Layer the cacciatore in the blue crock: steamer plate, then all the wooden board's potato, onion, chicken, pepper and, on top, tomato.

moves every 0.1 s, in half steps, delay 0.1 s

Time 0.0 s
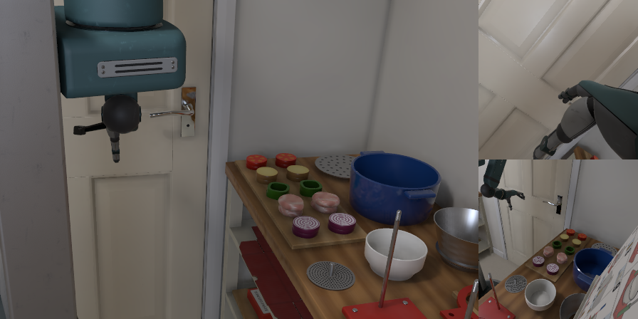C523 R435619550489588546488452587096t515488623i521606624m504606625e441506538

hold
Rm500498500
Ri498500500m500481499
Ri496500500m500456485
Ri495500500m501445462
Rm502459456
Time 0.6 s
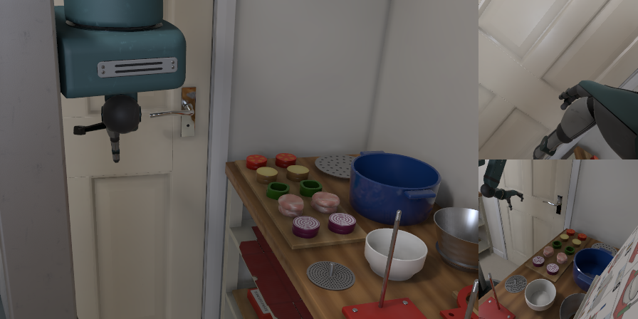C523 R435619550489588546488452587080t515488623i518606624m504561609e441506538

Ri498500500m502482469
Rm501496487
Rm500499494
Rm500500495
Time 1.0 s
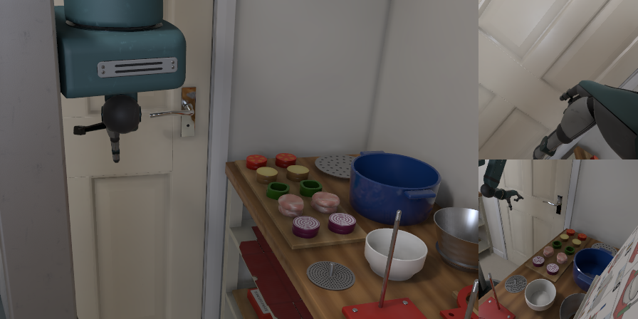C523 R435619550489588546488452587072t515488623i516605624m506544578e441506538

B500500503
B500500512
B500500526
B500500539
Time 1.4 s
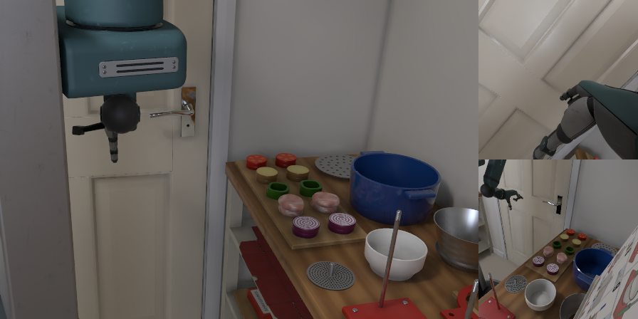C523 R431619550487588546485452587072t515488623i516605624m506544574e438506538

R497500499 B500500549
B500500558
B500500567
B500500573
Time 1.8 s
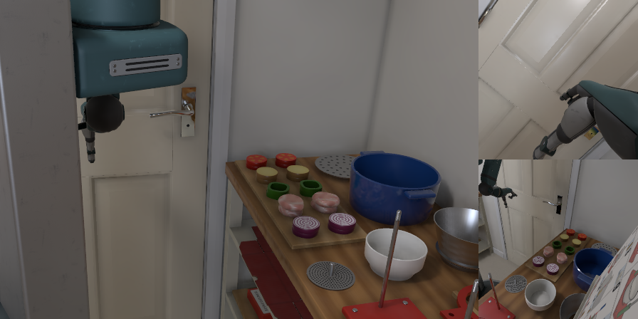C523 R414619546479588543470452583072t515488623i516605624m506544574e423506536

B500500576
B500500577
B500500577
B500500575
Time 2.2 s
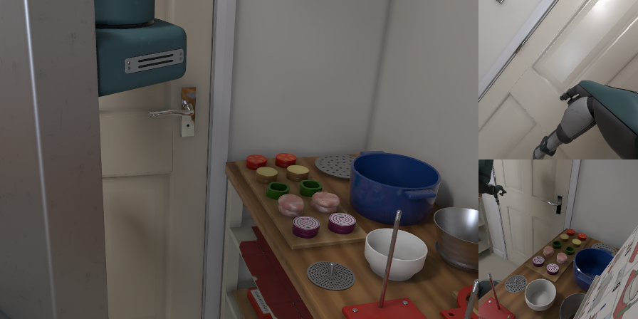C523 R392619537470588537452452574072t515488623i516605624m506544574e403506529

B500500570
B500500564
B500500555
B500500545
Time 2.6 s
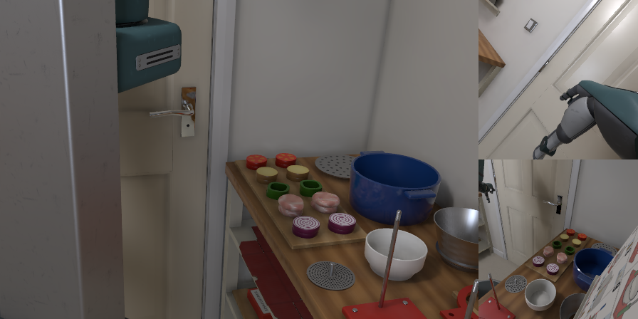C523 R376619525464588531439452563072t515488623i516605624m506544574e388506519

B500500533
B500500520
B500500508
R501500502
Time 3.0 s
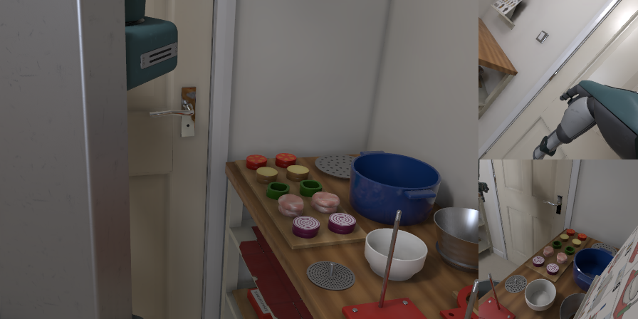C523 R371619520462588528435452559072t515488623i516605624m506544574e383506515

hold
hold
hold
R509498505500502500500t500511501i500489501
R509498507499504498500
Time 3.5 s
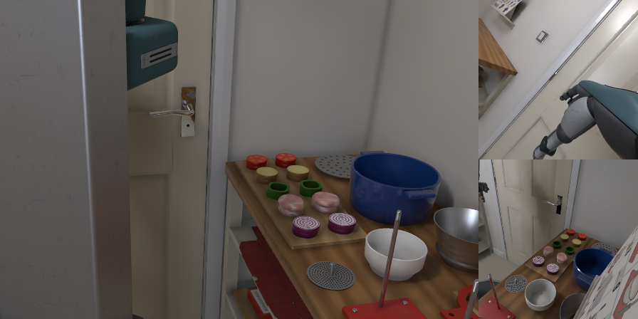C523 R371619521462588528435452559071t515488623i516605624m506544574e384506516

R506498504t500513501i500487500
R500498500500500500500t500510496i499487489
Rt500511490i500486484
R500500500t501513483i501489485
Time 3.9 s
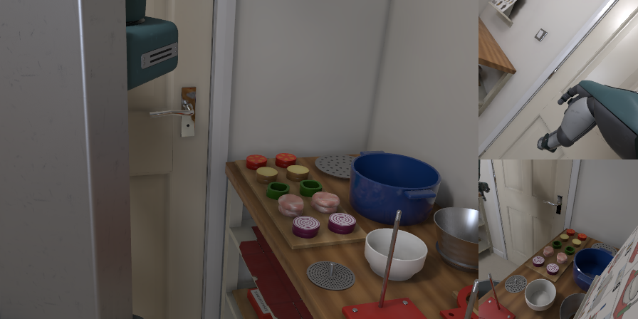C523 R372618521462588529435453560044t515505623i515584619m506544574e384505516

Rt501510486i501497493
Rt500504492i501497497
Rt499503497
Rt499500500i500499499
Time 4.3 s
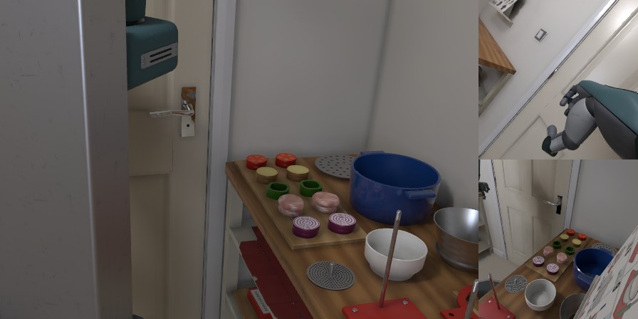C523 R372619521462588529435453560028t516517607i517576607m506544574e384505516

Rt500501499i500499500
R502498514499504498500t501503499i500497499
R502494536497508499500t501506499i501494499m500500497
R504488563497514497500t500501500i499500500m500500501
R512486588495520493500m500500501
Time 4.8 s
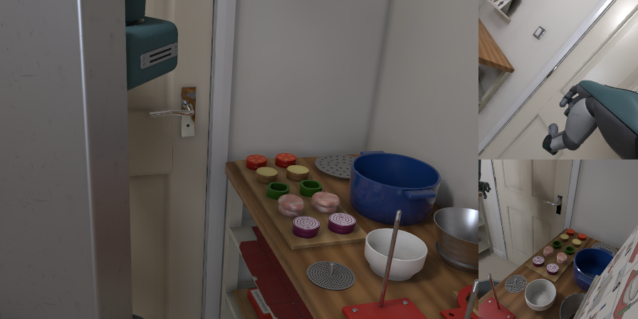C523 R372618526464589529438454563022t516520606i517572607m506544573e387501520

R531482598493524492500
R549480597493526492500i500501500
R567478587493528492500
R581478579491530493500
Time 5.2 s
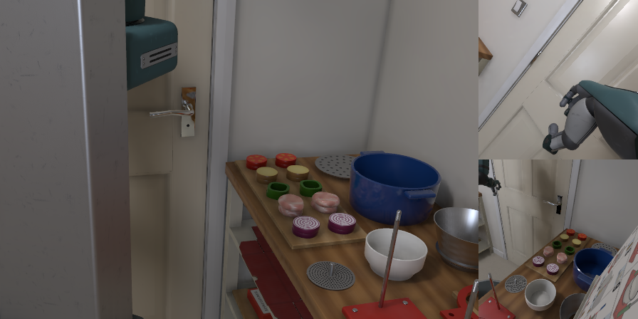C523 R379614546474592530448461576025t516519606i516575607m506544574e401490529

R590478569491530493500
R597478565491528493500
R600478557491528493500
R603480553491530495500
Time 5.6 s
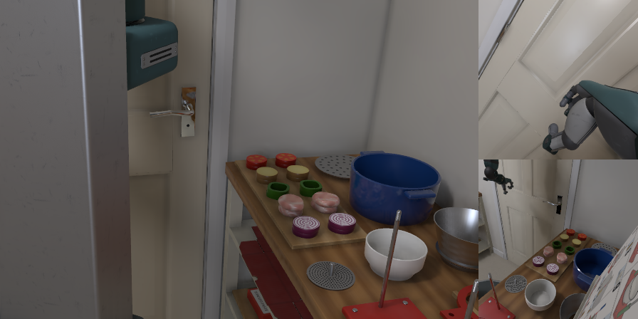C523 R398610561485595527463469588025t516519606i516575607m506544574e417480535

R606480548490530496500
R608480545490528496500
R611480540490528496500
R611480535490528496500
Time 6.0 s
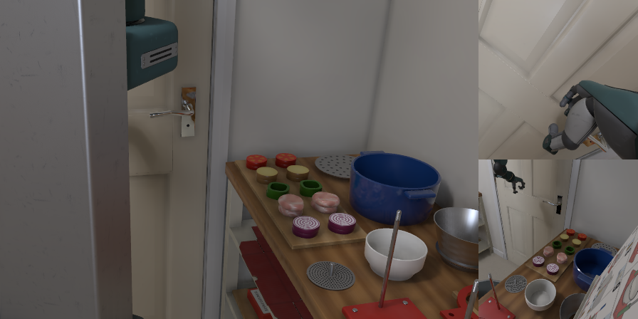C523 R420606570493597522482477596025t516519606i516575607m506544574e434472537

R613478530490528497500
R614480527490528497500
R616480525488528498500
R616480520488526498500
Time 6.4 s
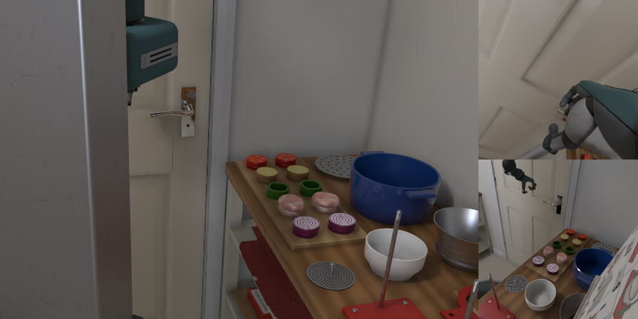C523 R444602576498599516502485599025t516519606i516575607m506544574e450465534

R616480516489526500500
R617480513491526499500
R618482511491526499500
R619482506490526502500
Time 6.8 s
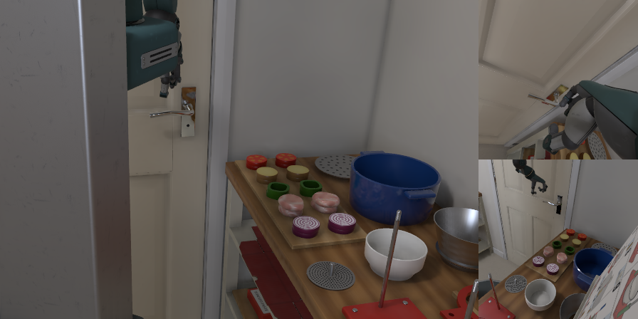C523 R468597580500600508521492597025t516519606i516575607m506544574e464460529

R617482502490524502500
R618482500490524502500
R620482497490524502500
R621482495492522501500
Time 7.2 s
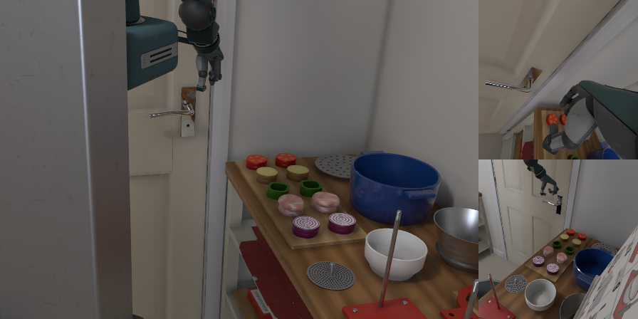C523 R492594580499600501539500592025t516519606i516575607m506544574e475458524

R619484491493522503500
R618484489493522503500
R617484485493522503500
R618484483493520503500
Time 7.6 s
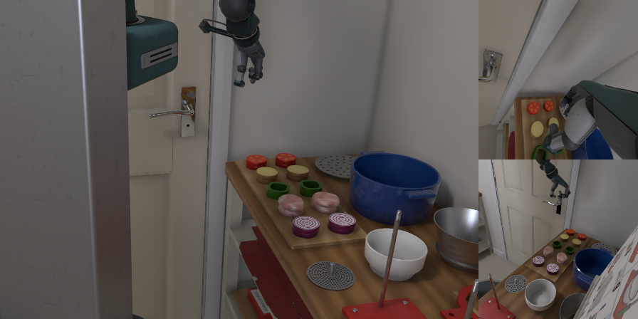C523 R516590579496600495553506584025t516519606i516575607m506544574e486458519

R617486481493520503500
R617486479495520504500
R615486475495520504500
R614486474495518504500
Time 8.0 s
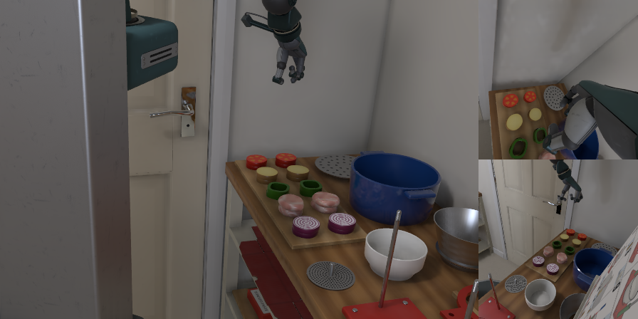C523 R541587575491599491565512575025t516519606i516575607m506544574e496462514

R614488472495516504500
R615488469495516504500
R613488465495516504500
R611488464495516504500
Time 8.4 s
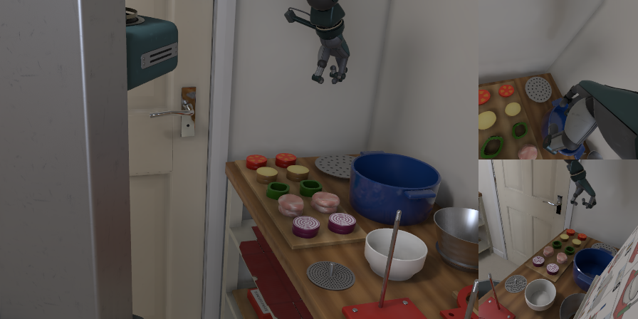C523 R564585569486598488574518565025t516519606i516575607m506544574e506469510

R610488462497516503500
R611488460497516503500
R607490459497516503500
R598490461497514503500
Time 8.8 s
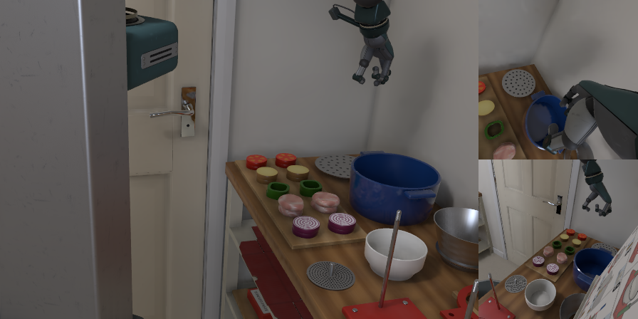C523 R587582562481597487580522555025t516519606i516575607m506544574e515480506

R581492465497510503500
R561494475498508501500
R537496485500504500500
hold
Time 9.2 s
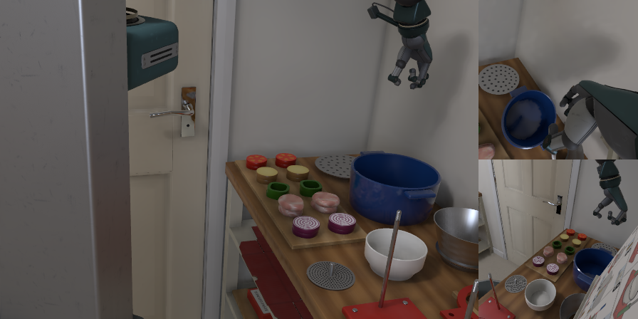C523 R603581556478597487584525549025t516519606i516575607m506544574e521491503

hold
hold
hold
hold
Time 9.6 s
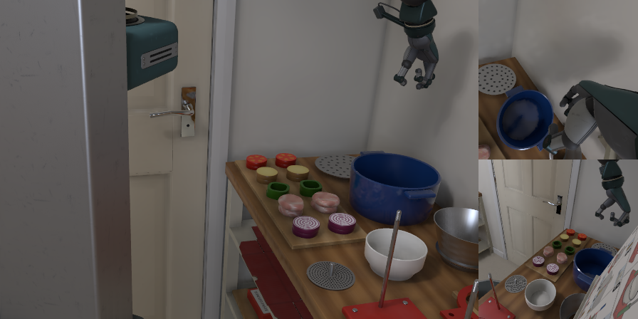C523 R604580555478597487584525549025t516519606i516575607m506544574e521491503

B502500502
B512500505
B526500511
B541501518
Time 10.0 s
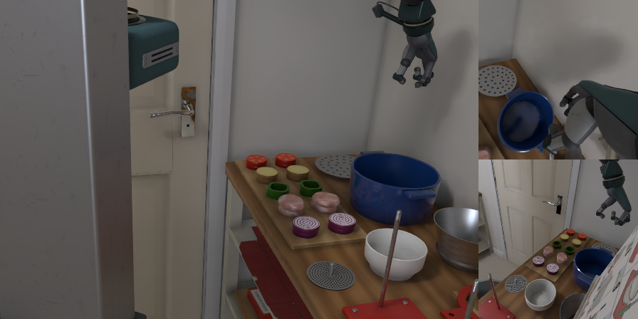C523 R604580561479597487583525550025t516519606i516575607m506544574e522491509

B551501523
R500502506 B558501524
B558501524
B554501524
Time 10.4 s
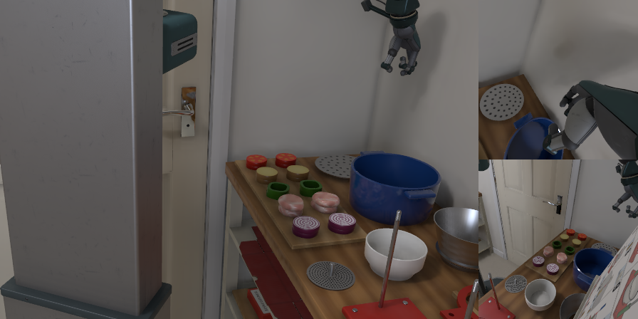C523 R603580596480597485579525556025t516519606i516575607m506544574e525491536

B546501520
B534501514
B519500508
hold
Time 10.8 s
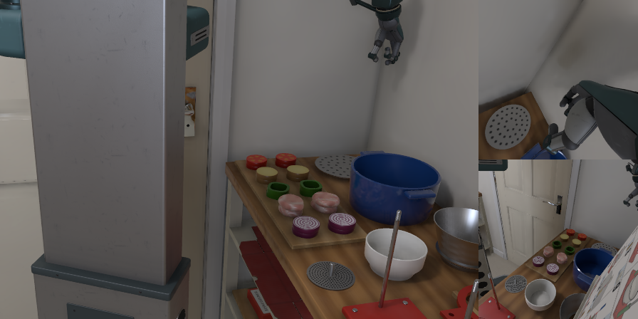C523 R601581618480597484576525559025t516519606i516575607m506544574e526491554

R499496492
hold
hold
hold
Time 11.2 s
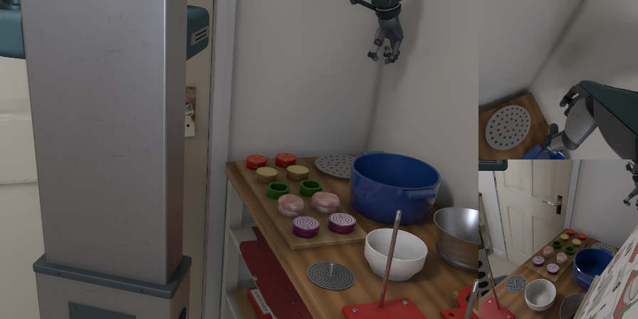C523 R601580617480597485577525559025t516519606i516575607m506544574e526491554

R500502500
R500506496e500508500
R501516497e500516500
R501524502e500526500
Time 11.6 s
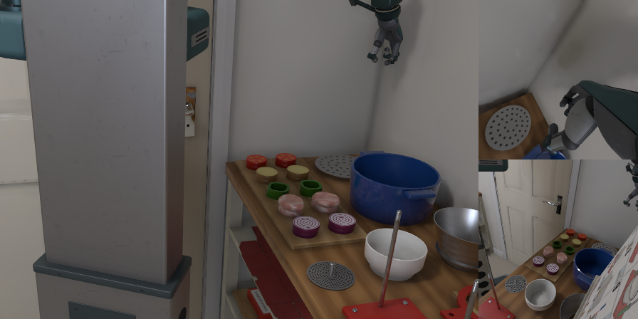C523 R601582616480597485577525559025t516519606i516575607m506544574e526493554

R501532502e500532500
R500540500e500540500
R499546498e500544500
R500552500e500548500
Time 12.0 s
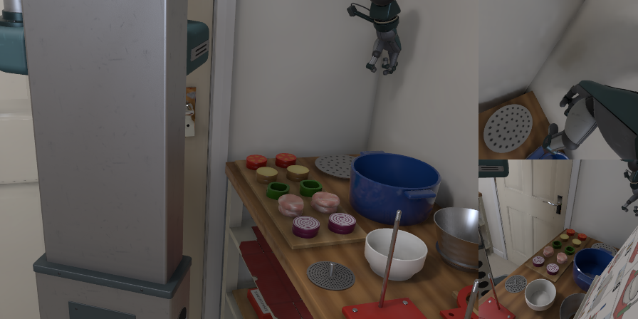C523 R601591617480597484577525559025t516519606i516575607m506544574e526501554

R500546500e500544500
R500542500e500542500
R500542500e500542500
R500536500e500536500
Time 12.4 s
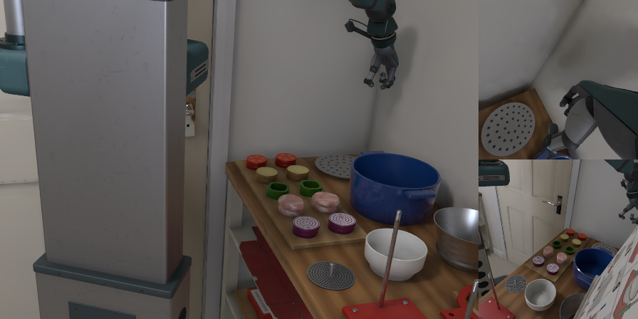C523 R601601617480597484577525559025t516519606i516575607m506544574e526511554

R500532500e500532500
R498534501e500536500
R498540501e500542500
R500544500e500544500
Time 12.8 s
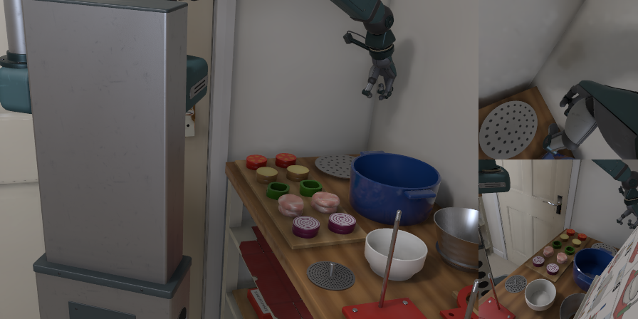C523 R601608617480597484576525559025t516519606i516575607m506544574e526519554

R500542500e500542500
R500542500e500542500
R500542500e500542500
R500540500e500540500
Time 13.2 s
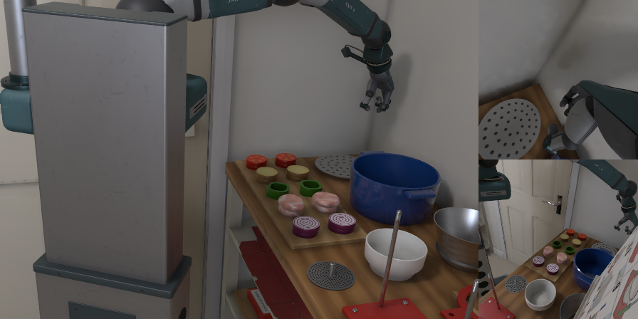C523 R601618617480597484576525559025t516519606i516575607m506544574e526528554

R500538500e500538500
R500538500e500538500
R500538500e500538500
R500538500e500538500
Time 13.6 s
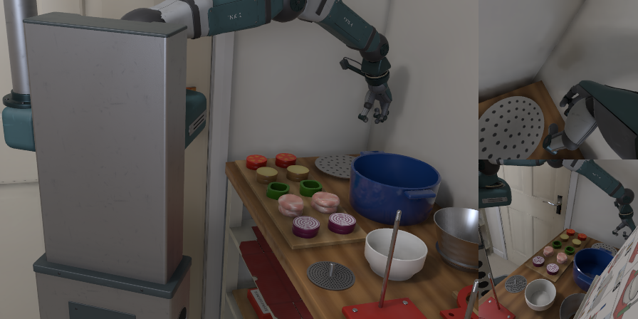C523 R601626617480597484576525559025t516519606i516575607m506544574e526536554

R500536500e500536500
R499532498e500534500
R499538498e500538500
R500542500e500542500
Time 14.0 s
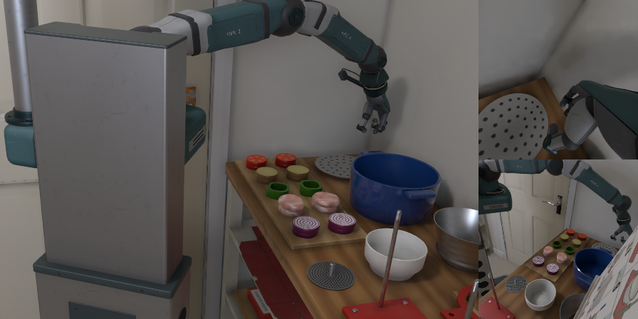C523 R601634617480597484576525559025t516519606i516575607m506544574e526544554

R500540500e500542500
R500542500e500542500
R500542500e500544500
R500542500e500544500
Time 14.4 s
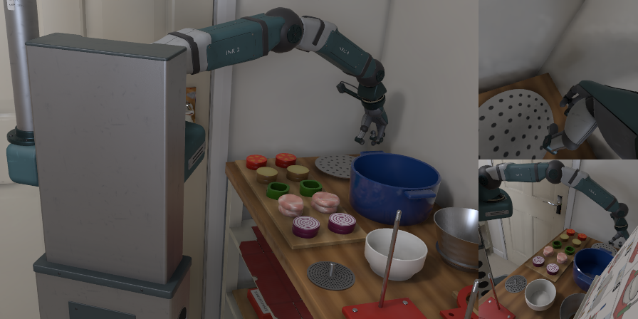C523 R601643617480597484577525559025t516519606i516575607m506544574e526553554

R500542500e500544500
R500540500e500542500
R500532500e499536498
R500524500e500528500
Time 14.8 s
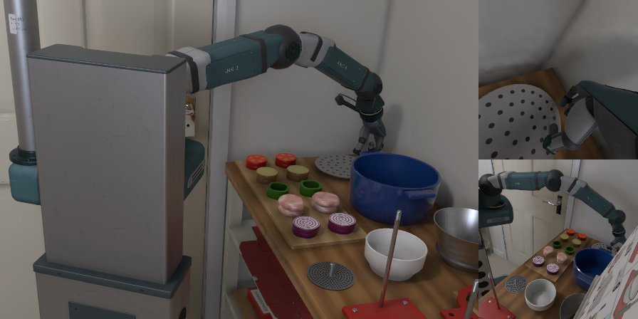C523 R601651617480597484577525559025t516519606i516575607m506544574e526562554

R500516500e500518500
hold
hold
hold
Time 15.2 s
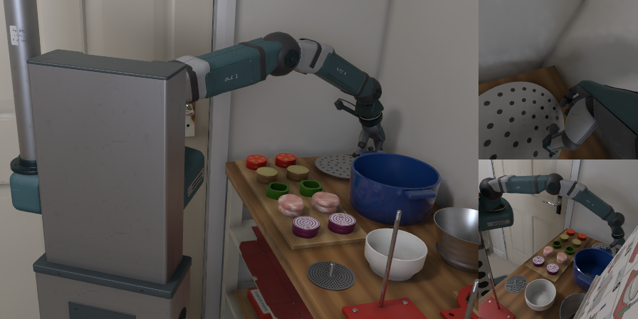C523 R601653617480597484577525559025t516519606i516575607m506544574e526564554

hold
R506502504
R512502508
R518504512
R518506512
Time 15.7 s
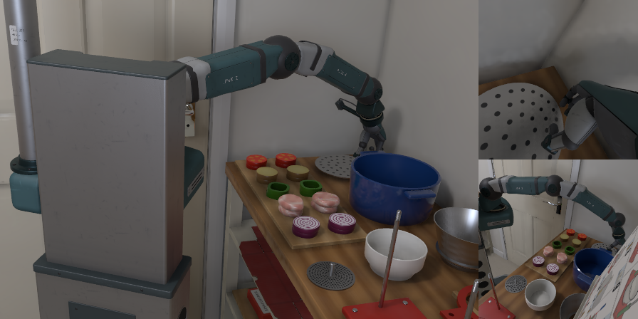C523 R603653618480597484576525559025t516519606i516575607m506544574e526570555

R511516506500502500500
R505526502
R500530500500500500500
R498524501
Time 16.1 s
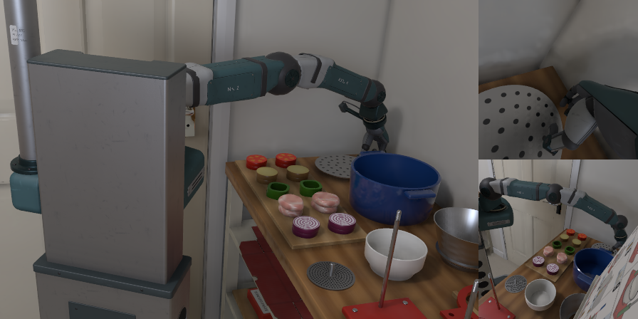C523 R605657619480597485577525559025t516519606i516575607m506544574e527578555

R497514499
hold
Ri500501501
hold
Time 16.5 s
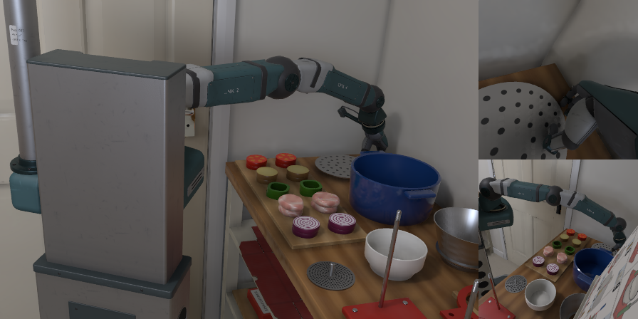C523 R605659619480597485577525559025t516519606i517574607m506544574e527578555

hold
R490504497i499501502
R481506495
R475506493498498501500
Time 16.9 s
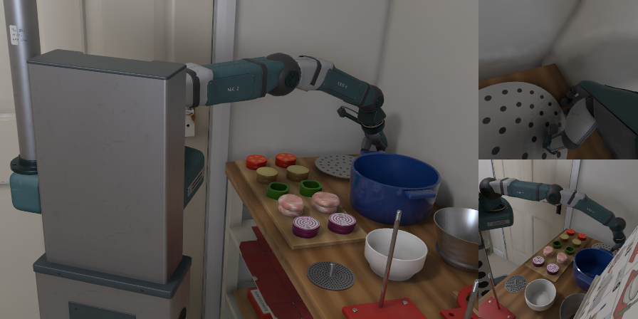C523 R603659619481597485577524559026t516519606i516575607m506544574e527574555

R475508491i500500501
R475508491
R472508490499498503500
R472508490i500499501
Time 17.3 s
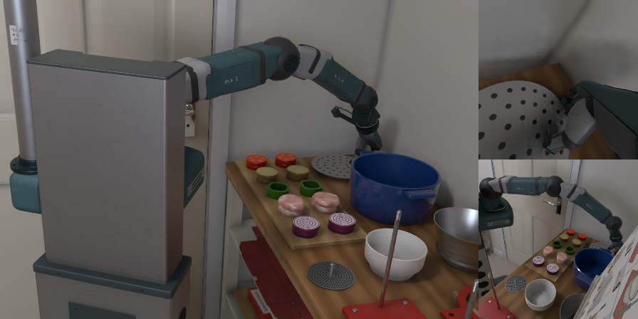C523 R599659617481597485576524560026t516519606i516576608m506544574e525565555

R475508491
R478508494
R481508495497498503500
R485508495
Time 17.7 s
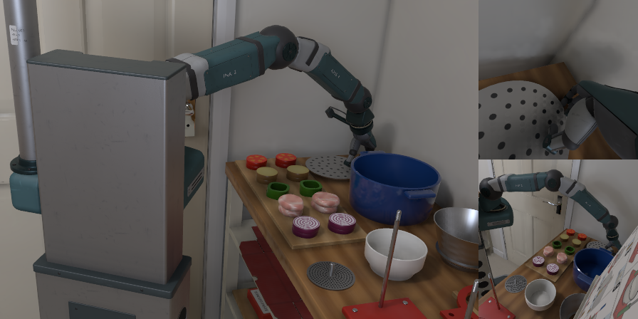C523 R595659616481597485576524560026t516519606i516575608m506544574e524560555

R487506494496498506500i500499501
R488506496493498509500
R490506497491498510500
R490504497490500513500i500498500
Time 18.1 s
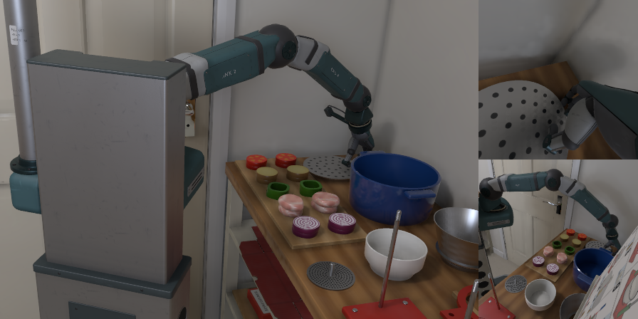C523 R593659616478596482574529560026t516519606i516576608m506544574e524561555

R490504497488500513500
R490502497488498513500
R491498499488498513500i500497500
R493494499490500513500
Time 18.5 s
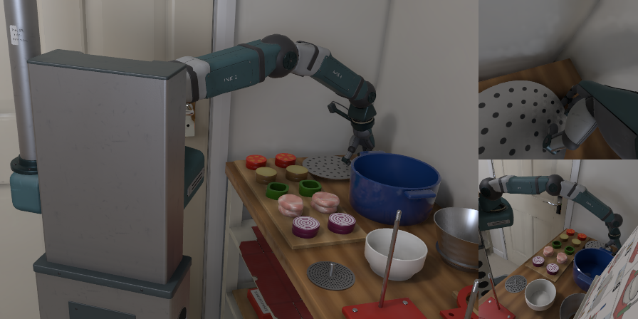C523 R592658615469592475571539558026t516519606i516576608m506544574e525568556

R493490499491500510500
R493486499494500507500i501496499
R490484497
R490482497
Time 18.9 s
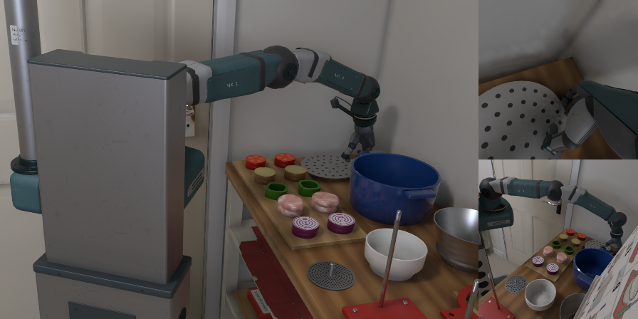C523 R591655615465589472569545556025t516519606i517574608m506544574e525571557

R493478499500498500500
R493476499
R490476497
R493482499
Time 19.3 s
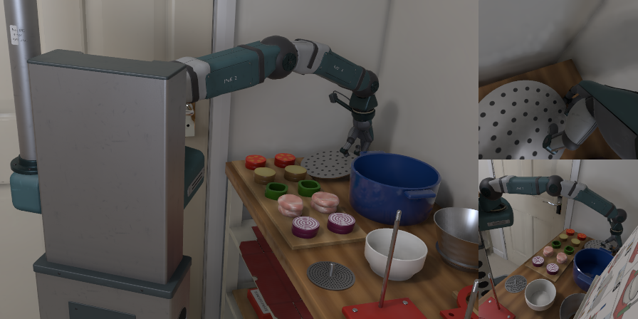C523 R589650614465589471569545557024t516519606i517573607m506544574e524565556

Ri499500500
Ri499501500
hold
hold
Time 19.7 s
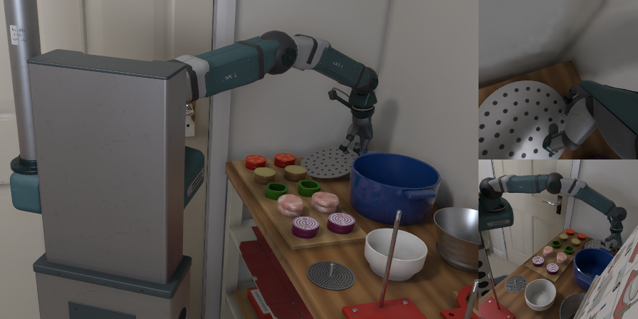C523 R589650614465589471569545556025t516519607i516574608m506544574e524564556

R497482499i499501500
R494466496
R487456494501498497500
R478452494503498497500i500500499
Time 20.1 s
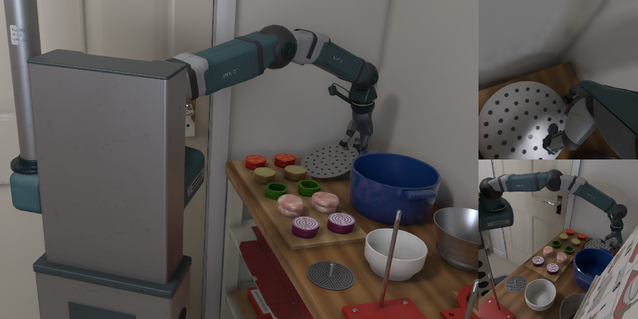C523 R587644614466589471569545557026t516519607i516575608m506544574e523558555

R470450490505498496500
R465450488504498494500
R462454487506498493500
R458458487506498493500t501505500
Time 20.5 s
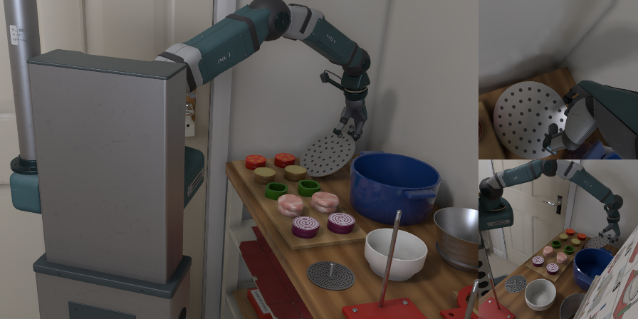C523 R581634612470592474570539560026t516519607i516575607m506544574e516540552

R454462488506496493500i500500501
R452466487506496493500
R454474488506496493500
R459482489506496493500
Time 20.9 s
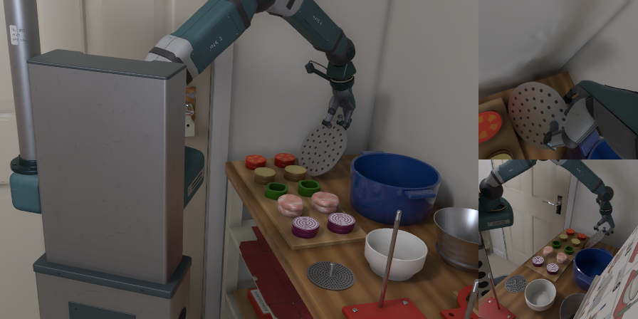C523 R571627609476595478570532563021t517523607i516576608m506544574e508526547

R465488493504496494500
R470492495505498496500t500502500
R477498496503498497500
R484502498503498497500
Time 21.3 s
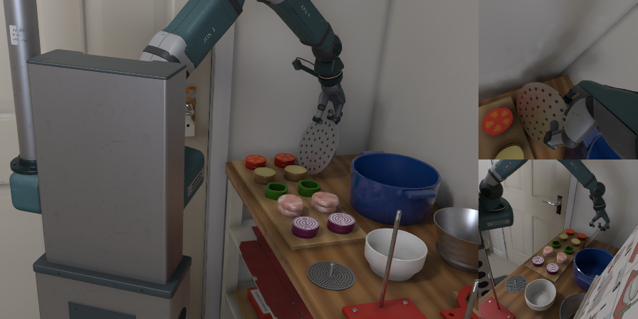C523 R565624607481596482570527566020t517525607i516576608m506543574e502520543

R490506502t500501500
Rt500501500
R500508504t500498500i500499499
R504510505t500500499i501494498m500500499
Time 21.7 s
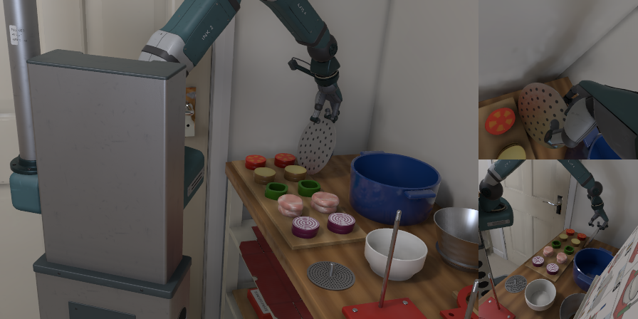C523 R565624608482597483570525567019t517526607i516576608m506543573e502519543

R505510507t500507497i502488496m500500497
R505510507t501514494i503483493m500500497
R504508505t501514495i502485494m500500497
R503504503t502512496i502489496m500500497
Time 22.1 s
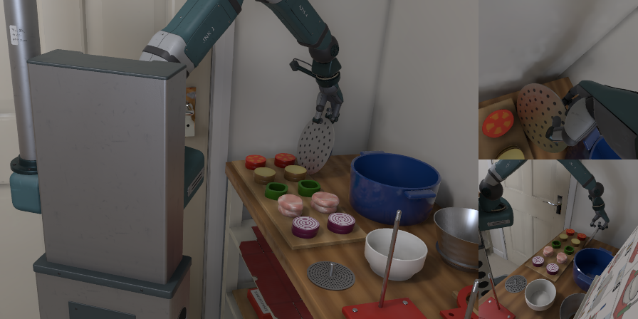C523 R566625609481597482570526566000t518537602i519561602m506543569e503521544

Rt501508498i501493499m500500497
Rt501506499i501495500m500500497
Rt501507498i501493499m500500497
Rt500507496i501492497
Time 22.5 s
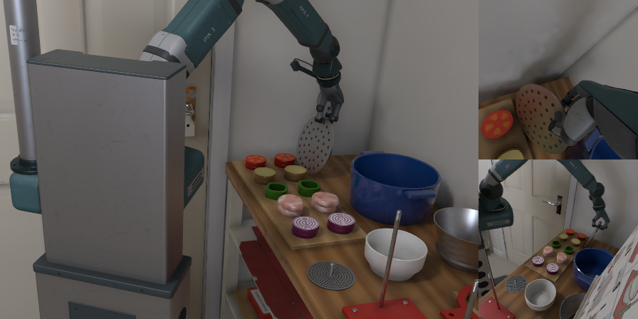C523 R566625609481597482570526566000t519541603i519559604m506543565e503521544

Rt500510495i502488495m500501498
R500500500t500511494i502487494
R504490500t500512494m500501499
R510478503t500513493i502486493m500501499
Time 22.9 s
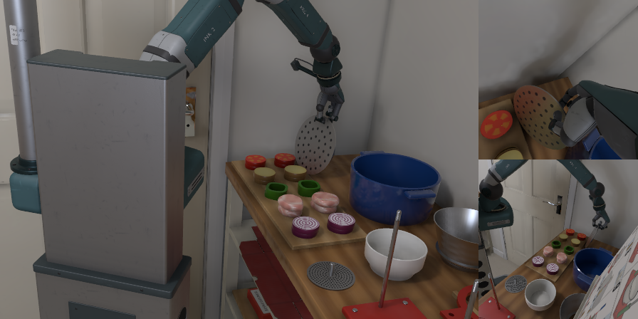C523 R566624609481597482570526566000t519542603i523556605m506544563e503521544

R517458500500502500500t501513493
R520438492500504500500t502514492i500486492
R521424477500506500500i503485490
R522418463500508500500t503515491i503484490
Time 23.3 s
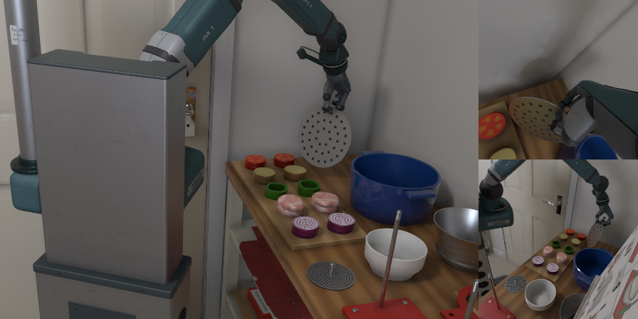C523 R570612607481597483572526564000t517542605i519556607m506545563e502518541

R524420452500510500500
R525428445500512500500
R532442435498514501500t503515490i503484488
R540458428498514501500
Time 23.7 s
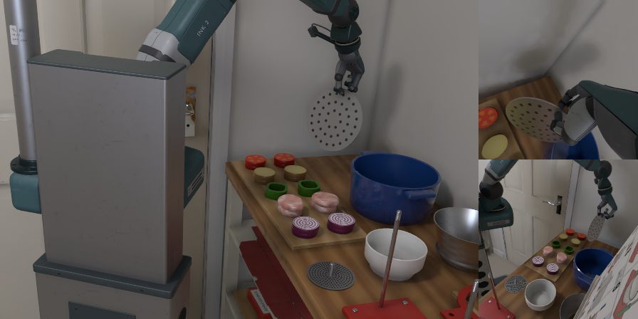C523 R576597596479597485577526558000t517542605i519556607m506545563e499512533

R548476420498516501500
R553486418499518503500
R553496418499518503500
R553502418498518501500
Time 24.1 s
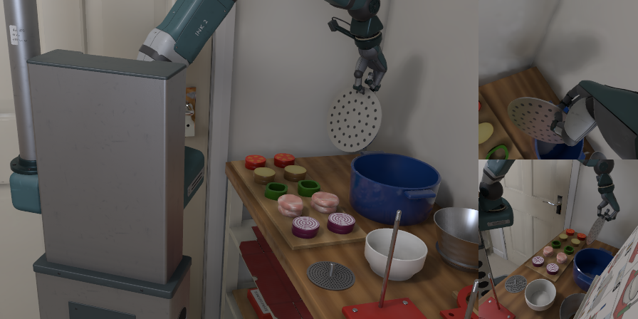C523 R586594579476596487584527547000t517542605i519556607m506545563e502512527

R553504418498518501500
R552502421498518501500
R547502429498516501500
R539502441500512500500
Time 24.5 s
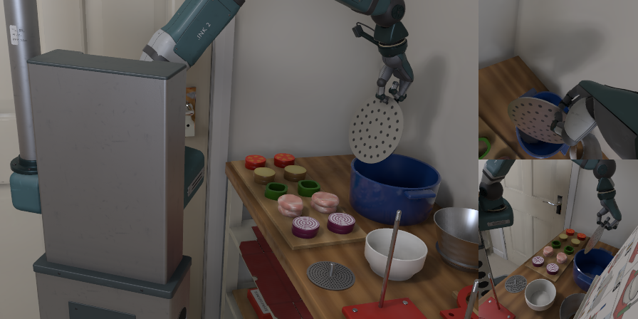C523 R597595564474596490589528536000t517542605i519556607m506545563e507514523

R523502465500506500500
R509500486
hold
R499498498500500500500
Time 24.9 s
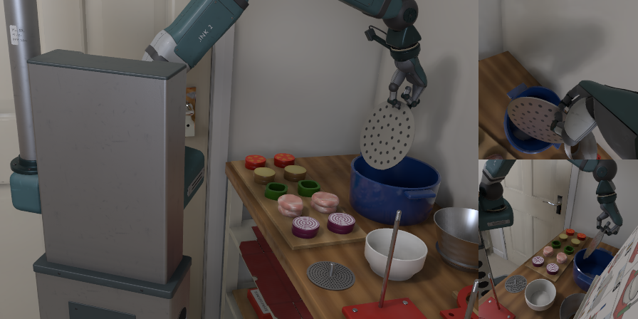C523 R600595559474596490590528533000t517542605i519556607m506545563e508514521

R501498497
R506500489500502500500
R512500482500504500500
R509500486
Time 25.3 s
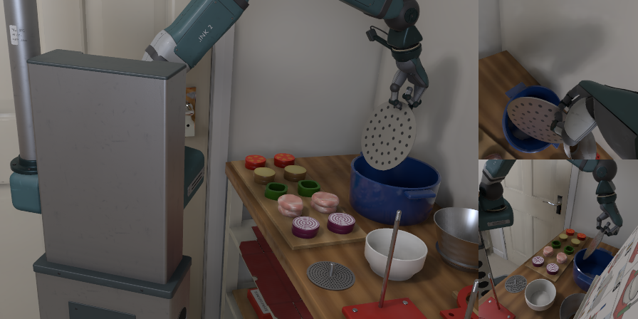C523 R601595557474596491591528532000t517542605i519556607m506545563e509515521

hold
hold
R500498500
R502502499
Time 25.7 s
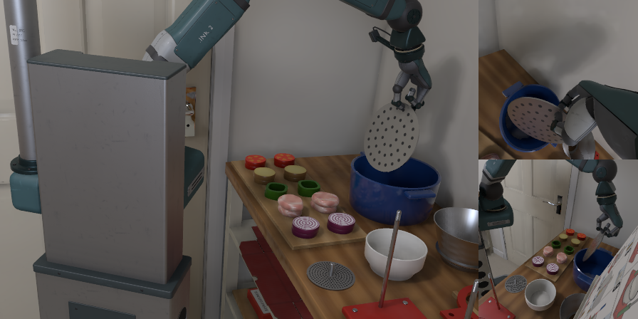C523 R602595556474596491591528532000t517542605i519556607m506545563e509515520

R503516501500500504500
R503532503497500508500
R508554503496500510500t504515491i504484487
R508572503496500512500
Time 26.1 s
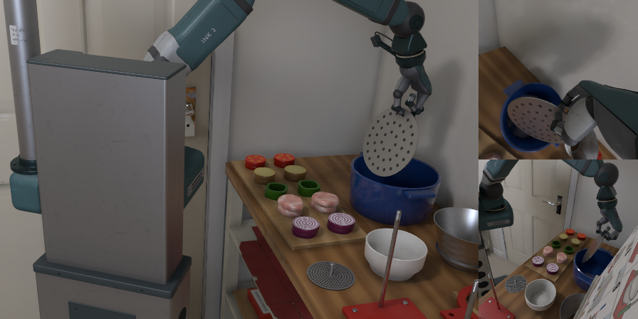C523 R602602557469594489589533531000t517542605i519556607m506545563e514519522

R508578503496500512500
R505578502496500512500
R504570500497500510500
R503562501497500508500
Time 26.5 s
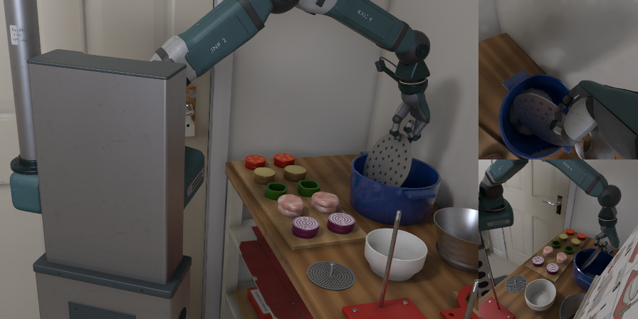C523 R603618557461591486586542530000t519542606i519556607m506545563e522528525

R503546501498500505500
R500532500499500503500t501512493i503488492
R497516499499500503500t500504498i501495498
R495508498t500499500i500501500
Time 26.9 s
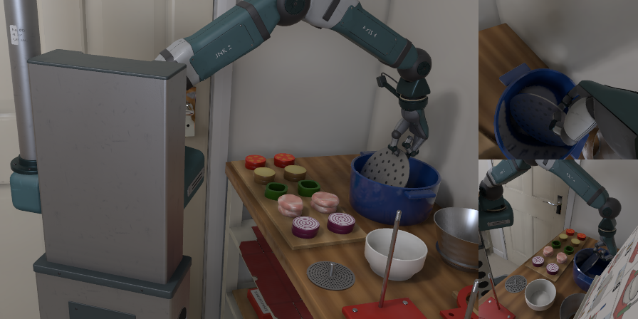C523 R604625557458589485584545529000t519541606i519556606m506545563e525532526

R495502498500500500500t500497500i499503500
R494502500501500497500t500494501i499505500
R498502501502500495500t499480500i498518500m500499505
R503506503502500495500t498479500i497524500m500498507
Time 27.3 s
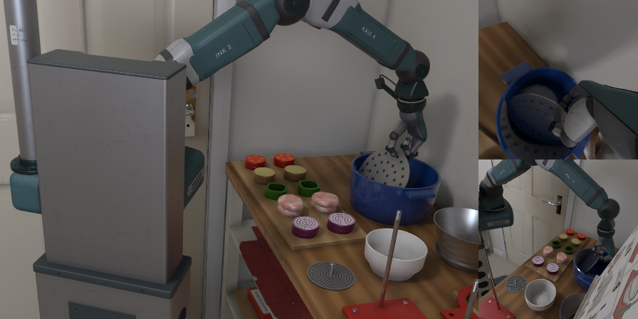C523 R603626557459590486585543530005t518534607i518564607m506545564e524531526

R505508502502500495500t497484500i497524499m500499508
R508510503503500492500t498492500i498515499m500500507
R510512504503500490500i499506500m500500505
R512516504503500490500t500499500i500500501
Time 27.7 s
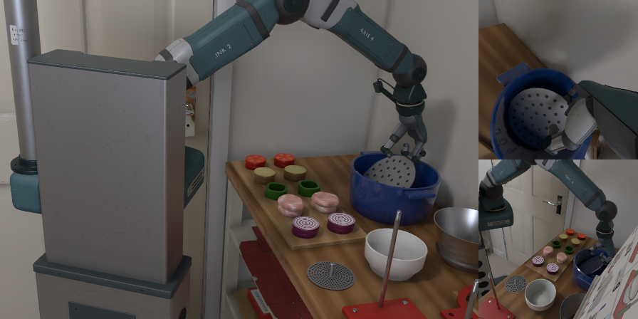C523 R605628558464592487587538530033t516517607i515588606m506543573e524531526

R513520506503500490500i500497501
R513522506503500490500t500497502i500498505
R510522504504500490500t500497501i500498505
R510524504504500488500t499496504i500499508
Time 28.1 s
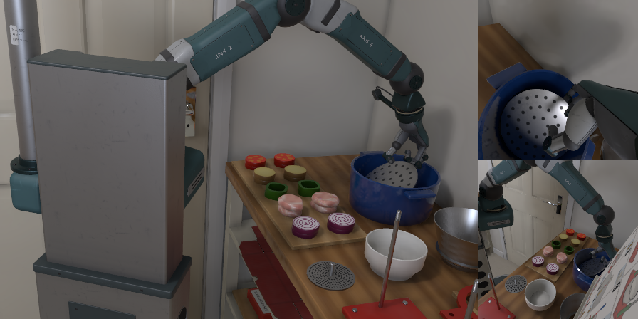C523 R608633559470595490590531531035t516515608i515586611m506543574e525532526

R510524504504500488500i500499506
R512524504504500490500t500496506i501501509
R512522504503500490500
R513518506503500490500t500497505i501503507
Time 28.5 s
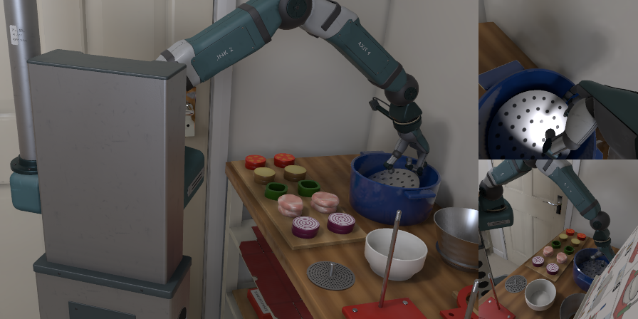C523 R611638560478597492592524532040t515511614i515589621m506543574e526534527

R511518506503500490500t500496506i501502505
R509520505503500490500t500496506i501503504
R508518503503500492500t501496507i501500503
R508516503502500495500t500496505i500502501
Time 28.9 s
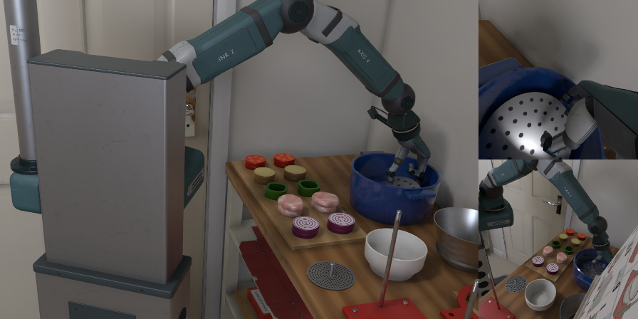C523 R613642561484599494593517533048t516505622i516594627m506543574e527536527

R505518502502500495500t500495503i500501500
R501520502502500495500t502492501i499503499
R500522500502500495500t500494500i499505498
R500520500t499493500i499509498
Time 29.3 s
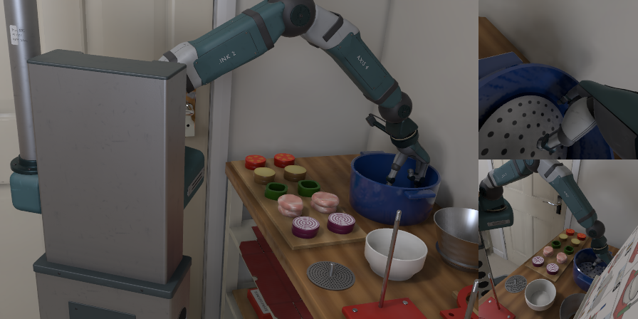C523 R614646562487599496594513533056t517497625i516593627m506543574e528537528

R500520500500500496500
R498520501502500495500
R497516499502500495500
R500512500
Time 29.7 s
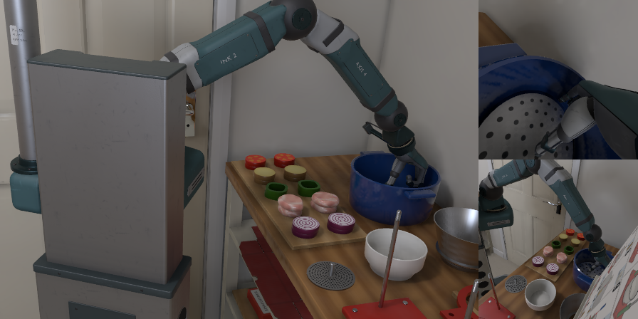C523 R614650562491600497594510533063t515493625i515600626m506543574e529539528

R502504499501500497500
R500492500
R493462499500500496500
R483434496501500493500
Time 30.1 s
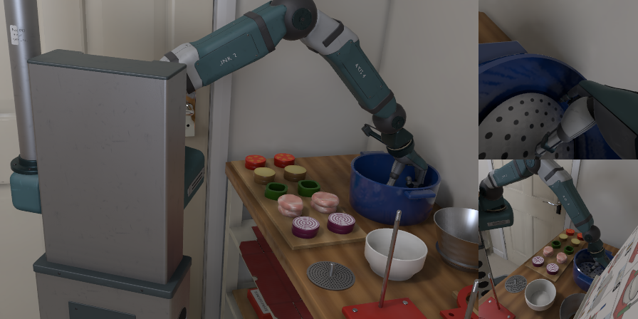C523 R614648562493600497594508533063t515493625i515600626m506543574e528537527

R467414492503500492500
R452410487503500492500
R449418486501498493500
R454436488500498496500
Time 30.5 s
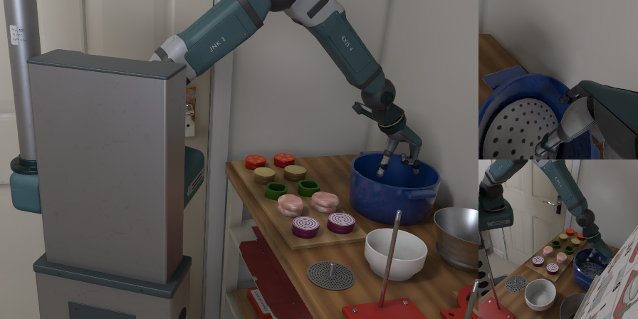C523 R605630559499600500594501534063t515493625i515600626m506543574e516521523

R474464493
hold
R500500500
hold
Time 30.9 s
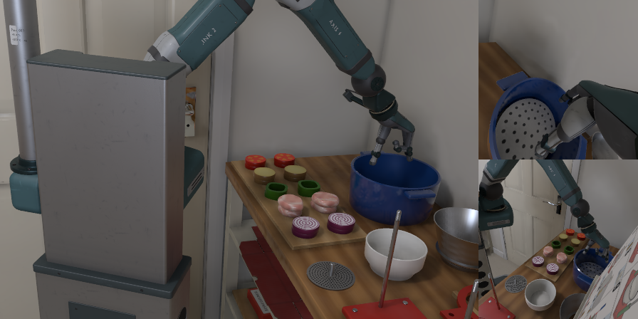C523 R602626558500600500594500534063t515493625i515600626m506543574e512517522

B499500500
B490500500
B475500500
B460500499
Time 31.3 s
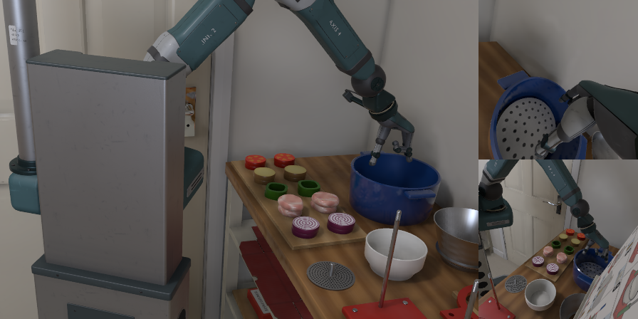C523 R601626556499600499594501535063t515493625i515600626m506543574e511517518

B453500498
B455500498
B466500498
B483500498
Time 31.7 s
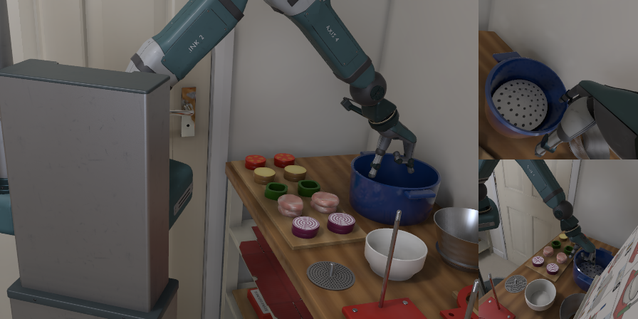C523 R597625536500600500594500534063t515493625i515600626m506543574e507517500

hold
hold
hold
hold
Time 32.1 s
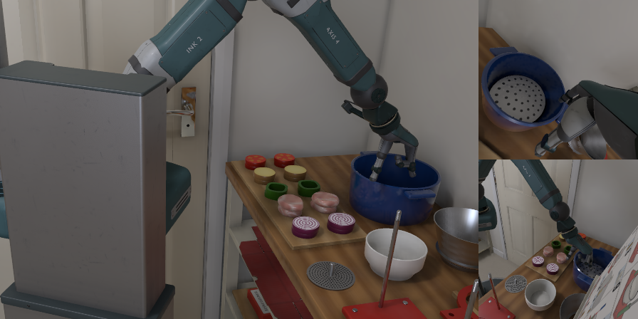C523 R597625535500600500594501534063t515493625i515600626m506543574e507517499

hold
hold
hold
hold
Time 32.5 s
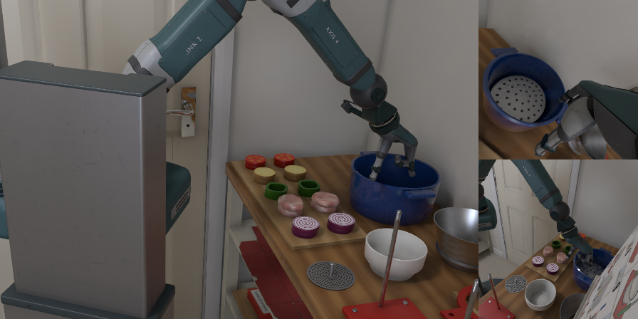C523 R597625535500600500594500534063t515493625i515600626m506543574e506517499

hold
Rt500499500i501501500m500500503
Rt500498499i503503499m499502517
Rt500496499i506505499m498521540
Rt500496499i507505499m499545545
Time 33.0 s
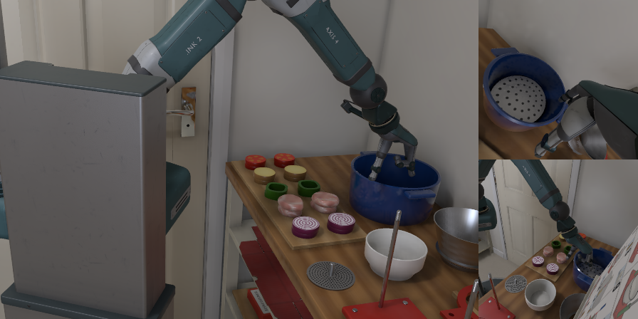C523 R597625536500600500594500534065t515491624i517600626m506543586e506517499

Rm501554532
Ri503503499m502538512
Rm502524501
hold
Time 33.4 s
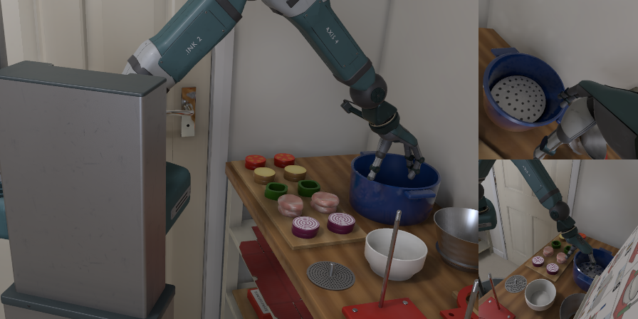C523 R597625536500600500594500534096t515488623i523605625m506598627e506517499

Rt500503501i500496501m500499499
R497490503t500515501i500488500m500490499
R491478510500498500500t500512501i500489500m500489499
R474478528500492500500t500511500i500493499m500495500
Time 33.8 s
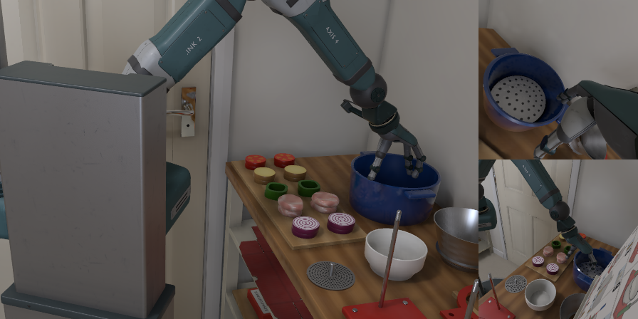C523 R596624536500600500594500534084t515497625i523595627m507598625e505516499

R455488548500488500500t500503499i500498499m500495500
R441498567500484500500t500505500i500498500m500496500
R433506574500482500500t500501500m500498500
R432510577500482500500m500499500
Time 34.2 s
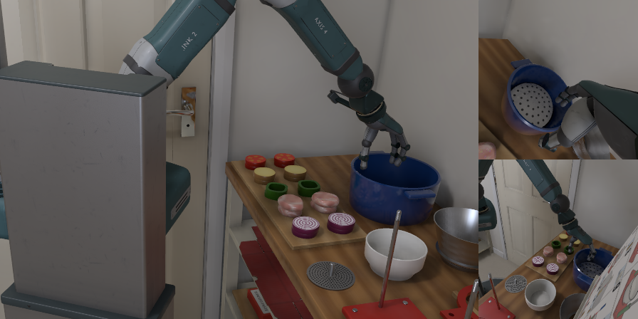C523 R586622547500600499590500543072t515504624i523590625m506591625e500513503

R430514578501480502500t500499500m500499500
R431520580501480502500
R430524578500480500500
R432530577500480500500
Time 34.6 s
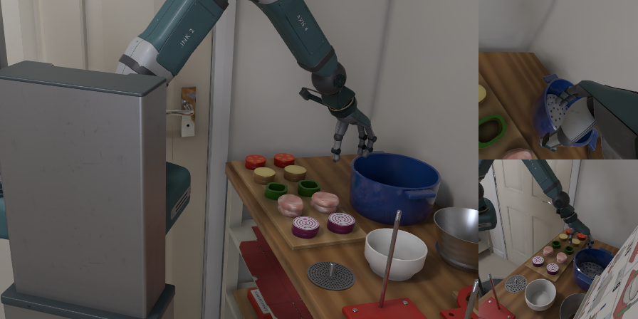C523 R572625562500600499583500556071t515504624i523590625m506591625e496513509

R432532577501482502500
R431536575501482502500
R433538574500480500500
R437540568500482500500
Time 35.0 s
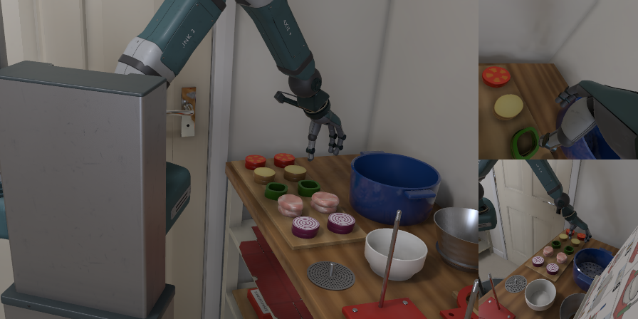C523 R558633578500600499574501567071t515504624i523590625m506591625e494516517

R445540561502484499500
R460542544502490499500
R474540528501494502500
R488526513
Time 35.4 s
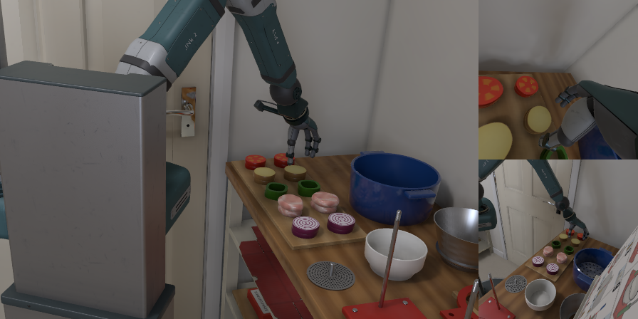C523 R548642589500600499567500574071t515504624i523590625m506591625e494521524

hold
hold
hold
R502516499
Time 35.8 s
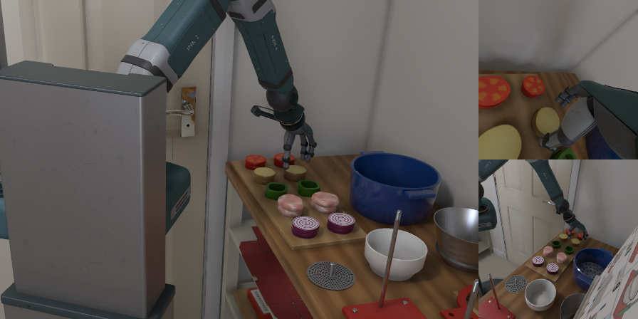C523 R547644590499600499567501575071t515504624i523590625m506591625e495522525

R504532499t500506500i500495500m500494500
R504534500t500502500i501500500m500499500
R502526499502500499500t500506500i500498500m500497500
R500516500t500505500i500495500m500495500
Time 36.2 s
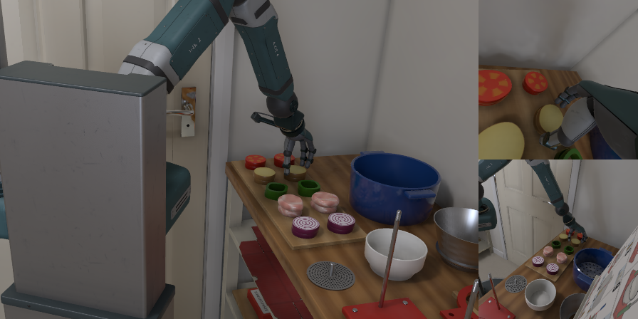C523 R548650590500600499567501574066t515507624i524588626m506588625e497525528

R499508498500500500500i500490500m500495500
R500502500t500505500i500496500m500495500
Ri500496500m500495500
Rt500501500i500499500m500499500
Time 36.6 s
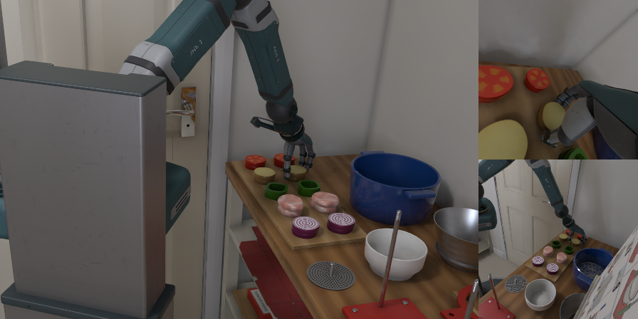C523 R548651590500600500567500574055t515512624i524582626m506582625e497526528

R500496500t500505500i500496500m500499500
R503480497t500506500m500499500
R510464492500502500500t500507500i500496500m500497500
R526446479500506500500
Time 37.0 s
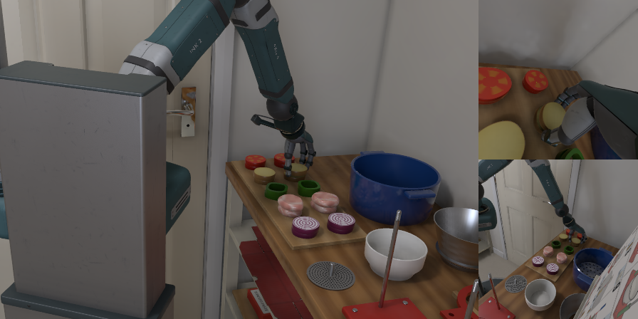C523 R548647589500600500567500574054t515512625i524581626m506582625e496524526

R545432467500510500500i499495499m500496499
R559428455500514500500
R568432449500516500500t501507499
R575444444500518500500
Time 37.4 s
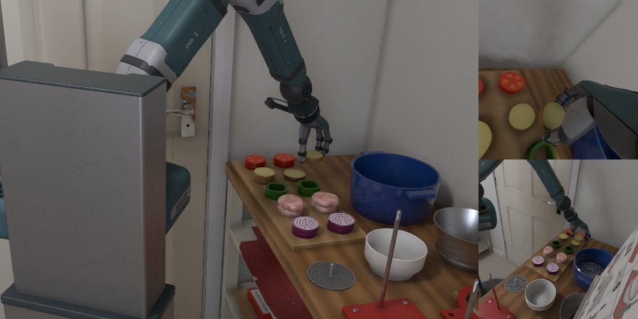C523 R560633580500600500574500567053t515512625i524580625m506580625e495517517

R581456438500520500500
R585472433500520500500
R587484433500520500500
R589494432500518500500
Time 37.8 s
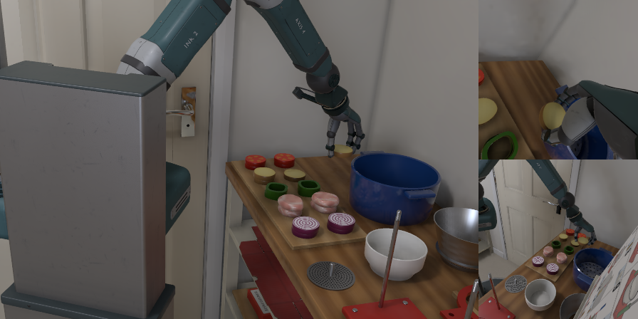C523 R577626568500600500583500556053t515512624i524580625m506580625e500516511

R590498429499518498500
R590500429499518498500
R586500431500518500500
R578502436500516500500
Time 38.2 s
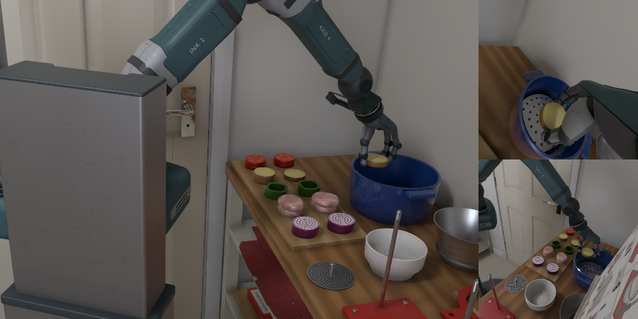C523 R596626554499600500590501544053t515512624i524580625m506580625e508521506

R566502445500512500500
R549506461499508498500
R533508474499506498500
R516506485
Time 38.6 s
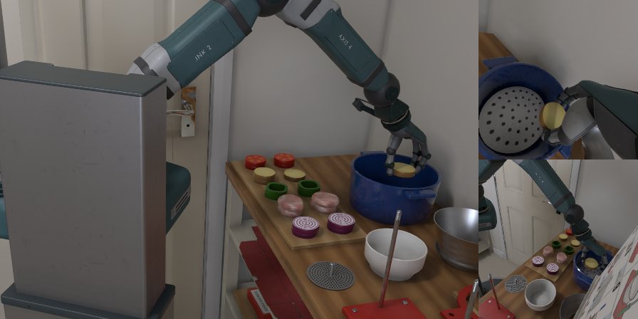C523 R607627545500600500593501537053t515512624i524580625m506580625e513525504

hold
hold
hold
R500518500
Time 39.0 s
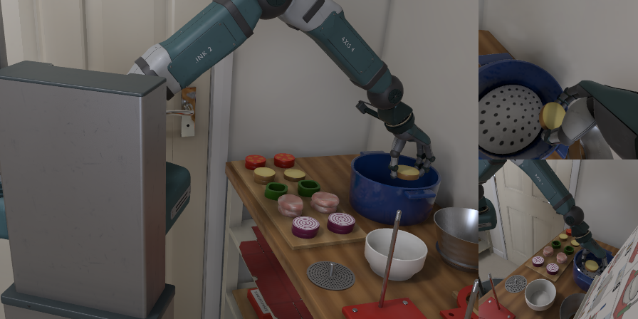C523 R607628544500600500593500537053t515512624i524580625m506580625e514525504

R500538500
R498560501
R500572500
R500576500
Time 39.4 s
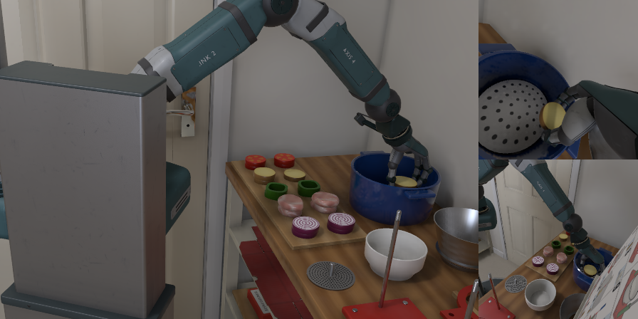C523 R607639544500600500593500537053t515512624i524580625m506580625e518531505

R500570500
R498554501
R498536501t500505500i500497500m500499500
R500520500t500502500i500499500
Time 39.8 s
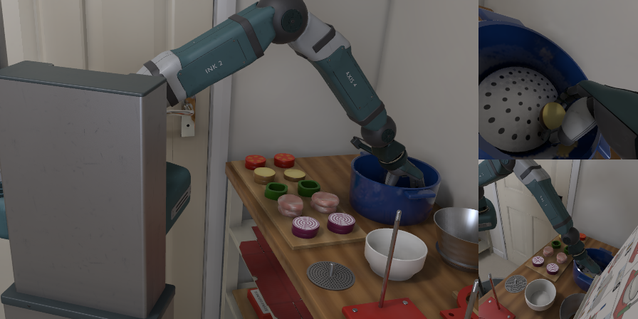C523 R607651544500600500593500537053t515512624i524580625m506580625e522538507

Rt500499500i500501500m500501500
Rt500497500i500503500m500503500
R499500498t500495500i500505500m500505500
R497484499t500494500i500507500m500507500
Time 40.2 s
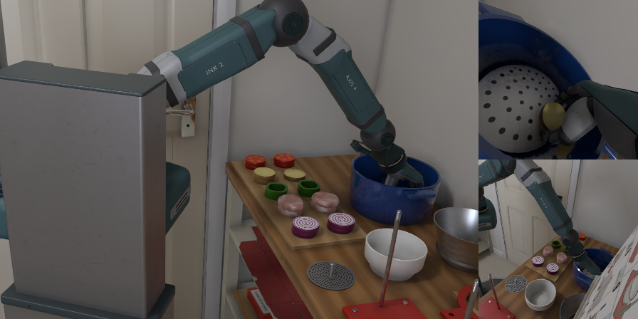C523 R607652544500600500593500537058t515510624i524583625m506583625e522538507

R497464499t500495500i500506500m500506500
R496434501t500498500i500503500m500502500
R490414508t500497500i500503500m500503500
R472410522500496500500
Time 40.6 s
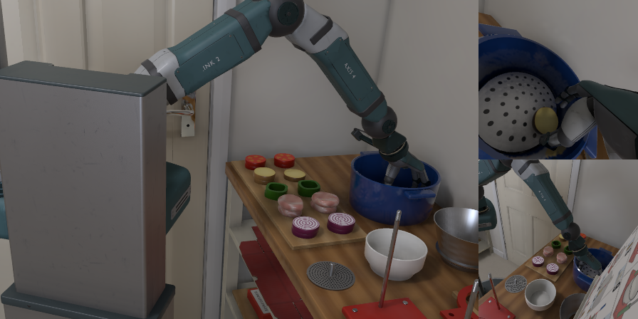C523 R606639545500600500593500537068t515505624i524588625m506588625e518531505

R450422537500490500500
R433448553500486500500
R419472562500484500500
R413490567499482503500
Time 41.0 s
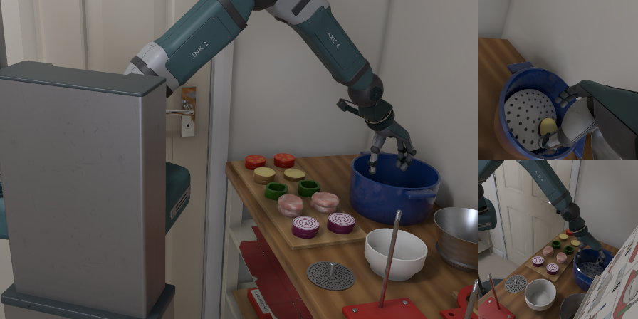C523 R593627555501600500589499546072t515503624i524590625m506590625e507520507

R412498570499482503500
R412502570500482500500
R414506569500480500500
R414512569500480500500
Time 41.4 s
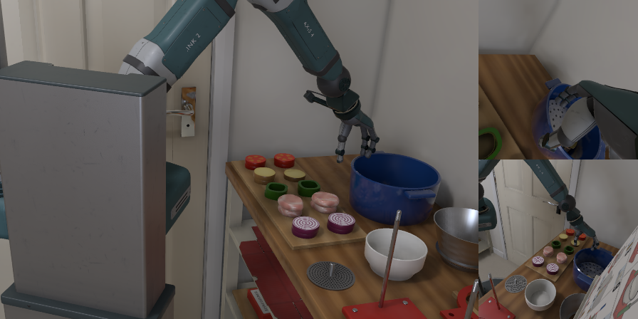C523 R575627569501600500582500558072t515503624i524590625m506590625e499516511

R414520569501480502500
R415532567501482502500
R418544563501482502500
R428554557500482500500
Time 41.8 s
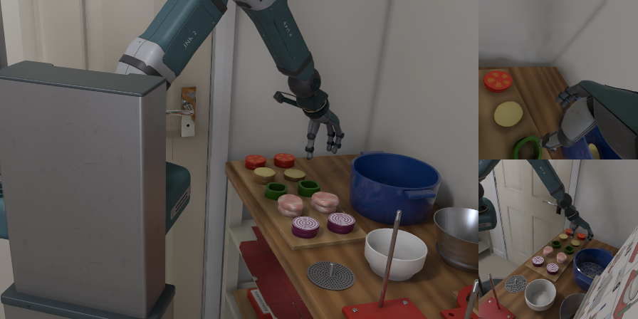C523 R557634582500600500573500569072t515503624i524590625m506591625e495517518

R440558550500484500500
R458554534500490500500
R475546519
R488526509
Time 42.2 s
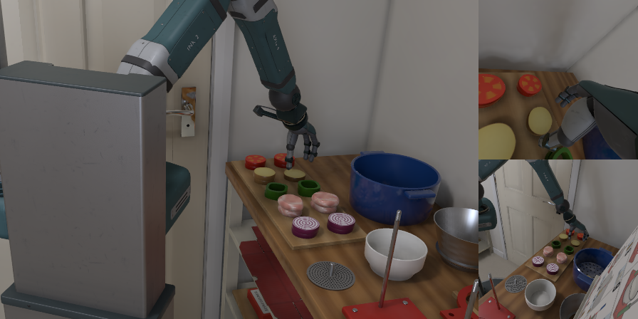C523 R548645589500600500567500574072t515503624i524590625m506591625e496523526

R495508504500500500500
hold
R500500500500500500500
R500500500
hold
R498508501
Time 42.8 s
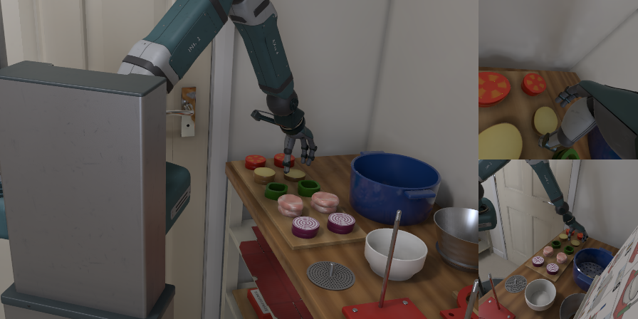C523 R548647590500600500567500574072t515503624i524590625m506591625e496523526

R500524504
R500534504t500512500i500488500m500488500
R501530502t500505500i500497500m500498500
R500520500t500504500i500496500m500497500
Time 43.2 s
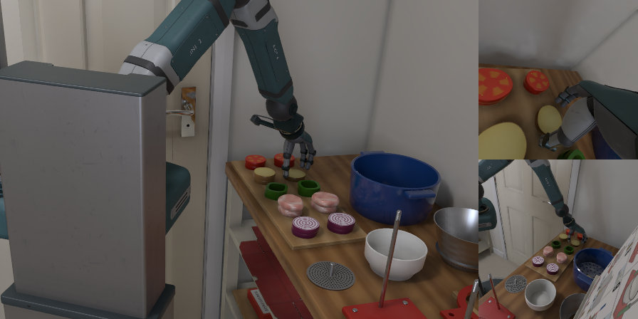C523 R547652590500600500567500575061t515509624i524584625m506585625e498527529

R500510500t500504500i500495500m500495500
R500506500i500495500m500495500
Ri500495500m500495500
R500504500t500502500i500499500m500501500
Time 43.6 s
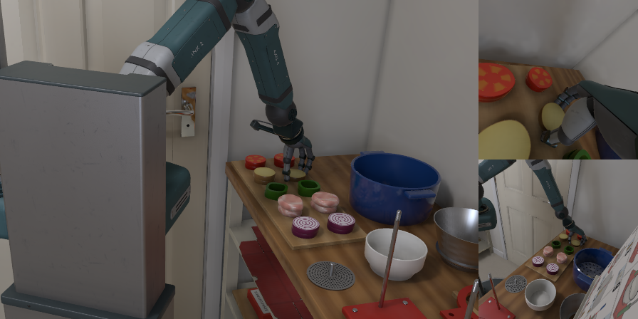C523 R548653590500600500567500574056t515510624i524581625m506581625e498528529

Rt500506500i500497500m500499500
Rt500507500
Rt500508500i500496500m500498500
R502494499
R505480496m500497500
R515458490500504500500i499495499
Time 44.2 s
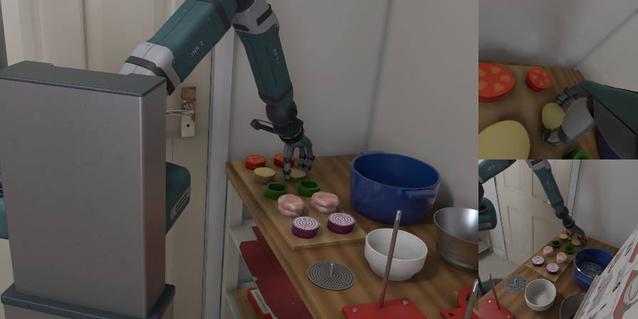C523 R548652590500600500567500574053t515512625i524581626m506581625e498527528

R532440477500508500500
R547432466500510500500
R559430459500514500500
R566434456500516500500
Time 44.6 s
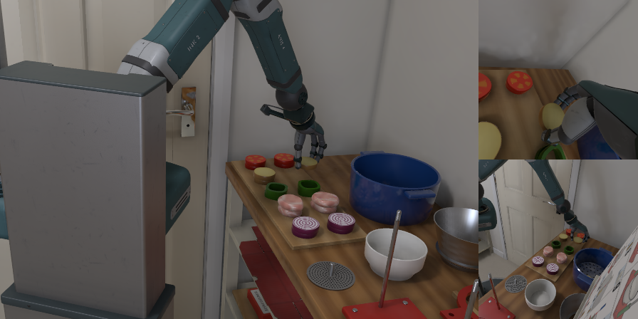C523 R557638584500600500572500569053t515512625i524580625m506580625e496520521

R573442451500516500500
R576452448500516500500
R581462444500516500500
R584474440500518500500
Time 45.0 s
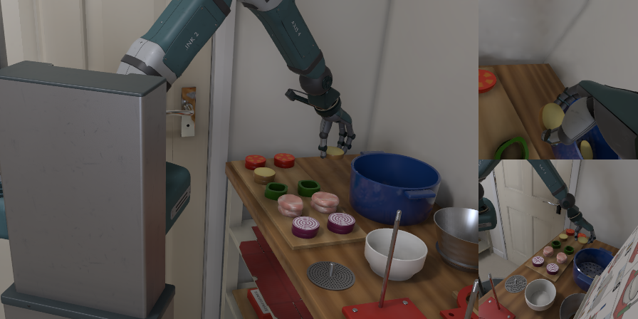C523 R573627573500600500580500560053t515512625i524580625m506580625e499517513

R586488440500518500500
R579496445499516498500
R571500450499512498500t501507499
R555502461499510498500
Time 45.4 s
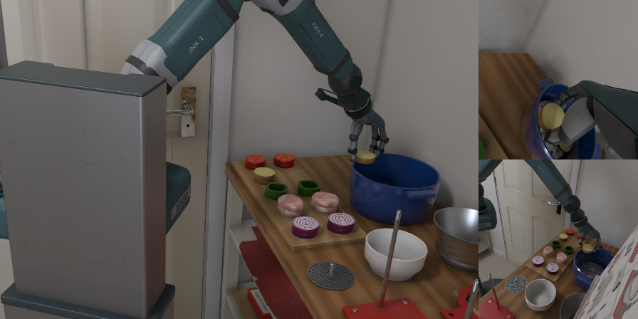C523 R589626562500600500587500550053t515512625i524580625m506580625e505520509

R536508472500508500500
R521506483
hold
hold
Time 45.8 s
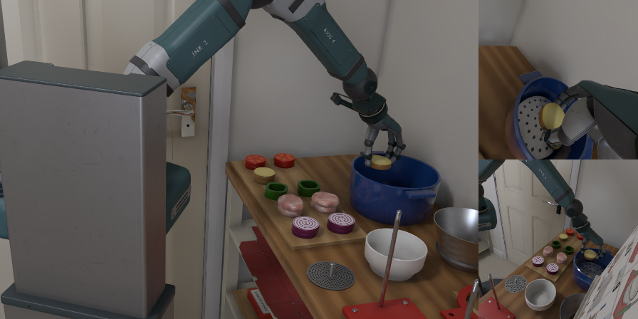C523 R595627558500600500588500547053t515512624i524580625m506580625e508522508

R500500500
hold
R500510500
R500526500
R500548500
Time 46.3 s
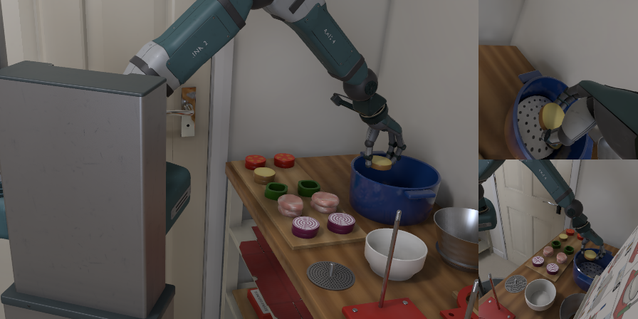C523 R595628558500600500588500547053t515512624i524580625m506580625e509523509

R502568499
R502576499
R500576500
R500562500
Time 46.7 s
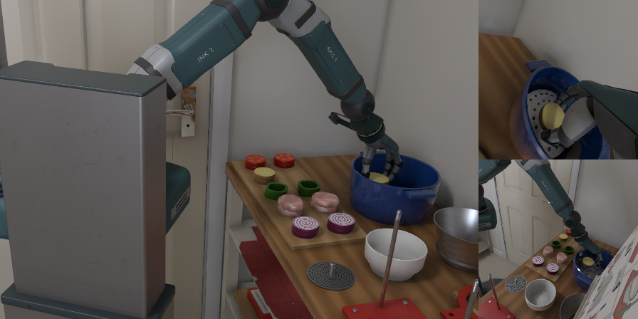C523 R595643558500600500588501547053t515512624i524580625m506580625e515531512

R500546500
R500528500t501503500i500498500m500499500
R499514498t499500500i500500501m500499500
Rt500498500i500502500m500502500
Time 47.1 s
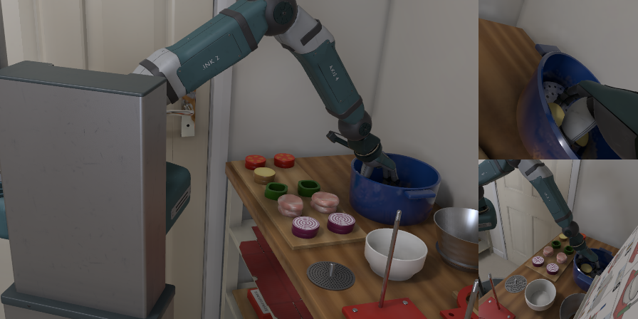C523 R595652558500600500588500547053t515512624i524580625m506580625e517535513

R500500500t500496500i500504500m500505500
R500490500t500495500i500506500m500507500
R500472500i500505500m500507500
R498446501t500498500m500503500
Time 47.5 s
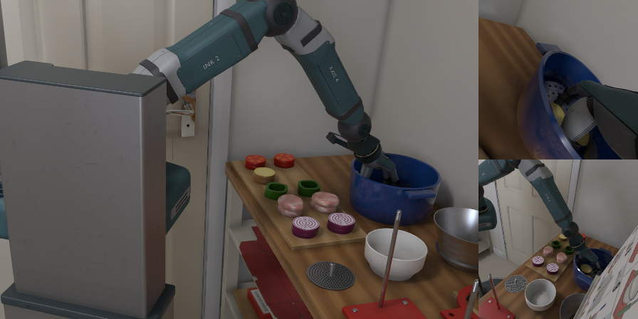C523 R595650558500600500588500547063t515507624i524585625m506586625e516533513

R498420501
R489404504500498500500t500497500i500504500m500503500
R470400510500496500500
R445416520500492500500
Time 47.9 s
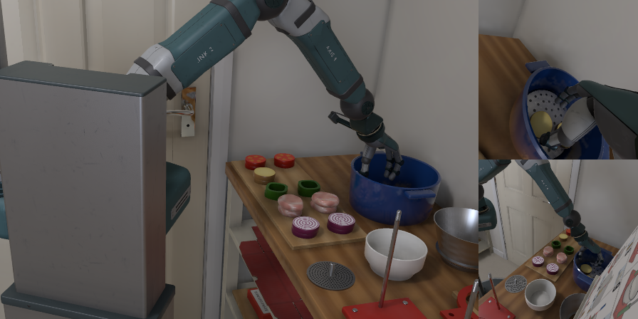C523 R593633559500600500588500547069t515505624i524589625m507589625e508522509

R421444529500488500500
R406472535500486500500
R397490539501484502500
R393502541499482503500
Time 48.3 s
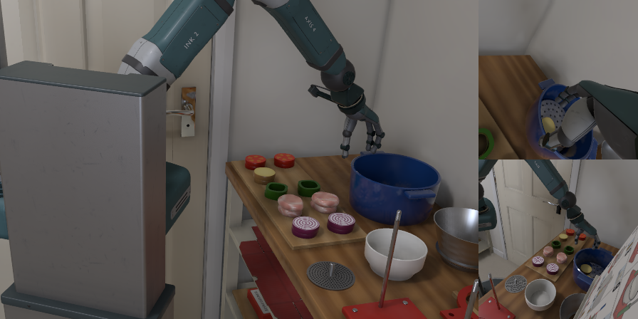C523 R576622565501600500583499555072t515504624i524590625m507590625e496513508

R393512541498480501500
R395520540500480500500
R398528541501482502500
R400536540501482502500
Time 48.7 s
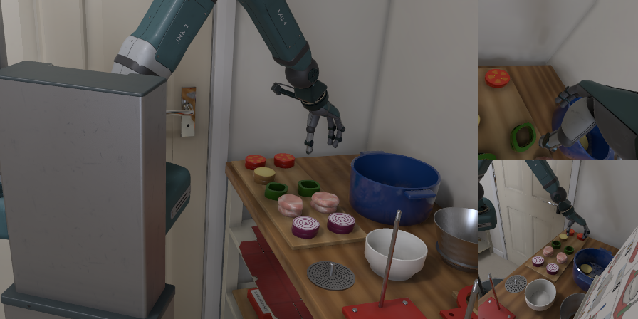C523 R554625573501600500575499567072t515504624i524590625m507590625e488510511

R402544539500480500500
R406550535500480500500
R412554533499482503500
R431552528501486502500
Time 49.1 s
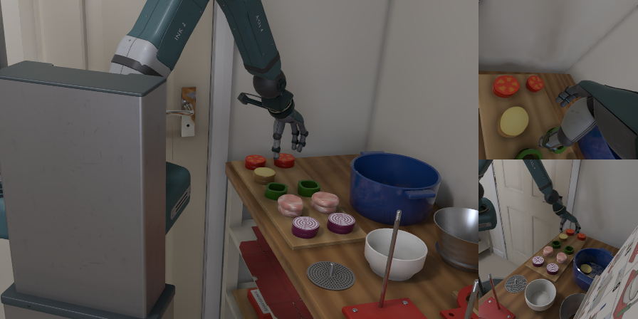C523 R534635580501600500564499577072t515504624i524590625m507590625e485511517

R456548520500490500500
R478534511
R491516504
hold
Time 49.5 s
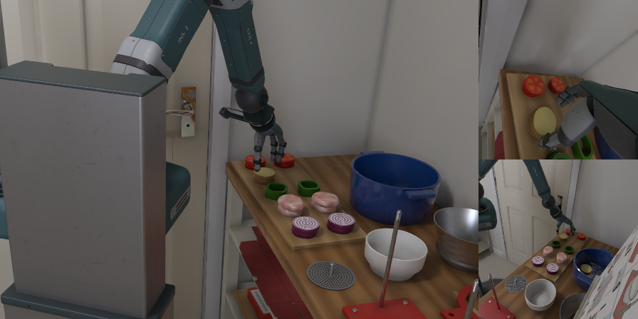C523 R526644583500600500560500580072t515504624i524590625m507590625e486515522

R498500501500500500500
hold
R500508500
R500524500
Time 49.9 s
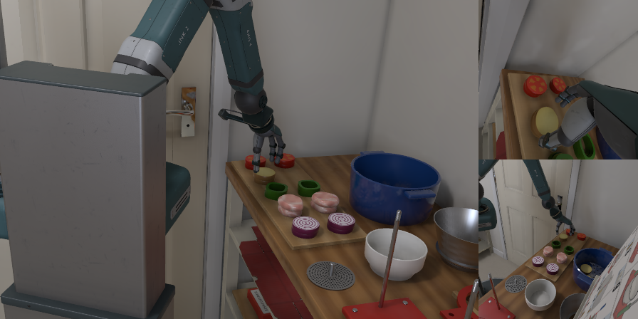C523 R526644583500600500559500580072t515504624i524590625m507590625e486515523

R501532502t500512500i500488500m500488500
R501530502
R500522500t500502500i499500500m500499500
R500512500t501505500i499500500m500500499
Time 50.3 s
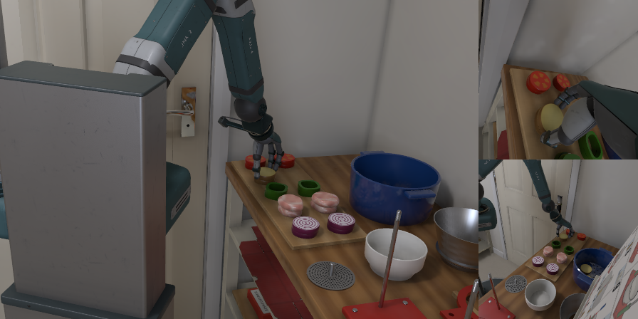C523 R526650583500600500559500580055t515511625i524582626m507581625e488519526

R500506500t501506500i500498500
Ri500496500m500497500
Rt500506499m500497500
R500498500i500496499m500497500
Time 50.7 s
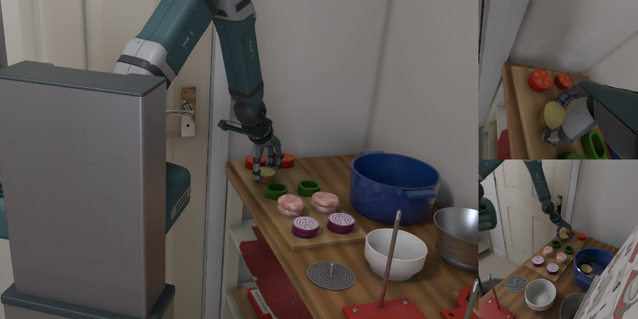C523 R526651583500600500559500580055t515513625i524583626m507582625e489519527

R504490500i500496500m500497500
R508474499500502500500t500506500i500496500m500496500
R525460497500506500500
R551450493500510500500
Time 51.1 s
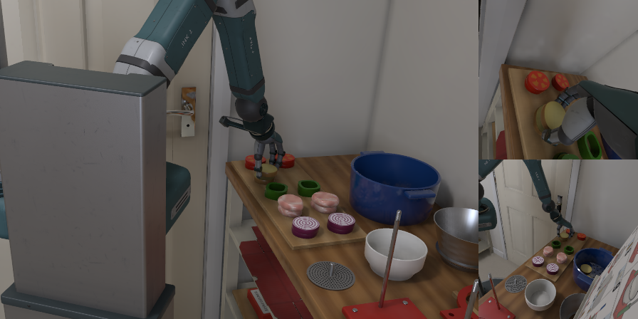C523 R528646583500600500561500579054t515513624i524582626m507581625e488517524

R574444490500514500500
R587444487500516500500
R594448486500516500500
R597454485500516500500
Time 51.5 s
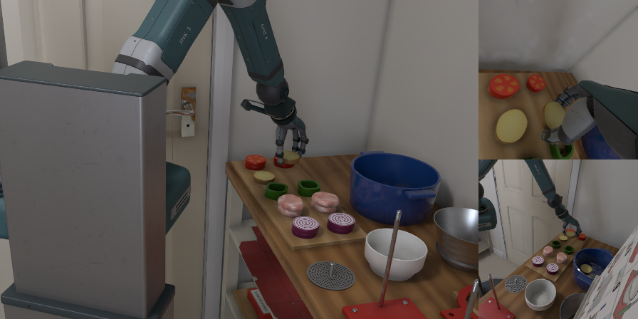C523 R546635581500600500569500572053t515513625i524582626m507581625e490514517

R602460485500516500500
R604468484500516500500
R605478484499514498500
R607486483499514498500
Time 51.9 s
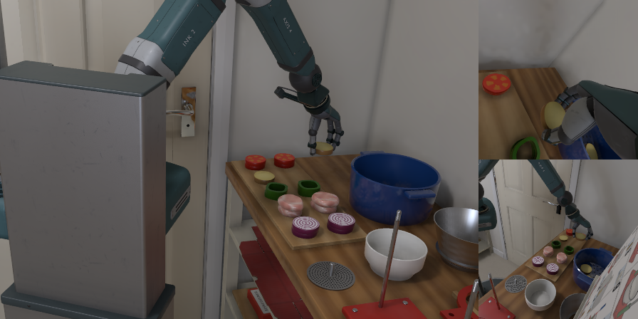C523 R567628578500600500577500564053t515513625i524582626m507581625e497517515

R607492483500514500500
R605496484502514499500
R599498484501512497500t501507499
R587500485499510498500
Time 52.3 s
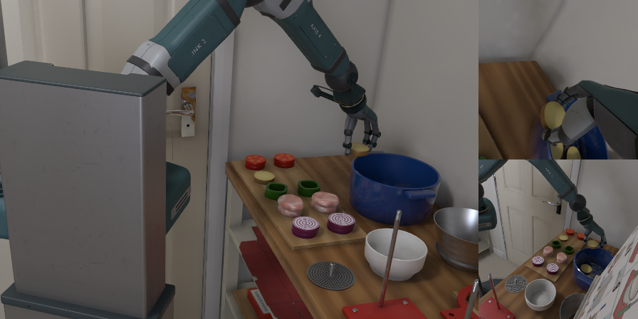C523 R589627575500600500583500556053t515513624i524582626m507581625e507525515

R568502488499508498500
R546504492
R526506494
R509504496500502500500
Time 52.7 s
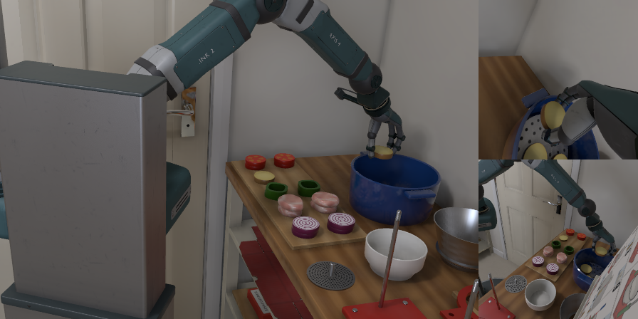C523 R600628574500600499585500553053t515514624i524582626m507581625e512530516

hold
R500498500
hold
R500508500
R500526500
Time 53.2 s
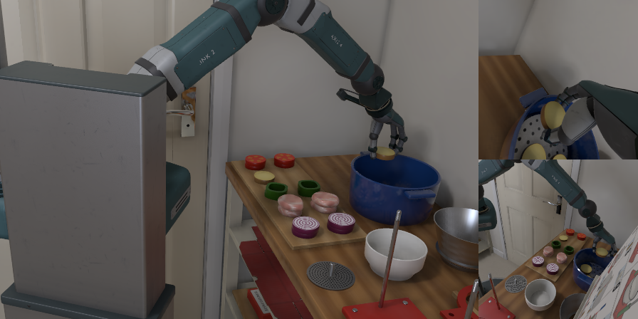C523 R600628573500600500585500552053t515514624i524582626m507581625e513531516

R500548500
R498568501
R500576500501500497500
R500576500
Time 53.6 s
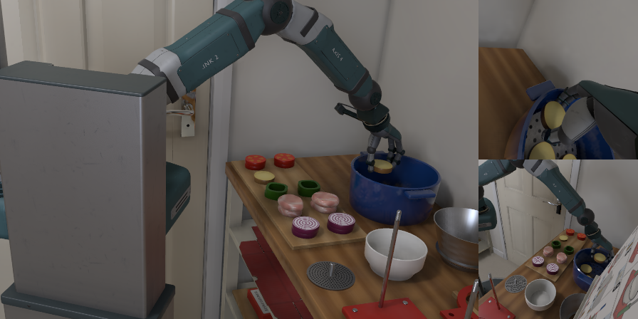C523 R600641574500600500585500552053t515514624i524582626m507581625e516537518

R499562498
R500544500500500500500
R500528500t501503500i499498500m500498500
R500514500t500501500i500500501m500499500
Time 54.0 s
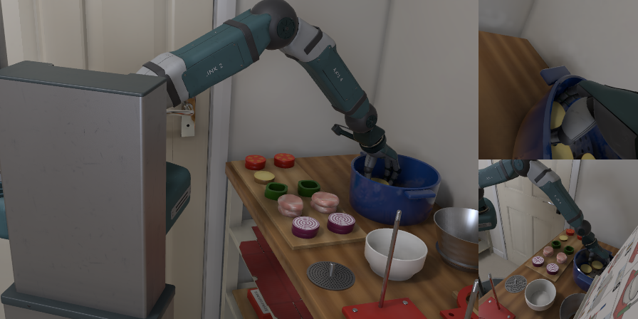C523 R600652574500600500585500552053t515513624i524582626m507581625e519543520

Rt500498500i500502500m500502500
R497504499t500496500i500504500m500505500
R497494499t500493500i500506499m500506500
R497476499t500492500m500506500
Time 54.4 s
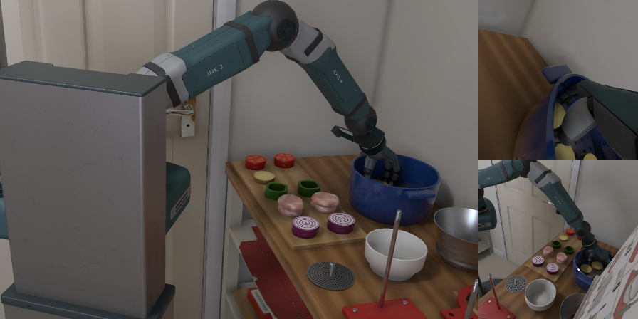C523 R600651573500600500585500552061t515510624i524586626m507585625e519543520

R498448501t500496500i500501500m500503500
R494422500m499500500
R477412503500498500500t500497500i500502500m500502500
R455414505500494500500i500502500
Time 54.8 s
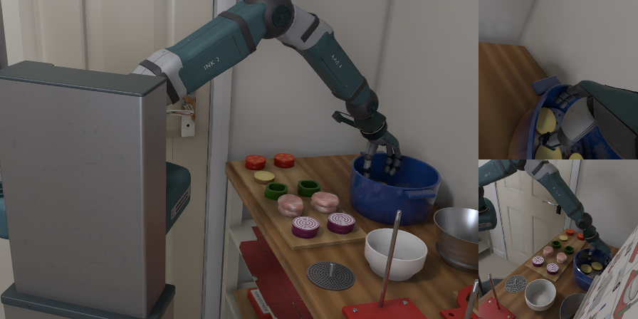C523 R598637574501600501585499553068t515505624i524588626m506588625e514533517

R429434511498492501500t500498500
R408460513498490501500
R398484515500488500500
R394496515500486500500
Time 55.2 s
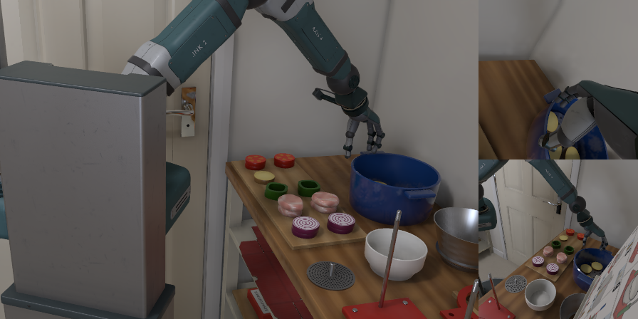C523 R581627576501600500581499559071t515504624i524590626m507590625e502521515

R392504515499486503500
R393512517499486503500
R393520517499484503500
R395526516500484500500
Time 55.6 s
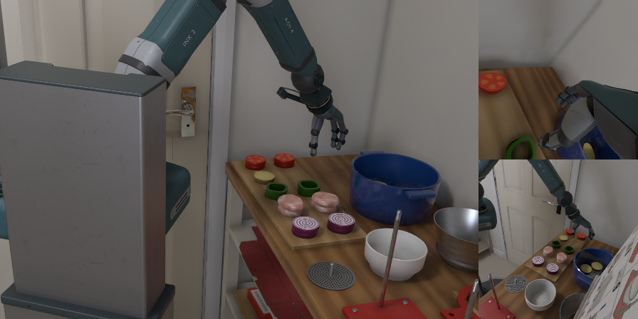C523 R558629579501600500574499567071t515504624i524590626m507590625e493514515

R396532516500484500500
R399536517501484502500
R403544517499484503500
R412548516498484501500
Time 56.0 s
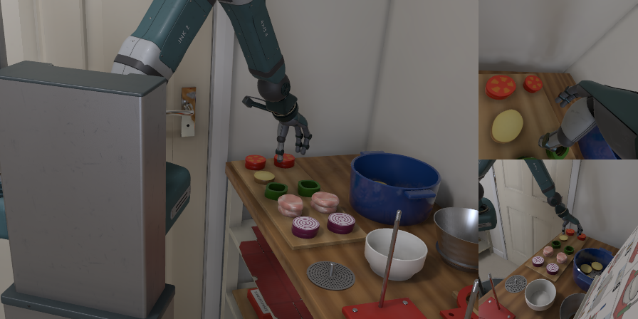C523 R537637581501600500565499576071t515504624i524590626m507590625e487513518

R429548511500486500500
R454544508500492500500
R476532505
R491516504
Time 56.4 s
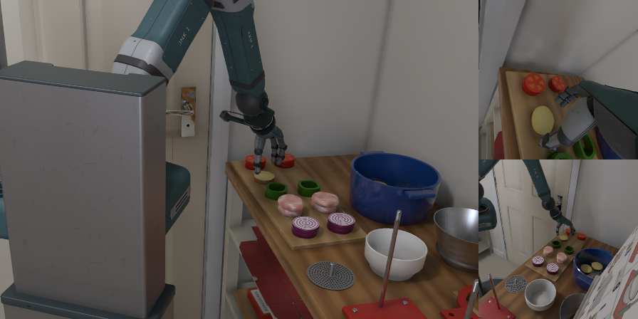C523 R527646583500600500560500580071t515504624i524590626m507590625e487516524

R496504501500500500500
hold
hold
R502516506
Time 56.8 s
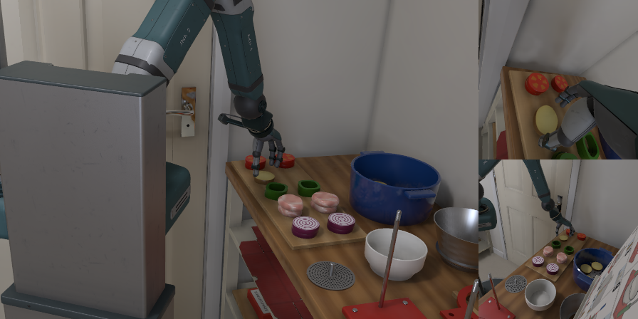C523 R526647583500600500560500580071t515504624i524590626m507590625e487516524

R501530508t500507500i500495500m500494500
R500532506t500512500i500489500m500488500
R501526502500500500500t500502500i500499500m500497500
R500516500t500504500i500499500m500499500
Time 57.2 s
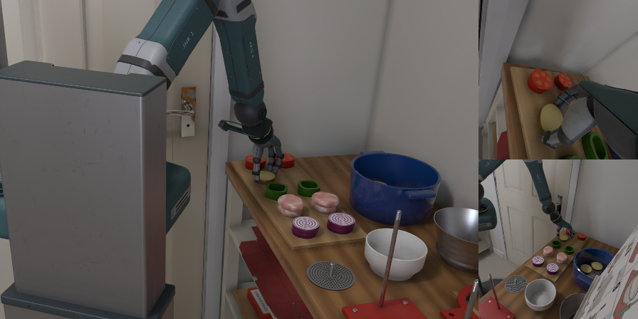C523 R526653584500600500559500580057t515511624i524584626m507582625e489521528

R500508500t500507500i500498500m500499500
hold
R500504500
Rt500507500i500497500m500497500
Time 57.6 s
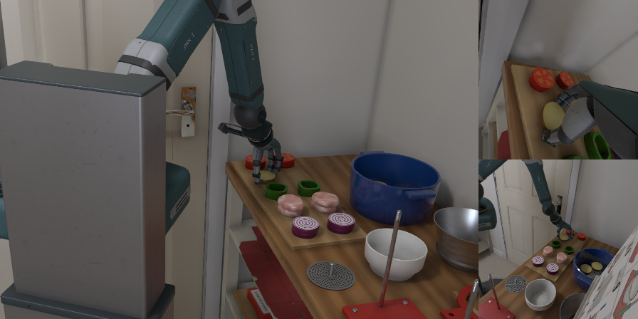C523 R526653584500600500559500580056t515512625i524583626m507582625e490521528

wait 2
R500500500t500507499i499497499m500497499
R506486498
R516468496500504500500
R540450488500508500500
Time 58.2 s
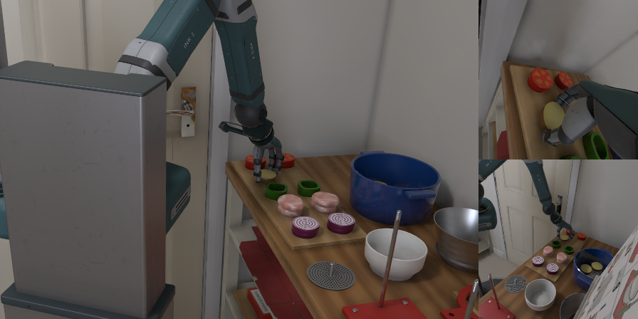C523 R528650584500600500560500580054t515513624i523583625m507582625e489519526

R565442480500514500500
R585440475500518500500
R594442471500518500500
R596446470500518500500
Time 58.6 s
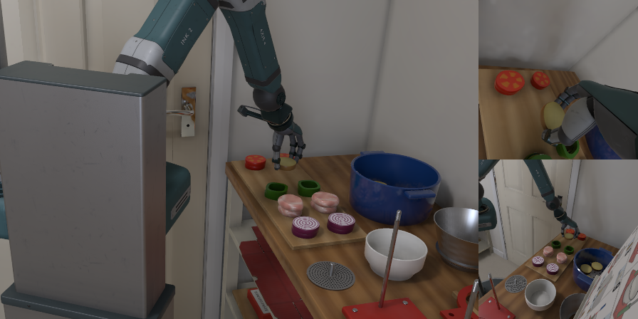C523 R544638579500600500569500572054t515513624i523583625m507582625e490514518

R598450469500518500500
R601454468500518500500
R605462466499518498500
R607472466499516498500
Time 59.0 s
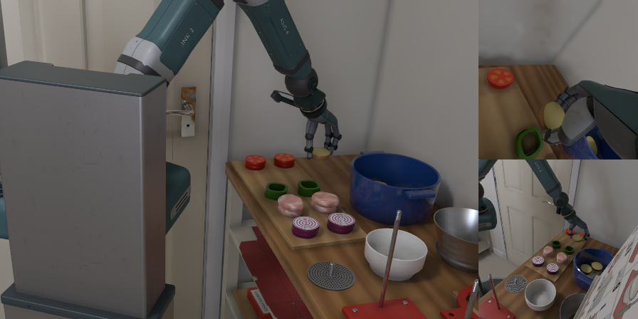C523 R565628573500600500578500562054t515513624i523583625m507582625e495514513

R607482466500516500500
R607490466500516500500
R609496465500516500500
R609500465501514497500
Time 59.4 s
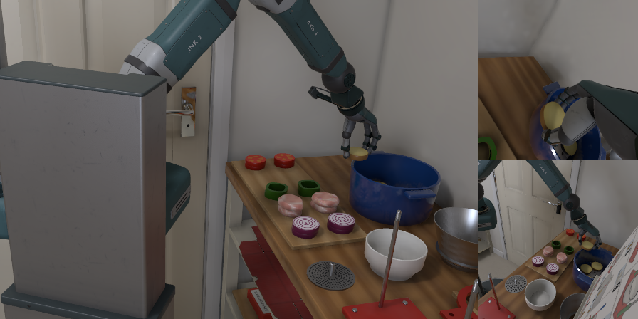C523 R588626567499600500585501552054t515513624i523583625m507582625e505520511

R607500466501514497500
R595500468499512498500t501506500i500496500m500497500
R582502474500510500500
R561506480501508497500
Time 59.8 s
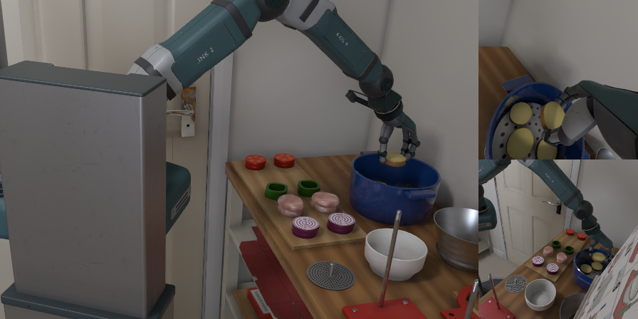C523 R608626560499600500590501544054t515513624i524583625m507581625e515530510

R540506486501504497500
R519504493
hold
hold
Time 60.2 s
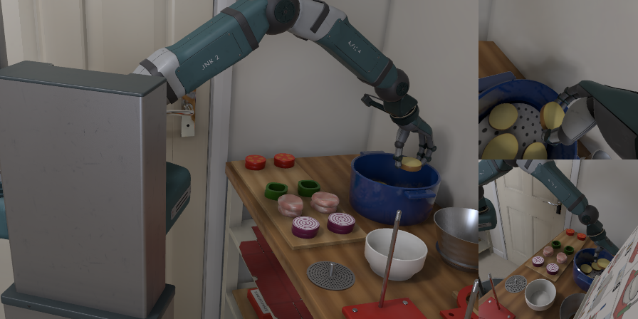C523 R613627559500600500590500543054t515513624i524583625m507581625e518533510

hold
R500516500
R500538500
R500560500
R499574498
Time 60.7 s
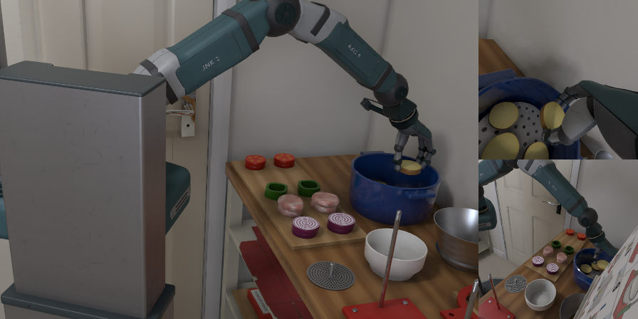C523 R613632559500600500590500543054t515513624i524583625m507581625e520537511

R497576499
R500570500
R500554500
R500538500t500505500i500498501m500498500
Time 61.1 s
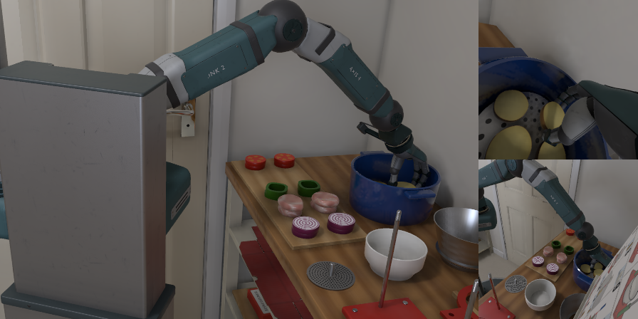C523 R613648559500600500590500543054t515513624i524583625m507581625e524545513

R499520498t500502500i500499500m500499500
Rt500499500i500501500m500501500
Rt500497500i500503500m500503500
R498496501t500495500i500505500m500505500
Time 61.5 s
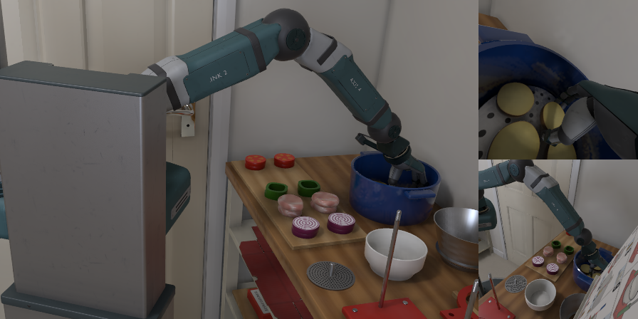C523 R613651558500600500590500543056t515512624i524584625m507582625e524546513

R498482501
R500462500t500496500i500501500
R497438497t500498500
R491418493t500496500i500503500m500504500
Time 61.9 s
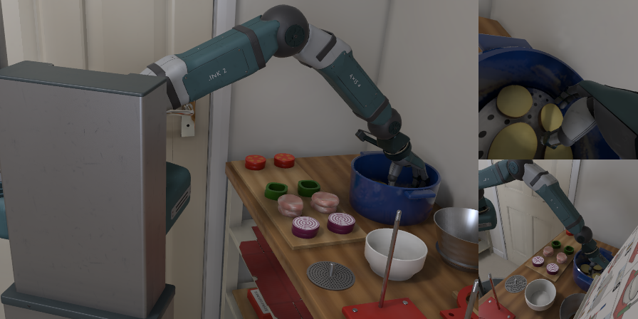C523 R613646558501600500590500543065t515507624i524587625m507587625e522541512

R475414480501502502500i500503500
R456422466
R438446452500504500500
R423472443
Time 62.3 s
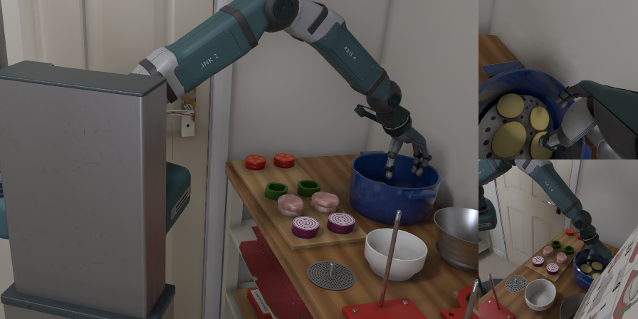C523 R606629553501600500591499541071t515504624i524590625m507590625e513526506

R416490437499504503500
R417498434499504503500
R417500434499506503500
R418504436500506500500
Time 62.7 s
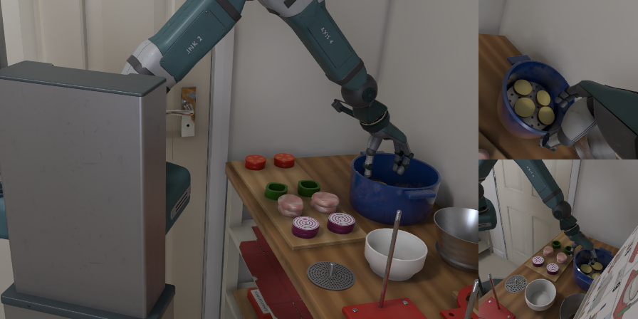C523 R589627540501600500592499538071t515504624i524590625m507590625e502514499

R419516438500506500500
R425530442499506503500
R443552454499504503500
R464568469
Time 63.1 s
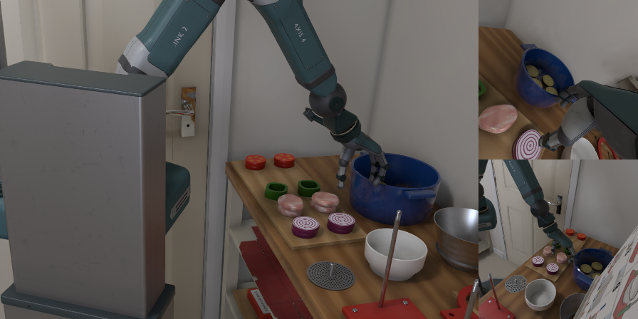C523 R572631527501600501594499534071t515504624i524590625m507590625e496509495

R483566483498502501500
R493552494
R497528499
R500508500500500500500
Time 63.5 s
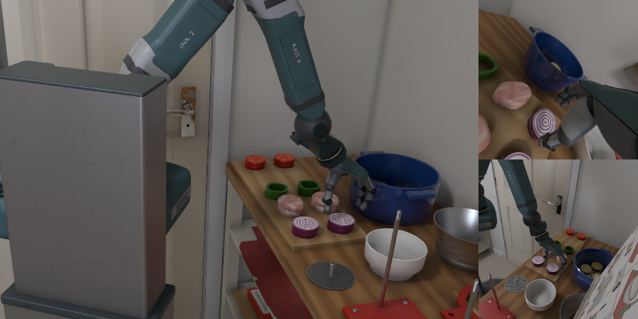C523 R568644524500600500594500533071t515504624i524590625m507590625e503514497

hold
hold
R502516499
R502532499t500506500i500494500m500494500
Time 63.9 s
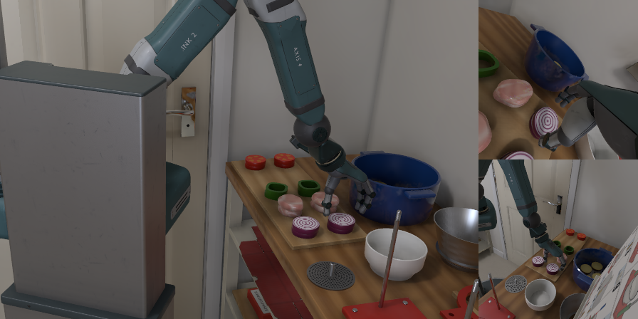C523 R569645524500600500594500533071t515504624i524590625m507590625e504515497

R500536500t500502500i500499500m500499500
R500526500t500506500i500497500m500497500
R500516500t500499500i500495500m500495500
R500508500t500499500i500495500m500495500
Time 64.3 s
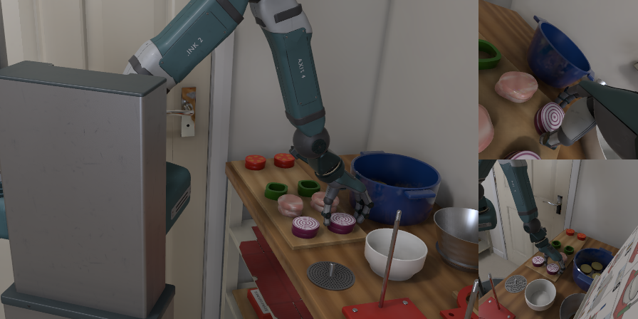C523 R569651524500600500594500533063t515508625i524586625m507586625e508518499

Ri500495500m500495500
Ri500495500m500495500
Rt500503500i500499500m500499500
R500496500t500508500i500498500m500499500
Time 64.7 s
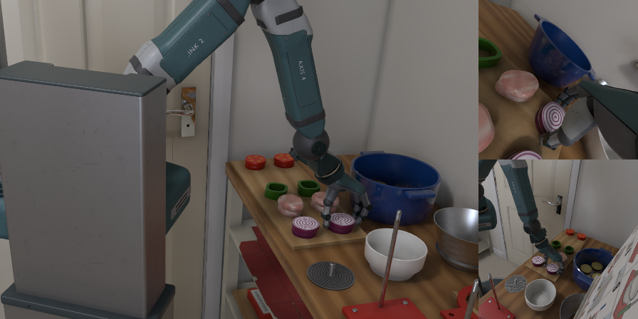C523 R569651524500600500594500533060t515506624i524581625m507580625e508519499

R503482501
R505464502t500507500i499496500m500497499
R516444509m500496499
R527428515t501506500
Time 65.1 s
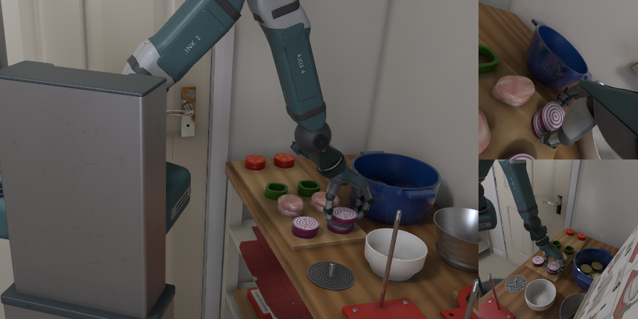C523 R570644525500600500594500533057t515509625i524581626m507581625e504515498

R541420522500498500500
R554420528
R567434533500498500500
R578452540500498500500
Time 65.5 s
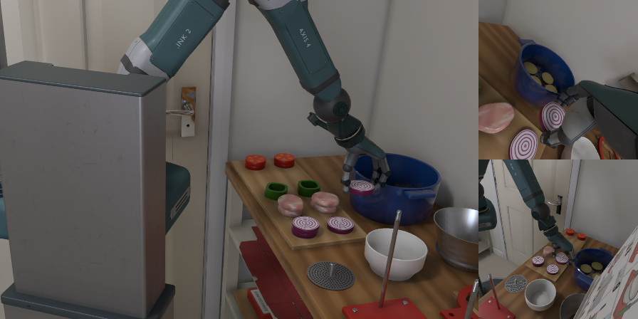C523 R581628531500600500594500534057t515509625i523581626m507580625e499511497

R587474545500498500500
R590488546500498500500
R581500541
R569504537501498497500
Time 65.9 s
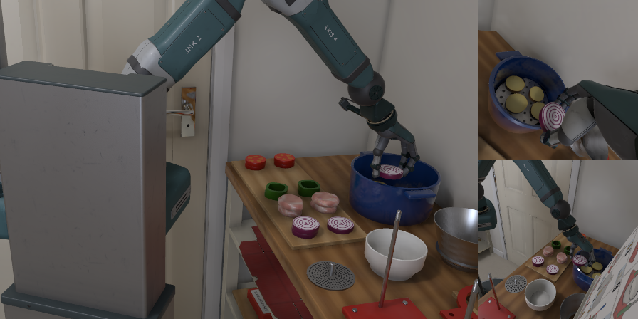C523 R600625540499600500593501536057t515509625i523581626m507580625e508519501

R549512526
R530516516
R514512507
hold
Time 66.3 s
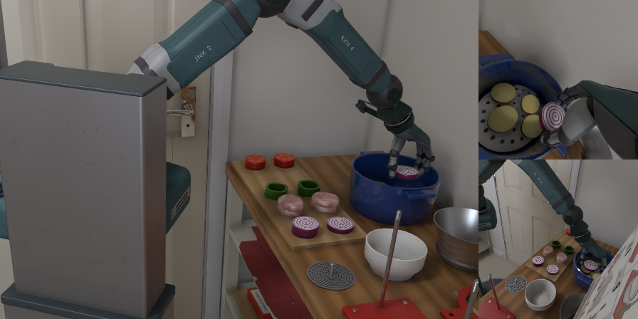C523 R607627544500600500593500536057t515509625i523581626m507580625e514525503

hold
hold
R500516500t499506500i500497500
R500534500
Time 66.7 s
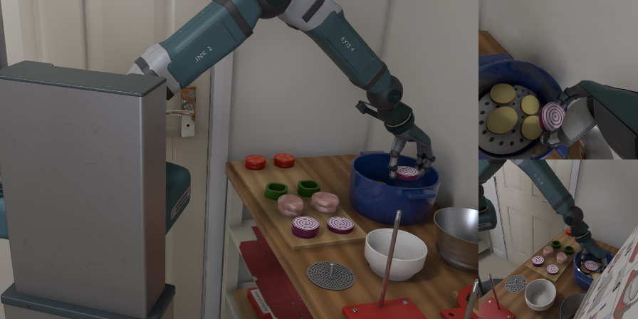C523 R607629544500600500593500536057t515509625i523581626m507580625e514526504

R503554501
R503564501
R503566501
R503560501
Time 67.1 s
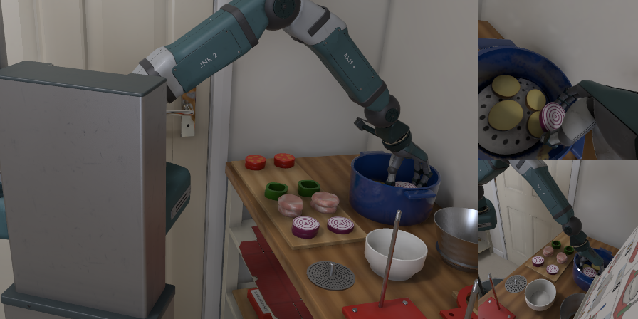C523 R608641544500600500593500536057t514509625i524581626m507580625e519532505

R500546500
R500532500500500500500t501505500m500498500
R500518500t500502500i500499500m500499500
Rt500499500i500501500m500501500
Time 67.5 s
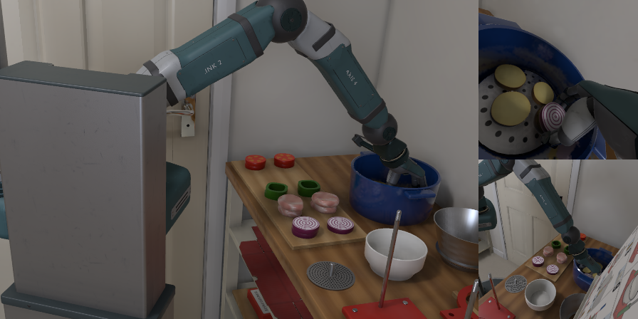C523 R608649544500600500593500536057t514509625i524581626m507580625e522537507

Rt500497500i500503500m500503500
R500494500t500495500i500505500m500505500
R500480500t500494500i500507500m500508500
R500460500t501498500m500506500
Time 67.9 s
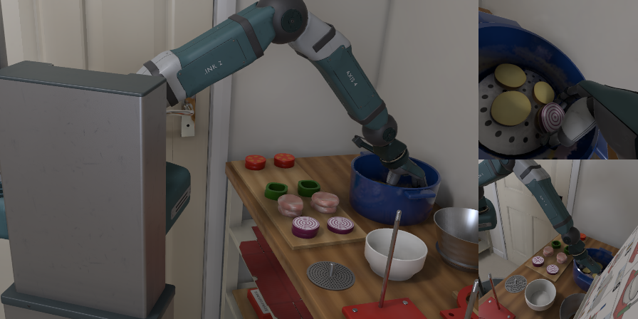C523 R608647544500600500593500536067t514504625i524586626m507586625e521536506

R497434499t501501500
R492412497
R475406486
R454414477
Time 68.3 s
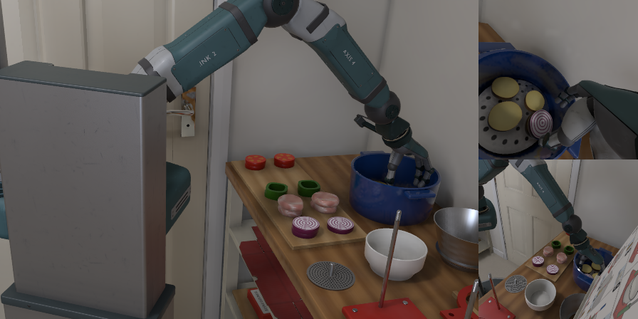C523 R606631543500600500593500536069t515504625i524589626m507589625e514525503

R432440465
R414470457499502503500
R406498454
R407520451501502502500
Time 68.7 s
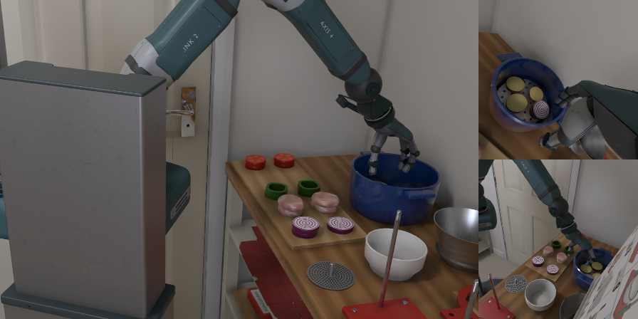C523 R589623535500600500594500535069t515504625i524589626m507589625e501512498

R415544454500504500500
R426564461
R441578470
R454580477
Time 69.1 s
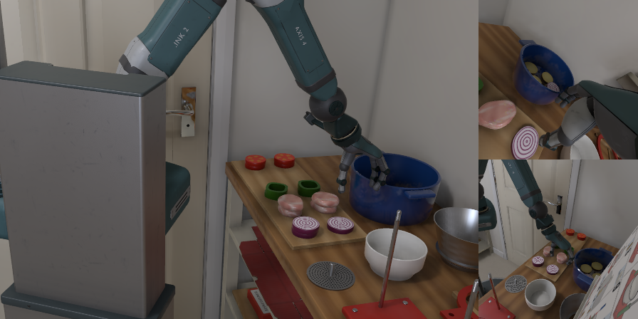C523 R573635526501600500594499534069t515504625i524589626m507589625e499511496

R471570486
R486554493501502502500
R494530496
hold
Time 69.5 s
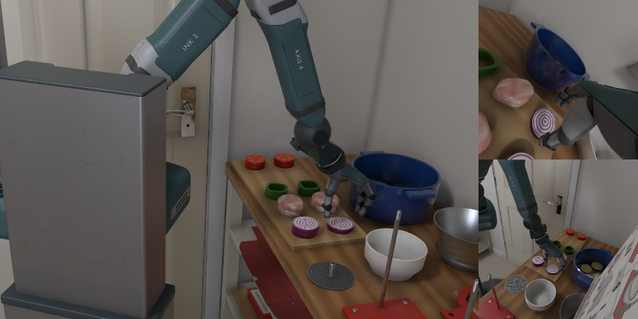C523 R569647524500600500595500533069t515504625i524589626m507589625e505515498

hold
hold
R501516502500498500500
R501532504t500505500i500496500m500494500
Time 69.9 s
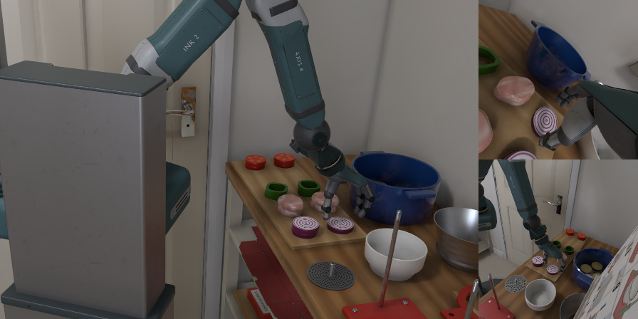C523 R569648524500600500594500533069t515504625i524589626m507589625e506516498

R501536504t500511500i500490500m500489500
R501526502t500501500i500501500m500499500
R500516500t500503500i500501500m499500500
Rt501504500i500501500
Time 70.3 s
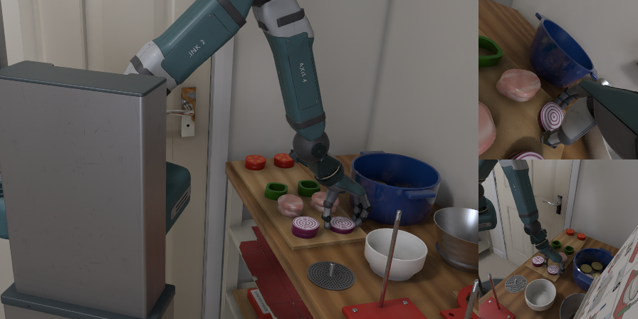C523 R569653525500600500594500533061t515509625i524586626m507584625e510520500

R500504500t501506500i500498500m500498500
Rt501506500i500497500m500497500
Rt500506500
Rm500497500
Rt500506500i500497500
R499500498
R500486500
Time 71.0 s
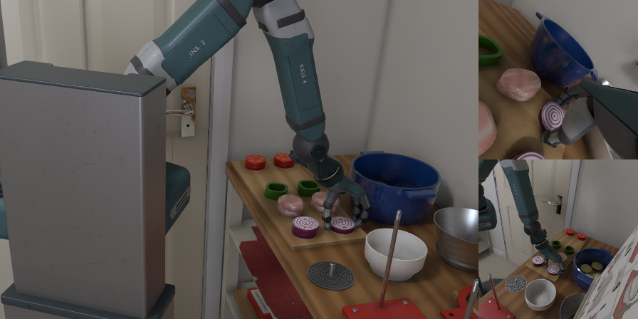C523 R569653525500600500594500533058t515511625i524584626m506583625e509520500

R503464503t500506499m500496499
R506436509500498500500
R510414515i500497499
R522406528500496500500
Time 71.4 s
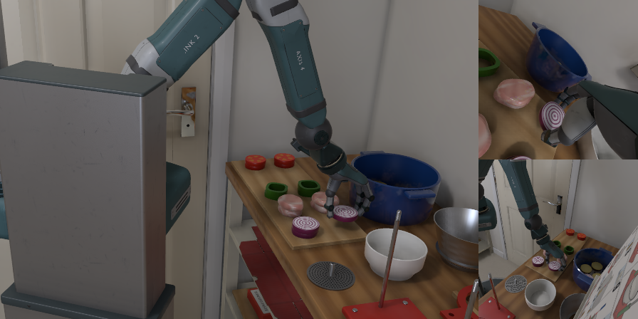C523 R570641526500600500594500534057t515511624i524584626m506582625e501513497

R533412540500494500500
R546436561500490500500
R557460576500490500500
R563480582500490500500
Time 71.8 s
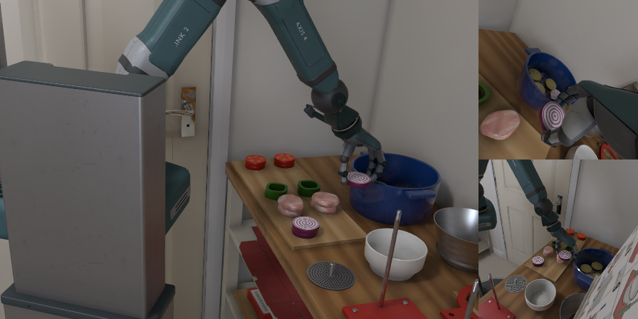C523 R579627538500600500592500540056t515511624i524583625m506582625e498511499

R564492584500490500500
R557500576500492500500
R548502567502494499500
R535504549501496497500
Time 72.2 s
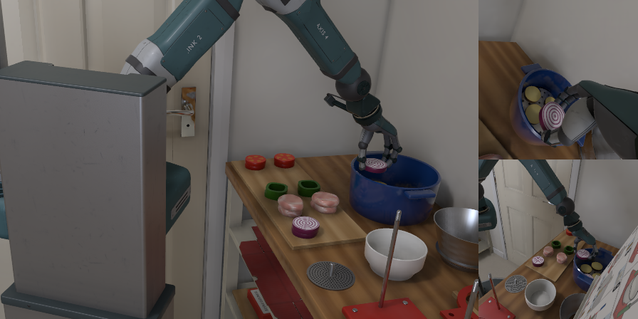C523 R592626554499600499589501545056t515511624i524583625m506582625e506519506

R521506530501496497500
R508504514
R502502506
hold
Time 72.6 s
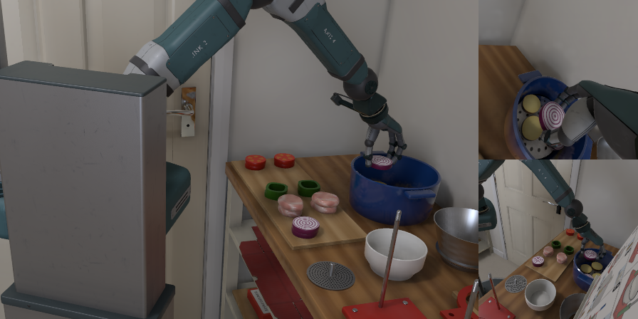C523 R595627558500600500588500547056t515511624i524583625m506582625e508522508

hold
R500514500
R500532500
R500552500
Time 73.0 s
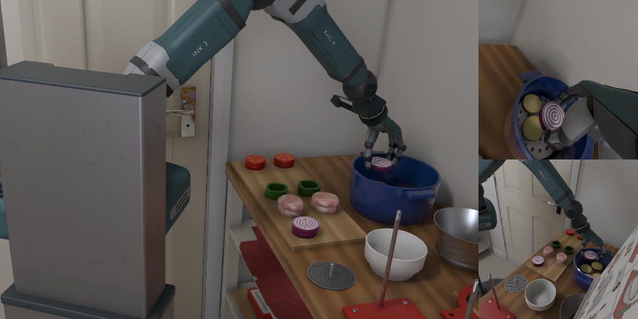C523 R595630558500600500588500547056t515511624i524583625m506582625e509523509

R500566500
R500568500
R498560501
R498546501
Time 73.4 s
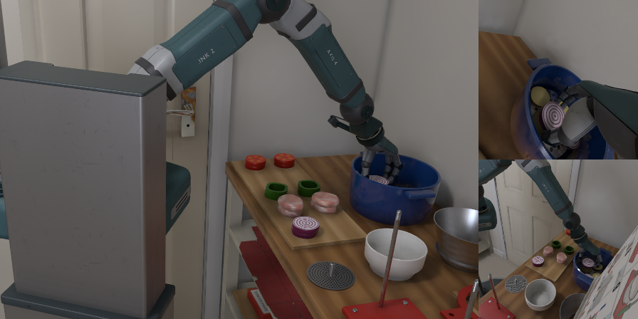C523 R595644559500600500588500547056t515511624i524583625m506582625e514530512

R497532499t500504500
R500516500t500501500i500499500m500499500
R500508500t500499500i500501500m500501500
R500500500t500497500i500504500m500504500
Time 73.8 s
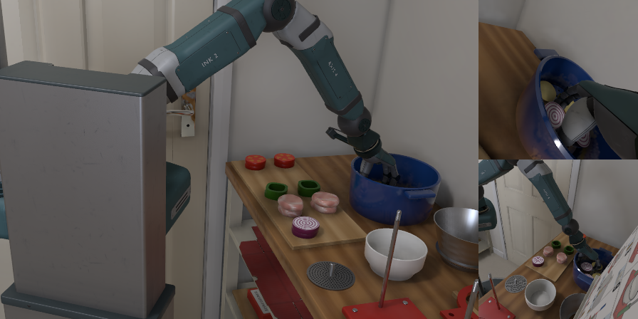C523 R595648559500600500588500547058t515510624i524583625m506583625e516533513

R500494500t500495500i500506500m500506500
R500478500t500494500
R500460500t500496500i500502500
R497434497t500499500
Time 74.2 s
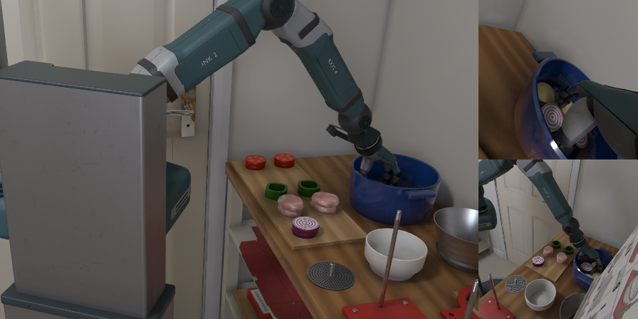C523 R595644559500600500588500547069t515505624i524589625m506588625e514530512

R493412492t500498500i500501500m500502500
R474408478500502500500
R455418462
R435444444499504503500
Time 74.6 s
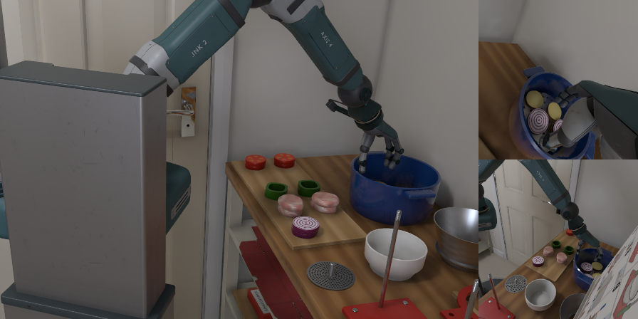C523 R589626554501600500589499546071t515503624i524590625m506590625e504518506

R422472434499504503500
R416496430501506502500
R416510430500506500500
R418522430498506501500
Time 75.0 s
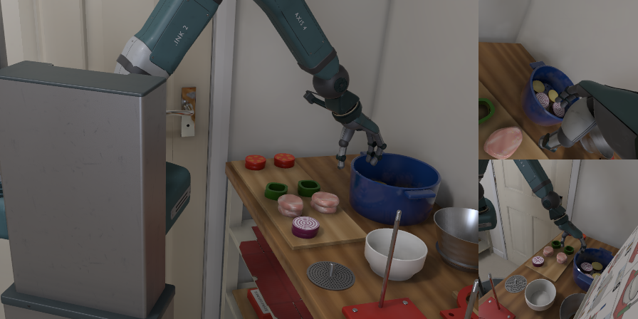C523 R572623540501600501591499542072t515503624i524590625m506590625e492507498

R420532429499506503500
R421542432499506503500
R425550437498506501500
R434556443498508501500
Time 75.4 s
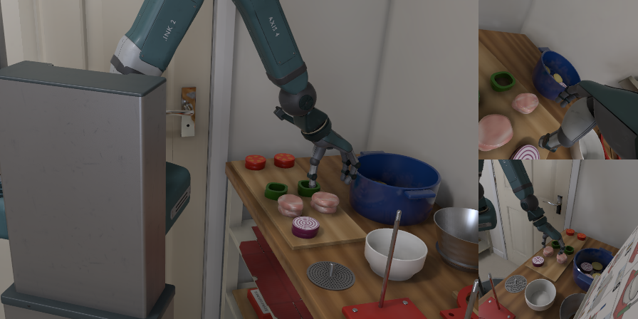C523 R555632526500600500592500538072t515503624i524590625m506590625e487504493

R443558450
R460554464498506501500
R477546479
R492528490500502500500
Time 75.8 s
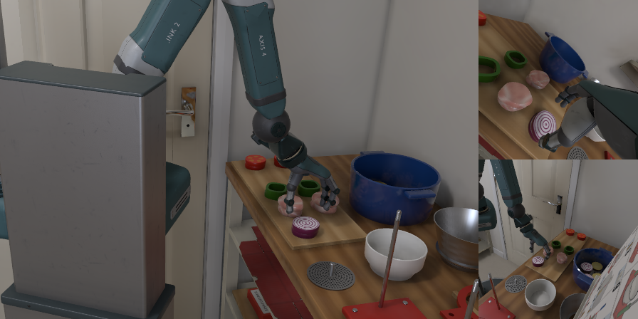C523 R546643518500600500594500535072t515503624i524590625m506590625e493507494

hold
hold
hold
R500500500
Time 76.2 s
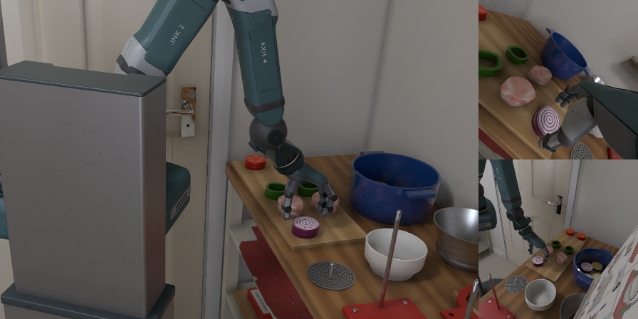C523 R546644517500600500594500534072t515503624i524590625m506590625e494508495

R502502499
R506516500
R511530500500502500500t500507500i500493500m500494500
R508534499t500512500m500488500
R504528499i500494500
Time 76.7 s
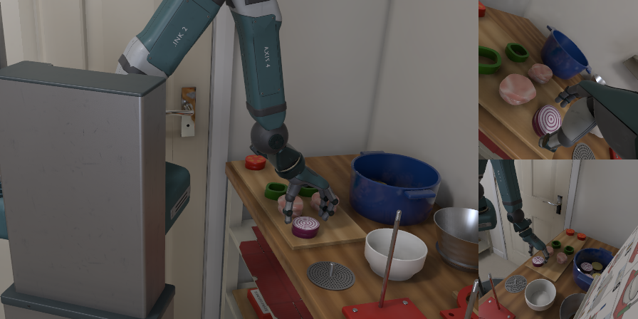C523 R547648517500600500594500534065t515506624i524586625m506587625e499511496

R500516500t500499500i500494500m500495500
R498508501t501502500i500498500m500500501
Rt501507500i499498500m500499500
Rt501509500
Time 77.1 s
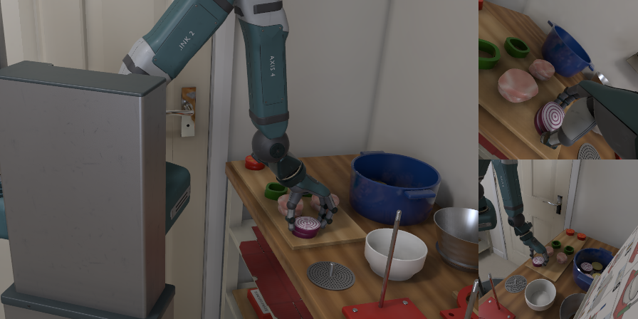C523 R547651517500600500594500534058t515509624i524582625m506582625e502513497

Ri499497500m500497499
R501498502m500496499
R503482503
R510464509500498500500
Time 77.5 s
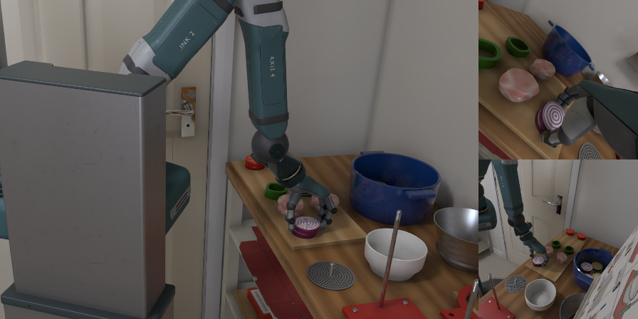C523 R547651517500600500594500534056t515511624i524583625m506582625e500512497

R523444525500496500500
R541434542500492500500
R553430556500492500500
R561434566500490500500
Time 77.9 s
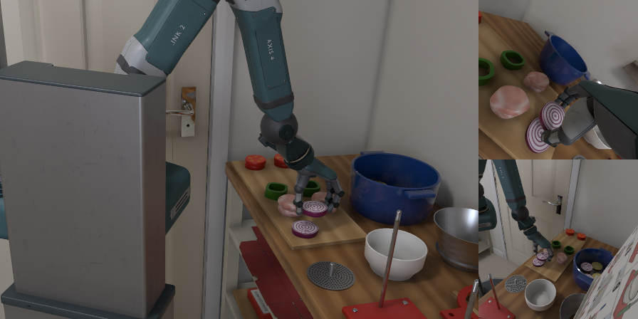C523 R554639524500600500593500537056t515511624i523582625m506582625e491507495

R565446571500490500500
R569460576500490500500
R573474581500492500500
R576484582502492499500
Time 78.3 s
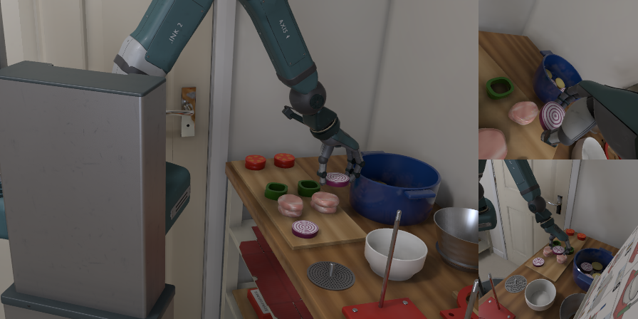C523 R568628539500600499590501544056t515511624i523582625m506582625e494509500

R576492582502494499500
R574498582502494499500t499506500i500497500m500497500
R576500582502492499500
R573500581
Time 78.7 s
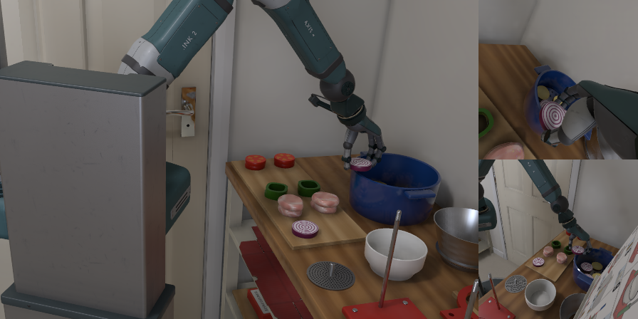C523 R584627556499600500588501548056t515511625i524582625m506582625e504518508

R568500572501494497500
R557502561
R541504544
R526506528502498499500
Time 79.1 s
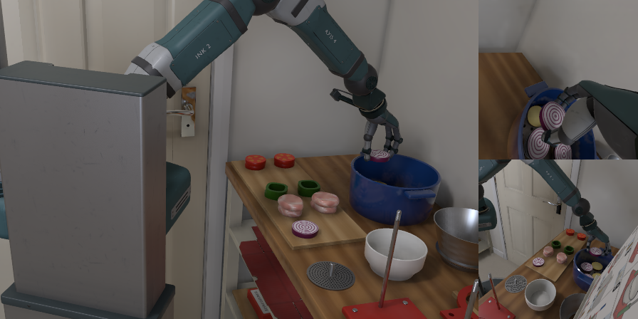C523 R598627571499600500586501551056t514511625i524582625m506582625e511529515

R512504513
R501502504
hold
hold
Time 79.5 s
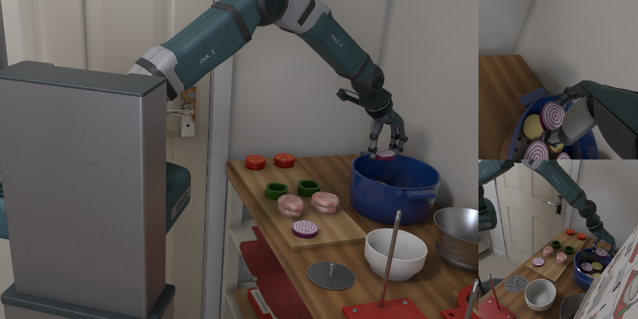C523 R600628573500600500585500552056t514511625i524582625m506582625e512530516

R500514500
R500532500500500500500
R500552500
R500566500
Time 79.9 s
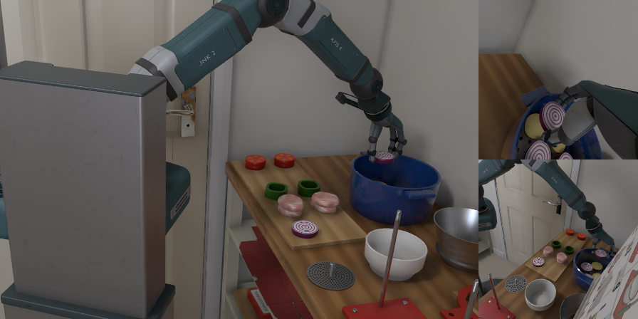C523 R600632573500600500585500552056t514511625i524582625m506582625e514533517

R500566500
R500560500
R500546500
R500534500t501505500i500498500
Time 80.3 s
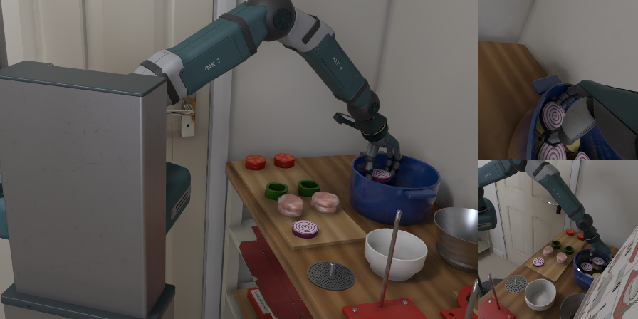C523 R600646573500600500585500552056t514511625i524582625m506582625e518540519

R500518500t500502500i500499500m500499500
Rt500499500i500501500m500501500
Rt500497500i500503500m500503500
R500496500t500495500i500505500m500505500
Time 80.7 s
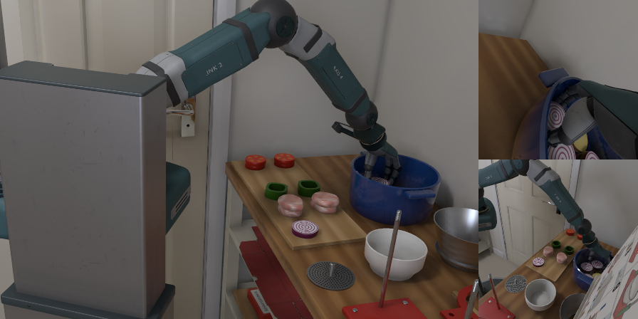C523 R600649573500600500585500552059t514510625i524584625m506583625e519542519

R500480500t500494500i500505500m500506500
R499460498t501497500m500504500
R493436492
R485418484t501498500i500502500m500502500
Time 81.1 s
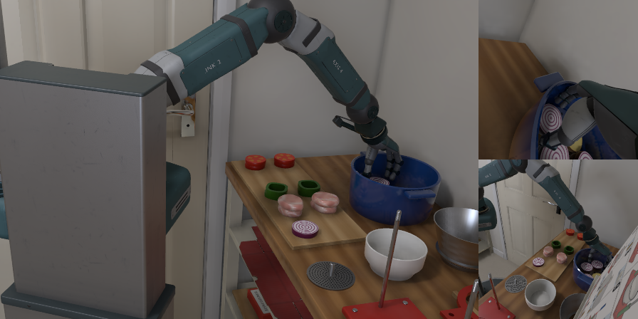C523 R600641573500600500585500552068t515505625i524588625m506589625e516536518

R467420466500502500500
R451436447500504500500
R436462431500504500500
R428484423499506503500
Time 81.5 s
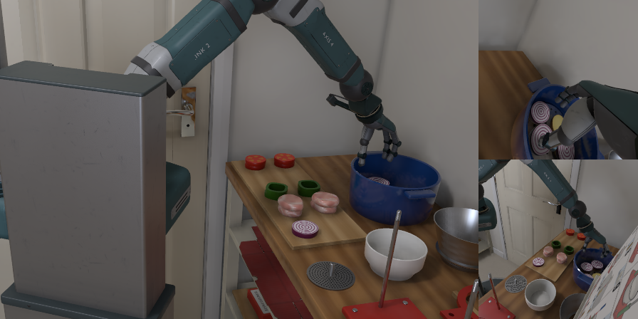C523 R590628563501600500587499550071t515503625i524590625m506590625e506521510

R426496422499506503500
R427500419498506501500
R427504419498508501500
R427506421499508503500
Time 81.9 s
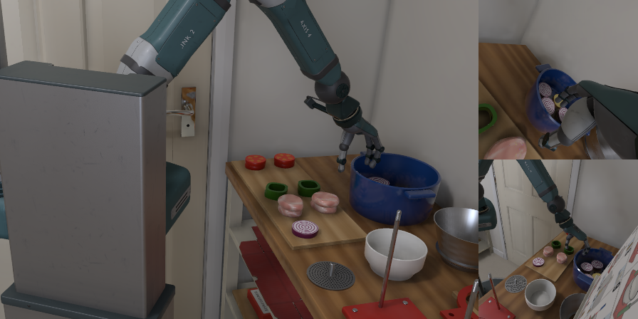C523 R574627546501600500589499546072t515503625i524590625m506590625e496511502

R427514421499508503500
R427524421498508501500
R431534424500510500500
R435544429500510500500
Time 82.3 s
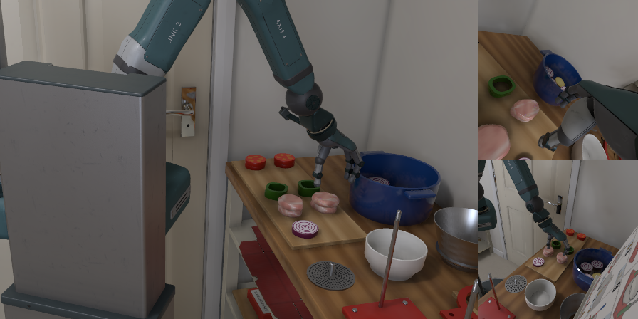C523 R559632530501600500592499540072t515503625i524590625m506590625e489506495

R442554435499510503500
R450558445499508503500
R467554461498506501500
R483546479
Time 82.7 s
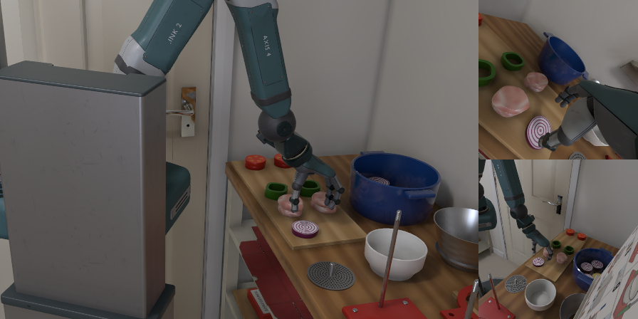C523 R548643519500600500594500534072t515503625i524590625m506590625e494508495

R494526490
R499508496
hold
hold
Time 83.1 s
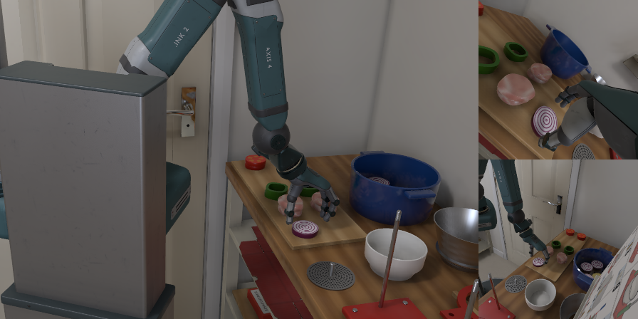C523 R547646517500600500594500534072t515503625i524590625m506590625e497510495

hold
hold
R501516502
R501532504t500505500i500493500m500494500
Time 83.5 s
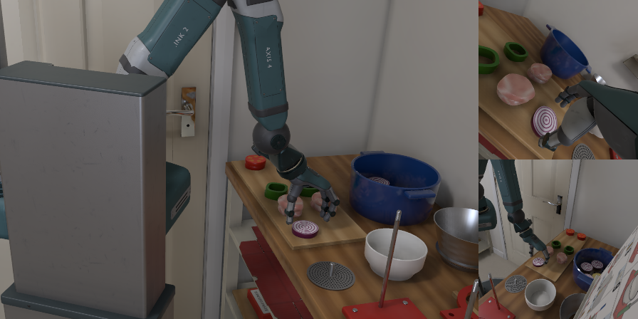C523 R547648517500600500594500534072t515503625i524590625m506590625e498510496

R501536504t500511500i500488500m500488500
R501528502i500494500
R498516501t500498500i500495500m500495500
Rt500501500i500498500m500500499
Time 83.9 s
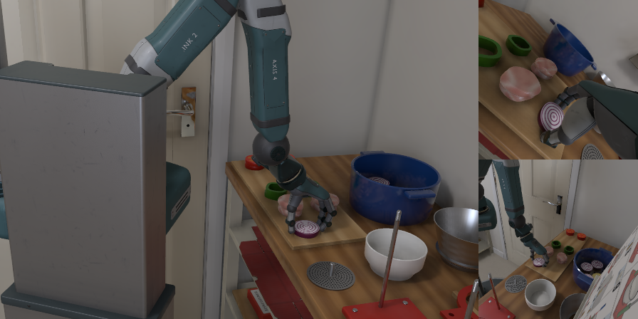C523 R548653518500600500594500534057t515509625i524582625m506581625e504515498

R500506500500500500500t501505500i499496500m500499500
Ri499497500m500499500
Rt501507500m500498500
Ri500497500
Rm500497500
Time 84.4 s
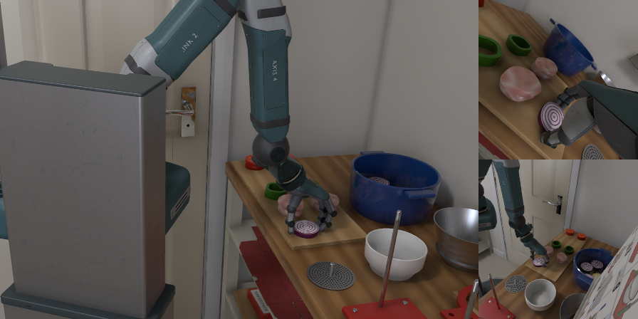C523 R548653518500600500594500534057t515509625i524581625m506581625e504515498

R500500500
R503486503
R512468508
R533448519500498500500t500507500i500496500
R554436532500496500500
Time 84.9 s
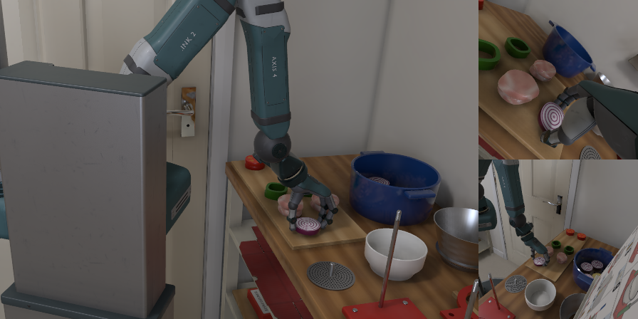C523 R549649519500600500594500534056t515510625i524581625m506580625e499511497

R568432542500496500500
R575434547500496500500
R580438550500496500500
R581446552500496500500
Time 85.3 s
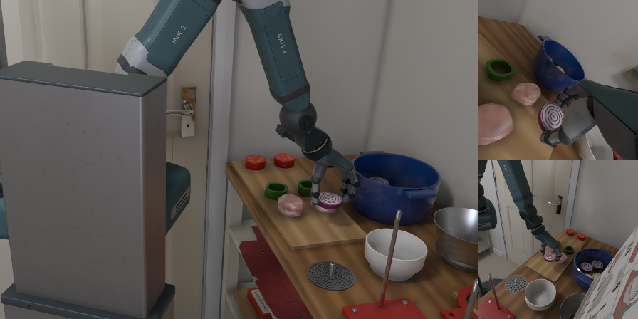C523 R564635528500600500593500537055t515510625i524581626m506580625e494508496

R586454554
R589464555501496497500
R591476556
R592486558502498499500
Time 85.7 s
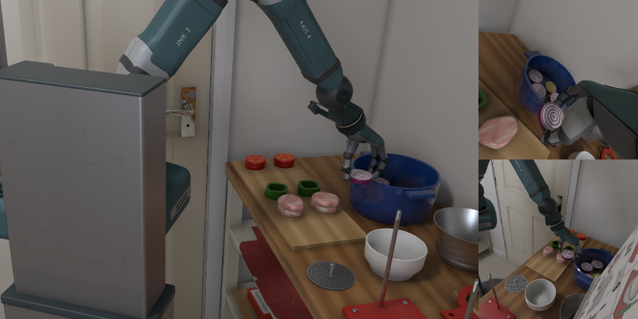C523 R583626540500600500592500540055t515510625i524581626m506580625e501513500

R595494559500498500500
R592498558499496498500
R584502553
R572506546
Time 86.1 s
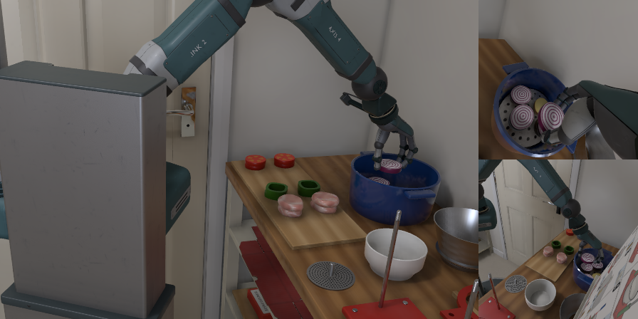C523 R603625552499600499591501542055t515510625i524581626m506580625e512525507

R555510534501500497500
R534512521
R515508511
hold
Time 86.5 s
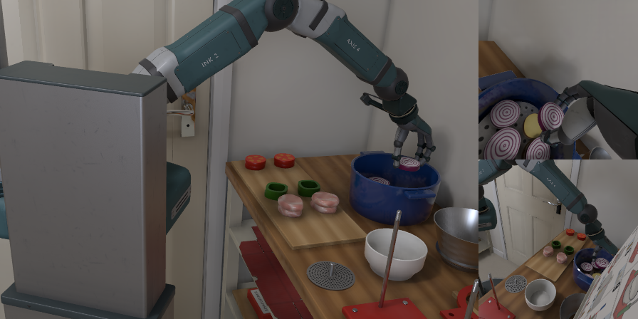C523 R613627558500600500591500542055t515510625i524581626m506580625e518533510

R500500500
hold
R500500500500500500500
hold
R500508500
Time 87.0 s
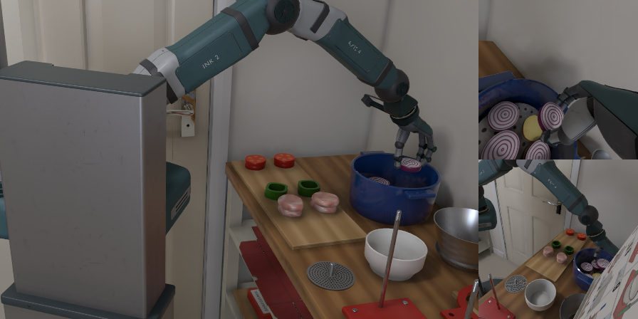C523 R613627559500600500591500542055t515510625i524581626m506580625e518533510

R500522500
R500540500
R500558500
R500566500
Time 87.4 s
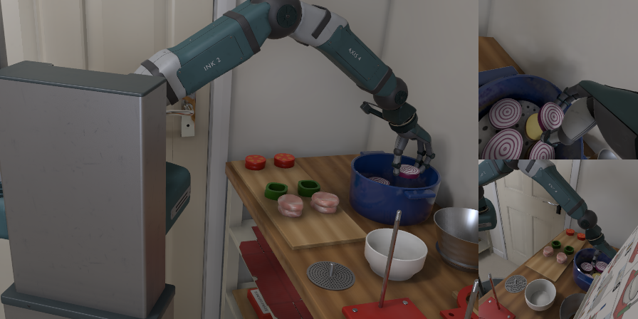C523 R613635559500600500591500542055t515510625i524581626m506580625e520537511

R500566500
R500554500
R500540500
R499524498t500503500i500498500m500499500
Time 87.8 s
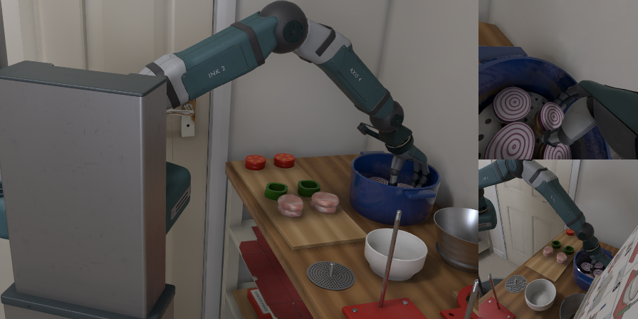C523 R613647559500600500591500542055t515510625i524581626m506580625e523543512

R499512498t500499500i500499500m500499500
Rt500498500i500502500m500502500
R498498501t500496500i500505500m500505500
R498488501t500495500i500508500m500508500
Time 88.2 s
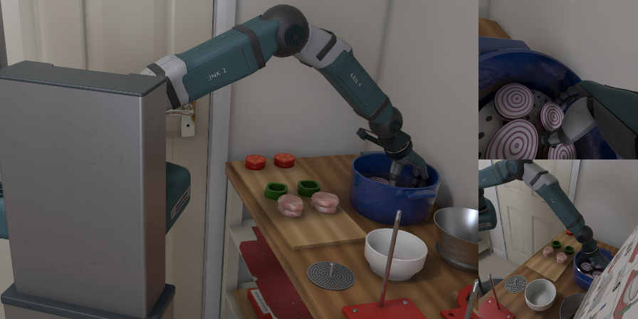C523 R613648558500600500591500542060t515508625i524583626m506583625e524544512

R500470500t500496500
R495444498t500499500i500503500
R485418495m500501500
R462412491500498500500t500499500i499502500m500502500
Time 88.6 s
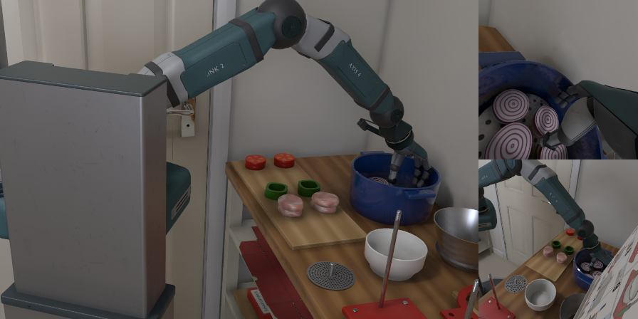C523 R612637558500600500591500542069t515505625i524589626m506589625e520537511

R433426484
R409452478498496501500
R395476475499496503500
R388492474499496503500
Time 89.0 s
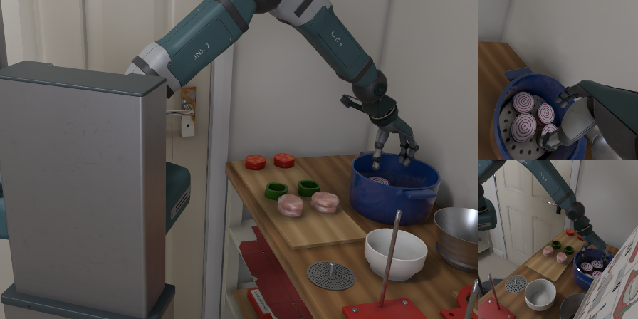C523 R594626554500600500590500544072t515504625i523590626m506590625e507520506

R388500474500496500500
R388506474500494500500
R388516474499494503500
R405538478499494503500
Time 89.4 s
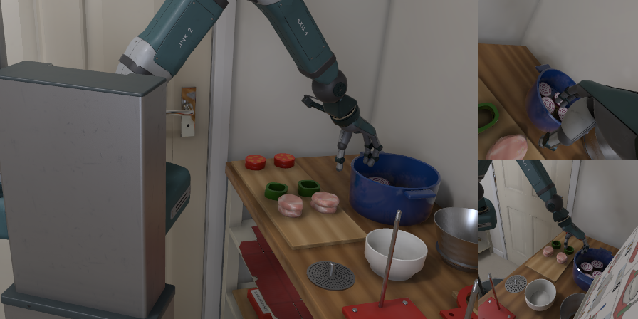C523 R571627548501600500588499548072t515504625i523590626m506590625e494510502

R434564486
R465572493499498503500
R488566498
R498546501
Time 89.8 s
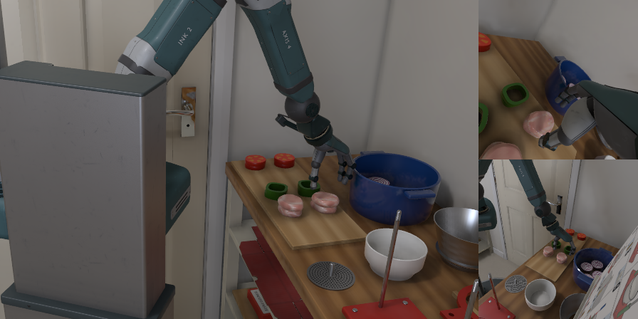C523 R562640545500600500587500550072t515504625i523590626m506590625e498513505

R501520502
hold
R500500500
hold
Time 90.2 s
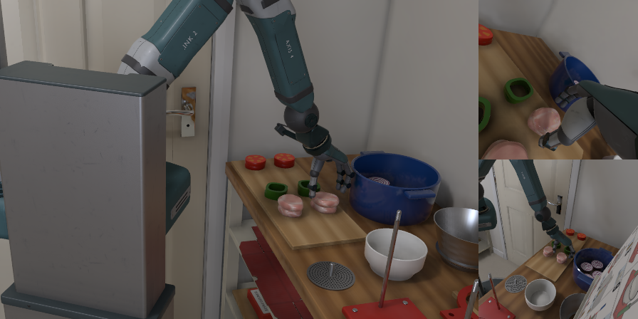C523 R562643546500600500587500550072t515504625i523590626m506590625e500514506

R503508501
R505524502
R505534502t500509500i500489500m500489500
R503532501
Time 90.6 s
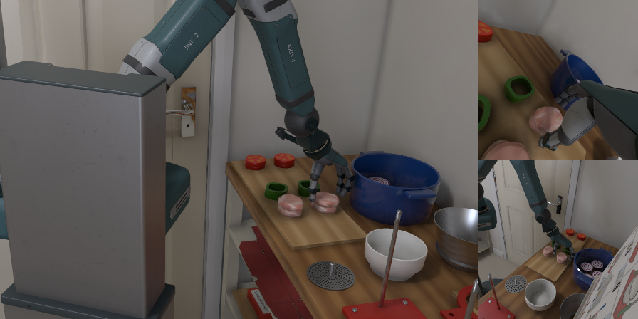C523 R562647546500600500587501550068t515505625i523588626m506588626e503517508

R500520500t500509500m500495500
R498510501t500502500m500497500
R500504500t500502500
Rt500502500
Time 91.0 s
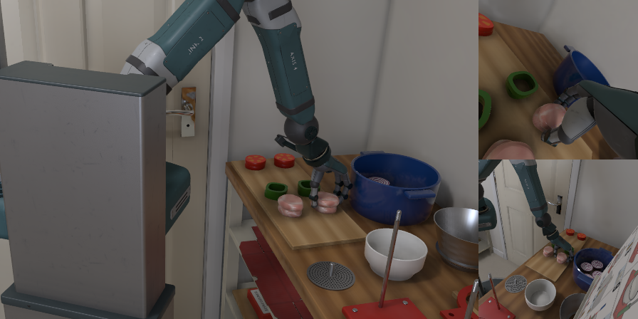C523 R562650546500600500587500550054t515511625i523580626m506580626e504519509

hold
Ri500498499m500498499
Rt501504499i500496499m500497499
hold
Rt500505499m500497500
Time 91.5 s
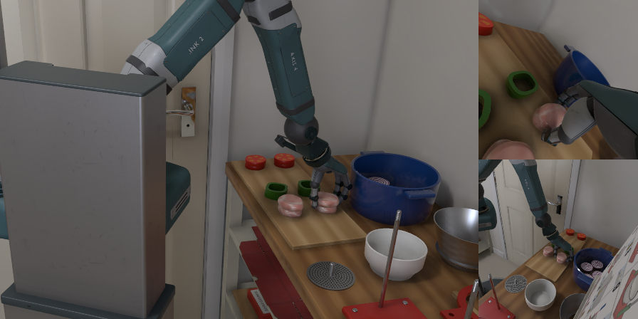C523 R562650546500600500587500550050t515513624i523577625m506579625e504519509

R500496500i500498500m500496500
R496480501t500504500i500497500
R494458500t500504500
R496430500t500505500i500497500m500497500
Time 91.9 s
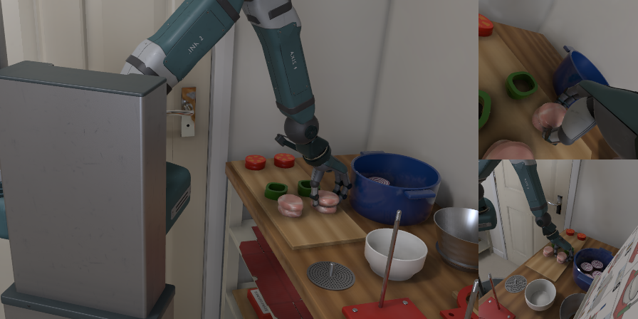C523 R562647546500600500587500550045t515515624i523575625m506576625e502516507

R504410500m500497500
R534414499500504500500
R568430497500508500500t500503500i500498500m500497500
R597458494500510500500t500502500
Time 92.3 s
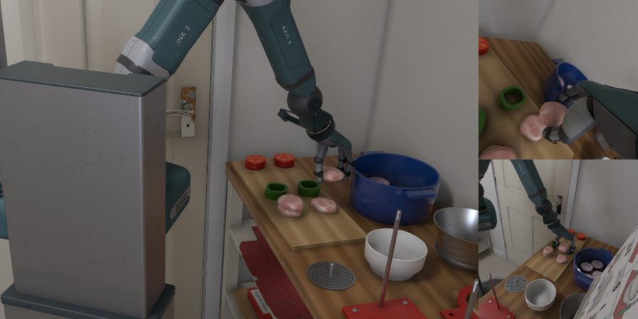C523 R566630546500600500588500548042t515517624i523574625m506575625e494510502

R610482495500510500500
R614494493500510500500
R613498491500510500500t500501500
R602500491499508498500
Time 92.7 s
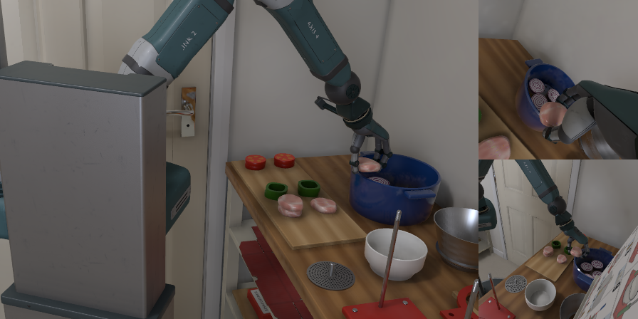C523 R589626545499600500591501541042t515517624i524573625m506574626e505517503

R588500493501508497500
R565502495
R542506496
R518504497
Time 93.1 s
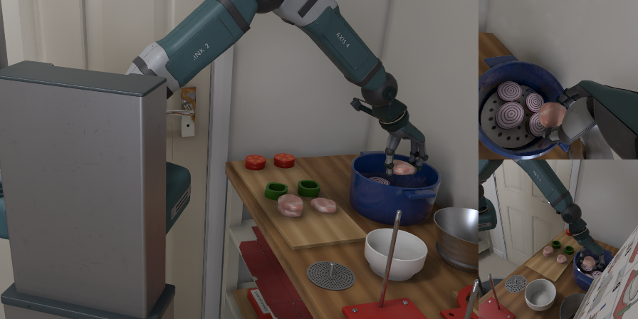C523 R606627544500600500593500537043t515516625i524573625m506574626e513525503

R506500498
hold
Rm500499500
R500504500
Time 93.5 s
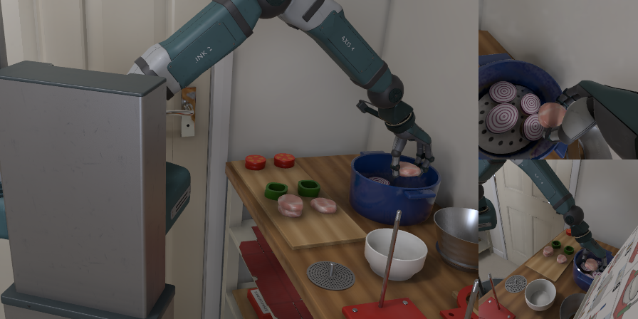C523 R608627544500600500593500537043t515516625i524573625m506574626e514525503

R500522500500502500500
R501542502
R501562502500500500500
R503572501
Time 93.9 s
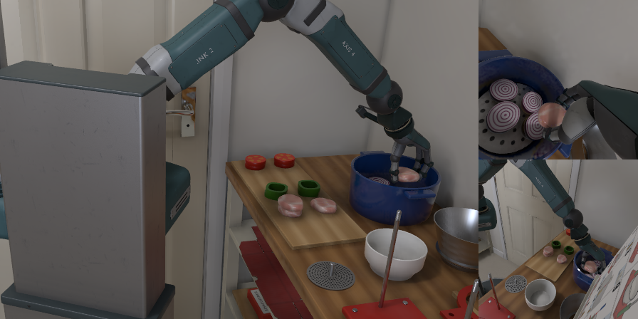C523 R608633544500600500593500536043t515516625i524573625m506574626e517529504

R503562501
R500544500t500501500
R500524500t500499500i500503501m500502500
R500510500t500495500i500509501m500508500
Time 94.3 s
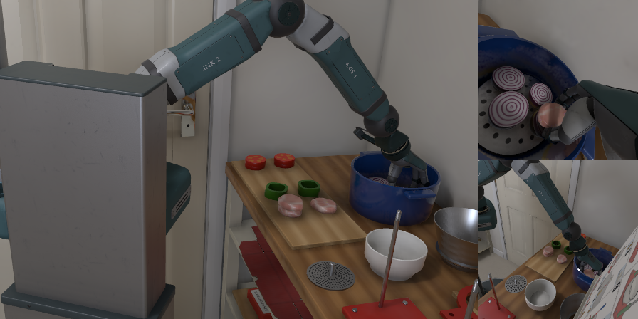C523 R608645544500600500593500536043t515515625i524573625m506574626e520535506

Rt500492500i500513500m500512500
Rt500493500m500512500
Rt500495500m500509500
Rt500498500m500503500
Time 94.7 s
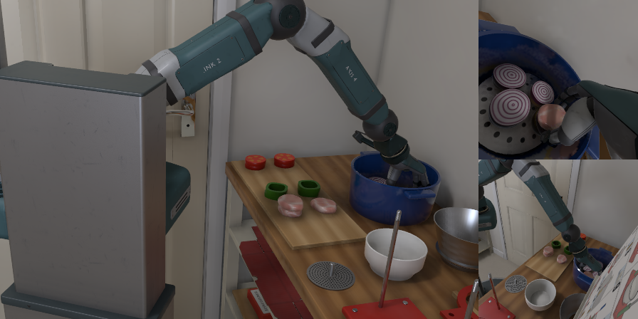C523 R608646544500600500593500536063t515508625i524586625m506586626e521535506

hold
R500494500m500499500
R500478500
R496458500t500498500i500502500m500501500
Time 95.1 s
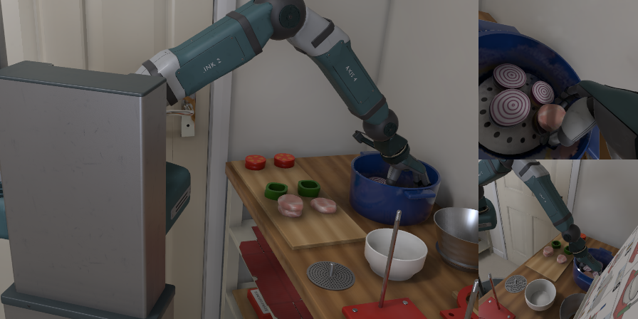C523 R608645544500600500593500536066t515506625i524587625m506588626e520534506

R487434501
R473418502500498500500
R444424501500496500500
R416442501500494500500
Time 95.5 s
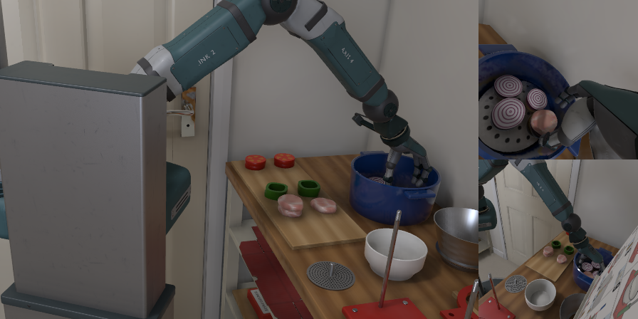C523 R604630544501600500593499537069t515505625i524588625m506588626e511523503

R398468504499492503500
R391488507499490503500
R388500506501490502500
R388508506501490502500
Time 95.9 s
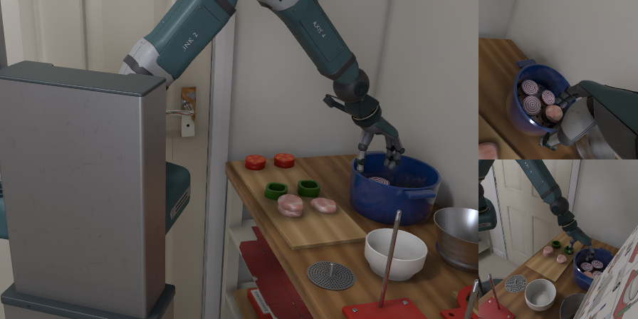C523 R582624545501600500590499543069t515505625i524588625m506588626e497511501

R396526505501490502500
R414548506498490501500
R447574506499492503500
R476588505
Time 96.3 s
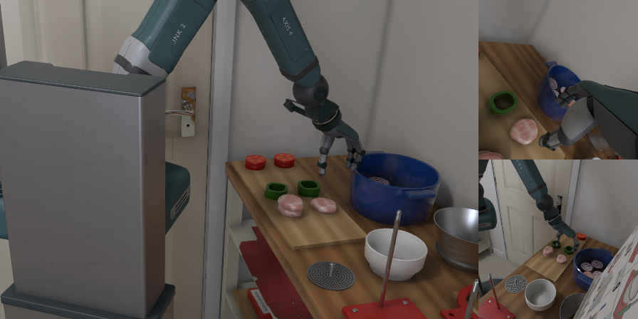C523 R563631545501600500587499549069t515505625i524588625m506588626e494510503

R497578503
R504556500
R504530499
hold
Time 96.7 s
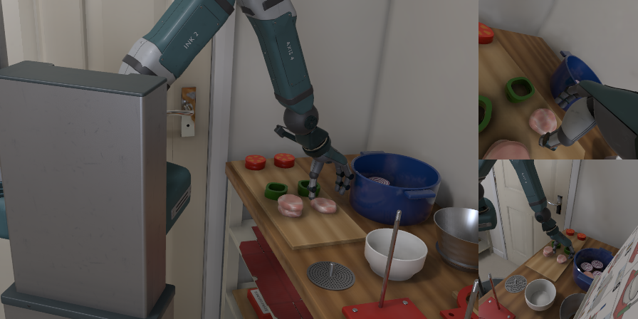C523 R562646546500600500587501550069t515505625i524588625m506588626e502516507

R500500500502500499500
hold
R500500500500500500500
R501502502
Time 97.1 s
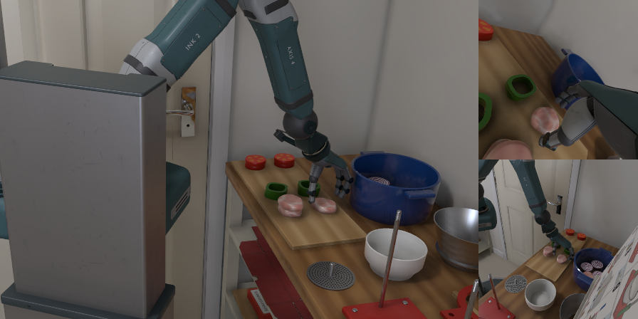C523 R562647546500600500587500549069t515505625i524588625m506588626e502517507

R503516503
R504528505t500504500i500495500m500495500
R502532506
R501528502t500504500i500495500m500495500
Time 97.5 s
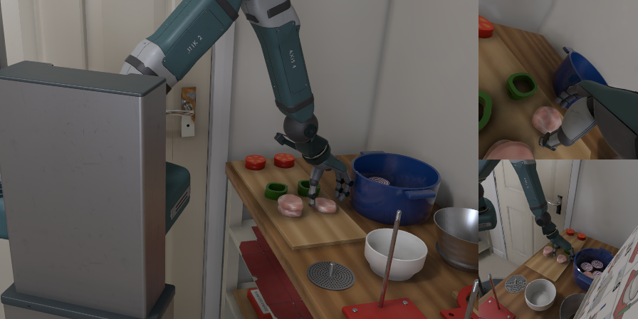C523 R562651546500600500587500550065t515506625i524586625m506586626e505520509

R500516500t500504500i500495500m500495500
R500506500t500504500
Rt500504500i500498500
Rt500501500m500499500
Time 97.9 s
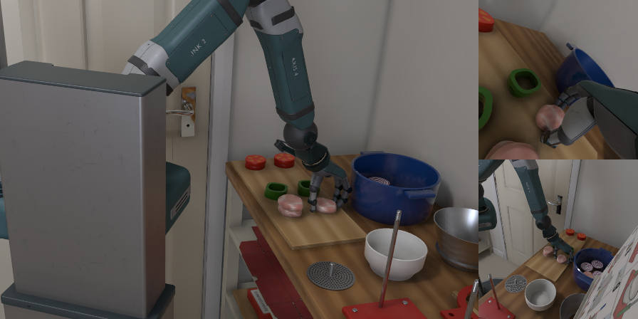C523 R562653547500600500587500550056t515510625i524580625m506582625e506521510

Rt500505500i500497500m500497500
hold
hold
Rt500506500i500498500m500496500
R497494499
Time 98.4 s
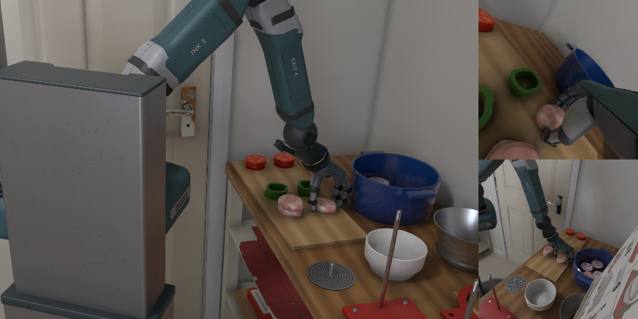C523 R562653547500600500587500550053t515511625i524578625m506580625e506521510

R497478499
R496452500t500505499i500497499m500497499
R492426497t500505499m500497499
R502410499i500496500m500497500
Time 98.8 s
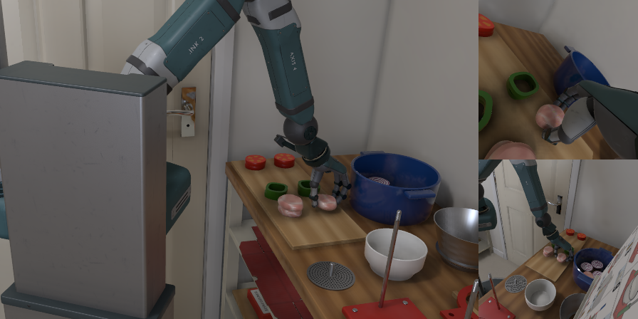C523 R562646546500600500587500550046t515515624i524576625m506577625e500515507

R517404506t500503500i500498500
R543418515t500502500
R571442526500502500500i500498500
R589468533500504500500t500502500
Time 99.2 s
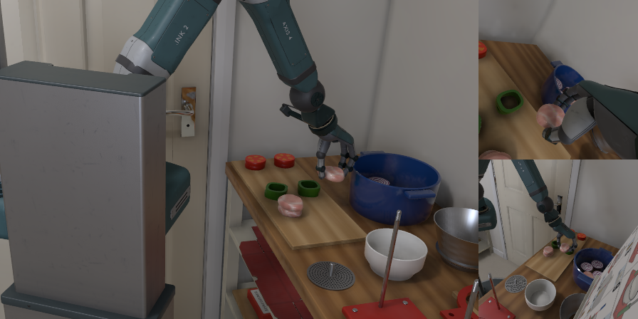C523 R567628548500600500587500549045t515516624i524575625m506576626e494510503

R596486535t500501500
R591496533500502500500i500499500
R578500527500502500500
R560502521502502499500
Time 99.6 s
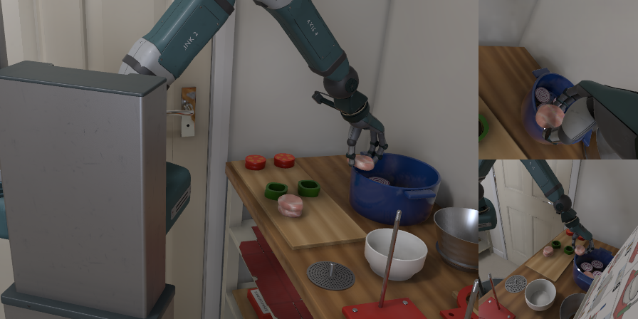C523 R587625556499600499588501547045t515515624i524575625m506576626e504518507

R542504513501502497500
R525506507
hold
hold
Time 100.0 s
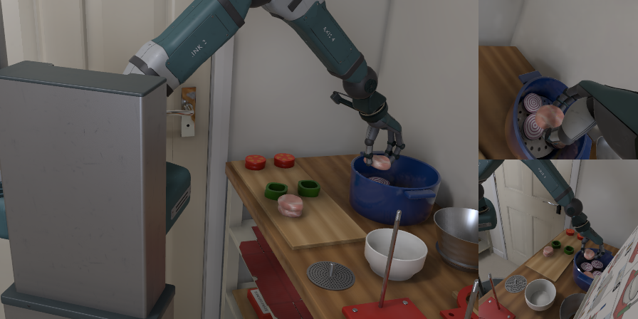C523 R595626558500600500588500547045t515515624i524575625m506576626e508522508

hold
R500520500t500501500
R500542500
R500564500
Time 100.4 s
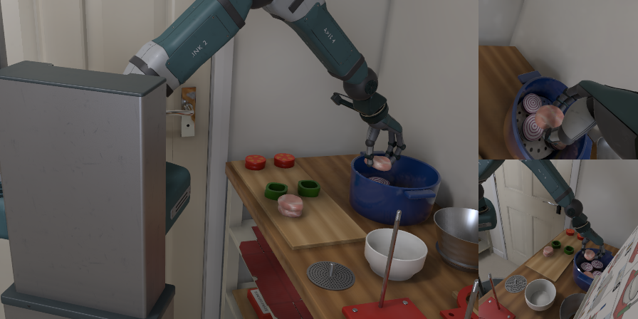C523 R595629558500600500588500547046t515515624i524575625m506576626e509524509

R500572500
R500562500
R500544500
R500522500t500499500i500502500m500502500
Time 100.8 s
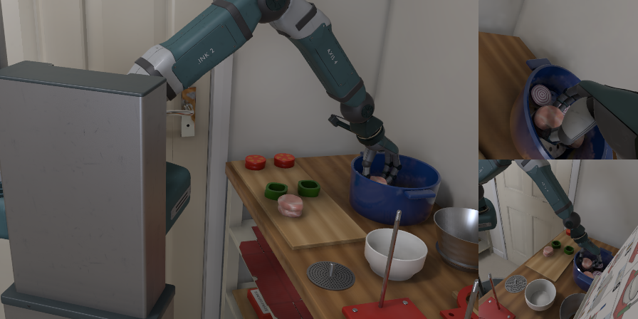C523 R595643558500600500588500547046t515514624i524575625m506576626e514530512

R497510499t500495500i500508500m500507500
Rt500493500i500511500m500510500
R500500500i500509500m500508500
R500496500
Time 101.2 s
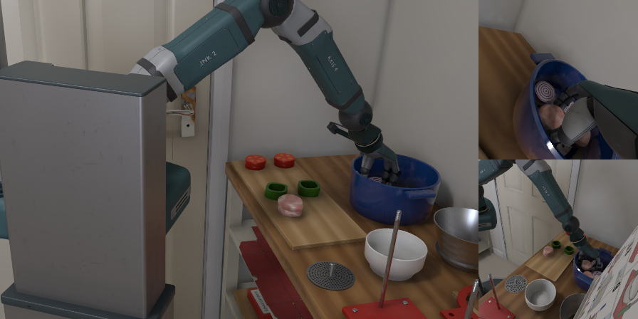C523 R595645558500600500588500547060t515509625i524584625m506584626e515531512

R500494500
R500478500
R500458500t500498500i500502500m500502500
R490432497
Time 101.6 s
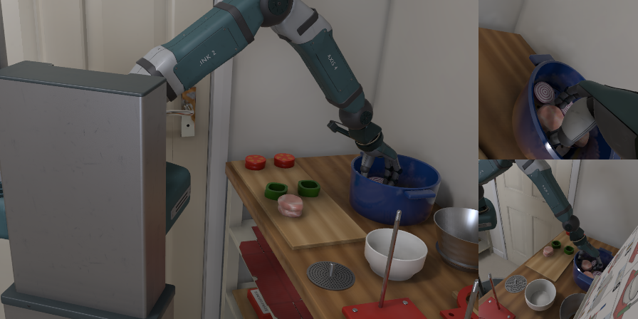C523 R595641558500600500588500547064t515507624i524587625m506586626e513528511

R477414492
R450416483500498500500
R425436474
R406466469498496501500
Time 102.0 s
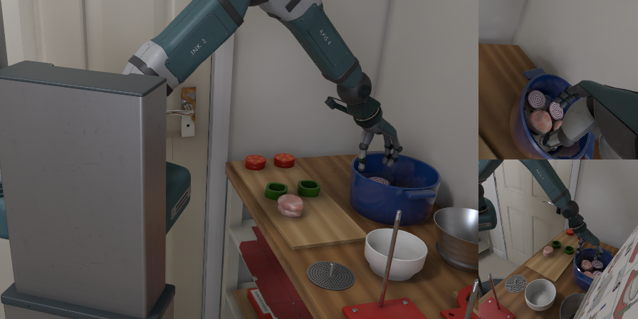C523 R587625556501600500588499547067t515506625i524588625m506588626e501515505

R396492466499496503500
R393514465499496503500
R396528466501496502500
R399540467500496500500
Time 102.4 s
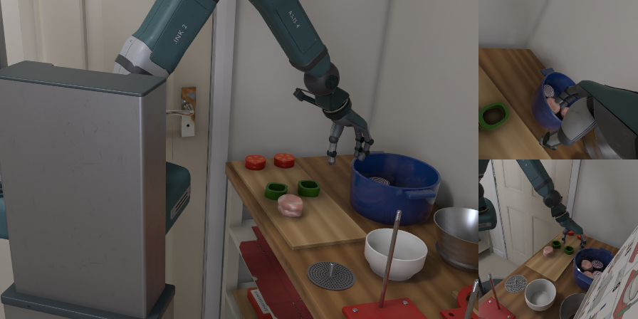C523 R566624548500600500587500550068t515506625i524588625m506588626e489507500

R404548470498494501500
R411558471499494503500
R424560477
R448556484501498502500
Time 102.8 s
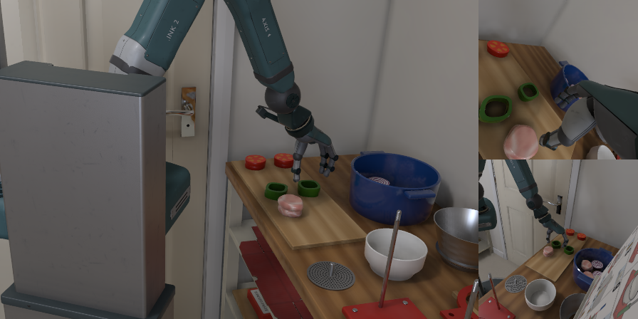C523 R546635541500600500585500553068t515506625i524588625m506588626e487506501

R471548492
R488530496498498501500
hold
hold
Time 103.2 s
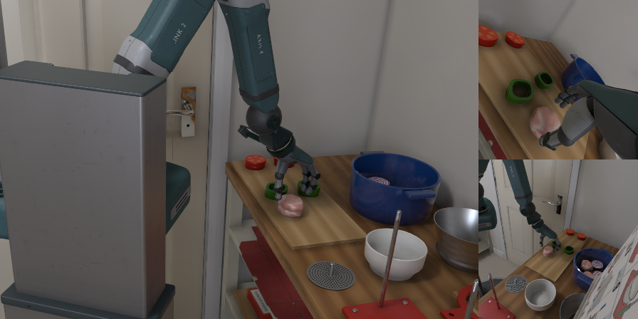C523 R540643540500600500584500554068t515505625i524588625m506588626e491508503

hold
R501516502
R503532501t500504500i500495500m500495500
R503534501
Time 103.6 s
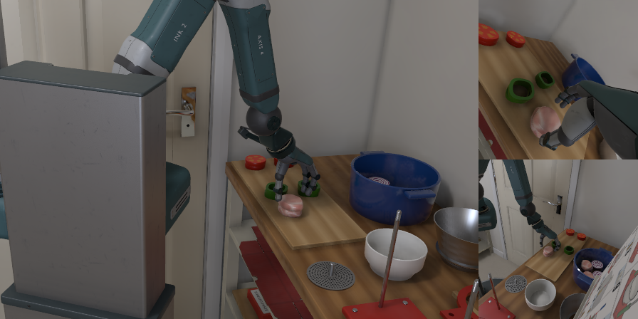C523 R540645540500600500584500554067t515506625i524588625m506588626e494510505

R502528499t500505500i500495500m500495500
R499516498t500504500i500495500m500495500
R500506500t500504500
R500502500t500504500i500497500
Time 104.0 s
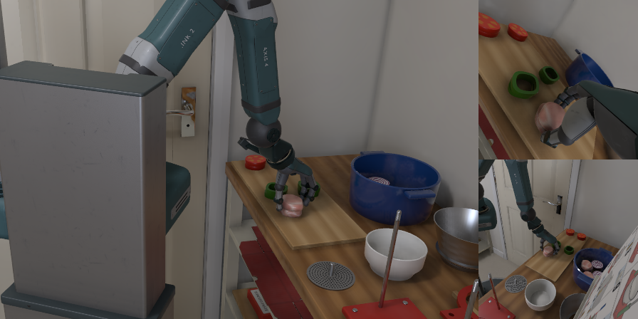C523 R541650540500600500584500554055t515511625i524581625m506581626e497513507

Rm500498500
Rt500504500i500498500m500497499
Rt500501500i500499500m500499500
Rt500505500i500497500m500497500
Ri500497500m500497500
Rt501505499
Rt501505499i500497499m500497499
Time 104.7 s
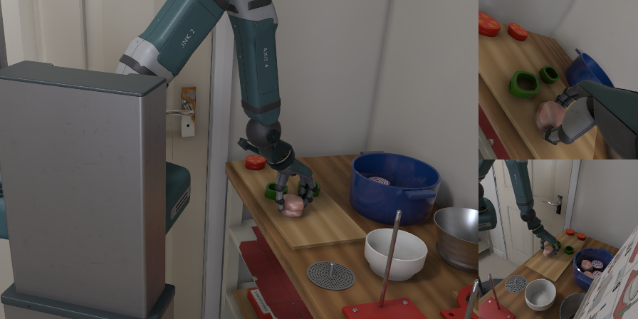C523 R541650540500600500584500554046t515516625i524577625m506576625e497513507

R500496500t500503500i500497500
R505480502m500498500
R514464507
R534448521t500501500i500499500
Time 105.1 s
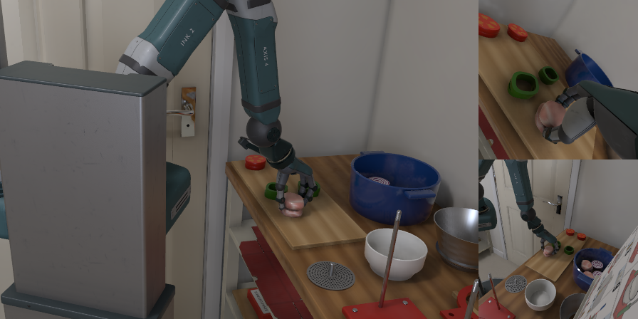C523 R542648540500600500584500554043t515517625i524575626m506575625e494511506

R556436533500502500500
R575434541
R583438546
R587444549
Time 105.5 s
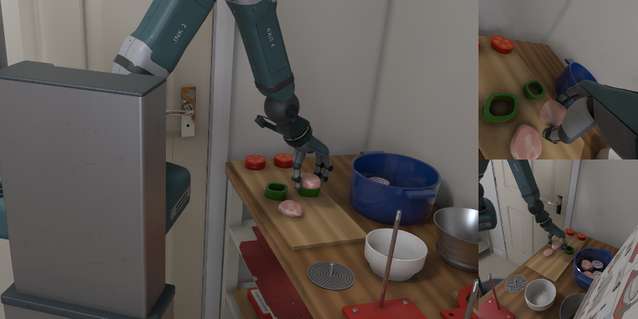C523 R554635547500600500585500553043t515516625i524575626m506575625e491508503

R590452552
R593464553502502499500
R597476554
R598488556
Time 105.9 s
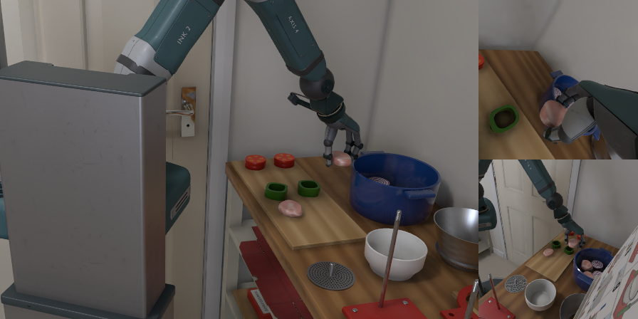C523 R574626559499600500585501552043t515516625i524575626m506575625e498514507

R597496554
R589502550
R578504544
R558510533
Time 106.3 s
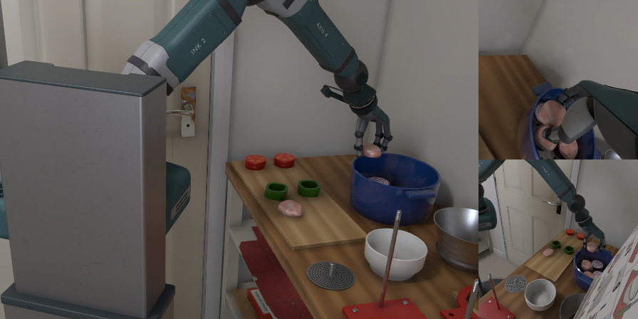C523 R593625570499600500585501552043t515516625i524575626m506575625e509526514

R536514520
R516510509
hold
R500500500
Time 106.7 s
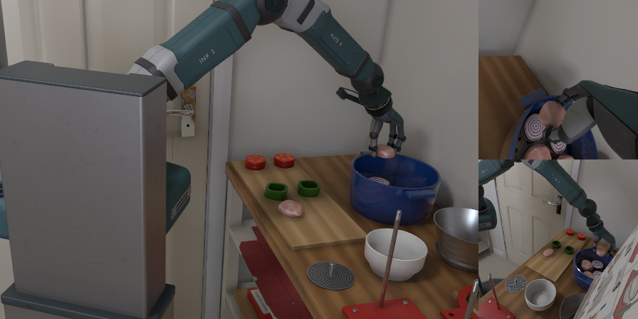C523 R600627574500600500585500552043t515516625i524575626m506575625e512530516

hold
R500504500500500500500
R500520500
R500540500
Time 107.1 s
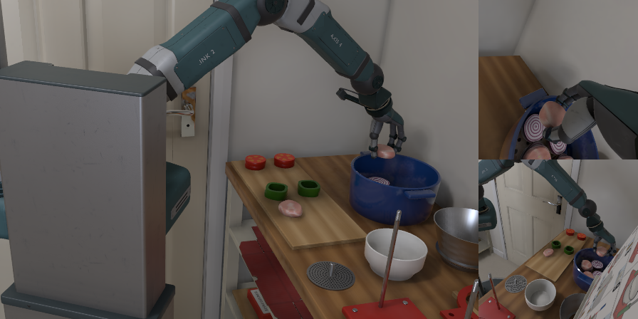C523 R600628574500600500585500552043t515516625i524575626m506575625e513531516

R500562500
R498574501
R498564501
R500544500
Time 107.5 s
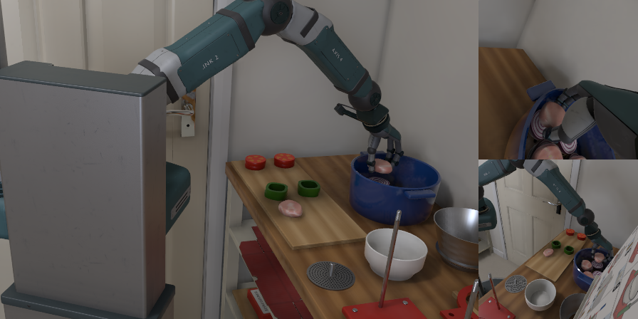C523 R600641574500600500585500552043t515516625i524575626m506575625e517538518

R500522500t500499500i500502500m500502500
R500510500t500494500i500508500m500508500
Rt500491500i500511500m500512500
Rt500492500m500512501
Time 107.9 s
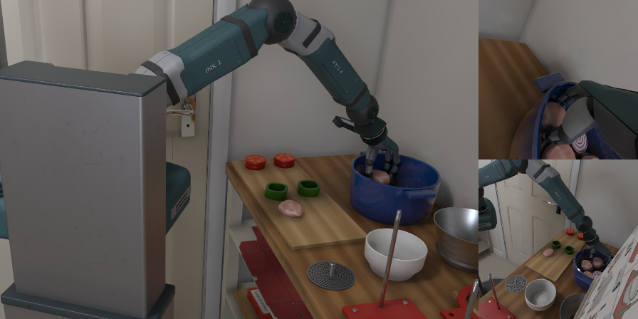C523 R600645574500600500585500552051t515513625i524580626m506578625e518540519

Rm500508500
Rm500502500
hold
R500494500
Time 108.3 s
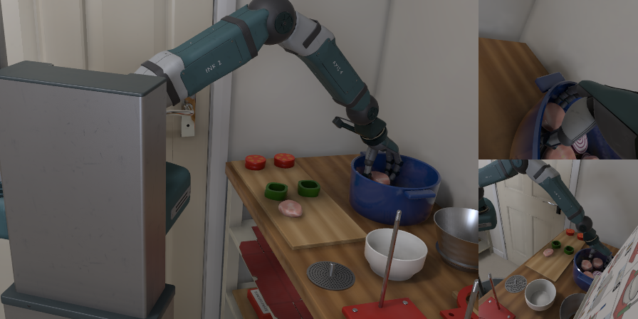C523 R600646574500600500585500552065t515506625i524586626m506588625e518540519

R500478500
R497460497
R486440491
R472426483t500498500i500503500m500502500
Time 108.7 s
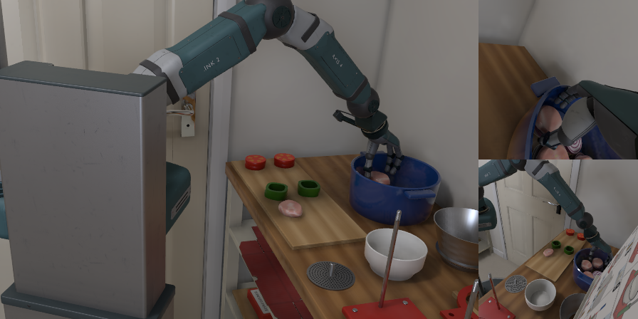C523 R599638573500600500585500552065t515506625i524586626m506587625e515534517

R447432470
R423452458
R411476450
R407492447
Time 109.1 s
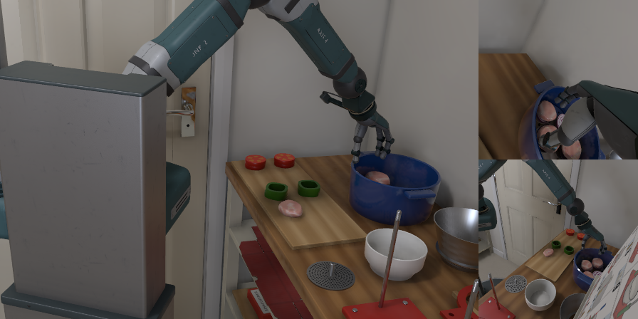C523 R585627565501600501585499552069t515505625i524589626m506589625e503519510

R406502447
R404506448
R406512447498498501500
R408520448
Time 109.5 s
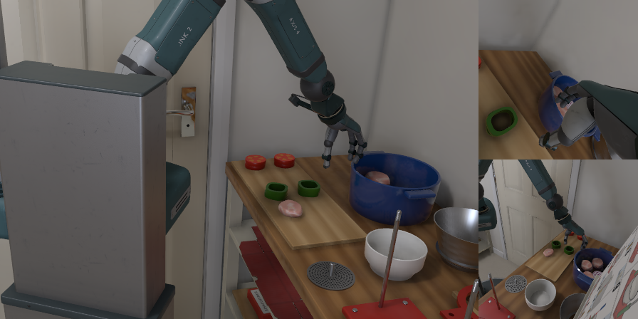C523 R565628553501600501585499553069t515505625i524589626m506589625e492509504

R411534450
R414546453
R425556459
R436560465
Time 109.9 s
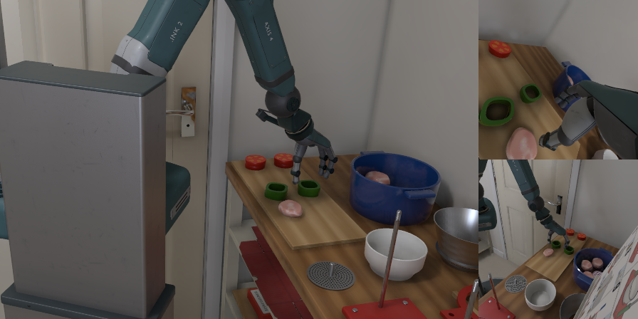C523 R547637543501600501585499553069t515505625i524589626m506589625e489507502

R459556478
R478546487498500501500
R491528495
R497510499500500500500
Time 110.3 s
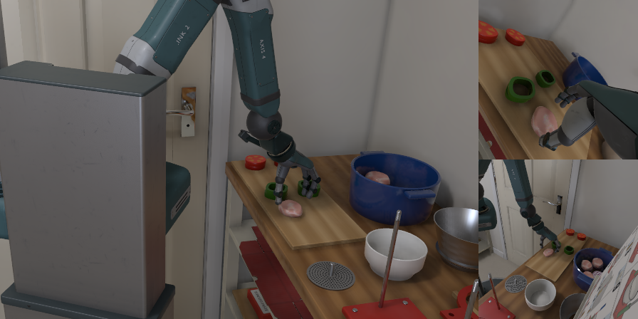C523 R541647540500600500584500554069t515505625i524589626m506589625e494511505

hold
hold
R503514503
R504530505t500504500i500496500m500495500
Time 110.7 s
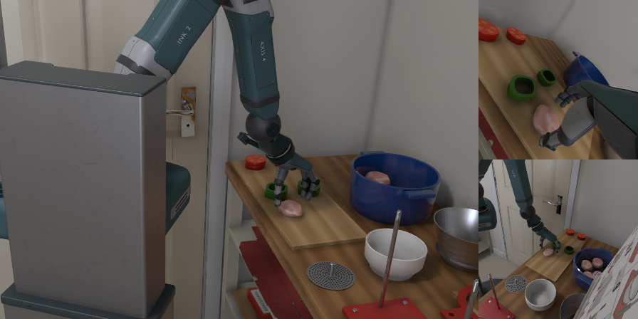C523 R541648540500600500584500554069t515505625i524589626m506589625e495512506

R501534504
R500528500i500496500m500495500
R500516500t500504500i500496500m500495500
R500506500i500495500
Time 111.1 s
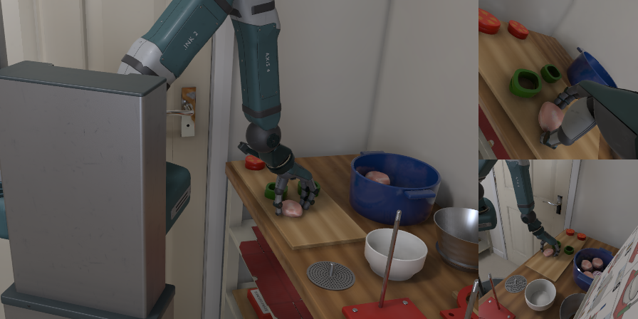C523 R541653540500600500584500554061t515508625i524584626m506584625e499516509

R500504500m500495500
Rt500504500i500496500
hold
hold
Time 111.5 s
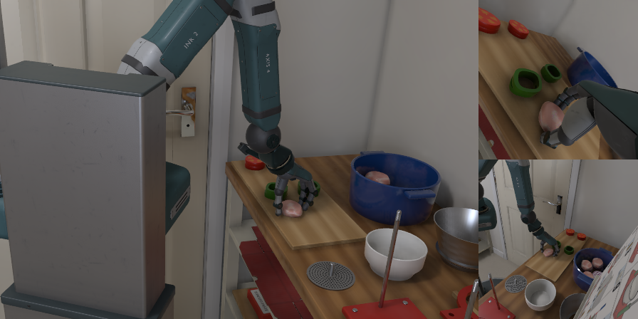C523 R541653540500600500584500554055t515509625i524579626m506579625e499516509

Rt500504500m500498500
Rt500505500
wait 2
Rt500505500
Rt500505500
hold
Ri499498500m500498500
Rt501506500i499496500m500497500
hold
R500500500m500497500
R504484500t501506499i500497499
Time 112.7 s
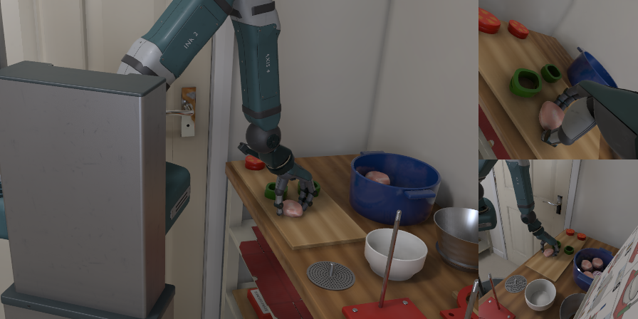C523 R541653540500600500584500554050t515512625i523577626m506577625e499515509

R512464504t500506499i500497499m500497499
R531442507500502500500t500504500i500497500
R550426512500504500500t500502500m500498500
R565420517500504500500
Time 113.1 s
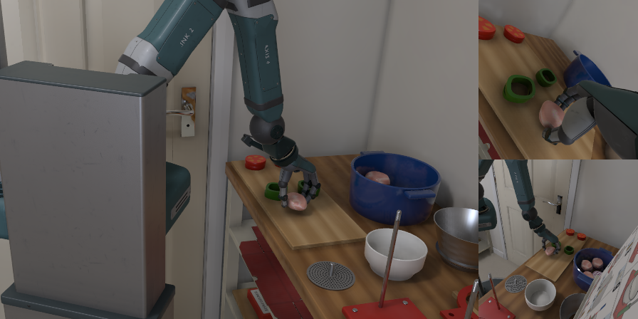C523 R546644541500600500585500553045t515515624i524576625m506575625e493510504

R574422518500504500500
R585432520500506500500
R595444522500506500500t500502500
R602462524500506500500
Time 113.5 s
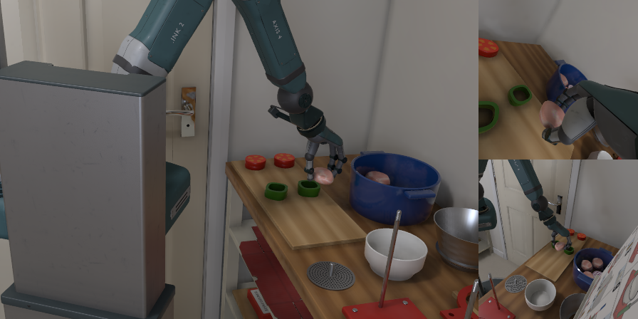C523 R562629546500600500587500549045t515515624i524575626m506575625e492508501

R605476525500506500500
R607490526499506498500t500502500
R608498528501504497500
R610500527501504497500
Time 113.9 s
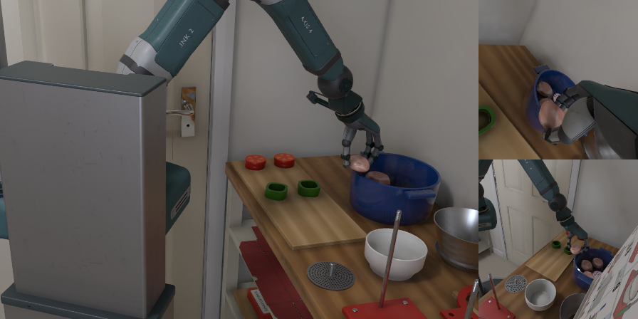C523 R585624552499600500589501546045t515514624i524575626m506575625e503516505

R607500524501504497500
R597502521500504500500t500502500
R584504520500504500500
R562508514501502497500
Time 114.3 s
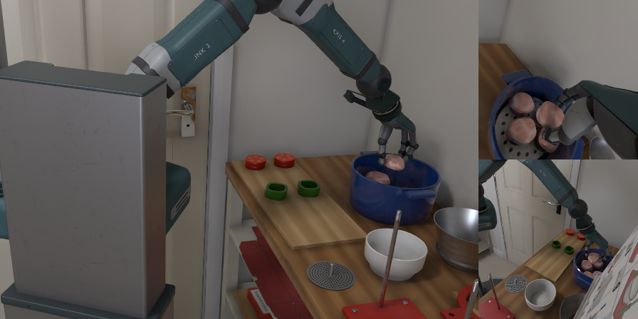C523 R606625557499600499590501543046t515514624i524575626m506575625e515529509

R538510509
R517506504
hold
hold
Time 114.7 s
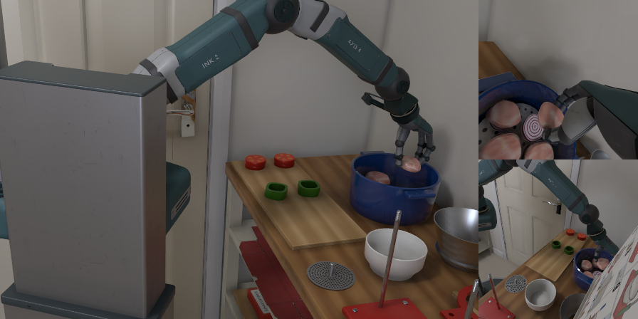C523 R613626559500600500590500543046t515514625i524575626m506575625e518533510

hold
R500520500
R503544501
R503564501
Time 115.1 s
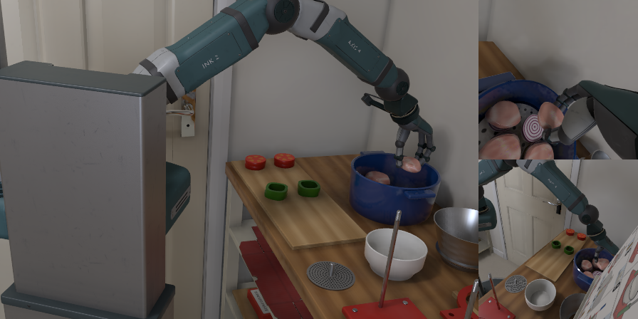C523 R613629559500600500590500543046t515514625i524575626m506574625e519535510

R503572501
R500562500
R500544500
R500524500t500499500i500502500m500502500
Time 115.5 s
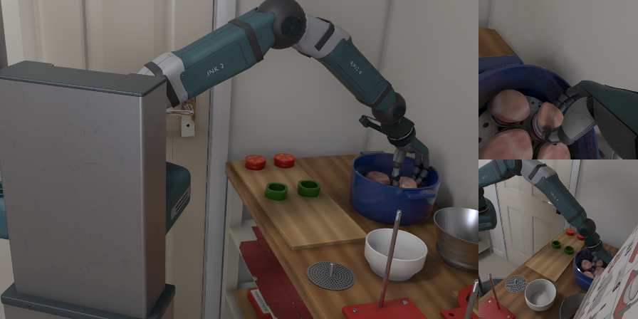C523 R614642559500600500590500543046t515514625i524575626m506574625e523542512

R500510500t500496500i500508500m500508500
R500502500t500493500i500511500m500511500
Rm500510500
R500498500
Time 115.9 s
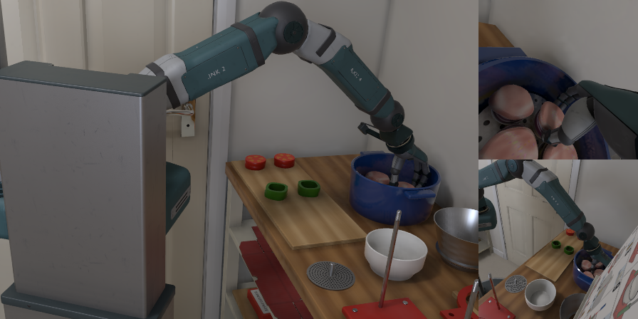C523 R614645559500600500590500543059t515509625i524584626m506583625e523543512

R500494500m500502500
R500482500
R498466501
R490442502
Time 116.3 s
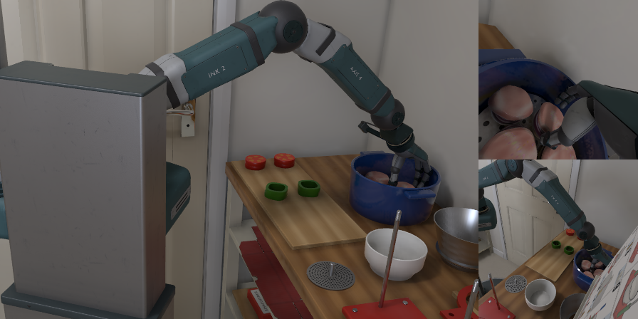C523 R614642559500600500590500543065t515507625i524586626m506587625e522541512

R475428503t500497500i500504500m500504500
R449430507500496500500
R425446511500492500500t500497500m500503500
R409470515498490501500
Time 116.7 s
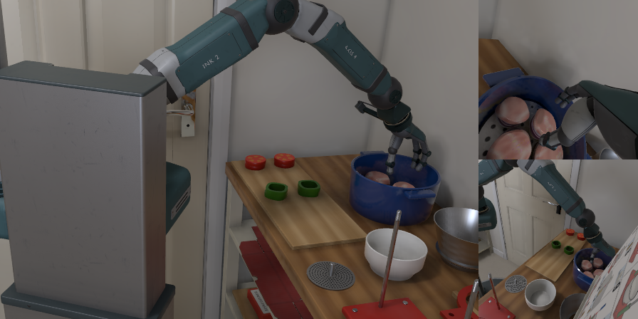C523 R606628560501600500590499544070t515504625i524590626m506590625e513528510

R399488517499490503500
R397498518501488502500
R400500519500488500500
R398504519500488500500
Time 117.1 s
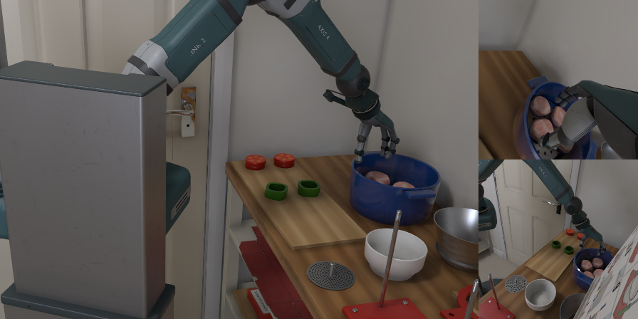C523 R585626563501600500586499552072t515504625i524590626m506590625e502517509

R398510519499486503500
R402524518499486503500
R410538517499488503500
R430554513501490502500
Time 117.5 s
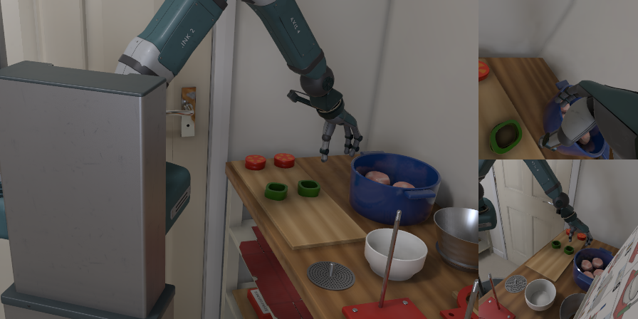C523 R564629566500600500580500560072t515504625i524590626m506590625e494513510

R451566511500492500500
R471562507
R485550506
R494526502
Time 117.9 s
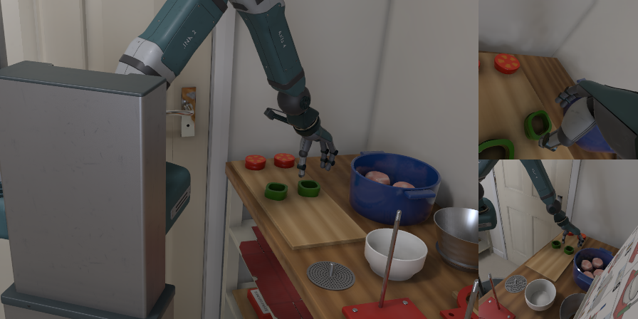C523 R555642568500600500577500563072t515504625i524590626m506590625e497517515

R498508501500500500500
hold
hold
R500516500
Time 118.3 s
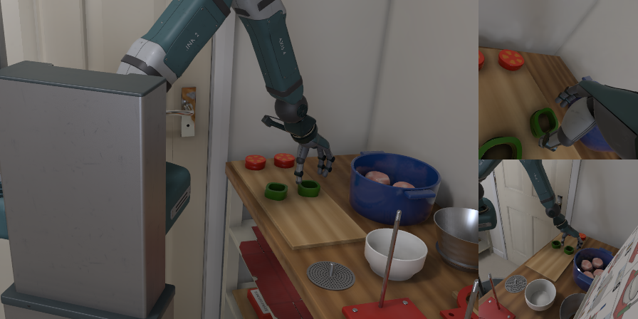C523 R555644568500600500577500564072t515504625i524590626m506590625e498518516

R498532501t500505500i500495500m500494500
R498534501t500511500i500489500m500488500
R500528500t500511500m500488500
R500516500t500501500i500501500m500499500
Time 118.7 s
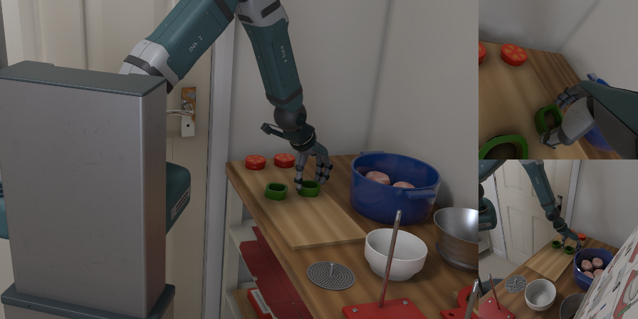C523 R555650568500600500577500564055t515511625i524581626m506581626e501521519

R500508500t500504500i500500499m500500499
R500504500
Rt500506500i500497500m500497500
Ri500497500m500497500
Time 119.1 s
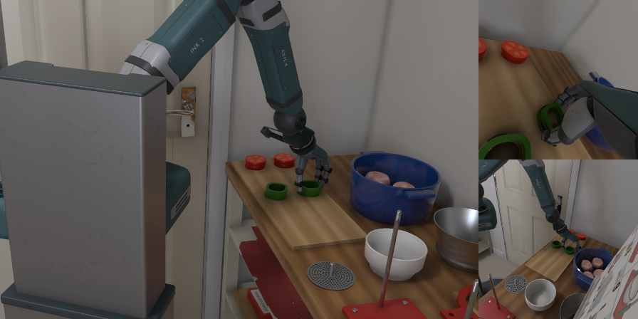C523 R555651568500600500577500564054t515512625i524582625m506581625e501522519

R500496500t501505499m500496500
R502480499t501505499i500496500
R506462498t500506499
R514438492498502501500m500496500
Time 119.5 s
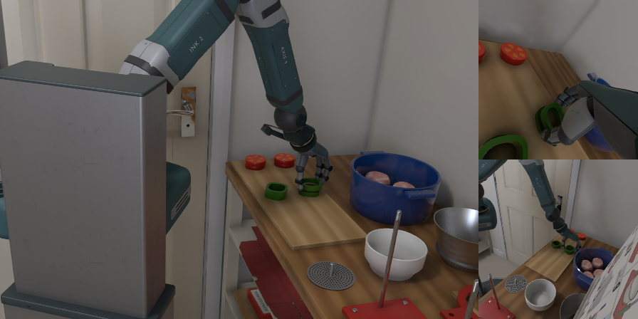C523 R555647568500600500577500563053t515513624i524581625m506580625e499520517

R527418487500506500500
R544414480500510500500
R560424472500512500500
R580444464500514500500
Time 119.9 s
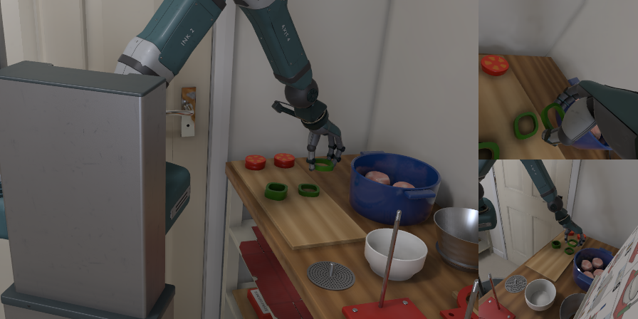C523 R564630564500600500581500558052t515513624i524580625m506580626e495513509

R592468456500518500500
R599486452500518500500
R601496451500518500500
R601498451500516500500
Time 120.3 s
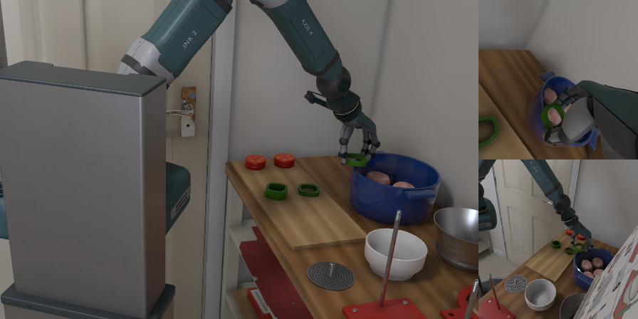C523 R584626555499600500588500547052t515513624i524580625m506580626e502516506

R599500452499514498500
R590502455499512498500
R575504461500512500500
R553508472500508500500
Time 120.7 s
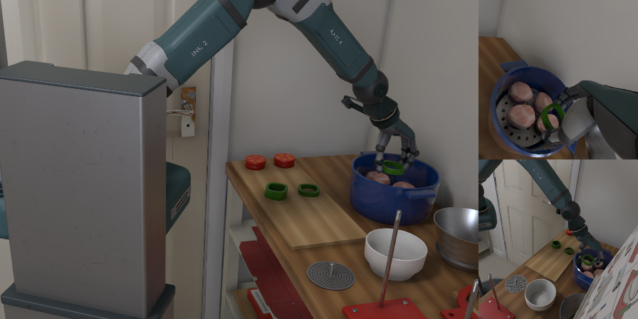C523 R603626546499600500592501538051t515513624i524580625m506580626e511523504

R534510482499504498500
R517508489501502497500
hold
hold
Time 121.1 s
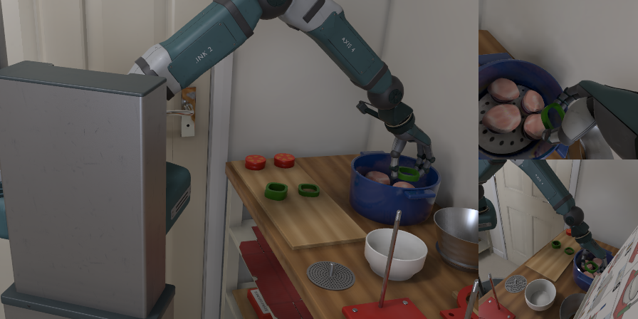C523 R608628544500600500593500536051t515513624i524580625m506580626e514526503

hold
R500516500
R500532500
R499548503
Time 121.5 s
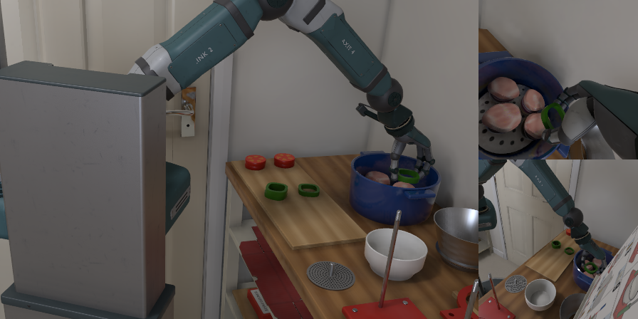C523 R607631544500600500593500536051t515513624i524580625m506580626e515527504

R499552503
R498546501
R500534500t501504500m500498499
R500518500t500501500i500499500m500499500
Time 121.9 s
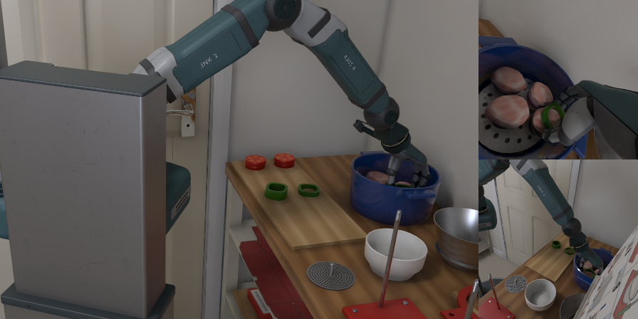C523 R607641544500600500593500536052t515513624i524580625m506580626e519532505

R498508501t500499500i500501500m500501500
R500500500t500497500i500504500m500503500
R500494500t500495500i500506500m500505500
R500478500t500493500i500506500m500508500
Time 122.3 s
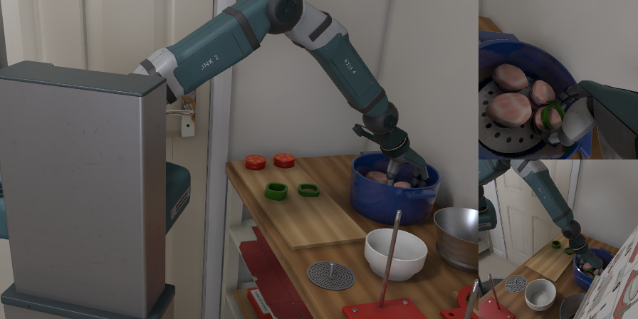C523 R607641544500600500593500536058t515510624i524584625m506582626e519532505

R494460502t500495500m500506500
R478442509500496500500t500495500i500504500m500506500
R458432519500494500500m500503500
R431444532500490500500
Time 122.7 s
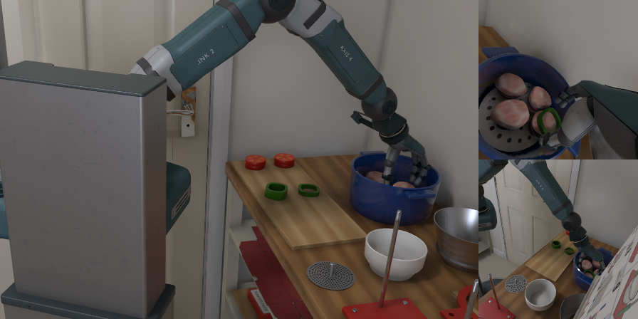C523 R603630546500600500592500538071t515504624i524589625m506590626e512524504

R411468542500486500500
R400486547498484501500
R397496550499484503500
R395502551501482502500
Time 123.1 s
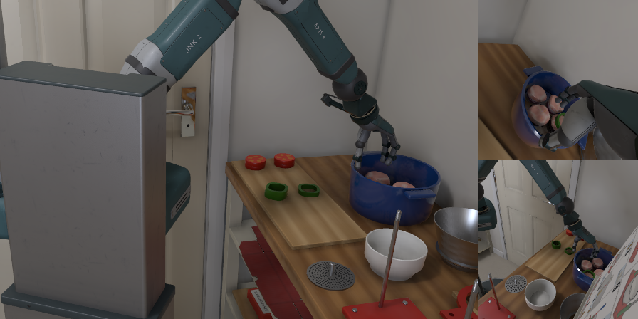C523 R583626555500600500587500549072t515503624i524590625m507590626e501515506

R397510550500482500500
R401524548501482502500
R408542545501482502500
R429564537501486502500
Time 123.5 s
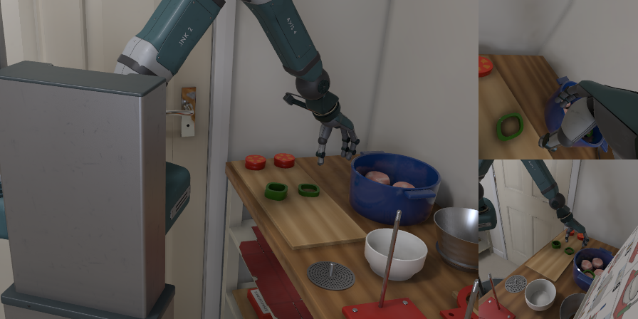C523 R562631564501600500580500560072t515503624i524590625m507590626e494512509

R450578526501490502500
R470572516500494500500
R484556509500496500500
R493530503
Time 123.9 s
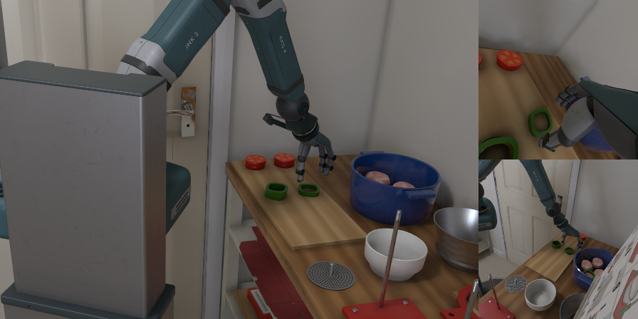C523 R555645568500600500577500564072t515503624i524590625m507590626e498518516

hold
hold
R500500500
R501504502
R501516504
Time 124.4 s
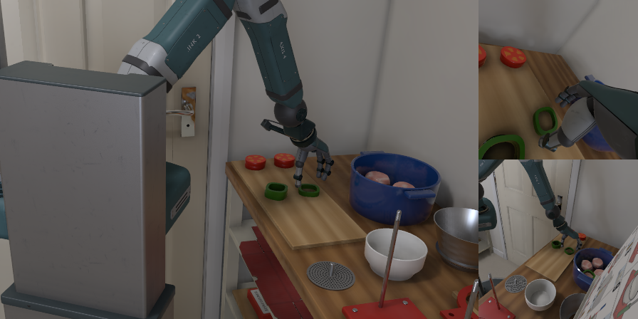C523 R555647568500600500577500564072t515503624i524590625m507590626e499519517

R504530505t500507500i500494500m500494500
R503534503t500513500i500488500m500488500
R501528502i500489500m500488500
R500516500t500504500i500499500m500498499
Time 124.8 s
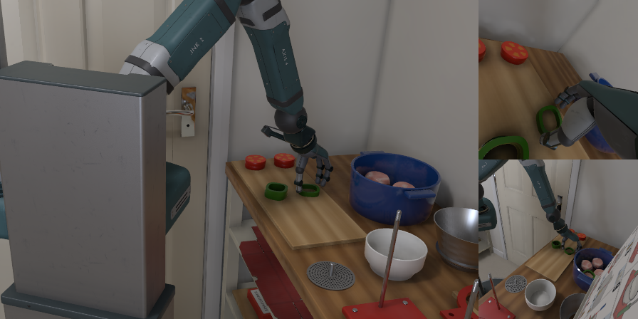C523 R555652569500600500577500564056t515511624i524582626m506582626e502523520

Rt501505500i499500500
hold
Rt501507500i499496500m500498500
hold
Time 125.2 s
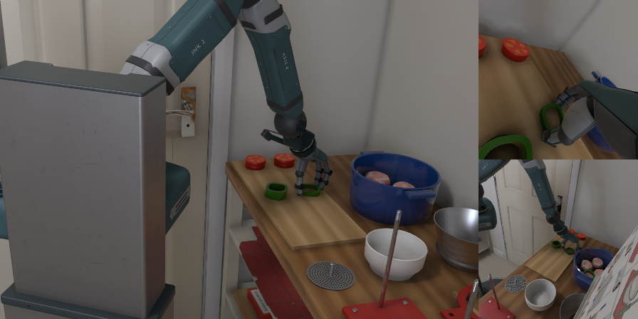C523 R555653569500600500577500564055t515512624i524582626m506582625e502524520

hold
Rm500498500
R500500500
R502488499
R506468498500502500500
R517442493500504500500
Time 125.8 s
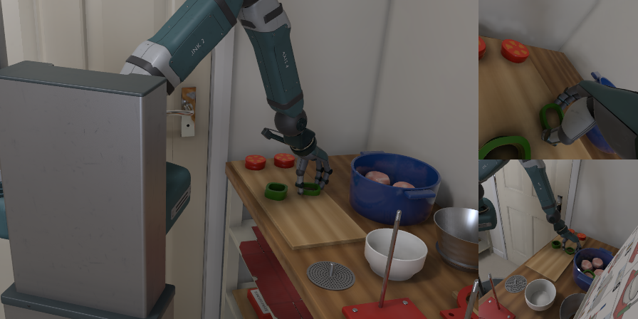C523 R556650569500600500577500564054t515513625i524582626m506582625e501522519

R527424491500506500500
R539416489500506500500
R550416486500508500500
R566426482500510500500
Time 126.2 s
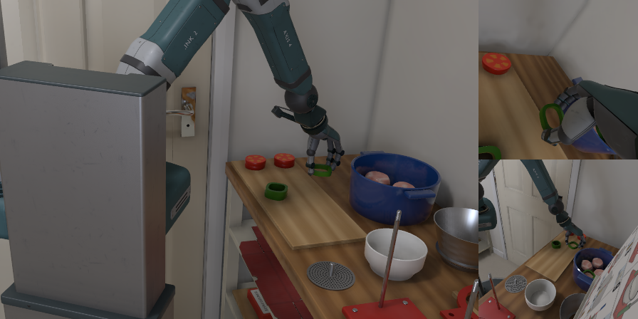C523 R563633567500600500580500560054t515513625i524582626m506581625e496514511

R580442479500512500500
R591466474500514500500
R597484472500514500500
R588498473500512500500
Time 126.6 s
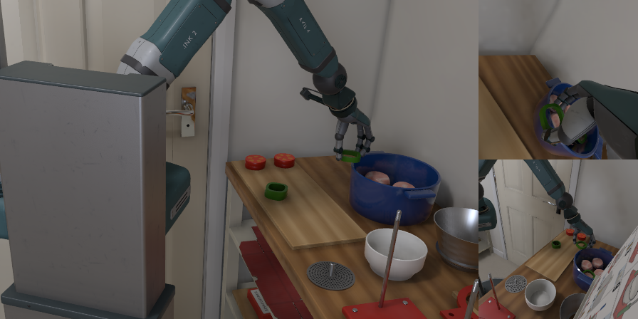C523 R582625562500600500586500552054t515513625i524582626m506581625e501516508

R575504478500510500500
R555510482t499505500m500498500
R536512488499504498500
R517508493
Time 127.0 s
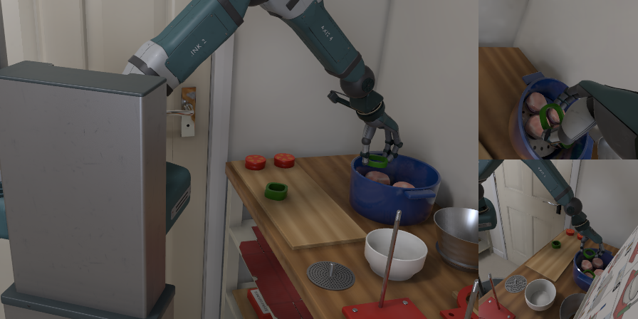C523 R594627559499600500588501547054t514513625i524582626m506581625e508522508

hold
hold
R500516500
R500534500
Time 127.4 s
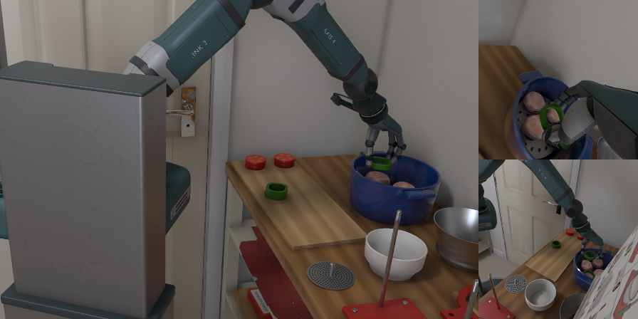C523 R595628558500600500588500547054t514513625i524582626m506581625e509523509

R500548500
R500554500
R500546500
R499534498t501504500i500497500
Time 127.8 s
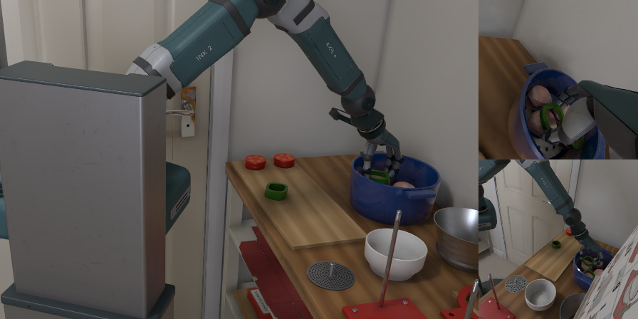C523 R595638558500600500588500547054t514513625i524582626m506581625e512527511

R500518500t500501500i500499500m500499500
R500508500t500499500i500501500m500501500
R500500500t500497500i500504500m500504500
R500496500t500495500i500506500m500506500
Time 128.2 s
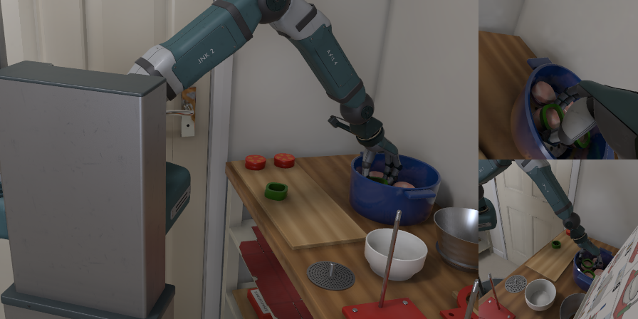C523 R595641558500600500588500547057t514511625i524583626m506583625e513529511

R500478500t501494500i500506500m500506500
R496458500t501493500i500505500m500505500
R480436499
R460426503500496500500m500502500
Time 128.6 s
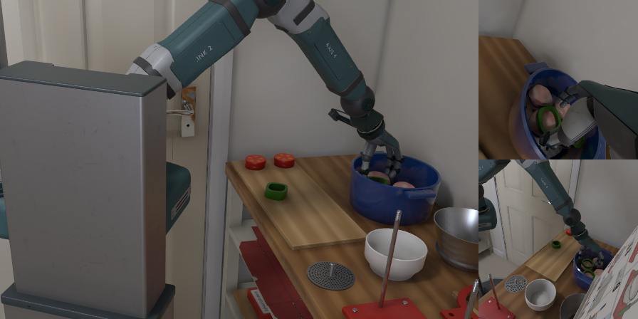C523 R593633558500600500588500547070t515504625i524590626m506589625e509524509

R429438505500492500500
R403462506500490500500
R391486507500488500500
R387504509501488502500
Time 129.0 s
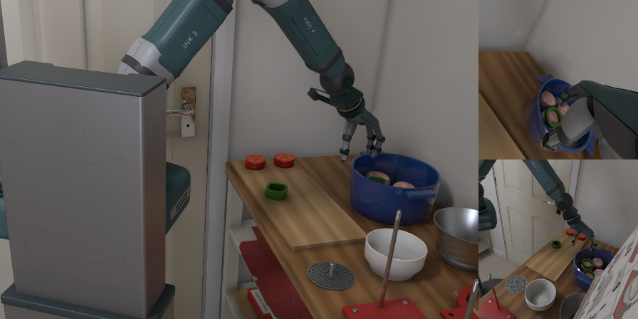C523 R575624559501600500585499553072t515503625i524590626m507590625e496512506

R389518508499486503500
R389526508499486503500
R392538509500486500500
R396546509500484500500
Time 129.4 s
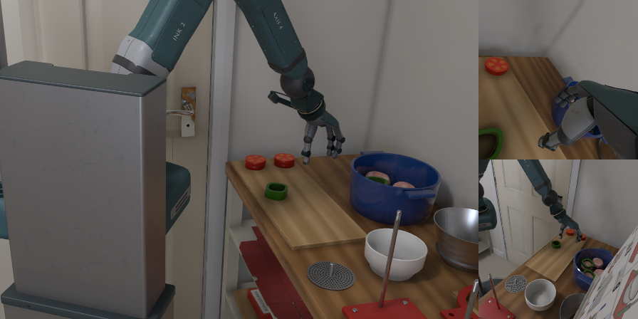C523 R551629560501600500579499561072t515503625i524590626m507590625e487508506

R404554508500484500500
R417558508499486503500
R442554506499490503500
R467546504
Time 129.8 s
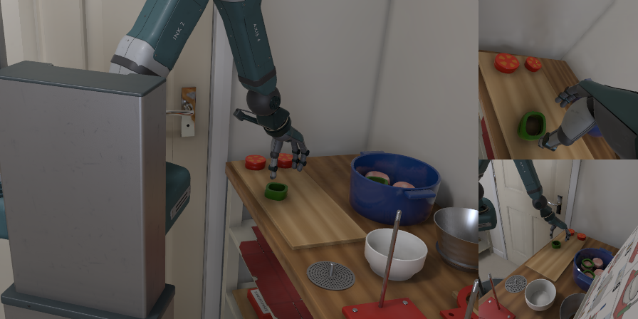C523 R535640561500600500572500569072t515503625i524590626m507590625e487509511

R484528504
hold
R498500501500500500500
hold
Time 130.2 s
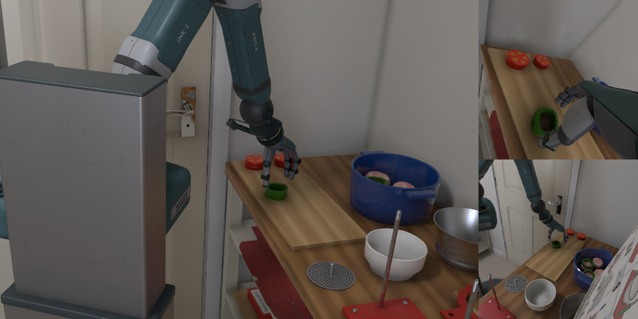C523 R533644561500600500572500569072t515503625i524590626m507590625e489511513

R501502502
R503516501
R503530501t500504500i500496500m500494500
R503532501t500510500i500489500m500488500
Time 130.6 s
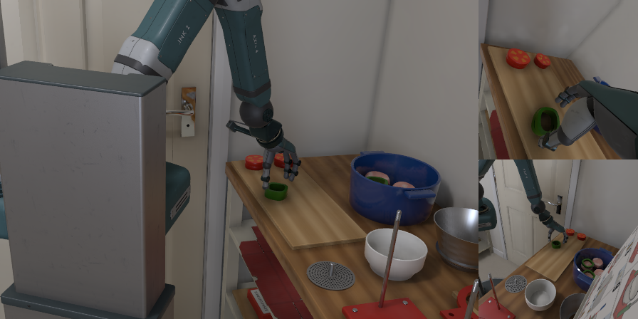C523 R533647561500600500572500569070t515504625i524589626m506589625e491513515

R500528500m500488500
R500516500t500509500i500496500m500495500
R500508500t500497500m500499500
Rt500501499i500498499m500498499
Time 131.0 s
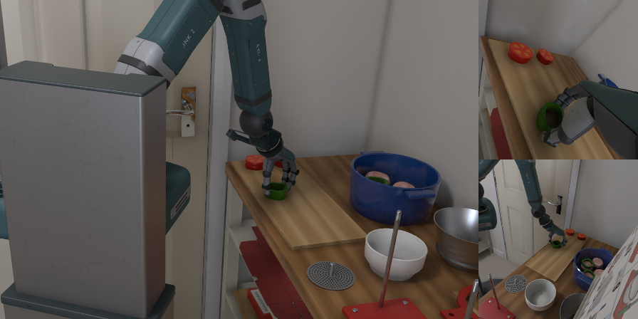C523 R533651561500600500572500569055t515511625i524581626m506580626e493516518

Rt500503499m500497499
R500498500t500505500i500496500m500496500
R500494500t500506500i500496500m500496500
R505480502m500496500
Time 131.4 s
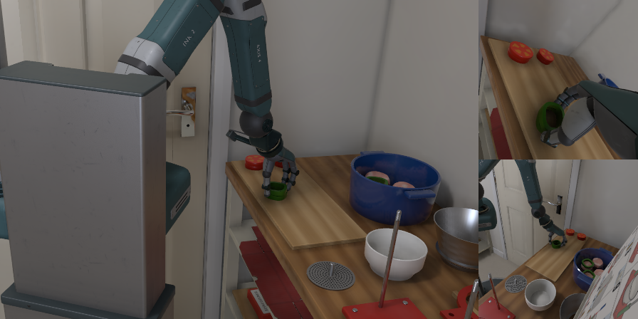C523 R533651561500600500572500569053t515510625i524579625m506578625e493516517

R516464502500502500500t500506500
R541448505500506500500
R565438511500508500500
R583436514500510500500
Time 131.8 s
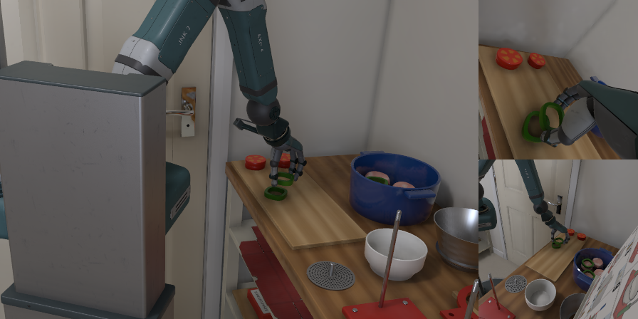C523 R541641563500600500574500567052t515511625i524578625m506578625e490511512

R593438517500512500500
R599446516500512500500
R604454517499510498500
R608466517499510498500
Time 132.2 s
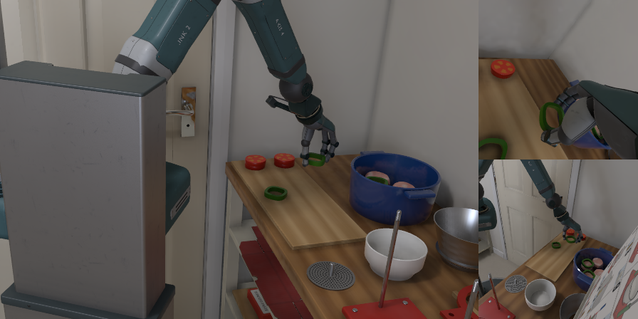C523 R562629567500600500580500561052t515511625i524578625m506578625e493512510

R610476516499510498500
R610488516499510498500
R611496518501508497500
R602500517501508497500
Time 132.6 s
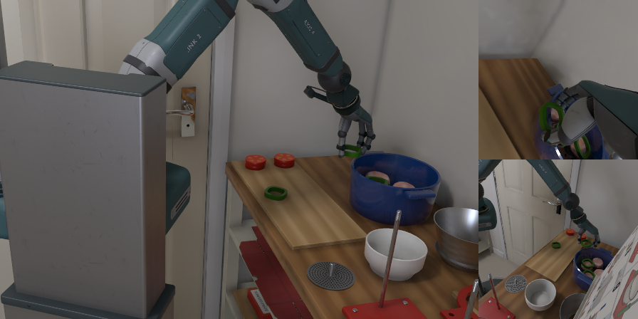C523 R585626571500600500583500555052t515511625i524578625m506578625e504521513

R587504513500506500500
R564508509500504500500
R541512505501502497500
R519508503
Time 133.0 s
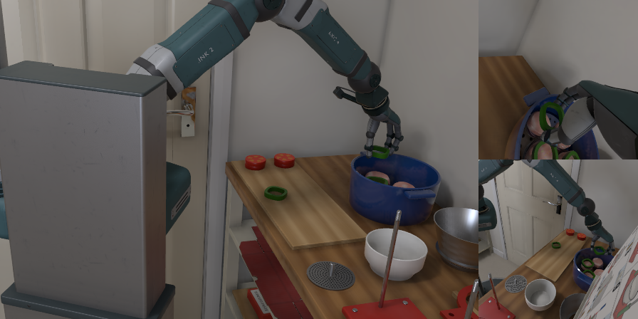C523 R600627573499600500585501552052t515511625i524578625m506578625e512530516

hold
hold
hold
R502516499
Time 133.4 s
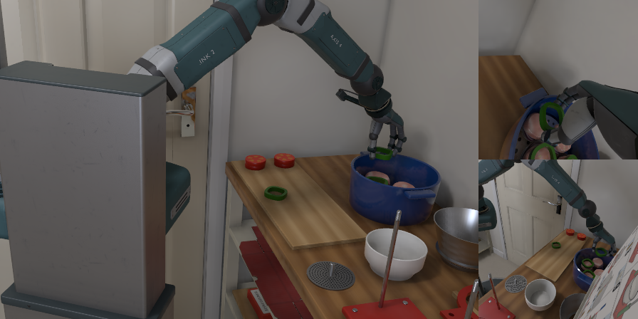C523 R600628574500600500585500552052t515511625i524578625m506578625e512531516

R502532499
R503548501
R503554501
R502546499
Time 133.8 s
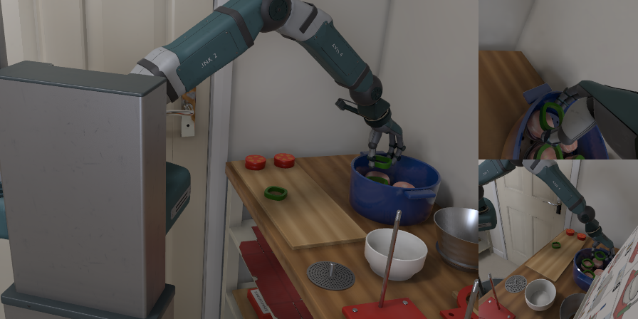C523 R601637574500600500585500552052t515511625i524578625m506578625e515535517

R500534500t501504500
R500520500t500501500i500499500m500499500
Rt500499500i500501500m500501500
Rt500497500i500504500m500504500
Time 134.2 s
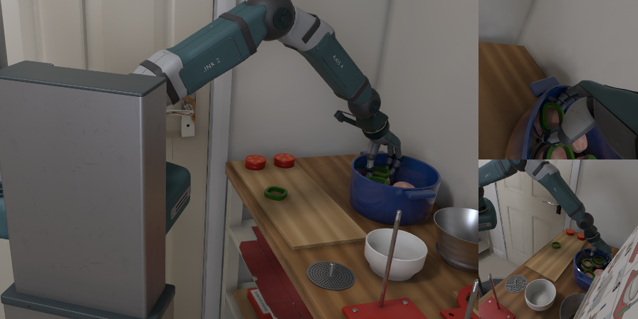C523 R601642574500600500585500552053t515510625i524579625m506578626e517538518

R499494498t500495500i500506500m500506500
R499480498t500494500i500507500m500508500
R496464500i500507500m500508500
R480448497i500506500m500507500
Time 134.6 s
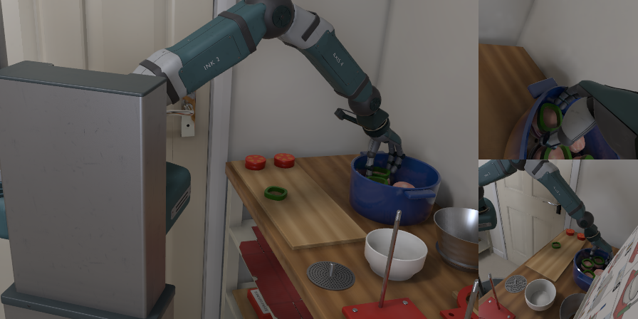C523 R601638574501600500585500552067t515505625i524586625m507586626e515535517

R458440493501498502500
R433448488500496500500
R410468484500494500500
R400488482498492501500
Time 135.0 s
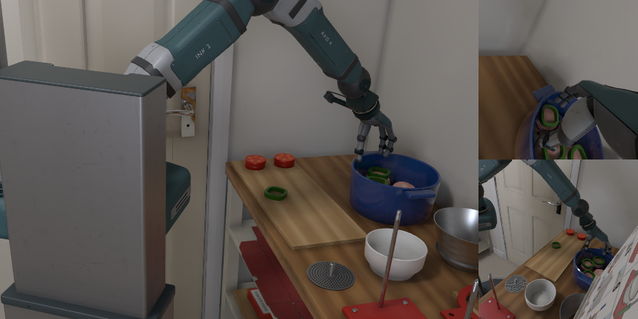C523 R588628571501600501584499554072t515504625i524590625m507590626e506522514

R398498483499492503500
R396508483499492503500
R396514483500492500500
R399522485500490500500
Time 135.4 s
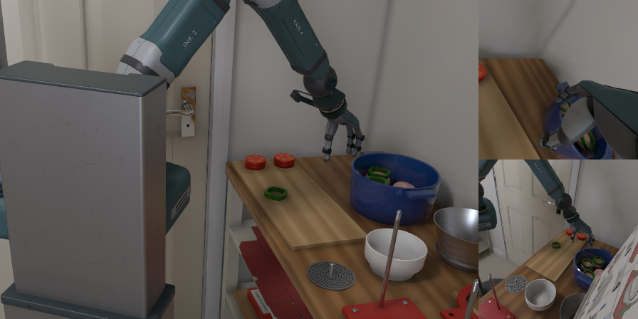C523 R566629567501600500580499560072t515504625i524590625m507591626e495513510

R401528484499490503500
R402536486499490503500
R406542486501490502500
R413546487500490500500
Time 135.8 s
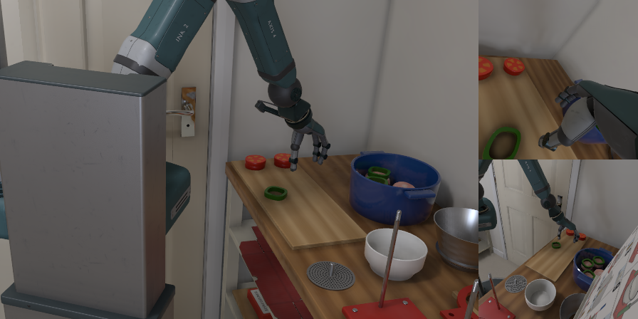C523 R545636563501600500576499565072t515504625i524590625m507591626e489510510

R425548489498490501500
R448546495499492503500
R471542499
R489524500
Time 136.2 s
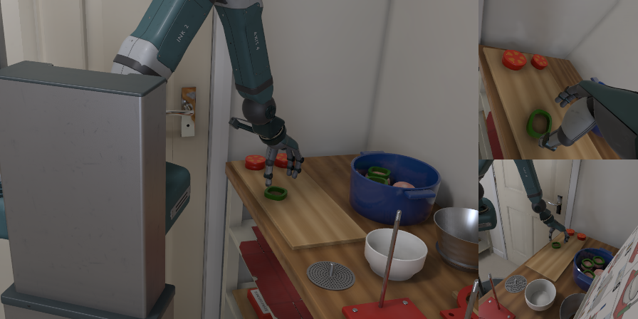C523 R534645561500600500572500569072t515504625i524590625m507591626e490512514

R496508500
hold
hold
R501518502
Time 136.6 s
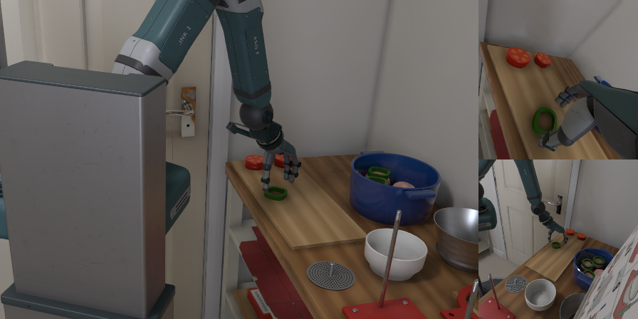C523 R533646561500600500572500569072t515504625i524590625m507591626e490513515

R500532504500498500500t500505500i500494500m500494500
R499534503t500511500i500488500m500488500
R500526500i500489500m500488500
R500516500t500508500i500495500m500495500
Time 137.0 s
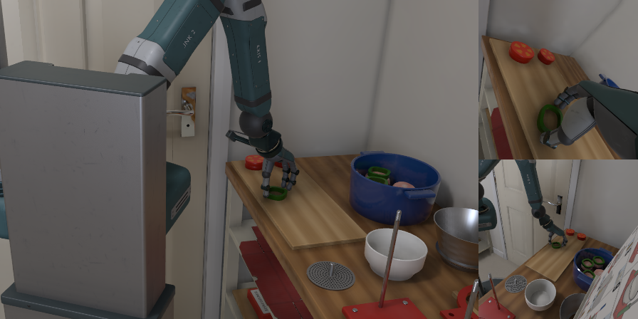C523 R533653562500600500572500570054t515511625i524580625m507581626e494517519

R500508500t500499500
R500506500500500500500t500503500i499499500m500498500
Rt500504500i499498500
Rt500506500i500497500m500497500
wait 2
R500502500
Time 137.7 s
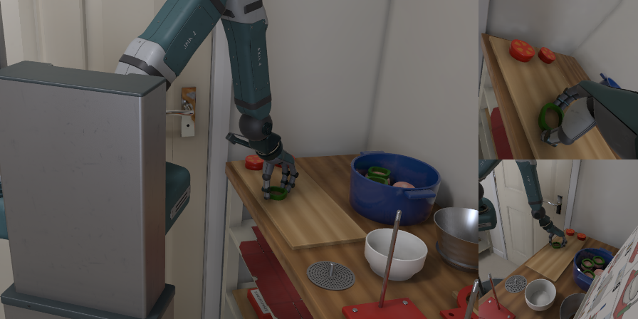C523 R533653562500600500572500570053t515511625i524578625m507579625e494517519

R504488499
R513472499500502500500t500507499i499497499m500497499
R533454497500506500500
R555442497500510500500
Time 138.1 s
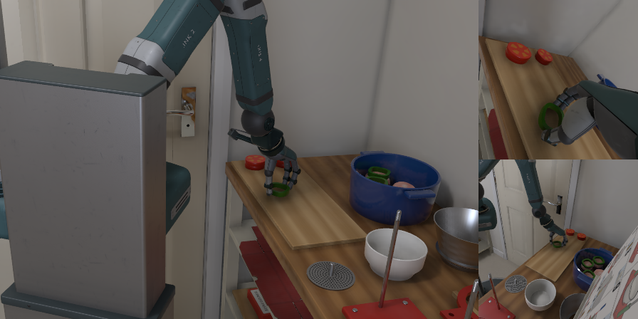C523 R536648562500600500573500568051t515513624i524578625m507579625e492514516

R572440497500512500500
R582440495500514500500
R588442495500514500500
R590446494500512500500
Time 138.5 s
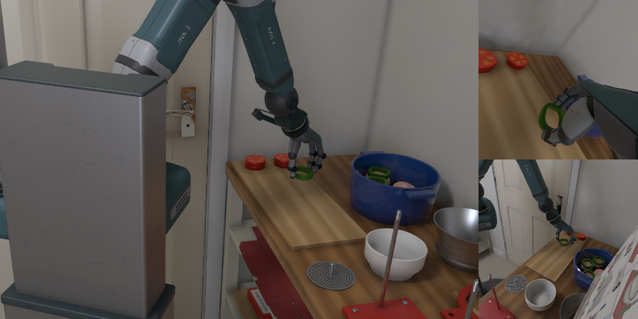C523 R553635561500600500579500561050t515513624i523578625m507579625e492511509

R592454493499512498500
R594460492499512498500
R598470493500512500500
R603478493500512500500
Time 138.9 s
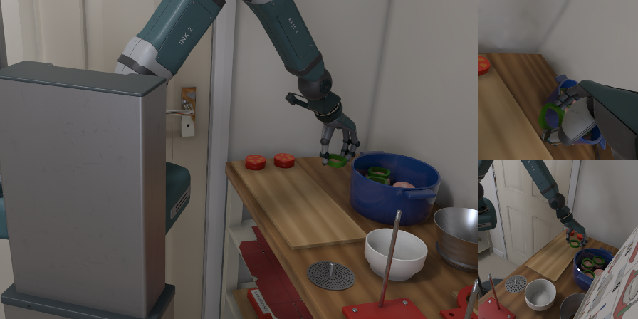C523 R573626560500600500584500554050t515513624i523578625m507579625e497513507

R605488492499510498500
R604494495501510497500
R603498493501510497500
R601500494500510500500
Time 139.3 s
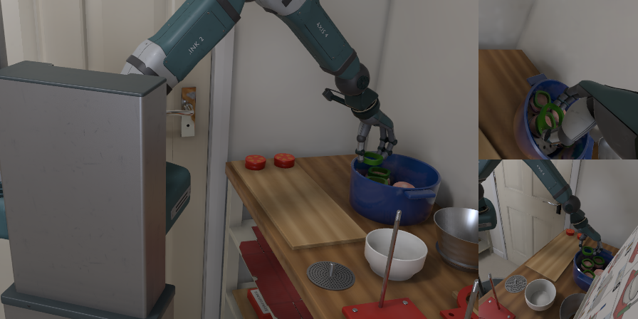C523 R595625560500600500588500547050t515513624i523578625m507579625e507522509

R590502494500508500500
R578506495501506497500
R554510495501504497500
R533512497
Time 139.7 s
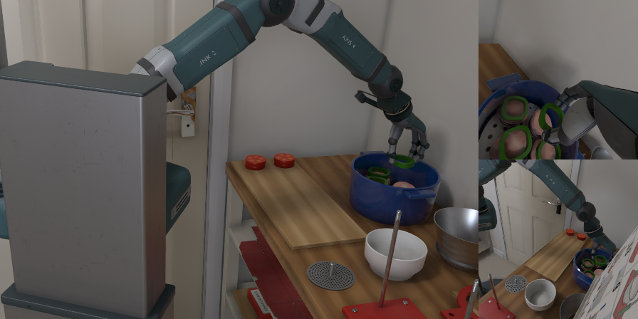C523 R611626559499600500590501543050t515513624i523578625m507579625e517532510

R516508498
R506502498
hold
hold
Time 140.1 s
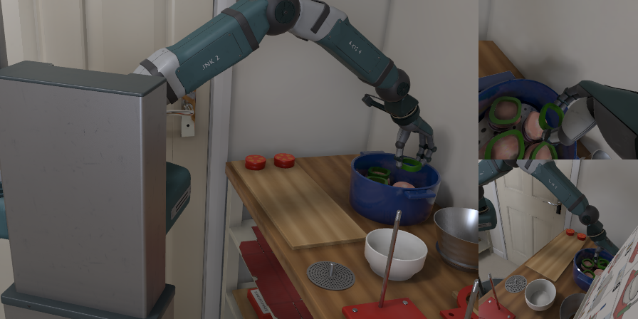C523 R614627558500600500591500542050t515513624i523578625m507579625e518534510

R500516500
R501534502
R501550502
R503554501
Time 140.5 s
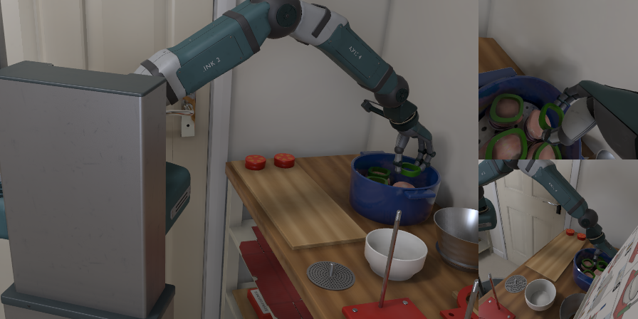C523 R614633559500600500591500542050t515513624i523578625m507579625e520537511

R502546499
R500532500t500504500i500498500
R500518500t500501500i500499500m500499500
R500508500t500499500i500501500m500501500
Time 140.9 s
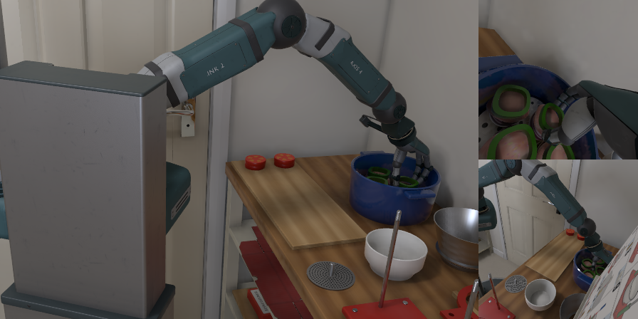C523 R614641559500600500591500542051t515513624i524578625m506579625e522541512

R500500500t500497500i500503500m500504500
R498494501t500495500i500506500m500506500
R498480501t500494500i500508500m500507500
R494462502t500496500
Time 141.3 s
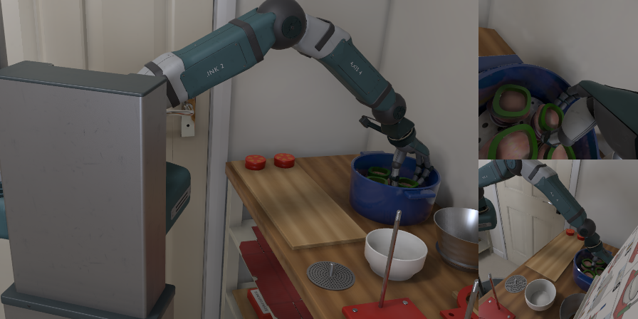C523 R614639559500600500591500542061t515508624i524584625m507585625e521540512

R478446515500496500500t500495500i500507500m500506500
R457440532500492500500
R434454550500488500500
R419474561500486500500
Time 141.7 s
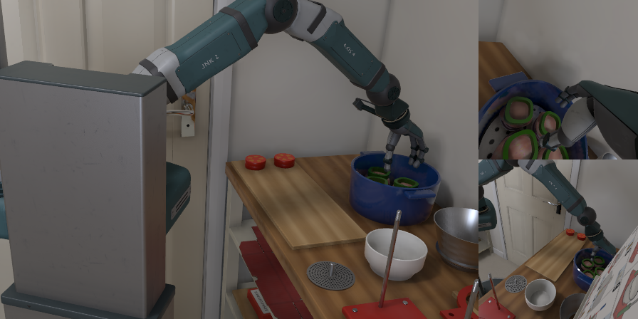C523 R605628565500600500588500547072t515503624i524590625m507590625e515531512

R412492565500484500500
R411498568500482500500
R407502570498482501500
R407504570501482502500
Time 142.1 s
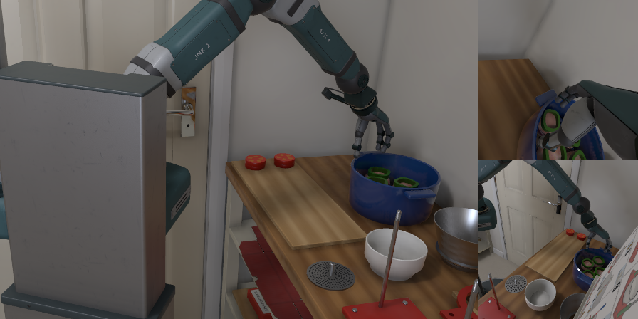C523 R587627579501600500581499558072t515503624i524590625m507590625e506525517

R409508569501482502500
R409514569500480500500
R409520569500480500500
R410524571501480502500
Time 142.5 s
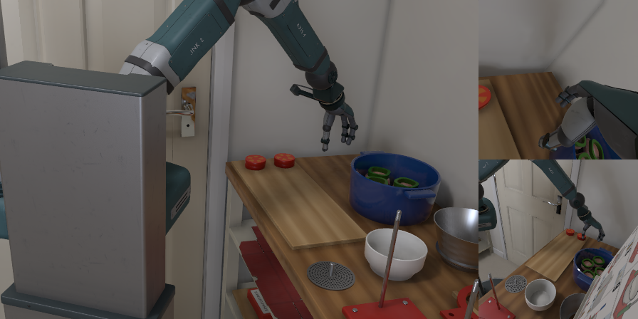C523 R568630593501600500572499569072t515503624i524590625m507590625e499523522

R411526568501482502500
R412530565500482500500
R415536562500482500500
R426540558500484500500
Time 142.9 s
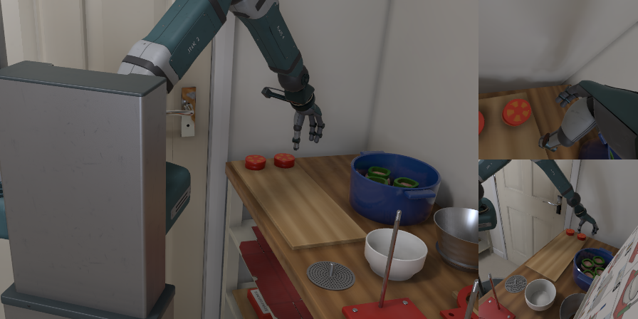C523 R550637606500600500562500579072t515503624i524590625m507590625e494525530

R447540541500488500500
R468538523
R485524510
R495508504500500500500
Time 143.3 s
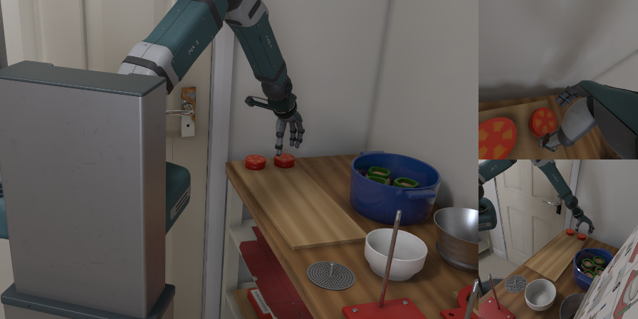C523 R542644612500600500557500582072t515503624i524590625m507590625e493529535

hold
R498500501500500500500
R498504501
R500516500
R502530499t500505500i500493500m500495500
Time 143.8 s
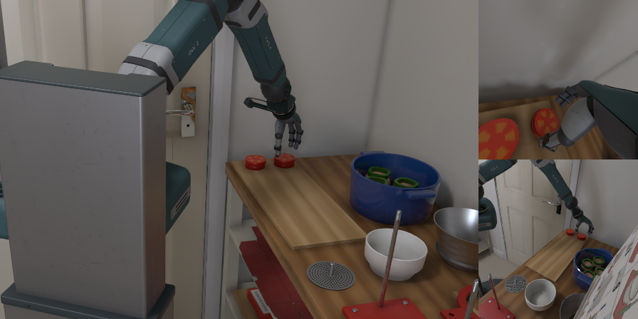C523 R542645612500600500557500582072t515503624i524590625m507590625e493530536

R502534499
R501526502t500505500i500494500m500495500
R500516500t500505500i500496500m500495500
R500506500m500495500
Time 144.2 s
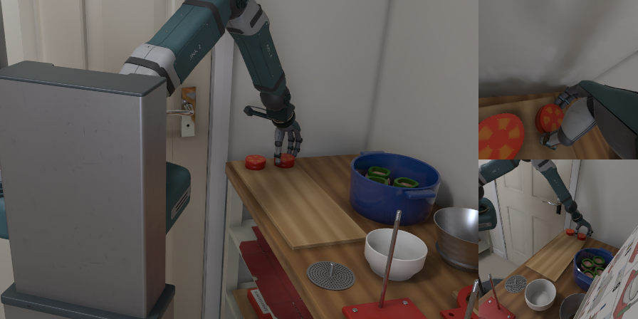C523 R542651612500600500557500582062t515508624i524583625m507585625e494533538

R500502500t500504500
Ri500497500m500499500
Rt500505500i500496500m500498500
R502496499
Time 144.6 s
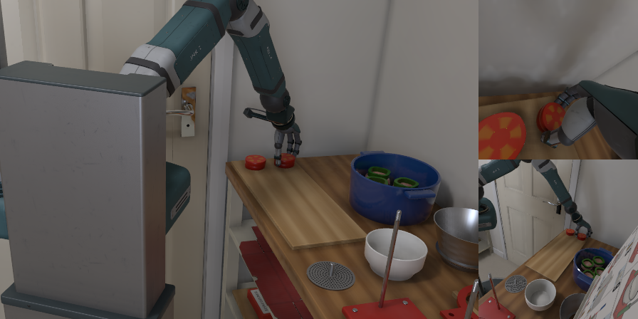C523 R542651612500600500557500582057t515510624i524581625m507582625e494533538

R505482496t501505500
R512464487500504500500t501506500i500497500m500498500
R532450466500508500500
R551446445500514500500
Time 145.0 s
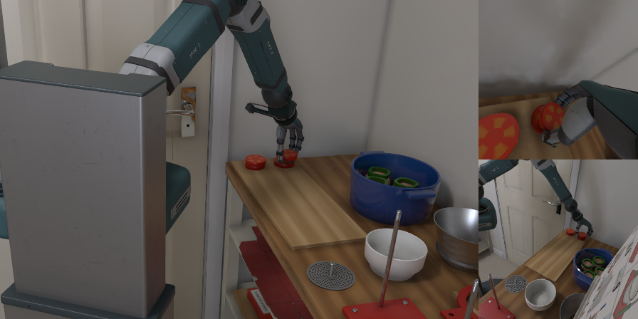C523 R545645609500600500560500580055t515511625i524581625m507582625e494529534

R565448431500518500500i500496500
R571450424500518500500
R573452423500518500500
R575454423498520501500m500497500
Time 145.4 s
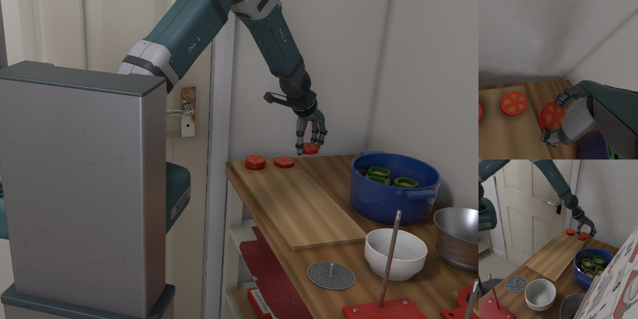C523 R559634594500600501570499572055t515511625i524580625m507581625e496522524

R578460419498520501500
R579468417500520500500
R581478416500520500500m500498499
R581484416500520500500
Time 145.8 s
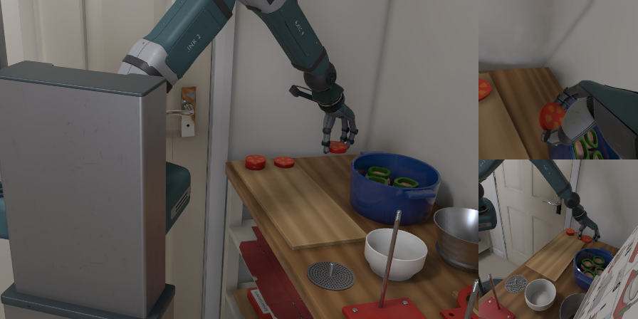C523 R575627577500600500580500560054t515511625i524580625m507581626e500519515

R582492413500520500500
R582498413500520500500
R582500413500520500500
R580500414499520498500
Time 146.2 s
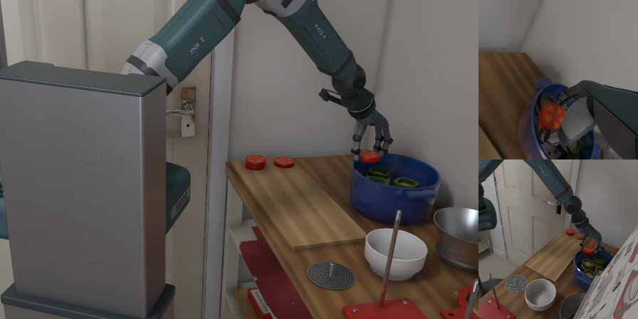C523 R592626560500600500588500547054t515511625i524580625m507581625e507521509

R574502421499518498500
R562504430500514500500
R546508449500510500500
R530512467500506500500
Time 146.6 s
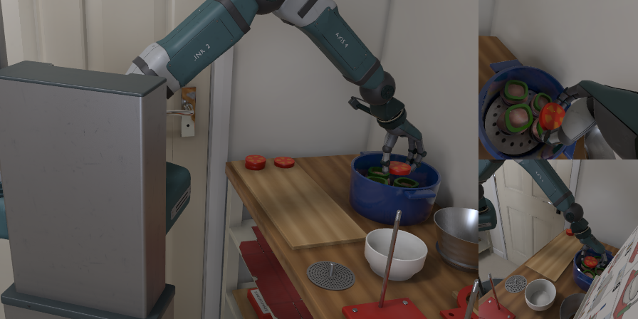C523 R605627546500600500593500537054t515511625i524580625m507581625e513524504

R515508483
R505502491499500498500
hold
hold
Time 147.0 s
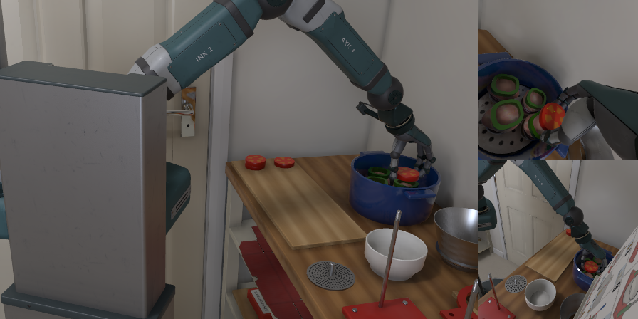C523 R608628544500600500593500536054t515511625i524580625m507581625e514525503

R500512500
R500526500
R500538500
R498540501
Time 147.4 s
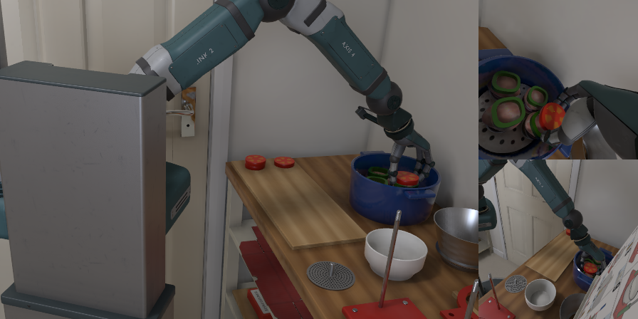C523 R608633544500600500593500536054t515511625i524580625m507581625e516528504

R498536501
R500526500
R500514500t500503500i499499500m499500500
R500506500t500499500i500504500m500503500
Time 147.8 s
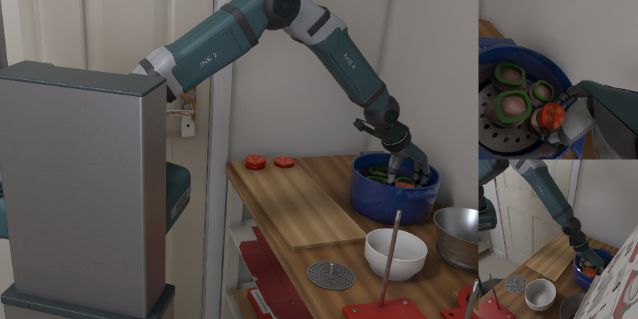C523 R607639544500600500593500536055t515511625i524580625m506581625e518531505

Rt500496500i500506500m500506500
Ri500506500
Rt500497500
R500494500
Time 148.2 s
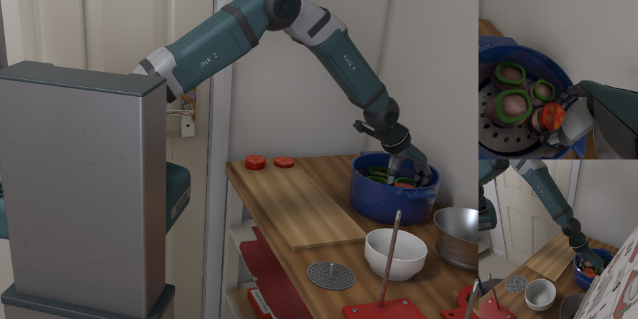C523 R607639544500600500593500536064t515507625i524587625m506587625e518531505

R498480501
R495466504t500496500i500503500m500504500
R480454521501496502500
R463450541501492502500
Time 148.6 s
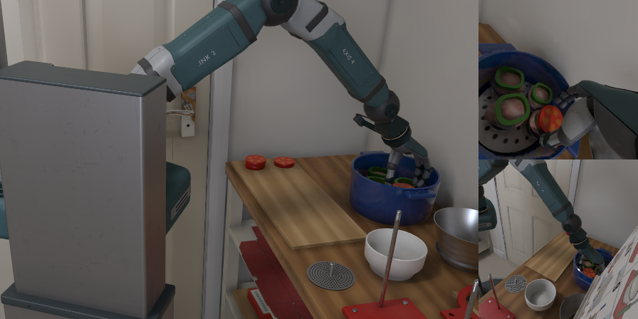C523 R606633545500600500593500537070t515504625i524589625m506590625e515527505

R446462558500486500500
R433480570500484500500
R429492576500482500500
R428498578500482500500
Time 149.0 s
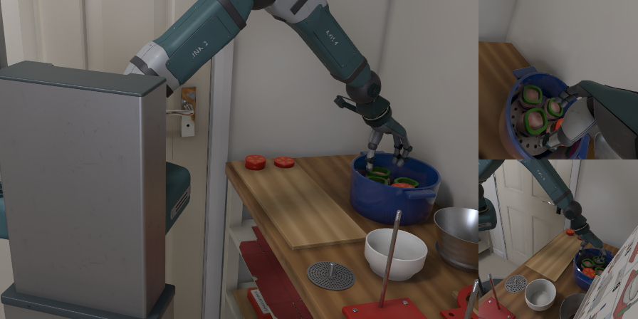C523 R593627559500600500588500548072t515503625i524590625m506590625e507521509

R426500579500482500500
R424502580501482502500
R424506580501480502500
R426510579500480500500
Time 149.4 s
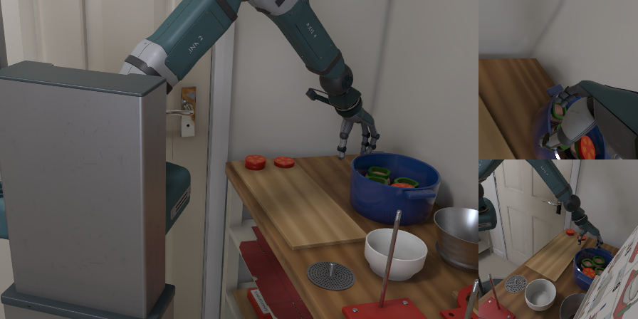C523 R577628575500600500580500559072t515503625i524590625m506590625e501519515

R428514578500480500500
R425520577501482502500
R425526577501482502500
R427530577500482500500
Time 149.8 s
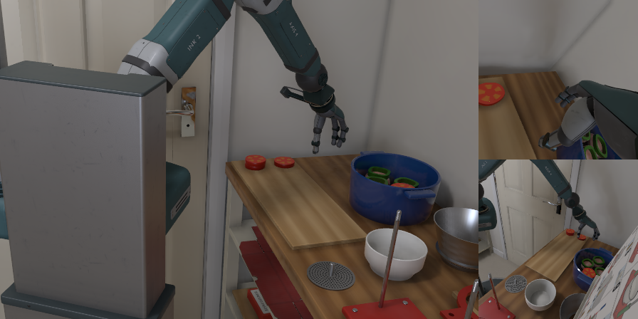C523 R562632591500600500571500570072t515503625i524590625m506590625e497521522

R429532576500482500500
R430534573500482500500
R435536569502484499500
R442540560502486499500
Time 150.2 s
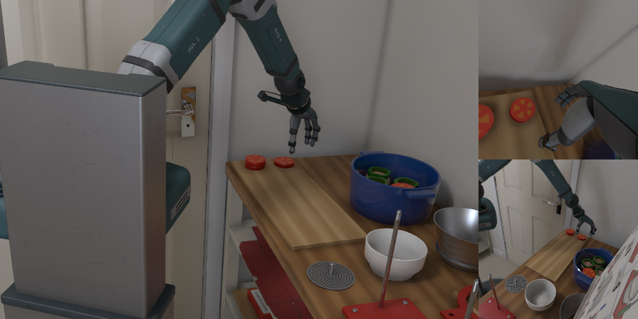C523 R548639606500600500561500579072t515503625i524590625m506590625e494526531

R459542542500490500500
R476536525500494500500
R489522511
R494508502
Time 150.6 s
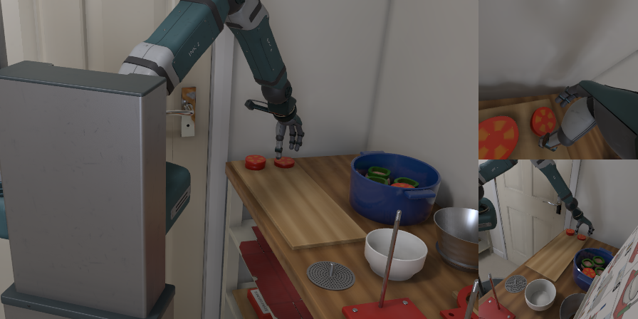C523 R542646612500600500557500582072t515503625i524590625m506591625e493531536

R498500501
hold
R500502500
R501516502
R501530504t500505500i500495500m500495500
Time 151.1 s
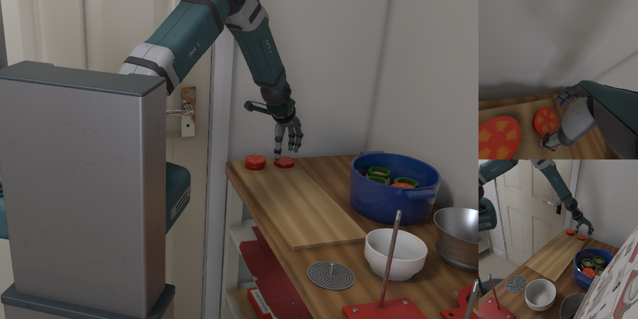C523 R542647612500600500557500582072t515503625i524590625m506591625e494531537

R501534504t500509500
R501528502t500504500i500495500m500495500
R500516500t500503500i500495500m500495500
R500506500t500503500m500495500
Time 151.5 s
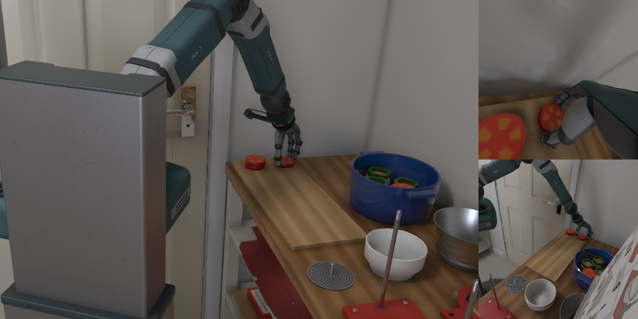C523 R542653613500600500557500582061t515509625i524585625m506585625e495535539

hold
Rt501500500i500499500m500499500
Rt500505500i500497500m500498500
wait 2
R499500498m500498500
R502486495
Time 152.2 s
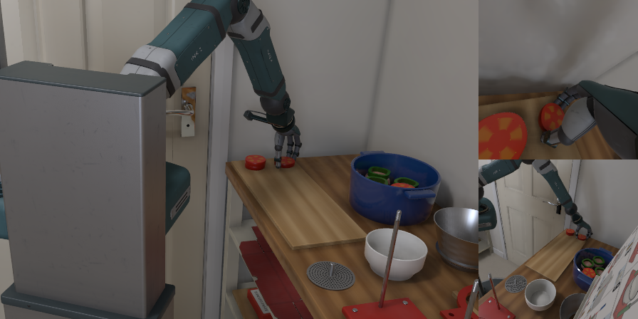C523 R542653613500600500557500582057t515510625i524581626m506582625e495535539

R511468489500502500500t501505500i500497500
R527448472500508500500m500498500
R544440454500512500500
R556438441500514500500i499497500m500497500
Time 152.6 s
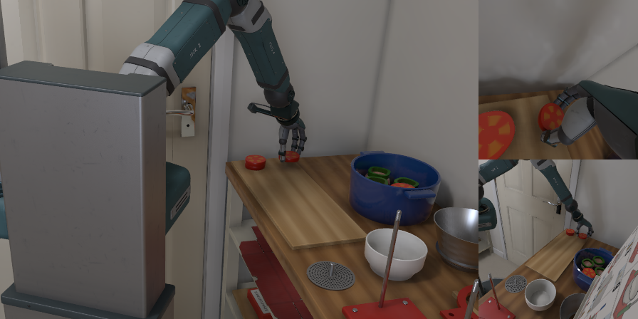C523 R547644607500600500561500579055t515511625i524581626m506581625e495529533

R562440434500516500500
R567444430500518500500t500505500
R570450429500518500500
R573458425498518501500
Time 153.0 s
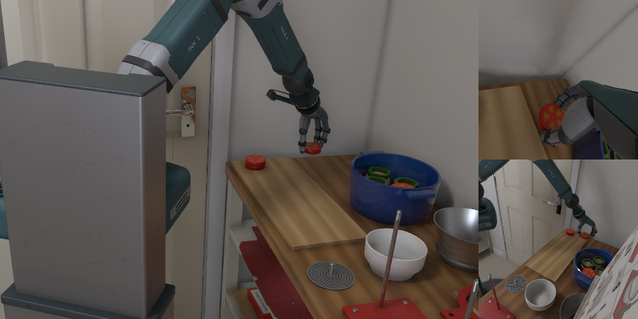C523 R561632593500600501571499571055t515511625i524581626m506580626e497521523

R575468423498518501500
R576478420500520500500
R577486417500520500500
R578490419500520500500
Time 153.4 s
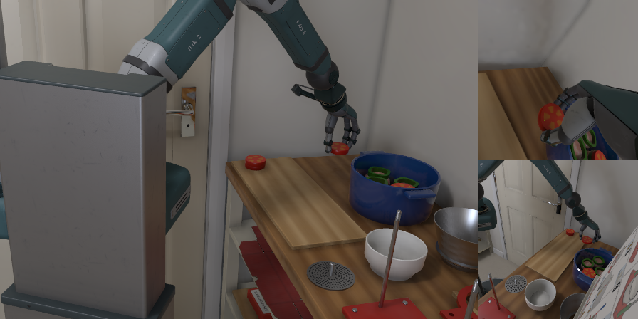C523 R577627577500600500580500560055t515511625i524581626m506580626e501519515

R576494420500518500500
R568498428499516498500
R559500438499514498500
R544504454500510500500
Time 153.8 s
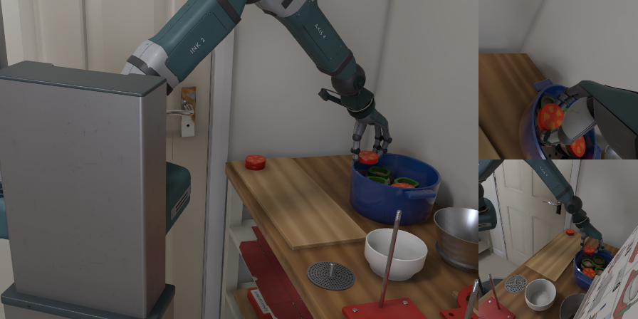C523 R591626562500600500587500549055t515511625i524581626m506580626e506521510

R529506469500506500500
R513504484
hold
R501500497500500500500
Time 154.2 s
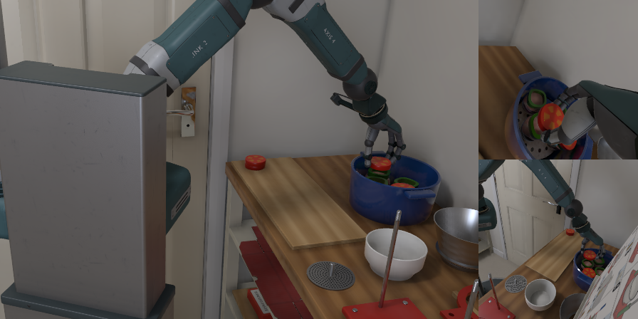C523 R595627558500600500588500547055t515511625i524581626m506580626e508522508

hold
hold
hold
R498512501
R500526500
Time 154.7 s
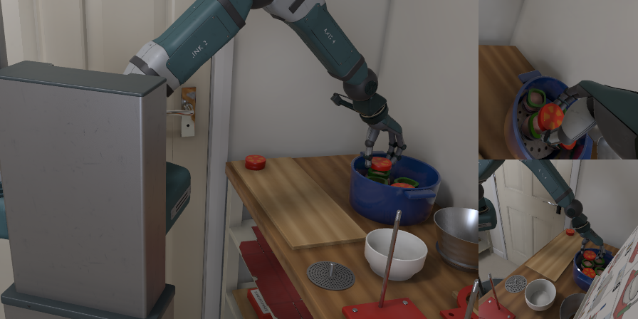C523 R595627558500600500589500546055t515511625i524581626m506580626e508522509

R500538500
R500540500
R498534501
R500524500
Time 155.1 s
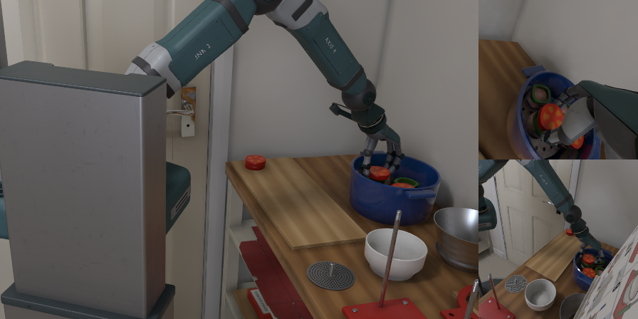C523 R595635558500600500589500547055t515511625i524581626m506580626e511526510

R500516500t500503500i500499500m500500499
Rt500498500i500504500m500504500
R500502500t500495500i500507500m500507500
Ri500506500m500507500
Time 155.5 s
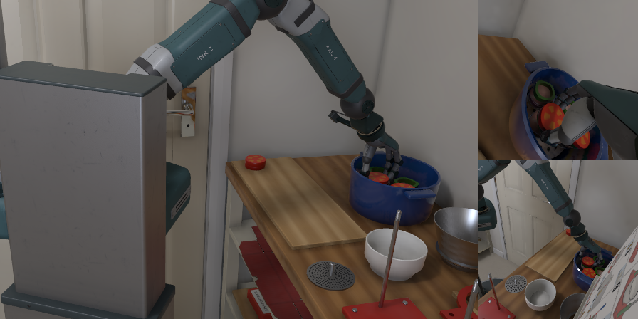C523 R595638558500600500589500547058t515510625i524583626m506583625e512527511

R500498500m500504500
R500494500
R498480501
R493464503t500497500i500503500m500502500
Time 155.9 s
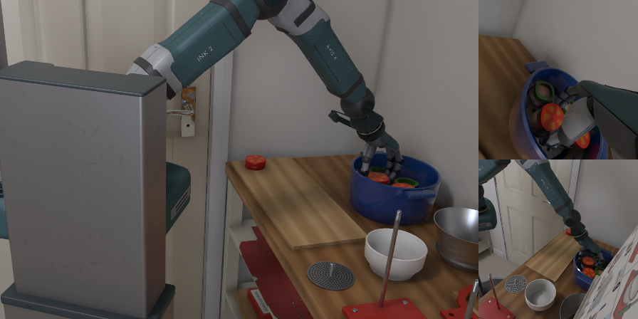C523 R595637558500600500589500547067t515506625i524588626m506588625e511526510

R474450517500496500500
R450450531500490500500m500502500
R428462546500486500500
R415482556500482500500
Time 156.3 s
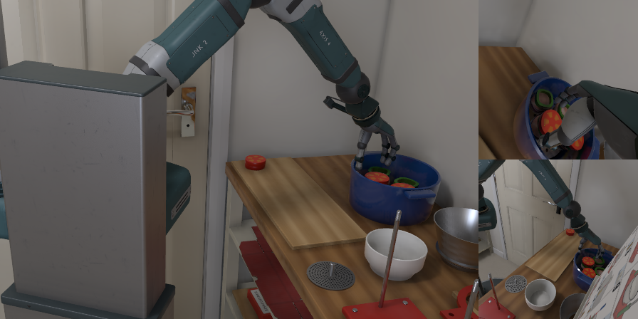C523 R587627563500600500586500551072t515503625i524590626m507590625e503519510

R408494561500480500500
R407500563501480502500
R407502563501480502500
R406504561501480502500
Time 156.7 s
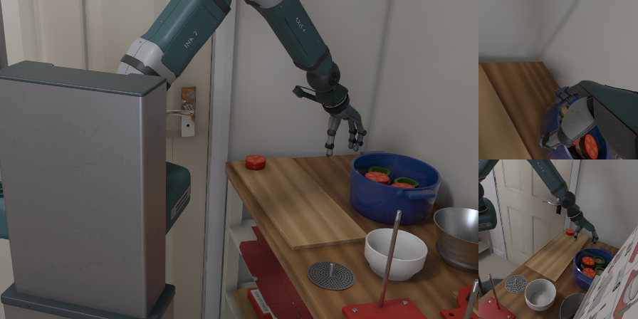C523 R568626575501600500578500562072t515503625i524590626m507590625e495515514

R406510561501480502500
R407516563500480500500
R407522563500478500500
R408526561500478500500
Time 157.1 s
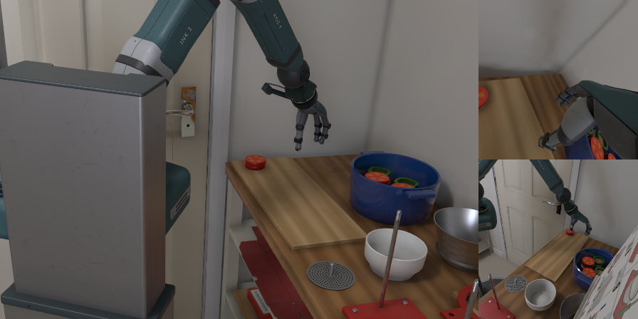C523 R549628588501600500568500574072t515503625i524590626m507590625e489514519

R408530561501480502500
R410534560501480502500
R416538555500480500500
R425540549500482500500
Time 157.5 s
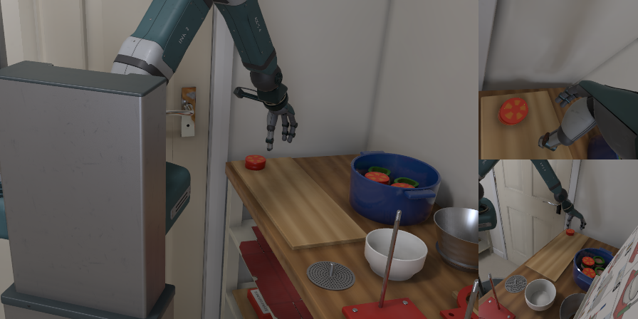C523 R530635600500600500556500583072t515503625i524590626m507590625e484517526

R445542535501488502500
R467538520
R486524508
R495508504500498500500
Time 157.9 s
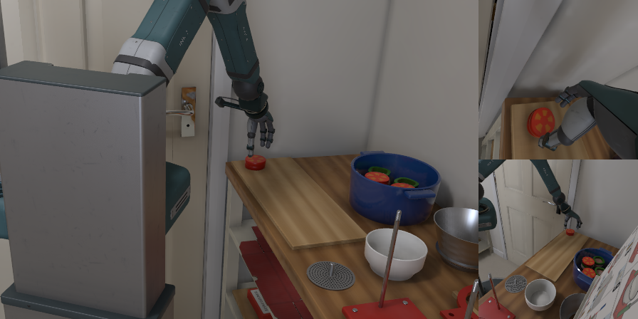C523 R521644606500600500549500587072t515503625i524590626m507590625e484521532

hold
hold
R500518500
R501532497t500504500i500496500m500495500
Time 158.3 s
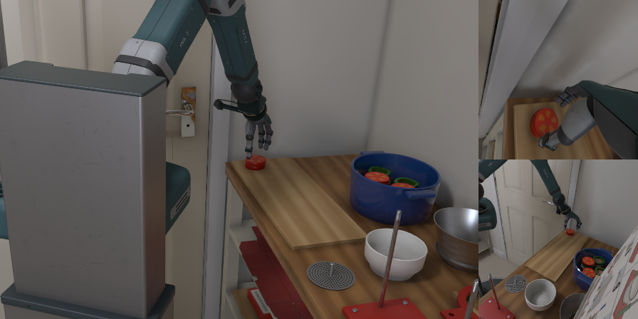C523 R520644606500600500549500587072t515503625i524590626m507590625e484522533

R502536499t500509500i500490500
R500526500m500495500
R500516500t500502500i500496500m500495500
R500508500t500502500i500498500m500495500
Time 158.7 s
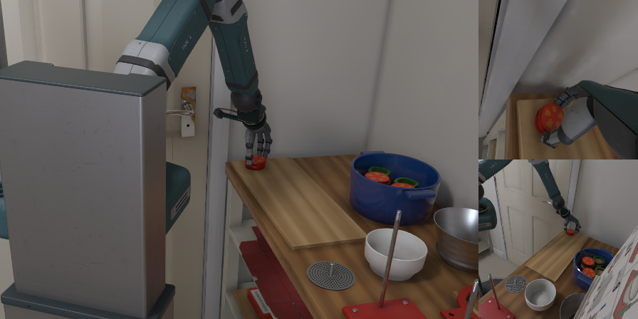C523 R520651606500600500549500587059t515510625i524582626m506585625e485525536

hold
hold
Rt500499500i500500499m500499500
R502496499t500503500i500498500m500498500
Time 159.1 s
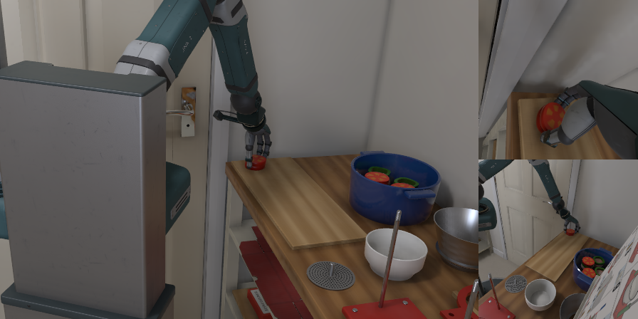C523 R520651606500600500549500587057t515509625i524582626m506582625e486526536

R506482498500502500500t500504500i500497500m500497500
R513468495502504499500
R537456485502508499500m500497499
R561448474500512500500t500505499
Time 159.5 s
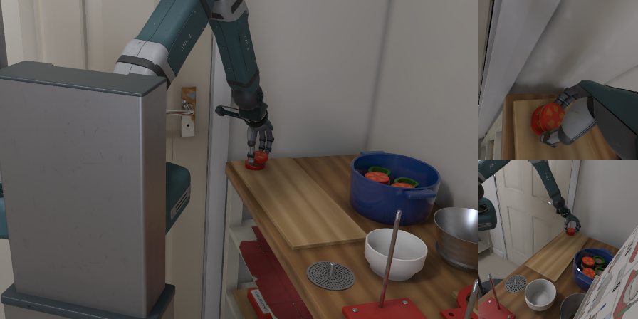C523 R524645604500600501552499586056t515509625i524581626m506581626e486522532

R578446469498516501500
R586450463498518501500i500497500
R590454462500518500500t500505500m500497500
R592458461500518500500i500496500m500496500
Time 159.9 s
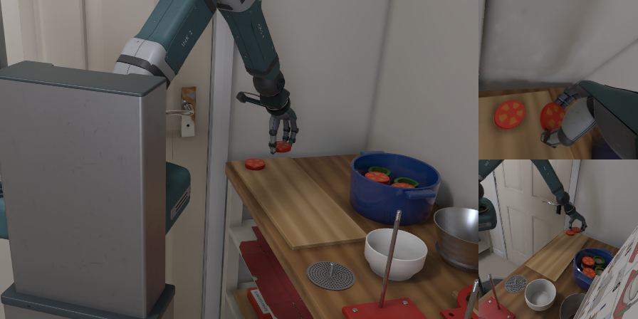C523 R541635598500600500562500579055t515510624i524580626m506580625e489518525

R596464459500518500500
R598470459500518500500
R599478458500518500500t500504500i500498500m500498500
R599484458500518500500
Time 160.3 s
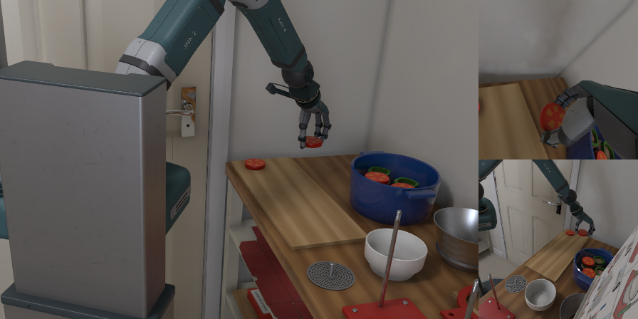C523 R561628589499600500572500569055t515510624i524579626m506579626e495518520

R601490457499518498500t500503500
R601496457499516498500i499499499
R599500456499516498500
R597500457500516500500
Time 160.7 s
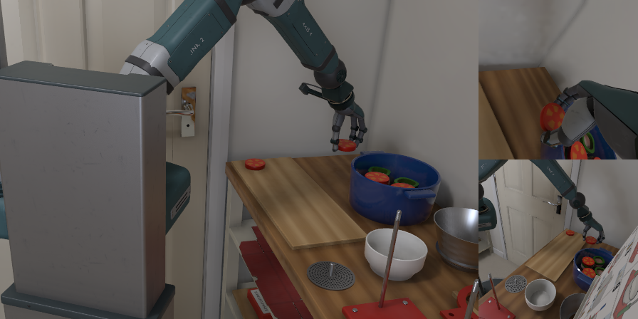C523 R583627581499600500580501560055t515509624i524580625m506580626e504523517

R588500462502514499500t500505500i500498500
R574500468501510497500t500506500i500497500m500497499
R552504475499508498500
R535506484
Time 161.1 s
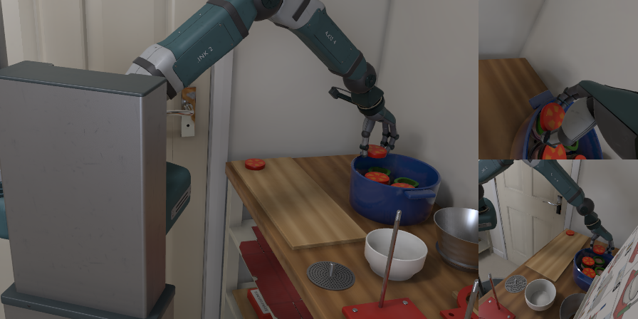C523 R598627574500600500585500553054t515510624i524579625m506579625e511529516

R518504491
hold
Rt500505500
hold
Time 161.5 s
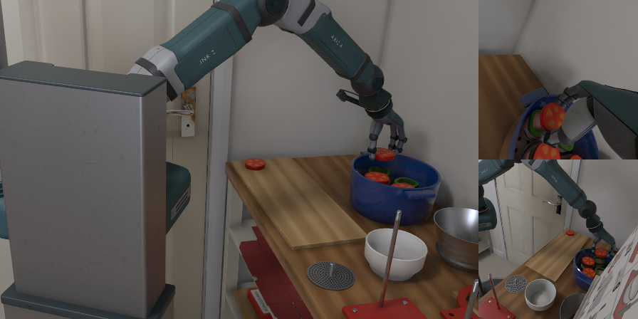C523 R600628573500600500585500552054t515510624i524579625m506579625e513531516

R500502500t500504500i500498500
R501512502m500498500
R501524502
R501536502
R501542502
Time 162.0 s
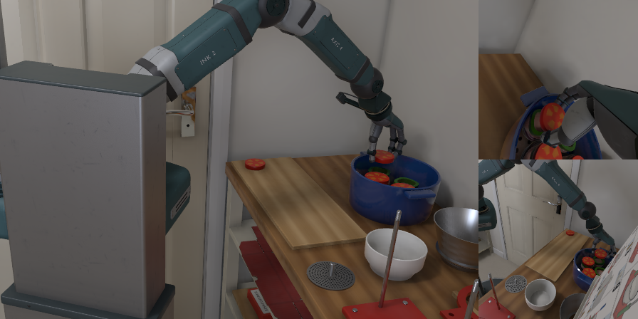C523 R601631574500600500585500552055t515510624i524579625m506580625e514533517

R501536502
R501526502
R500514500t500503500i500501500m500500499
Rt500499500i500505500m500505500
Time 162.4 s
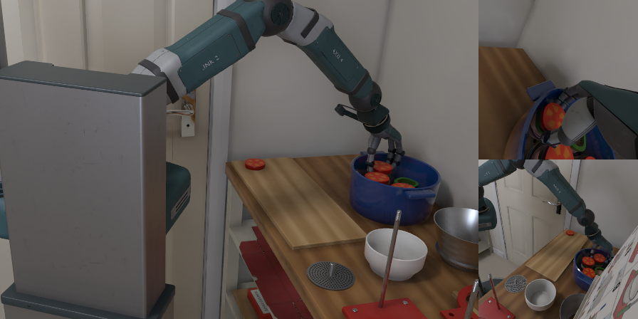C523 R601638574500600500585500552055t515510624i524579625m506580626e516536518

R500502500t500497500i500507500m500507500
Rt500496500i500507500m500507500
R498498501i500504500m500504500
R498494501t500499500
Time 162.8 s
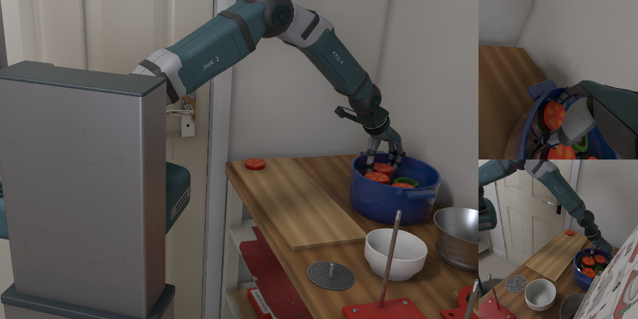C523 R601639574500600500585500552065t515507624i524587625m507587625e516536518

R498480501
R494466502t500497500i500503500m500503500
R472452511500496500500
R446450522500492500500i500502500m500502500
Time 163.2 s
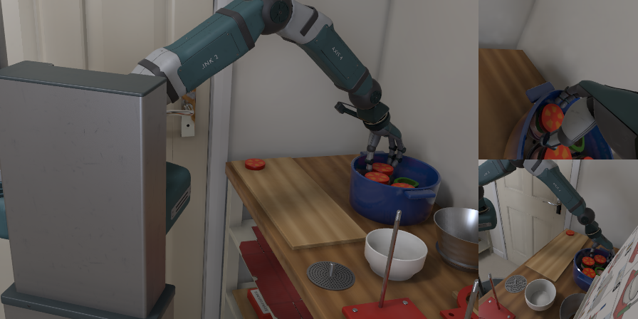C523 R600634574500600500585500553069t515505625i524589625m507589625e513532517

R422462531500488500500
R407480537500486500500
R401494542500484500500
R399500543501484502500
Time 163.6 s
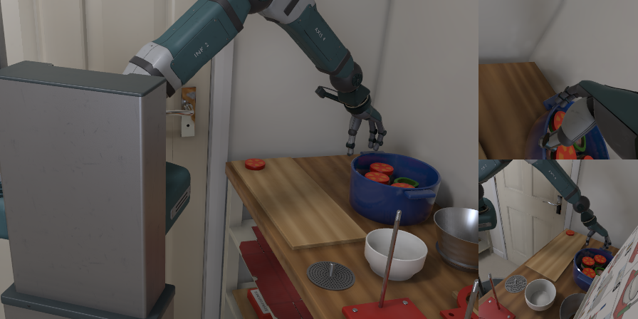C523 R583627581501600500580499560072t515503625i524590625m507590625e503523518

R399502543501484502500
R399506543501482502500
R397512544500482500500
R399518543500482500500
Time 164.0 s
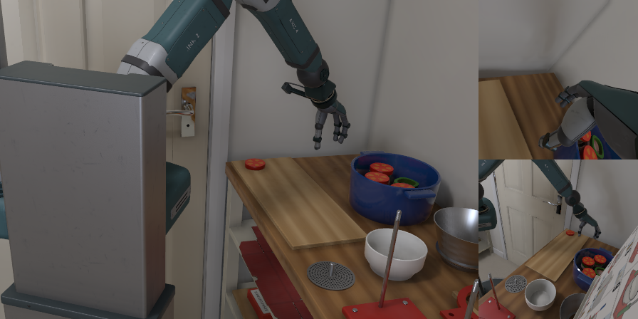C523 R561628589500600500572499570072t515503625i524590625m507590625e494518520

R401524542498482501500
R401528542498480501500
R402534541500480500500
R404538541501482502500
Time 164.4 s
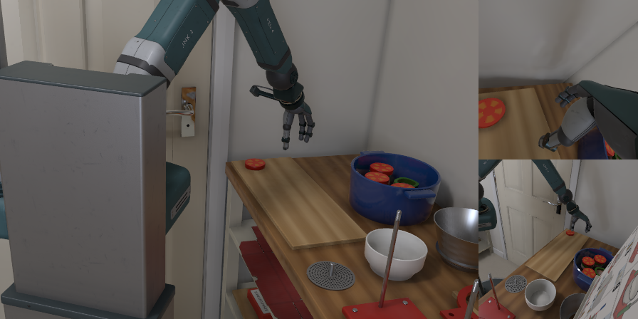C523 R541633598501600500561500579072t515503625i524590625m507590625e488517525

R410540538501484502500
R421542534500484500500
R443544525500488500500
R467540513500494500500
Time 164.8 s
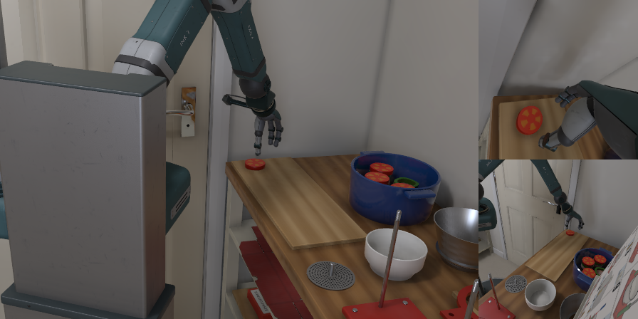C523 R523642605500600500550500586072t515503625i524590625m507590625e484521532

R485524506
hold
R498500501
R500500500500500500500
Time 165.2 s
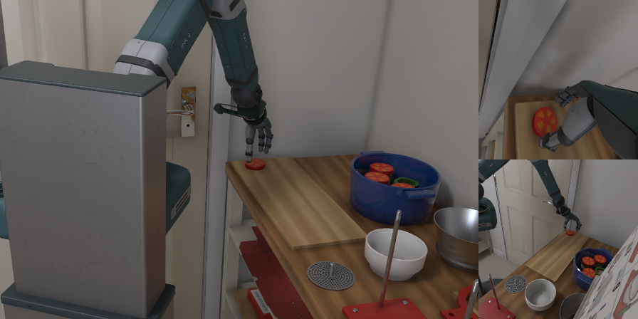C523 R521646606500600500549500587072t515503625i524590625m507590625e484523534

R500502500
R501516502
R499530503t500505500i500495500m500495500
R499534503t500509500
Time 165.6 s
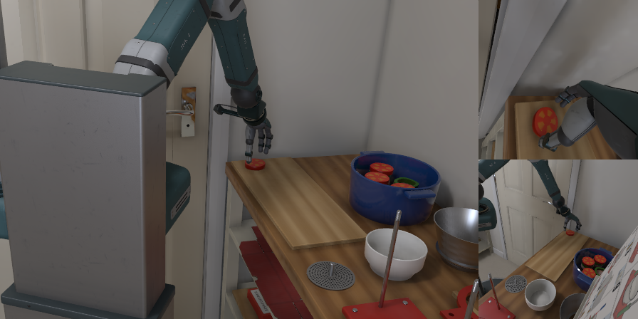C523 R521649606500600500549500587072t515503625i524590625m507590625e485525535

R500526500t500504500i500495500m500495500
R499516498t500504500i500495500m500495500
R500508500t500499500i500499500m500499500
Rt500504500i500498500m500498500
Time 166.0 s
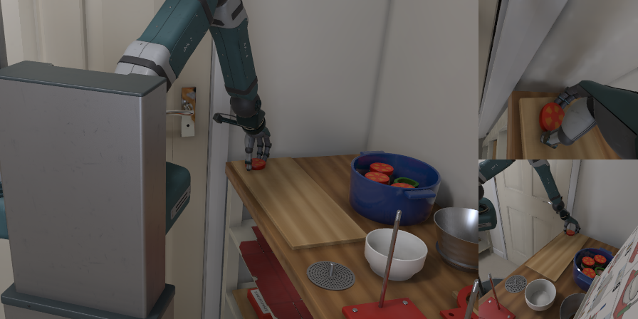C523 R520653606500600500549500587060t515509625i524583625m507584625e486527537

Rt501506500m500498500
hold
R500504500i500498500
Rm500498500
R502500499t500506500m500498500
R507486497500502500500
R516468491500504500500i499497500m500498500
R539452480500508500500
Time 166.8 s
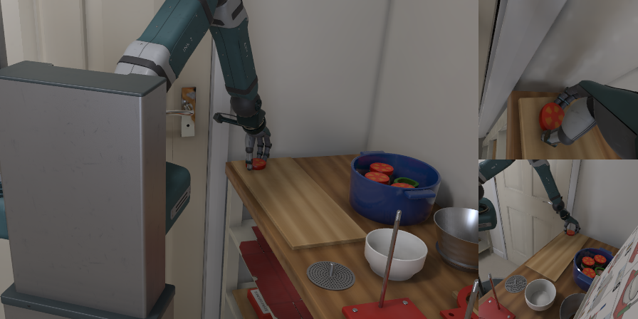C523 R521651606500600500550500587056t515512625i524583625m507583625e486525535

R564446466500514500500
R582448456500518500500i500497500m500498500
R591452453500520500500
R595452451500520500500
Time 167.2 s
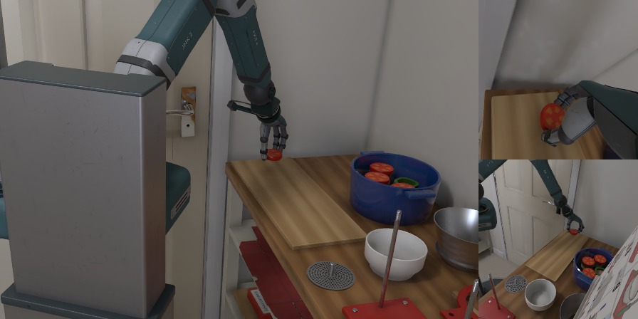C523 R535641599500600500559500581055t515512625i524582625m507582625e489519527

R595454451500520500500t501505500
R596458449500520500500
R598464448498520501500
R599470447500520500500m500497499
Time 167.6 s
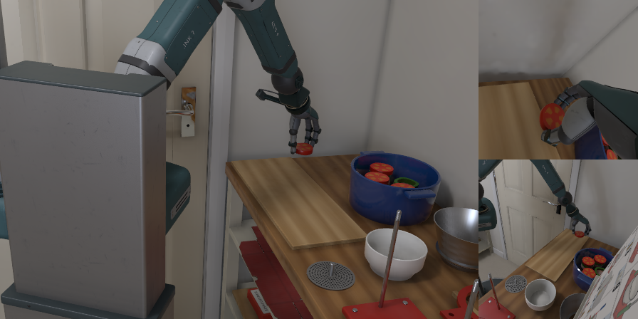C523 R555631589500600500570500571055t515512625i524582625m507582626e494517519

R601476446499518498500
R601484445499518498500i500497500
R602492444500518500500t500505499
R603496446500518500500
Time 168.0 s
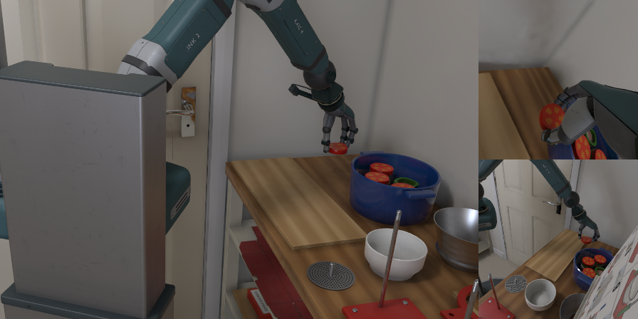C523 R576627578500600500580500560054t515512625i524582626m506581625e502520515

R601498446500518500500
R601496445499516498500
R599496445499516498500
R592498450501514497500m500498500
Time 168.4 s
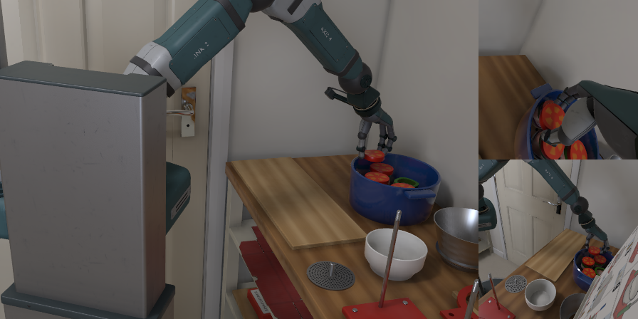C523 R597626567500600500587501550054t515512624i524582626m506581625e511527512

R578500458501512497500t500504500
R556504469500508500500
R535506480500506500500t500503500
R517504489
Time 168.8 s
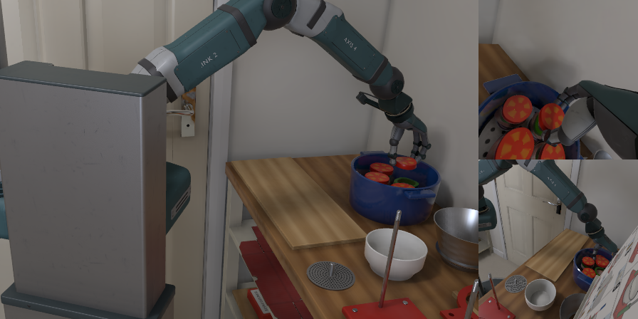C523 R612627559499600500590501543054t515512624i524582626m506581625e518533510

Rt500504500
Rt500505500
hold
R500502500
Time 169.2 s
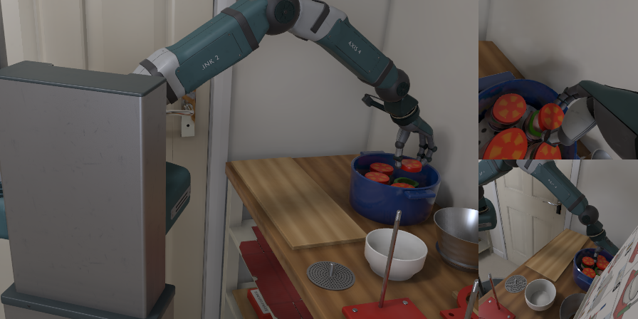C523 R613627558500600500591500542054t515512624i524582626m506581625e518533510

R500512500
R500524500
R500536500
R500542500
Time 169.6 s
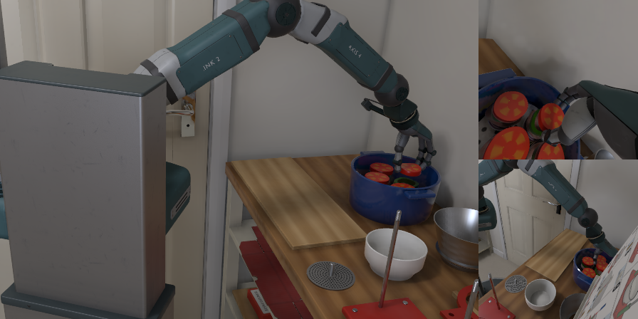C523 R613632558500600500591500542054t515512624i524582626m506581625e519536510

R500536500
R500526500t500504500
R500514500t500502500i499500500m500501500
Rt500497500i500504500m500504500
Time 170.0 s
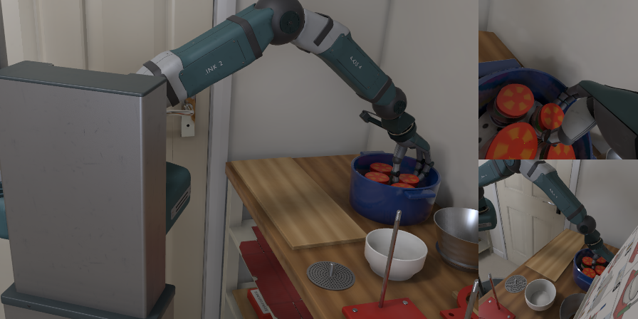C523 R614638558500600500591500542055t515511625i524582626m506581625e521538511

Rt500494500i500506500m500506500
Ri500505500m500506500
Rm500503500
R500494500
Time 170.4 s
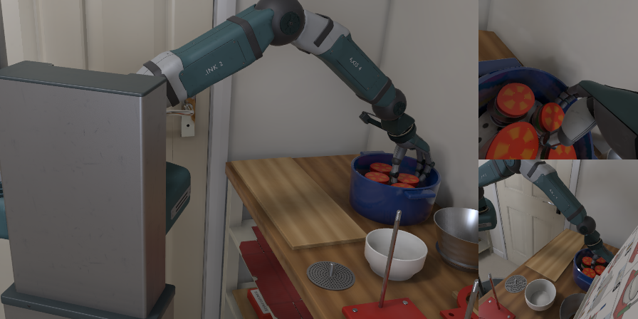C523 R614638558500600500591500542067t515506625i524588626m507588625e521539511

R500478500
R497458499t500494500i500506500m500506500
R492432497t500491500i500509500m500509500
R485410495
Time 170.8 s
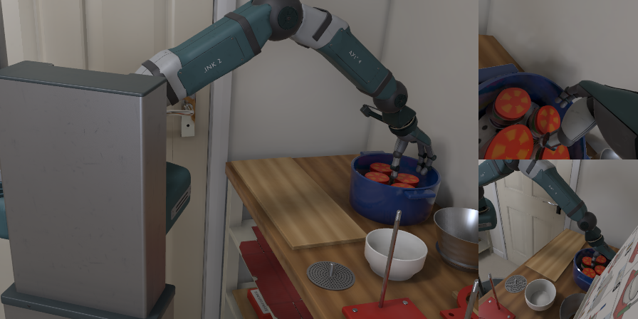C523 R613629558500600500591500542077t515501625i524594626m507593625e518534510

R462406487500498500500
R439418477
R417440471
R404462465
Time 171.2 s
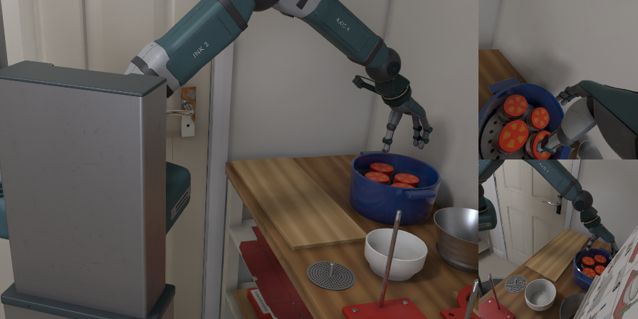C523 R601612554501600500590499543085t515497625i524597626m507597625e506518505

R397476464498498501500
R394482463
R402484466499498503500
R415486470499498503500
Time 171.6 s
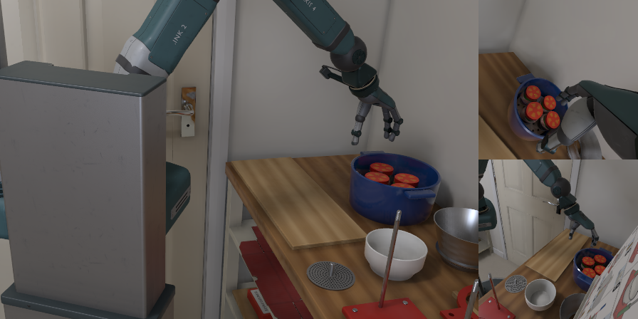C523 R580607546501600501590499544085t515497625i524597626m507597625e489506497

R435490479
R455494486
R477498492
hold
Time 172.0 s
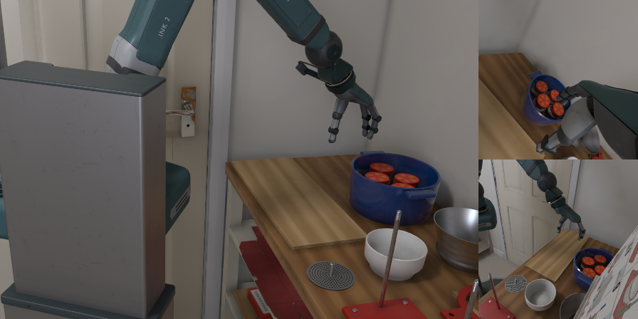C523 R570606542500600500589500545085t515497625i524597626m507597625e481502494

hold
hold
hold
hold
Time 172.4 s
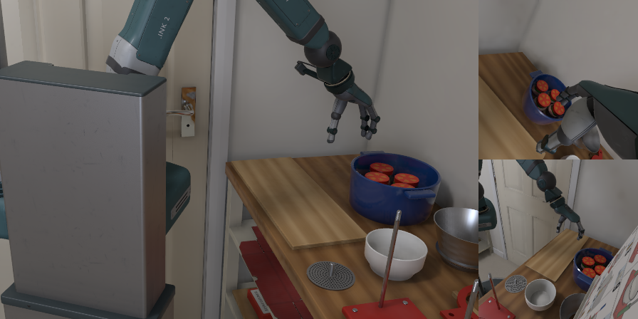C523 R570606542500600500589500545085t515497625i524597626m507597625e481502494

hold
hold
hold
hold
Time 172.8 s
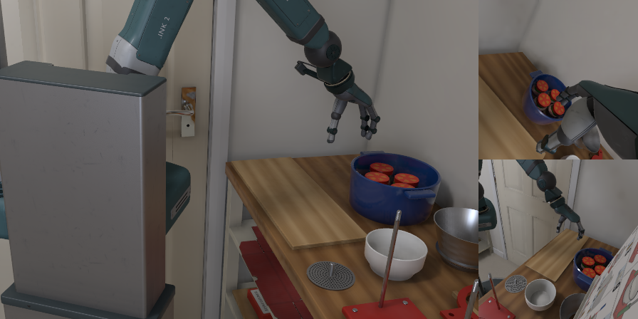C523 R570606542500600500589500545085t515497625i524597626m507597625e481502494

hold
hold
hold
hold
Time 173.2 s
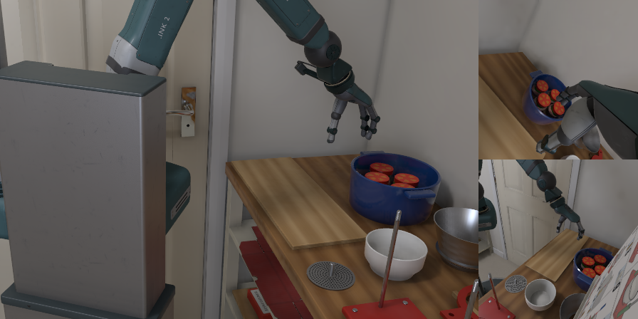C523 R570606542500600500589500545085t515497625i524597626m507597625e481502494

done
